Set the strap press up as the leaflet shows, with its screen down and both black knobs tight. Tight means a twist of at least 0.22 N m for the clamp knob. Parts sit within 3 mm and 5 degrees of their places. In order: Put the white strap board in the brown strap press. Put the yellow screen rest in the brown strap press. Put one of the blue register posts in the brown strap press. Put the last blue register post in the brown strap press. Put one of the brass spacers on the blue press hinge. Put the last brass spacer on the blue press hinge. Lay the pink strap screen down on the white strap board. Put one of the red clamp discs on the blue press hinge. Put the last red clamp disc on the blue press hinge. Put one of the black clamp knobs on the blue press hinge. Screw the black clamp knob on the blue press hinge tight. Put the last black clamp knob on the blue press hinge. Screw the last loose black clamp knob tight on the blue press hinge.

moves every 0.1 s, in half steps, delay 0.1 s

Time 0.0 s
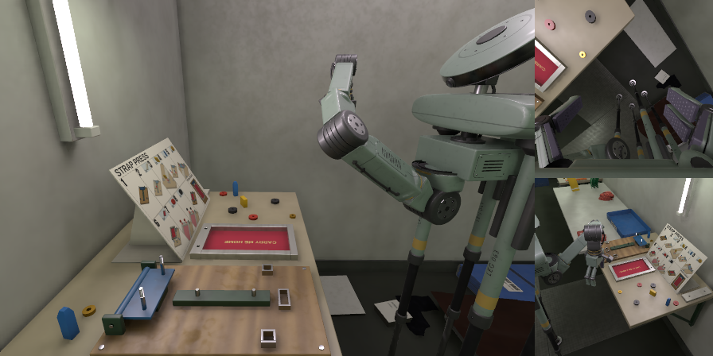C519 R564543489500600502566499575120e545527412

hold
R500494500
R500480500e500482500
R500466500e500464500
R500458500e500454498
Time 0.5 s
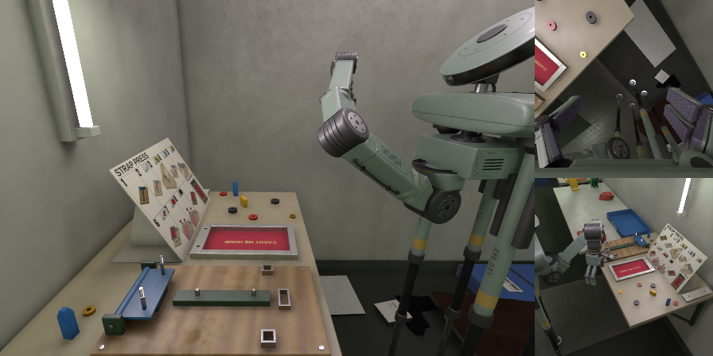C519 R564540489500600502566499575120e546525412

R500462500e498460498
R500476500e498474500
hold
hold
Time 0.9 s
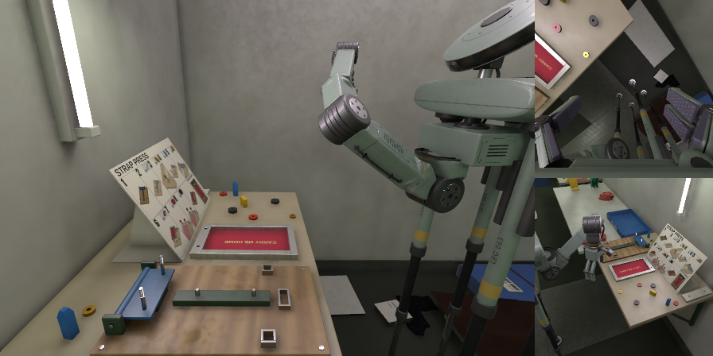C519 R564534489500600502566499575120e545517412

hold
hold
R500500500500500500460
R500500500
hold
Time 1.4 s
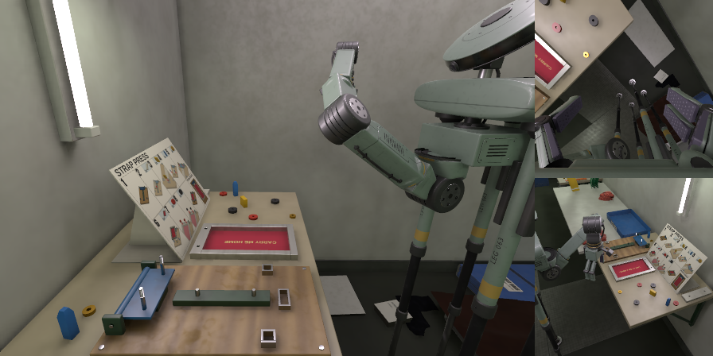C519 R564534489500600502566499575120e545517412

hold
hold
hold
hold
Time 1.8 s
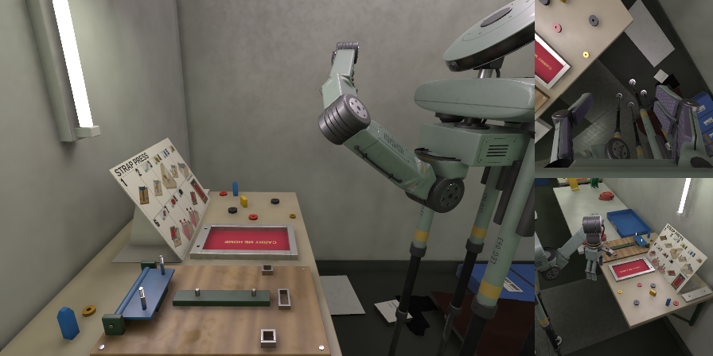C519 R564534489500600502566499575091e545517412

hold
hold
hold
B504501498
B515504492
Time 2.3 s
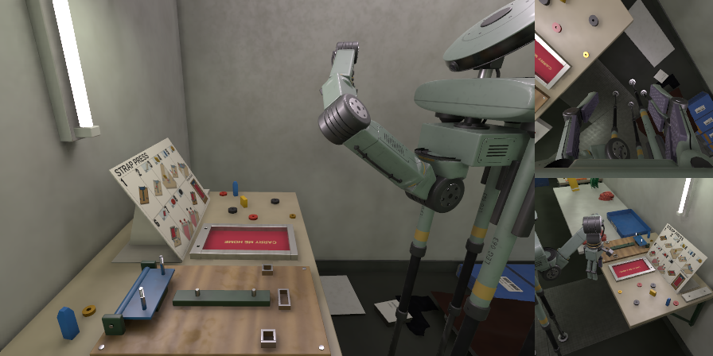C519 R564534489500600502566499575080e545517412

B530509484
B545513476
B554516471
B556516470
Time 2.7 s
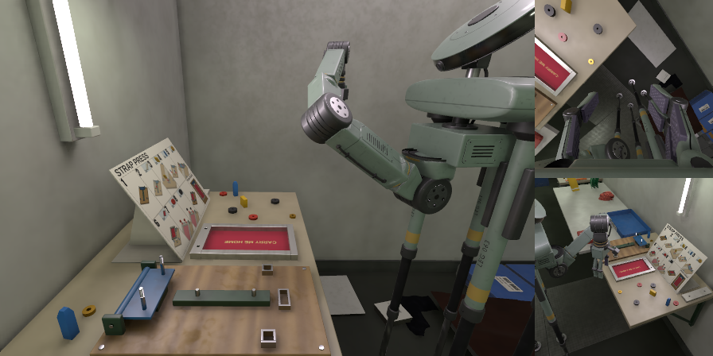C519 R554534489500600502570499572080e534517413

B552514472
B542511477
B529508484
B513504492
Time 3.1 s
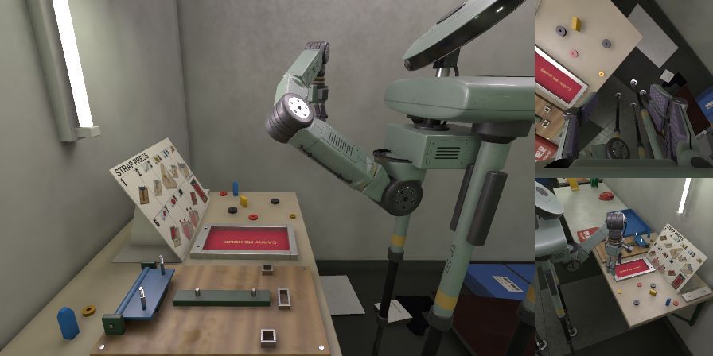C519 R539534490500600502575499567080e513517415

hold
hold
hold
hold
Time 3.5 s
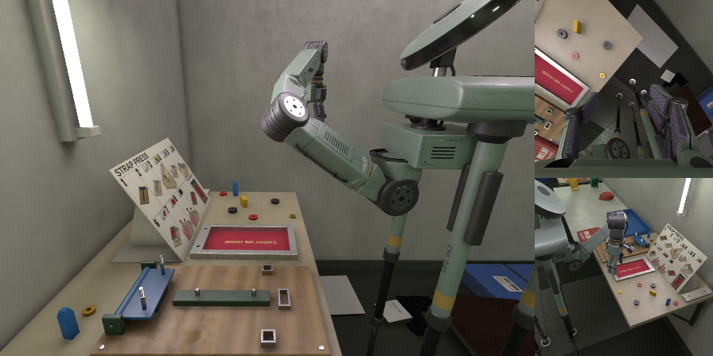C519 R539534490500600502575499566080e510517416

hold
hold
R480510506500496502500
R457524512502490504500
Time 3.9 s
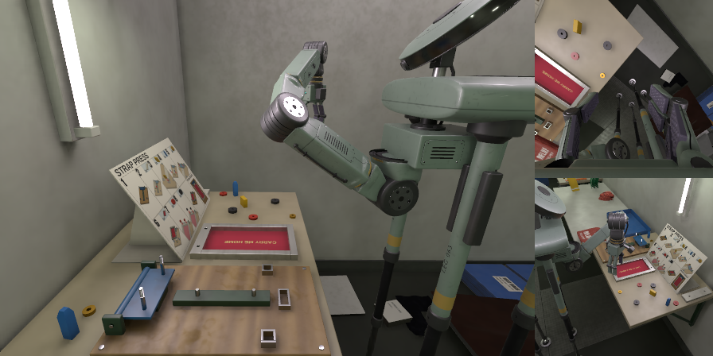C519 R538534490500600502575499566080e510517416

R431540518503482508500
R416548522505478510500
R404554525505476512500
R402554525505476512500e485528491
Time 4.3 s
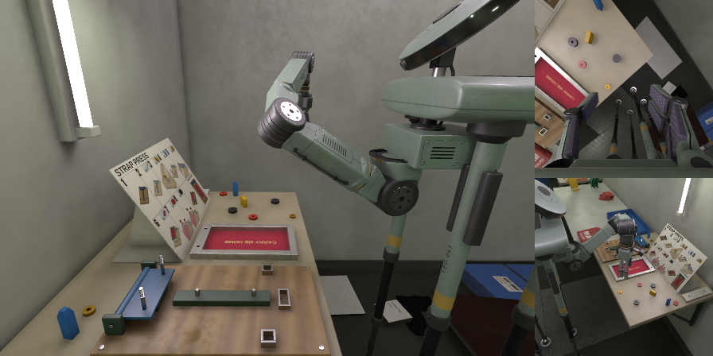C519 R524542494495600504566501575080e508520414

R402554527505476514500e486528497
R404554527505478514500
R402554527505476514500
R400554527505476514500
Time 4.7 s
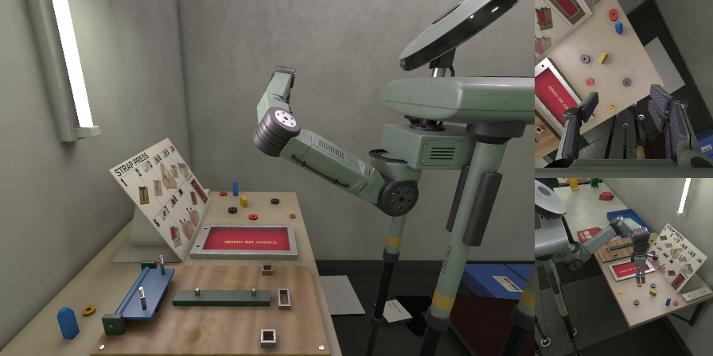C519 R503553500486599505552504585080e505526413

R402554527507476513500
R402554525507476513500
R404554525505476512500
R402554527505476514500
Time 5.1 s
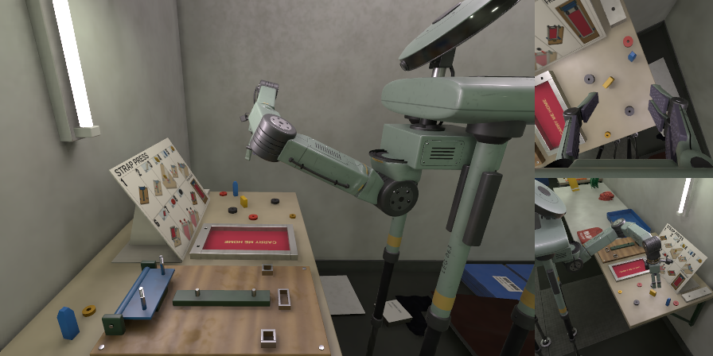C519 R484564505477597505537504593080e503529415

R402554529505476514500e486528527
R402554527507476513500e485532529
R404554527505478514500e487532533
R402554525505476514500
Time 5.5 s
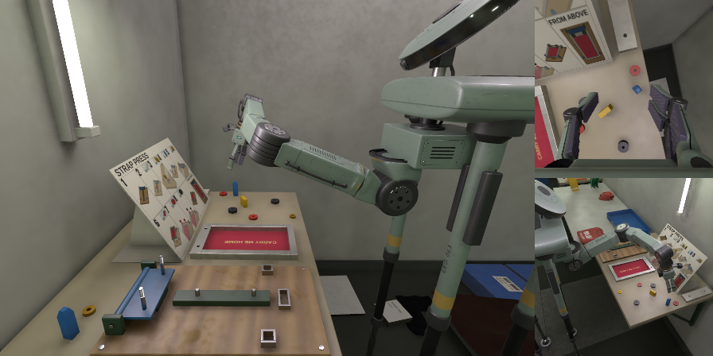C519 R464576511469595503520503598080e500535421

R402554527505476514500
R406552526505478514500
R422544521505482512500
R443532515505486510500
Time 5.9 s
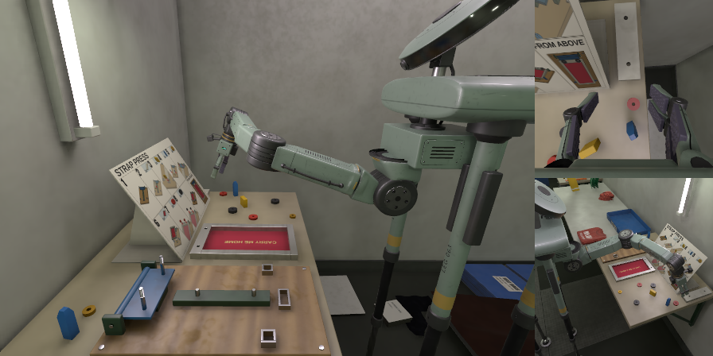C519 R445586516461592500504502600080e499541430

R469516509
hold
hold
hold
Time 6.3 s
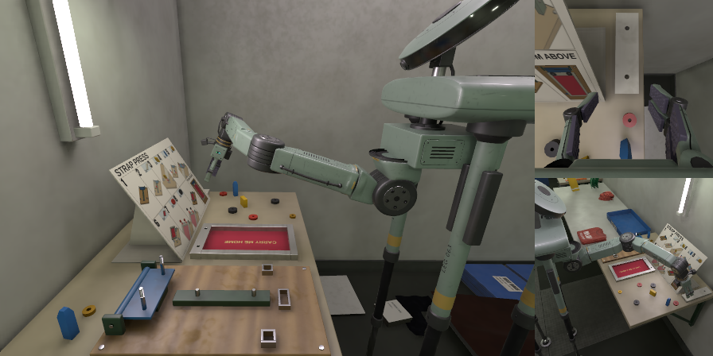C519 R439590517458591500500500600080e498544434

hold
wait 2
R496516504500500504484
R493534507501500508500
R489546507499500508500
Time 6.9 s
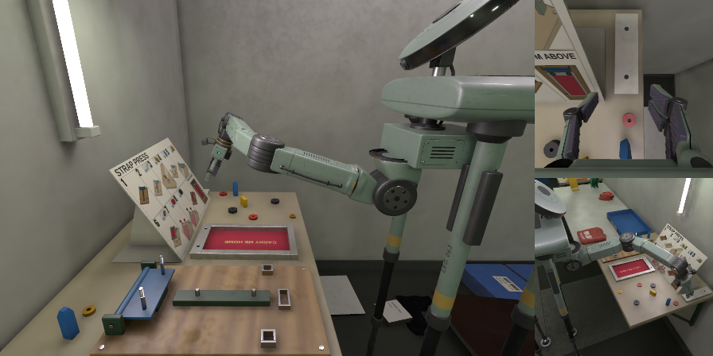C519 R439590518457590500500500600079e498544434

R489542507499500508500
R494526505501500506500
hold
hold
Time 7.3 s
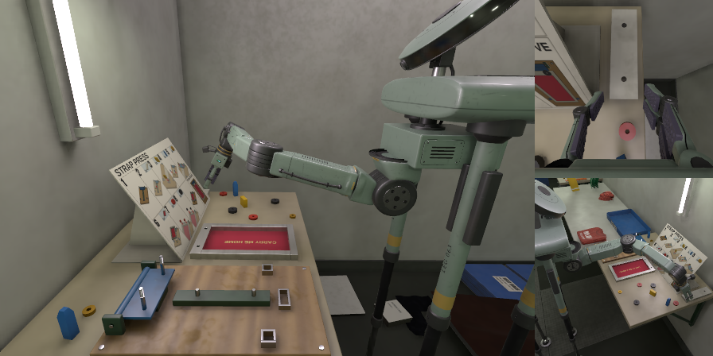C519 R437598519453588500500500600064e498548435

hold
hold
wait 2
R490516501
R482532502500502502500
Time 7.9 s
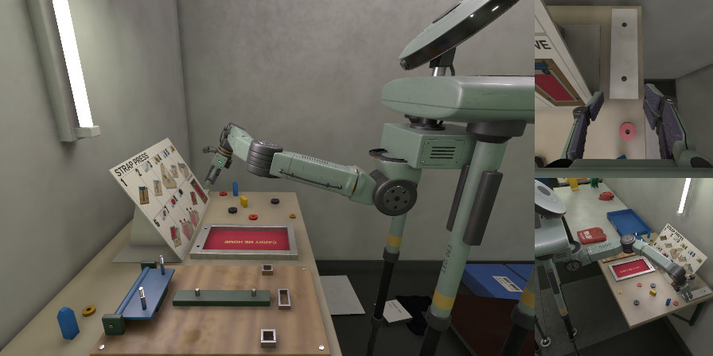C519 R437598519452588500500500600064e497548434

R478544500
R478540500
R484528499
hold
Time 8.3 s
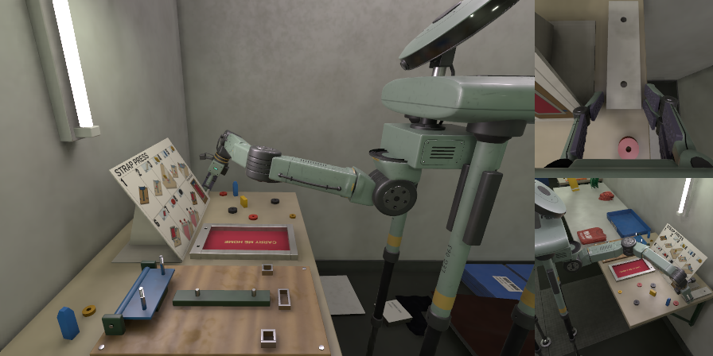C519 R432607519452588500501500600064e497552435

hold
hold
R500500500500500500482
hold
hold
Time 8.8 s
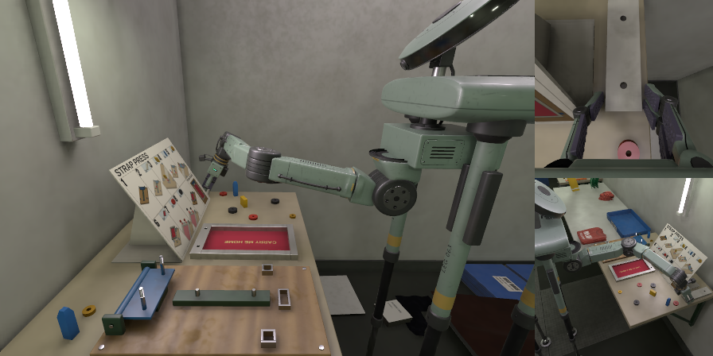C519 R432607519452588500501500600063e497553435

hold
hold
hold
hold
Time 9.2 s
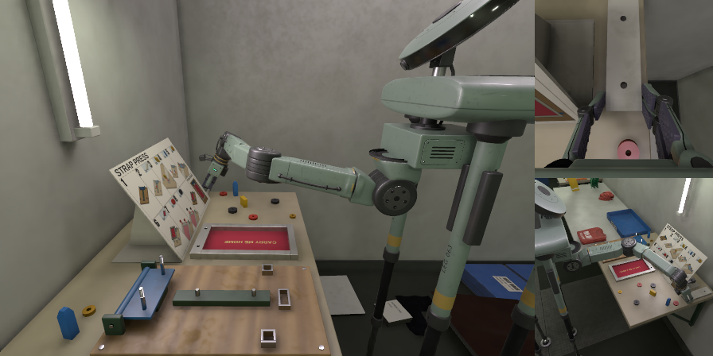C519 R432607519452588501501500600056e497553435

hold
hold
hold
R504488502
R508474505
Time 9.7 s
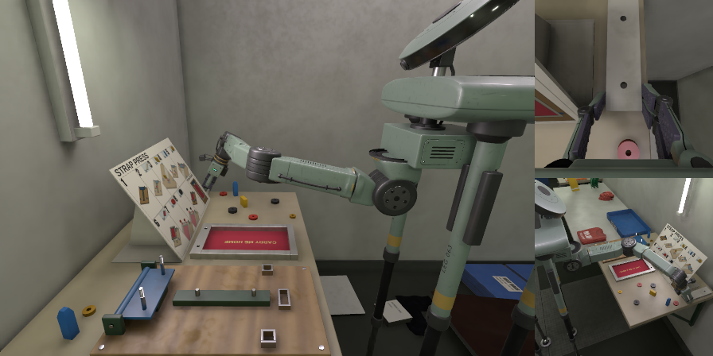C519 R432607519452588501501500600055e497553435

R515458509
R521454508
R523454508
R523458508
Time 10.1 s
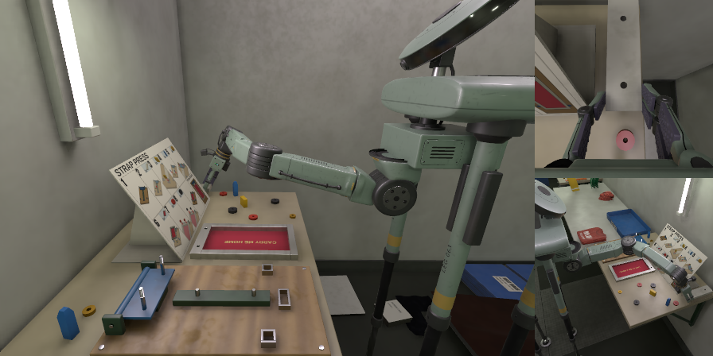C519 R435600520452588500501500600055e497549436

R515472507
R506488501
hold
hold
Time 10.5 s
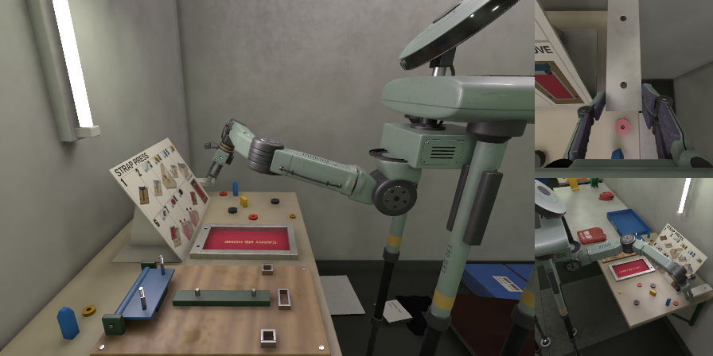C519 R438595521452588500501500600055e498546436

hold
R508484501
R518466502
R536446503
R554438503
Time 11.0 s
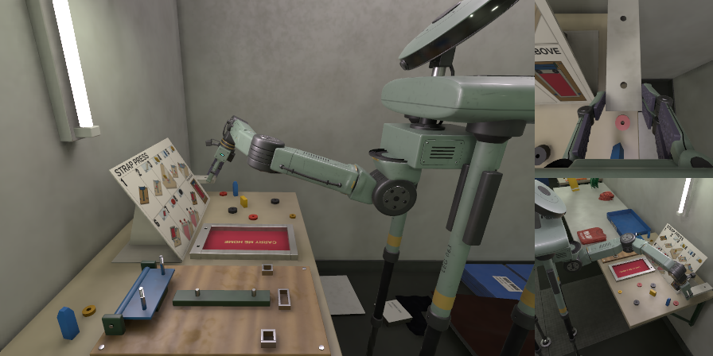C519 R441590522452588500501500600055e499544436

R579448503
R599468501
R614480500
R616484494
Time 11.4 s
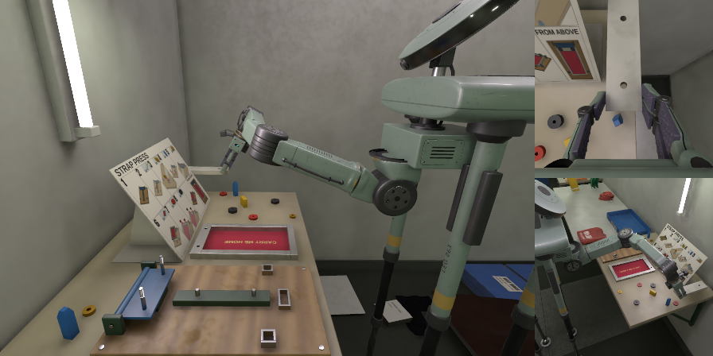C519 R458581522451587501501500600055e500537433

R608488472
R598492447
R571494417e503490423
R543496396
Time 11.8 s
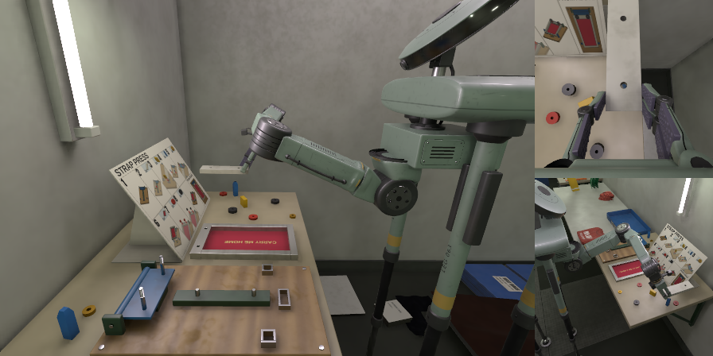C519 R479579514451587501501499600055e502532426

R518498384498498498500
R507500379
R502500381
R500500386500498500500
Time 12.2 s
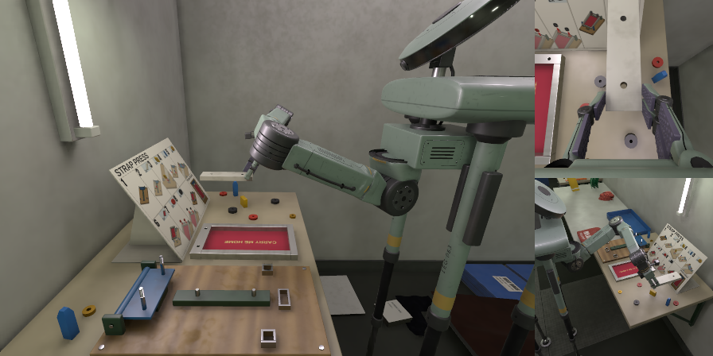C519 R482578491451587500501500600055e504532404

R502500405
R502500428
R501500462498498500500e511512467
Re501508490
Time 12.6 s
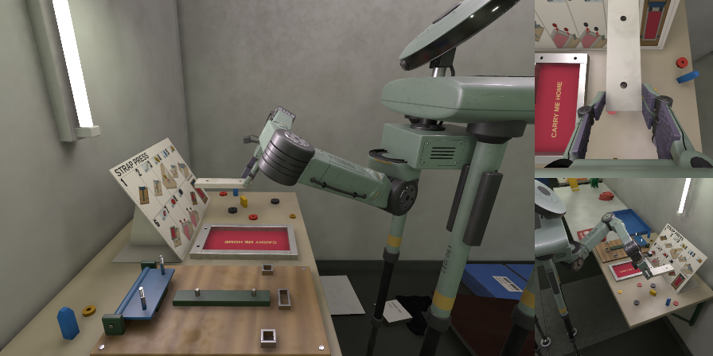C519 R482578473452587500500499600055e509534384

hold
R500500500
B499500500
B497504500
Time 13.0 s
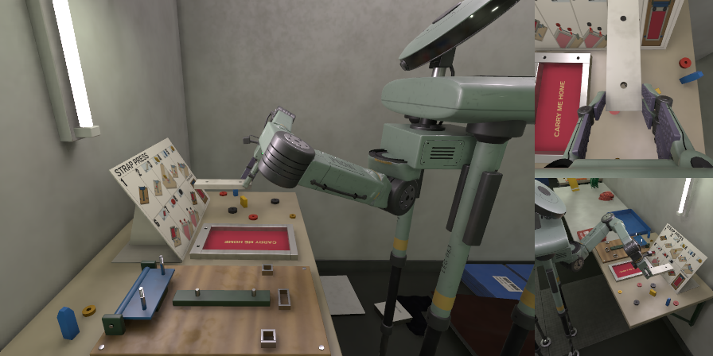C519 R482579473452588500499500600055e509535383

B494511500
B490520501
B485528501
B482534501
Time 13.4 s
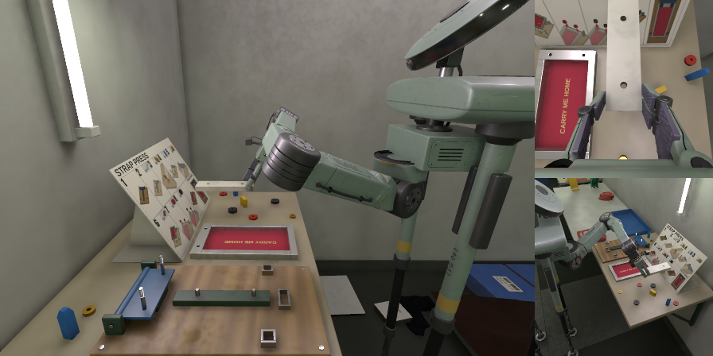C519 R485579467452588499499500600055e512535379

B480538500
B479540500
B479540500
B480538501
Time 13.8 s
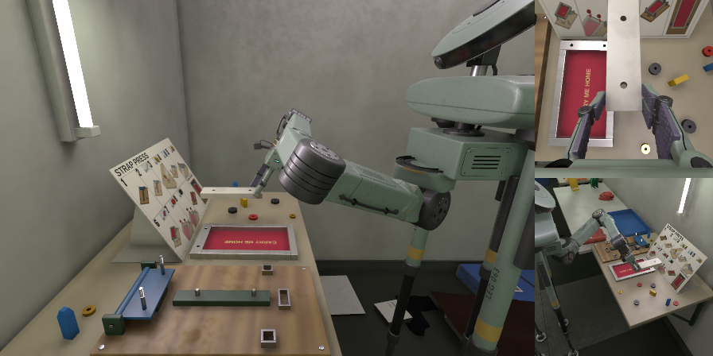C519 R494579452452588499499500600055e520535364

B482533501
B485527501
B489521500
B494513500
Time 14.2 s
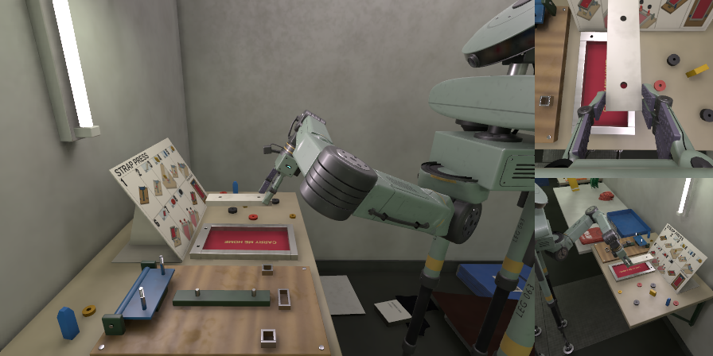C519 R501578438452587500499500600055e528535350

hold
hold
hold
hold
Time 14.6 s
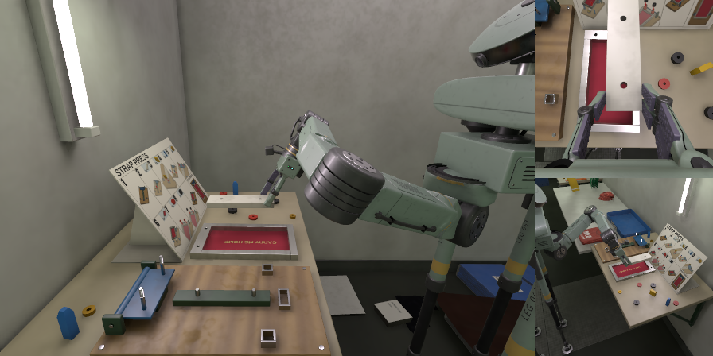C519 R501579436452588499499500600055e529535346

hold
hold
hold
R500502476
R500506450
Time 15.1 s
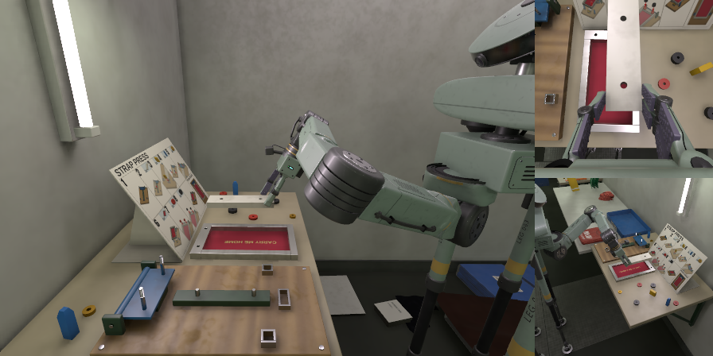C519 R502579436452588499499500600055e529535347

R499510416
R499512396
R500514384
R500514384
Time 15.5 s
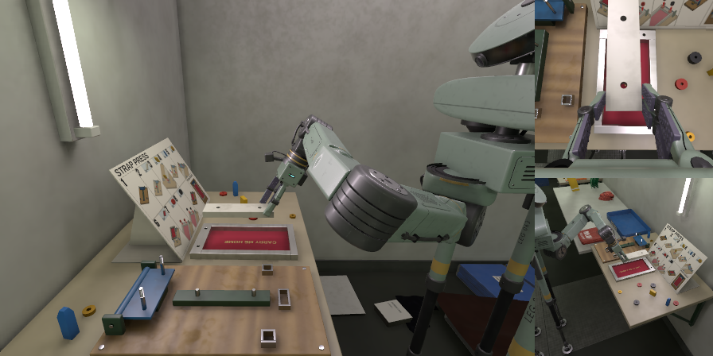C519 R501581421451587500499500600055e537539331

R497516380e586552406
R498514382e589556418
R498514382
R500514382
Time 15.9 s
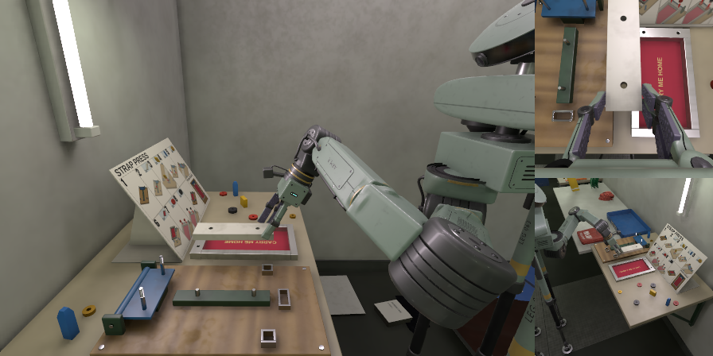C519 R500584397452587500499499600055e554550312

R500514382
R498514388
R498512406
R500508430
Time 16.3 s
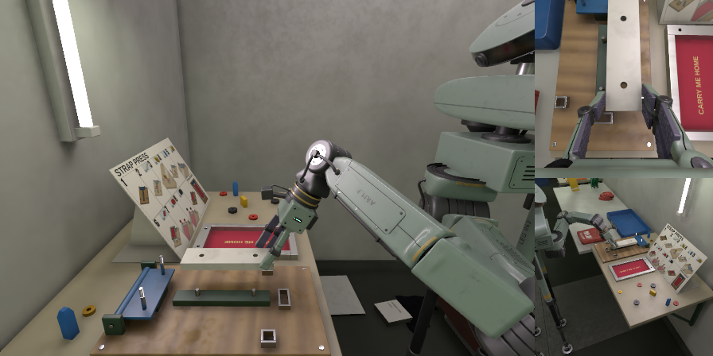C519 R500587373452588500499500600055e575561300

R501504464
hold
hold
hold
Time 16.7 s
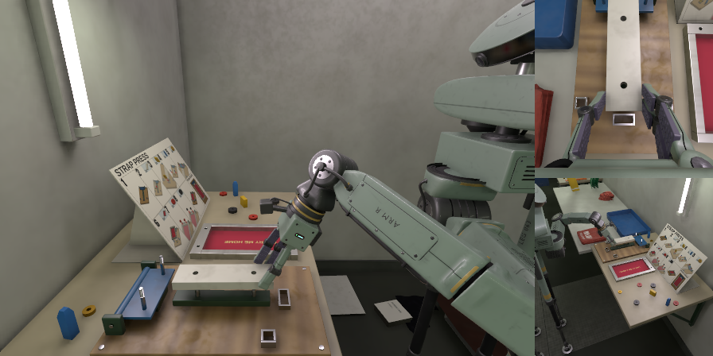C519 R500588363452588500499500600055e583565297

hold
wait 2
R500508500500502502500
R500518500
R500524500
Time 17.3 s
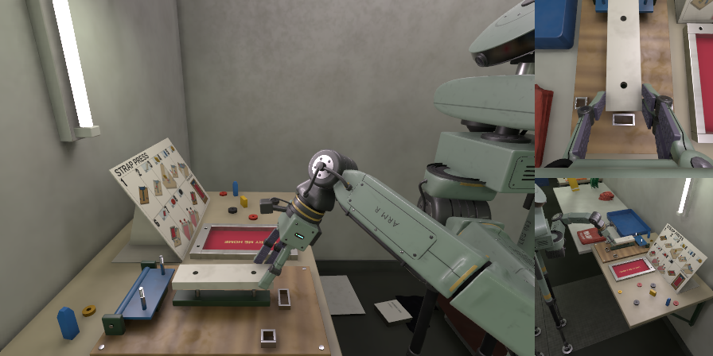C519 R500589363452587500499500600055e583565297

R500524500500502500500
hold
hold
R500498500
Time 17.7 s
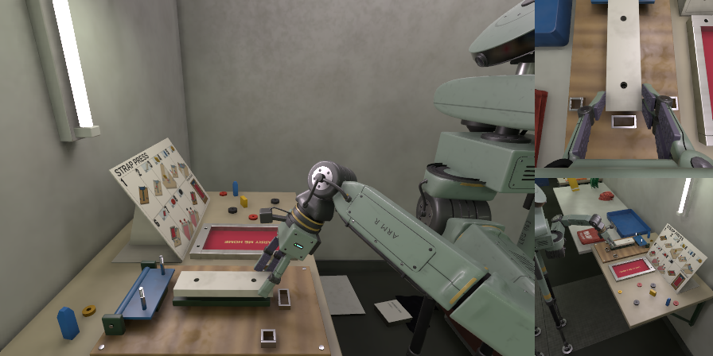C519 R500593363452588500500500600055e584568297

hold
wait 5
R500504500500498502500
R500508500
R500512500
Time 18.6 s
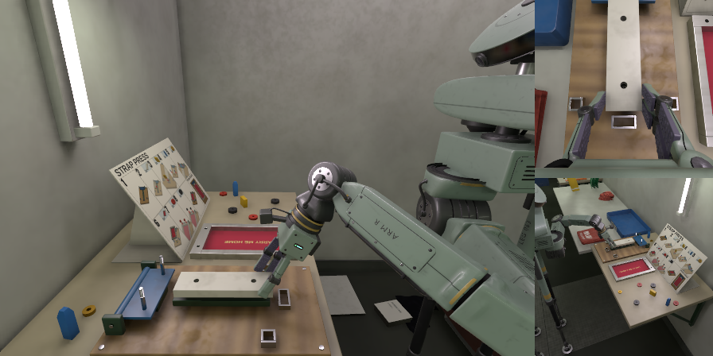C519 R500594363451587500500500600055e584568297

R500512500
R502508500
hold
R500500500
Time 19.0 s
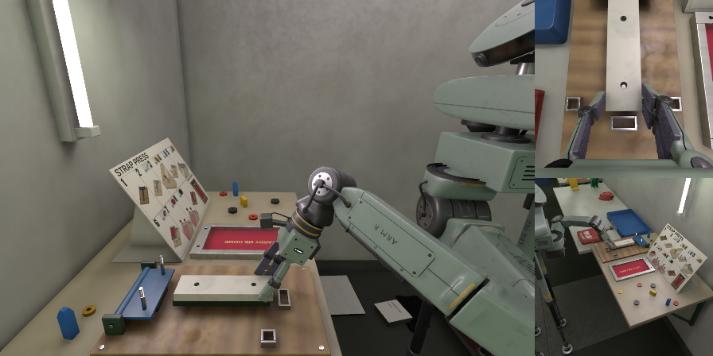C519 R500596363451587500500500600055e585569297

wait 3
R500510500
R500518500
R500516500
hold
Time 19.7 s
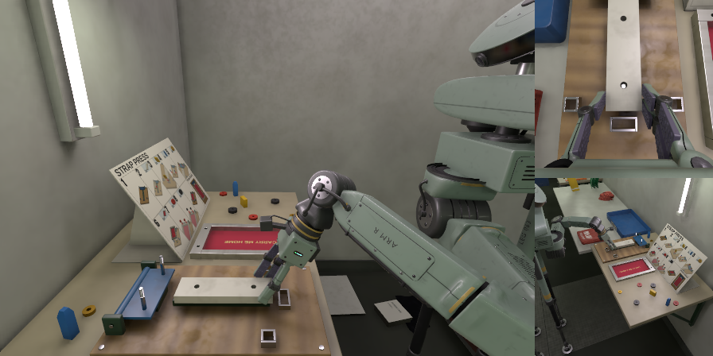C519 R500598363451587500500500600055e585570297

hold
R500502500500500500515
R500502500500500500513
hold
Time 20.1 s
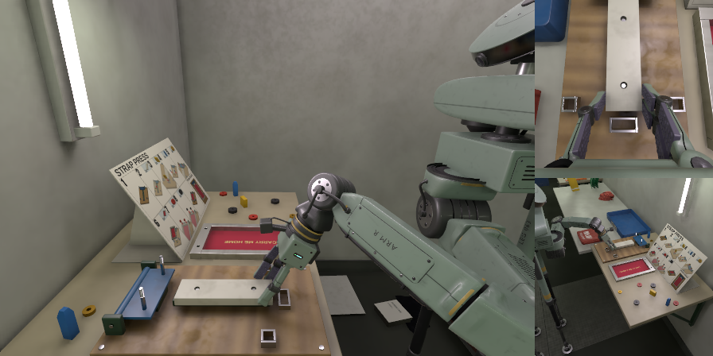C519 R500599363451587500500500600056e585571297

hold
hold
hold
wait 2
R500482500
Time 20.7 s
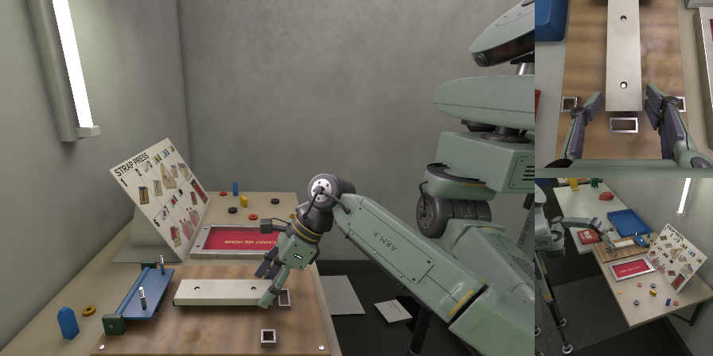C519 R500599363451587500500500600069e585571297

R500464504500500498497
R496452524500498498500
R492450551502494496500
R487464583502492496500
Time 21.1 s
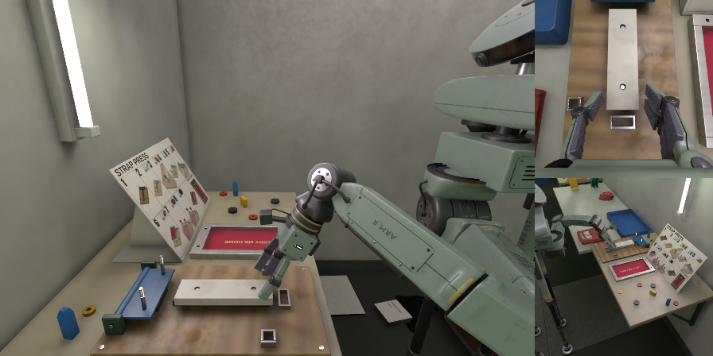C519 R500593365452588500499500600066e582567297

R485482602501490494500
R484494614501490494500e381452561
R482494616501490494500e382456573
R482496616501490494500e389460582
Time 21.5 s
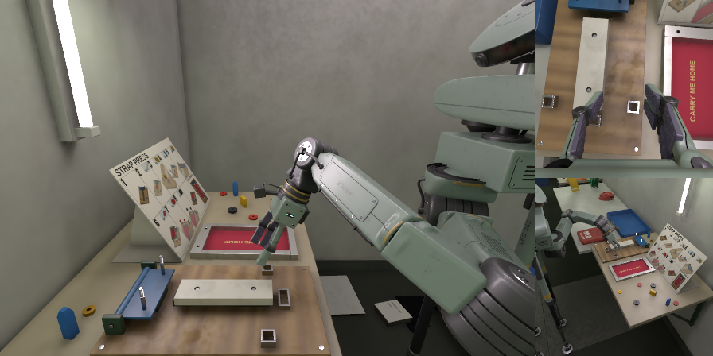C519 R497588384456590498492499600066e561555306

R484494612501490492500
R484494616503490492500
R482494614503490494500
R482496616501490494500
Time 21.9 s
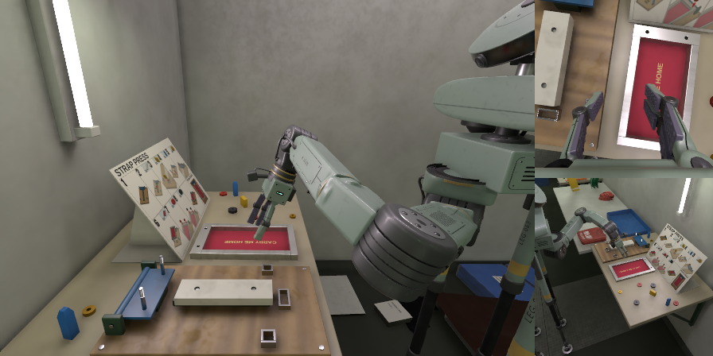C519 R494587408461592495485499599066e540547325

R484496612501490494500
R484494614503490494500e441488608
R484494614503490494500e448494613
R482494614502490496500
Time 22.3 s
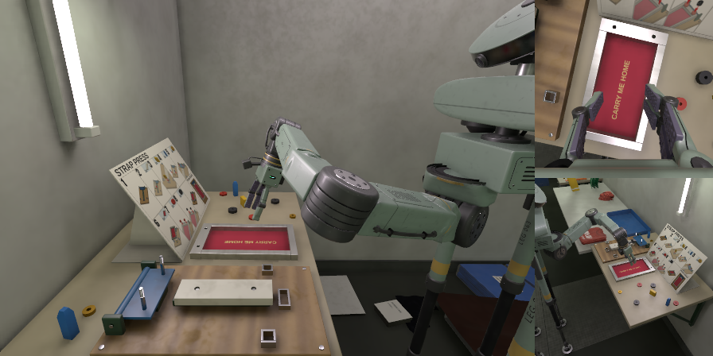C519 R490586432466594493477499597066e526542348

R482496616502490496500
R482494616504490496500
R484496612503490494500
R482494614503492494500
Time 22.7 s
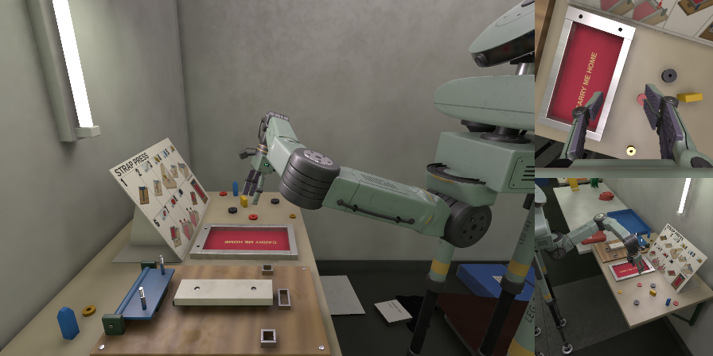C519 R487584455471595491469499595066e519540372

R482494616503492494500
R482494612504490496500
R481500608504490496500
R479520598502492496500
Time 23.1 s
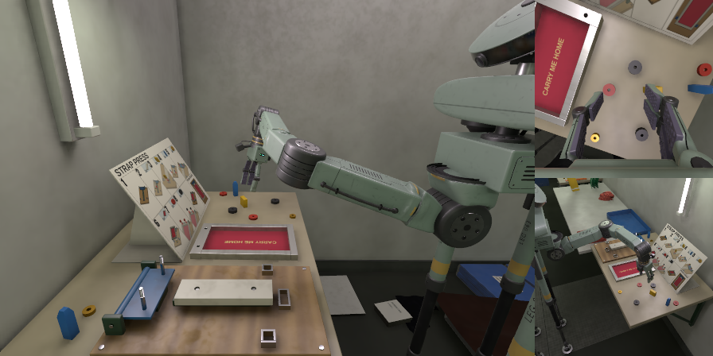C519 R484583479477597491463500593066e519540398

R477544578502494496500
R480554542502496500500
R483550512
R490532497
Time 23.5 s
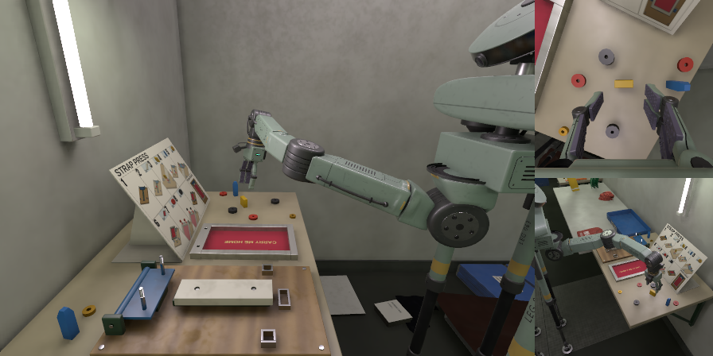C519 R481590495481598490458501591066e523545417

hold
hold
hold
hold
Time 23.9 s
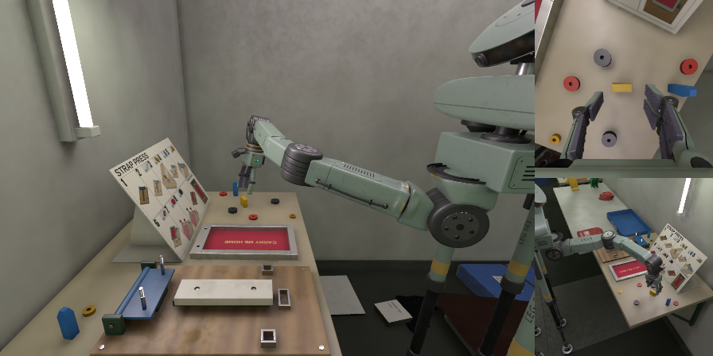C519 R480594495480598491458500591066e522547416

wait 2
R498510496
R497522490
R493538489
R491544491
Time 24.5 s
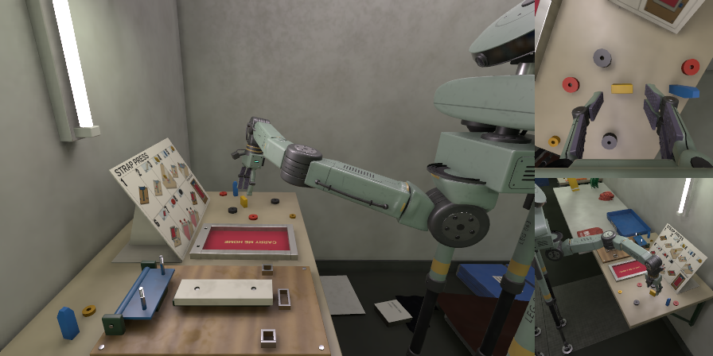C519 R479596494480597491458500591066e521547415

R492542495
R496530496
R498516498
hold
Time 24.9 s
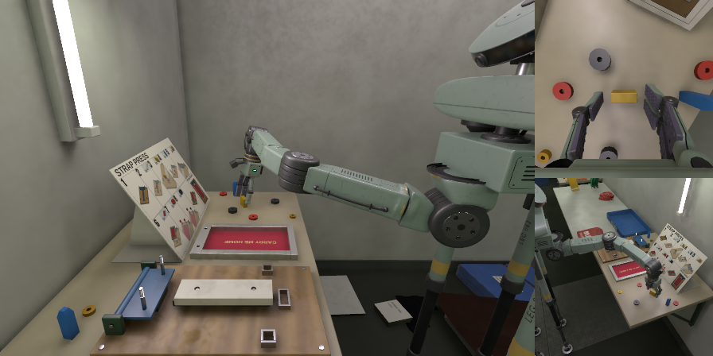C519 R478604493480598491458500591066e520551413

hold
hold
R500500500500498500465
hold
hold
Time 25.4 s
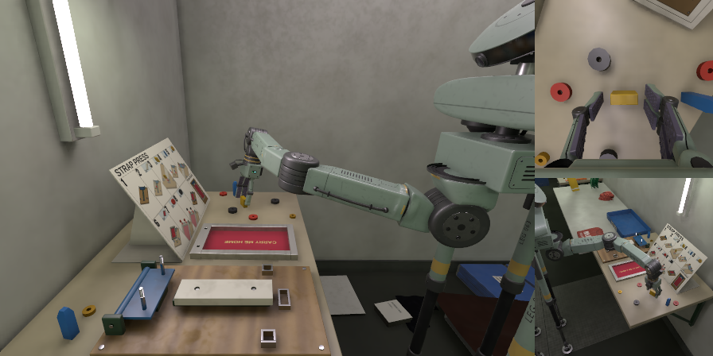C519 R478604493480598491457500591065e520552413

hold
hold
hold
hold
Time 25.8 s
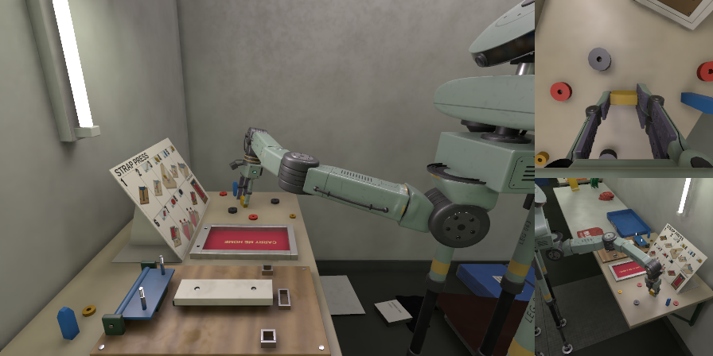C519 R478604493480598490457500590040e520552413

hold
hold
hold
hold
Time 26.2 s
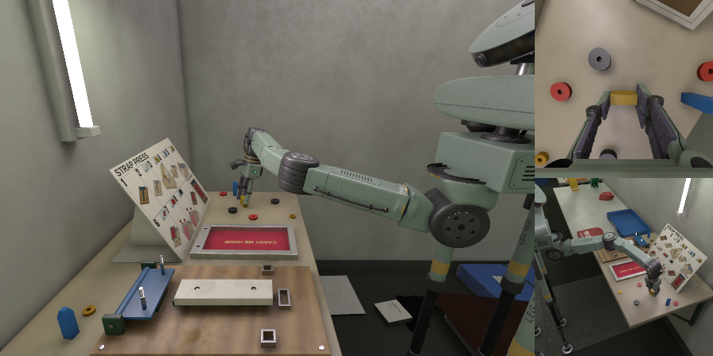C519 R478604493480598490457500590039e520552413

hold
R504484502
R508468497500502500500
R515456469500504500500
R522460434500506498500e483486423
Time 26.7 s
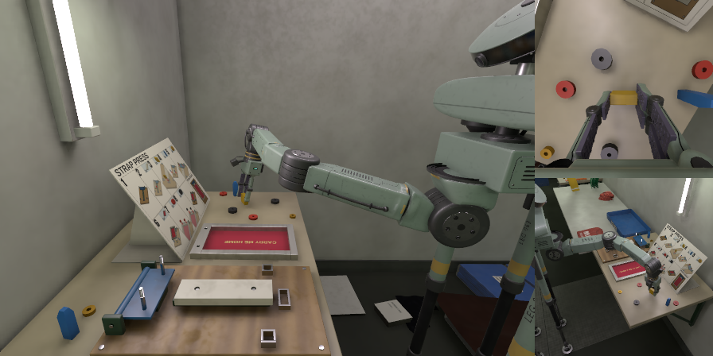C519 R479600492480597491458500591039e520550413

R524462408500508498500e482484393
R525468397500510498500e488484385
R527472395498510498500
R527474393498510498500
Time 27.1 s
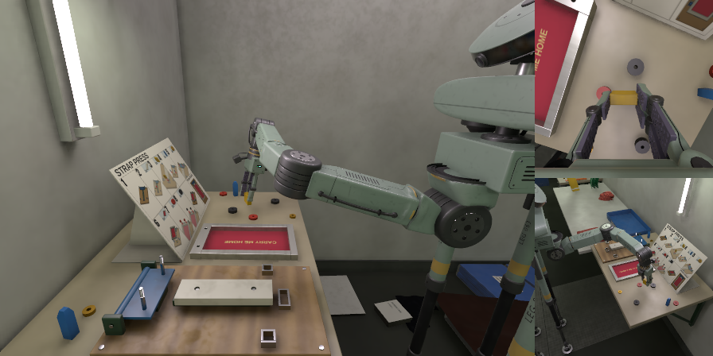C519 R484593474479597493464499593039e517546394

R527474393500510498500
R527474393500510498500
R527474395498510498500
R527474395498510498500e527498399
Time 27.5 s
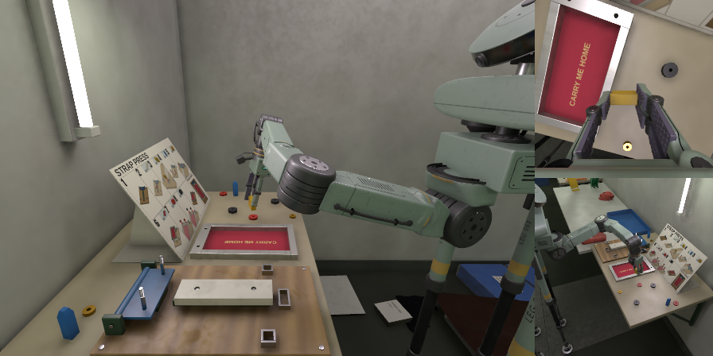C519 R489588452478597494471499596039e518543371

R527478393500510498500e539486396
R526484391500510498500e551474395
R526488391498510498500e555482399
R527494393498510498500
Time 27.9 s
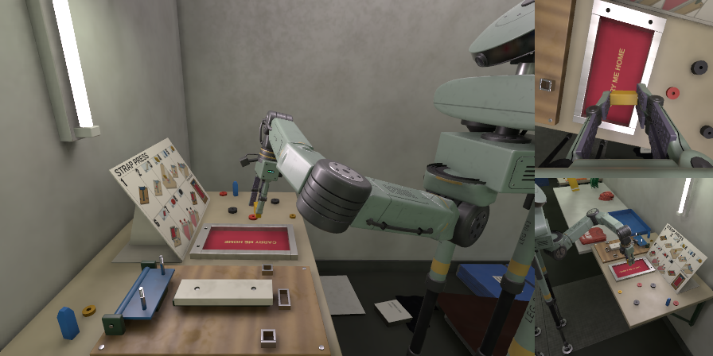C519 R494583430478597496478499597039e526540349

R528502391500510498500
R528504391500510498500
R526508391498510498500e580508409
R527510393498508498500e591500414
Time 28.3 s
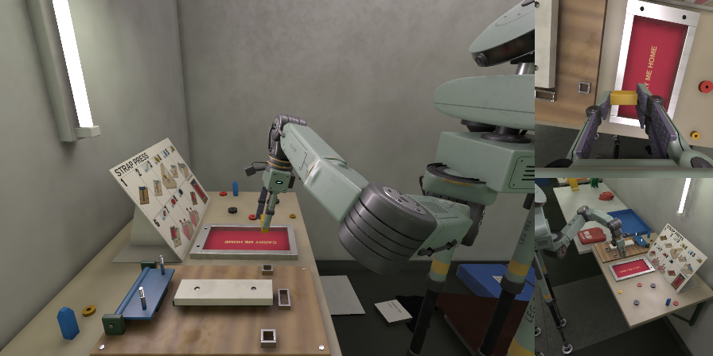C519 R500584408478598498485499599039e538542328

R527512393500508500500e595512419
R526512391500510500500
R526514391500510500500
R527512393498510498500
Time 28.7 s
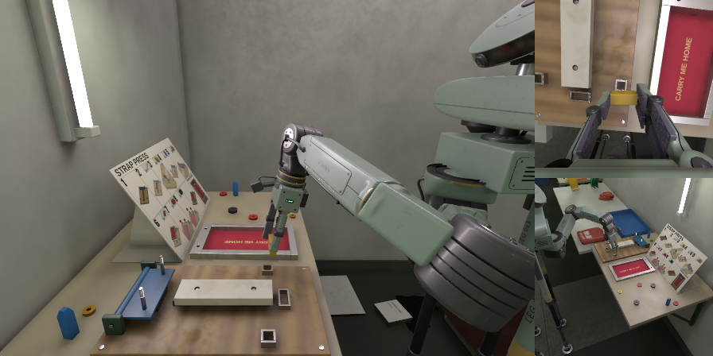C519 R505586386478597499492499600039e557546311

R526514391498510500500
R525516401498510500500
R516534434
R509548467
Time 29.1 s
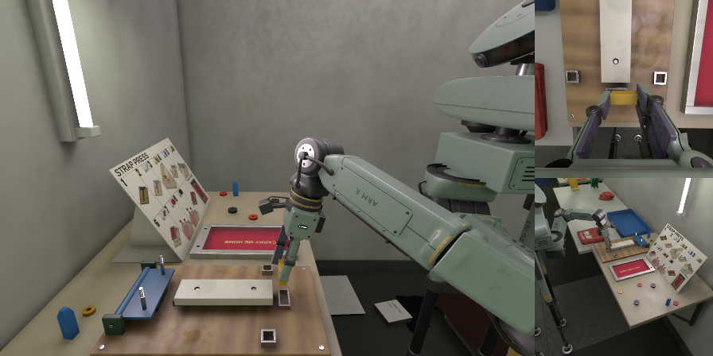C519 R510589365477597500499500600039e577555300

R501538492
R500516500
hold
hold
hold
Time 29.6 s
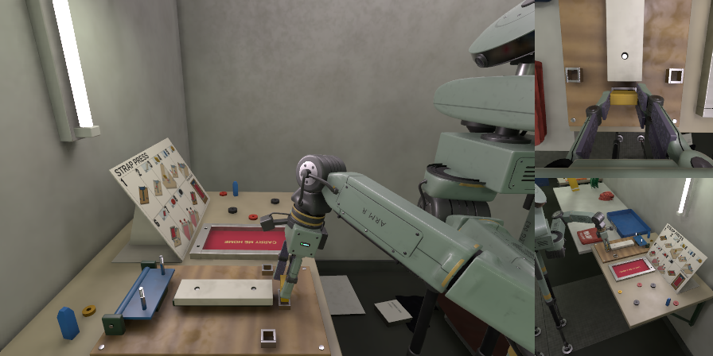C519 R510595363478597499499500600039e582559298

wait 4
R500504500502502500500
R500510500
R500516500
R500520500e498516500
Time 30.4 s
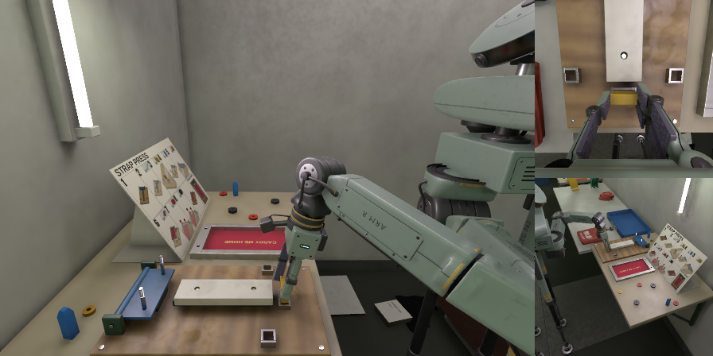C519 R510597363478597501500499600039e582560298

hold
R500504500
hold
hold
R500506500
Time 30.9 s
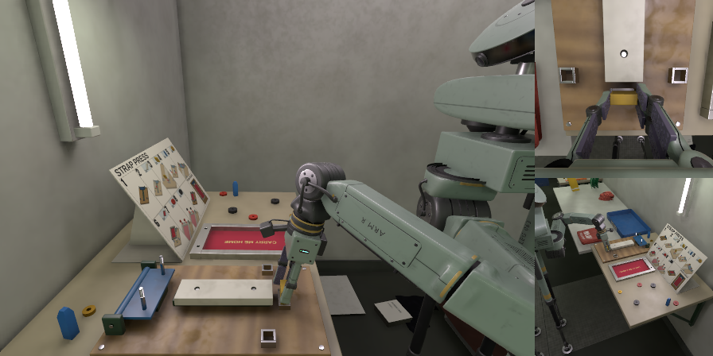C519 R510599363478597500500499600039e582562298

R500510500
R500508500
R500504500
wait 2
R500504500500500500515
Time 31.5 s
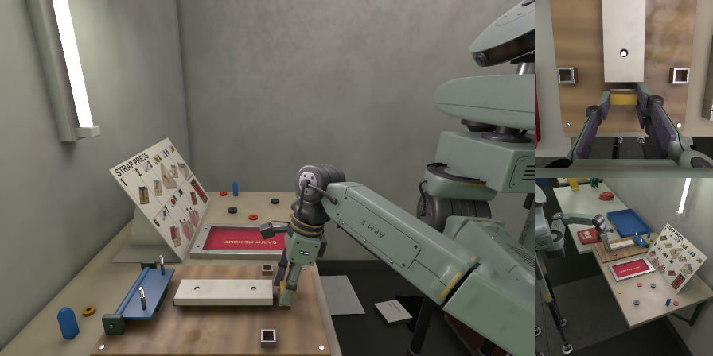C519 R510600363478597500499500600039e582563298

R500504500500500500513
hold
hold
hold
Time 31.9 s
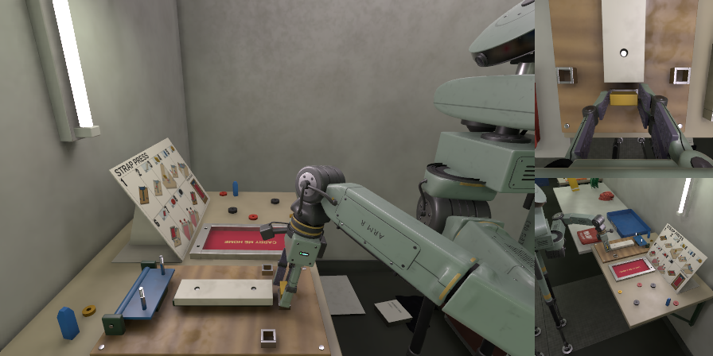C519 R510600363478597500499500600050e582563298

hold
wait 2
R504484500
R508464499
R512442501
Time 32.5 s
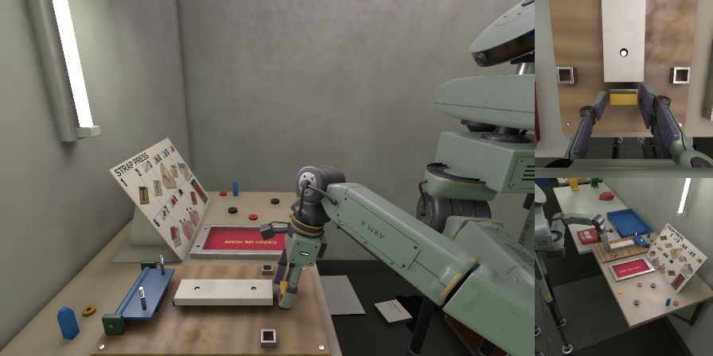C519 R510599363478597500500500600052e582563298

R513430509500502500493e501448506
R503436536502508500500e479442514
R488450567502516500500e448454521
R476474594502520502500
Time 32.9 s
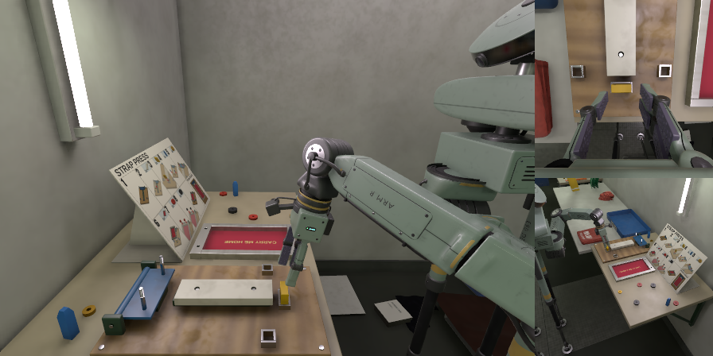C519 R512586366477597501502499600048e581553299

R469492605504522502500
R465500607504524502500
R465500607504524504500
R466500611504524504500
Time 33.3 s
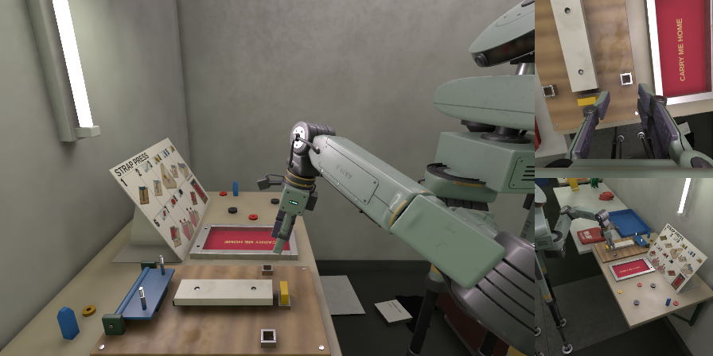C519 R507583387477597506517498599045e564548307

R466500611506524503500
R466500611506526503500
R464500610504526504500e420504569
R465500607504524504500e426502573
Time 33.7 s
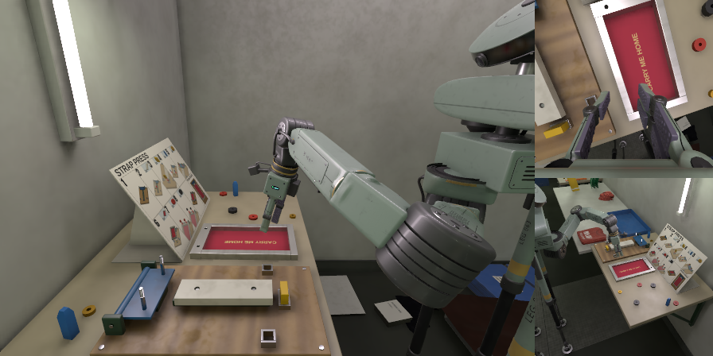C519 R500583409477596513534495594045e546545319

R466500611505524506500e432502574
R465500607505524506500
R466500609505524506500
R465500607505522508500
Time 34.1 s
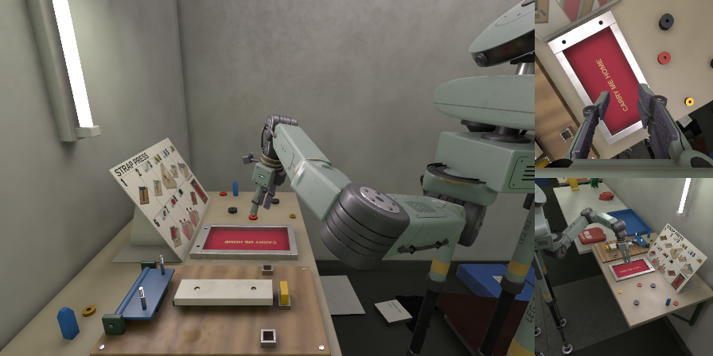C519 R494583432478596519550494587045e532545336

R465498607507522507500
R465498607505524508500
R464500610505524510500
R464502610505524510500
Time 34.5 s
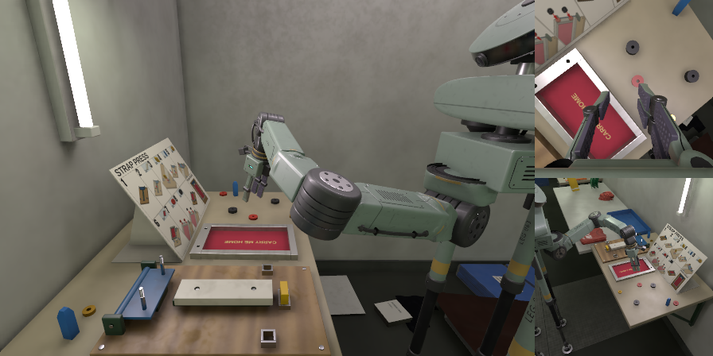C519 R487583455478594526564494577045e523545353

R465500607507522509500
R465500607505522510500
R464500610505522510500
R463500608505522510500
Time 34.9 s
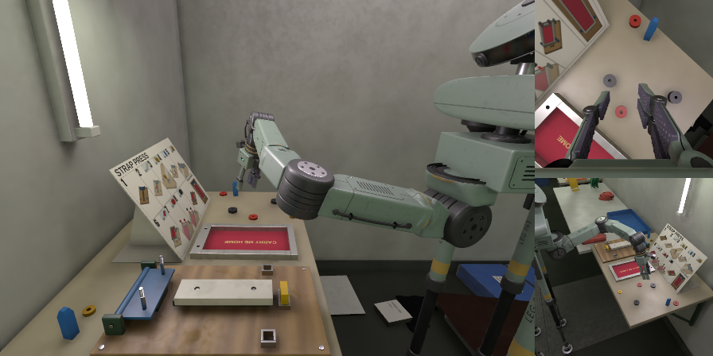C519 R480583477478592532576496565045e517546373

R464500610507524509500
R463504606505522510500
R465510600505520510500
R472520573503514506500
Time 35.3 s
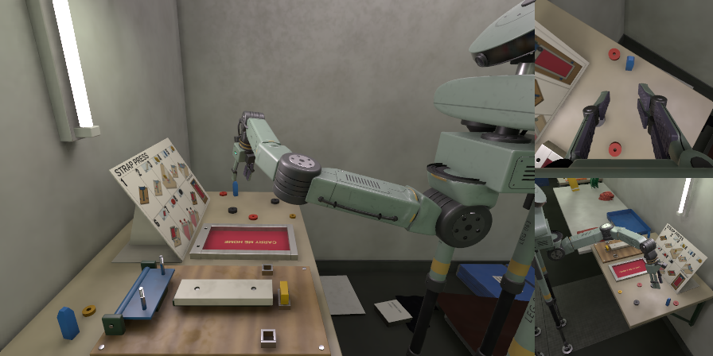C519 R473583500479590538586498552045e516548394

R480530546502506504500
R487524517
R494510503502500502500
hold
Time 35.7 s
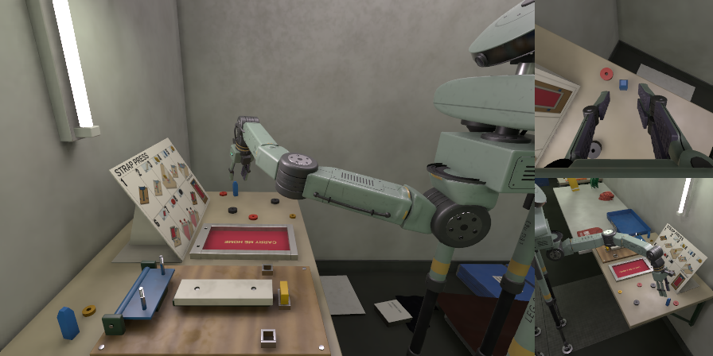C519 R470587511479589540589500546045e518551405

hold
hold
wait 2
R497514506500502500500
R493532515
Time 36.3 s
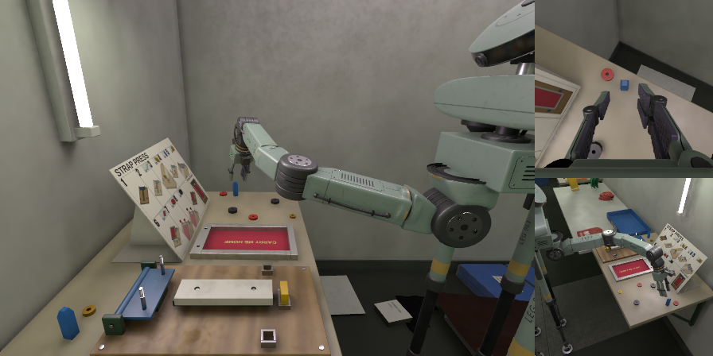C519 R469587511479589541589500546045e517551404

R490552523
R486562527
R486556527
R490546521
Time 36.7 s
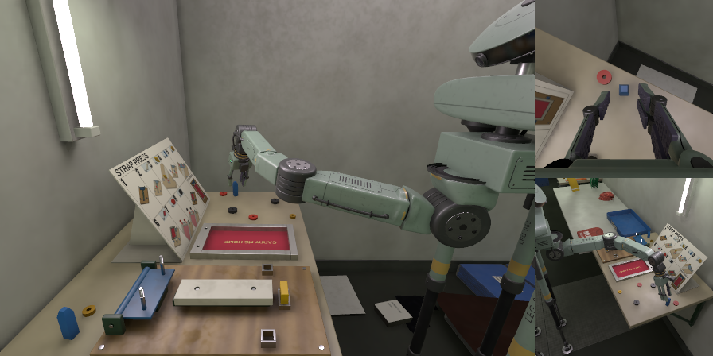C519 R467596515479589541589500545045e518556409

R495522510
R498508502
hold
hold
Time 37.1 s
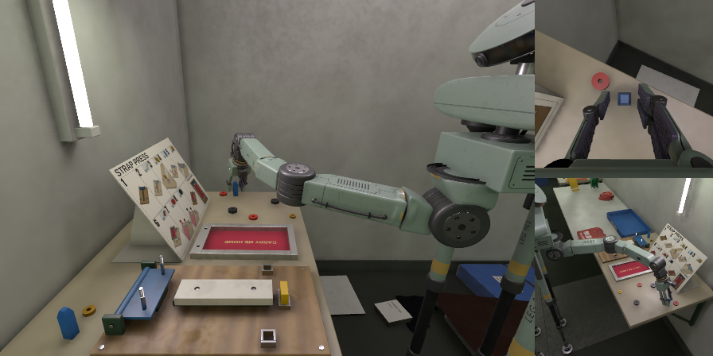C519 R466602518479589541589500545045e518559412

R500500500500500500464
hold
hold
hold
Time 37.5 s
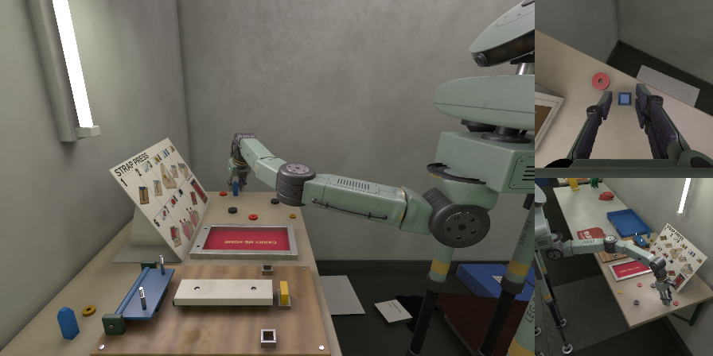C519 R466602518479589541589500545034e518559412

hold
hold
hold
hold
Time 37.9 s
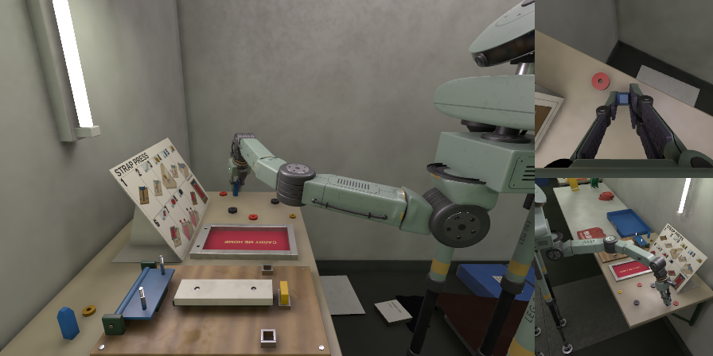C519 R466602518479589541589500545018e518559412

hold
hold
hold
hold
R503486494
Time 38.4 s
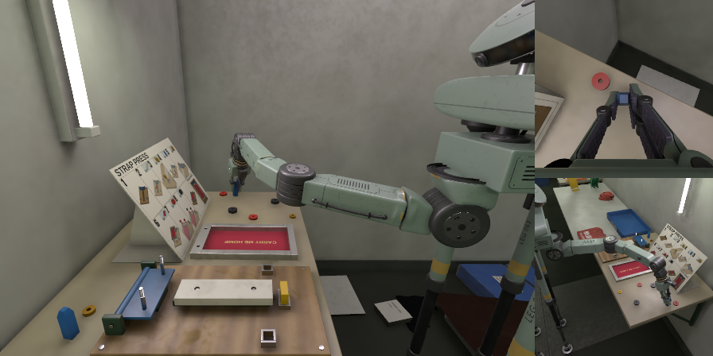C519 R466602518479589541589500545017e518559412

R509468485
R513448471
R518440454500496500500
R524450430498486498500e489476427
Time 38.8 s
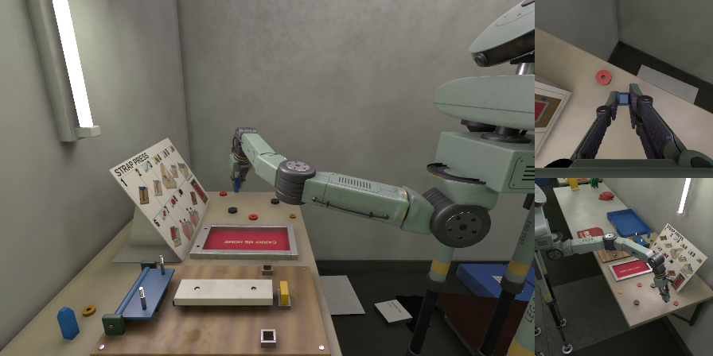C519 R468595514479589541589500546017e517556408

R528466407498478496500
R529478395498474496500
R529482393496474496500
R529484393495474494500
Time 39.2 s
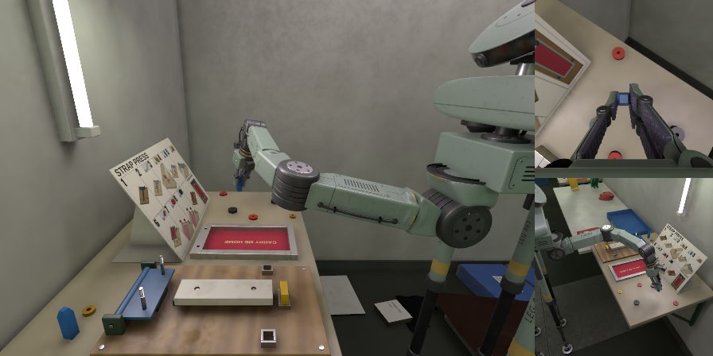C519 R473588495473589537581500559017e515551390

R529482393495474494500
R529484395495472494500
R531484393496472496500
R530486391498472496500
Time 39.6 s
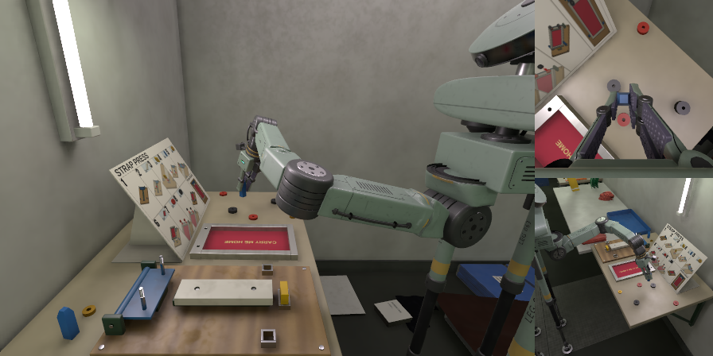C519 R479585473469590529568500573017e518546370

R529488393498472496500
R528492391498472496500
R529496393498472498500
R528500391498472500500e543496418
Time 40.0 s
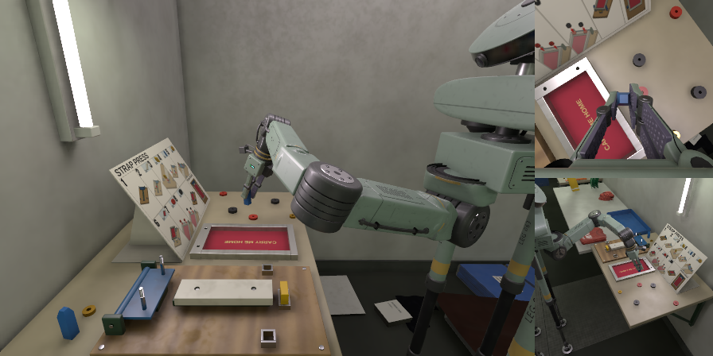C519 R485582451465591522553499585017e524542352

R530504389498472500500
R530508391500472500500
R530512389500472502500
R528514389500472502500
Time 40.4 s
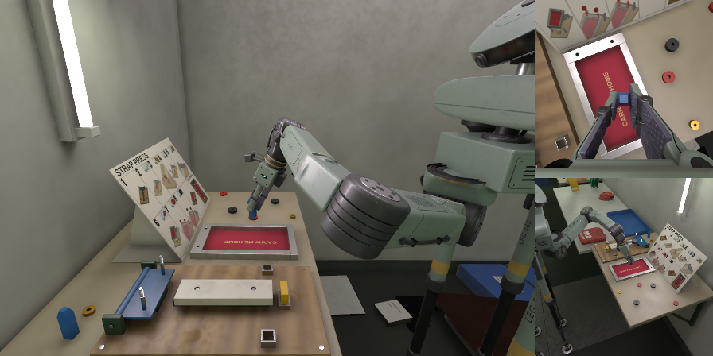C519 R491583429460590515535500594017e534542335

R529512393500472502500
R529512393500472500500
R530514391500472502500
R529514393500472502500e581522437
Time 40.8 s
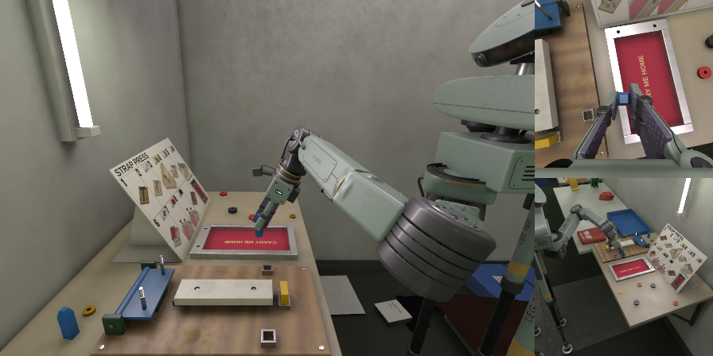C519 R496586406456590507516500599017e548543318

R527516399500474502500
R519528424498480500500
R512538457498488500500
R505530484
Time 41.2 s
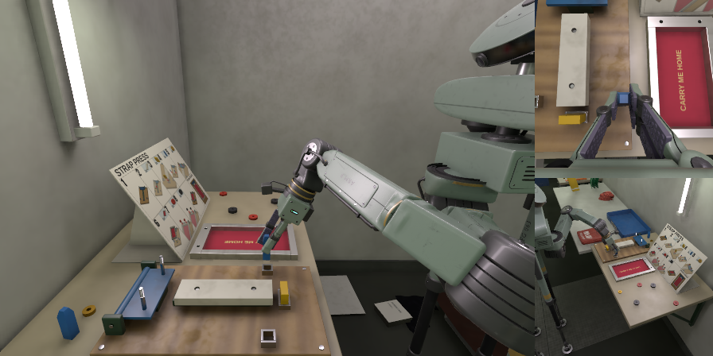C519 R501590388454589500500500600017e564548306

R502512496
hold
hold
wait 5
R498504500
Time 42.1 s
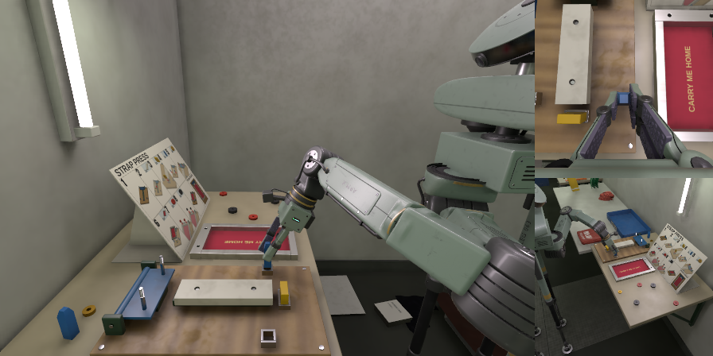C519 R502593387454589499499500600017e566550305

R498510500502500500500
R498516500
R500520500
R500514500
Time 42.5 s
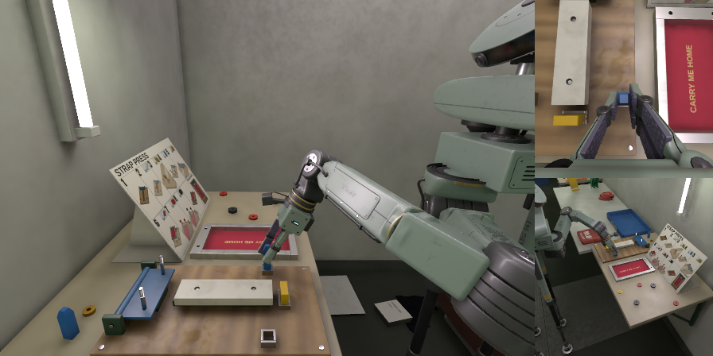C519 R501595387454589500499500600017e566551305

hold
hold
R500506500
R500512500
R500512500
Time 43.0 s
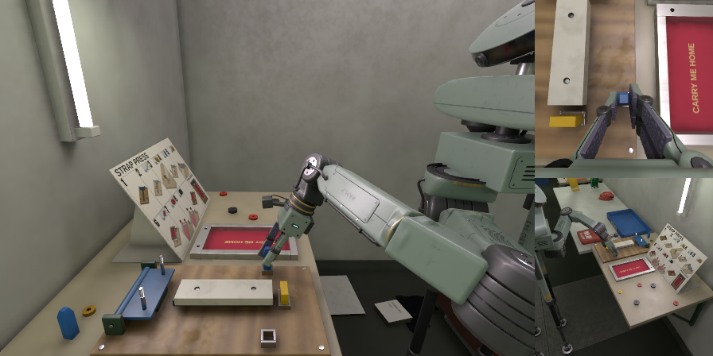C519 R501597387454589500499499600017e566552305

hold
R500504500500500500500
hold
R500504500500500500515
R500504500500500500513
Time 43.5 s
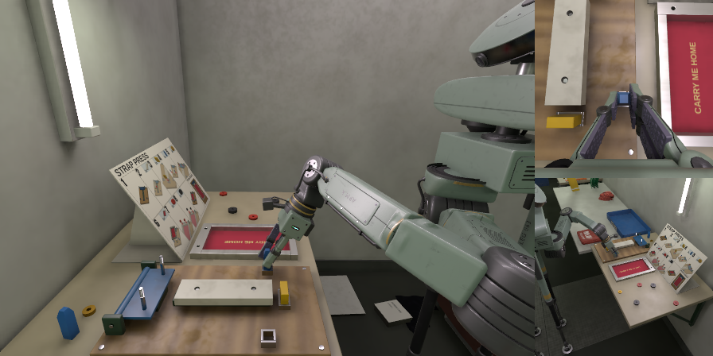C519 R501598387454589500499500600017e566552304

hold
hold
R500500500
hold
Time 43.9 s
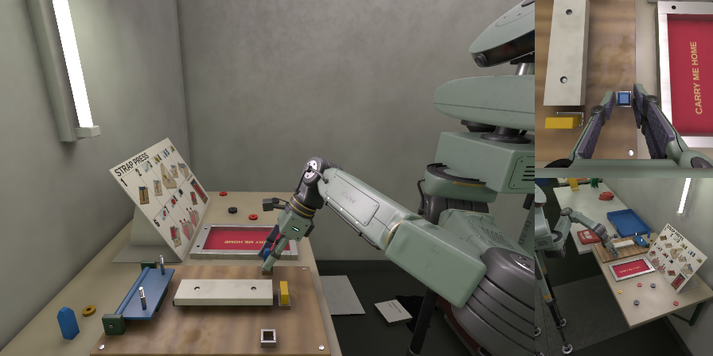C519 R501598387454589500499500600030e566552304

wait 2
R500482500
R496462500500500500515
R482438496
R463430491
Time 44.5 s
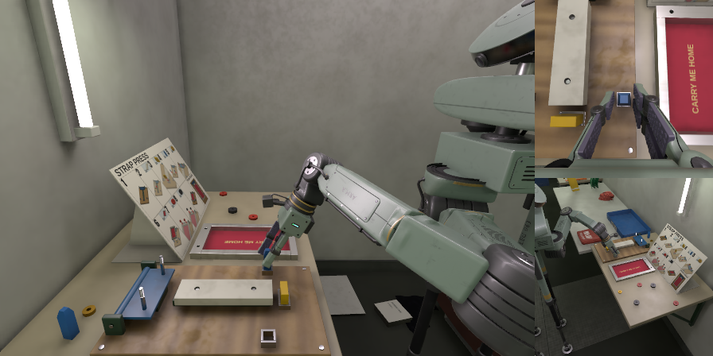C519 R501595387454589500499500600030e566551305

R432440484500500498500
R406458478
R389478474500500498500
R389488474
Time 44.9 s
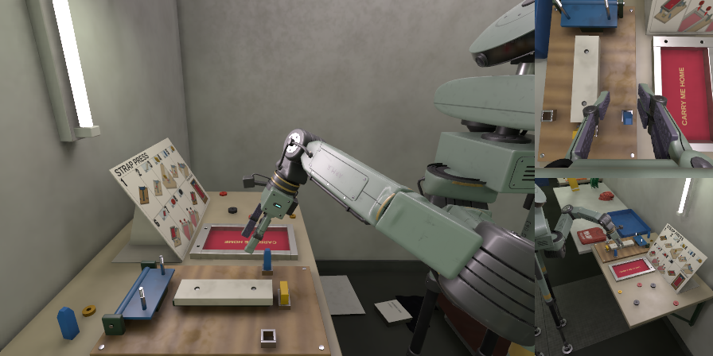C519 R489583384455589500499499600045e562546308

R408494480
R432496484
R465498491
hold
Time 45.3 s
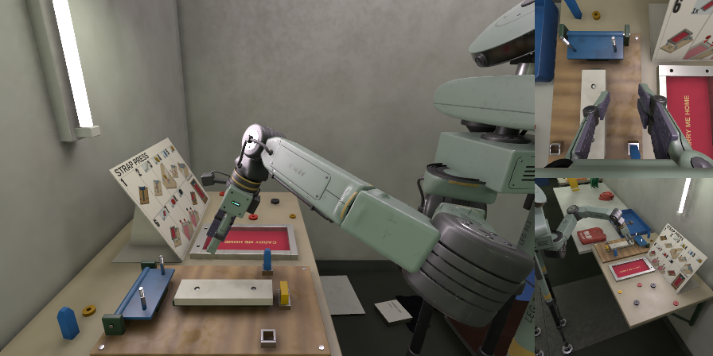C519 R470581380456590500500499600045e554546313

R498500500500500500500
hold
hold
hold
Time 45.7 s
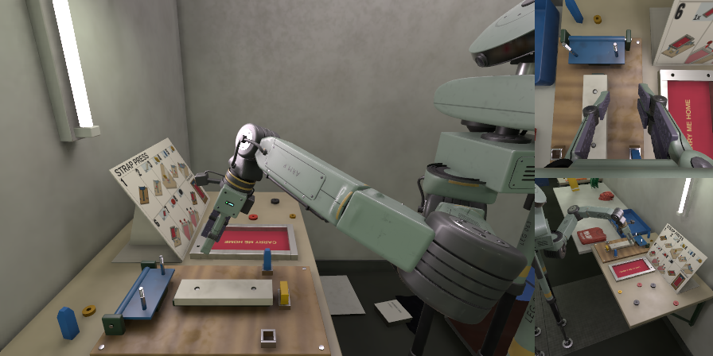C519 R468581380456590500499499600045e553546313

B502505500
B506513500
B511523500
B514531500
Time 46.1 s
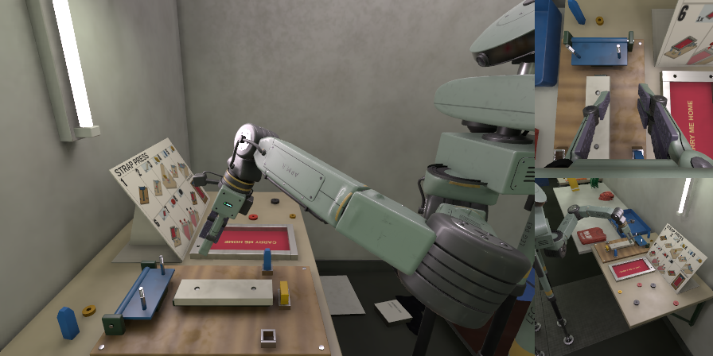C519 R467581377456590500500500600045e553546311

B516537500
B516537500
B515535500
B512528500
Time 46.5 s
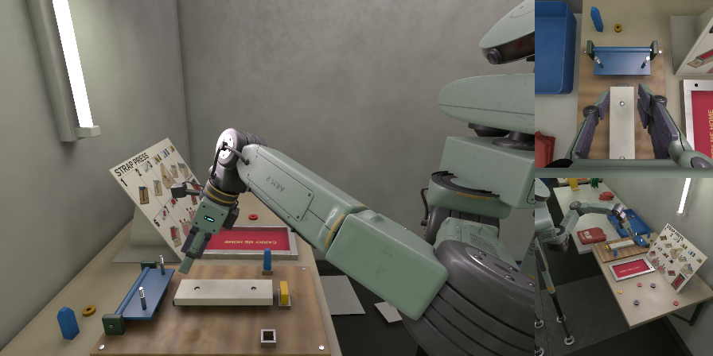C519 R460581362456590500499499600045e546546297

B509521500
B504510500
hold
hold
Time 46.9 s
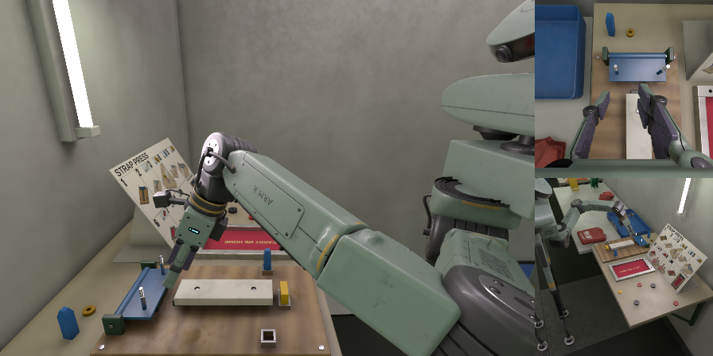C519 R457581354456590500500499600045e543546288

hold
hold
hold
hold
R482494496
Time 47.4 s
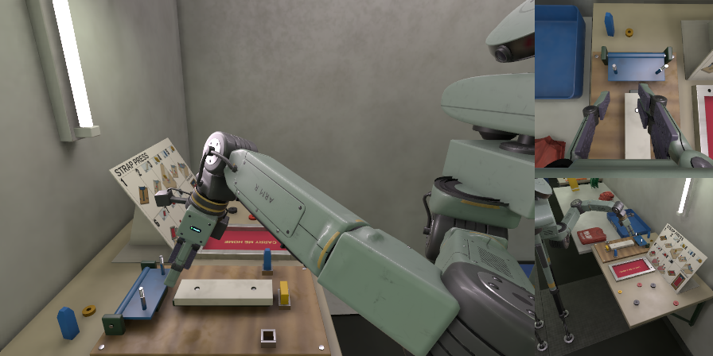C519 R457581355456590500500500600045e543546289

R461486489
R438478483500502498500
R422474479
R412480478
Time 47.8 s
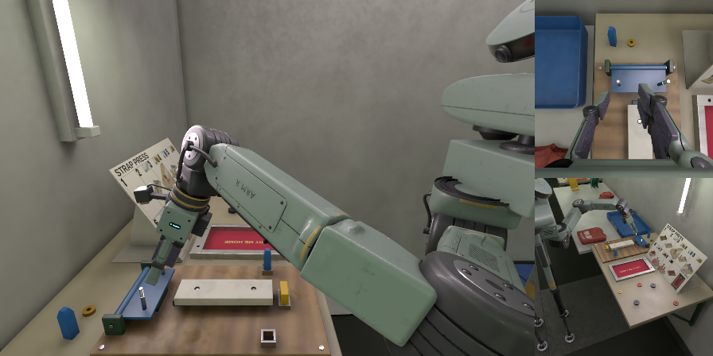C519 R448578353457590500500500600045e540545291

R408492476500500500500
R408508476
R410522476498500500500
R414534478498502498500
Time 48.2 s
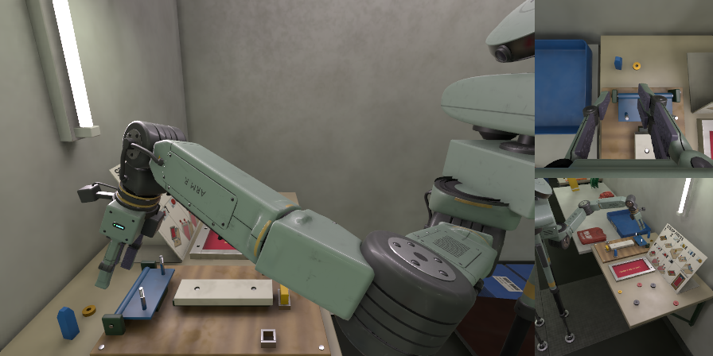C519 R429577348458591501501499600045e530545300

R422542481
R443544487
R465538493
R484522497
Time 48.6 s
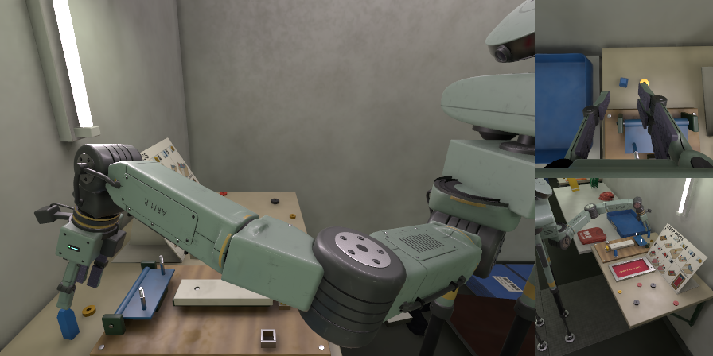C519 R415585345459591501501500600045e522549309

R494508501
hold
hold
hold
hold
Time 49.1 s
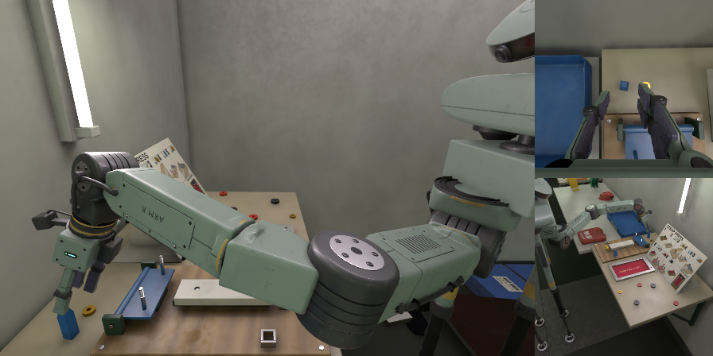C519 R414587345458591500501500600045e521550310

hold
R500502498500508500500
R500504496500516500500
R493516495500522500500
R488530497500522500500
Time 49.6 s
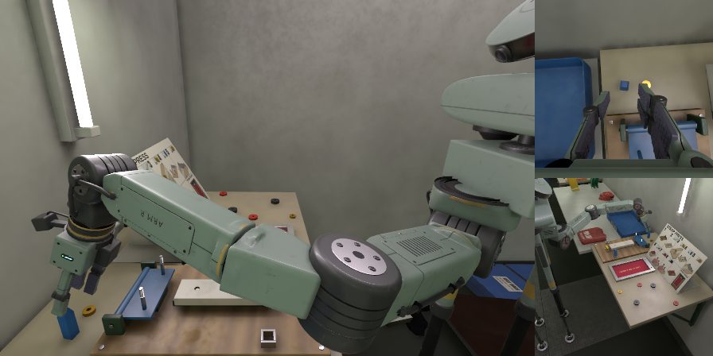C519 R414587344458591503509500600045e521551309

R478550502500516500500
R472560504
R474558504
R480546502
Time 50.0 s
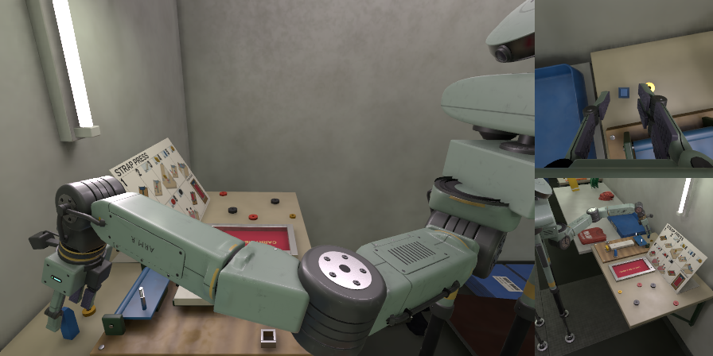C519 R409598345459591507518500598045e519556311

R488526501
hold
hold
hold
hold
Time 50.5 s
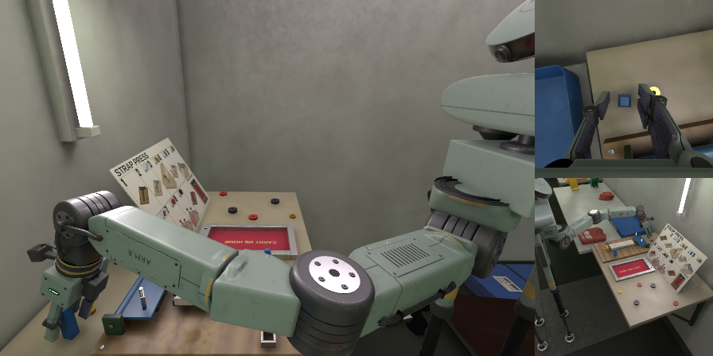C519 R407602345459591507518500598045e517560312

R500500500500500500464
hold
hold
hold
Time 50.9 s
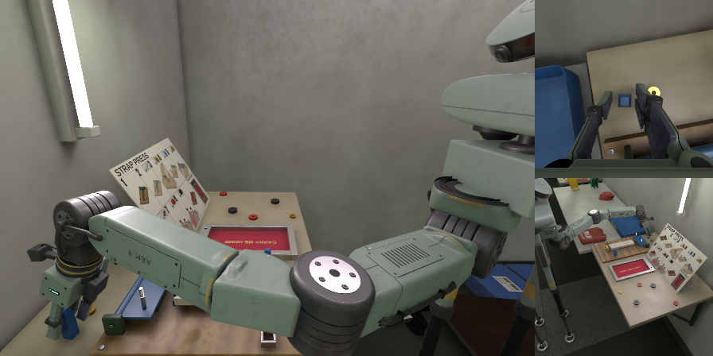C519 R407602345459591507518500598033e517560312

hold
hold
hold
hold
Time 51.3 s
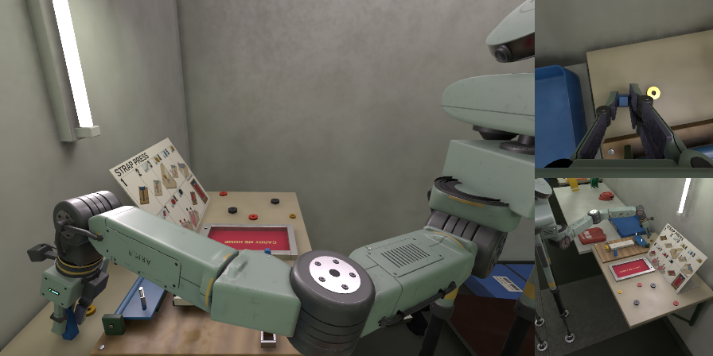C519 R407602345459591507518500598018e517560312

hold
hold
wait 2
R508484499
R516464499
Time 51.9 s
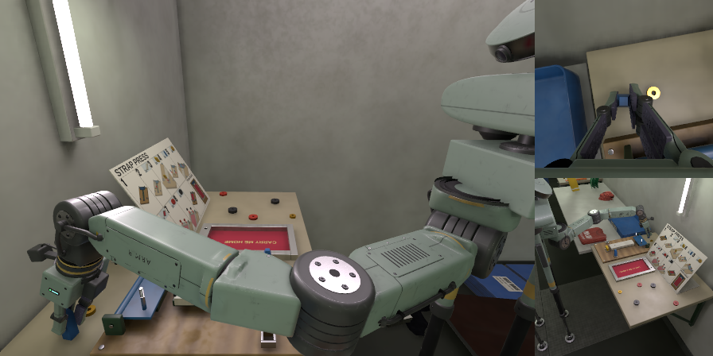C519 R407602345459591507518500598017e517560312

R526442496
R536428495
R550424494
R564424494502498498500
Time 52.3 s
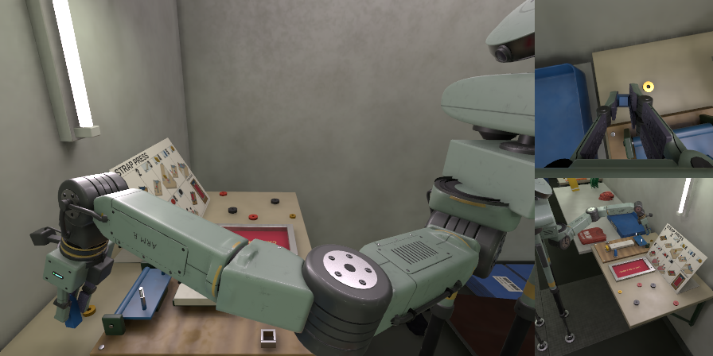C519 R412592344459591507518501598017e520554309

R582434495502496498500e548470452
R598442497500494498500e561478442
R606450497500494498500e565474444
R610454496500494498500e568474448
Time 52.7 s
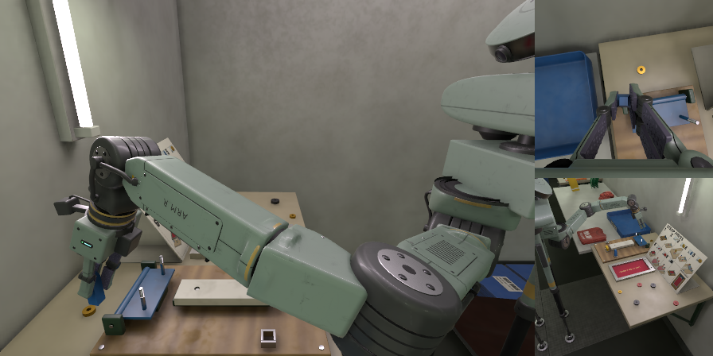C519 R428578343458591506515500599017e530548299

R612462496502494498500
R614472496502494498500
R618488496502492496500
R618502496500492496500
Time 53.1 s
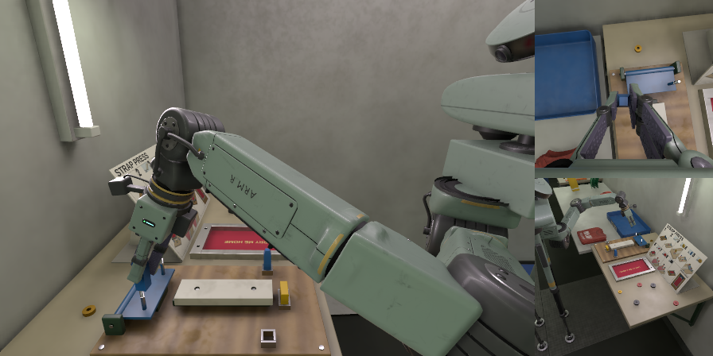C519 R451570342457590504511500599017e545544288

R614522498500494498500
R614536496500494498500
R610548496502494498500
R606556497502492496500e573536467
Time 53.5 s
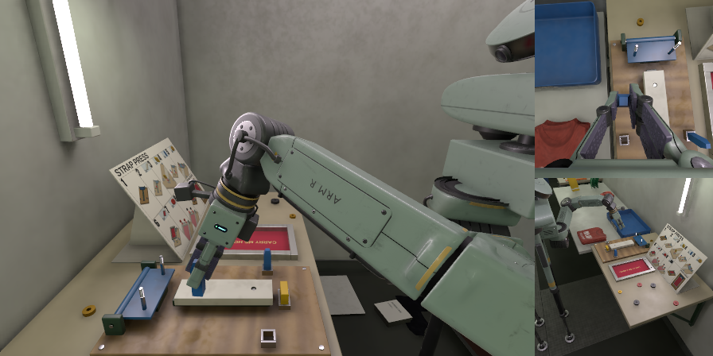C519 R474573341457590502506501600017e562545279

R604560497
R600560497500494498500
R576562499
R546560500502496498500
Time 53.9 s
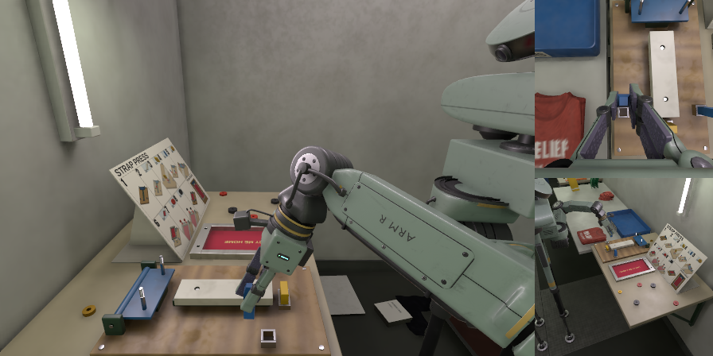C519 R496585340457591500501500600017e578552272

R518540500
hold
hold
hold
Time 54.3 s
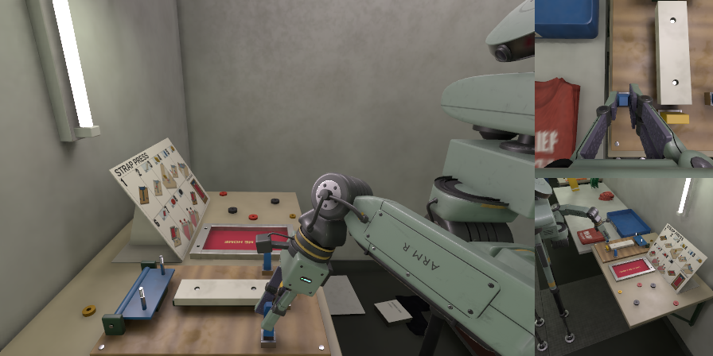C519 R502593340458591500499500600017e583556271

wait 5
R500504500
R498510500
R498516500
R500518500
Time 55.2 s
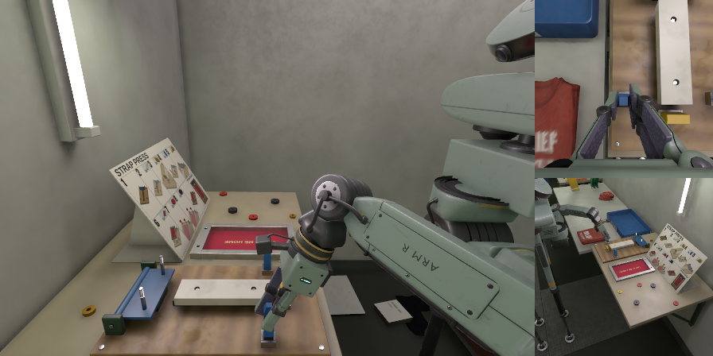C519 R501594340458591500499500600017e583557271

R502514500
hold
hold
hold
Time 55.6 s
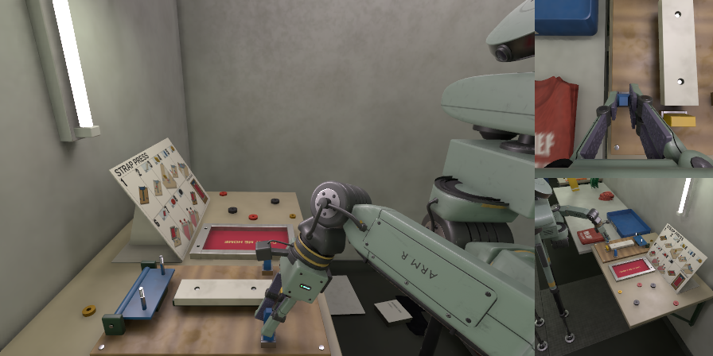C519 R501596340458591500499500600017e583558271

R500506500
R500514500
hold
hold
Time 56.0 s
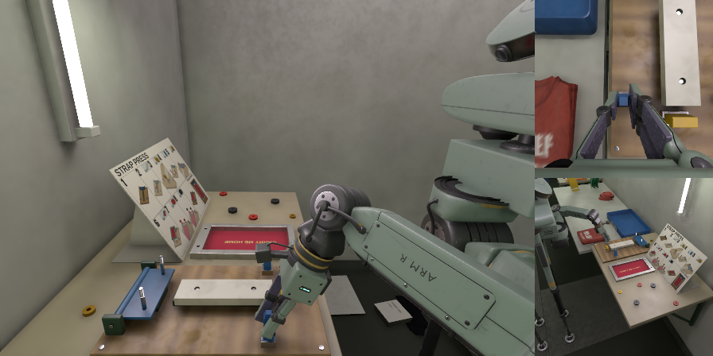C519 R501598340458591500499500600017e583559271

hold
R498502502500500500515
R498502502500500500513
hold
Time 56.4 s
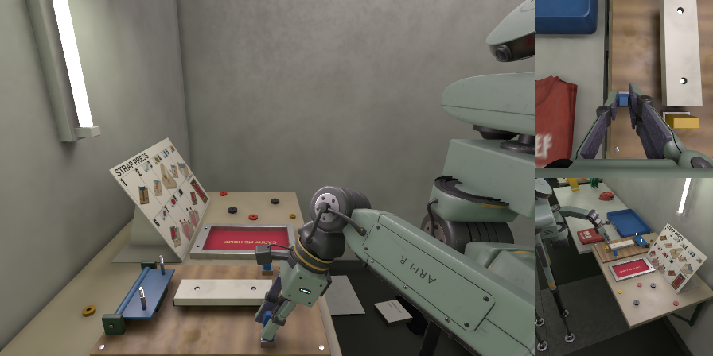C519 R501598340458591500499500600019e583559271

hold
hold
hold
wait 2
R508484499
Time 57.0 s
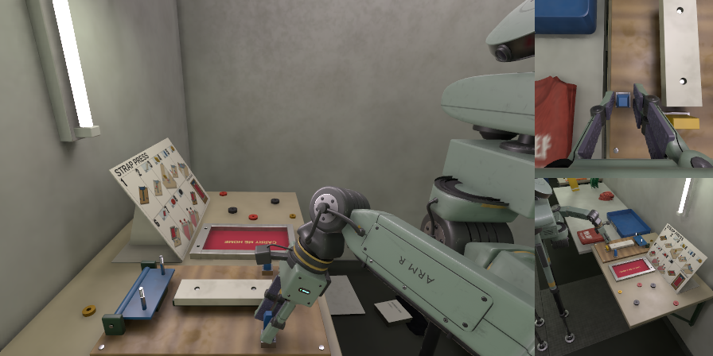C519 R501598340458591500499500600030e583559271

R516466501
R526444502
R531430509498502498516
R531428535498506496500
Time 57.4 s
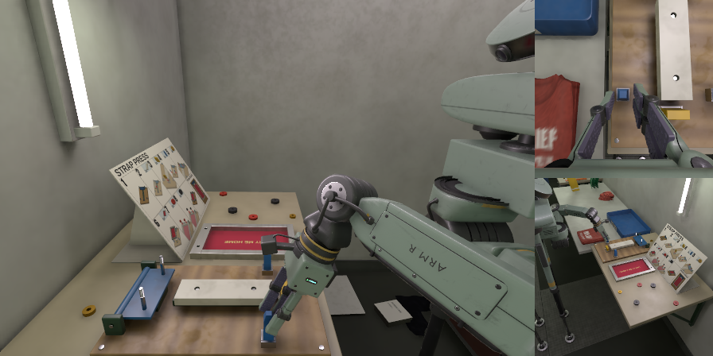C519 R504592340458591500499500600030e585556271

R526436566497512492500
R520450593495516490500
R514460607495518488500
R512464615495518488500
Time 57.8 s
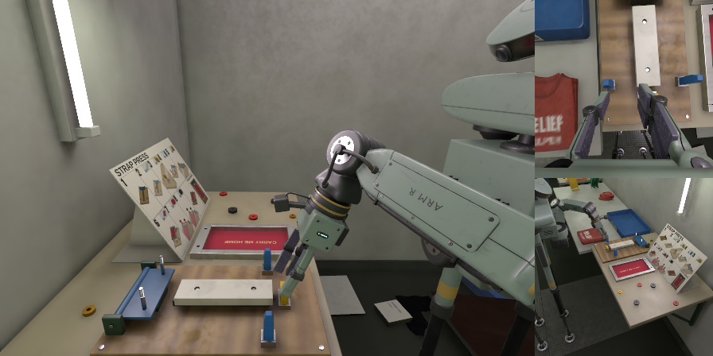C519 R510579351462592500506502600046e577543274

R512466613495518488500e393432566
R512466615495518490500e378458575
R510466616495520490500e383462585
R510470616495520488500e388470594
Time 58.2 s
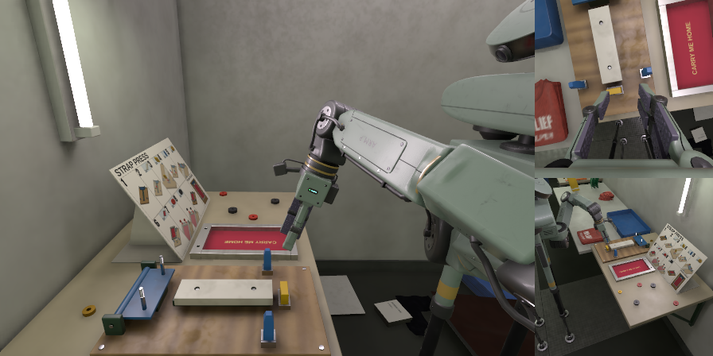C519 R513571374469595500519506598046e555529288

R512476613495520488500e395478602
R512486617495520488500e391496610
R512496615497518490500e406502613
R512508615497520490500e426500611
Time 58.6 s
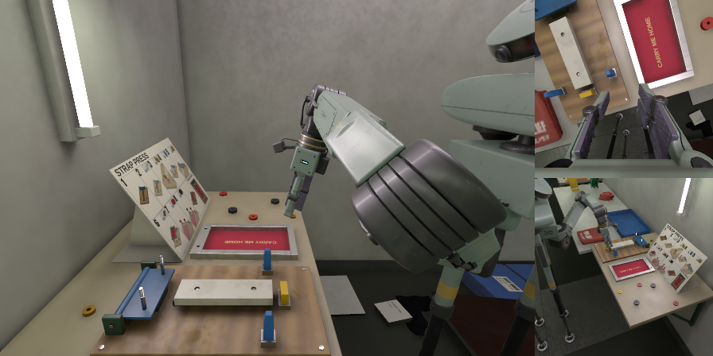C519 R516566398477597500533508594046e532524309

R512518613497520490500e439500610
R512530613499520490500e436526612
R512538611501520490500e440538612
R510544610501520490500e455534606
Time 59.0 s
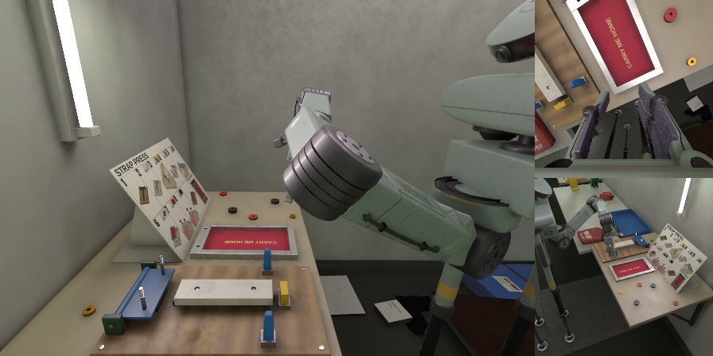C519 R519569422484599500546508588046e518526333

R510544608499520490500e469524603
R512546609499520490500e475528605
R512546609501520490500
R510546608501518490500
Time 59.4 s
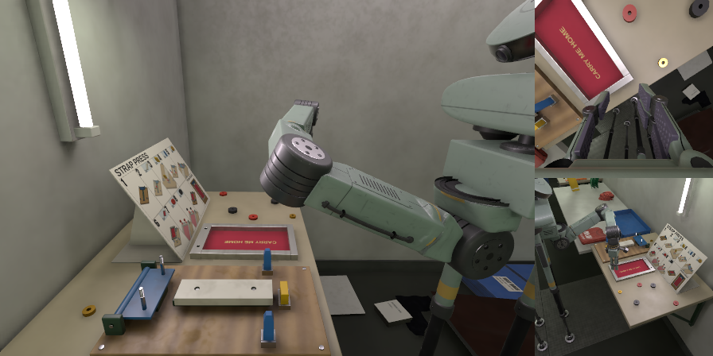C519 R521578444492600500559505581046e510532357

R509548604501518492500
R508564586501516494500
R503580562502512496500
R499576532
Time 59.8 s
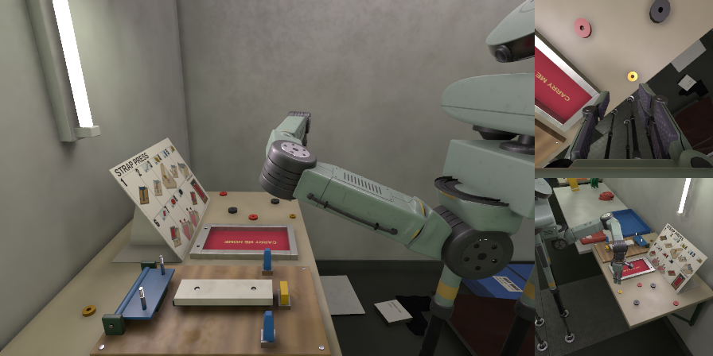C519 R524589465499600499569501573046e509539377

R499556510
R498532500502500500500
hold
hold
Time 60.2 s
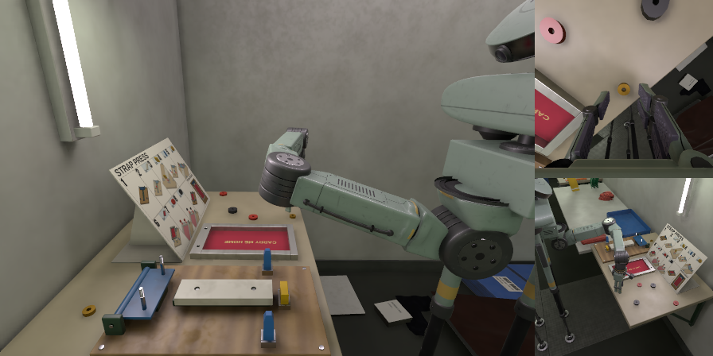C519 R524601469500600499570501571046e508545380

hold
hold
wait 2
R500514500
R500528500
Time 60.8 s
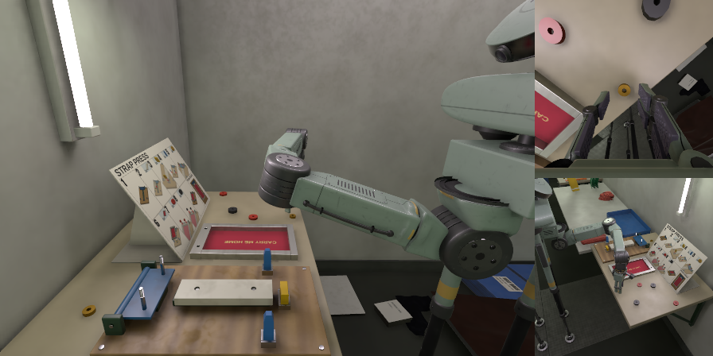C519 R524601469500600500570500571046e508545380

R500538500
R500534500
R500522500
hold
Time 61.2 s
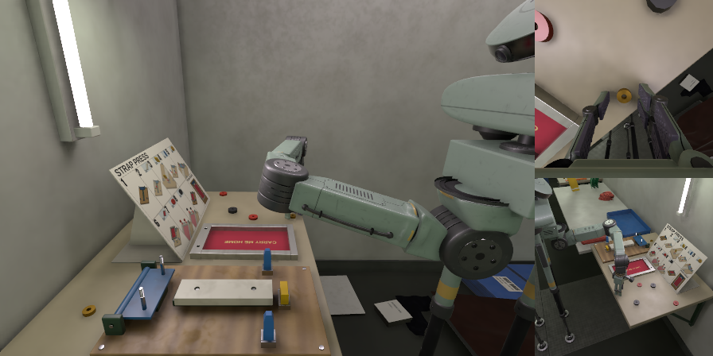C519 R524608469500600500570500571046e508548380

hold
hold
R500500500500500500467
hold
hold
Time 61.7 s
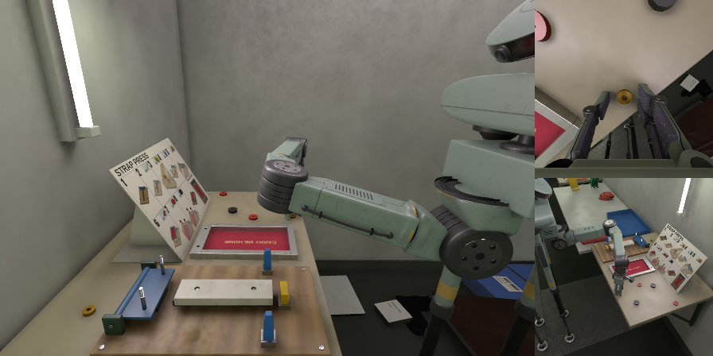C519 R524609469500600500570500571042e508548380

hold
hold
hold
hold
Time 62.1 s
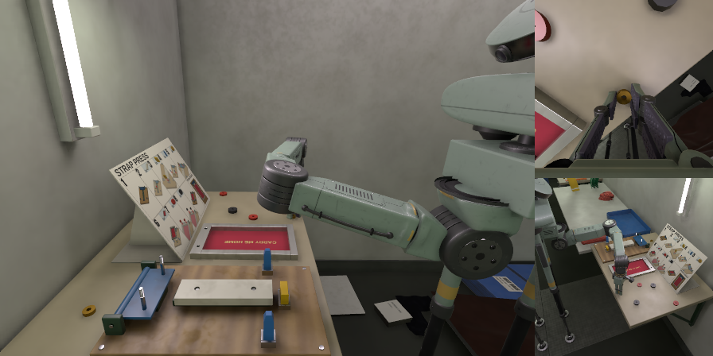C519 R524609469500600500570500571022e508548380

hold
hold
hold
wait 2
R500482500
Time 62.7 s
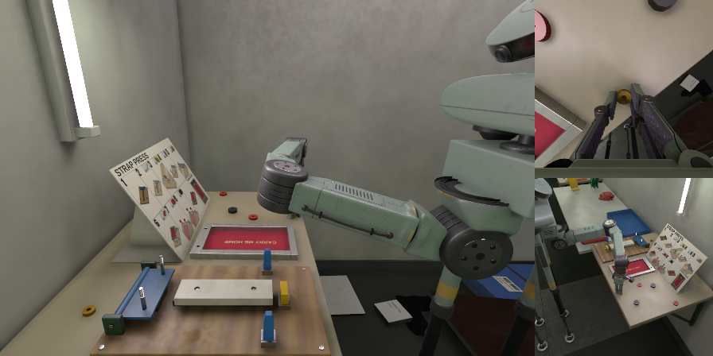C519 R524609469500600500570500571022e508548380

R496466496
R479450472500494500500
R463446445500488500500
R449446424500484500500
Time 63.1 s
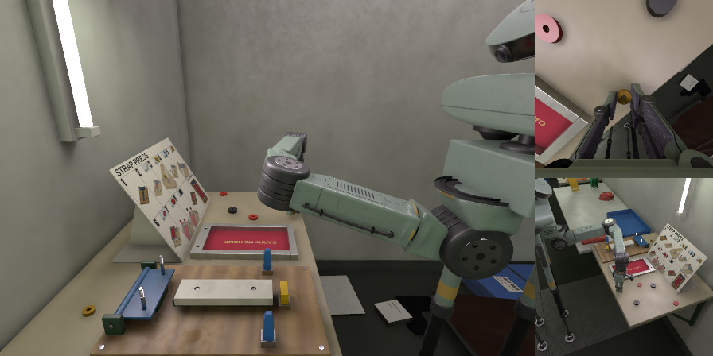C519 R523603467500600500570500572022e508545378

R445454419500484498500e497486418
R442456415500484498500e501488416
R442456415498484500500e505486421
R442454417498484500500
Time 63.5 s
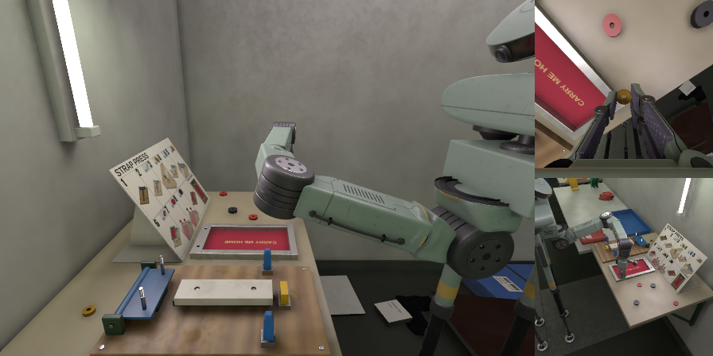C519 R511593451500600501561499579022e507542361

R442454415498484500500
R442456415498484500500
R442456413498482500500
R440456415500482500500
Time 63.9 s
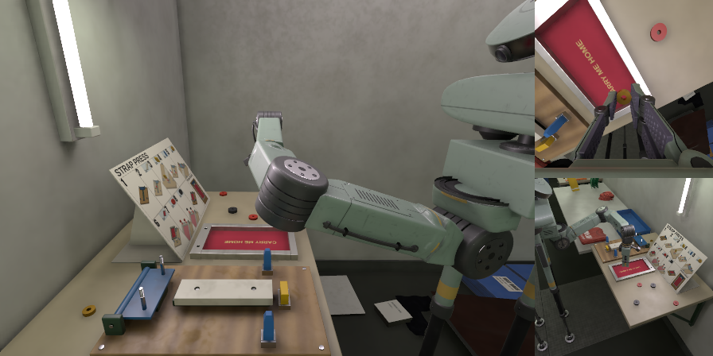C519 R499583434500600500551500586022e509538345

R440460413500484500500
R440468413498484500500
R438474409498482500500
R438482409498482500500
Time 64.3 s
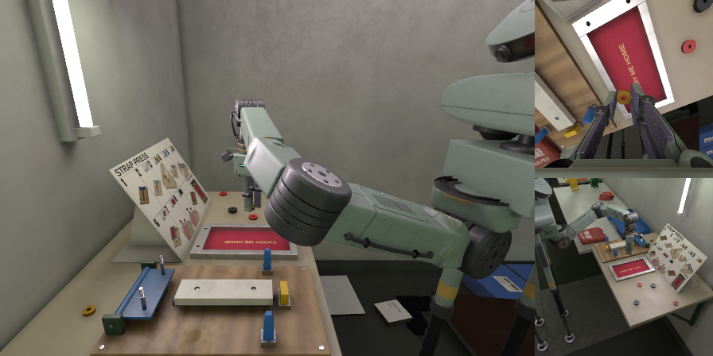C519 R487575416500600500541499591022e514536332

R438488409500484500500
R436496407500484500500
R438504407500482500500
R438508409498482502500e513516465
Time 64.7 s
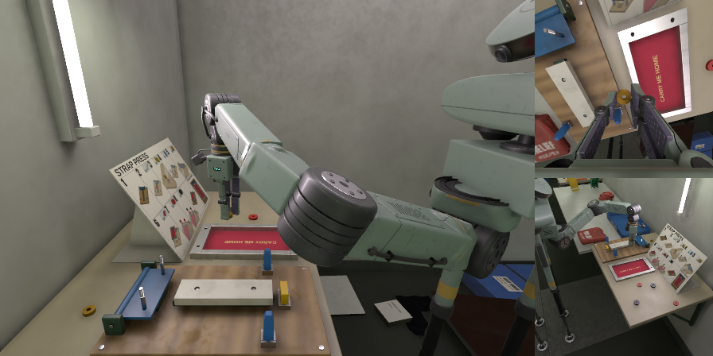C519 R474572397501600501529499596022e518536322

R438510407498482502500
R438512409498484500500
R438512407498484500500
R438512407500484502500
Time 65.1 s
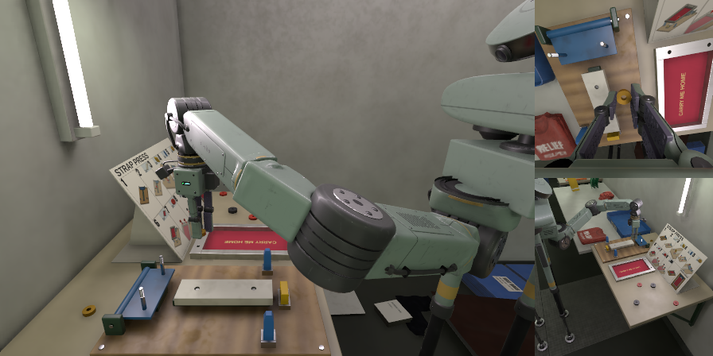C519 R461574379501600500517500599022e520539316

R436512407500484502500
R436512407500484500500
R440516415498484500500
R456528436498488502500
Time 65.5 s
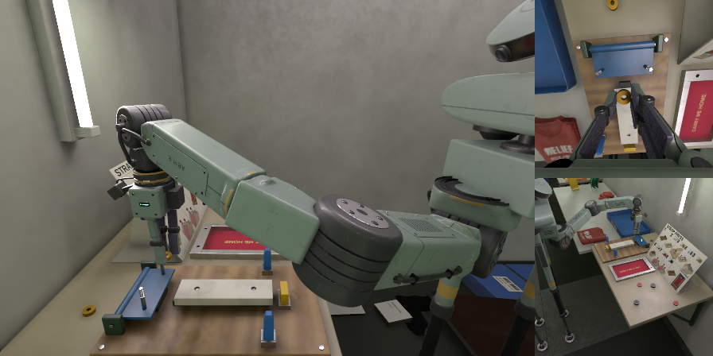C519 R448577360501600501506499600022e521541314

R475538464498492502500
R489530487
hold
hold
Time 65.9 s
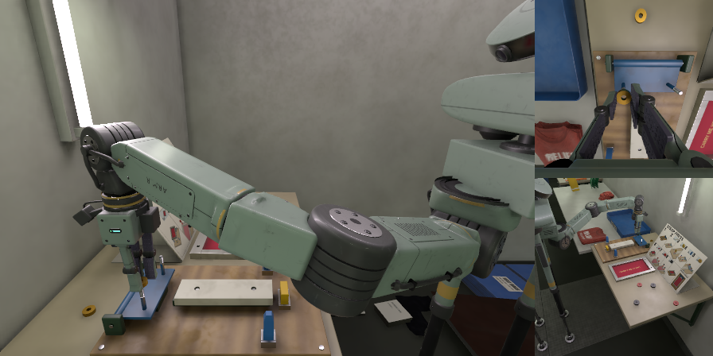C519 R441583350501600500499500600022e520544313

hold
R500500500
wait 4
R500504500
R500508500
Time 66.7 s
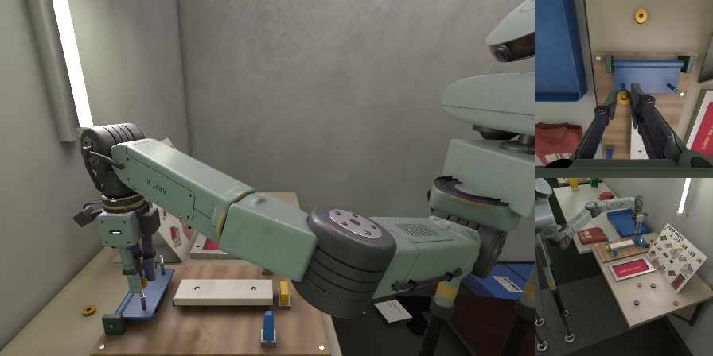C519 R441583350500600500499500600022e520544313

R500514498
R500514500500500502500
R500510500
hold
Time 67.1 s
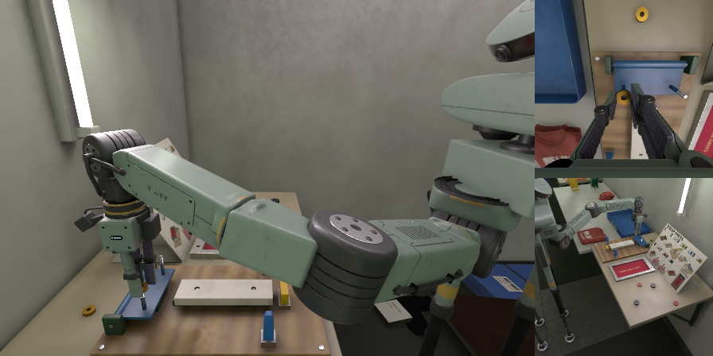C519 R441586350500600500499500600022e520545312

hold
R500510500
R500522500
R500538500
R500544500
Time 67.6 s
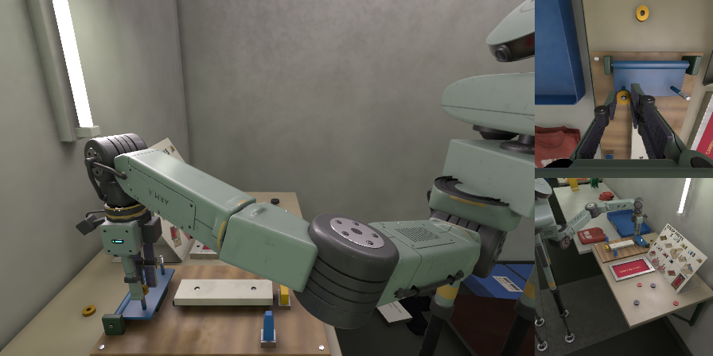C519 R441588350500600500499500600022e520546311

R500544500
R500536500
R500520500
hold
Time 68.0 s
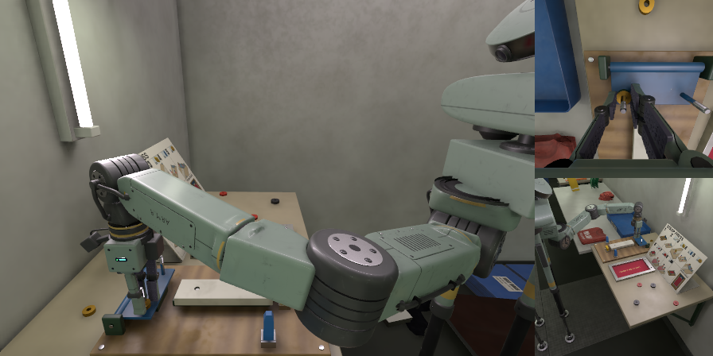C519 R441596350500600500499500600022e521550310

hold
R500502500500500500515
R500502500500500500513
hold
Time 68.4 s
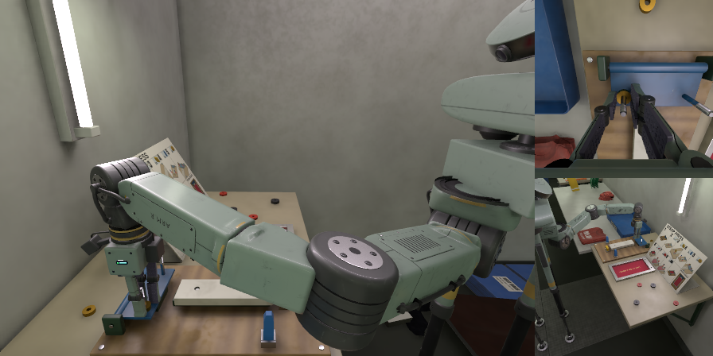C519 R441597350500600500499500600023e521551310

hold
hold
hold
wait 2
R500484500
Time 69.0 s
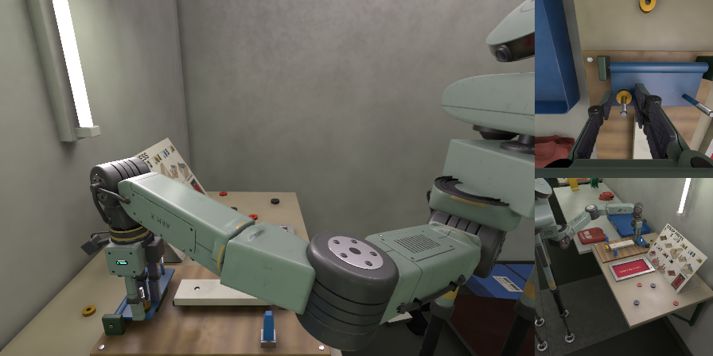C519 R441597350500600500499500600035e521551310

R500464500500500500511
R500436498500498500500
R502418496500492500500
R507410489500480500500
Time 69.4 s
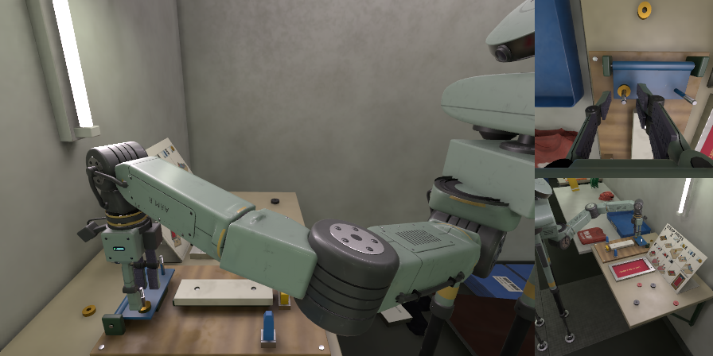C519 R441588350500600500498500600044e521547311

R513408483500470500500
R516414476500464500500
R520422472500460498500
R525434462500458498500
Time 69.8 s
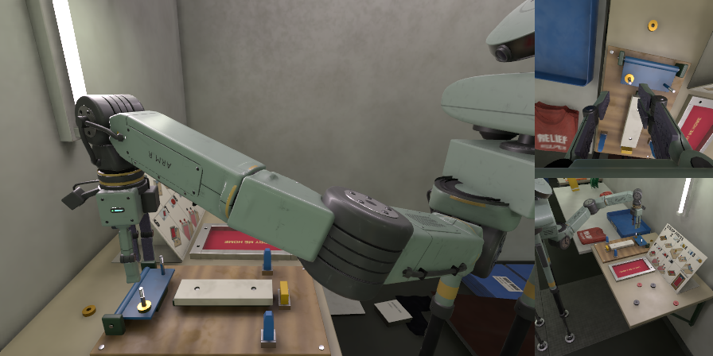C519 R444570346499600500477500597046e523538313

R532444453500460500500
R537456444500460500500
R541464440500462500500
R535476447500468498500
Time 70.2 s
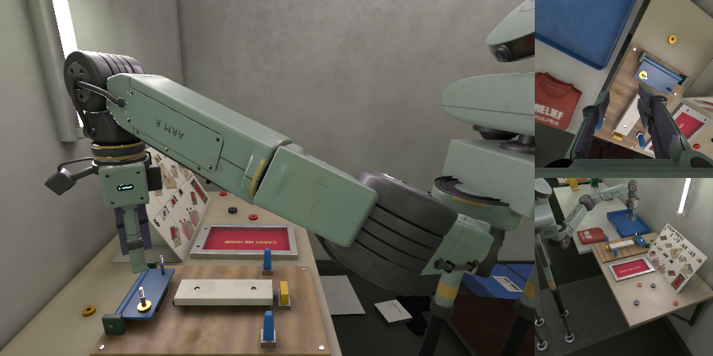C519 R450559336499600500449500586046e529531308

R527482461500476498500
R514492481
R505498492500496500500
Re496508498
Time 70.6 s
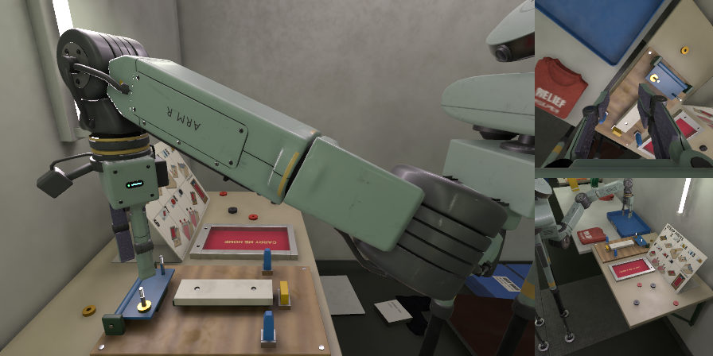C519 R455556329500600500438500578046e535529303

hold
hold
B500499500
B504495500
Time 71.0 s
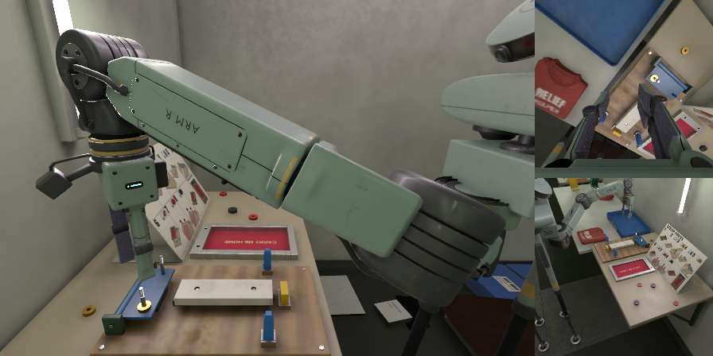C519 R455556329500600500438500578046e534530303

B512489500
B521481500
B529473501
B536466501
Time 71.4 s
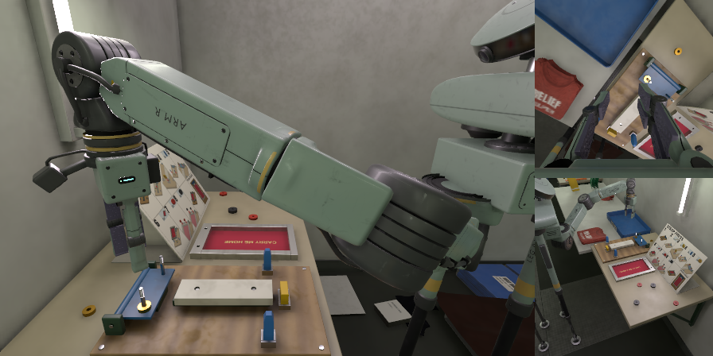C519 R449556334500600500438500578046e530530307

B540462501
B543460501
B543459501
B541461501
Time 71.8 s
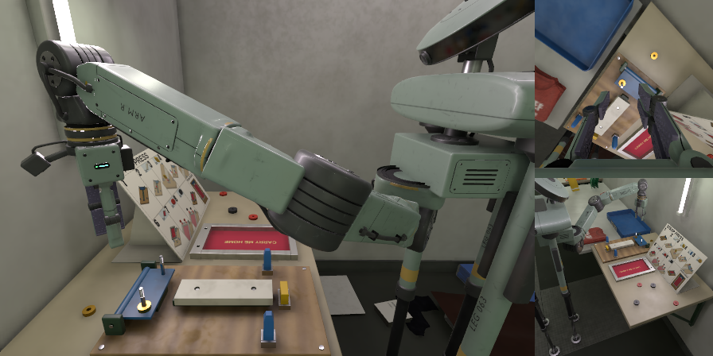C519 R433556349500600500438500578046e514530321

B537465500
B532470500
R500500500 B524477500
B516485501
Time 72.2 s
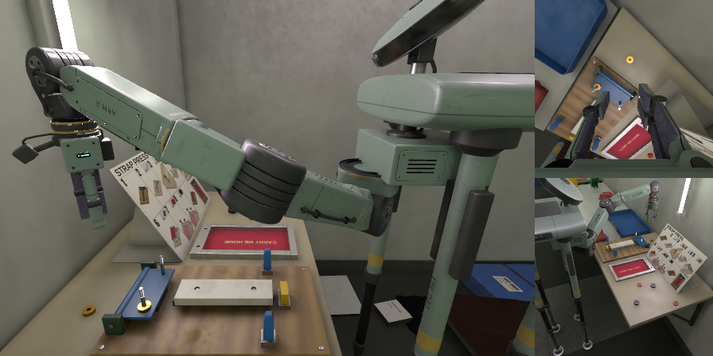C519 R417556363500600500438500578046e498530336

B507494501
hold
hold
hold
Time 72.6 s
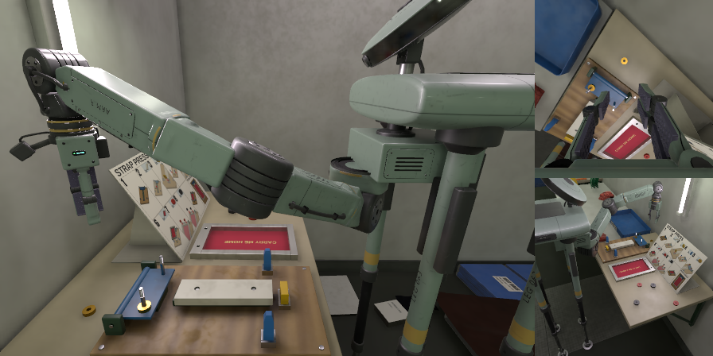C519 R415556365500600500437500578046e494530340

hold
hold
hold
R496516496500492500500
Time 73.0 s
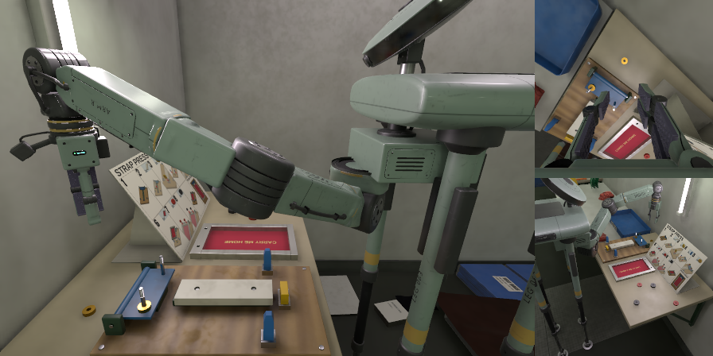C519 R415556365500600500438500578046e495530340

R491536493500484500500
R487560485500474500500
R482574481500468500500
R480582480500464500500
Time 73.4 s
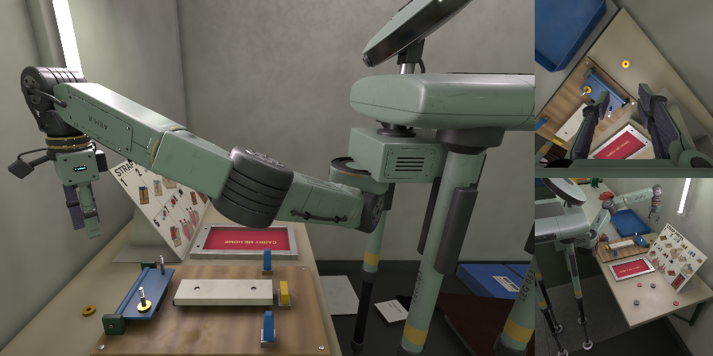C519 R413565363500600500428500569046e494533338

R480582480500464500500
R482586480500464500500
R482590481500466500500
R485594485500472500500
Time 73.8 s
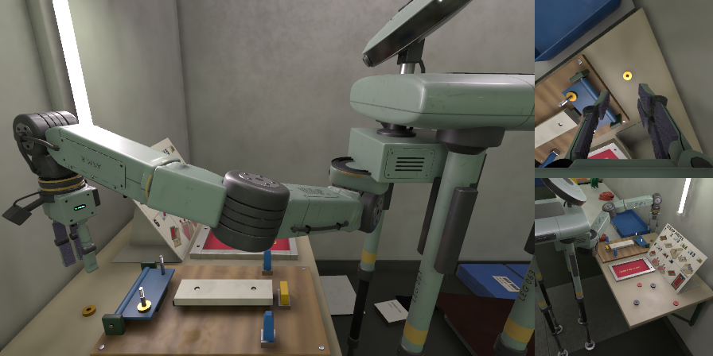C519 R409582359500600500412500548046e494540335

R489590491500482502500
R496574496500490502500
R500552498
R500528500
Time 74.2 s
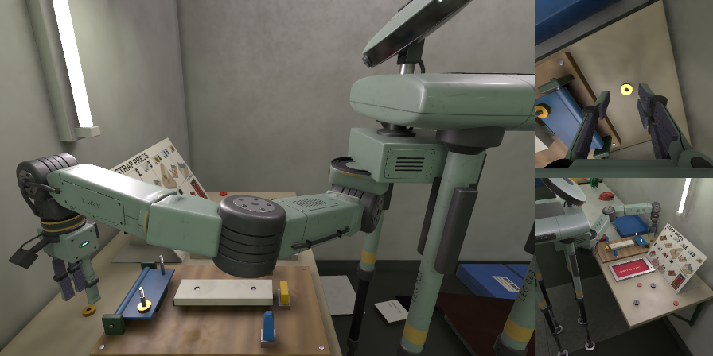C519 R407599358500600500407500538046e493548332

hold
hold
hold
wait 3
R496514504
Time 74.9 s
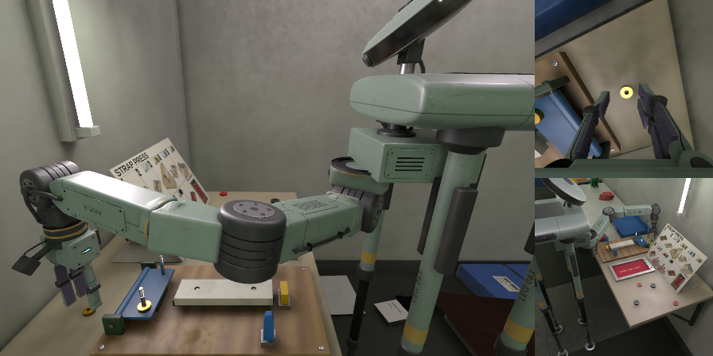C519 R407601358500600500407500538046e493550332

R493528509
R493538509
R496534504
R500522500
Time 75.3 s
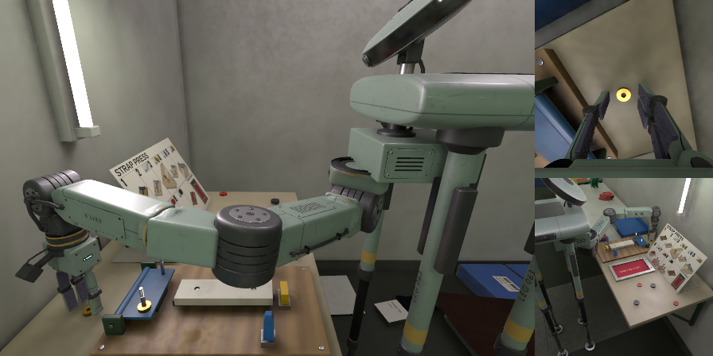C519 R406607359500600500407500538046e492552332

hold
hold
hold
R500500500500500500467
hold
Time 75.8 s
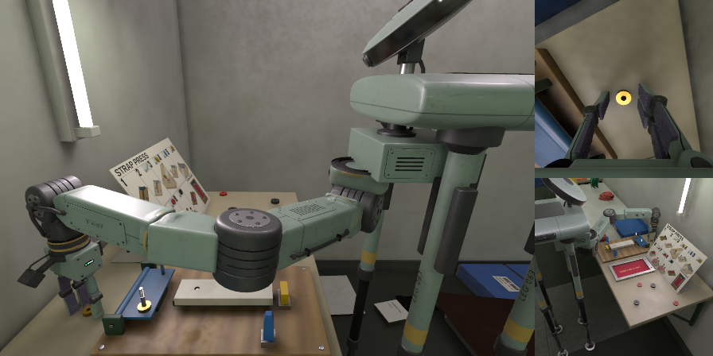C519 R406609359500600500407500538046e492554332

hold
hold
hold
hold
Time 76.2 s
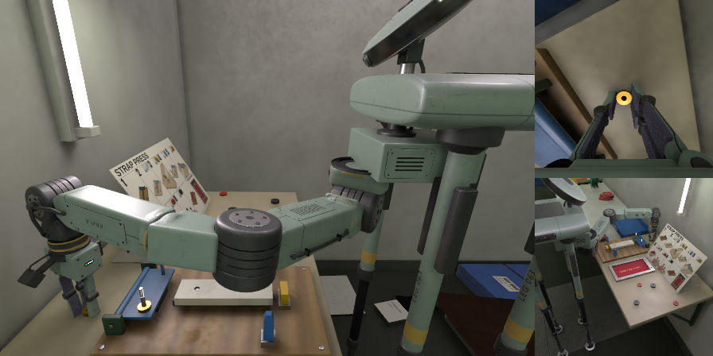C519 R406609359500600500407500538022e492554332

hold
hold
hold
hold
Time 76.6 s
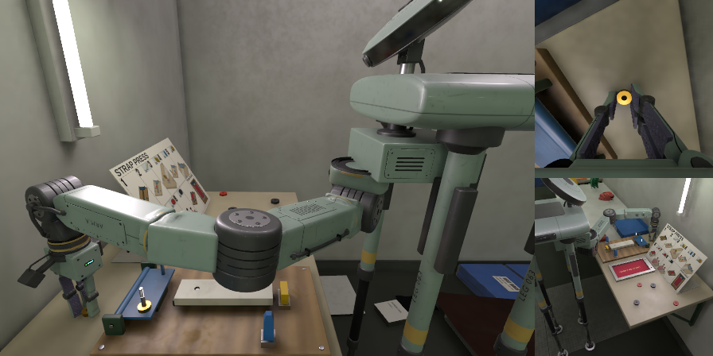C519 R406609359500600500407500538021e492554332

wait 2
R500482500
R500462500500502500500
R504434502500506500500
R508420505500514500500
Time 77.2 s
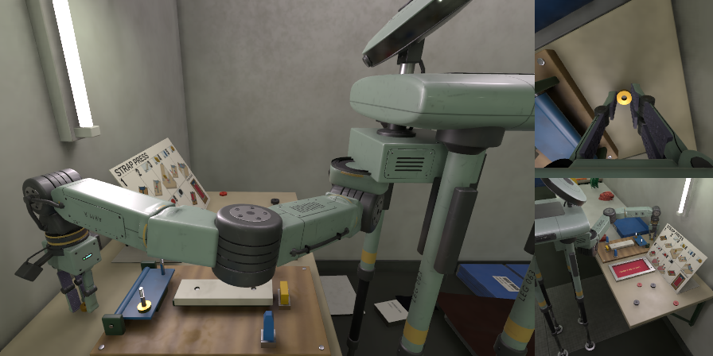C519 R406604359500600500408500539021e492552332

R517420509500526500500
R523430510500536500500
R525438512500540498500
R525442512500540498500
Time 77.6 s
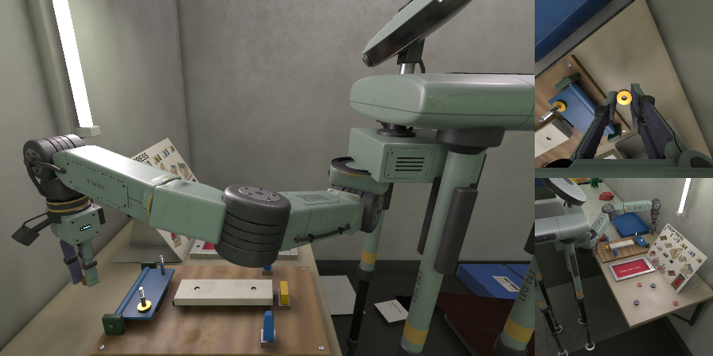C519 R410588361499600500417499556021e494544333

R525444514500540498500e508484499
R525442514500540500500
R525442514500542500500
R525446512500540500500
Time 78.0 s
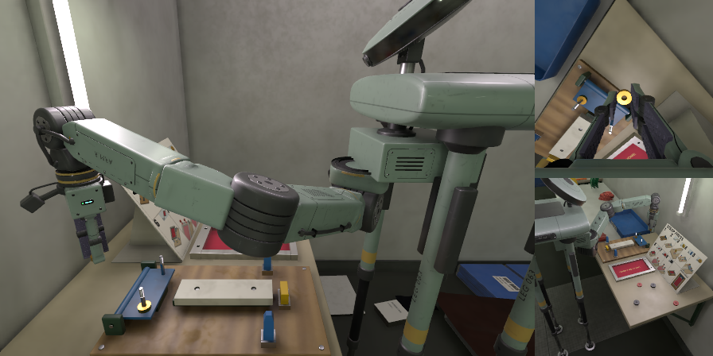C519 R415576363500600500437500577021e496540332

R527448512500540498500
R527454512500540498500
R527466514500540500500
R529476515500542500500
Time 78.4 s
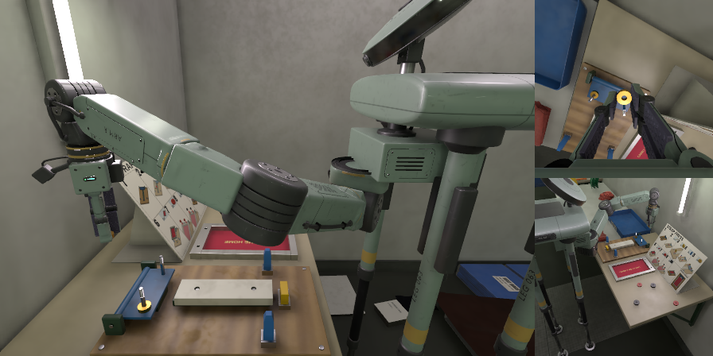C519 R421566366500600500462500592021e499536332

R531488515500542500500
R533500515500542498500e521494488
R536514517500540498500e527490486
R536524517500540500500e526500482
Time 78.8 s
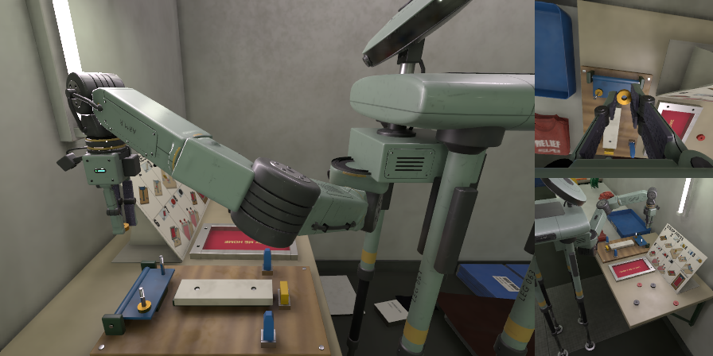C519 R427564369500600499491501600021e502535330

R538534519502540500500
R540542519502540498500
R540546519502540498500e520522478
R538546517500538500500e526504482
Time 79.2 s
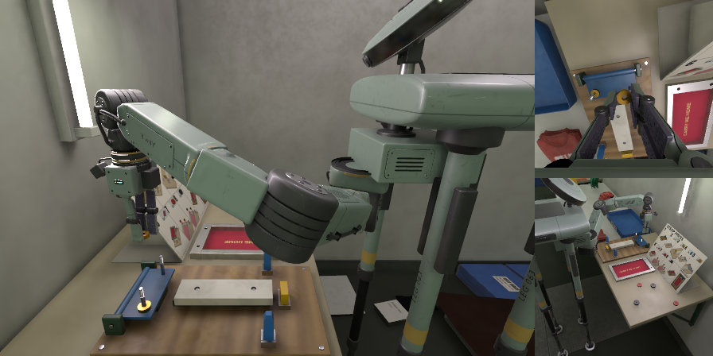C519 R435572373500600500519500598021e507537326

R529552513500530500500e525504484
R517552509500518500500
R506538503502508498500
R502516502
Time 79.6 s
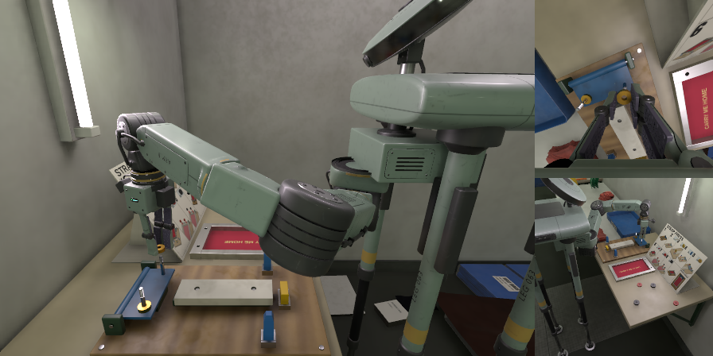C519 R441582375500600500537500593021e511539322

hold
hold
hold
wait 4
R500504500500500502500
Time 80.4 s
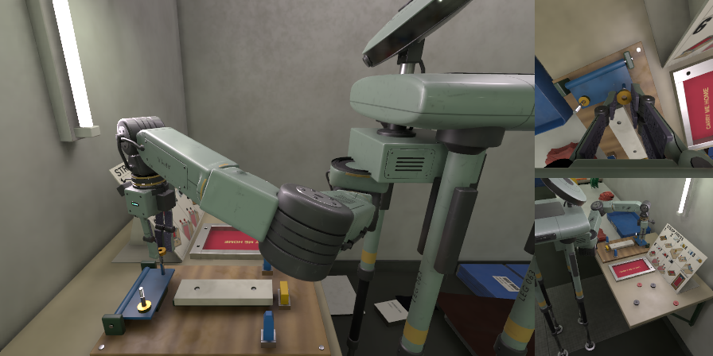C519 R441583375501600500538500593021e511540322

R500508500
R500514500
R500514500
R500510500
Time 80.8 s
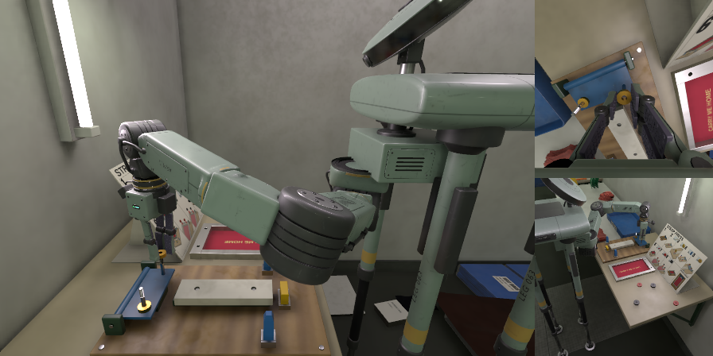C519 R441585375500600500538500593021e512541321

hold
hold
hold
R500510500
R500522500
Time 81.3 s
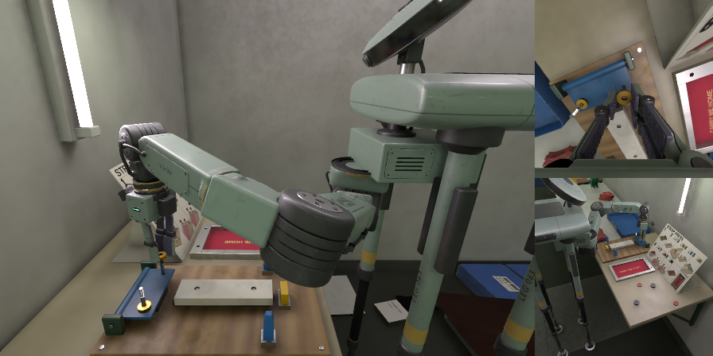C519 R441586375500600500538500593021e512542321

R500536500
R500544500
R500544500
R500536498
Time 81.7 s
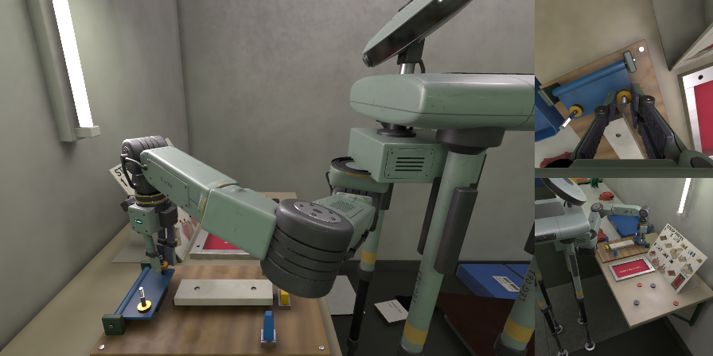C519 R441594375500600500538500593021e511545320

R500520500
hold
hold
R500502500500500500514
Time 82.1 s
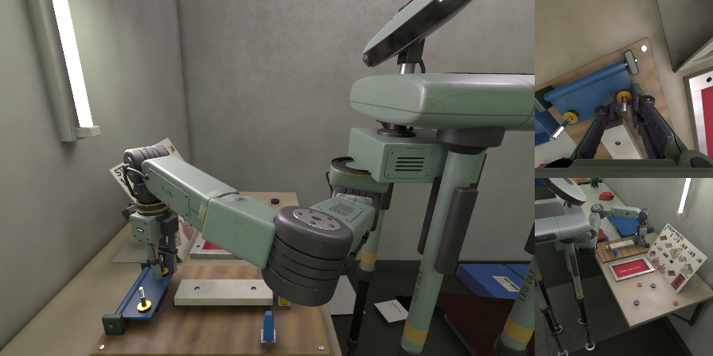C519 R441597375500600500538500593021e512547319

hold
hold
hold
hold
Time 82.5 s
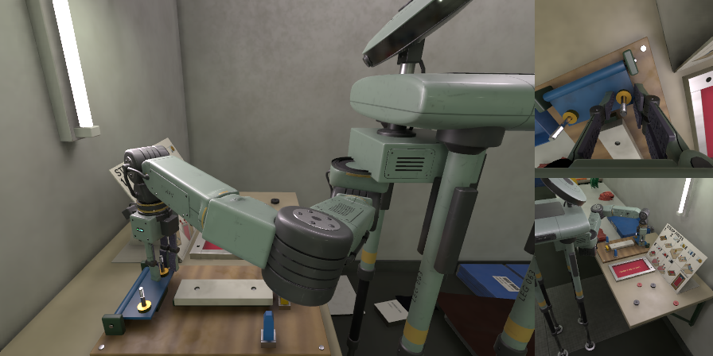C519 R441597375500600500538500593035e512547320

hold
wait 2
R500484498
R500466500500500500510
R503440508
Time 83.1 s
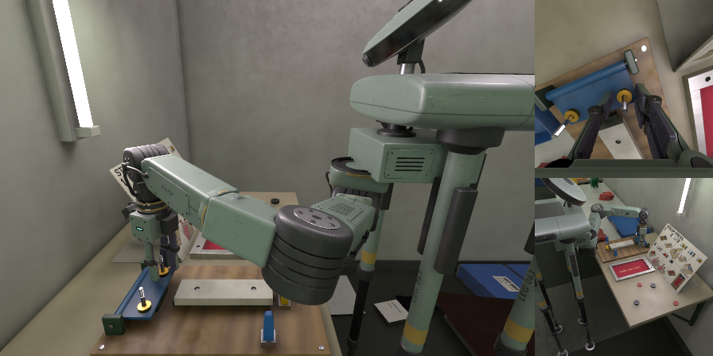C519 R441595375500600500538500593035e512546320

R508430519500498502500
R520436548501492508500
R531458578501488512500
R539472595501486514500
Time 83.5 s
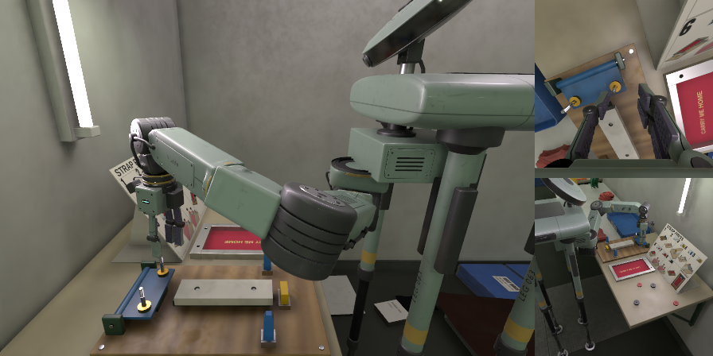C519 R444583382496600501534501594045e512540322

R541478601501484514500
R543484605501484514500e480472524
R543492605503484516500e460496528
R541500603503484516500e454498530
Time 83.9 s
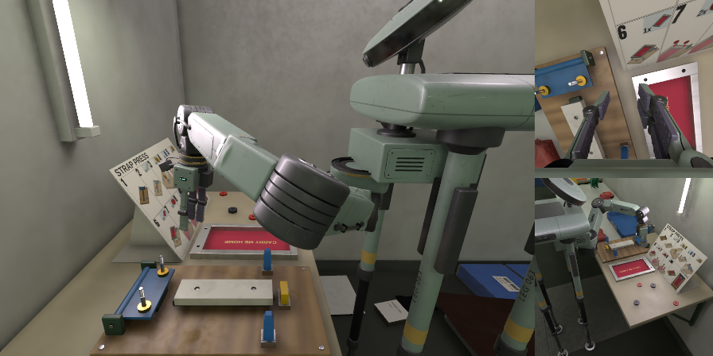C519 R452578402485599500523504597045e510532326

R541508601505484514500e445502537
R543518603505486516500e438502550
R543524601505486516500e431510556
R541530601505486516500e426508569
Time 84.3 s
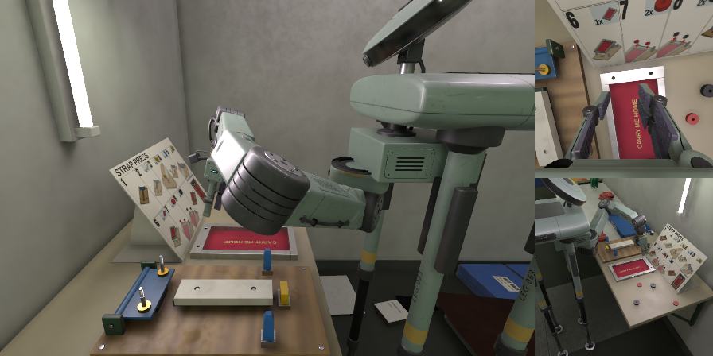C519 R461581423474597500512503599045e499532334

R539534597505486514500e429500581
R528550586505486512500e429518579
R512564567505488510500e438530572
R495562539503494506500
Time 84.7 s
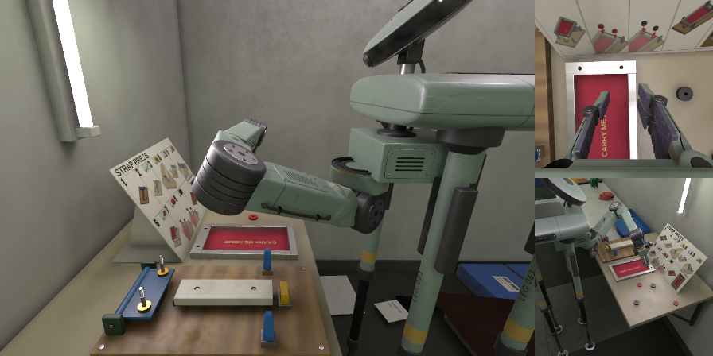C519 R468589442465594500502501600045e484533350

R489550515
R492528501
R496510498
hold
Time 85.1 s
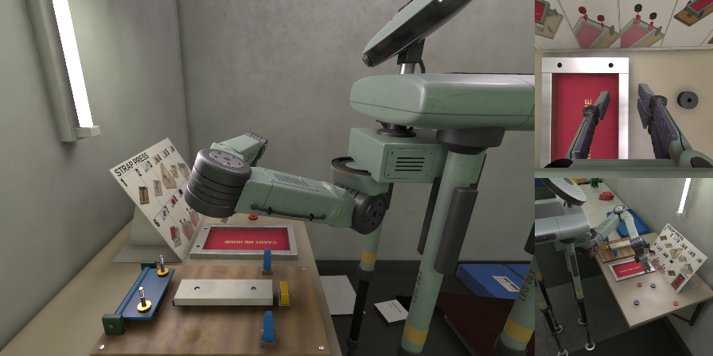C519 R467598445463593499500501600045e479538356

hold
hold
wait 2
R494514499
R486530499
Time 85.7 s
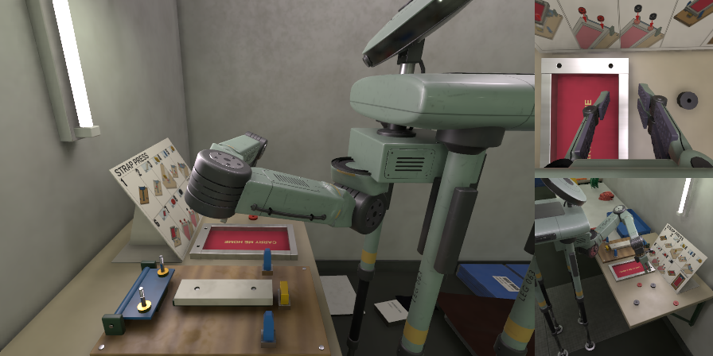C519 R467598445463593500500500600045e479538355

R482542500
R484540499
R490526499
hold
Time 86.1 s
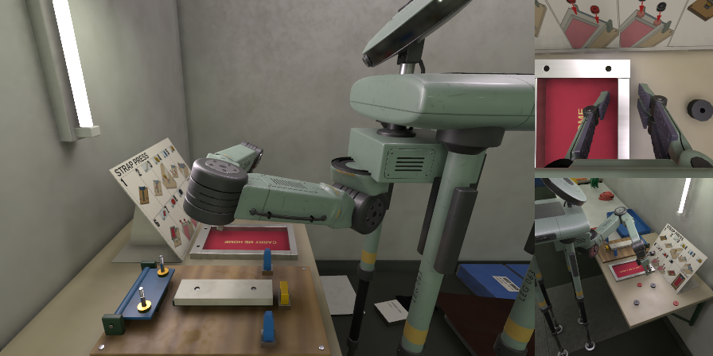C519 R463606445463593500500501600045e478541355

R500500500
hold
R500500500500500500465
hold
hold
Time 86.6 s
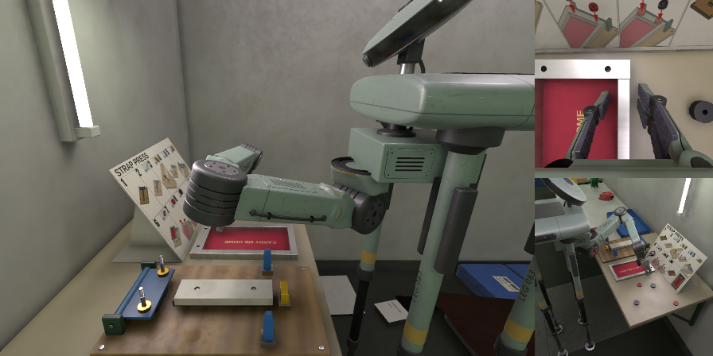C519 R463606445463593500500500600042e477542355

hold
hold
hold
hold
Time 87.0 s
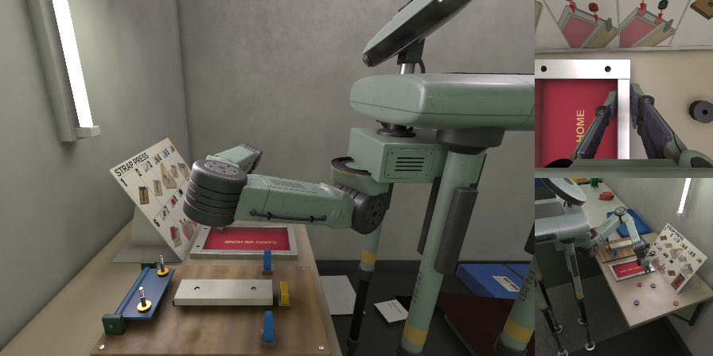C519 R463606445463593500500500600020e477542355

hold
hold
hold
hold
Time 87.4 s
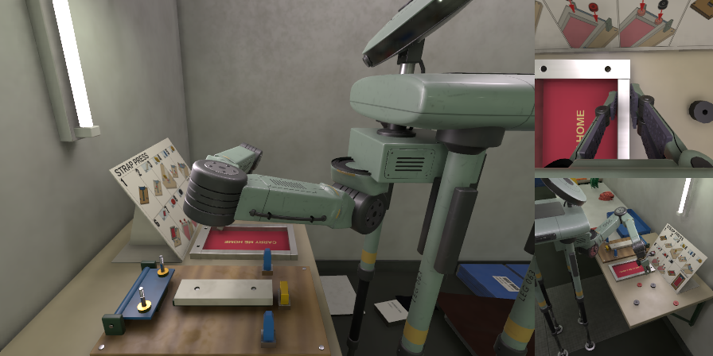C519 R463606445463593500500500600020e477542355

hold
R500484500
R500462498
R499436492500500500500
R499418484
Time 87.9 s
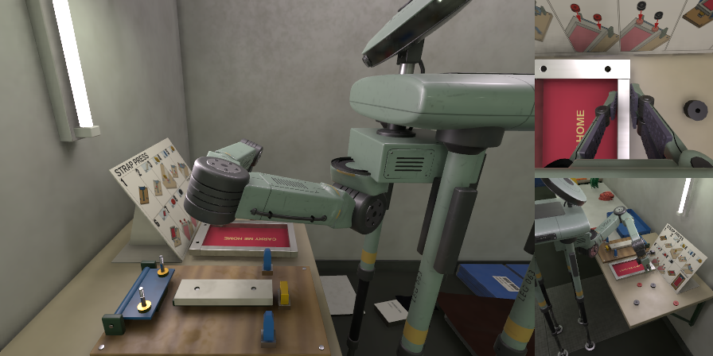C519 R463602445463593500500500600020e478541355

R495406464
R491408443e544482448
R490410429e549492439
R489412425
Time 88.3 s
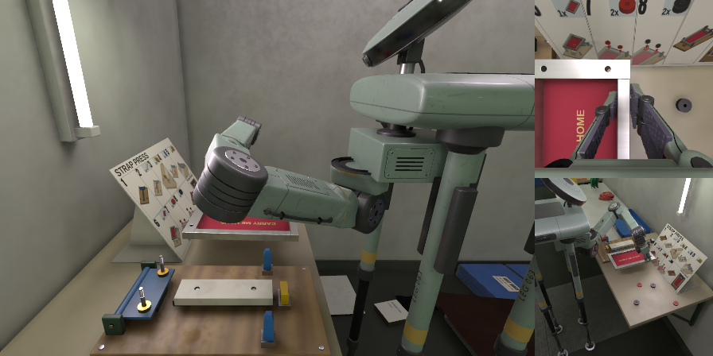C519 R462583436462593501501499600020e485535347

R489416421
R486424415498498498500
R483442403
R482464393e573512437
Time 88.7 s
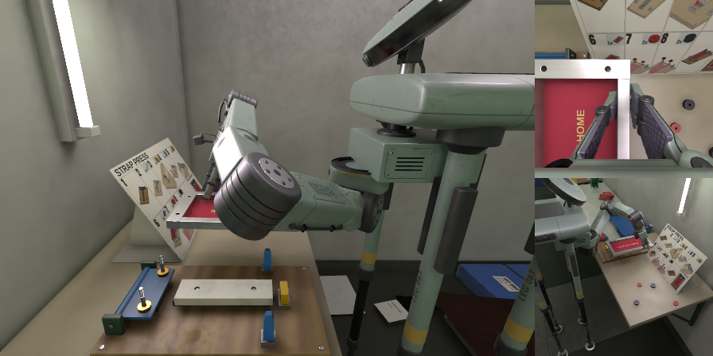C519 R459567420463593501501499600020e496535335

R484494387e586518432
R484520389e585528438
R484542393e591526444
R487554401e584532452
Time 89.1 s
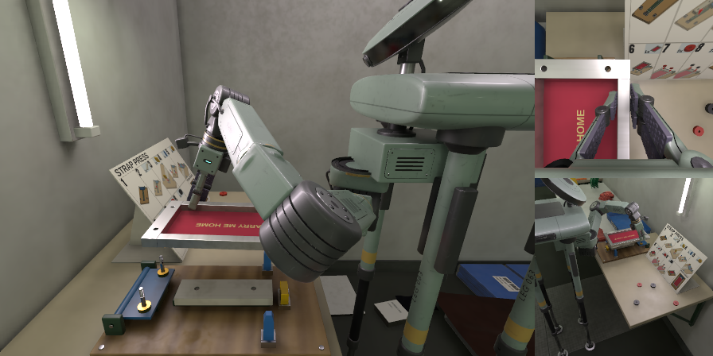C519 R455567397463593501501499600020e512540321

R491546420e559532469
R493534442
R495518468498498498500
hold
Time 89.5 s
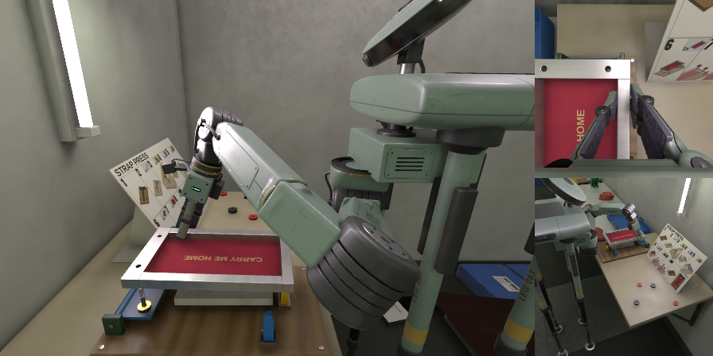C519 R453576382463593501500499600020e526548313

hold
hold
hold
R500500500498500498500
hold
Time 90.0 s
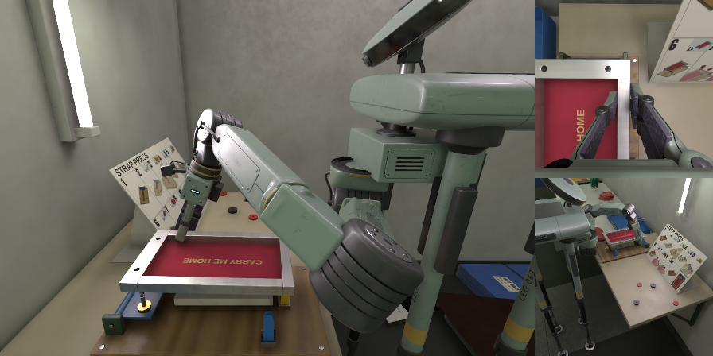C519 R453576382463593500500499600020e527548313

hold
hold
R500514502498498496500
R500528502495498494500
R500524502
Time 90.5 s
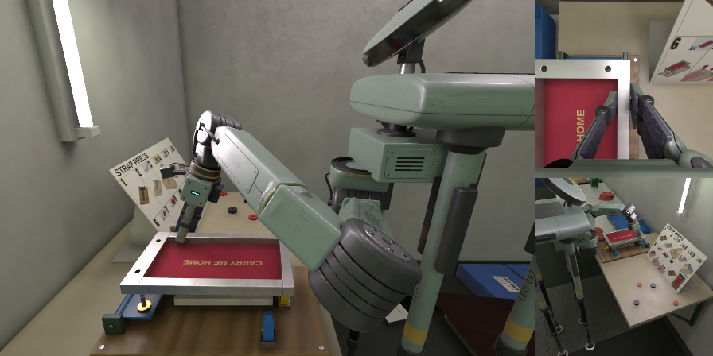C519 R453578382464593499499500600020e527548313

hold
hold
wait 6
R500502498
R502506498
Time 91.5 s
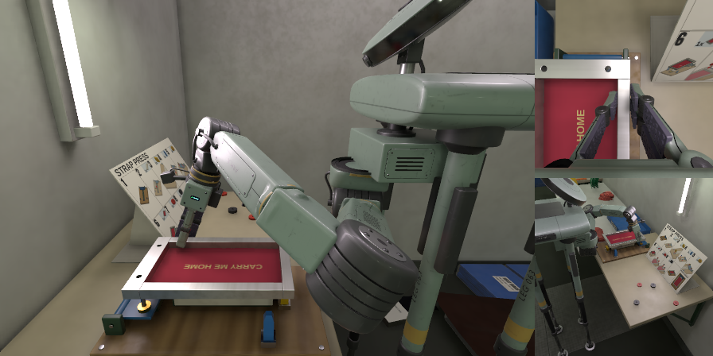C519 R453580382464593499499501600020e526549313

R502512500
R502512500
R500508500
hold
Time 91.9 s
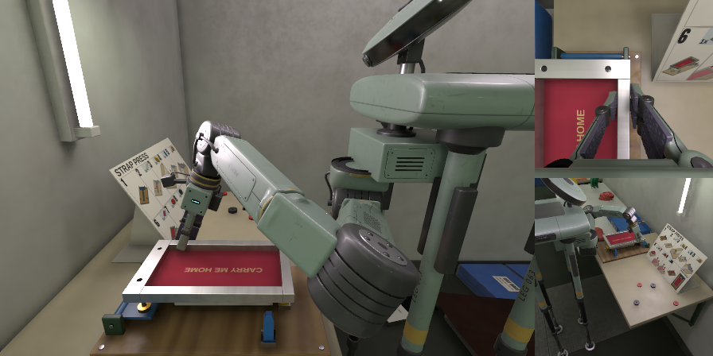C519 R453583382464593499499501600020e526550312

hold
R502498500
hold
hold
hold
R502498500
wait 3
R502506500
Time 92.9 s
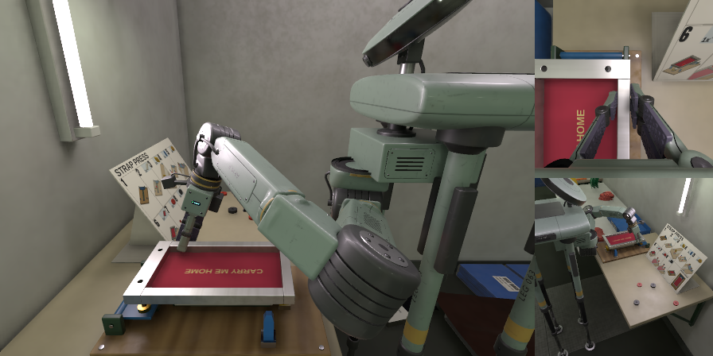C519 R453583382464593499499501600020e527550312

R502514500
R502526500
R502536500
R502538500
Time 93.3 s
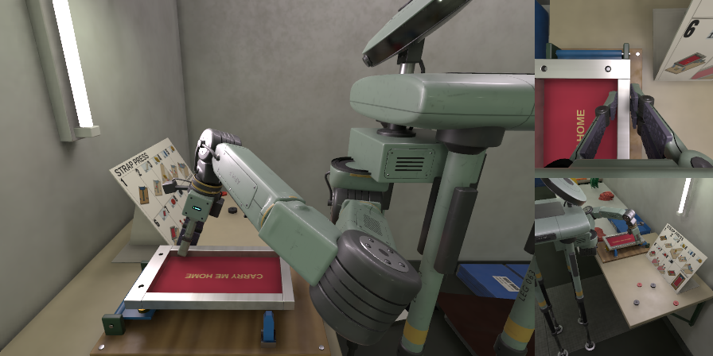C519 R453587382464593499499501600020e527552312

R502530500
R502516500
hold
hold
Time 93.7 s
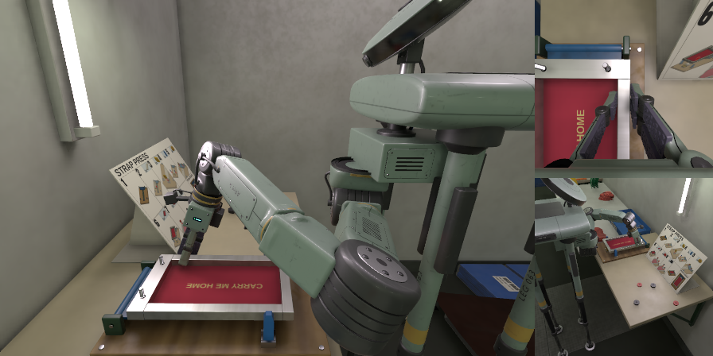C519 R453592382464593498499501600020e527555311

R502500500502500500514
R502500500502500500512
hold
R500500500
hold
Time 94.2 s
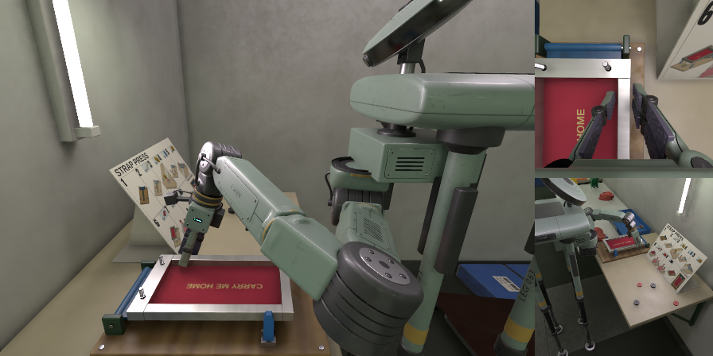C519 R453592382464593499499500600032e528555311

hold
hold
hold
R498500500
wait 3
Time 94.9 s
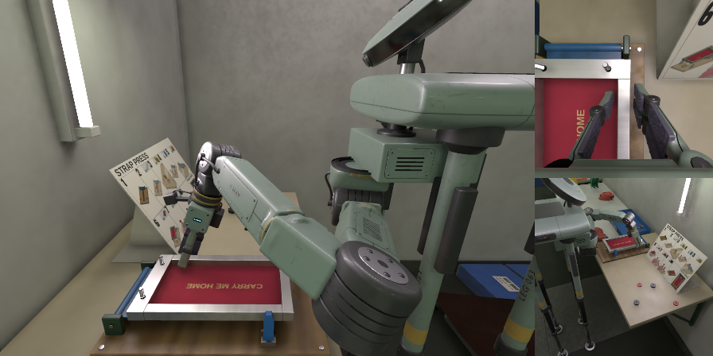C519 R453593382464593499499500600032e527555311

R500484500
R500464504500500500524
R500444522498502498500
R498438548498504496500
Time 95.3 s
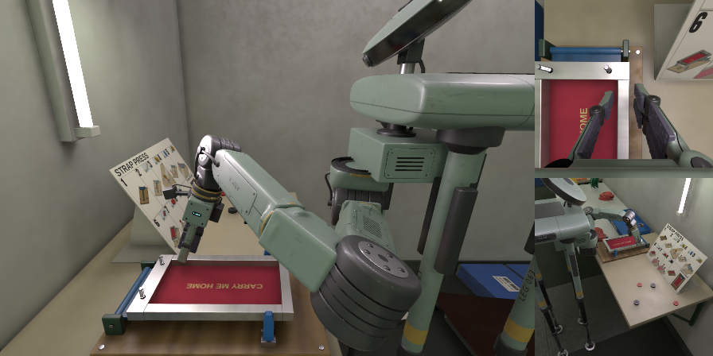C519 R453588382464593499499500600035e527553312

R497446579497506494500
R497460603499508492500
R498468613499508492500e407448564
R496468613499508492500e408452574
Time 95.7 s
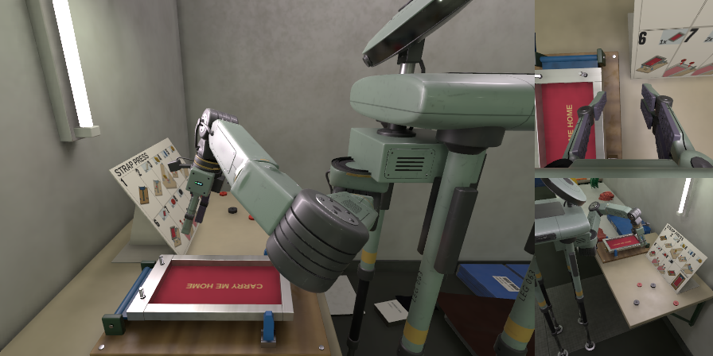C519 R453578399469595499504502600056e514542320

R498466615497510492500
R498468613497510492500
R498470613499508492500
R496470615499508492500
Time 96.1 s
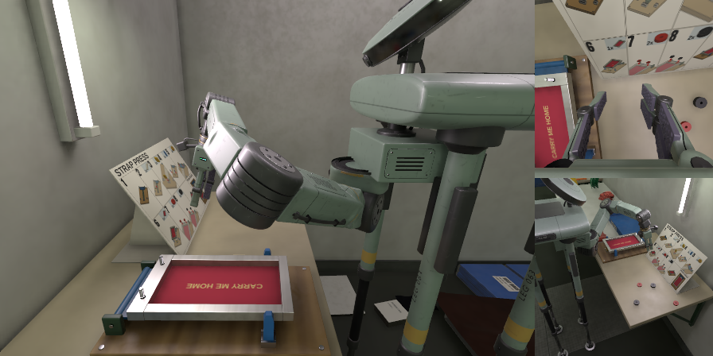C519 R453571423474597499510504599056e497531336

R496476613499510492500e437478600
R496482617499510492500e425508607
R496496615499510492500e431518607
R496504615501510492500e447506607
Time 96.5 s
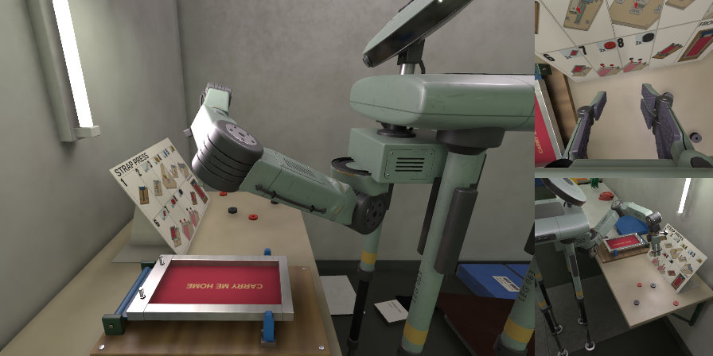C519 R452566446480598499516504599056e483527358

R498514617501510492500e459502606
R498524617501510492500e465508607
R498534611499508492500e471516603
R496538613501508492500e475522605
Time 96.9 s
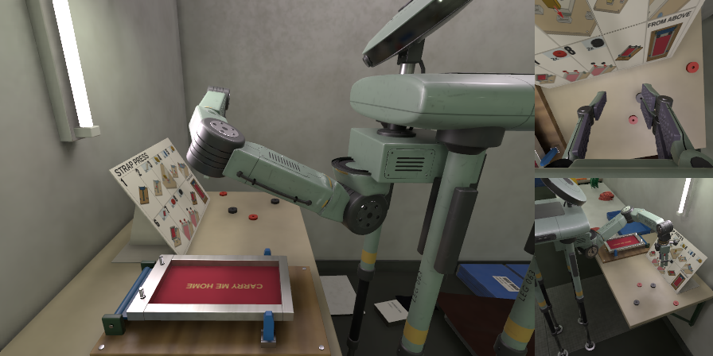C519 R452570470487599500523504597056e474528380

R496540611501510494500e481526602
R496544611501510494500
R496544609501510494500
R495542607501508494500
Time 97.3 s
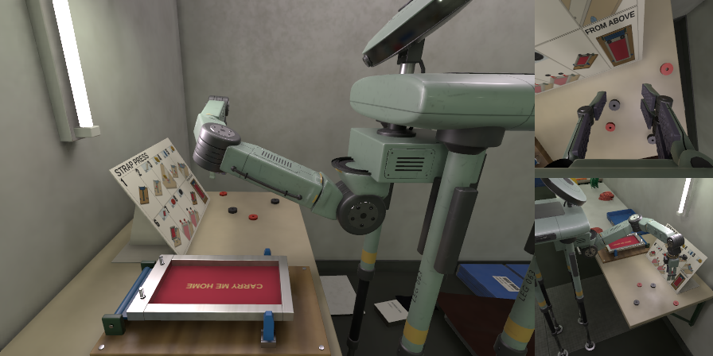C519 R452578493493600499530503595056e470533403

R495542607501508494500
R497546605501510494500e520528607
R495562585501508494500
R496578563502506496500
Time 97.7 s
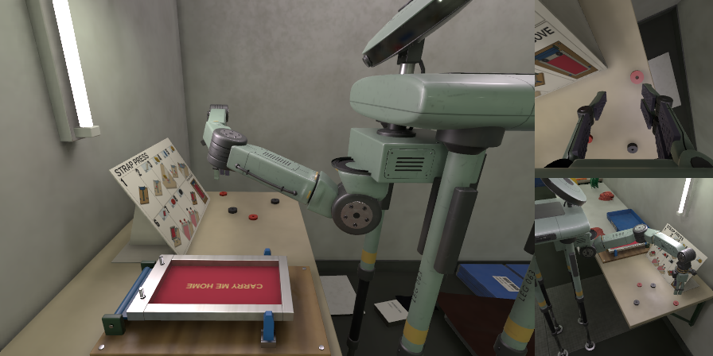C519 R452587515499600499536501593056e472539426

R495576533
R497556510
R498530500
R498512498
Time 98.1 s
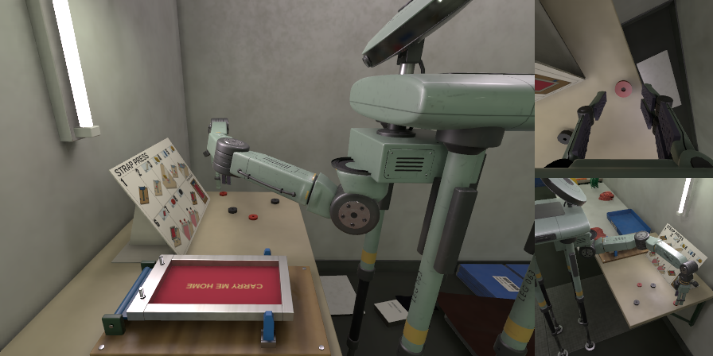C519 R452600521500600499537500593056e474547434

hold
hold
hold
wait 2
R500516498
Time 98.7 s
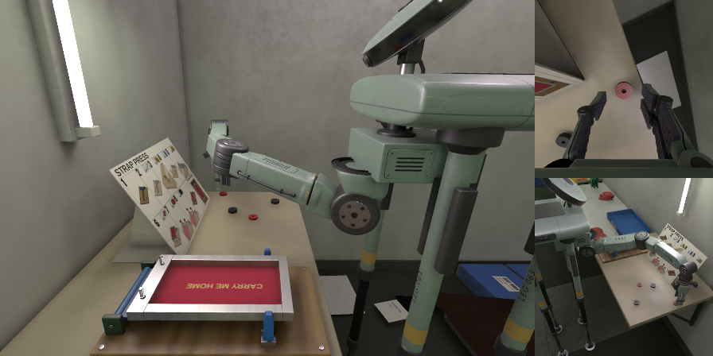C519 R451601521500600500537500593056e473548433

R500530498
R500538498
R502532500
R502520500
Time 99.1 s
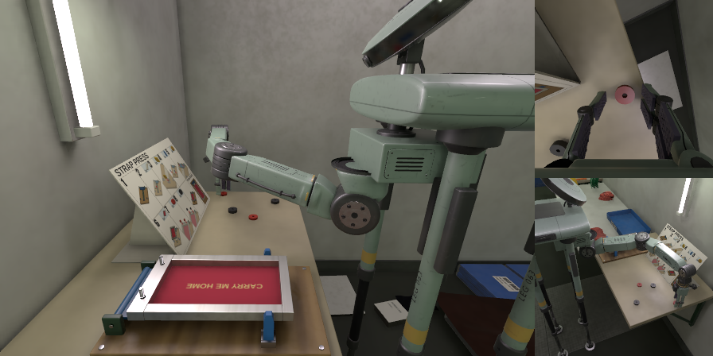C519 R451607521500600500537500593056e472550433

R500508500
hold
hold
R500500500500500500467
hold
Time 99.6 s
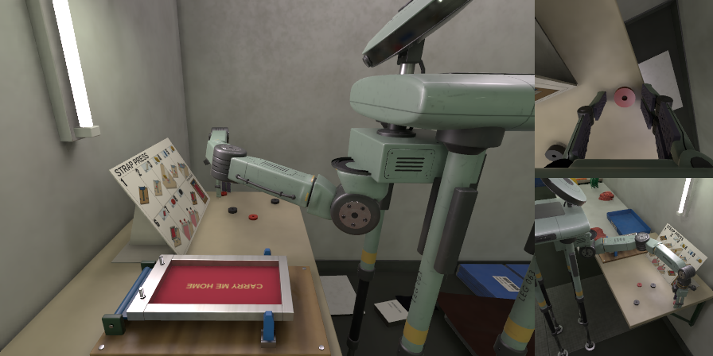C519 R452609521500600500537500593056e472551433

hold
hold
hold
hold
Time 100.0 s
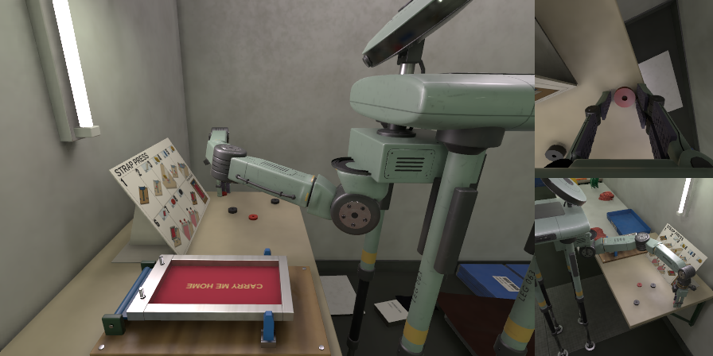C519 R452609521500600500537500593036e472551433

hold
hold
hold
hold
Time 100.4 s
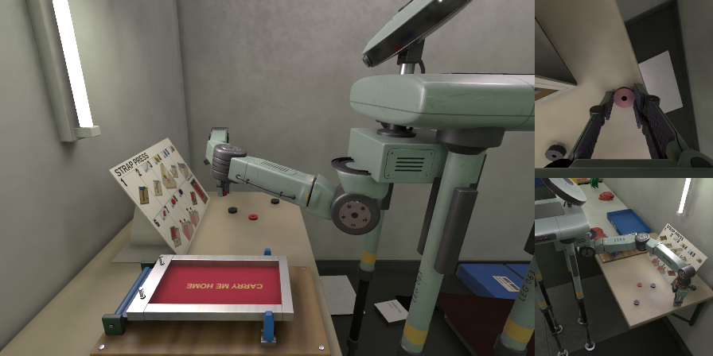C519 R452609521500600500537500593031e472551433

hold
hold
R500482500
R500464500
R501440492500498500500
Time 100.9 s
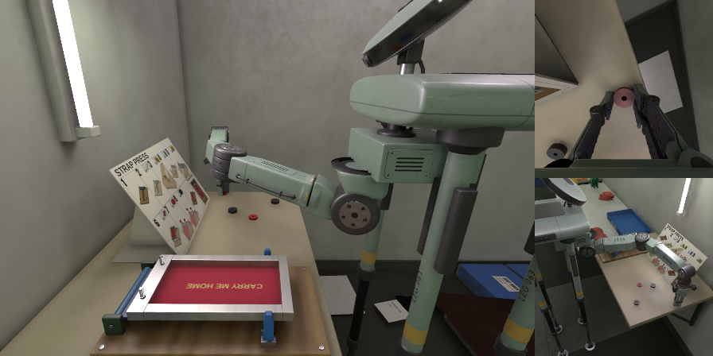C519 R451606521500600500537500593031e472551433

R500428478500496500500
R497428446500492500500
R495442418500490500500
R493450398500488498500
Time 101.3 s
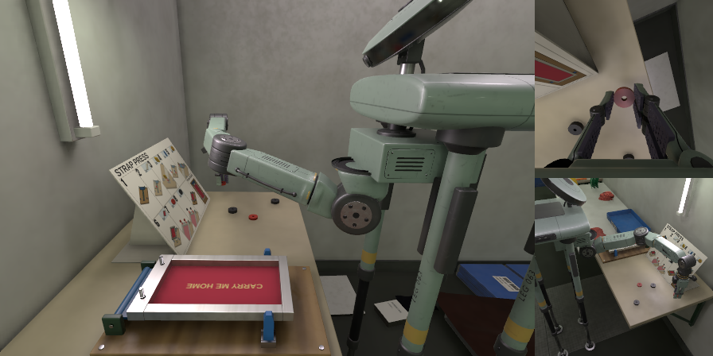C519 R451593513499600500534500594031e472544428

R495454394498486498500
R495454396498486498500
R495454398498486498500
R493454396500486498500
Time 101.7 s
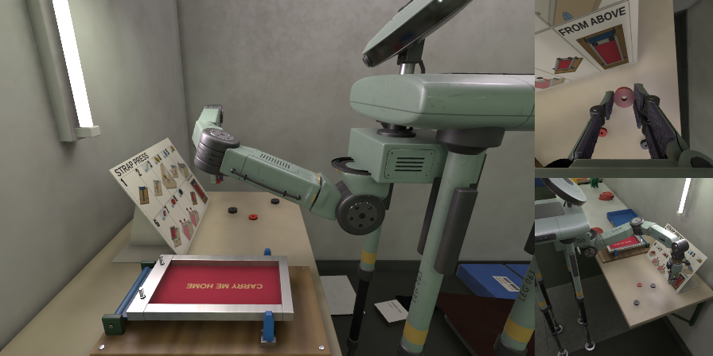C519 R450583492499600501525500597031e469537407

R495456394500486498500
R495454394498484498500
R495454396498484498500
R495452396498486498500
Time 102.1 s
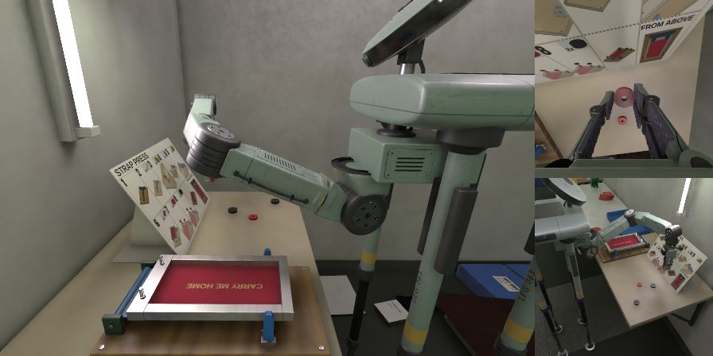C519 R448574471500600501514500599031e471531387

R495454394500486498500
R495458394500486498500e531490419
R494462390498484500500e535494417
R494472388498486500500
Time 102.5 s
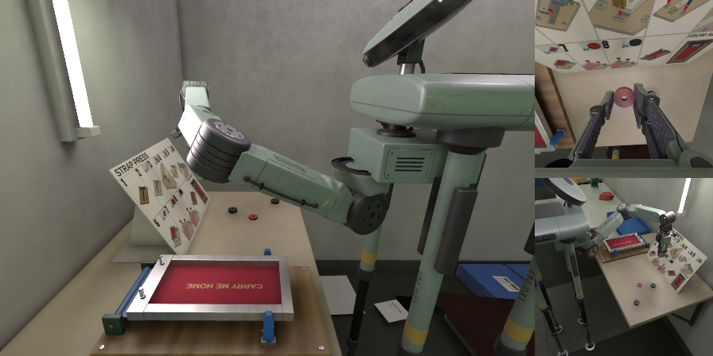C519 R447565450500600501504499600031e477527370

R494482388498486498500
R492492386500484498500
R494500386500484498500
R494512386500486498500
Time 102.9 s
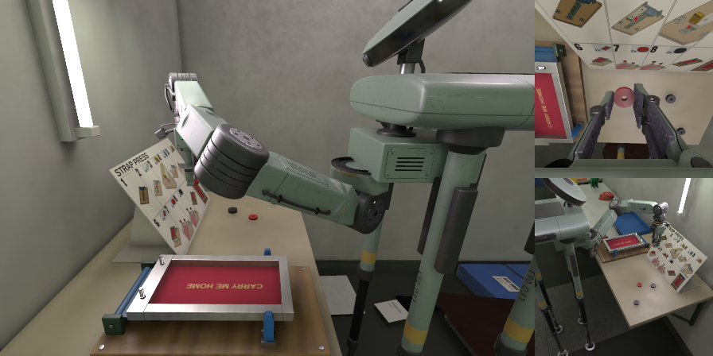C519 R446561427500600501494499600031e485528353

R494520388498486500500
R494524390498486500500
R494524390498486500500
R494524390500486498500e549532441
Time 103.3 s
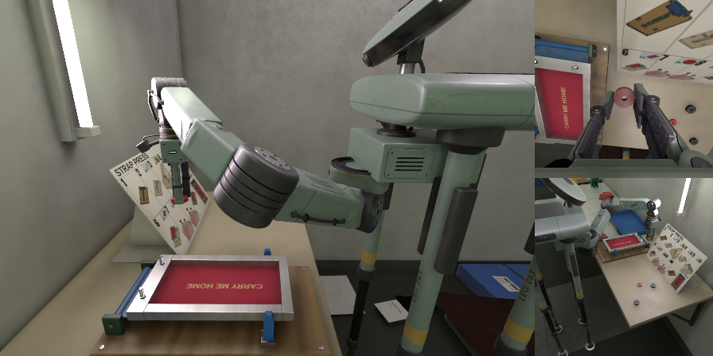C519 R444565404500600500484500599031e496532337

R494526392500486500500e556518449
R494526390498486500500e564498456
R494526388498486500500e565500460
R494524388500486500500
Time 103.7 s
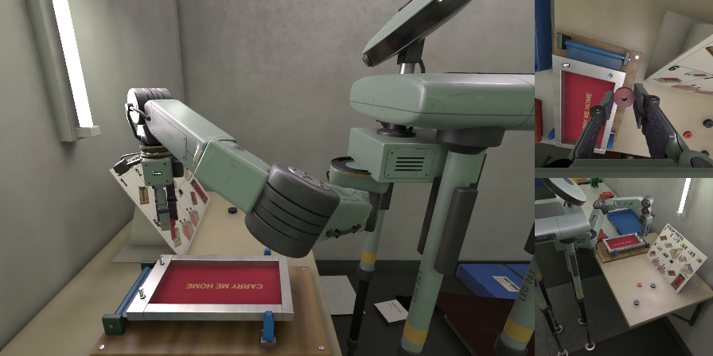C519 R443571381500600500474500597031e507535326

R494526388500486500500
R494526390498486500500
R495528396498486500500
R495536422498490500500e535500485
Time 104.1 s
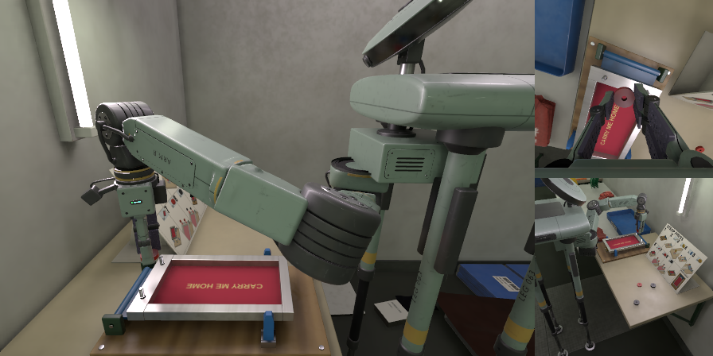C519 R441576358500600501464500593031e518539319

R496544456e525494492
R499530484498498500500e514494497
R500512496
hold
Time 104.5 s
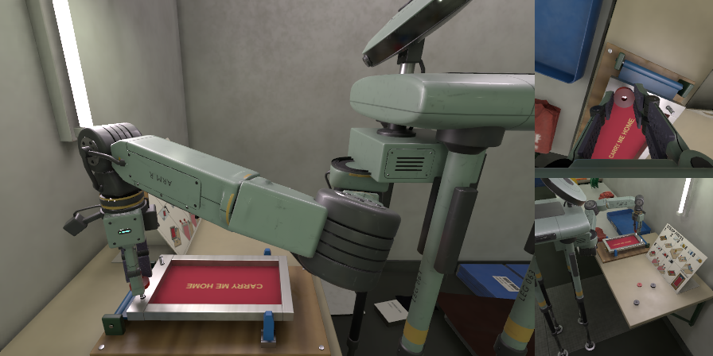C519 R441583350501600500461500592031e523539317

hold
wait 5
R500506502
R502510502
R502514500
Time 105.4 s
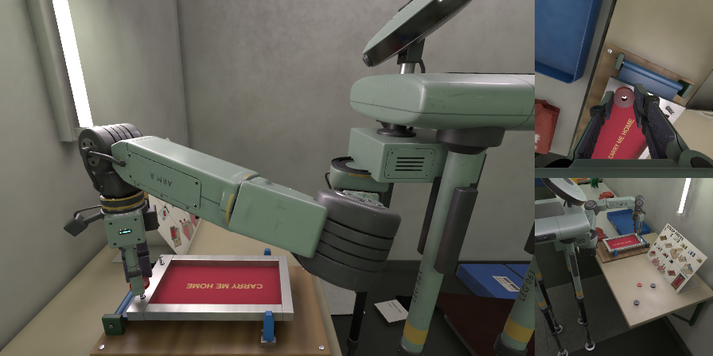C519 R441584350500600500461500592031e523539317

R500514500
R500510500
hold
hold
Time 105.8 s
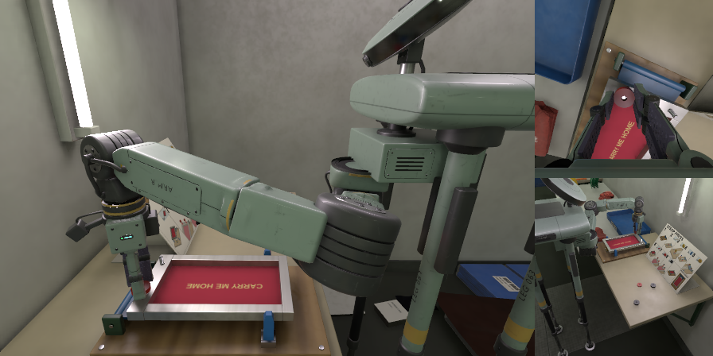C519 R441586350500600500461500592031e523540316

hold
R500508500
R500516500
R500522500
R500520500
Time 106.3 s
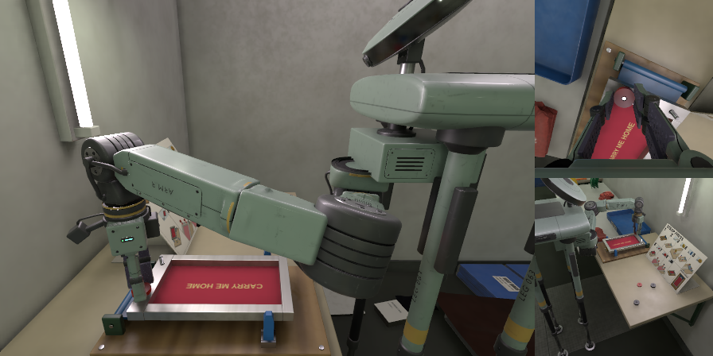C519 R441587350501600500461500592031e523541316

R500512500
hold
R500502500
hold
R500502500500500500515
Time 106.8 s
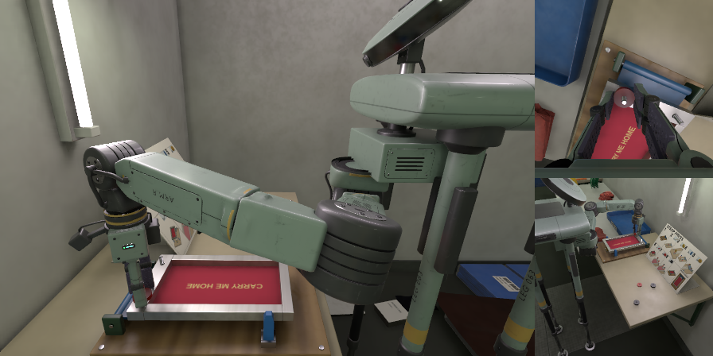C519 R441590350500600500461500592031e523542316

R500502500500500500513
hold
hold
hold
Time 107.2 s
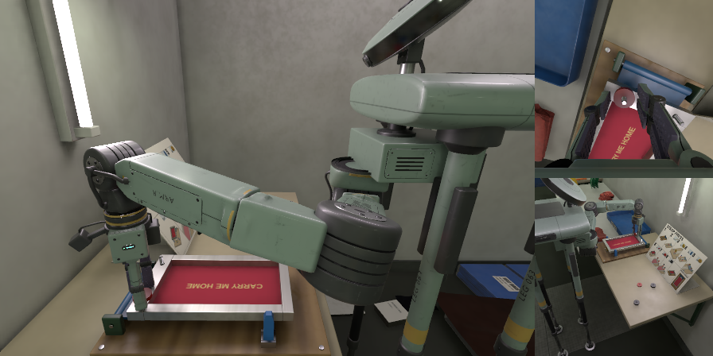C519 R441590350500600500461500592044e523542315

hold
R500482500
R500462502
R500438504
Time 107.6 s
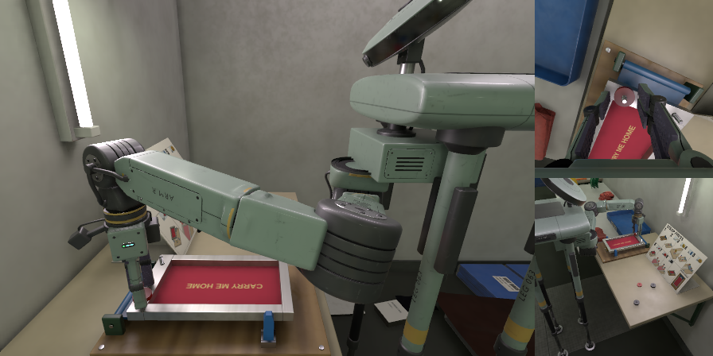C519 R441588350500600500461500592044e523542316

R503426510500504500511
R515440539500512500500
R526464572500520500500
R537490597500528500500
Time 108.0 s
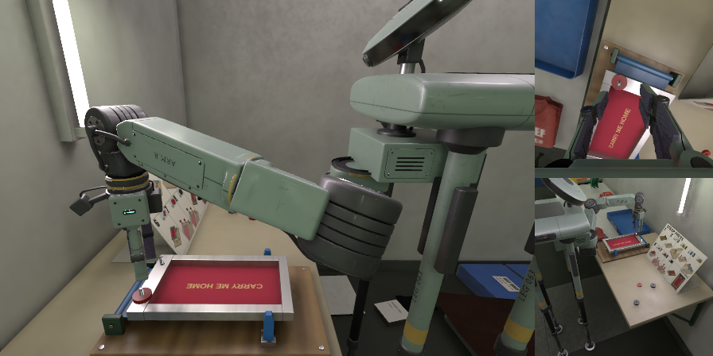C519 R443575355500600500466500594054e523536318

R539506605500530500500
R542514609502532500500
R542514607502532498500
R542516611502532498500
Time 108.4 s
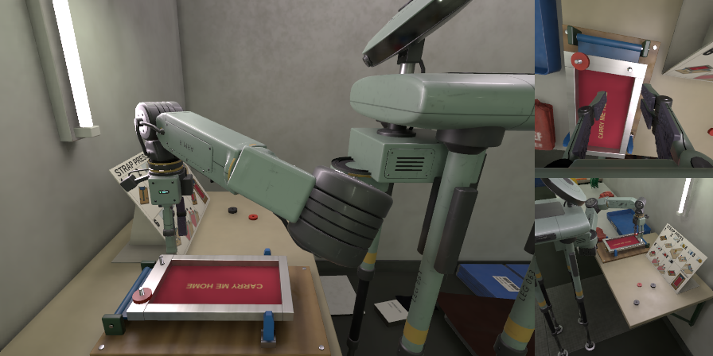C519 R451576377500600500487500599055e520534320

R542516609500530500500
R542516611502532500500
R542514611502532500500e445498533
R542516611502532498500e437498540
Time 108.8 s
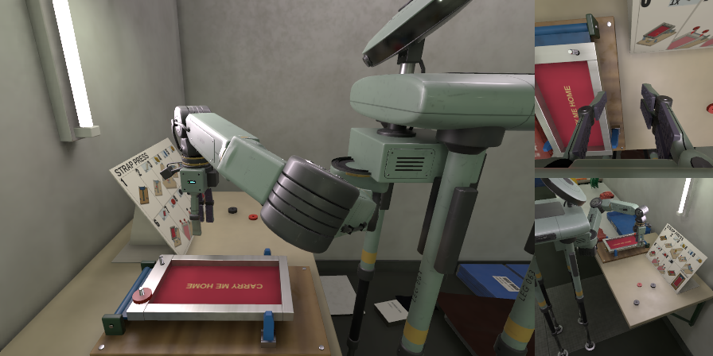C519 R460579399500600500509500600055e512532324

R542516611502532500500e436494548
R542516609502532500500e435492556
R542514609500532500500e423510563
R542514607500530500500e414526572
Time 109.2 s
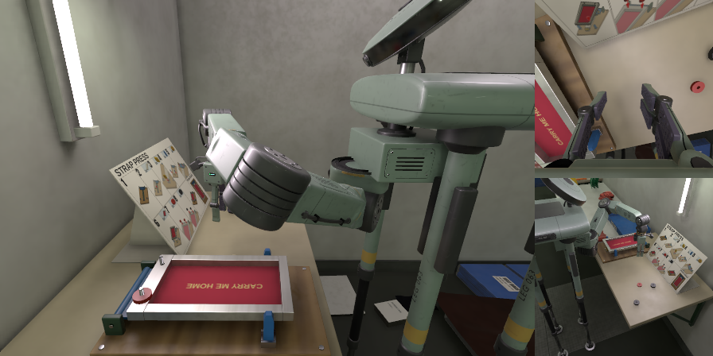C519 R469582421500600500531500595055e499531334

R542516611502532500500
R542514609502532500500
R542514611502532498500
R540514607502530500500
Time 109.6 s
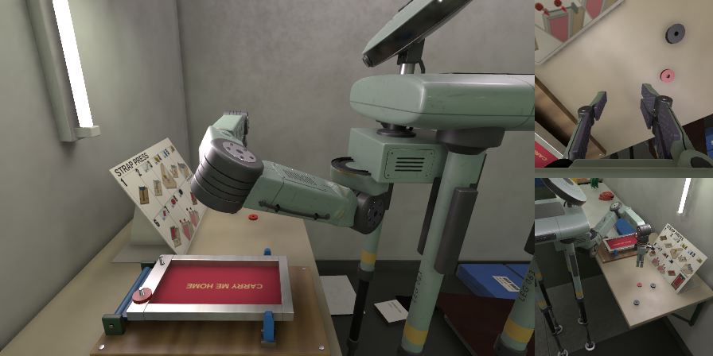C519 R478585444500600499552501585055e483533351

R539520603502530500500e443522603
R534540587502526500500e444550593
R526564568502520500500e456554574
R513566537
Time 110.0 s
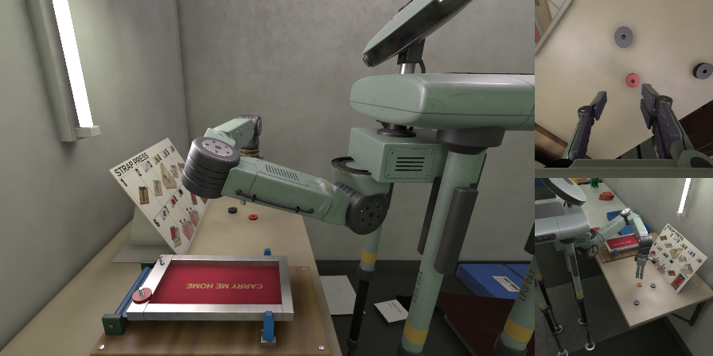C519 R486592463500600500568500573055e472536372

R505552514502504500500
R500530500
hold
hold
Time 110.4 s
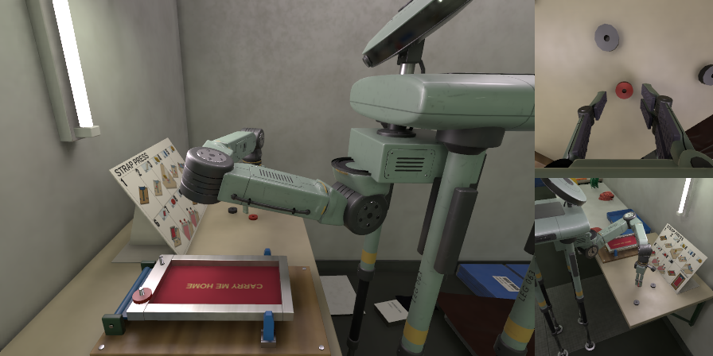C519 R487601466500600500570500571055e469542378

hold
hold
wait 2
R500514500
R502530500
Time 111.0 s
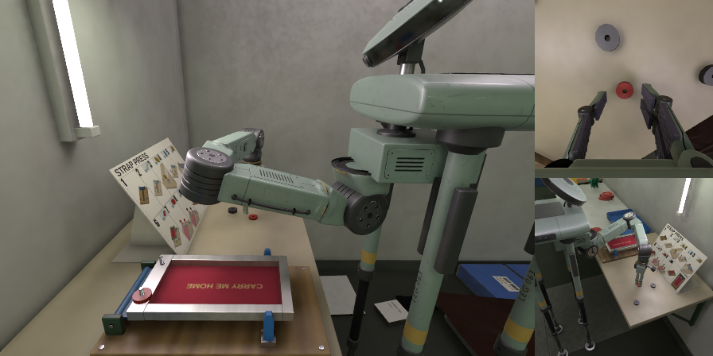C519 R487601466500600500570500571055e469542377

R502538500
R502534500
R500520500
hold
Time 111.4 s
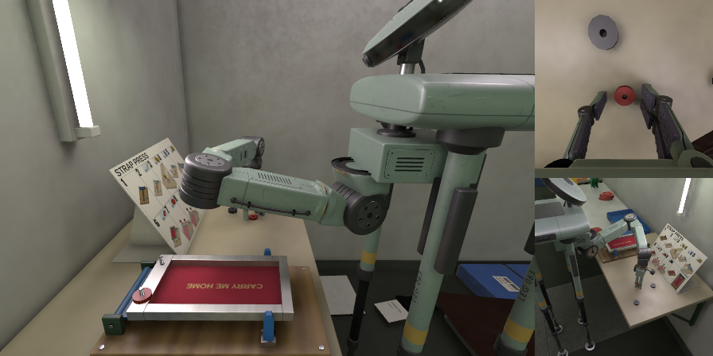C519 R488608466500600500570500571055e468545378

R500500500
hold
R500500500500500500468
hold
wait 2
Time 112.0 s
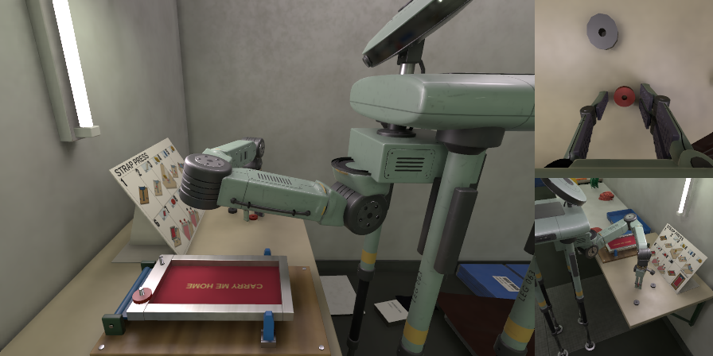C519 R488608466500600500570500571047e468545378

hold
hold
hold
hold
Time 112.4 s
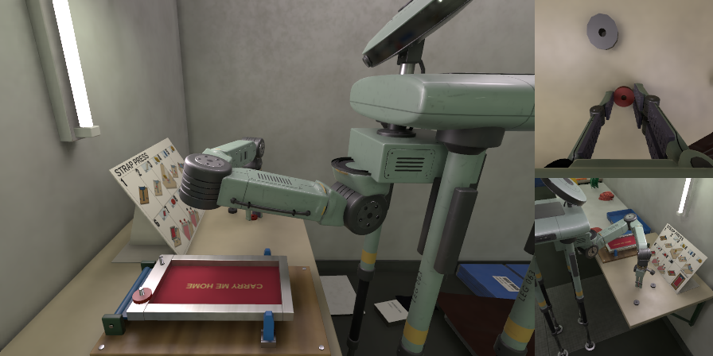C519 R488608466500600500570500571031e468545378

hold
R500500500500500500490
hold
hold
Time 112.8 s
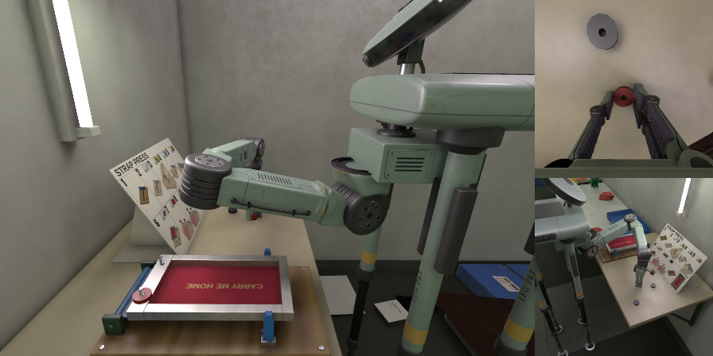C519 R488608466500600500570500571031e468545378

hold
hold
R500482500
R497464494500498500500
R485446469500492500500
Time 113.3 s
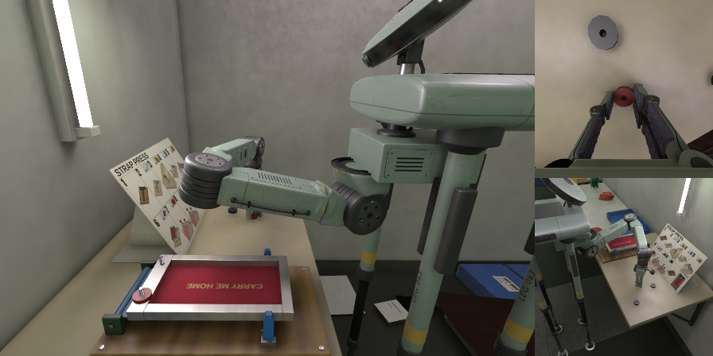C519 R488606466500600500570500571031e468545378

R471436440500484500500
R459432421500478500500
R456436414498478500500e539486416
R456440412498478498500
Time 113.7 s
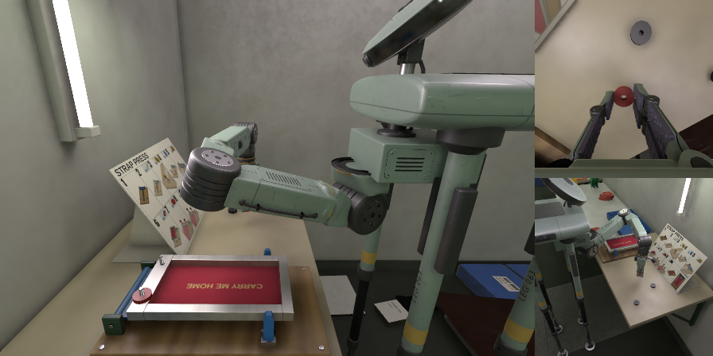C519 R481593454500600501561499579031e473540365

R456438410498476498500
R454440408498474500500
R454444408498476500500
R451452406498476500500
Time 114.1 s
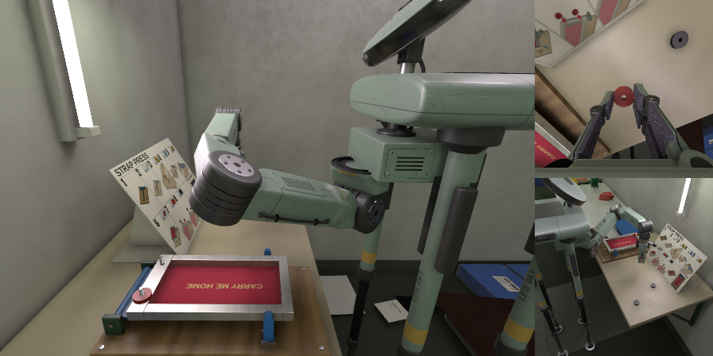C519 R472581435500600501547499588031e483537349

R449460400498476500500
R451472400498476500500
R449482396498474500500e558496449
R447496398498474500500e560488454
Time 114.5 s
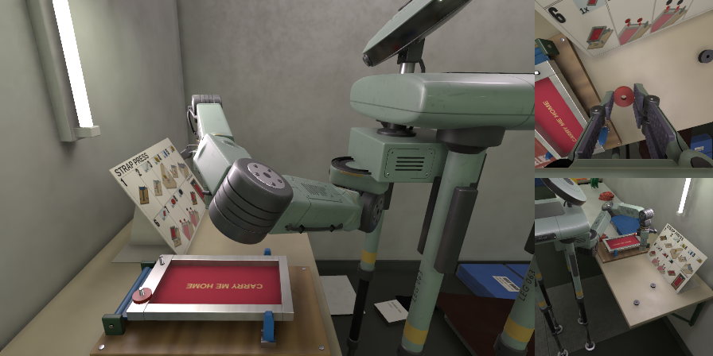C519 R461573415500600501531499595031e494537336

R446506394500474500500e557494459
R446512394500476500500e545510462
R449516396498478502500
R447518396498476500500
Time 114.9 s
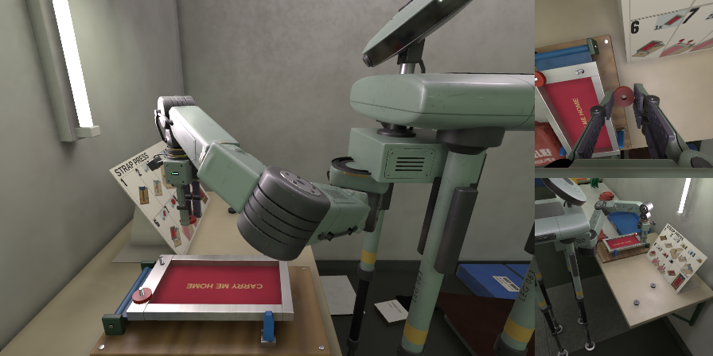C519 R450575394501600501514499599031e505537327

R451520402498478500500
R461532425498482500500e527498486
R478542456498490502500e523492490
R490530483e514494495
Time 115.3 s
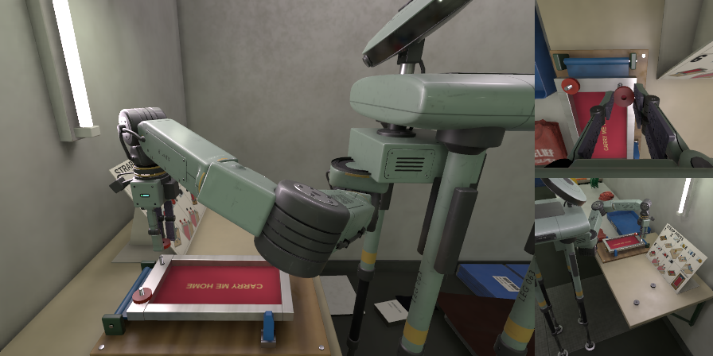C519 R441580376501600500500500600031e510539323

hold
hold
hold
R500500502
hold
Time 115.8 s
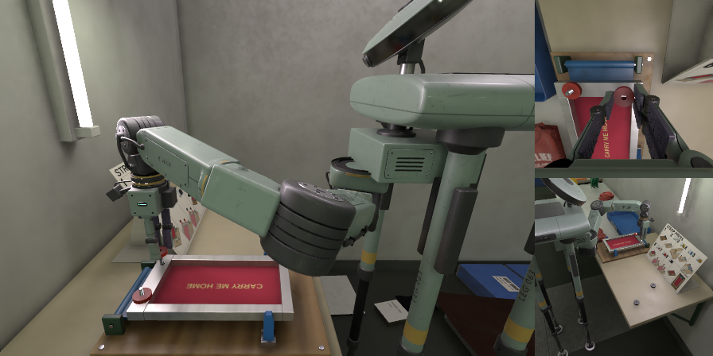C519 R440583375500600500499500600031e512539322

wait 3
R500504500
R502510502
R502514502
R500514500
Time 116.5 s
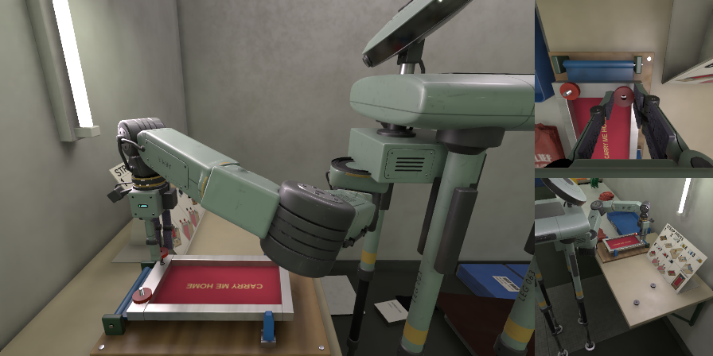C519 R441584375500600500499500600031e512539322

R500510500
hold
R500500500
hold
R500502500
R500508500
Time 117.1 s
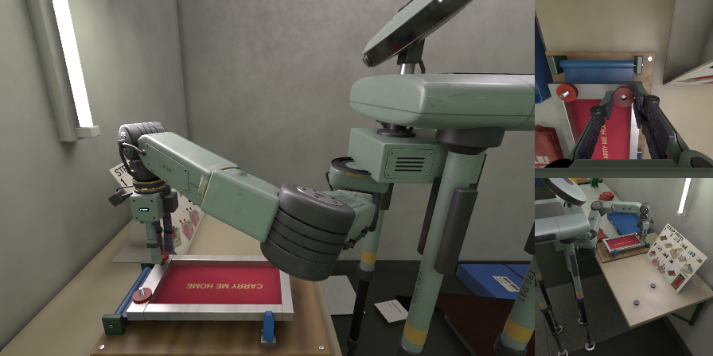C519 R441586375500600500499500600031e512540322

R500516500
R500520500
R500520500
R500512500
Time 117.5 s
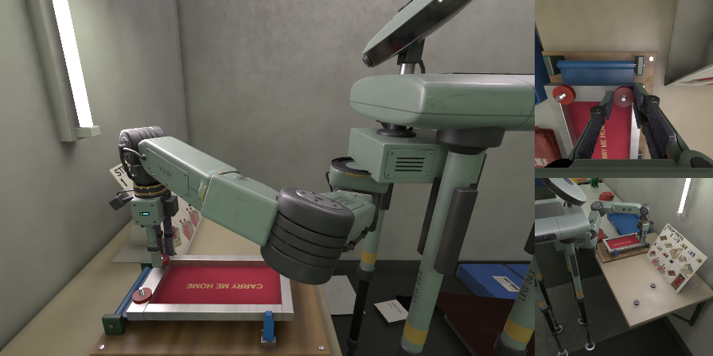C519 R441588375500600500499500600031e512541321

hold
hold
R500506500500498500514
hold
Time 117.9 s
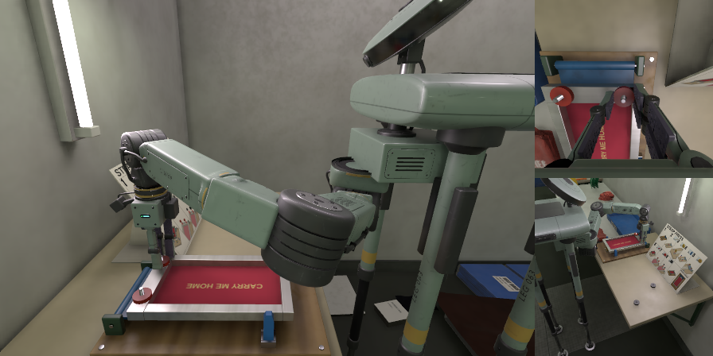C519 R441589375500600500499500600031e512542321

hold
hold
hold
hold
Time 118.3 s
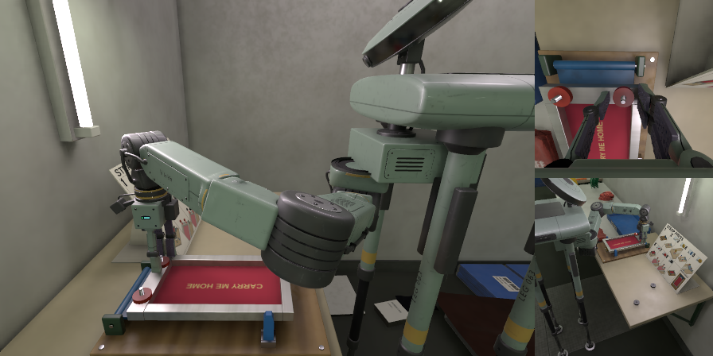C519 R441590375500600500498500600045e512542321

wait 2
R500484500
R500466502500502500513
R506448522500506500500
R512444547500510500500
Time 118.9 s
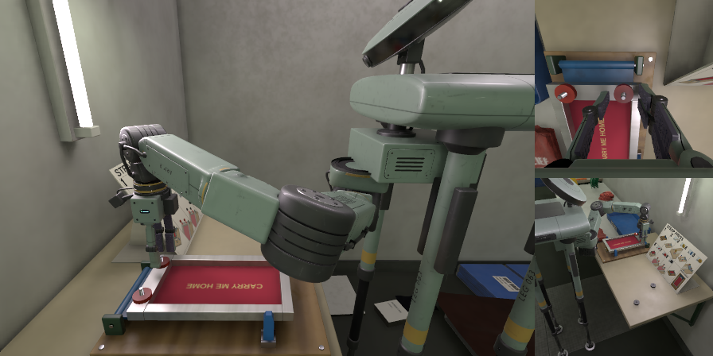C519 R441585376500600500499500600049e512540321

R519456579500516500500
R523474600500522498500
R526484610500524498500
R526484610500524500500
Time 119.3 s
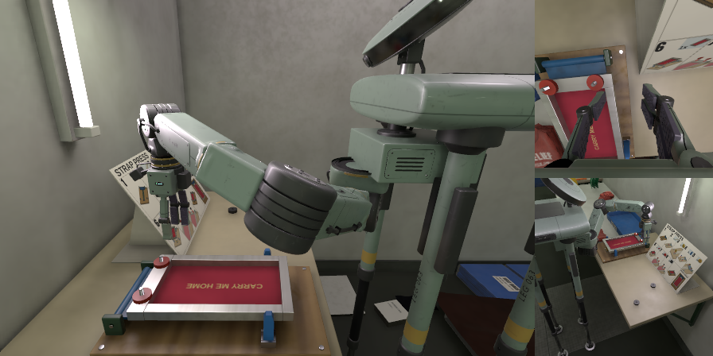C519 R445577392500600500512500599058e507535327

R528486612502524500500
R528490610502524500500
R528496610502524500500
R528500612502526500500
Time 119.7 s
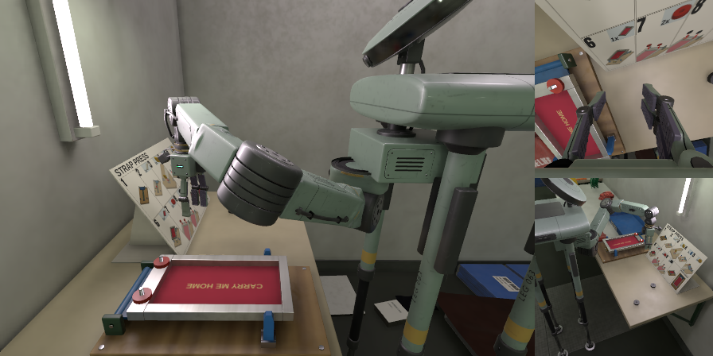C519 R451575415500600500529500596058e497531337

R528506612500526500500
R528514610500524500500
R528522610502524500500e446506575
R526526608502524500500e445516577
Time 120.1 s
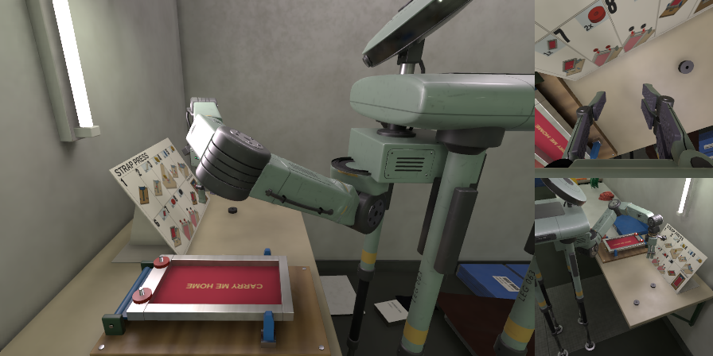C519 R457577438500600499545501589058e486528351

R525528604502524500500e439538582
R525532606502524500500e444540587
R525534606502524500500e454532592
R525536604500524500500
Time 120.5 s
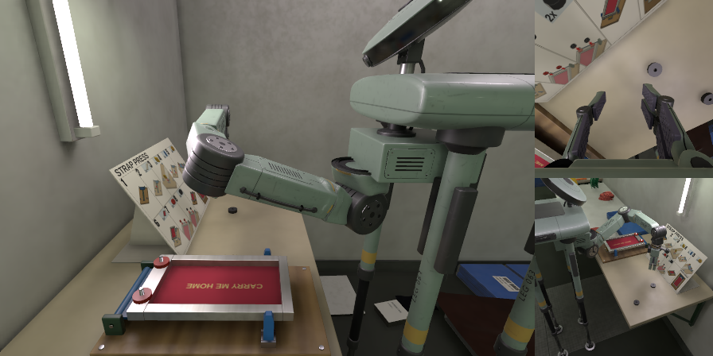C519 R463583460501600500560500580058e474534369

R522552584500520502500
R518570565502514502500
R509570535502508500500
R503554512
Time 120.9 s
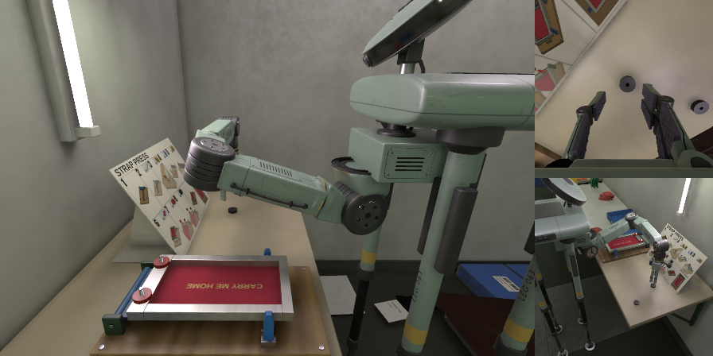C519 R467594476500600499570500572058e469538385

R498530500
hold
hold
hold
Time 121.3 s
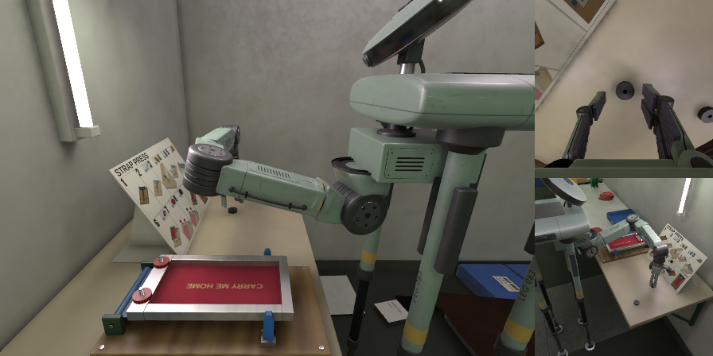C519 R467600477500600500570500571058e467542387

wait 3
R502516500
R504532502
R502540500
R500536500
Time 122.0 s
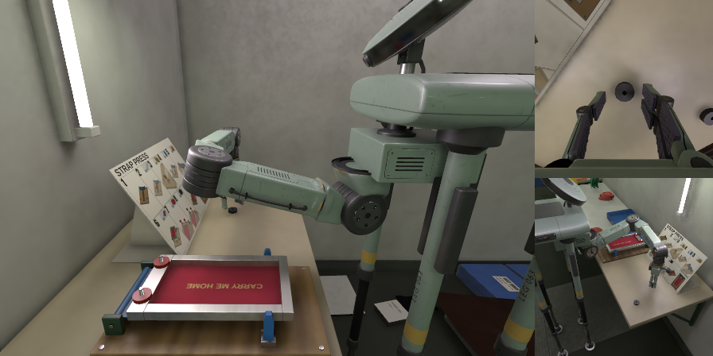C519 R468603477501600500570500571058e467543386

R500522500
hold
R500500500
hold
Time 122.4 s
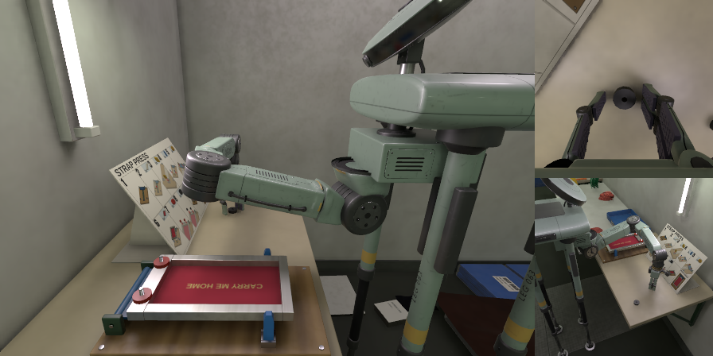C519 R468608477500600500570500571058e466545386

R500500500500500500467
hold
hold
hold
hold
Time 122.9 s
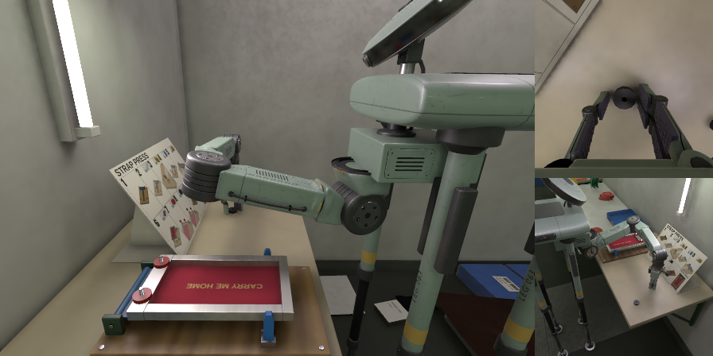C519 R468608477500600500570500571043e466545386

hold
hold
hold
hold
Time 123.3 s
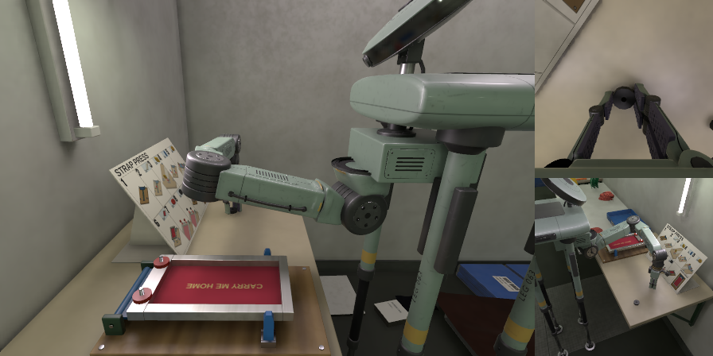C519 R468608477501600500570500571033e466545386

hold
R500500500500500500490
hold
hold
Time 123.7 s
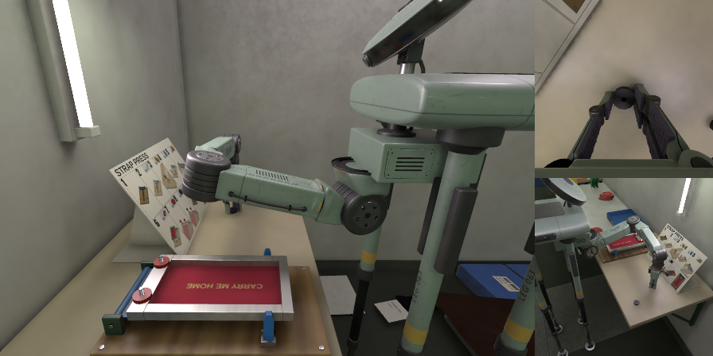C519 R468608477501600500570500571033e466545386

hold
hold
R500484500
R499466494500498500500
R491448471500492500500
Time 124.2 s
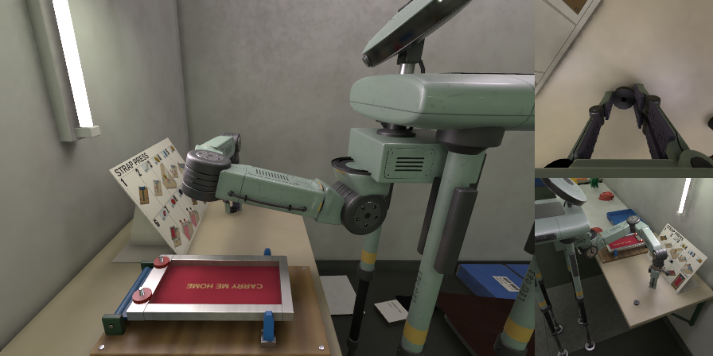C519 R468606477500600500570500571032e467545386

R485440443500486500500
R479438422500482500500
R478440412500480500500
R478444410500478498500
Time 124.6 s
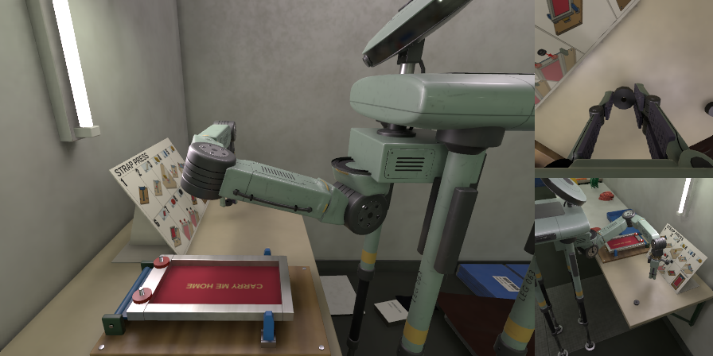C519 R464594465500600501563499578032e470539376

R478444410498478498500
R476444410498478500500e538484428
R478446410498480500500
R476450406498478498500
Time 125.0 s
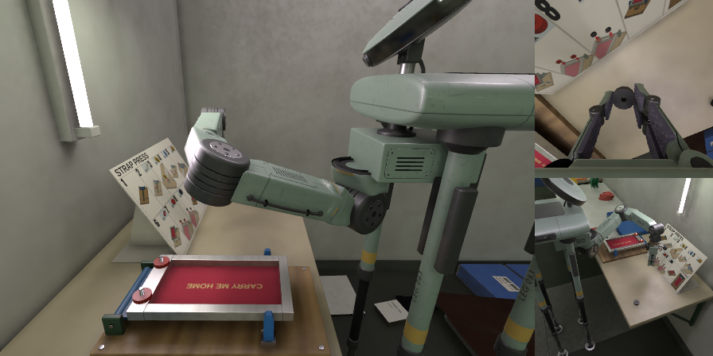C519 R459582446500600501550500587032e478535360

R475456404498478498500
R475466402500478500500
R475474398500478500500
R473484396498478500500
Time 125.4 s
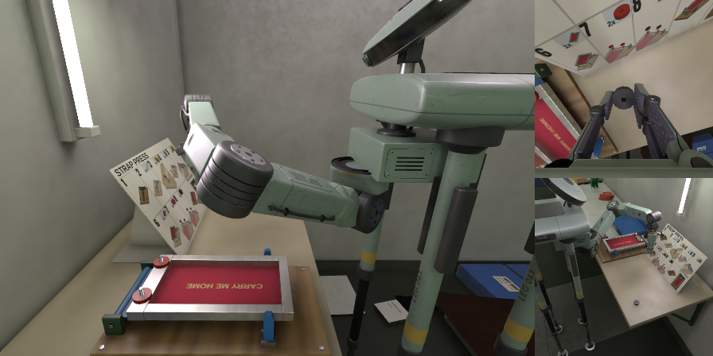C519 R454574426500600501536499593032e487533346

R473494396498478498500
R473504394498476500500
R473510394500478500500
R473514394498478500500e542524456
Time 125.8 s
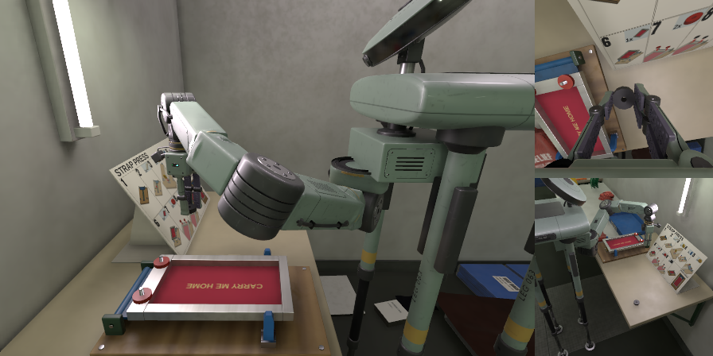C519 R448573404500600501520499598032e497534334

R473516396498478500500
R473516396498478500500
R475518400500480500500
R484530429500486500500e532504479
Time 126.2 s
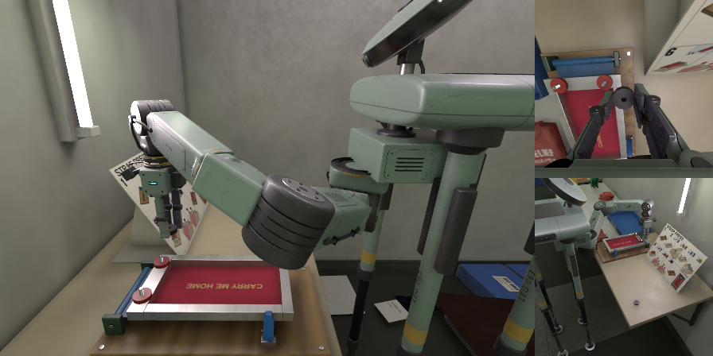C519 R442576383501600500504499600032e506539325

R490540461498492500500e527490488
R495528486e514486497
hold
R500500500
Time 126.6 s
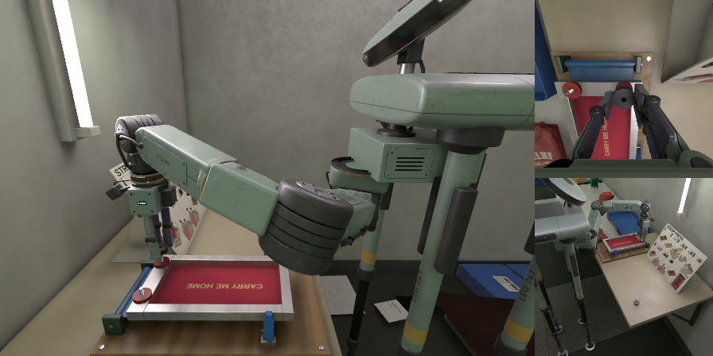C519 R440582375501600500499500600032e511539322

hold
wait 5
R500504500
R500510500
R500514500
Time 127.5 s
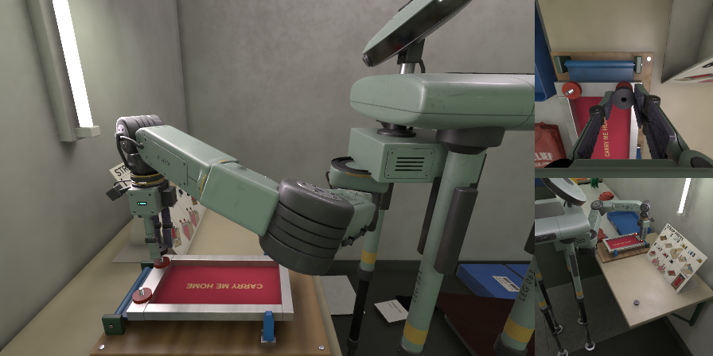C519 R440583375501600500499500600032e511539322

R500514500
R500516500
R500516500
R500510500
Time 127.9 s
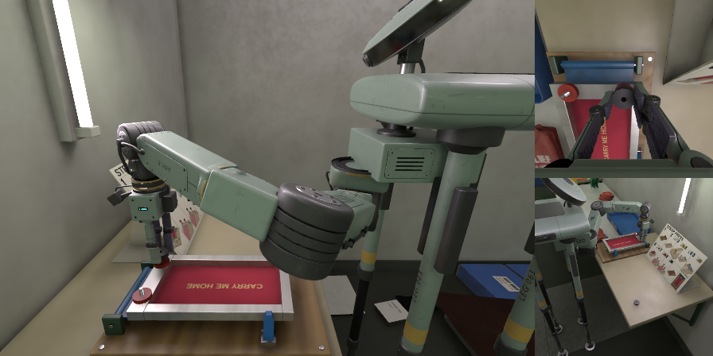C519 R441586375501600500499500600032e511540322

hold
hold
R500504500502544500500
R500504500502590500500
R498504500500612500500e498508498
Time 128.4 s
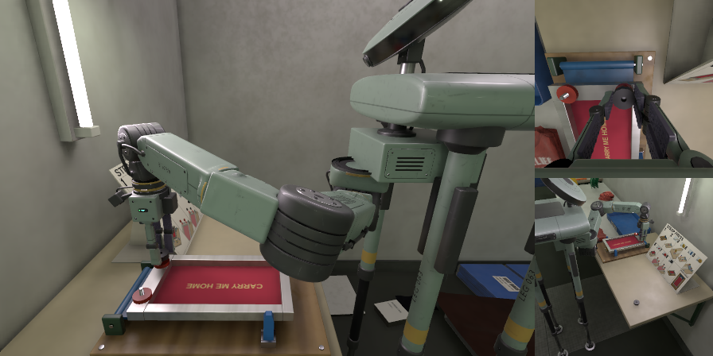C519 R441586375501600500510500600032e511541321

R498504500502614500500e500502500
R498504500502616500500e500506498
R498502500502616500500e502498500
R498502500502616500500
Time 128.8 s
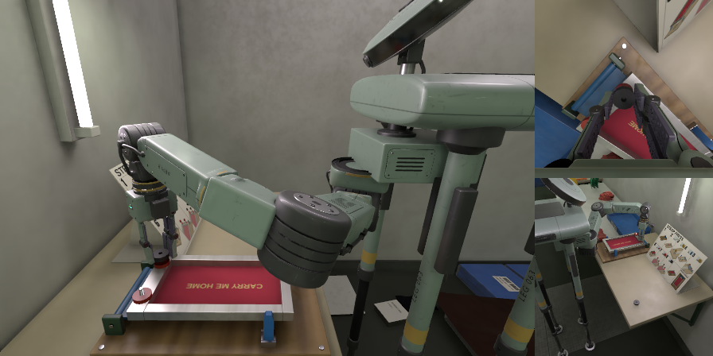C519 R441586375501600500578500562032e510543321

R498502500502616500500e500500500
R498502500502616500500e500498500
R498502500502614500500
R498502500502614500500e500500500
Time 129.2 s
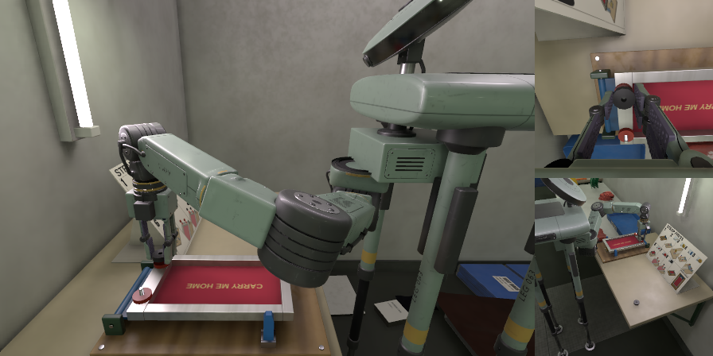C519 R441586375500600499599500486032e511542321

R498502500502616500500e502498500
R498500500502618500500e498504500
R498500500502618500500e500500500
R498500500502618500500
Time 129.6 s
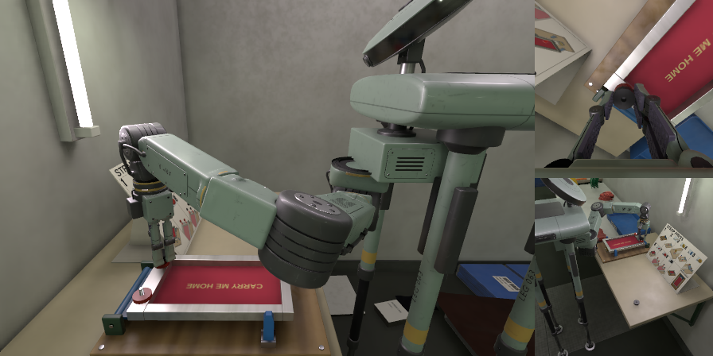C519 R441586375500600500558500419032e511543321

R498500500500616500500
R498500500500616500500
R498500500502610500515
R498500500500572500511
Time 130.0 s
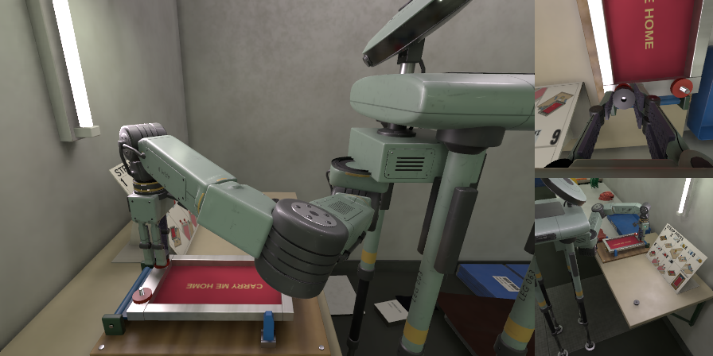C519 R441586375500600500481500402032e510546321

hold
R502500500
R502500500500492500500
R500500500500454500500
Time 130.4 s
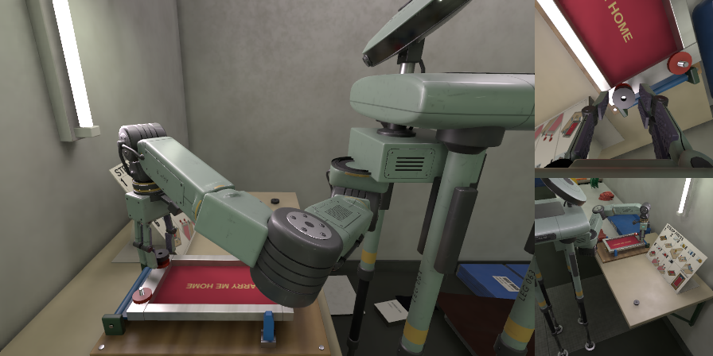C519 R441586375500600500451500413048e509549321

R500500500500412498500e508470503
R500500500500390500500
R500500500500384500500
R500500500500386500500
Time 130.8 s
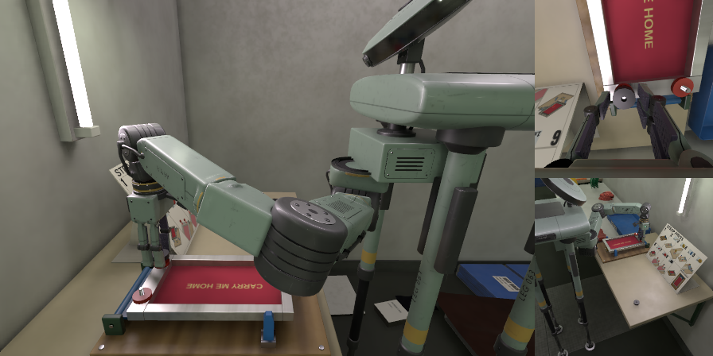C519 R441586375500600500500500400044e510544321

R498498500500384500500
R500498500500386500500
R500500500500382500500
R500500500500384500500
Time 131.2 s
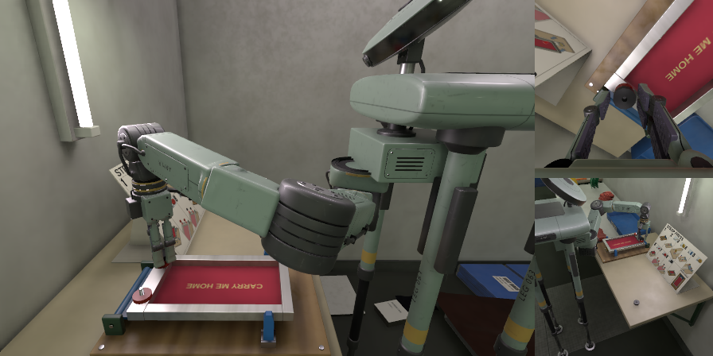C519 R440586375501600500573499432044e512537322

R500500500500386500500e504488504
R500500500500384500500
R500500500500386500500e500504498
R500498498498384500500e500500500
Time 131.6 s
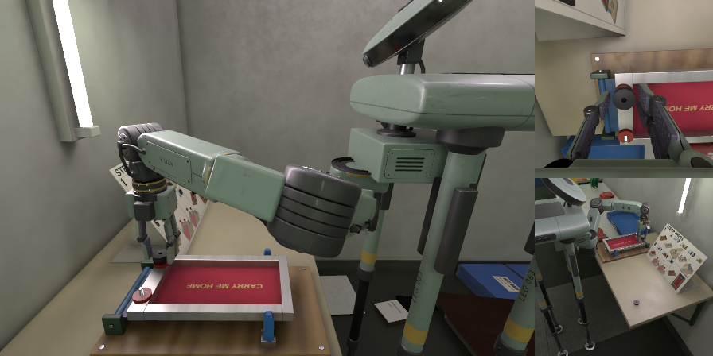C519 R441586375501600500600499507044e514533323

R500500500500384500500e496512496
R500500500500386500500e500500500
R500500500500386500500e498502500
R500502500500384500500e502498500
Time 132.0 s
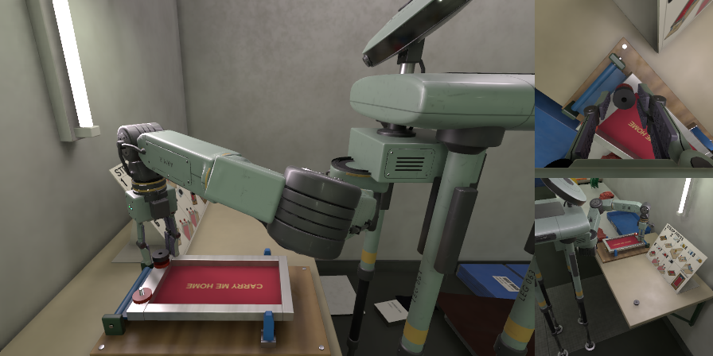C519 R440586375501600500564499577044e514534323

R500500500500384500500e498506498
R500500500500382500500e500502500
R500500500500384498500e500496502
R500500500500384498500e500500500
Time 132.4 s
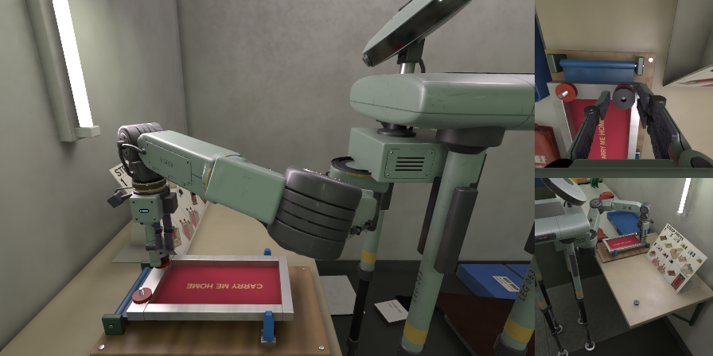C519 R440586375500600501486500599044e514534323

R500500500498386500500
R500500500498386500500e500502500
R500500500500384500500e500500500
R500500500500384500500e496514496
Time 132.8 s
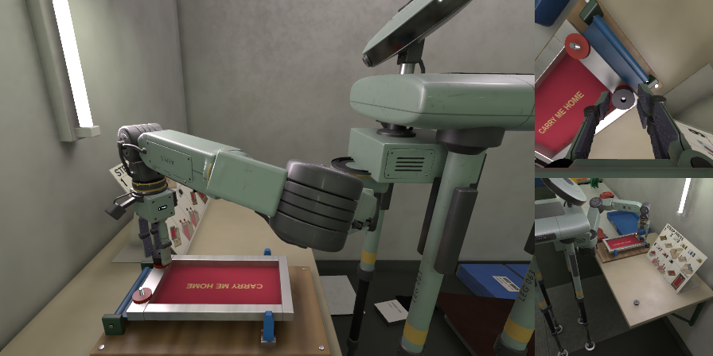C519 R441586375500600500419500558044e514533323

R500500500500386500500e500498500
R500500502500384500500
R500500500500392500500
R500500500500430500500
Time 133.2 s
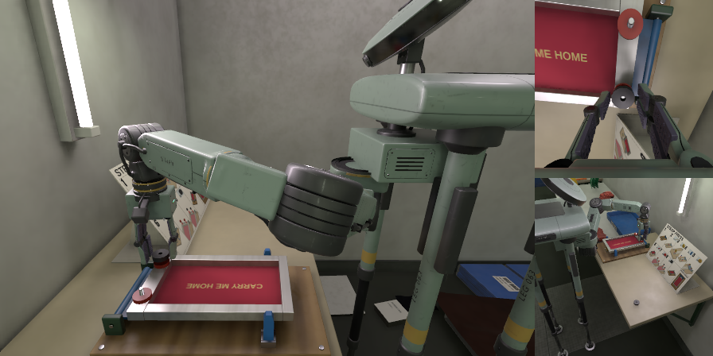C519 R440586375500600500402500479044e514532323

hold
hold
R500500500500500500481
hold
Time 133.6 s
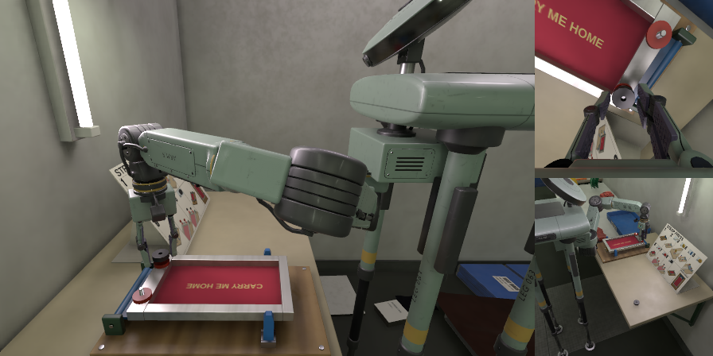C519 R440586375500600500413500450044e515529325

hold
hold
hold
hold
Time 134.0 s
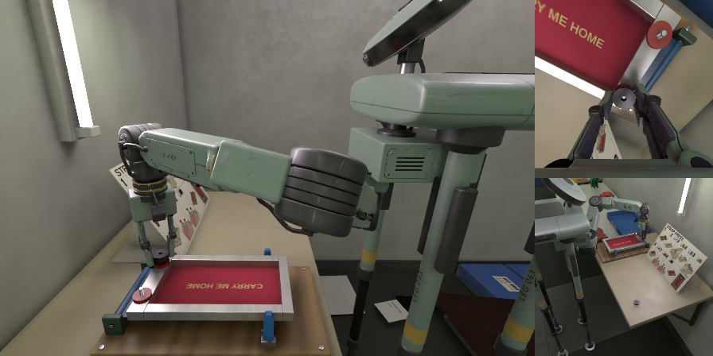C519 R441586375500600500413500450033e515529325

hold
hold
hold
hold
R500500498500546500500
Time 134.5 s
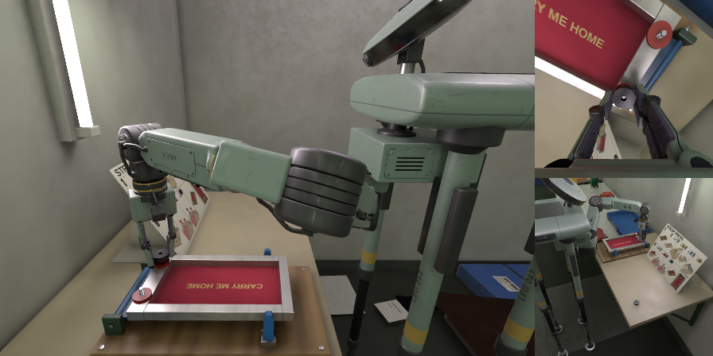C519 R441586375500600500413500450033e515529325

R500500498500592500500e489538487
R500500500500614500500
R500500500500616500500
R498500500500614500500
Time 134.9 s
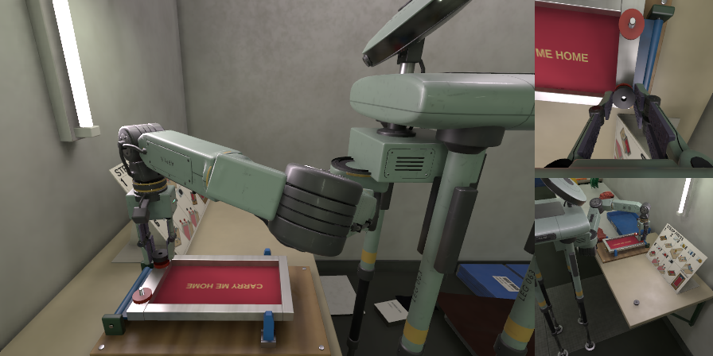C519 R441586375500600500400500500033e513534323

R498500498500618500500
R498500498502616500500
R498500498502614500500
R498500500502616500500e494510501
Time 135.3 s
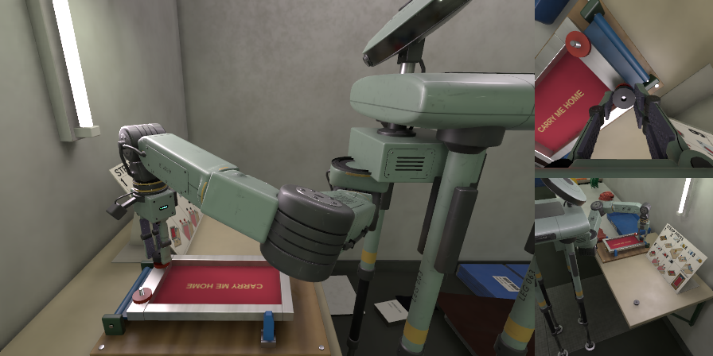C519 R441586375501600500431500572033e511541321

R498500500500618502500
R498500500502616502500e502498500
R496500500502616500500e500494502
R496500500502616502500e500500500
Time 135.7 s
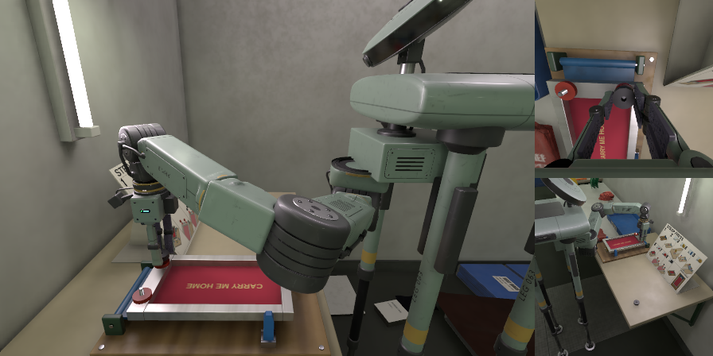C519 R441586375501600500506500600033e510543321

R496500500502618502500e502496500
R496500502502618500500
R498500502502614500500e502498500
R498500502504614500500e502498500
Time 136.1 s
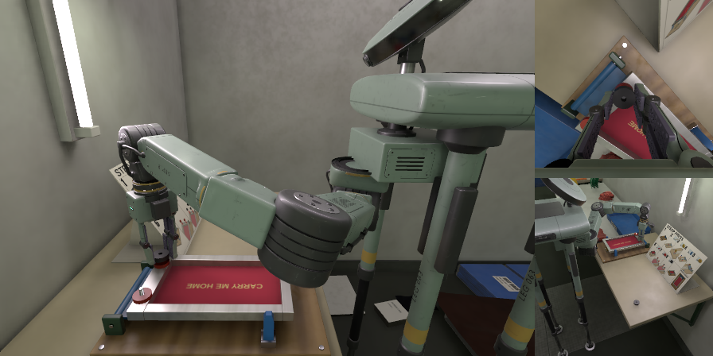C519 R441586375501600499577500563033e510543321

R498500502504616500500
R498500502504618500500e500500500
R498500502502618500500
R498500502502616498500e498502500
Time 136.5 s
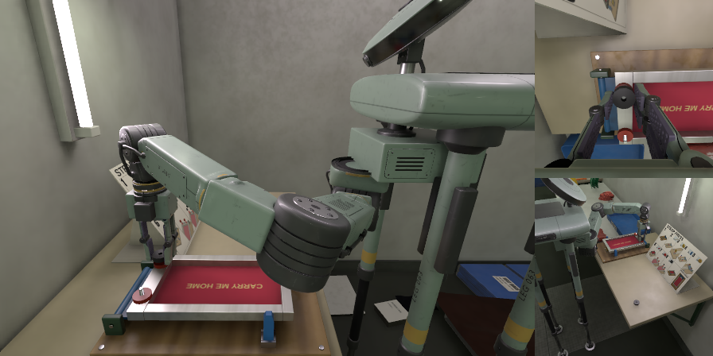C519 R441586375500600499599500487033e511543321

R498500502502616498500e500494502
R500500502502614498500
R500500502500614500500e498498502
R500500502500614500500e500494502
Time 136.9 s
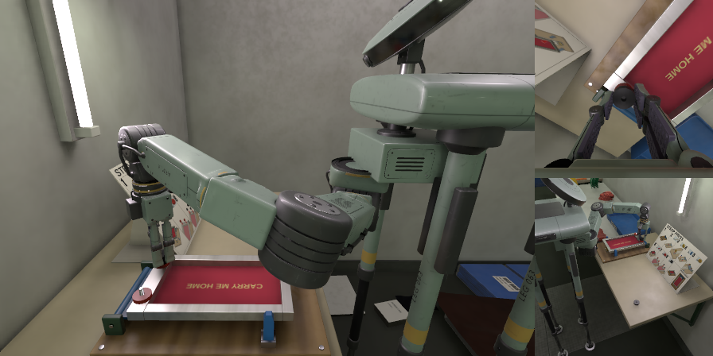C519 R440586375500600500558500418033e511543321

R500500502500618500500
R500500502500618500500
R500500500500608500515
R500500500500570500511
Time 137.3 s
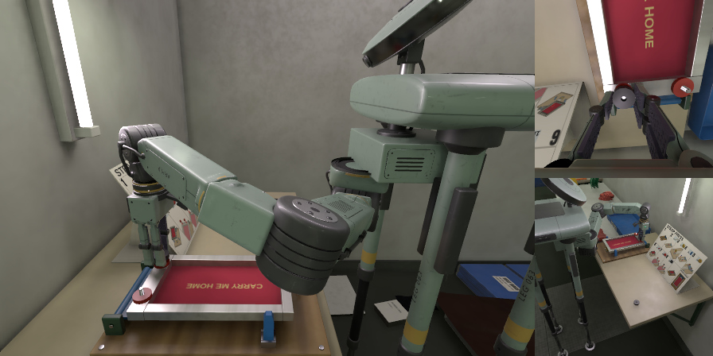C519 R440587375500600500480500402033e510545321

hold
hold
R500500500500492500500
R500500500500454500500
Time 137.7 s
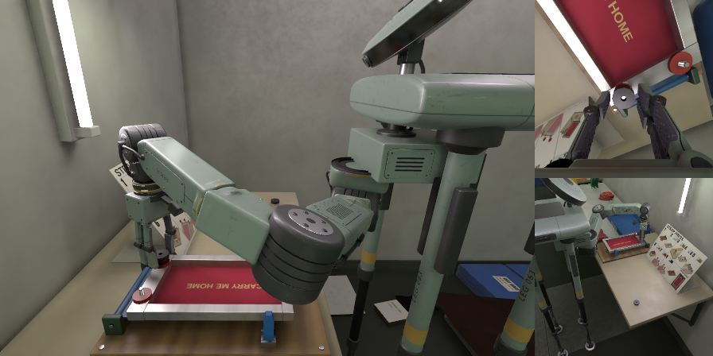C519 R440586375500600500451500413044e509548321

R500500500500412500500
R502500500500388498500e512464503
R500500500500386500500
R500500500500384500500
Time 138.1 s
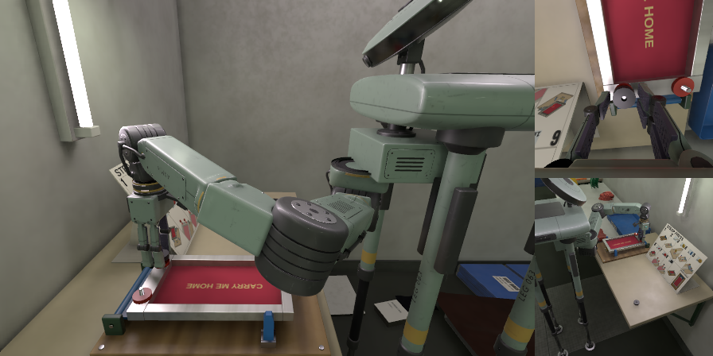C519 R441587375500600500500500400044e510544321

R500500500500384500500
R500498500500386500500
R500498500500384500500
R500500500500384500500e506486503
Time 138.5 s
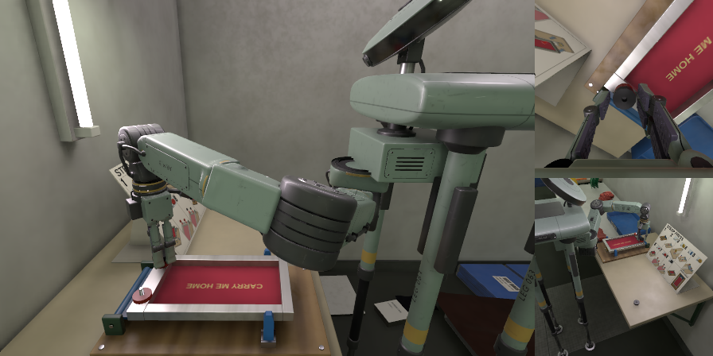C519 R440587375501600500573499431044e513536322

R500500500500384500500
R500500500500384500500e500500500
R500498498500382500500e500500500
R500500500500384500500e498510496
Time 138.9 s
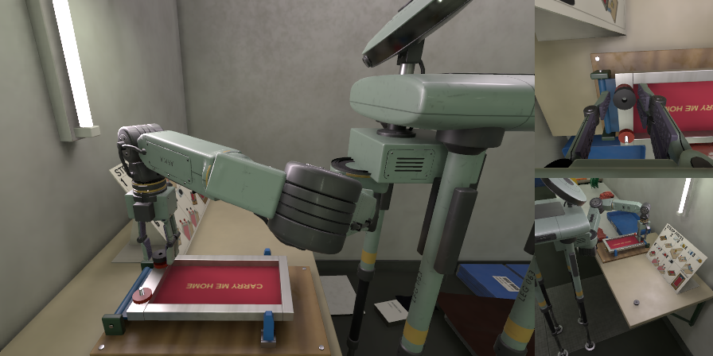C519 R440586375501600500600499506044e514533323

R500502500500384500500e500504498
R500500502500384500500e500496502
R500500500500384498500e500500500
R500500498500386498500e502494502
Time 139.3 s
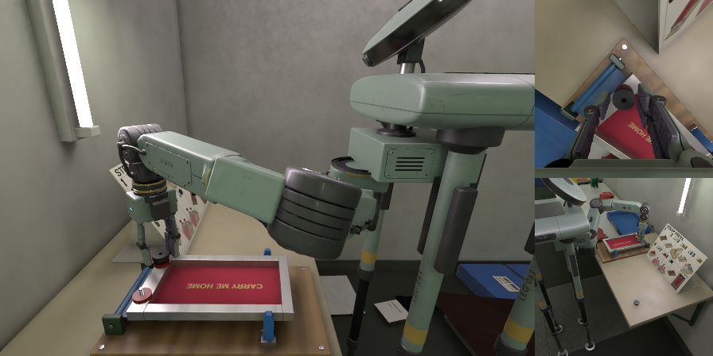C519 R440587375500600500563499578044e514534323

R500500500498384500500e500504498
R500500500498384500500e502498500
R500500502500382500500e496510498
R500500498500384500500e502498500
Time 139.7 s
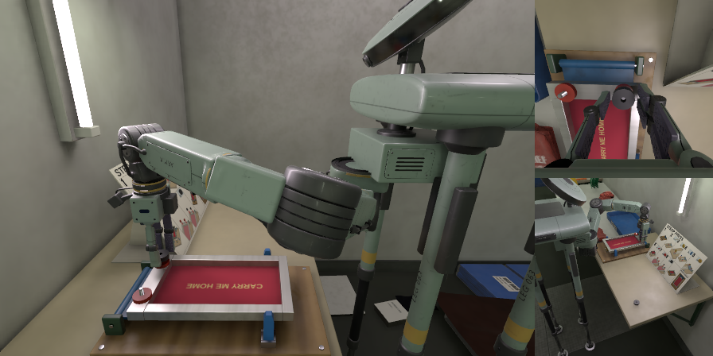C519 R440586375500600500486500599044e514534323

R500500500500384500500e500502500
R500500500500386500500e500498500
R500500500500386500500e500496502
R500500500500384498500e498500500
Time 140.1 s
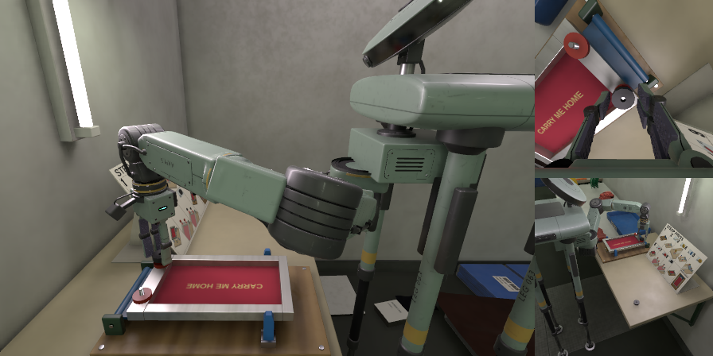C519 R440587375500600500419500558044e514534323

R502500500500384498500
R500500500500384500500e500494502
R500500500498392500500e500500500
R500500502500430500500
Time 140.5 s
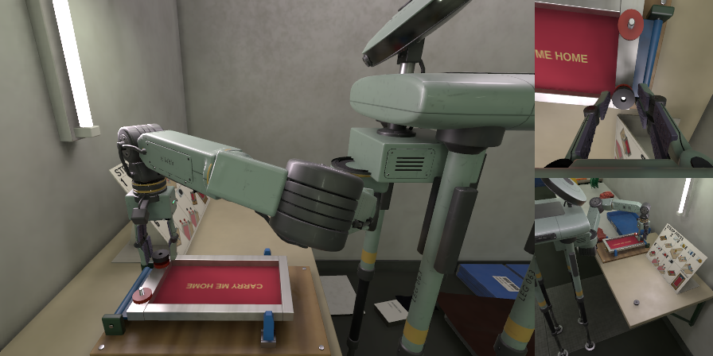C519 R441586375500600500402500480044e514532323

R500500500500470500500
hold
R500500500500500500481
hold
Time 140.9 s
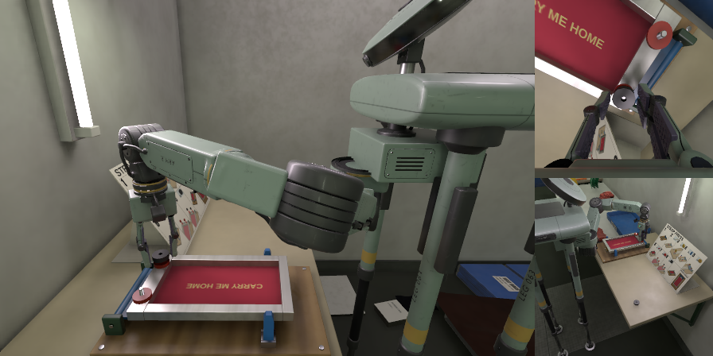C519 R441586375500600500413500450044e514532323

hold
hold
hold
hold
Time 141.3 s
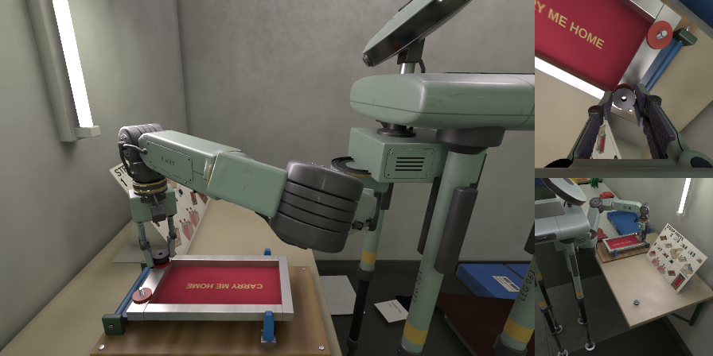C519 R441587375500600500413500450034e514532323

hold
hold
hold
hold
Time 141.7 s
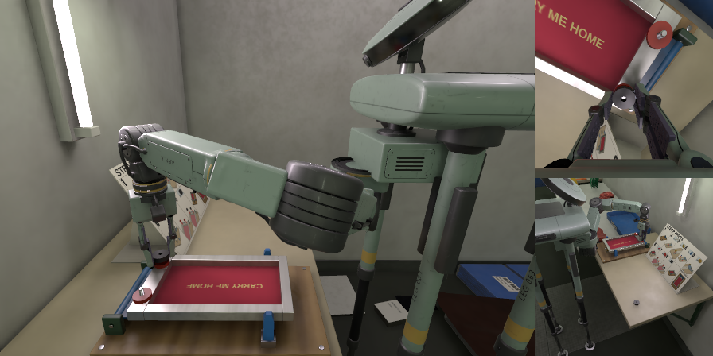C519 R441587375500600500413500450034e514532323

R500500500500546500500
R500500500500592500500
R500500500500614500500
R498500500502614500500e487542491
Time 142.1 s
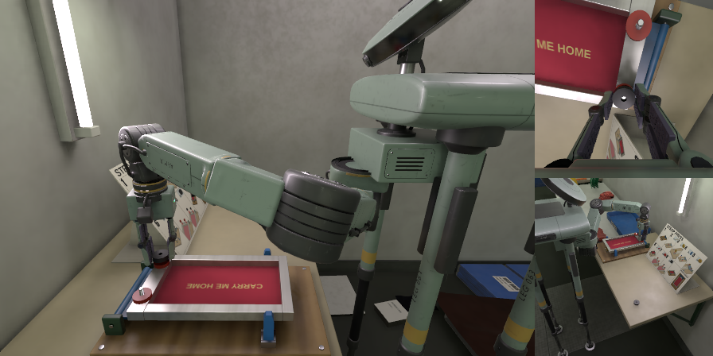C519 R441587375500600500401500489034e513535323

R498500500502616500500
R498500500502616500500
R498500500500616500500e496510498
R498500500500614500500e498502500
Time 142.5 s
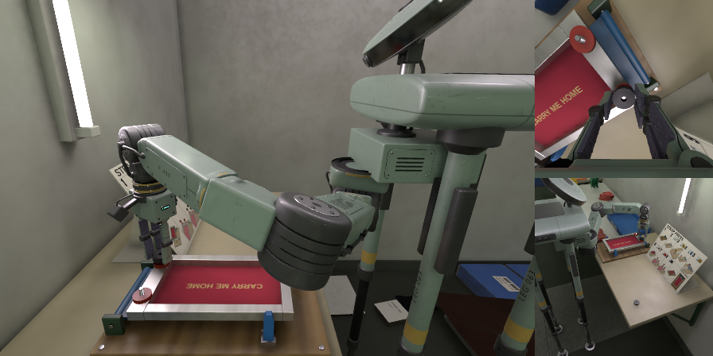C519 R441587375501600500424500565034e511543321

R498500500500616502500e500506498
R498500500502616502500e502496500
R498500500502616500500
R498500500502616500500e500494502
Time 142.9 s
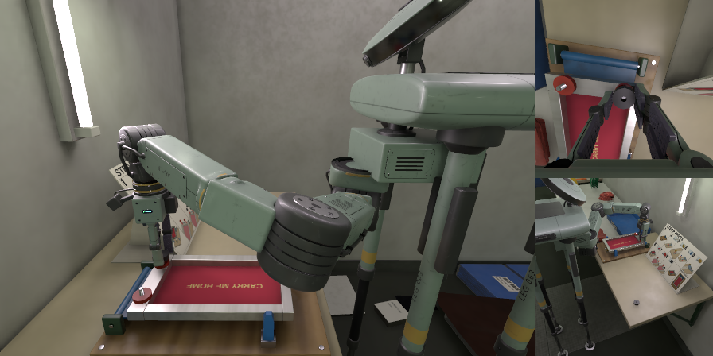C519 R441587375501600500495500600034e511543321

R498500500502618502500e502498500
R498500500502614502500
R498500502502616500500e500500500
R498500502502616500500e498498502
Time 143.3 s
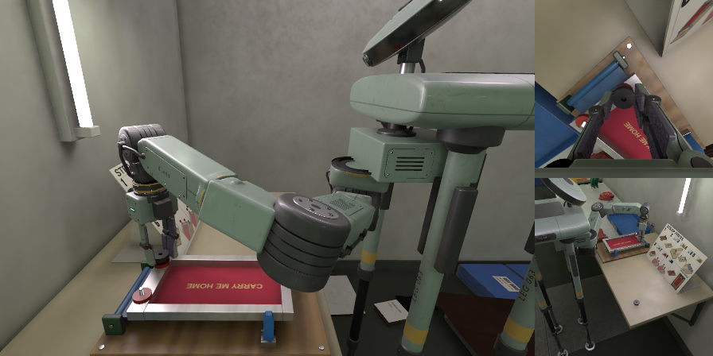C519 R441587375501600500570500571034e510543321

R498500502502614500500e500502500
R498500502502616500500e500500500
R498500502502614500500
R498500502502614500500e500498500
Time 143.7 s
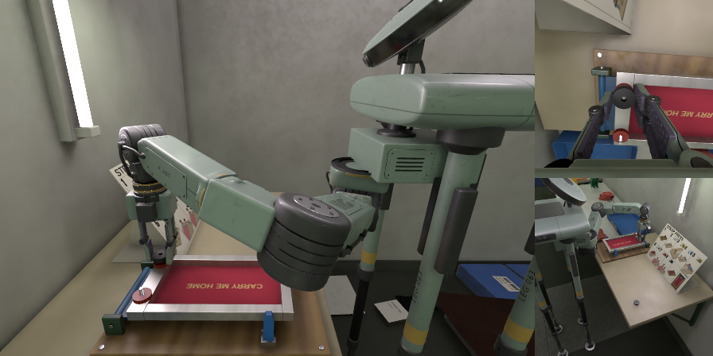C519 R441587375500600499600500498034e511543321

R498500502502618500500e500494502
R498500502502616500500
R500500502500616500500e500496502
R500500502500616500500e500494502
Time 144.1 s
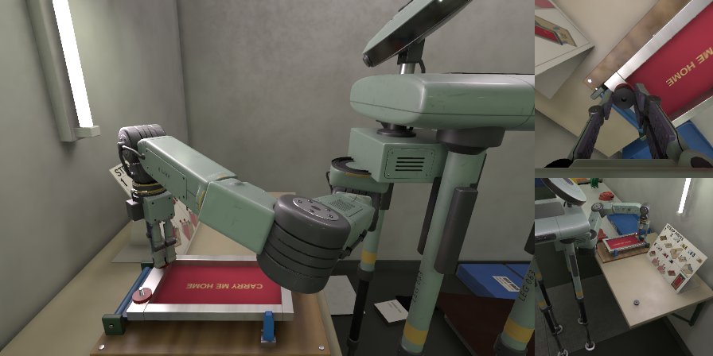C519 R441587375500600500566500425034e510544321

R500500502500614500500e498502500
R500500502500618500500e502496500
R500500502502616500500
R500500500502610500514
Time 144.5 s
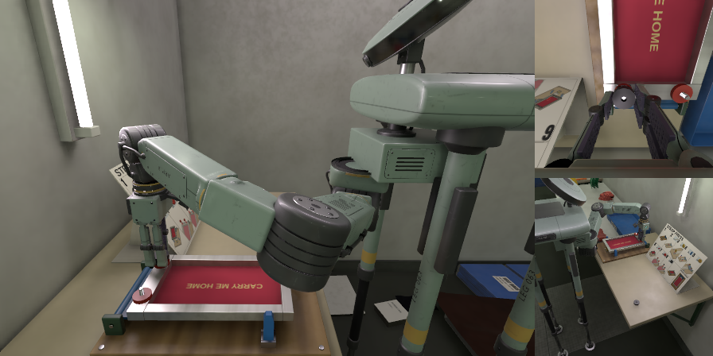C519 R441587375500600500491500400034e511543321

R500500500500572500510
R500500500500528500500
hold
R500500500500492500500
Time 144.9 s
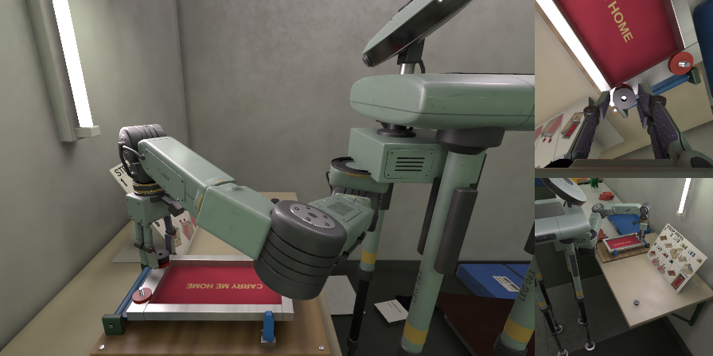C519 R441587375500600500451500413044e510546321

R500500500500454500500e506482501
R500500500500412500500
R500500500500388500500
R500500500500386500500
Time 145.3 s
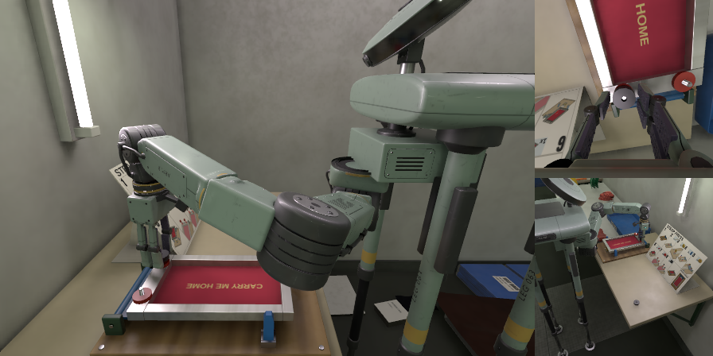C519 R441587375500600500489500401044e510543321

R500500500500382500500
R500500500500386500500e513460509
R500500500500382500500
R500498500500382500500e504490502
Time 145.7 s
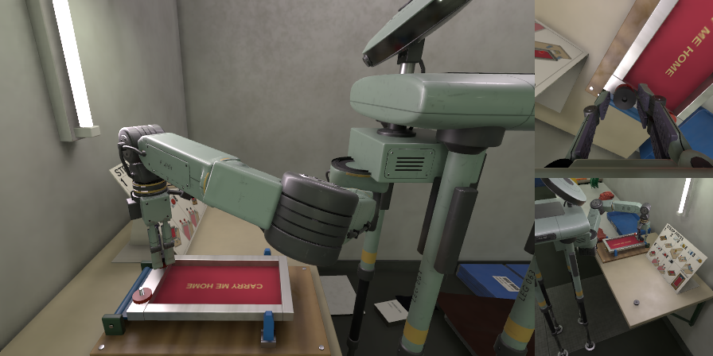C519 R441587375501600500565499424044e513536323

R500498500500384500500
R500500500500386500500e498508498
R500500498500386500500
R500500500500384500500e500504498
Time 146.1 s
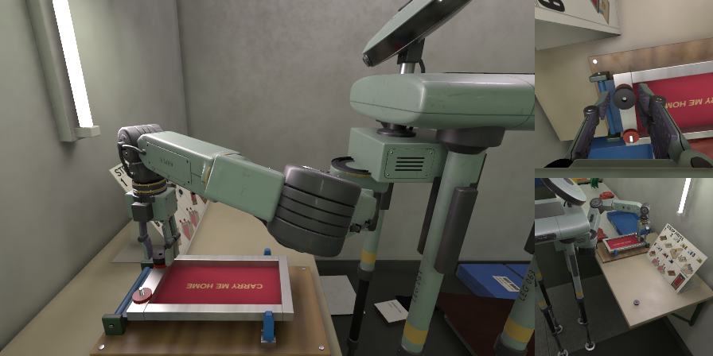C519 R441587375501600500600499496044e513534323

R500500498500384500500e500502500
R500502502500384500500e498510496
R500500500500384500500e498504500
R500498500500386500500e500496502
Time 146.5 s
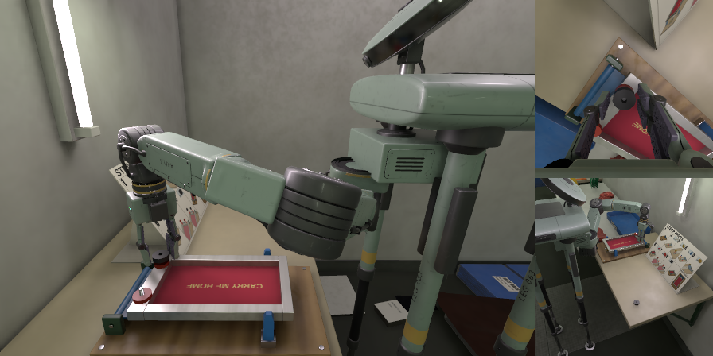C519 R440587375501600500571499571044e514534323

R500500500500384498500e500502500
R500500500500384498500
R500500500498384500500e498502500
R500500498498384500500e502498500
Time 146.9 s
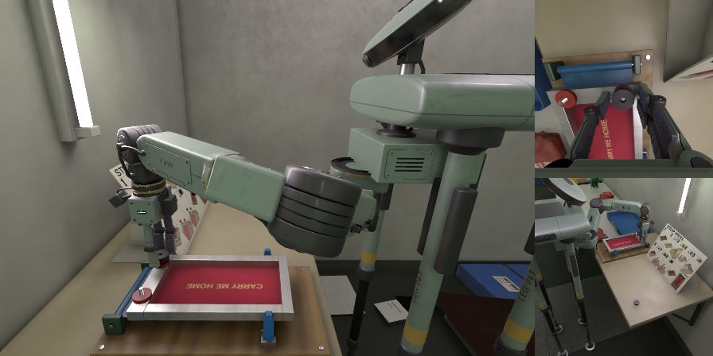C519 R440587375501600501497499600044e514534323

R500502500500382500500e497514494
R500500500500382500500e500500500
R500500502500384500500e498502500
R502500500500386500500e502498500
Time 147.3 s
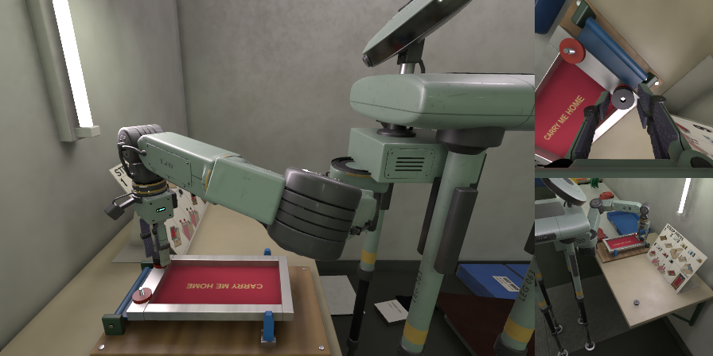C519 R440587375500600500425500566044e514534323

R500500500500384500500e502494502
R500500500500384498500e498500500
R500500500500386498500
R500500500500394500500e507478507
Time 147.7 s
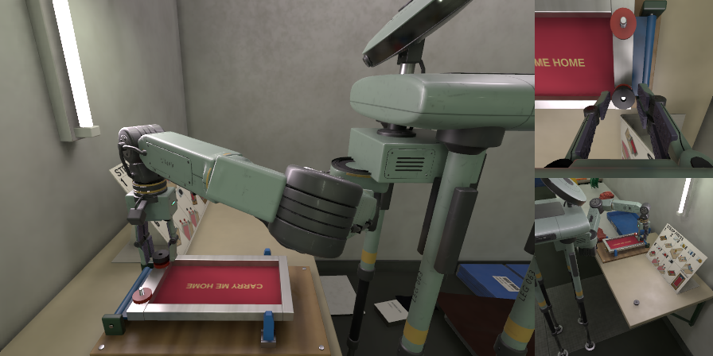C519 R441587375500600500401500489044e514534323

R500500500498430500500
R500500500500472500500
hold
R500500500500500500481
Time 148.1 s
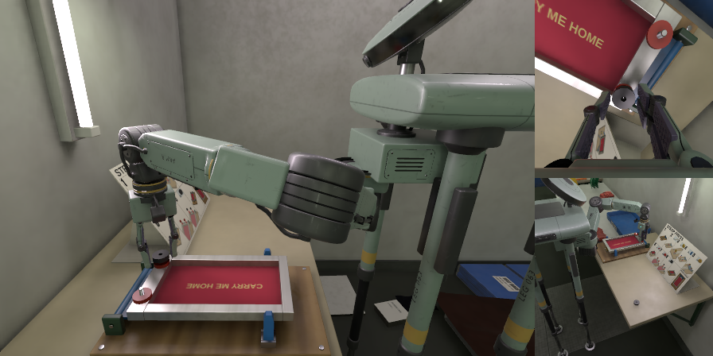C519 R440587375500600500413500450044e515530324

hold
hold
hold
hold
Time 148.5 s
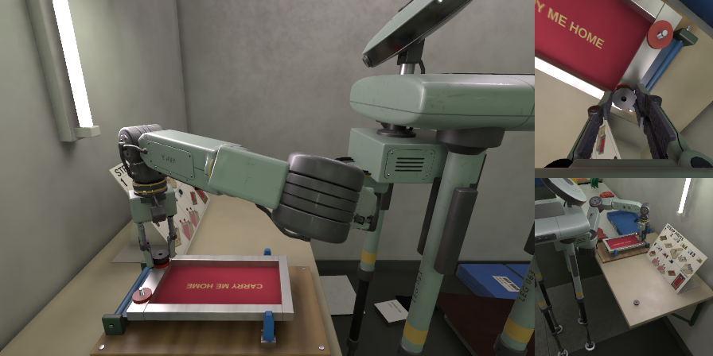C519 R441587375500600500413500450035e515530324

hold
hold
hold
hold
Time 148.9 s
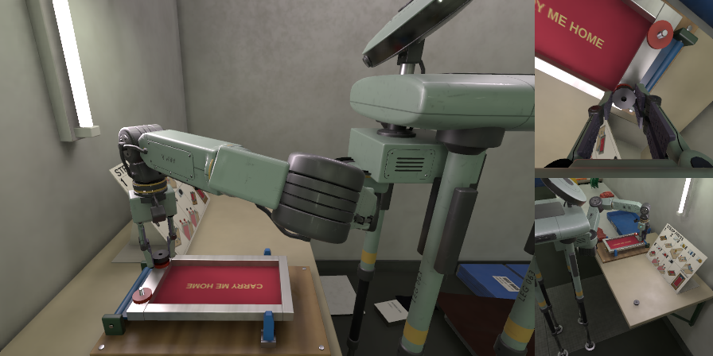C519 R441587375500600500413500450034e515530324

hold
R500500500500546500500
R500500500502592500500
R500500498502616500500
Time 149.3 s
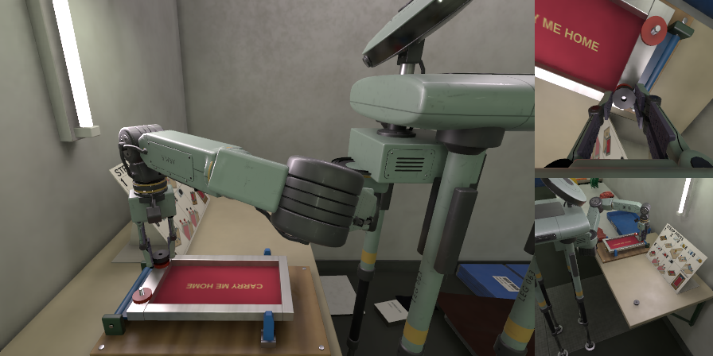C519 R441587375500600500405500469034e514531324

R498500498502614500500
R498500498500616500500e483544491
R498500500500616500500
R498500500502616500500
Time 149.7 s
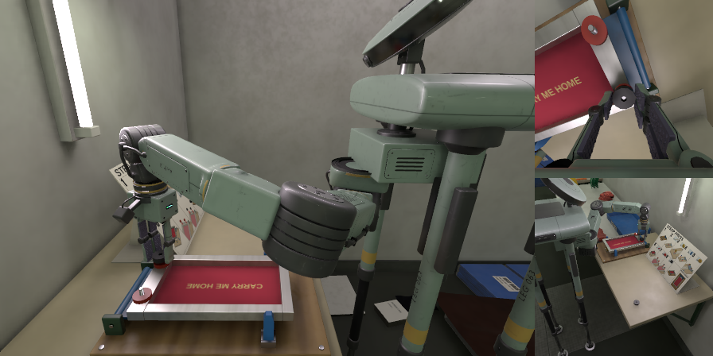C519 R441587375500600500412500548034e512539322

R498500500502616500500e496506500
R498500500502614500500
R498500500500616502500e498504500
R496500500500616502500e504494500
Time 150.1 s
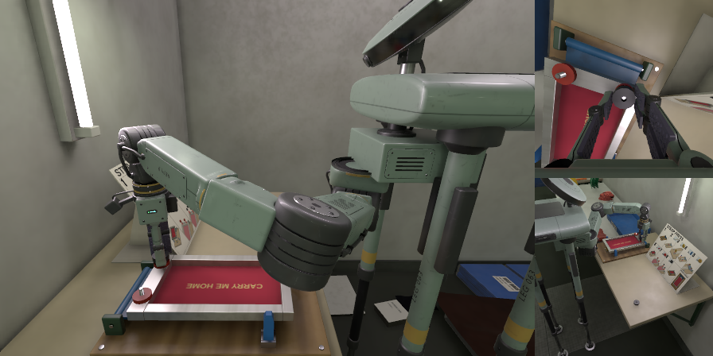C519 R441587375501600500476500597034e511543321

R496500500502614502500
R496500500502616502500e502498500
R496500500502614500500e502496500
R498500502502616500500
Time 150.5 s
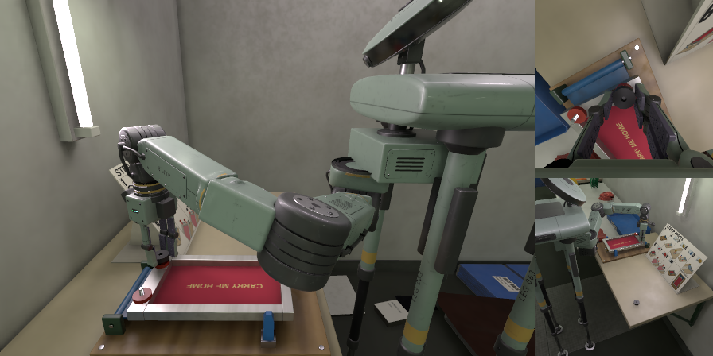C519 R441587375501600499554500584034e511543321

R498500502502616500500e500498500
R498500502504616500500e500500500
R498500502504616500500e498504500
R498500502502616500500e502498500
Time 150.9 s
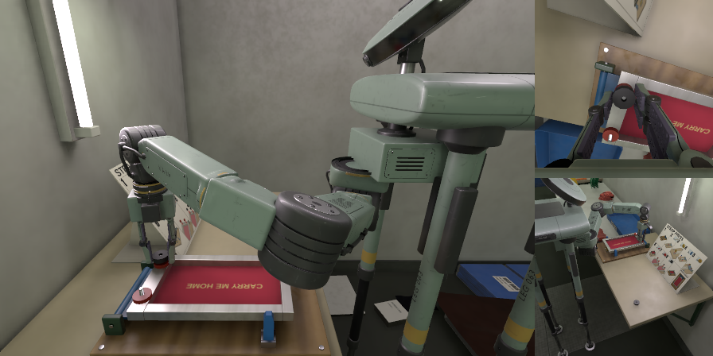C519 R441587375500600499598500518034e511542321

R498500502502616498500
R498500502502618498500e498498502
R500500502502616498500e498496502
R500500502500616500500
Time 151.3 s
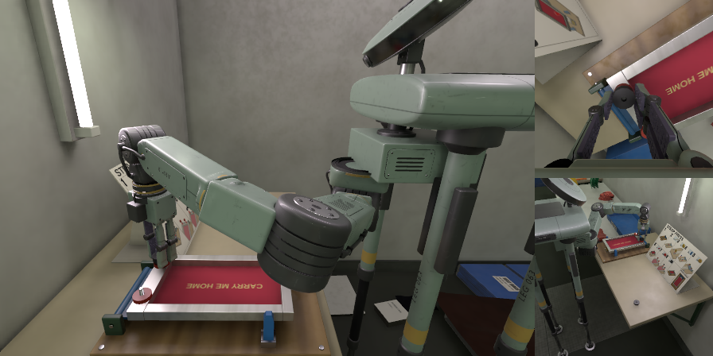C519 R441587375500600500580500440034e511543321

R500500502500616500500e496504500
R500500502500616500500e500496502
R500500502500614500500
R500500502500614500500
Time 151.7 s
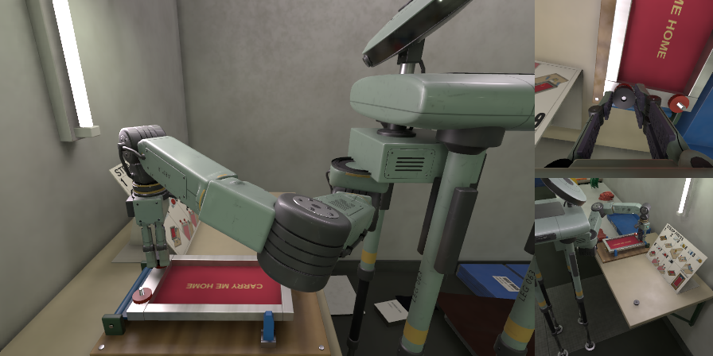C519 R440587375500600500511500401034e511543321

R500500500500608500514
R500500500500570500509
R500500500500528500500
hold
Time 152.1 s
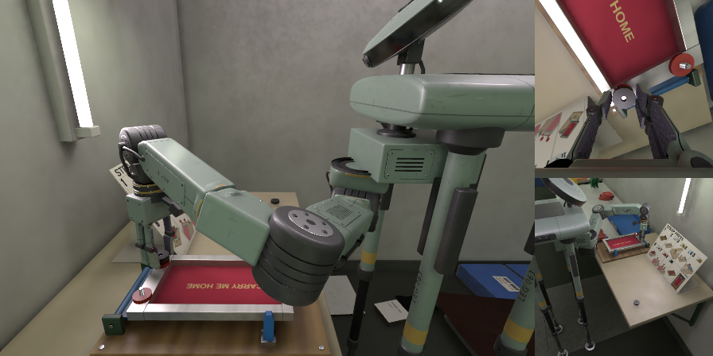C519 R440587375500600500452500413042e509548321

R500500500500492500500
R500500500500454500500
R500500500500412500500
R500500500500390500500e512464503
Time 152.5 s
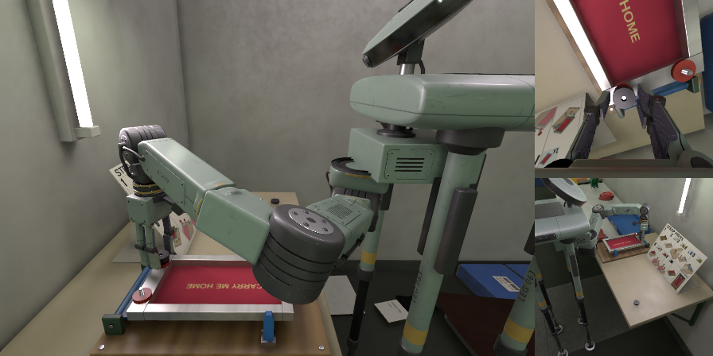C519 R440587375500600500470500405043e509547321

R500500500500384500500
R502500500500384500500
R500500500500384500500
R500500500500386500500
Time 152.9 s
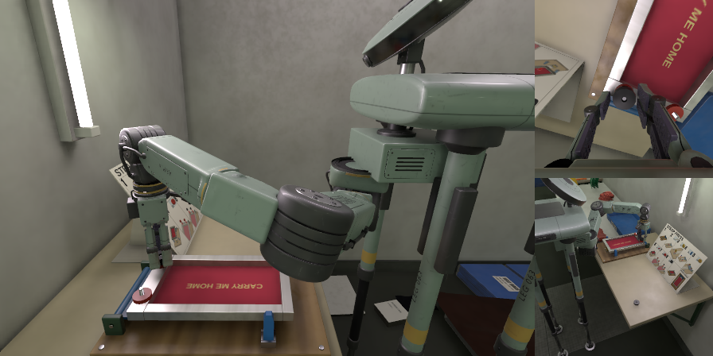C519 R441587375500600499548499412043e511540322

R500500498500384500500
R500500500500384500500e508480503
R500498500500384500500e504490502
R500500500500386500500e502494502
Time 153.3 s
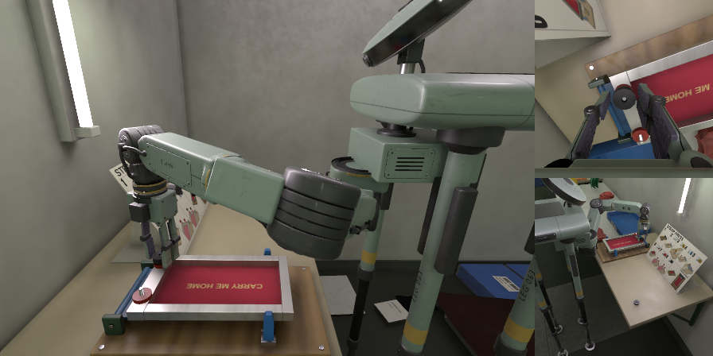C519 R441587375501600500597499476043e513534323

R500500500500384500500e500502500
R500500500500382500500e500502500
R500500500500384500500e498508498
R500500498500384500500
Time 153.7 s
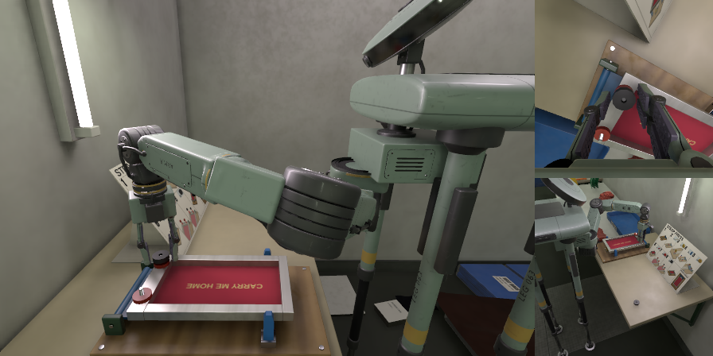C519 R441587375501600500584499555043e513534323

R500500500500384500500e500504498
R500498500500386500500e500500500
R500500502500386500500e498504498
R500500500498384498500e500498500
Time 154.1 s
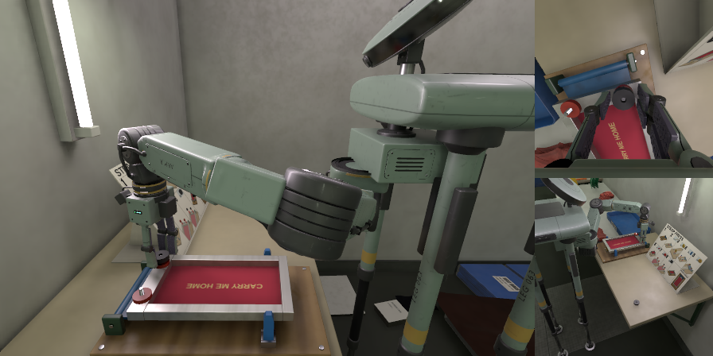C519 R440587375500600501518499598043e514534323

R500500500500384500500e500494502
R500500500500386500500e500500500
R500500500500384500500e500500500
R500500500500386500500e498508498
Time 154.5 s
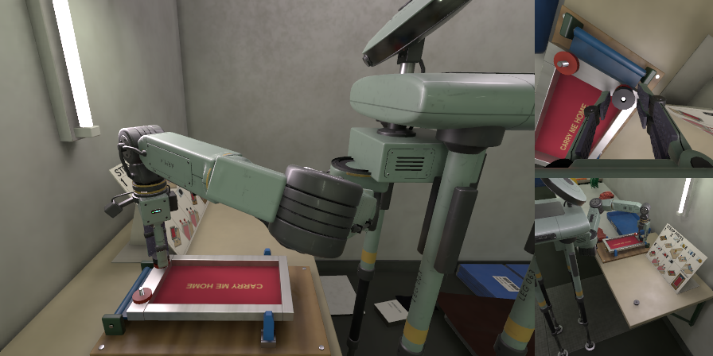C519 R441587375500600500440500580043e514534323

R500500500500384500500
R500500500500384498500e498504500
R500500500500386498500e498502500
R500502500500384500500
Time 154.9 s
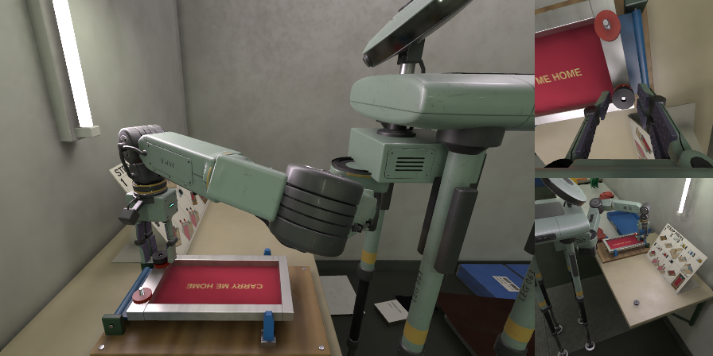C519 R441587375500600500401500510043e514533323

R500500500498392500500
R500498500500430500500
hold
R500500498500496500500
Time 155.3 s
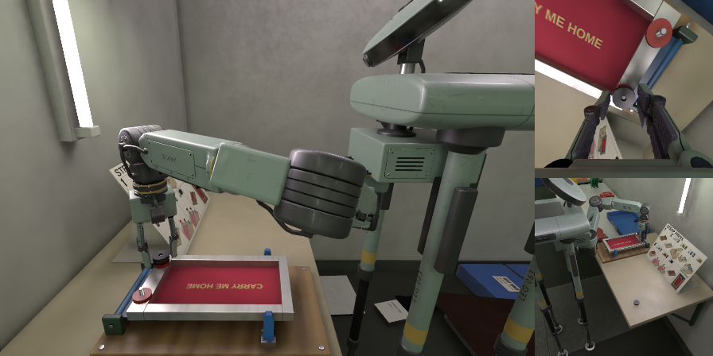C519 R440587375500600500413500451043e515529324

R500500500500500500481
hold
hold
hold
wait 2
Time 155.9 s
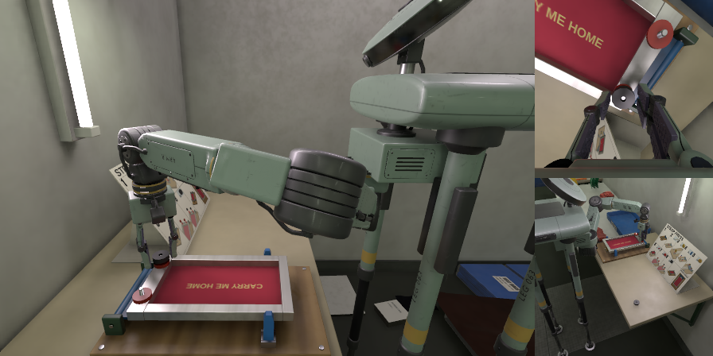C519 R440587375500600500413500450043e515529324

hold
hold
hold
hold
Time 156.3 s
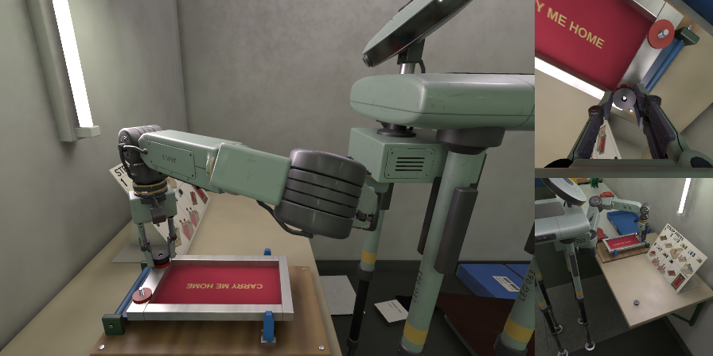C519 R441587376501600500413501450034e515529324

hold
hold
R498500498500542500500
R498500498500584500500
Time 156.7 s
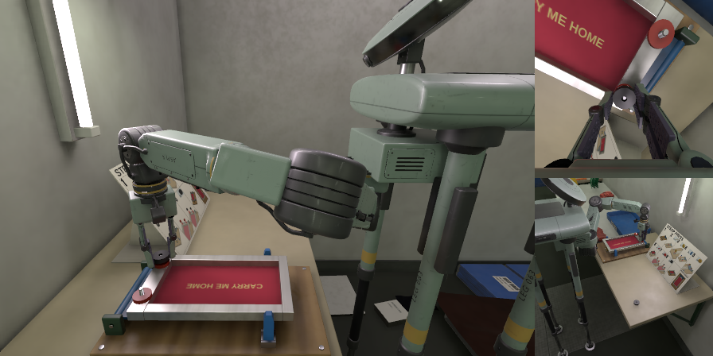C519 R441587376501600501413501450033e515529324

R498500498500604502500e487542487
R498500498500608502500
R498500498500608502500
R498500498500610502500
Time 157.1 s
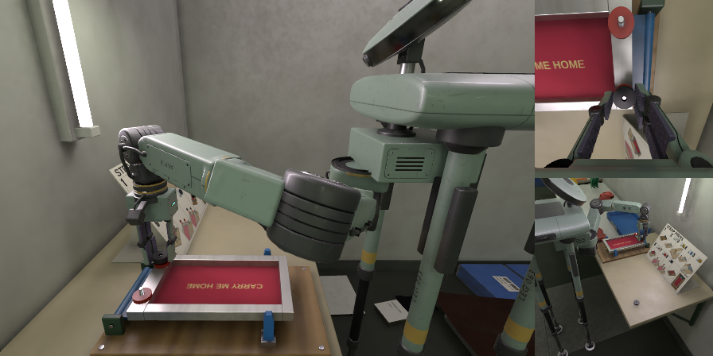C519 R441587375501600500401501513033e513536322

R496500498502610502500
R496500500502608502500
R496500500502608502500e494516499
R496500500502608502500e498504500
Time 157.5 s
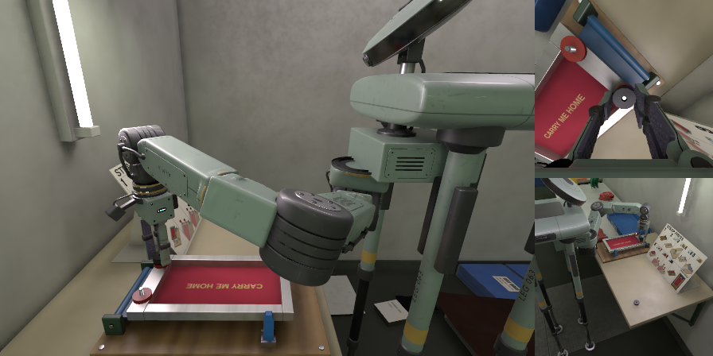C519 R441587375501600500437501578033e511542321

R496500500502610502500
R496500500502608502500e502504498
R496500502502608502500e504496500
R496500502504608502500
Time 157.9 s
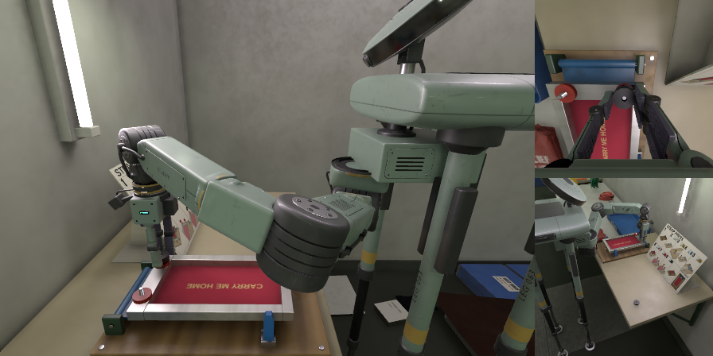C519 R441587375501600499508501600033e510543321

R496500502504608502500e500506498
R498500502504608500500e504498498
R498502502504610500500
R498502502502610500500e498504500
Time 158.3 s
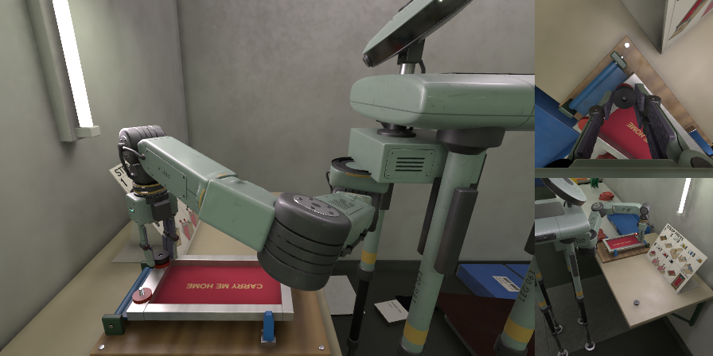C519 R441587375501600499574500567033e511543321

R498502504502610500500e500500500
R498502504502600498500
R500502502502564498500
R500500502502526498500
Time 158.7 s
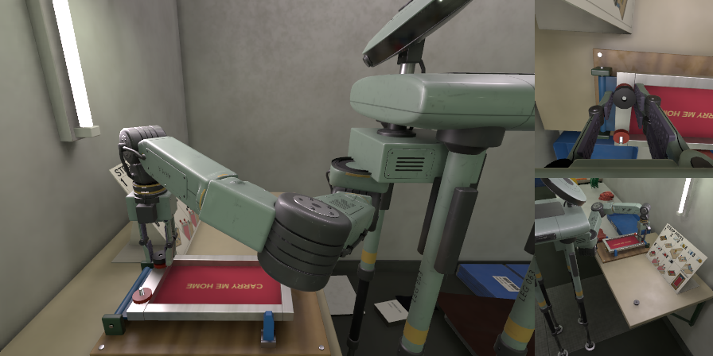C519 R441587375500600499600500498033e510544321

hold
hold
R500502502502534498500e500494502
R500502502502568498500e506484501
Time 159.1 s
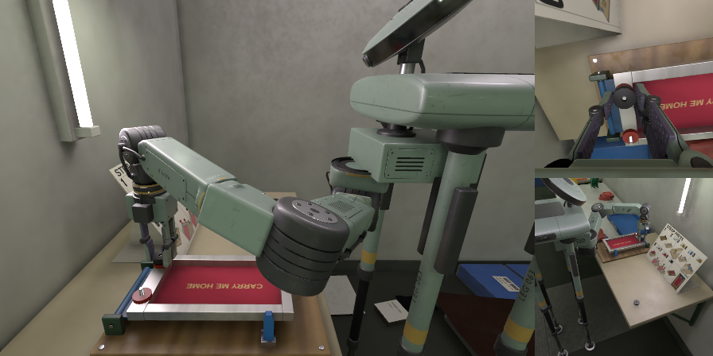C519 R440587375500600499599500487033e510545321

R500502502502584498500
R500502502500582498500
R500502502500584500500e500498500
R500502502500582500500e502490502
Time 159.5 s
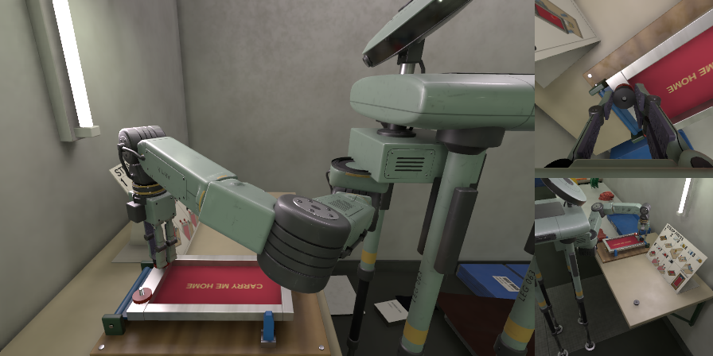C519 R440587375500600500579500439033e510544321

R500502502500574500500
R500502500500564500500
R500502500500560500500
R500502500500556500500e504494500
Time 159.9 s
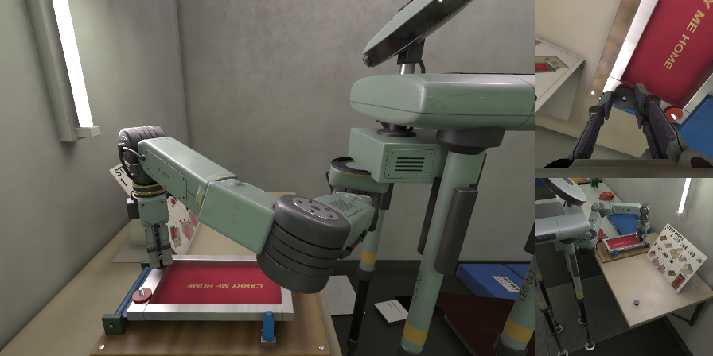C519 R440587375500600500538500408033e510544321

R500502500500558500500e508480501
R500502500500554500500
R500502500500536500500
hold
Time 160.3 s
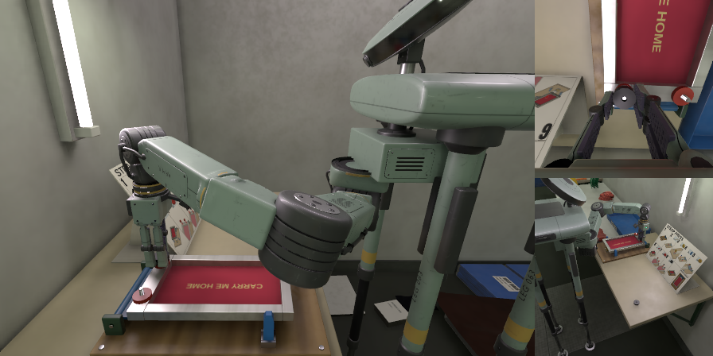C519 R440587375500600500501500400033e511542321

hold
hold
R500502500500530500500
R500502500500554500500
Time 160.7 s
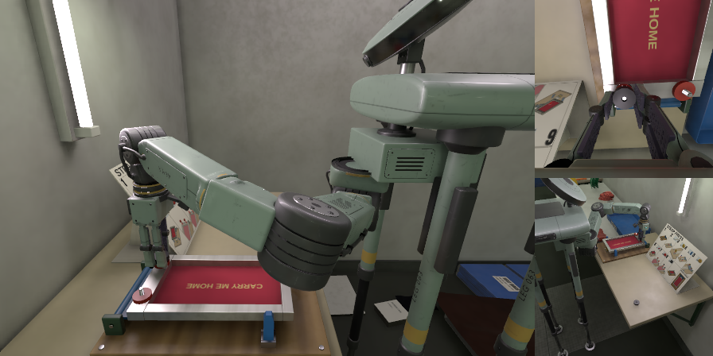C519 R441587375500600500495500400033e511543321

R500500498500546500500
hold
hold
hold
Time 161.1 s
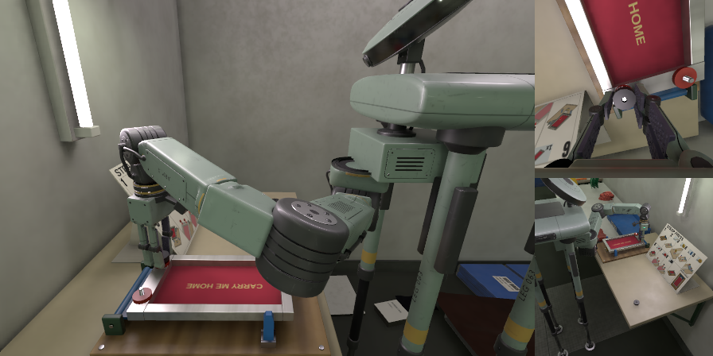C519 R441587375501600500471500404033e510545321

R498500500500530500500
R498500500500554500500
R496500500502546502500
R494502501500520502500
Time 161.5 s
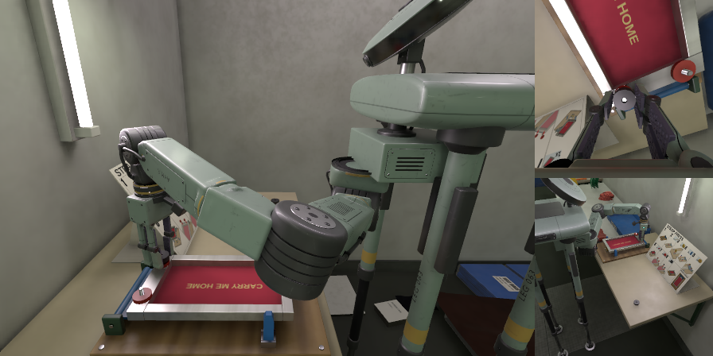C519 R441587375501600500454500411033e510546321

hold
hold
R494500503500502502515
R494500503502502502514
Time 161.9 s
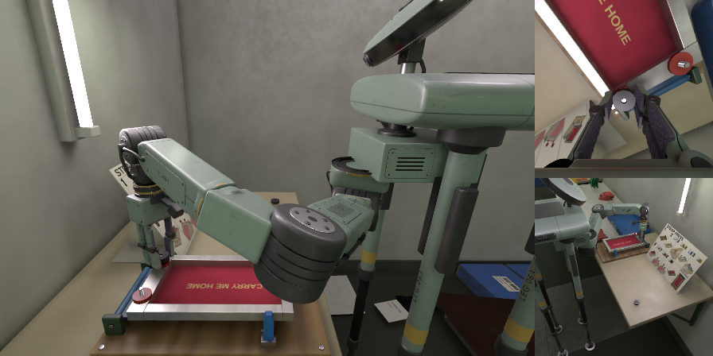C519 R441587375501600499447500415032e509547321

hold
hold
hold
hold
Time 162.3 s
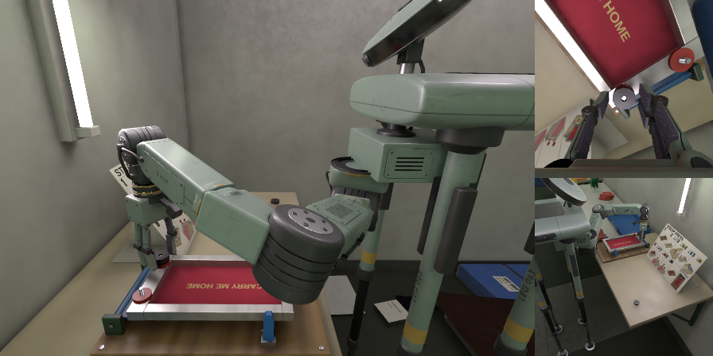C519 R440588376501600500446501416047e509547321

hold
hold
R500484500
R502466504500498500511
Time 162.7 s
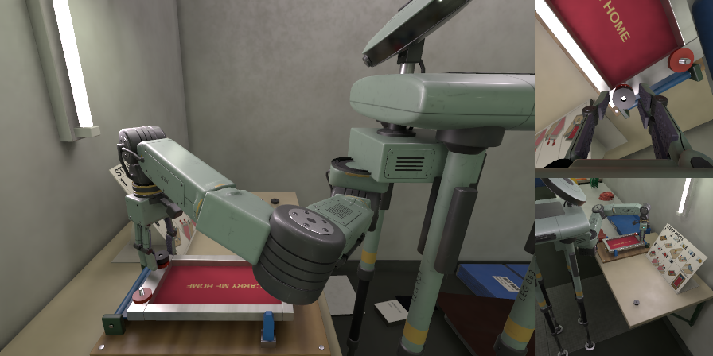C519 R441587375501600500446501416047e509547321

R510450519498488500500
R522446540498476500500
R536460569500460500500e498452518
R548476592500448500500
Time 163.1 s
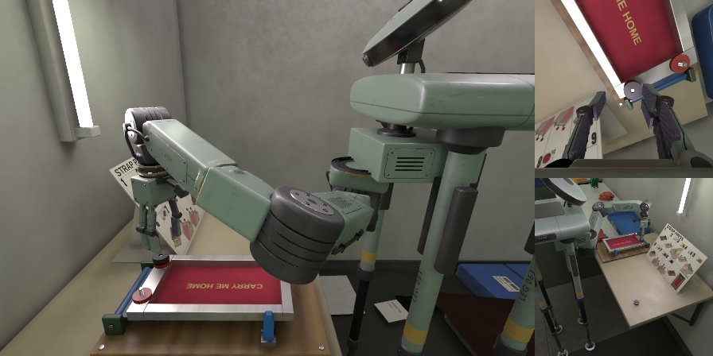C519 R444577381500600500456500410058e509542323

R555486604500442500500
R555488604500440500500
R556488605502440500500e477460536
R555488604502440498500e465474539
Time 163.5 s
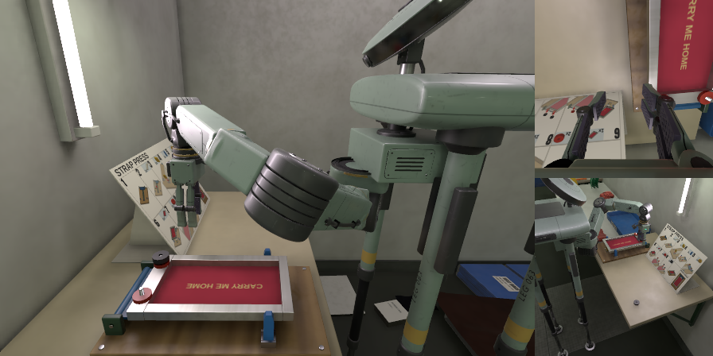C519 R455574401500600499496499400058e507531328

R555488604502440498500e452490542
R556490605502438500500e444496549
R556494605502440500500e437506556
R555498604502440500500e437504564
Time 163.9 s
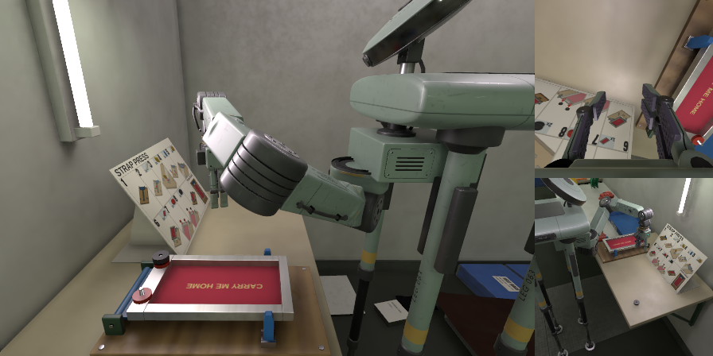C519 R466572422500600499538499408058e498527338

R555502604502440500500e434508572
R555508604502440500500e435508580
R553514604502440498500e440508588
R553520604502438498500e448502593
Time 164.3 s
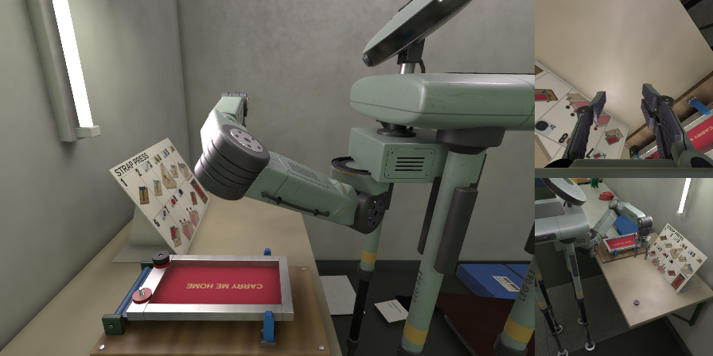C519 R478573443500600500572500431058e485528352

R553524602500438500500e449510599
R553526600500440500500e449520605
R553530600502440500500e455524608
R553530600502440500500e470514609
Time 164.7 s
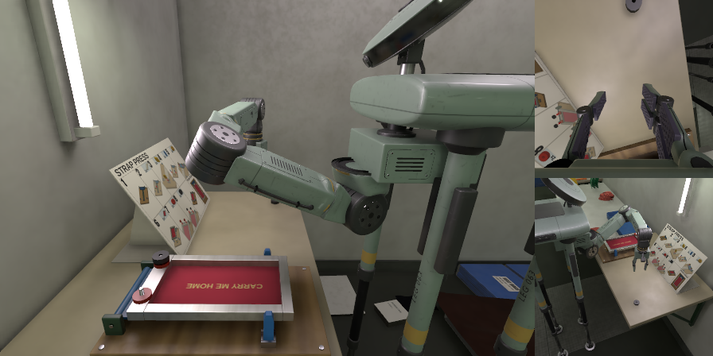C519 R489578464501600499595499468058e475529373

R555530602502440500500e478512612
R553530602502440500500e486512612
R551530598502442500500e492518611
R546532590502446502500e497524605
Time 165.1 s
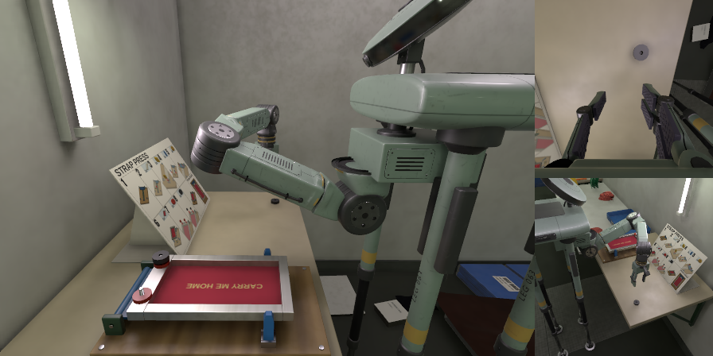C519 R501584484501600499600500510058e470532397

R539548573502456502500e501524584
R529566556502466500500
R515568533502480500500
R505556514
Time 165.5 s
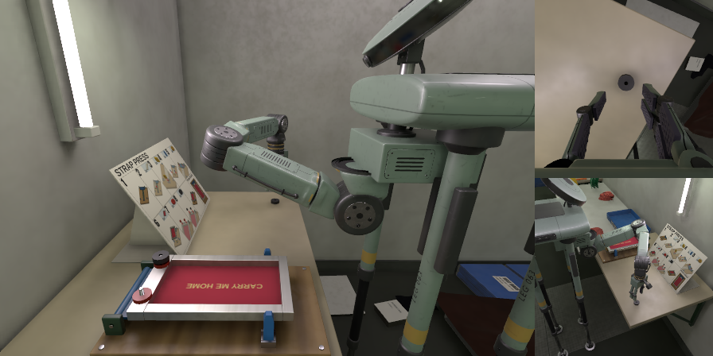C519 R509595498500600499593500538058e471536415

R500532500
R498512498
hold
hold
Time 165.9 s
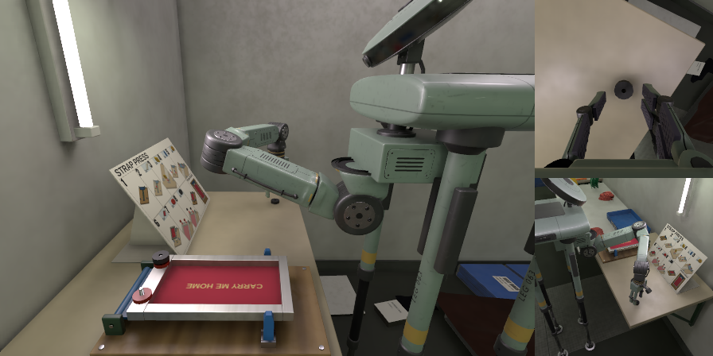C519 R509600499500600500592500539058e470539417

hold
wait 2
R500516500
R498530502
R498540502
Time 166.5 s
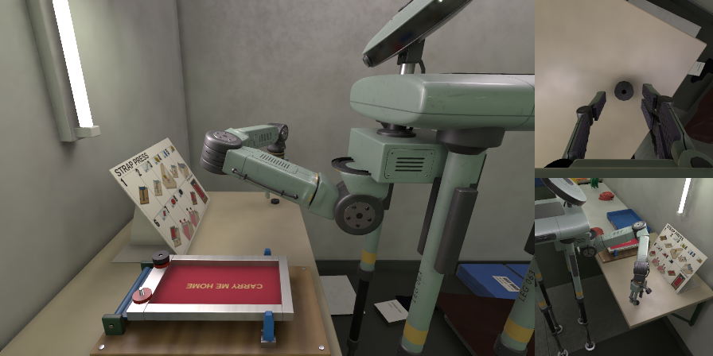C519 R509602499500600500592500539058e470539417

R500536500
R500522500
R500508500
hold
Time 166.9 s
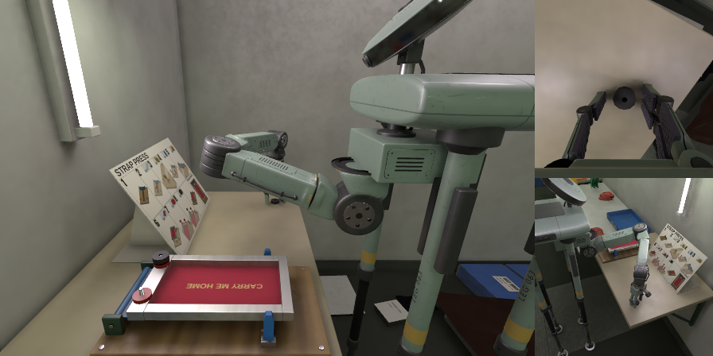C519 R508608499500600500592500539058e469542417

hold
R500500500500500500467
hold
hold
hold
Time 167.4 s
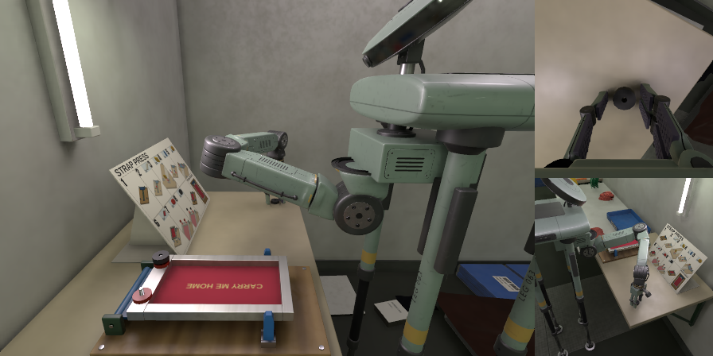C519 R508608499500600500592500539047e469543417

hold
hold
hold
hold
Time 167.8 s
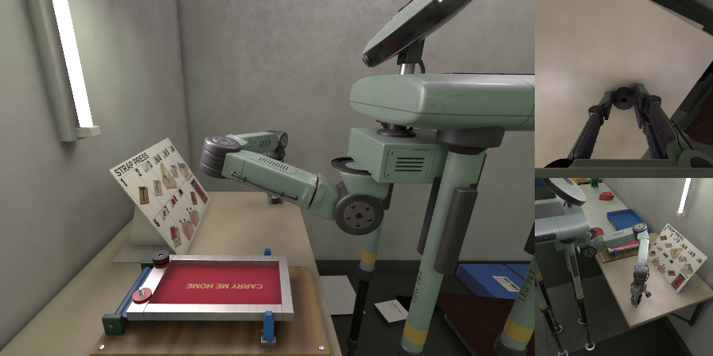C519 R508608499500600500592500539034e469543417

hold
hold
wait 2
R500484500
R500464498
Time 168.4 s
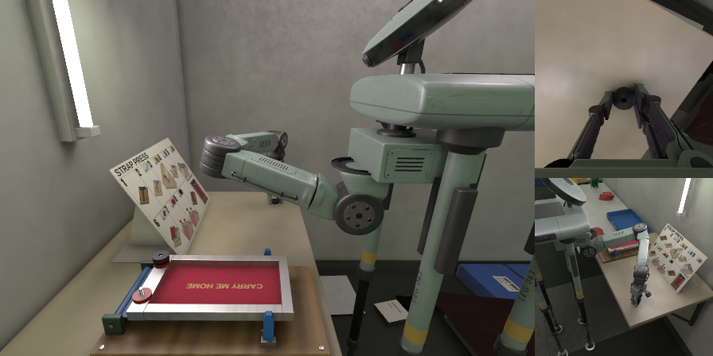C519 R508608499500600500592500539033e469543417

R497440490500496500500
R490430477498492500500
R477438450498484500500
R465454423500476498500
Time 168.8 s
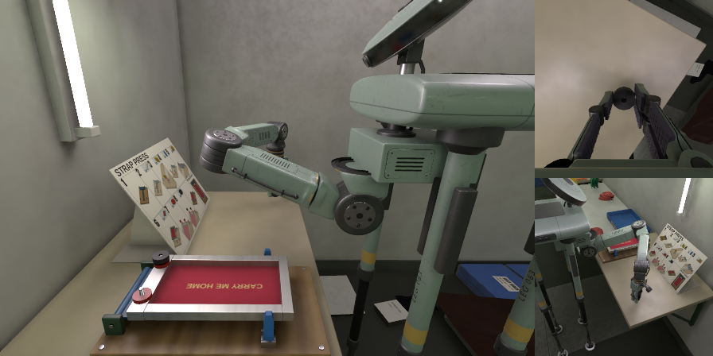C519 R508598497500600500591500541033e470537414

R457462405500472498500
R455466402498470500500e502490387
R455466400498470500500
R457468399498470500500
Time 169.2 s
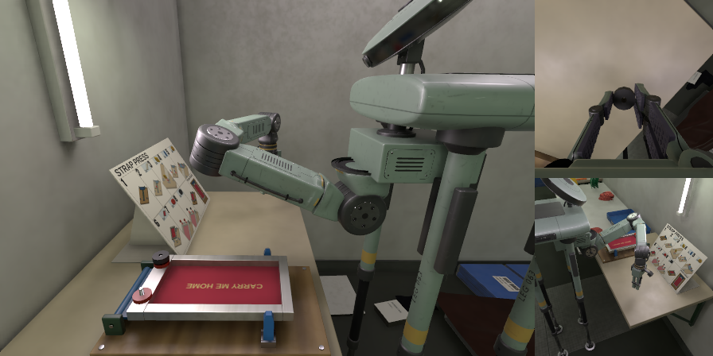C519 R499589479500600501582499557033e470533394

R455468398498468500500
R457468401498468500500
R457468401498470498500
R455468402498470498500
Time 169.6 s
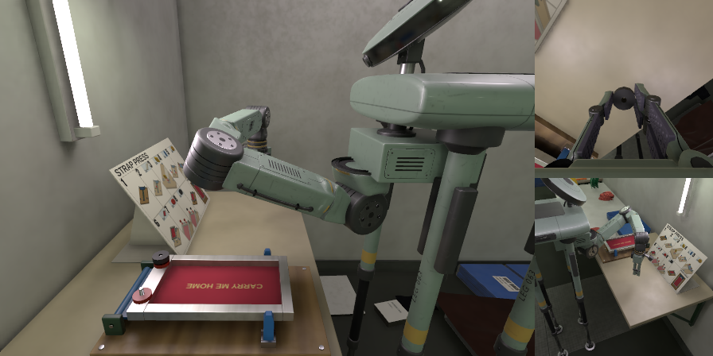C519 R490582459500600501567499574033e475532370

R455468402498470500500e546506408
R455470402498470500500e549510413
R455474400498468500500e551514417
R453480396498468500500
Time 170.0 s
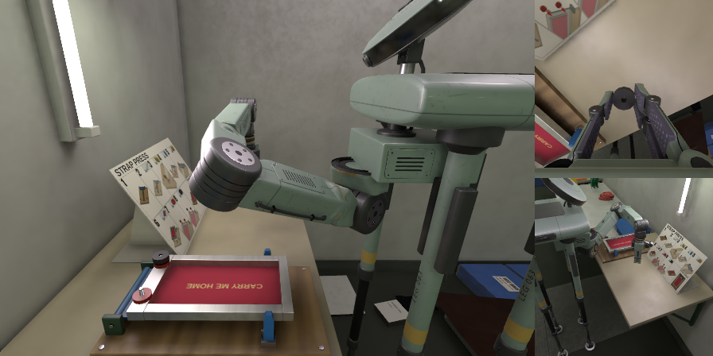C519 R481575439500600501551499586033e484533350

R455486398498470500500
R455490398498470500500
R453496396498468500500e577490437
R453502398500468500500e579486445
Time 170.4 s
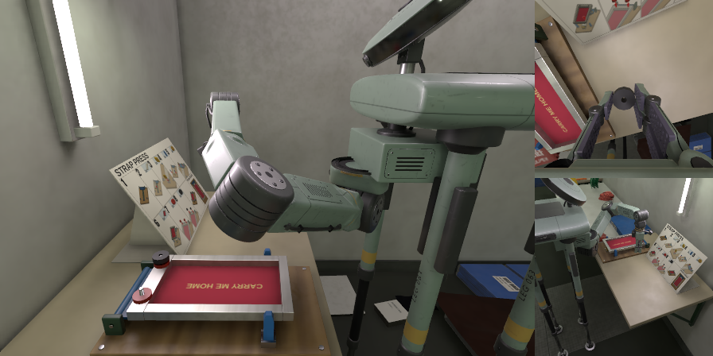C519 R472572418500600500530500595033e495537335

R455506396500468500500
R455510396500470500500
R453510396498470500500
R455510400498470500500e550498473
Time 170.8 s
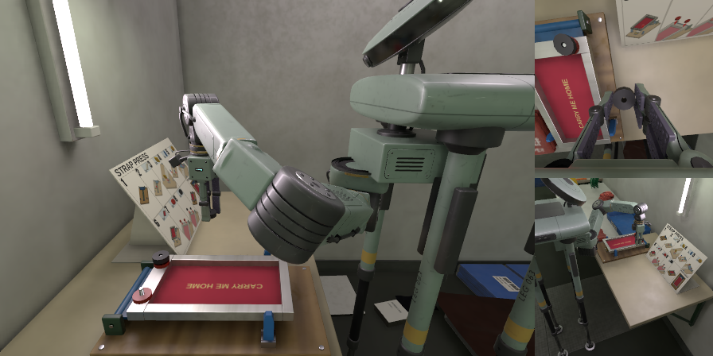C519 R462573397501600501509499600033e510537324

R455510398498470502500e556482479
R455510398498470502500
R453510396498470502500
R453510396498470500500
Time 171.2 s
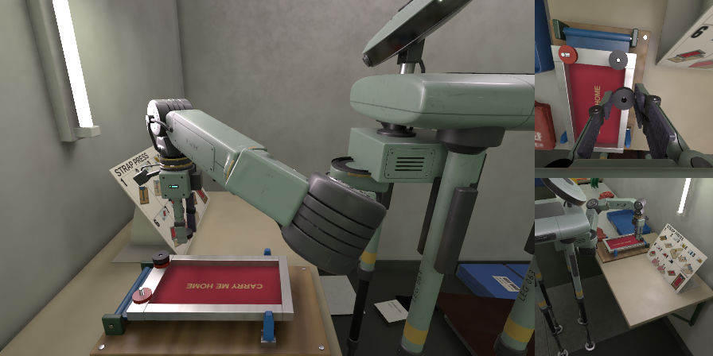C519 R453575376500600501487500599033e519536319

R455510400498470500500
R457514403498470500500
R468528429498478502500
R481538462498488502500
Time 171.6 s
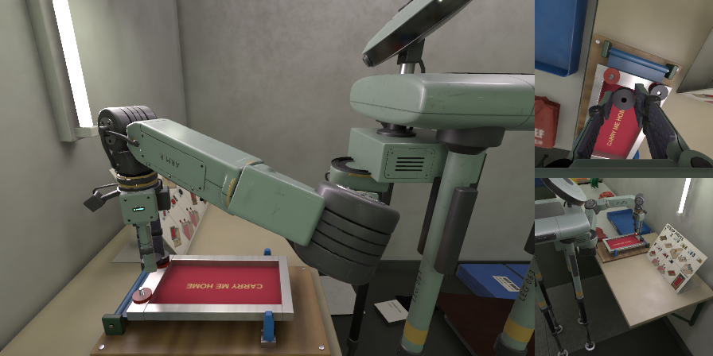C519 R443577355501600500466500594033e522538317

R493530485
R498512496
hold
hold
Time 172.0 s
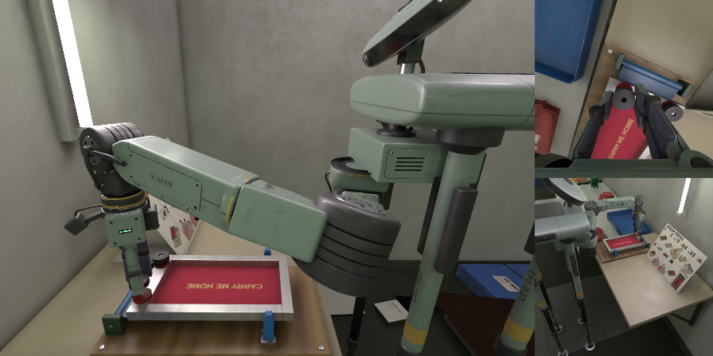C519 R441583350500600500461500592033e523540316

hold
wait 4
R500504500502500500500
R500508500
R500514500
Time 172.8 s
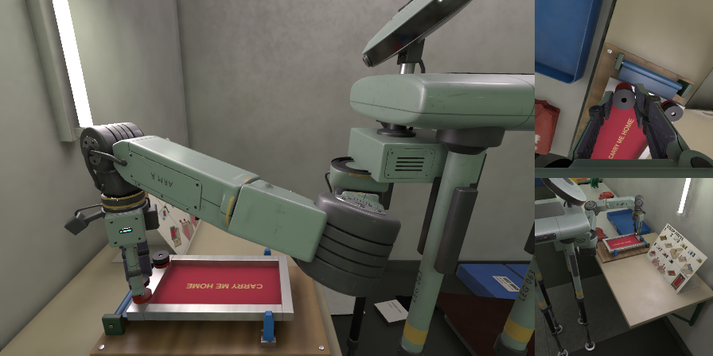C519 R441583350500600500461500592033e522541316

R500514500
R500514500
R500514500
hold
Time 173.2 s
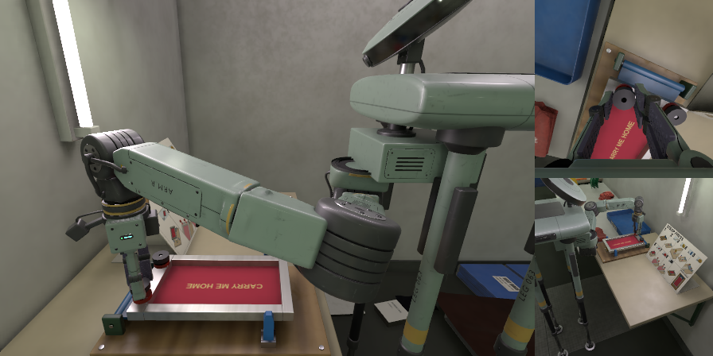C519 R441586350500600500461500592033e523542316

R500506500
hold
hold
R498506500500542500500
R498506500500584500500
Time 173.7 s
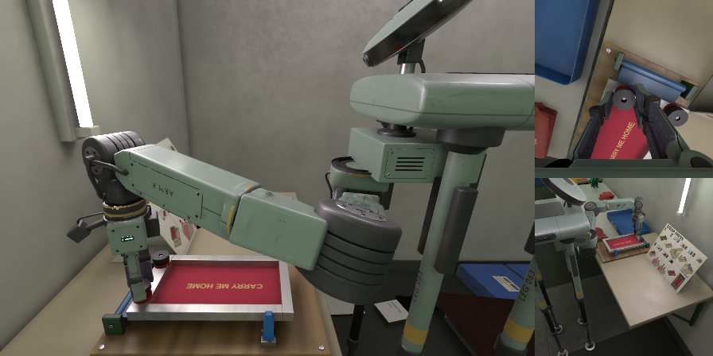C519 R441586350500600500463500593033e523542316

R498506500500606500500e500500500
R500506500500606500500
R500504500500608500500e498502500
R500504500500608500500e502492502
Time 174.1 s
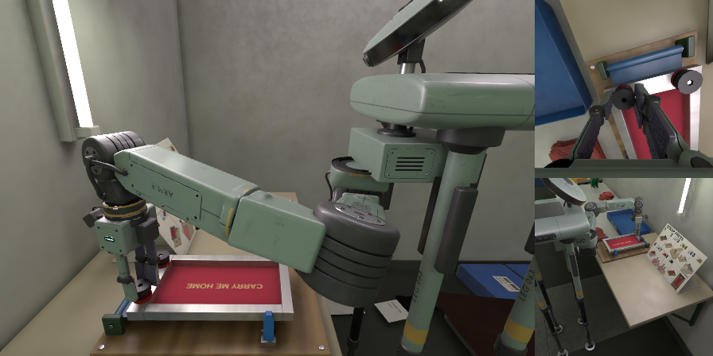C519 R441586350500600500534500594033e522543316

R500504500500608500500
R500504500500610500500
R500504500500610500500e502498500
R500504500500610500500
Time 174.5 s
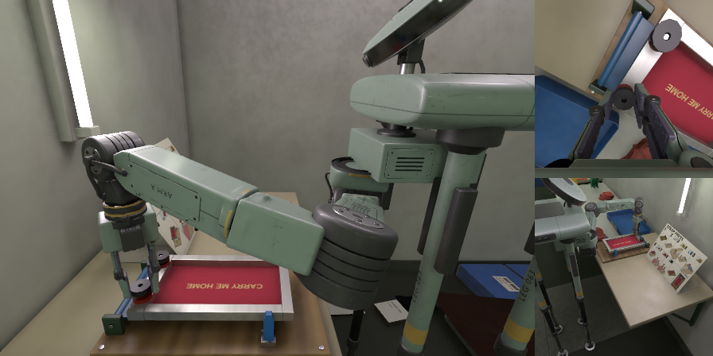C519 R441586350500600500590500544033e522544315

R500504500500608500500
R500502500500610500500e500500500
R500502500500608502500e506488501
R500502500500608502500
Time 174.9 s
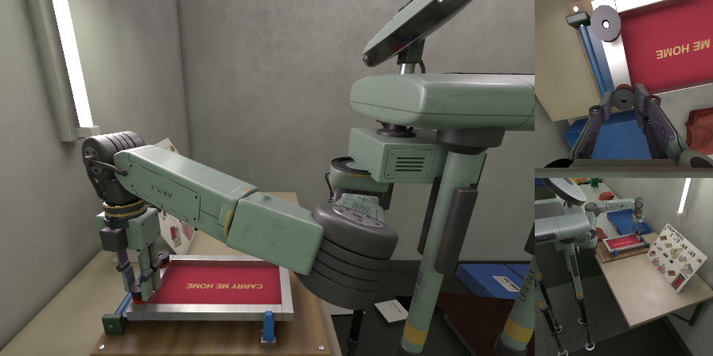C519 R441586350500600500595500470033e522544316

R500502500500608500500e498510498
R500502500500608502500e502496500
R500502498500608502500
R498502498500606500500
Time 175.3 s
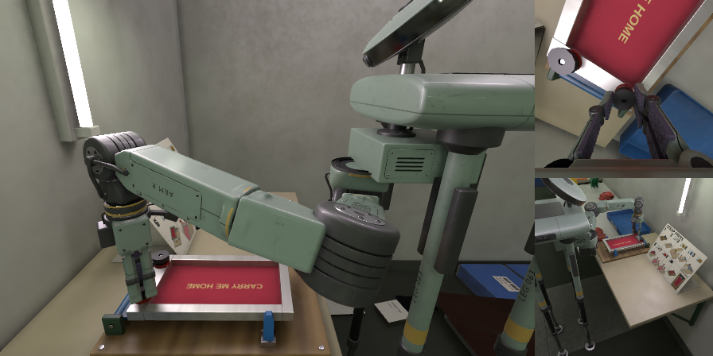C519 R441586350500600500548500412033e522543316

R498502498500610500500
R498502500500602502514
R498502500500566502511
hold
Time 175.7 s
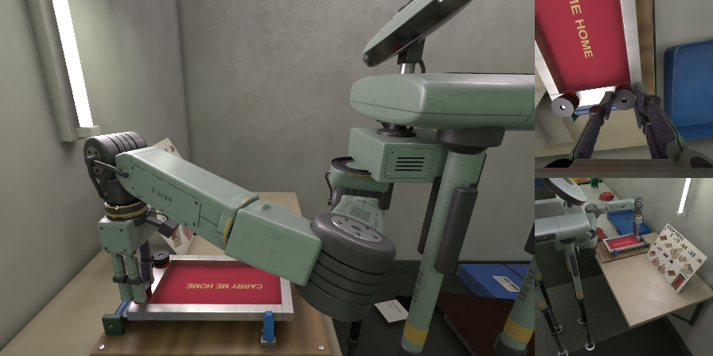C519 R441587350500600500478500402035e521547315

hold
R500500500500492500500
R500500500500454500500e506484501
R500500500500412498500
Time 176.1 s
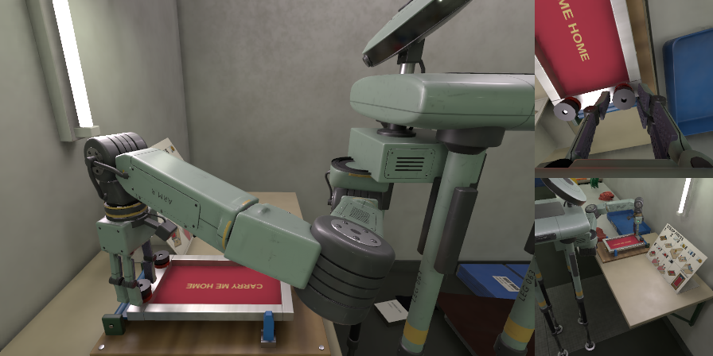C519 R441587350499600500478500402044e521548315

R500498500502390498500
R500500500502386500500
R500500498500384500500
R500500500500386500500
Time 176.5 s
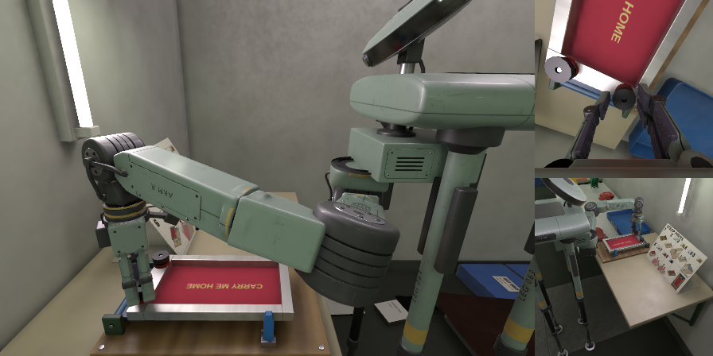C519 R441587350500600500552500415044e522543316

R500500500500386500500
R500500500500386500500
R500498500500384500500e509462511
R498500500500384500500e505478508
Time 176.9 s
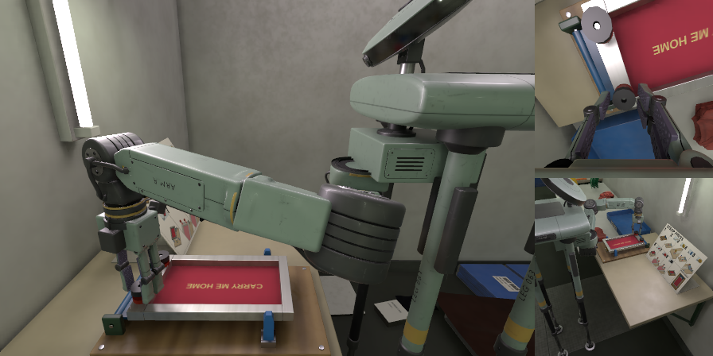C519 R441587350500600500598500478044e524537317

R500500500500384500500e502494502
R500500500500388500500
R500498500500384500500e502498500
R500498500500384500500e502500500
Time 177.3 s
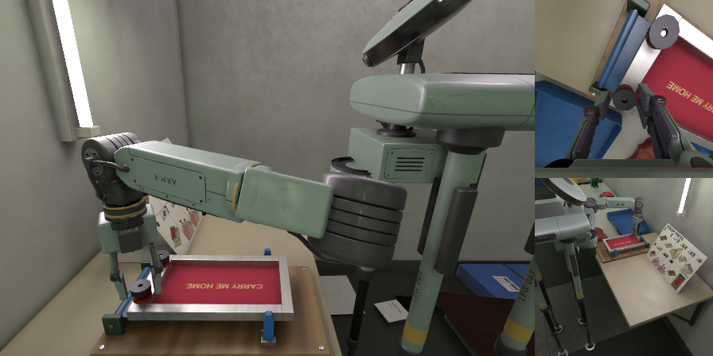C519 R441587350500600500583500556044e525534318

R500502500502384500500e500508496
R500500498500386500500e502502498
R500500500500386500500e502498500
R500500500500386500500e500502500
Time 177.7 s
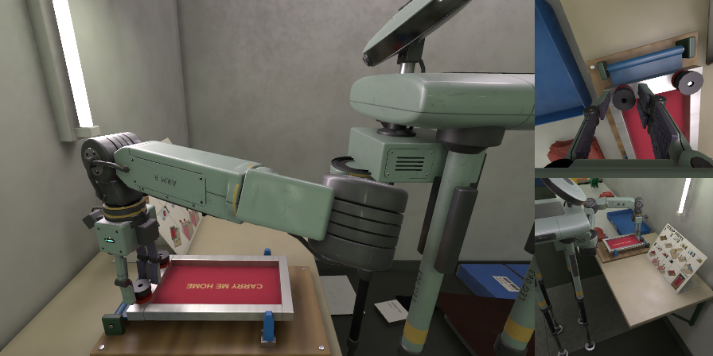C519 R441587350500600500515500599044e525534318

R500500500500384500500e502500500
R500500500500384500500e500506498
R500500500500386500500e500500500
R500500500502386500500e502494502
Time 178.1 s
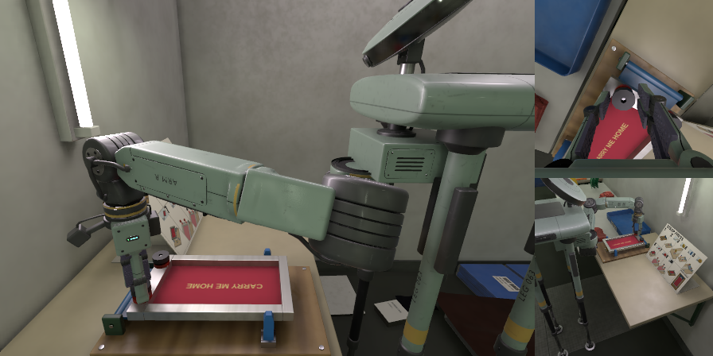C519 R441587350499600500439500579044e525534318

R500500500502384500500e500500500
R500500500500386500500
R500500500500384498500e496506498
R500500500500384498500e498502500
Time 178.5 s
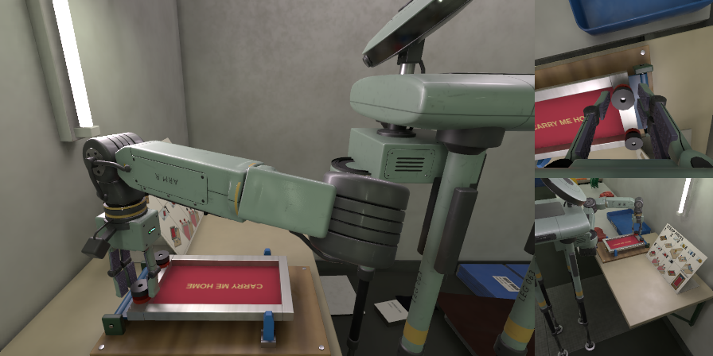C519 R441587350499600500400499510044e525534318

R500502500502386500500
R500500500500394500500
R500498500500430500500
R500500500500472500500
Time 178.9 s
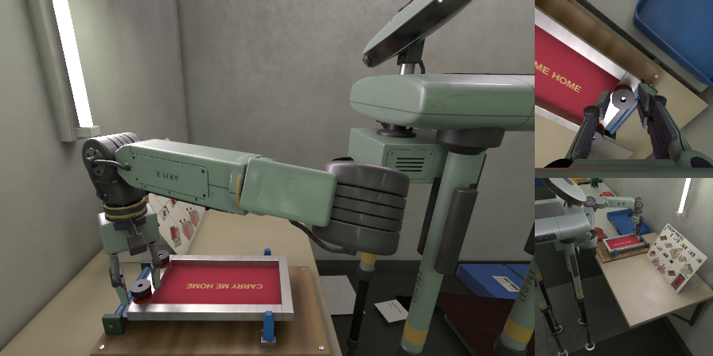C519 R441587350500600500422500437044e526531319

hold
R500500500500500500481
hold
hold
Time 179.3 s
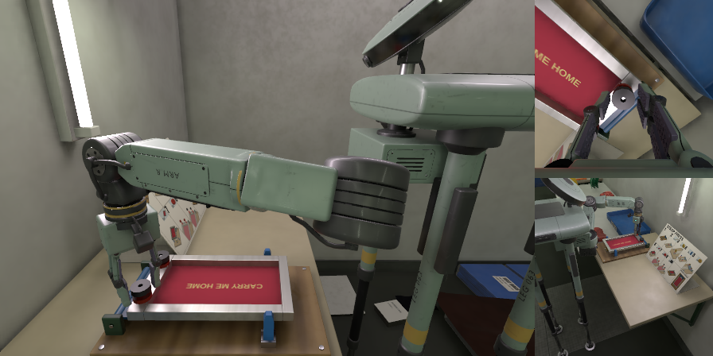C519 R441587350500600500426500433043e526530320

hold
hold
hold
hold
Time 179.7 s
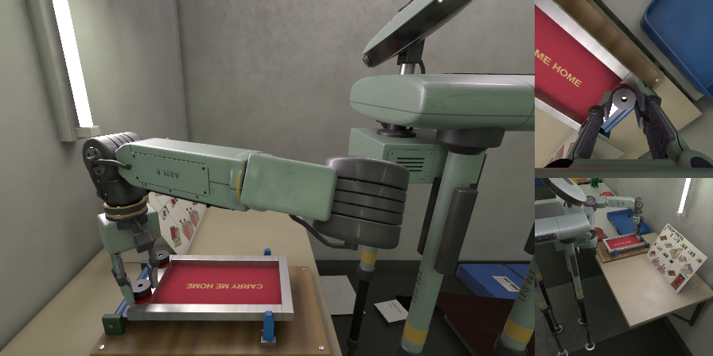C519 R441587350500600500426500433034e526530320

hold
hold
hold
R500500498500546500500
R500500498500592500500
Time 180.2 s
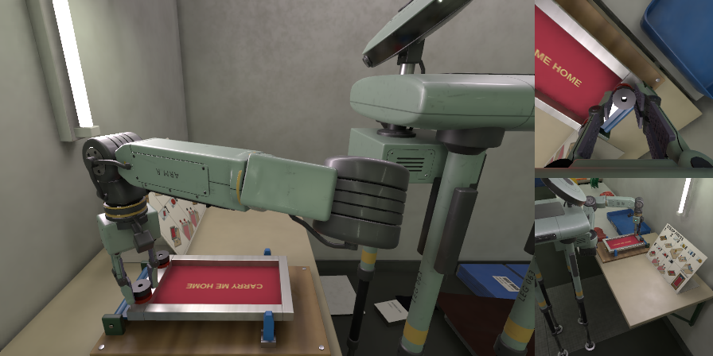C519 R441587350500600500425500433033e526530320

R500500498500614502500
R498500498500614502500e493538487
R498500498500614502500
R498500498500614502500
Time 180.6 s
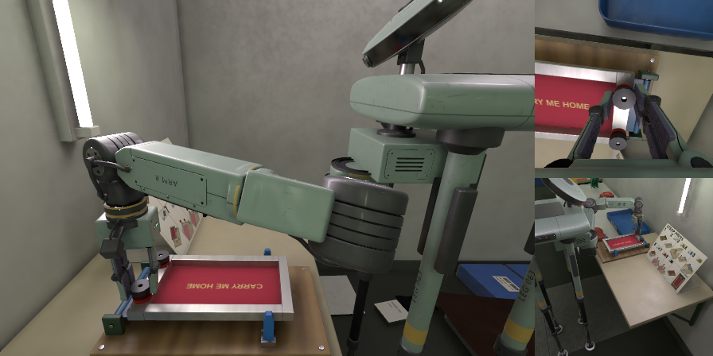C519 R441587350500600501400500498033e525536317

R498500498500616502500
R498500498500616502500
R496500498500616502500
R496500500500616502500e498508498
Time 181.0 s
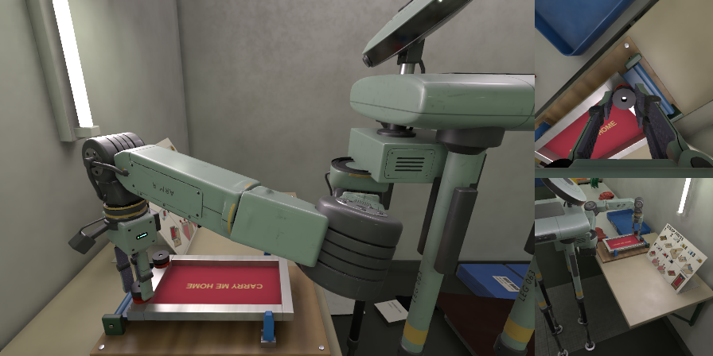C519 R441587350501600501430500571033e523542316

R496500500500618502500
R496500500500614502500e500508498
R496500500500616502500e504496500
R496500500502616502500e504494500
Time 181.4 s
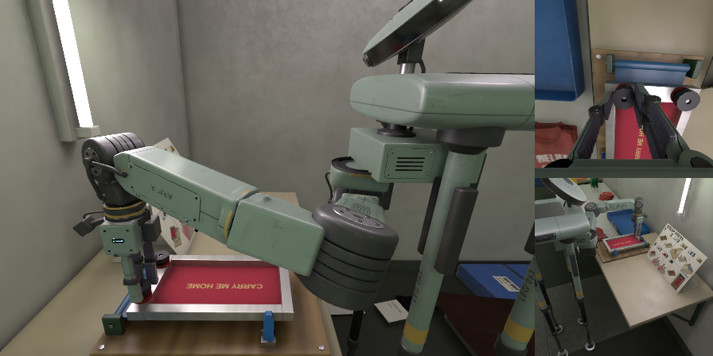C519 R441587350501600500504500600033e522544315

R498500500502616502500
R498500502502616502500e502498500
R498500502502616502500
R498500502500616502500e496506500
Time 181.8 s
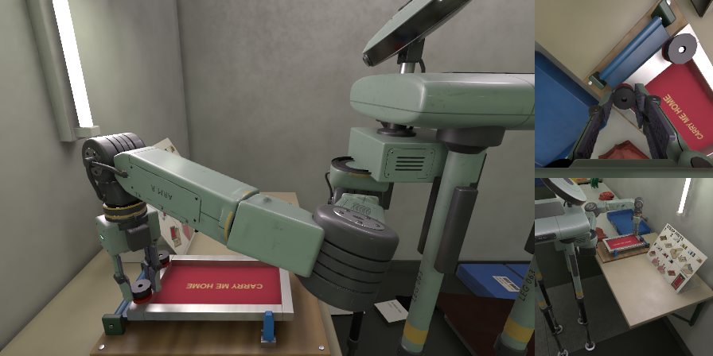C519 R441587350500600500575500566033e522544315

R498500502500616500500e500494502
R498500502500616500500e502492502
R500500502500614500500
R500500502500616500500e498502500
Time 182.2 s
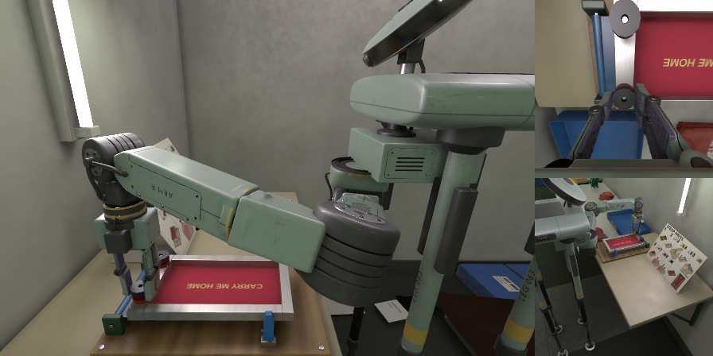C519 R441587350500600500600500491033e522543316

R500500502500616500500e504496500
R500500502500616500500
R500500500500614500500e500500500
R500500500500614500500e502490502
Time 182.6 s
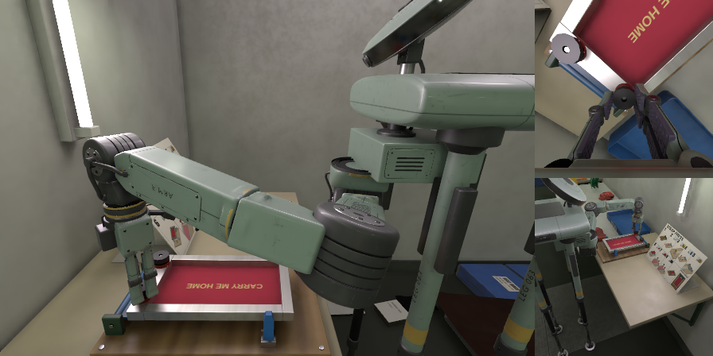C519 R441587350500600500561500421033e522544315

R500500500500616500500
R500500500500606500515
R500500500500572500510
R500500500500528500500
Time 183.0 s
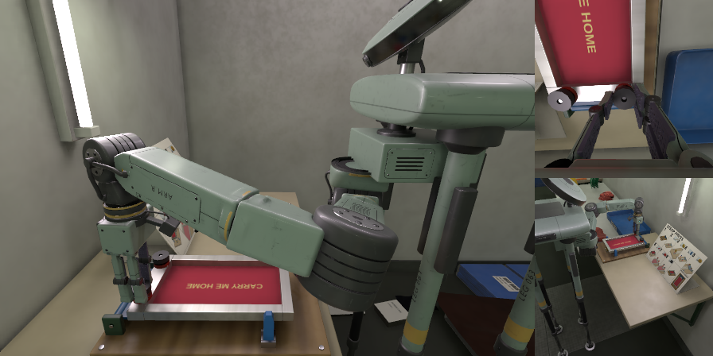C519 R441587350500600500486500401034e522545315

R500500500
R500500500500492500500
R500500500500454500500
R500500500500414500500
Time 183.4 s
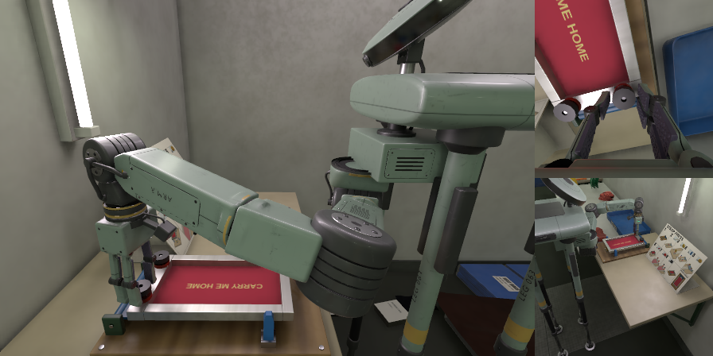C519 R441587350500600500475500403044e522546315

R500500500500388500500
R500500500500386500500
R500500500500386500500e511466507
R502500500502386500500
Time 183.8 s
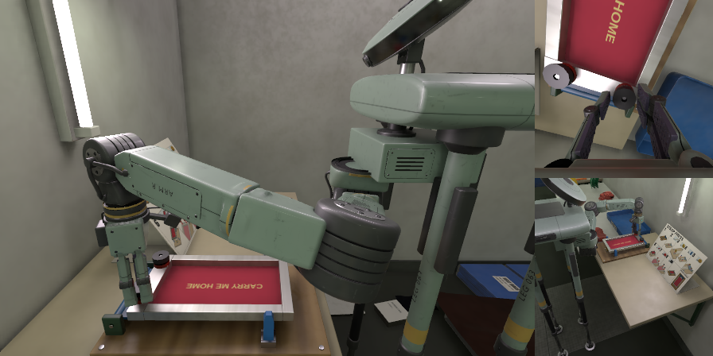C519 R441587350500600500543500410044e523541316

R500498500500386500500
R500500500500386500500
R500500500500386500500e502492502
R500500500502384500500
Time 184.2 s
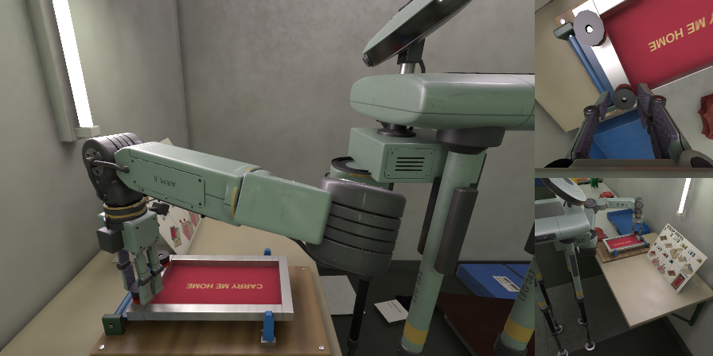C519 R441587350500600500595500468044e524535318

R500500500502386500500e502494502
R500500498500386500500e502502500
R500500500500386500500
R500500500500384500500e498506498
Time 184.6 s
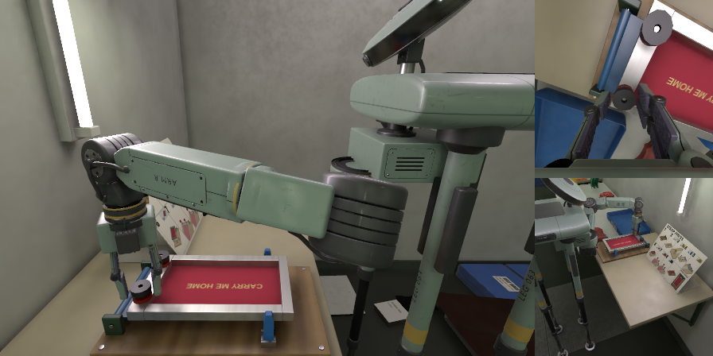C519 R441587350500600501588500548044e525534318

R500498500500384500500e500502498
R500500500500384500500e498510496
R500500498500386500500e500502500
R500500500500386500500
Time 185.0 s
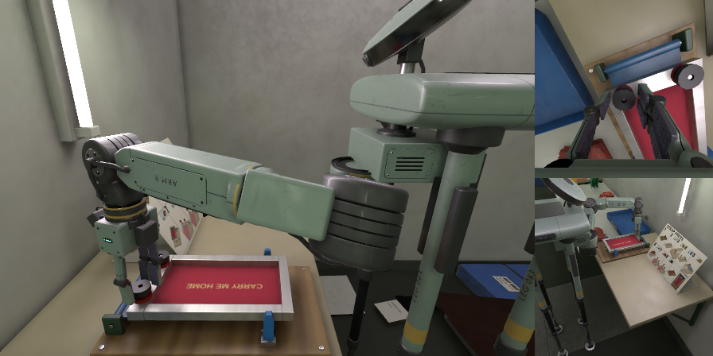C519 R441587350500600500525500597044e525534318

R500500500500386498500e500498500
R500500500500384500500e500500500
R500502500502384500500e500508496
R500500500500382500500e500502500
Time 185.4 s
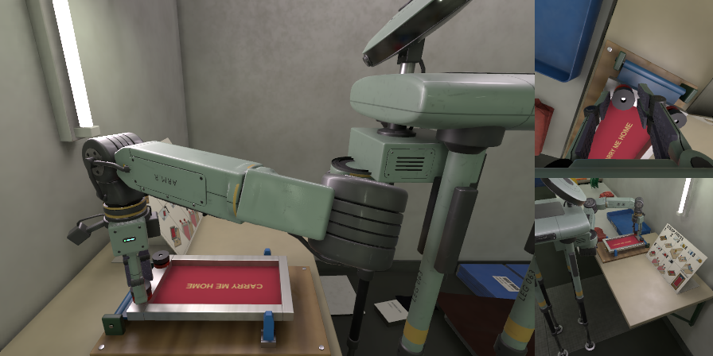C519 R441587350500600500448500585044e525534318

R500498500500386500500e502498500
R500500500500388500500e498502500
R500500500500384500500
R500500500502384500500e498508498
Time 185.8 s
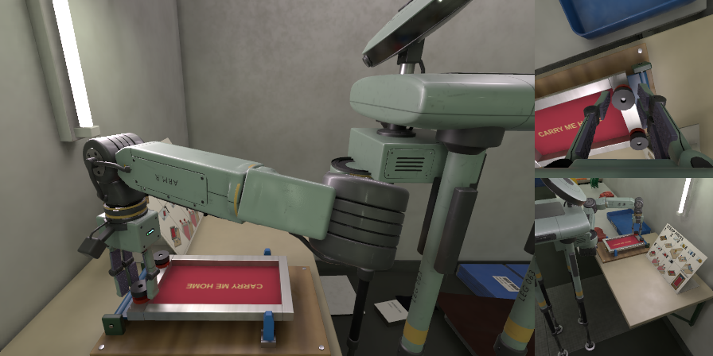C519 R441587350499600500402499520044e525534318

R500500500500384500500e498504498
R500502500502390500500
R500500500500428498500
hold
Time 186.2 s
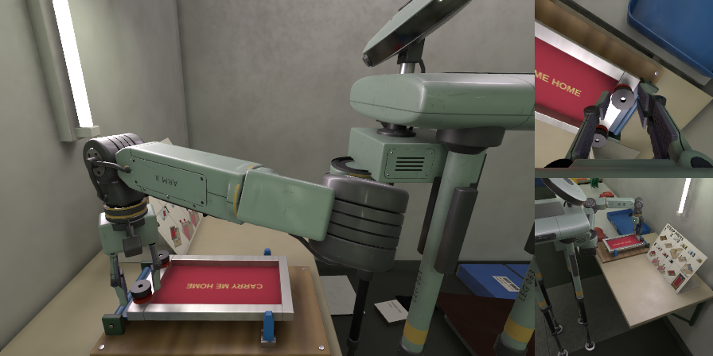C519 R441587350499600500418500443044e525533318

R500500500500496500500
R500500500500500500481
hold
hold
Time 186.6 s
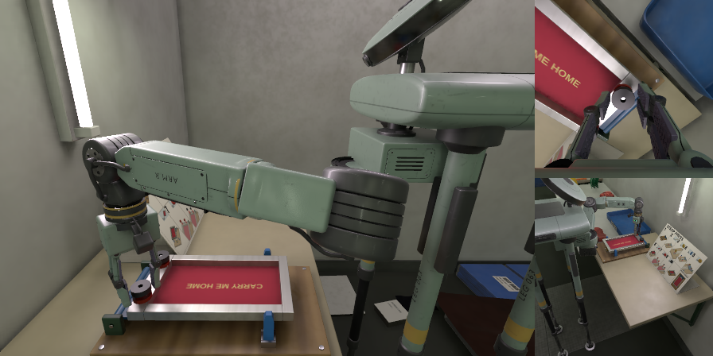C519 R441587350500600500426500433043e525532318

hold
hold
hold
hold
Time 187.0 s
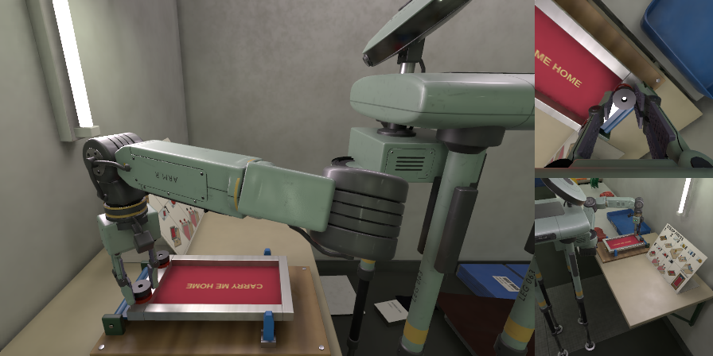C519 R441587350500600500425500433033e525532318

hold
hold
hold
R498502498500546502500
R498502498500590502500
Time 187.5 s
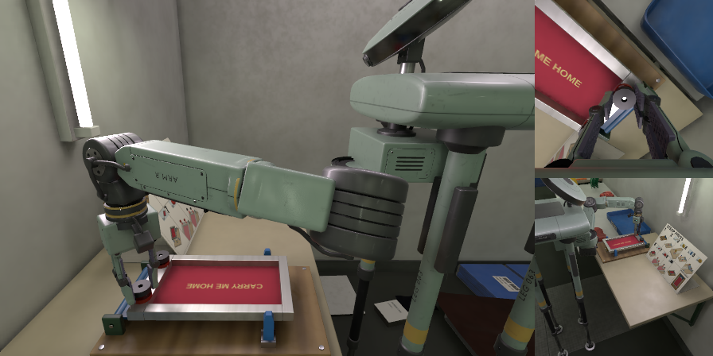C519 R441587350500600500425500434033e525532318

R498502498500612502500
R498502498500614502500
R498502498500616502500e491538491
R498502498500616502500
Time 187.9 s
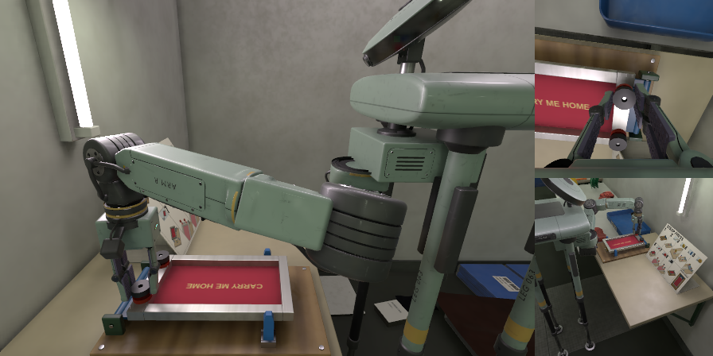C519 R441587350500600500400500498033e524538317

R496502498500616502500
R496502500500616502500
R496502500500616502500e498500500
R496502500500616502500
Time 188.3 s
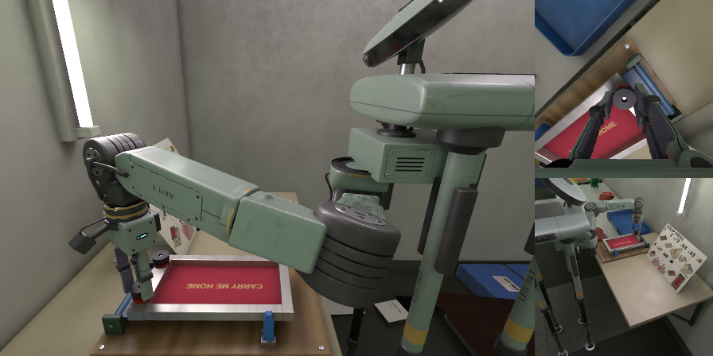C519 R441587350500600500429500571033e522544315

R496502500500616502500
R496502500502618502500e500502500
R498502500502618502500
R498502502500616502500
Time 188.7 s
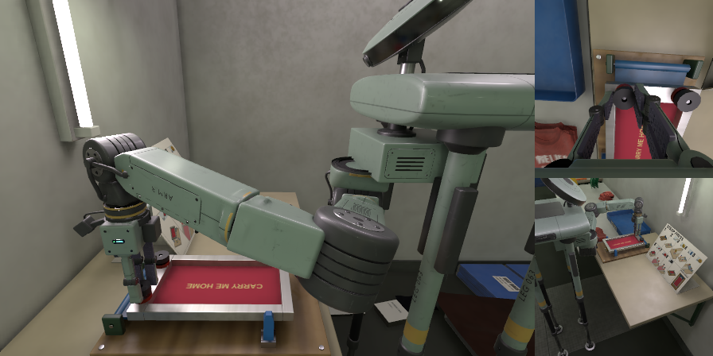C519 R441587350500600500504500600033e522544315

R498502502500618500500e500498500
R498502502502616500500e502490502
R498502502500618500500
R498502502500616500500e502498500
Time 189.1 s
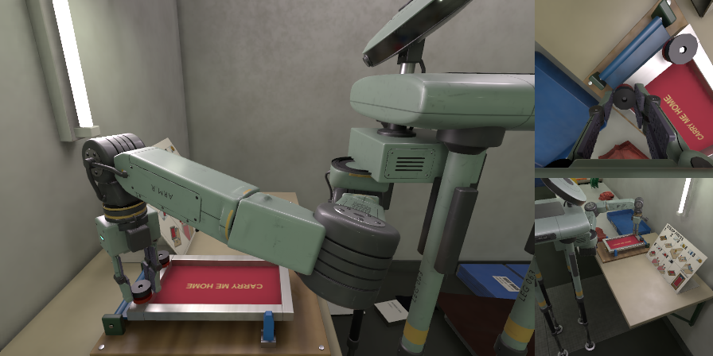C519 R441587350500600500575500566033e522543315

R500502502502618500500e502496500
R500502502500616500500
R500502502500614500500e502498500
R500502502500616500500e504498500
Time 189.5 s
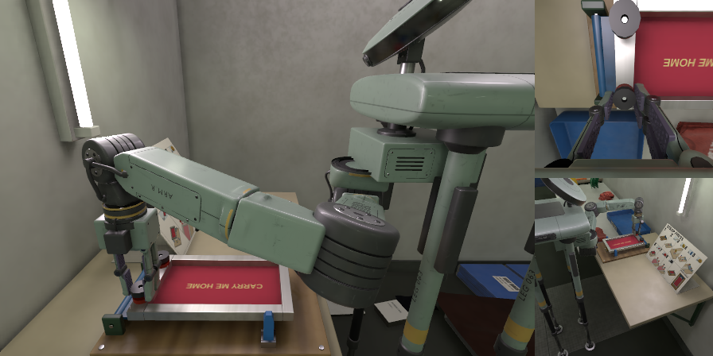C519 R441587350500600500600500490033e522544315

R500502500500614500500
R500502500500616500500e502506498
R500502500500616500500e504494500
R500502500500616500500
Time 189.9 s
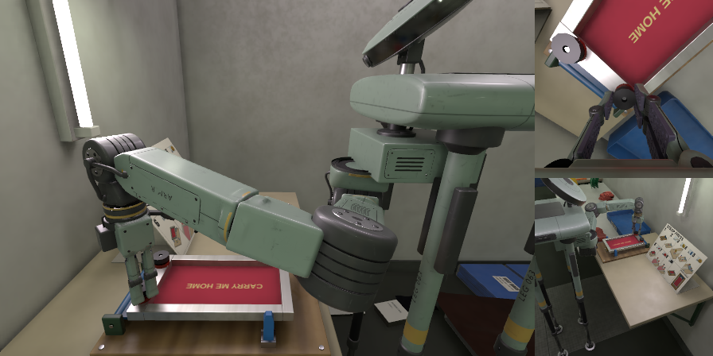C519 R441587350500600500561500421033e522544315

R500502500500614500500
R500502498500610500515
R500502498500568500511
R500500498500528500500
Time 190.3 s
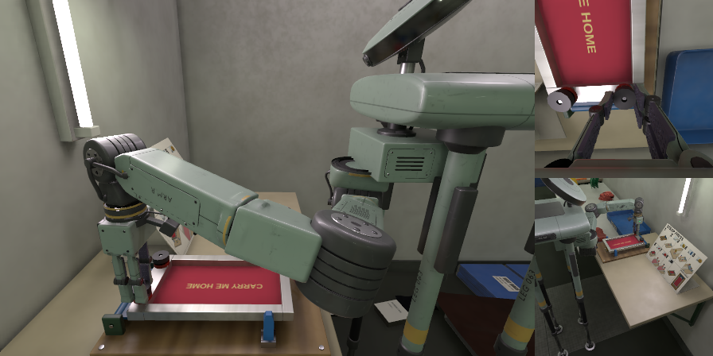C519 R441587350500600500486500401035e521547315

hold
R500500502500492500500
R500500502500454500500
R500500500500414500500
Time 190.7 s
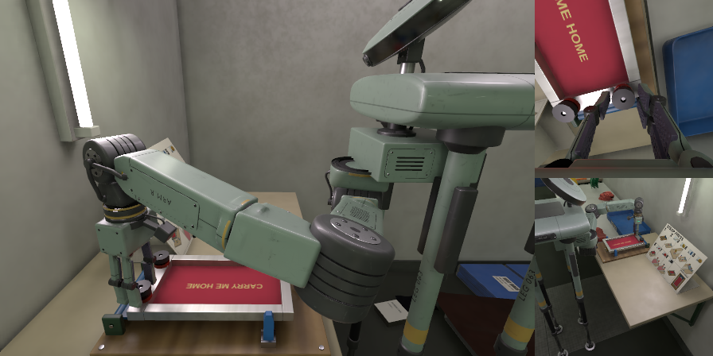C519 R441587350500600500476500403044e521547315

R500500498500390500500
R500500500500384500500e510468505
R500500500500384500500
R500498500500386500500
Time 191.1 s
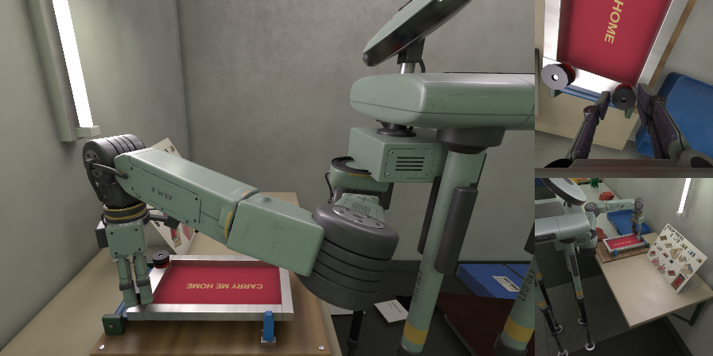C519 R441588350500600500543500410044e522543316

R500500500502386500500
R500500500500386500500
R500500500500384500500
R500498500500386500500e507482505
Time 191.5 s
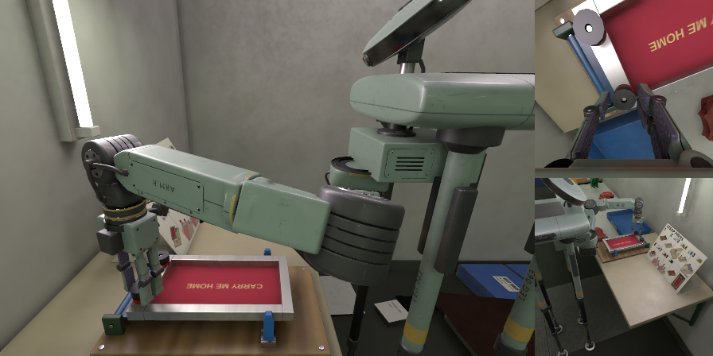C519 R441588350500600500595500469044e524537317

R500500500500386500500e504496502
R500500500500386500500e502496502
R500500500500384500500e502504498
R500500500500384500500
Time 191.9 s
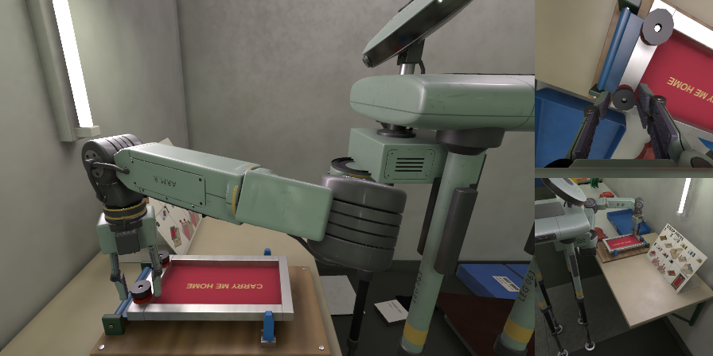C519 R441588350500600500588500548044e525534318

R500500500500388500500e500508496
R500498500500386500500
R500500500500386500500e502498500
R500500498500384500500e500502500
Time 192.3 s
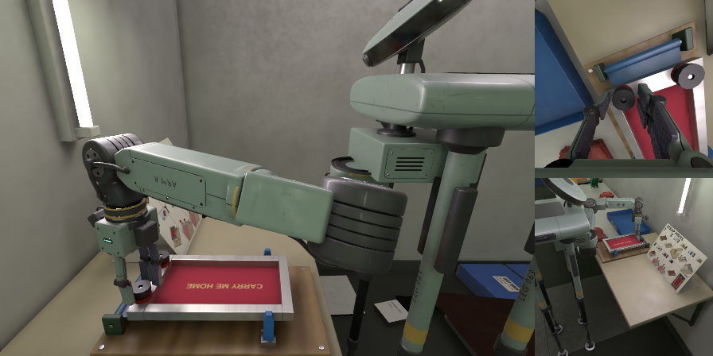C519 R441587350500600501525499597044e525534318

R500500500500384500500
R500500500500386500500e500506498
R500500500500386500500e500504498
R500502500502384500500e498510496
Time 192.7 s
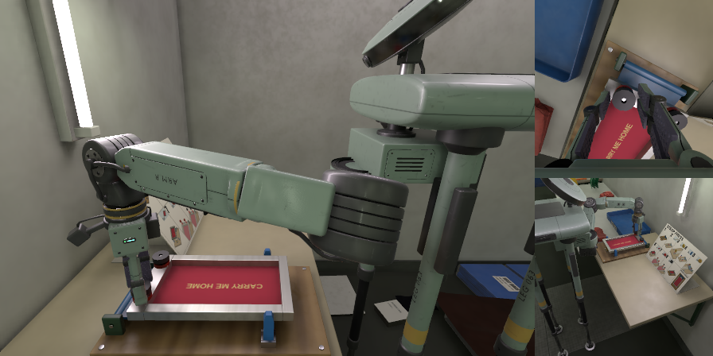C519 R441587350500600500447500585044e525534318

R500500500500386500500e500504498
R500500500500386500500
R500500500500386500500e500500500
R500500500500384500500
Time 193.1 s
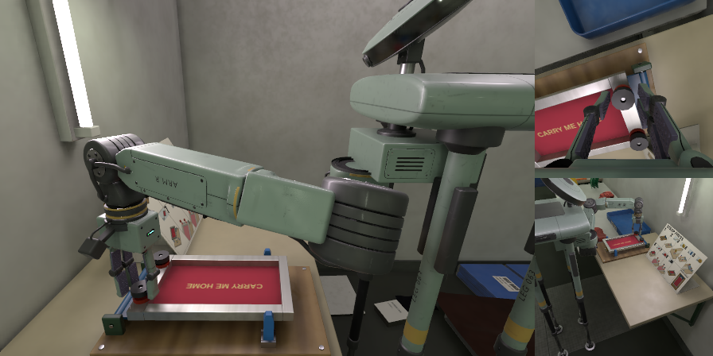C519 R441587350499600500402499520044e525534318

R500500500502386500500e503486506
R500500500502392500500
R500500500502430500500
R500500500500472500500
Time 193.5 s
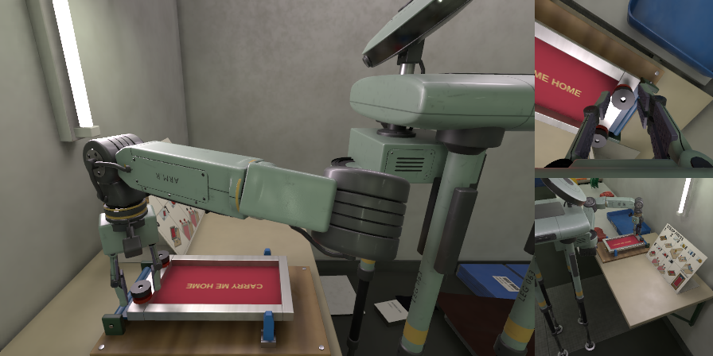C519 R441587350499600500418500443044e526531319

hold
R500500500500500500481
hold
hold
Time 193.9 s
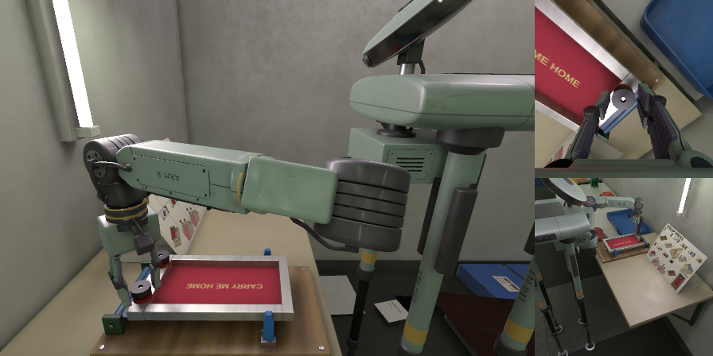C519 R441587350499600500426500433043e526530319

hold
hold
hold
hold
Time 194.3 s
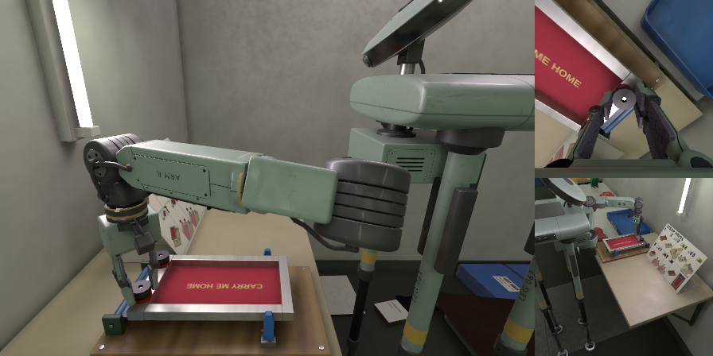C519 R441587350500600500426500433033e526530319

hold
hold
R498500498500500500490
hold
hold
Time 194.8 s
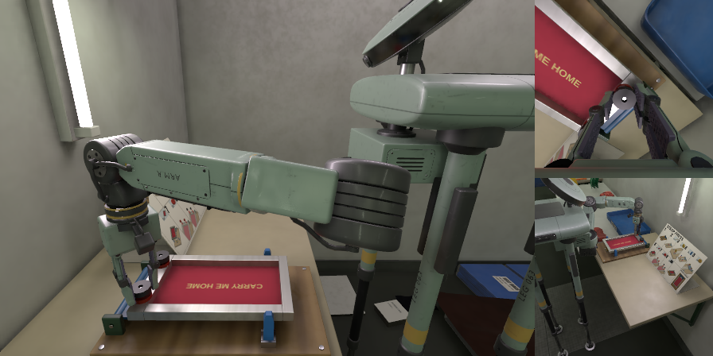C519 R441587350500600500425500433033e526530319

hold
hold
R498500498500546500500
R498500498498590500500
R498500498498614500500
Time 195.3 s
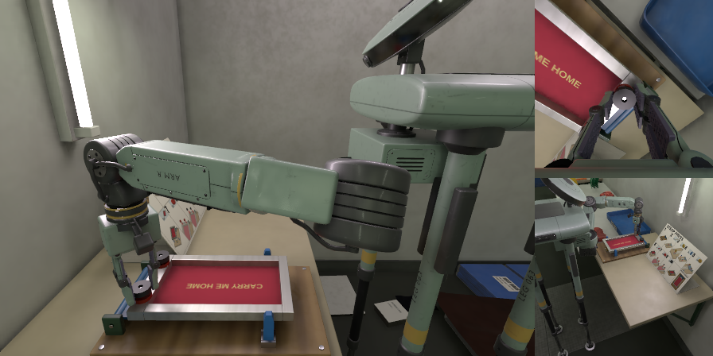C519 R441587350500600500419500441033e526531319

R498500498500618500500
R498500498500616502500
R498500498500616502500e491538489
R496500498500618502500
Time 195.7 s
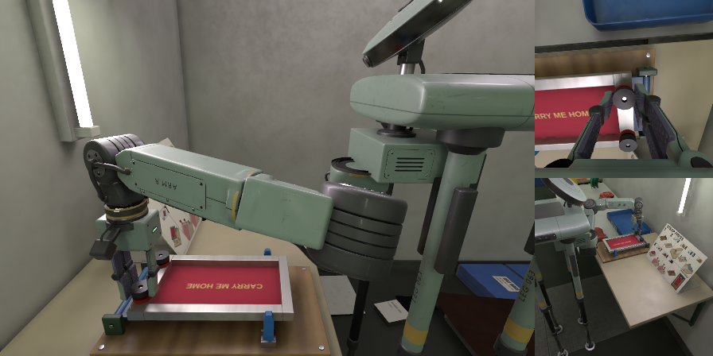C519 R441587350500600500401500517033e524537317

R496500498500618502500
R496500500500616502500
R496500500500616502500e496504500
R496500500500618502500
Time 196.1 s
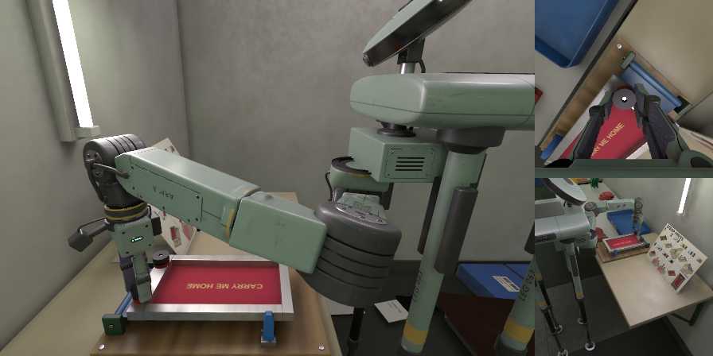C519 R441587350500600500445500583033e523544315

R496500500500616502500
R496500500500618502500e500502500
R498500502502616502500e504490502
R498500502502616502500
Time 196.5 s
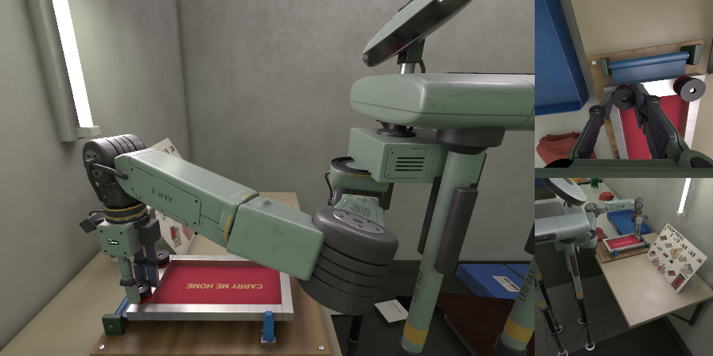C519 R441588350500600500524500597033e522544315

R498500502502616502500e498500500
R498500502502618500500e502498500
R498500502500618500500
R498500502500616500500e500502500
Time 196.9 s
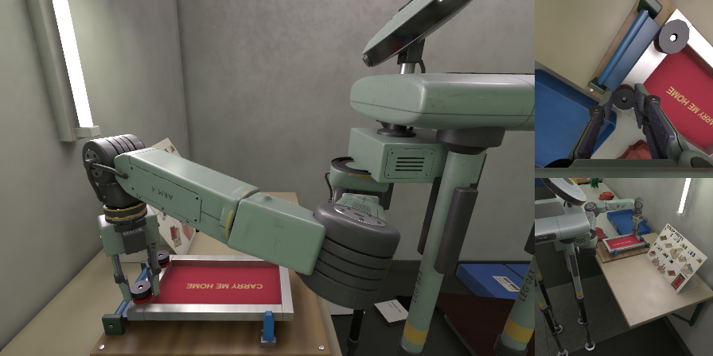C519 R441588350500600500587500549033e522543315

R500500502502616500500e504496500
R500500502500618500500
R500500502500616500500e498510498
R500500502500616500500e502496500
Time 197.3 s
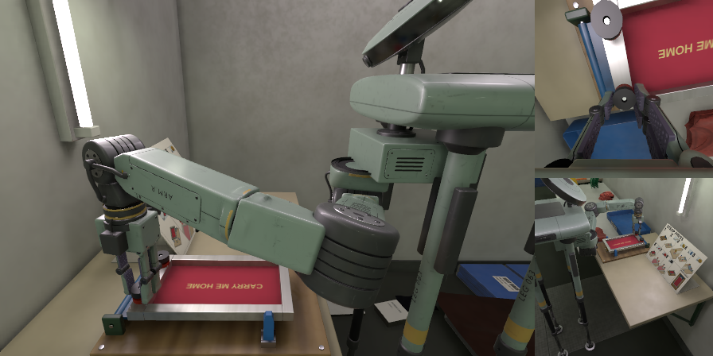C519 R441588350500600500596500471033e522544315

R500500500500612500500
R500500500500614500500e496512498
R500500500500616500500e504498500
R500500500500614500500e504490502
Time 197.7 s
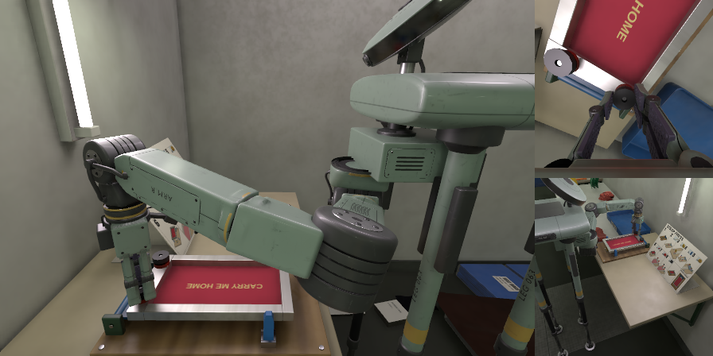C519 R441588350500600500543500410033e522545315

R500500498500604500515
R500500498500568500511
R500500500500530500500
hold
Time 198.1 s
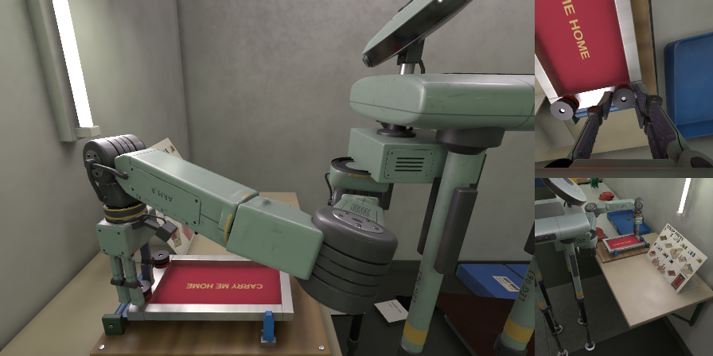C519 R441588350500600500476500403040e522545315

R500502500500492500500
R500502500500454500500
R500500500500412500500
R500498500500390500500
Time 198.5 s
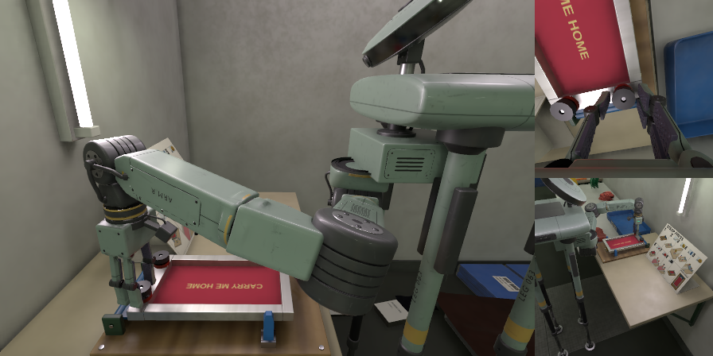C519 R441588350500600500485500401044e522545315

R500498500500386500500
R500500500502384500500
R500500500502384500500e511468507
R500500498500384500500
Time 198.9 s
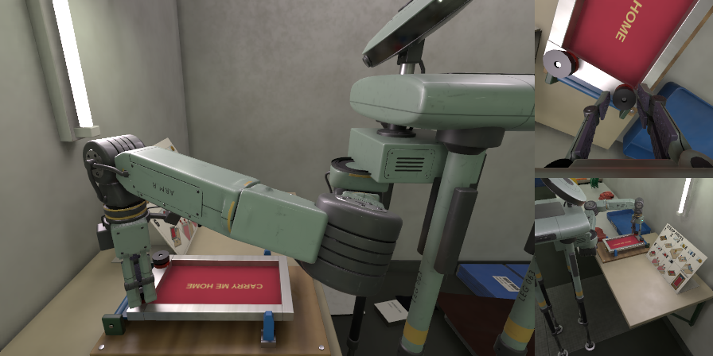C519 R441588350500600500560500420044e523540316

R500500500500384500500
R500500500500384500500e502494502
R500500500500386500500
R500500500500384500500e500504498
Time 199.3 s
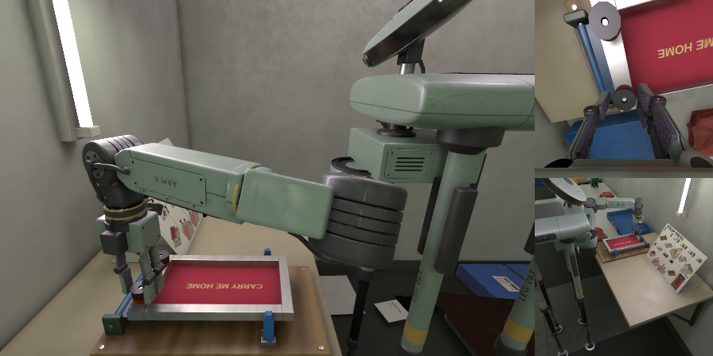C519 R441588350500600500599500489044e525534318

R500498500500386500500e500504498
R500500500502386500500
R500500500500386500500e500504498
R500500500500386500500
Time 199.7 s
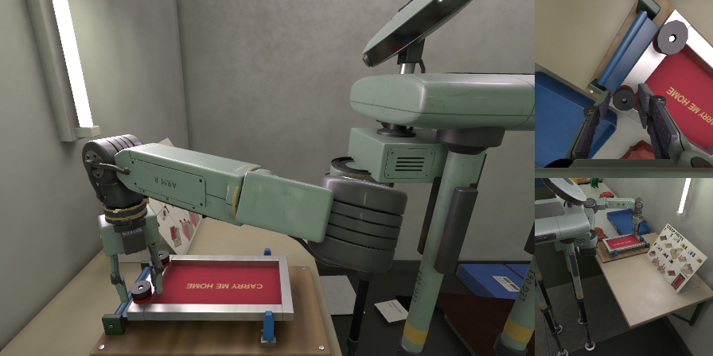C519 R441588350500600501576500565044e525534318

R500502500500386500500e498512496
R500500498500382500500
R500500500500386500500e502494502
R500498500500388500500e500500500
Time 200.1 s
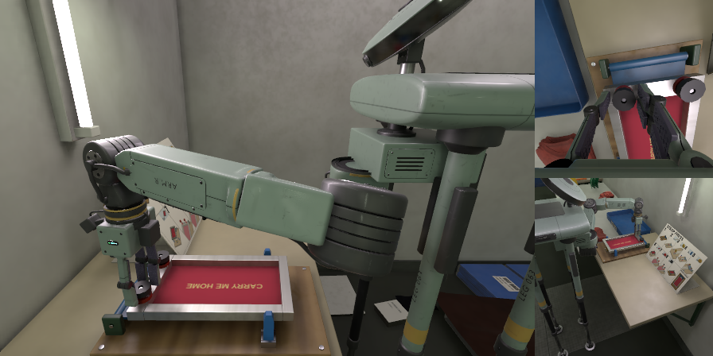C519 R441588350500600500504500600044e525535317

R500500500502384500500
R500500500502384500500e498508498
R500500500500386500500e500500500
R500502500500386500500e498506498
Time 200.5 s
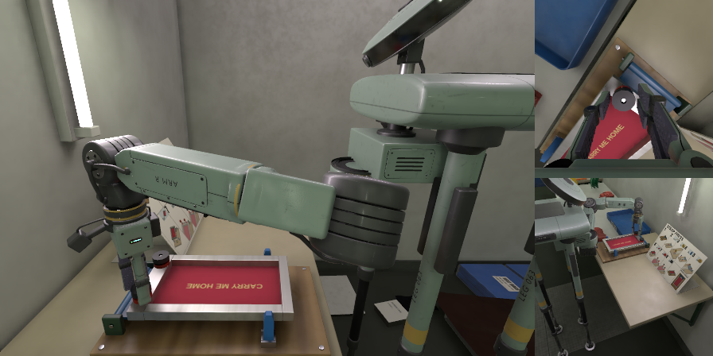C519 R441588350499600501430499572044e525534318

R500500500500386498500e498502500
R500500500502386500500
R500500500500384500500e500500500
R502498500500386500500e502502498
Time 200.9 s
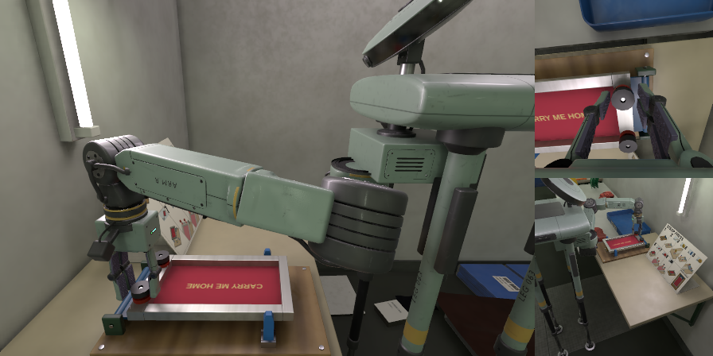C519 R441588350499600500400499498044e525534318

R500500502502394498500
R500500500500432498500
R500500500500472500500
hold
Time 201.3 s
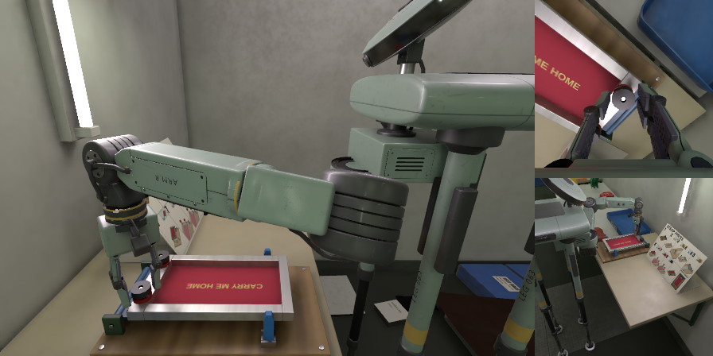C519 R441588350500600500424500435044e525532318

R500500500500500500481
hold
hold
hold
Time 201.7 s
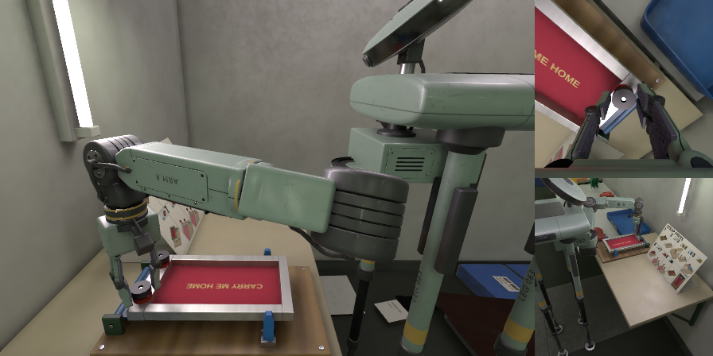C519 R441588350500600500425500433039e525532318

hold
hold
hold
hold
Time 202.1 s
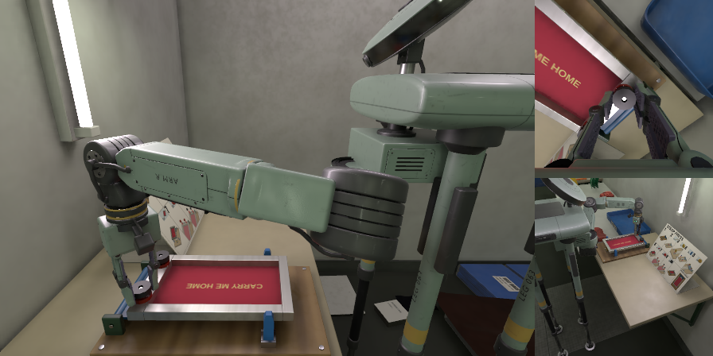C519 R441588351500600500425500433033e525532318

hold
hold
R498500498500542500500
R498500498500584502500
R498500498500604502500
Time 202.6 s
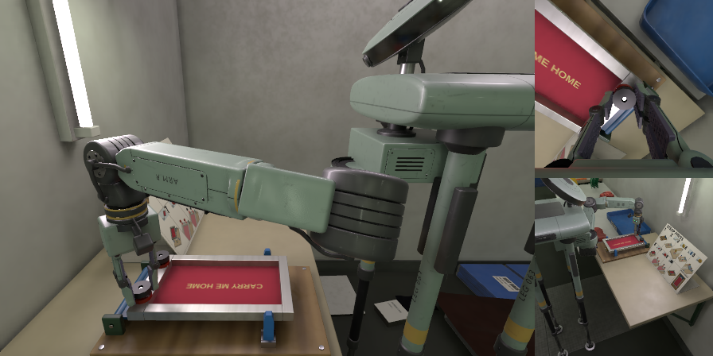C519 R441588351500600500419500441033e525533318

R498500498500606502500
R498500498500608502500
R498500498500608502500e491536491
R498500498500608502500
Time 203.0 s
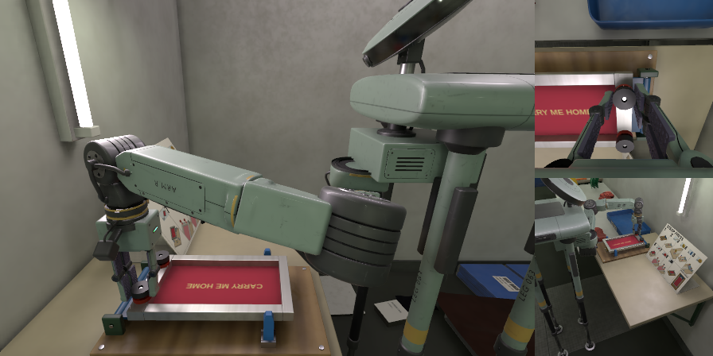C519 R441588350500600500401500510033e524539316

R496500498500608502500
R496500498500608502500
R496500498500608502500e500500500
R496500500500608502500
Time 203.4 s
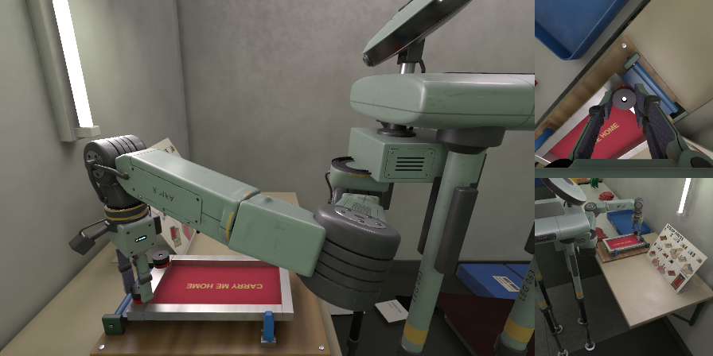C519 R441588350500600500434500575033e522545315

R496500500500606502500
R496500500502608502500e502492502
R496500500502608502500
R496500500502608502500
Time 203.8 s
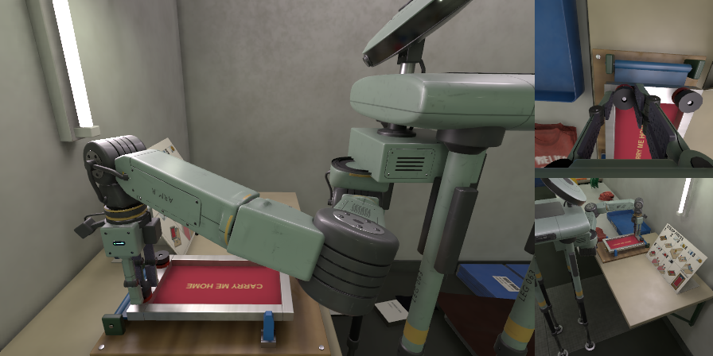C519 R441588350500600500503500600033e522544315

R496500502500608502500e496512498
R498500502502608502500e502492502
R498500502502606500500
R498500502500606500500
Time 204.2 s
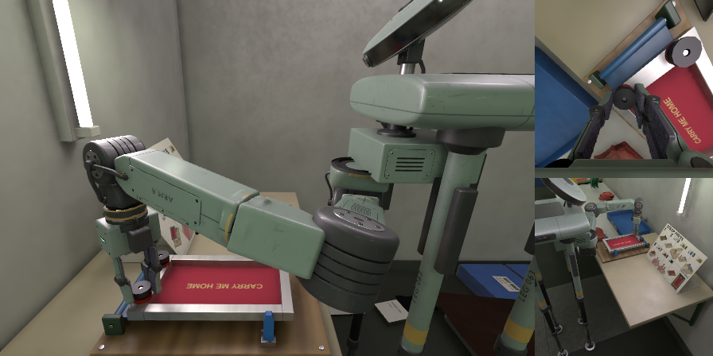C519 R441588350500600500571500570033e522544315

R498500502500602500500e500492502
R498500502500568500500
hold
hold
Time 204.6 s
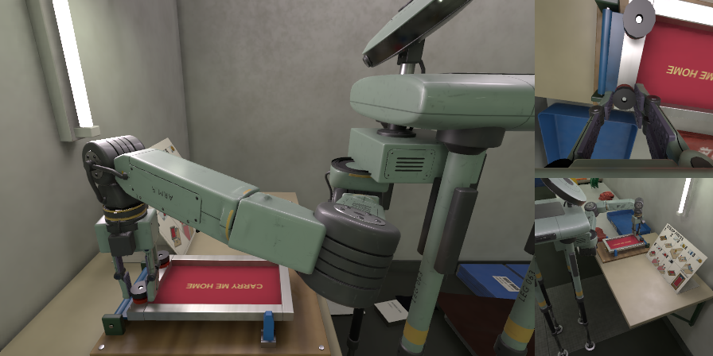C519 R441588350500600500599500513033e523543316

R500500502
R500500502500506500500
R500500502500534500500
R500500502500564500500
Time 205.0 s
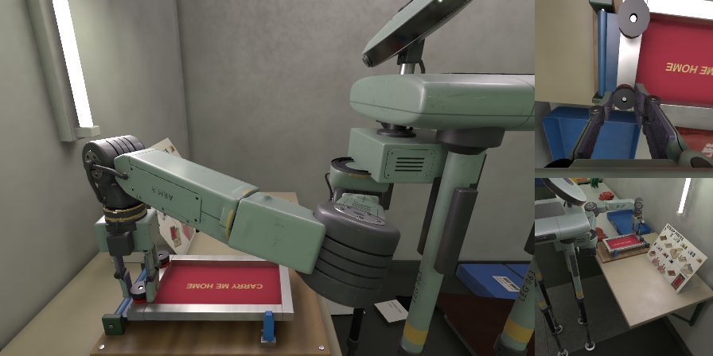C519 R441588350500600500600500508033e523543315

R500500502500580500500
R500500502500584500500e502496500
R500500502500586500500e508484501
R500500502500584500500
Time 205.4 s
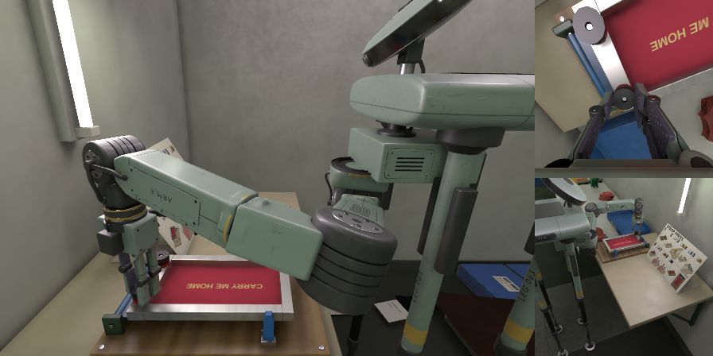C519 R441588350500600500588500453033e522545315

R500500500500572500500
R500500500500562500500
R500500500500558500500e500500500
R500500500500558500500e508484501
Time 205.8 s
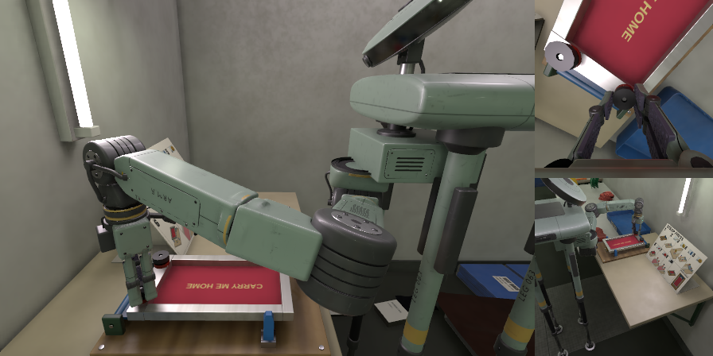C519 R441588350500600500555500417033e522545315

R502500500500556500500e506486501
R502500500500554500500
R500500500500538500500
hold
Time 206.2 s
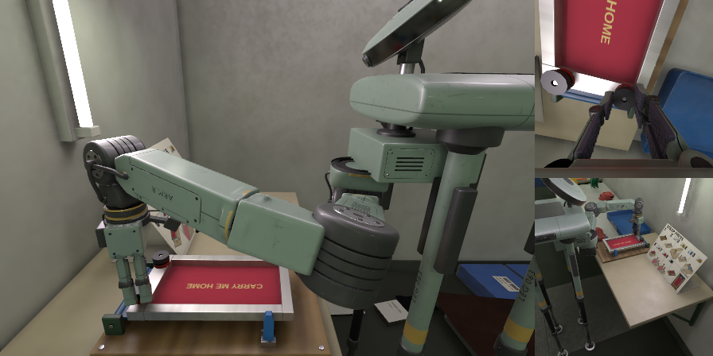C519 R441588350500600500522500403033e522544315

hold
hold
R500500498500504500514
hold
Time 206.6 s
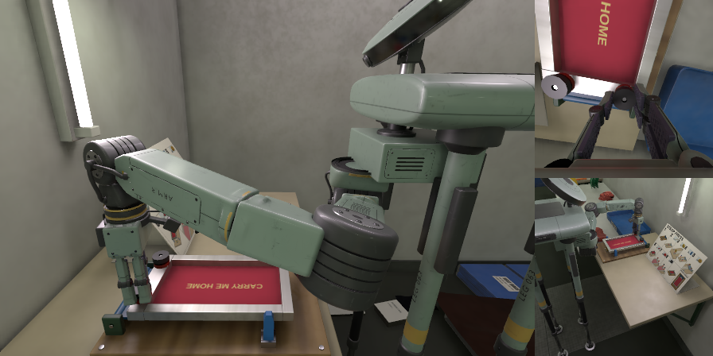C519 R441588350500600500519500402033e522544315

hold
hold
hold
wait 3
R500486500
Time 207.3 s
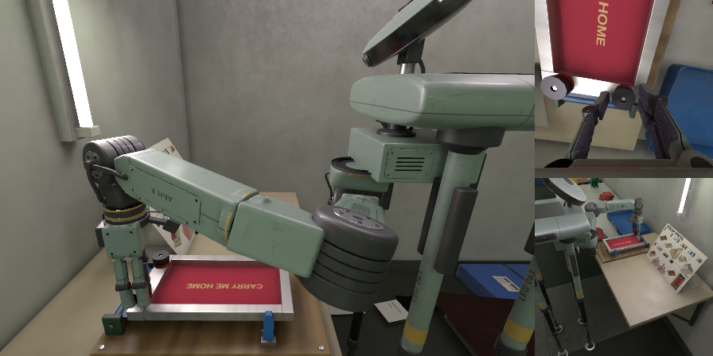C519 R441588350500600500518500402047e522544315

R500470500
R502448502500500502500
R508436501500500504500
R524428500501500510500
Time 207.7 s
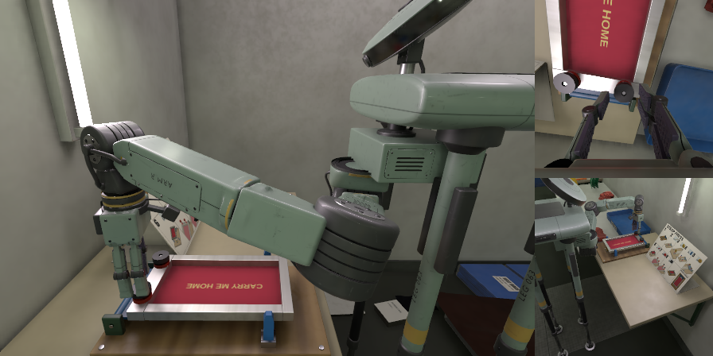C519 R441580350499600500518500402047e522542316

R540426498499500514500
R554426501500500520500
R560426503500500524500
R562428500500500524500e585484490
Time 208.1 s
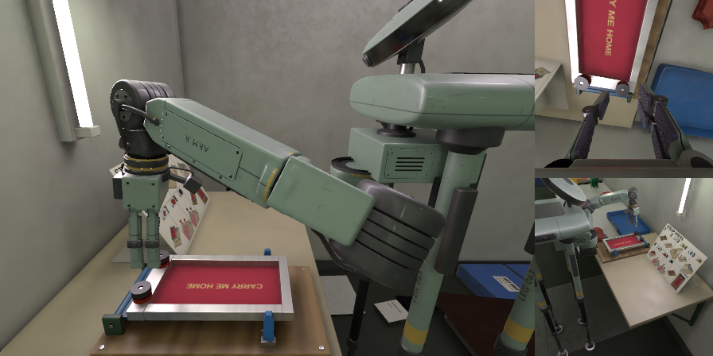C519 R450565350487599500518502402047e532536315

R560430501500500522500
R548444502500500518500
R536460501501500514500
R518480500
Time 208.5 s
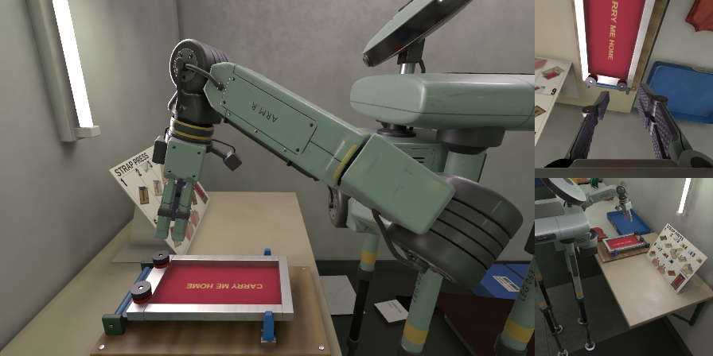C519 R461552350472596499517504402047e548534313

hold
R500500500
R500500500500500500500
hold
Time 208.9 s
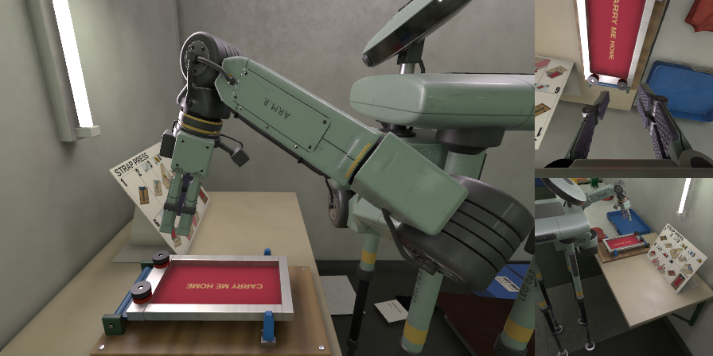C519 R462551350470596500517505402047e551535313

hold
hold
hold
hold
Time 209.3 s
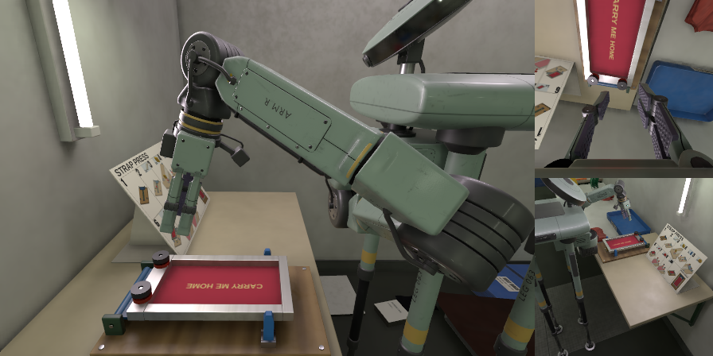C519 R462550350470595500517505402047e551535313

hold
hold
hold
hold
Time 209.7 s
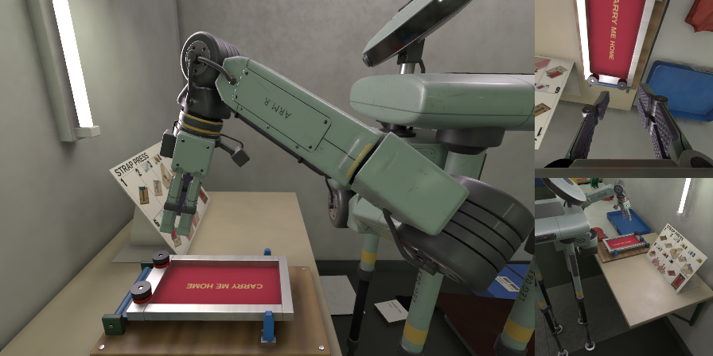C519 R462550350470595500517505402047e551535313

done
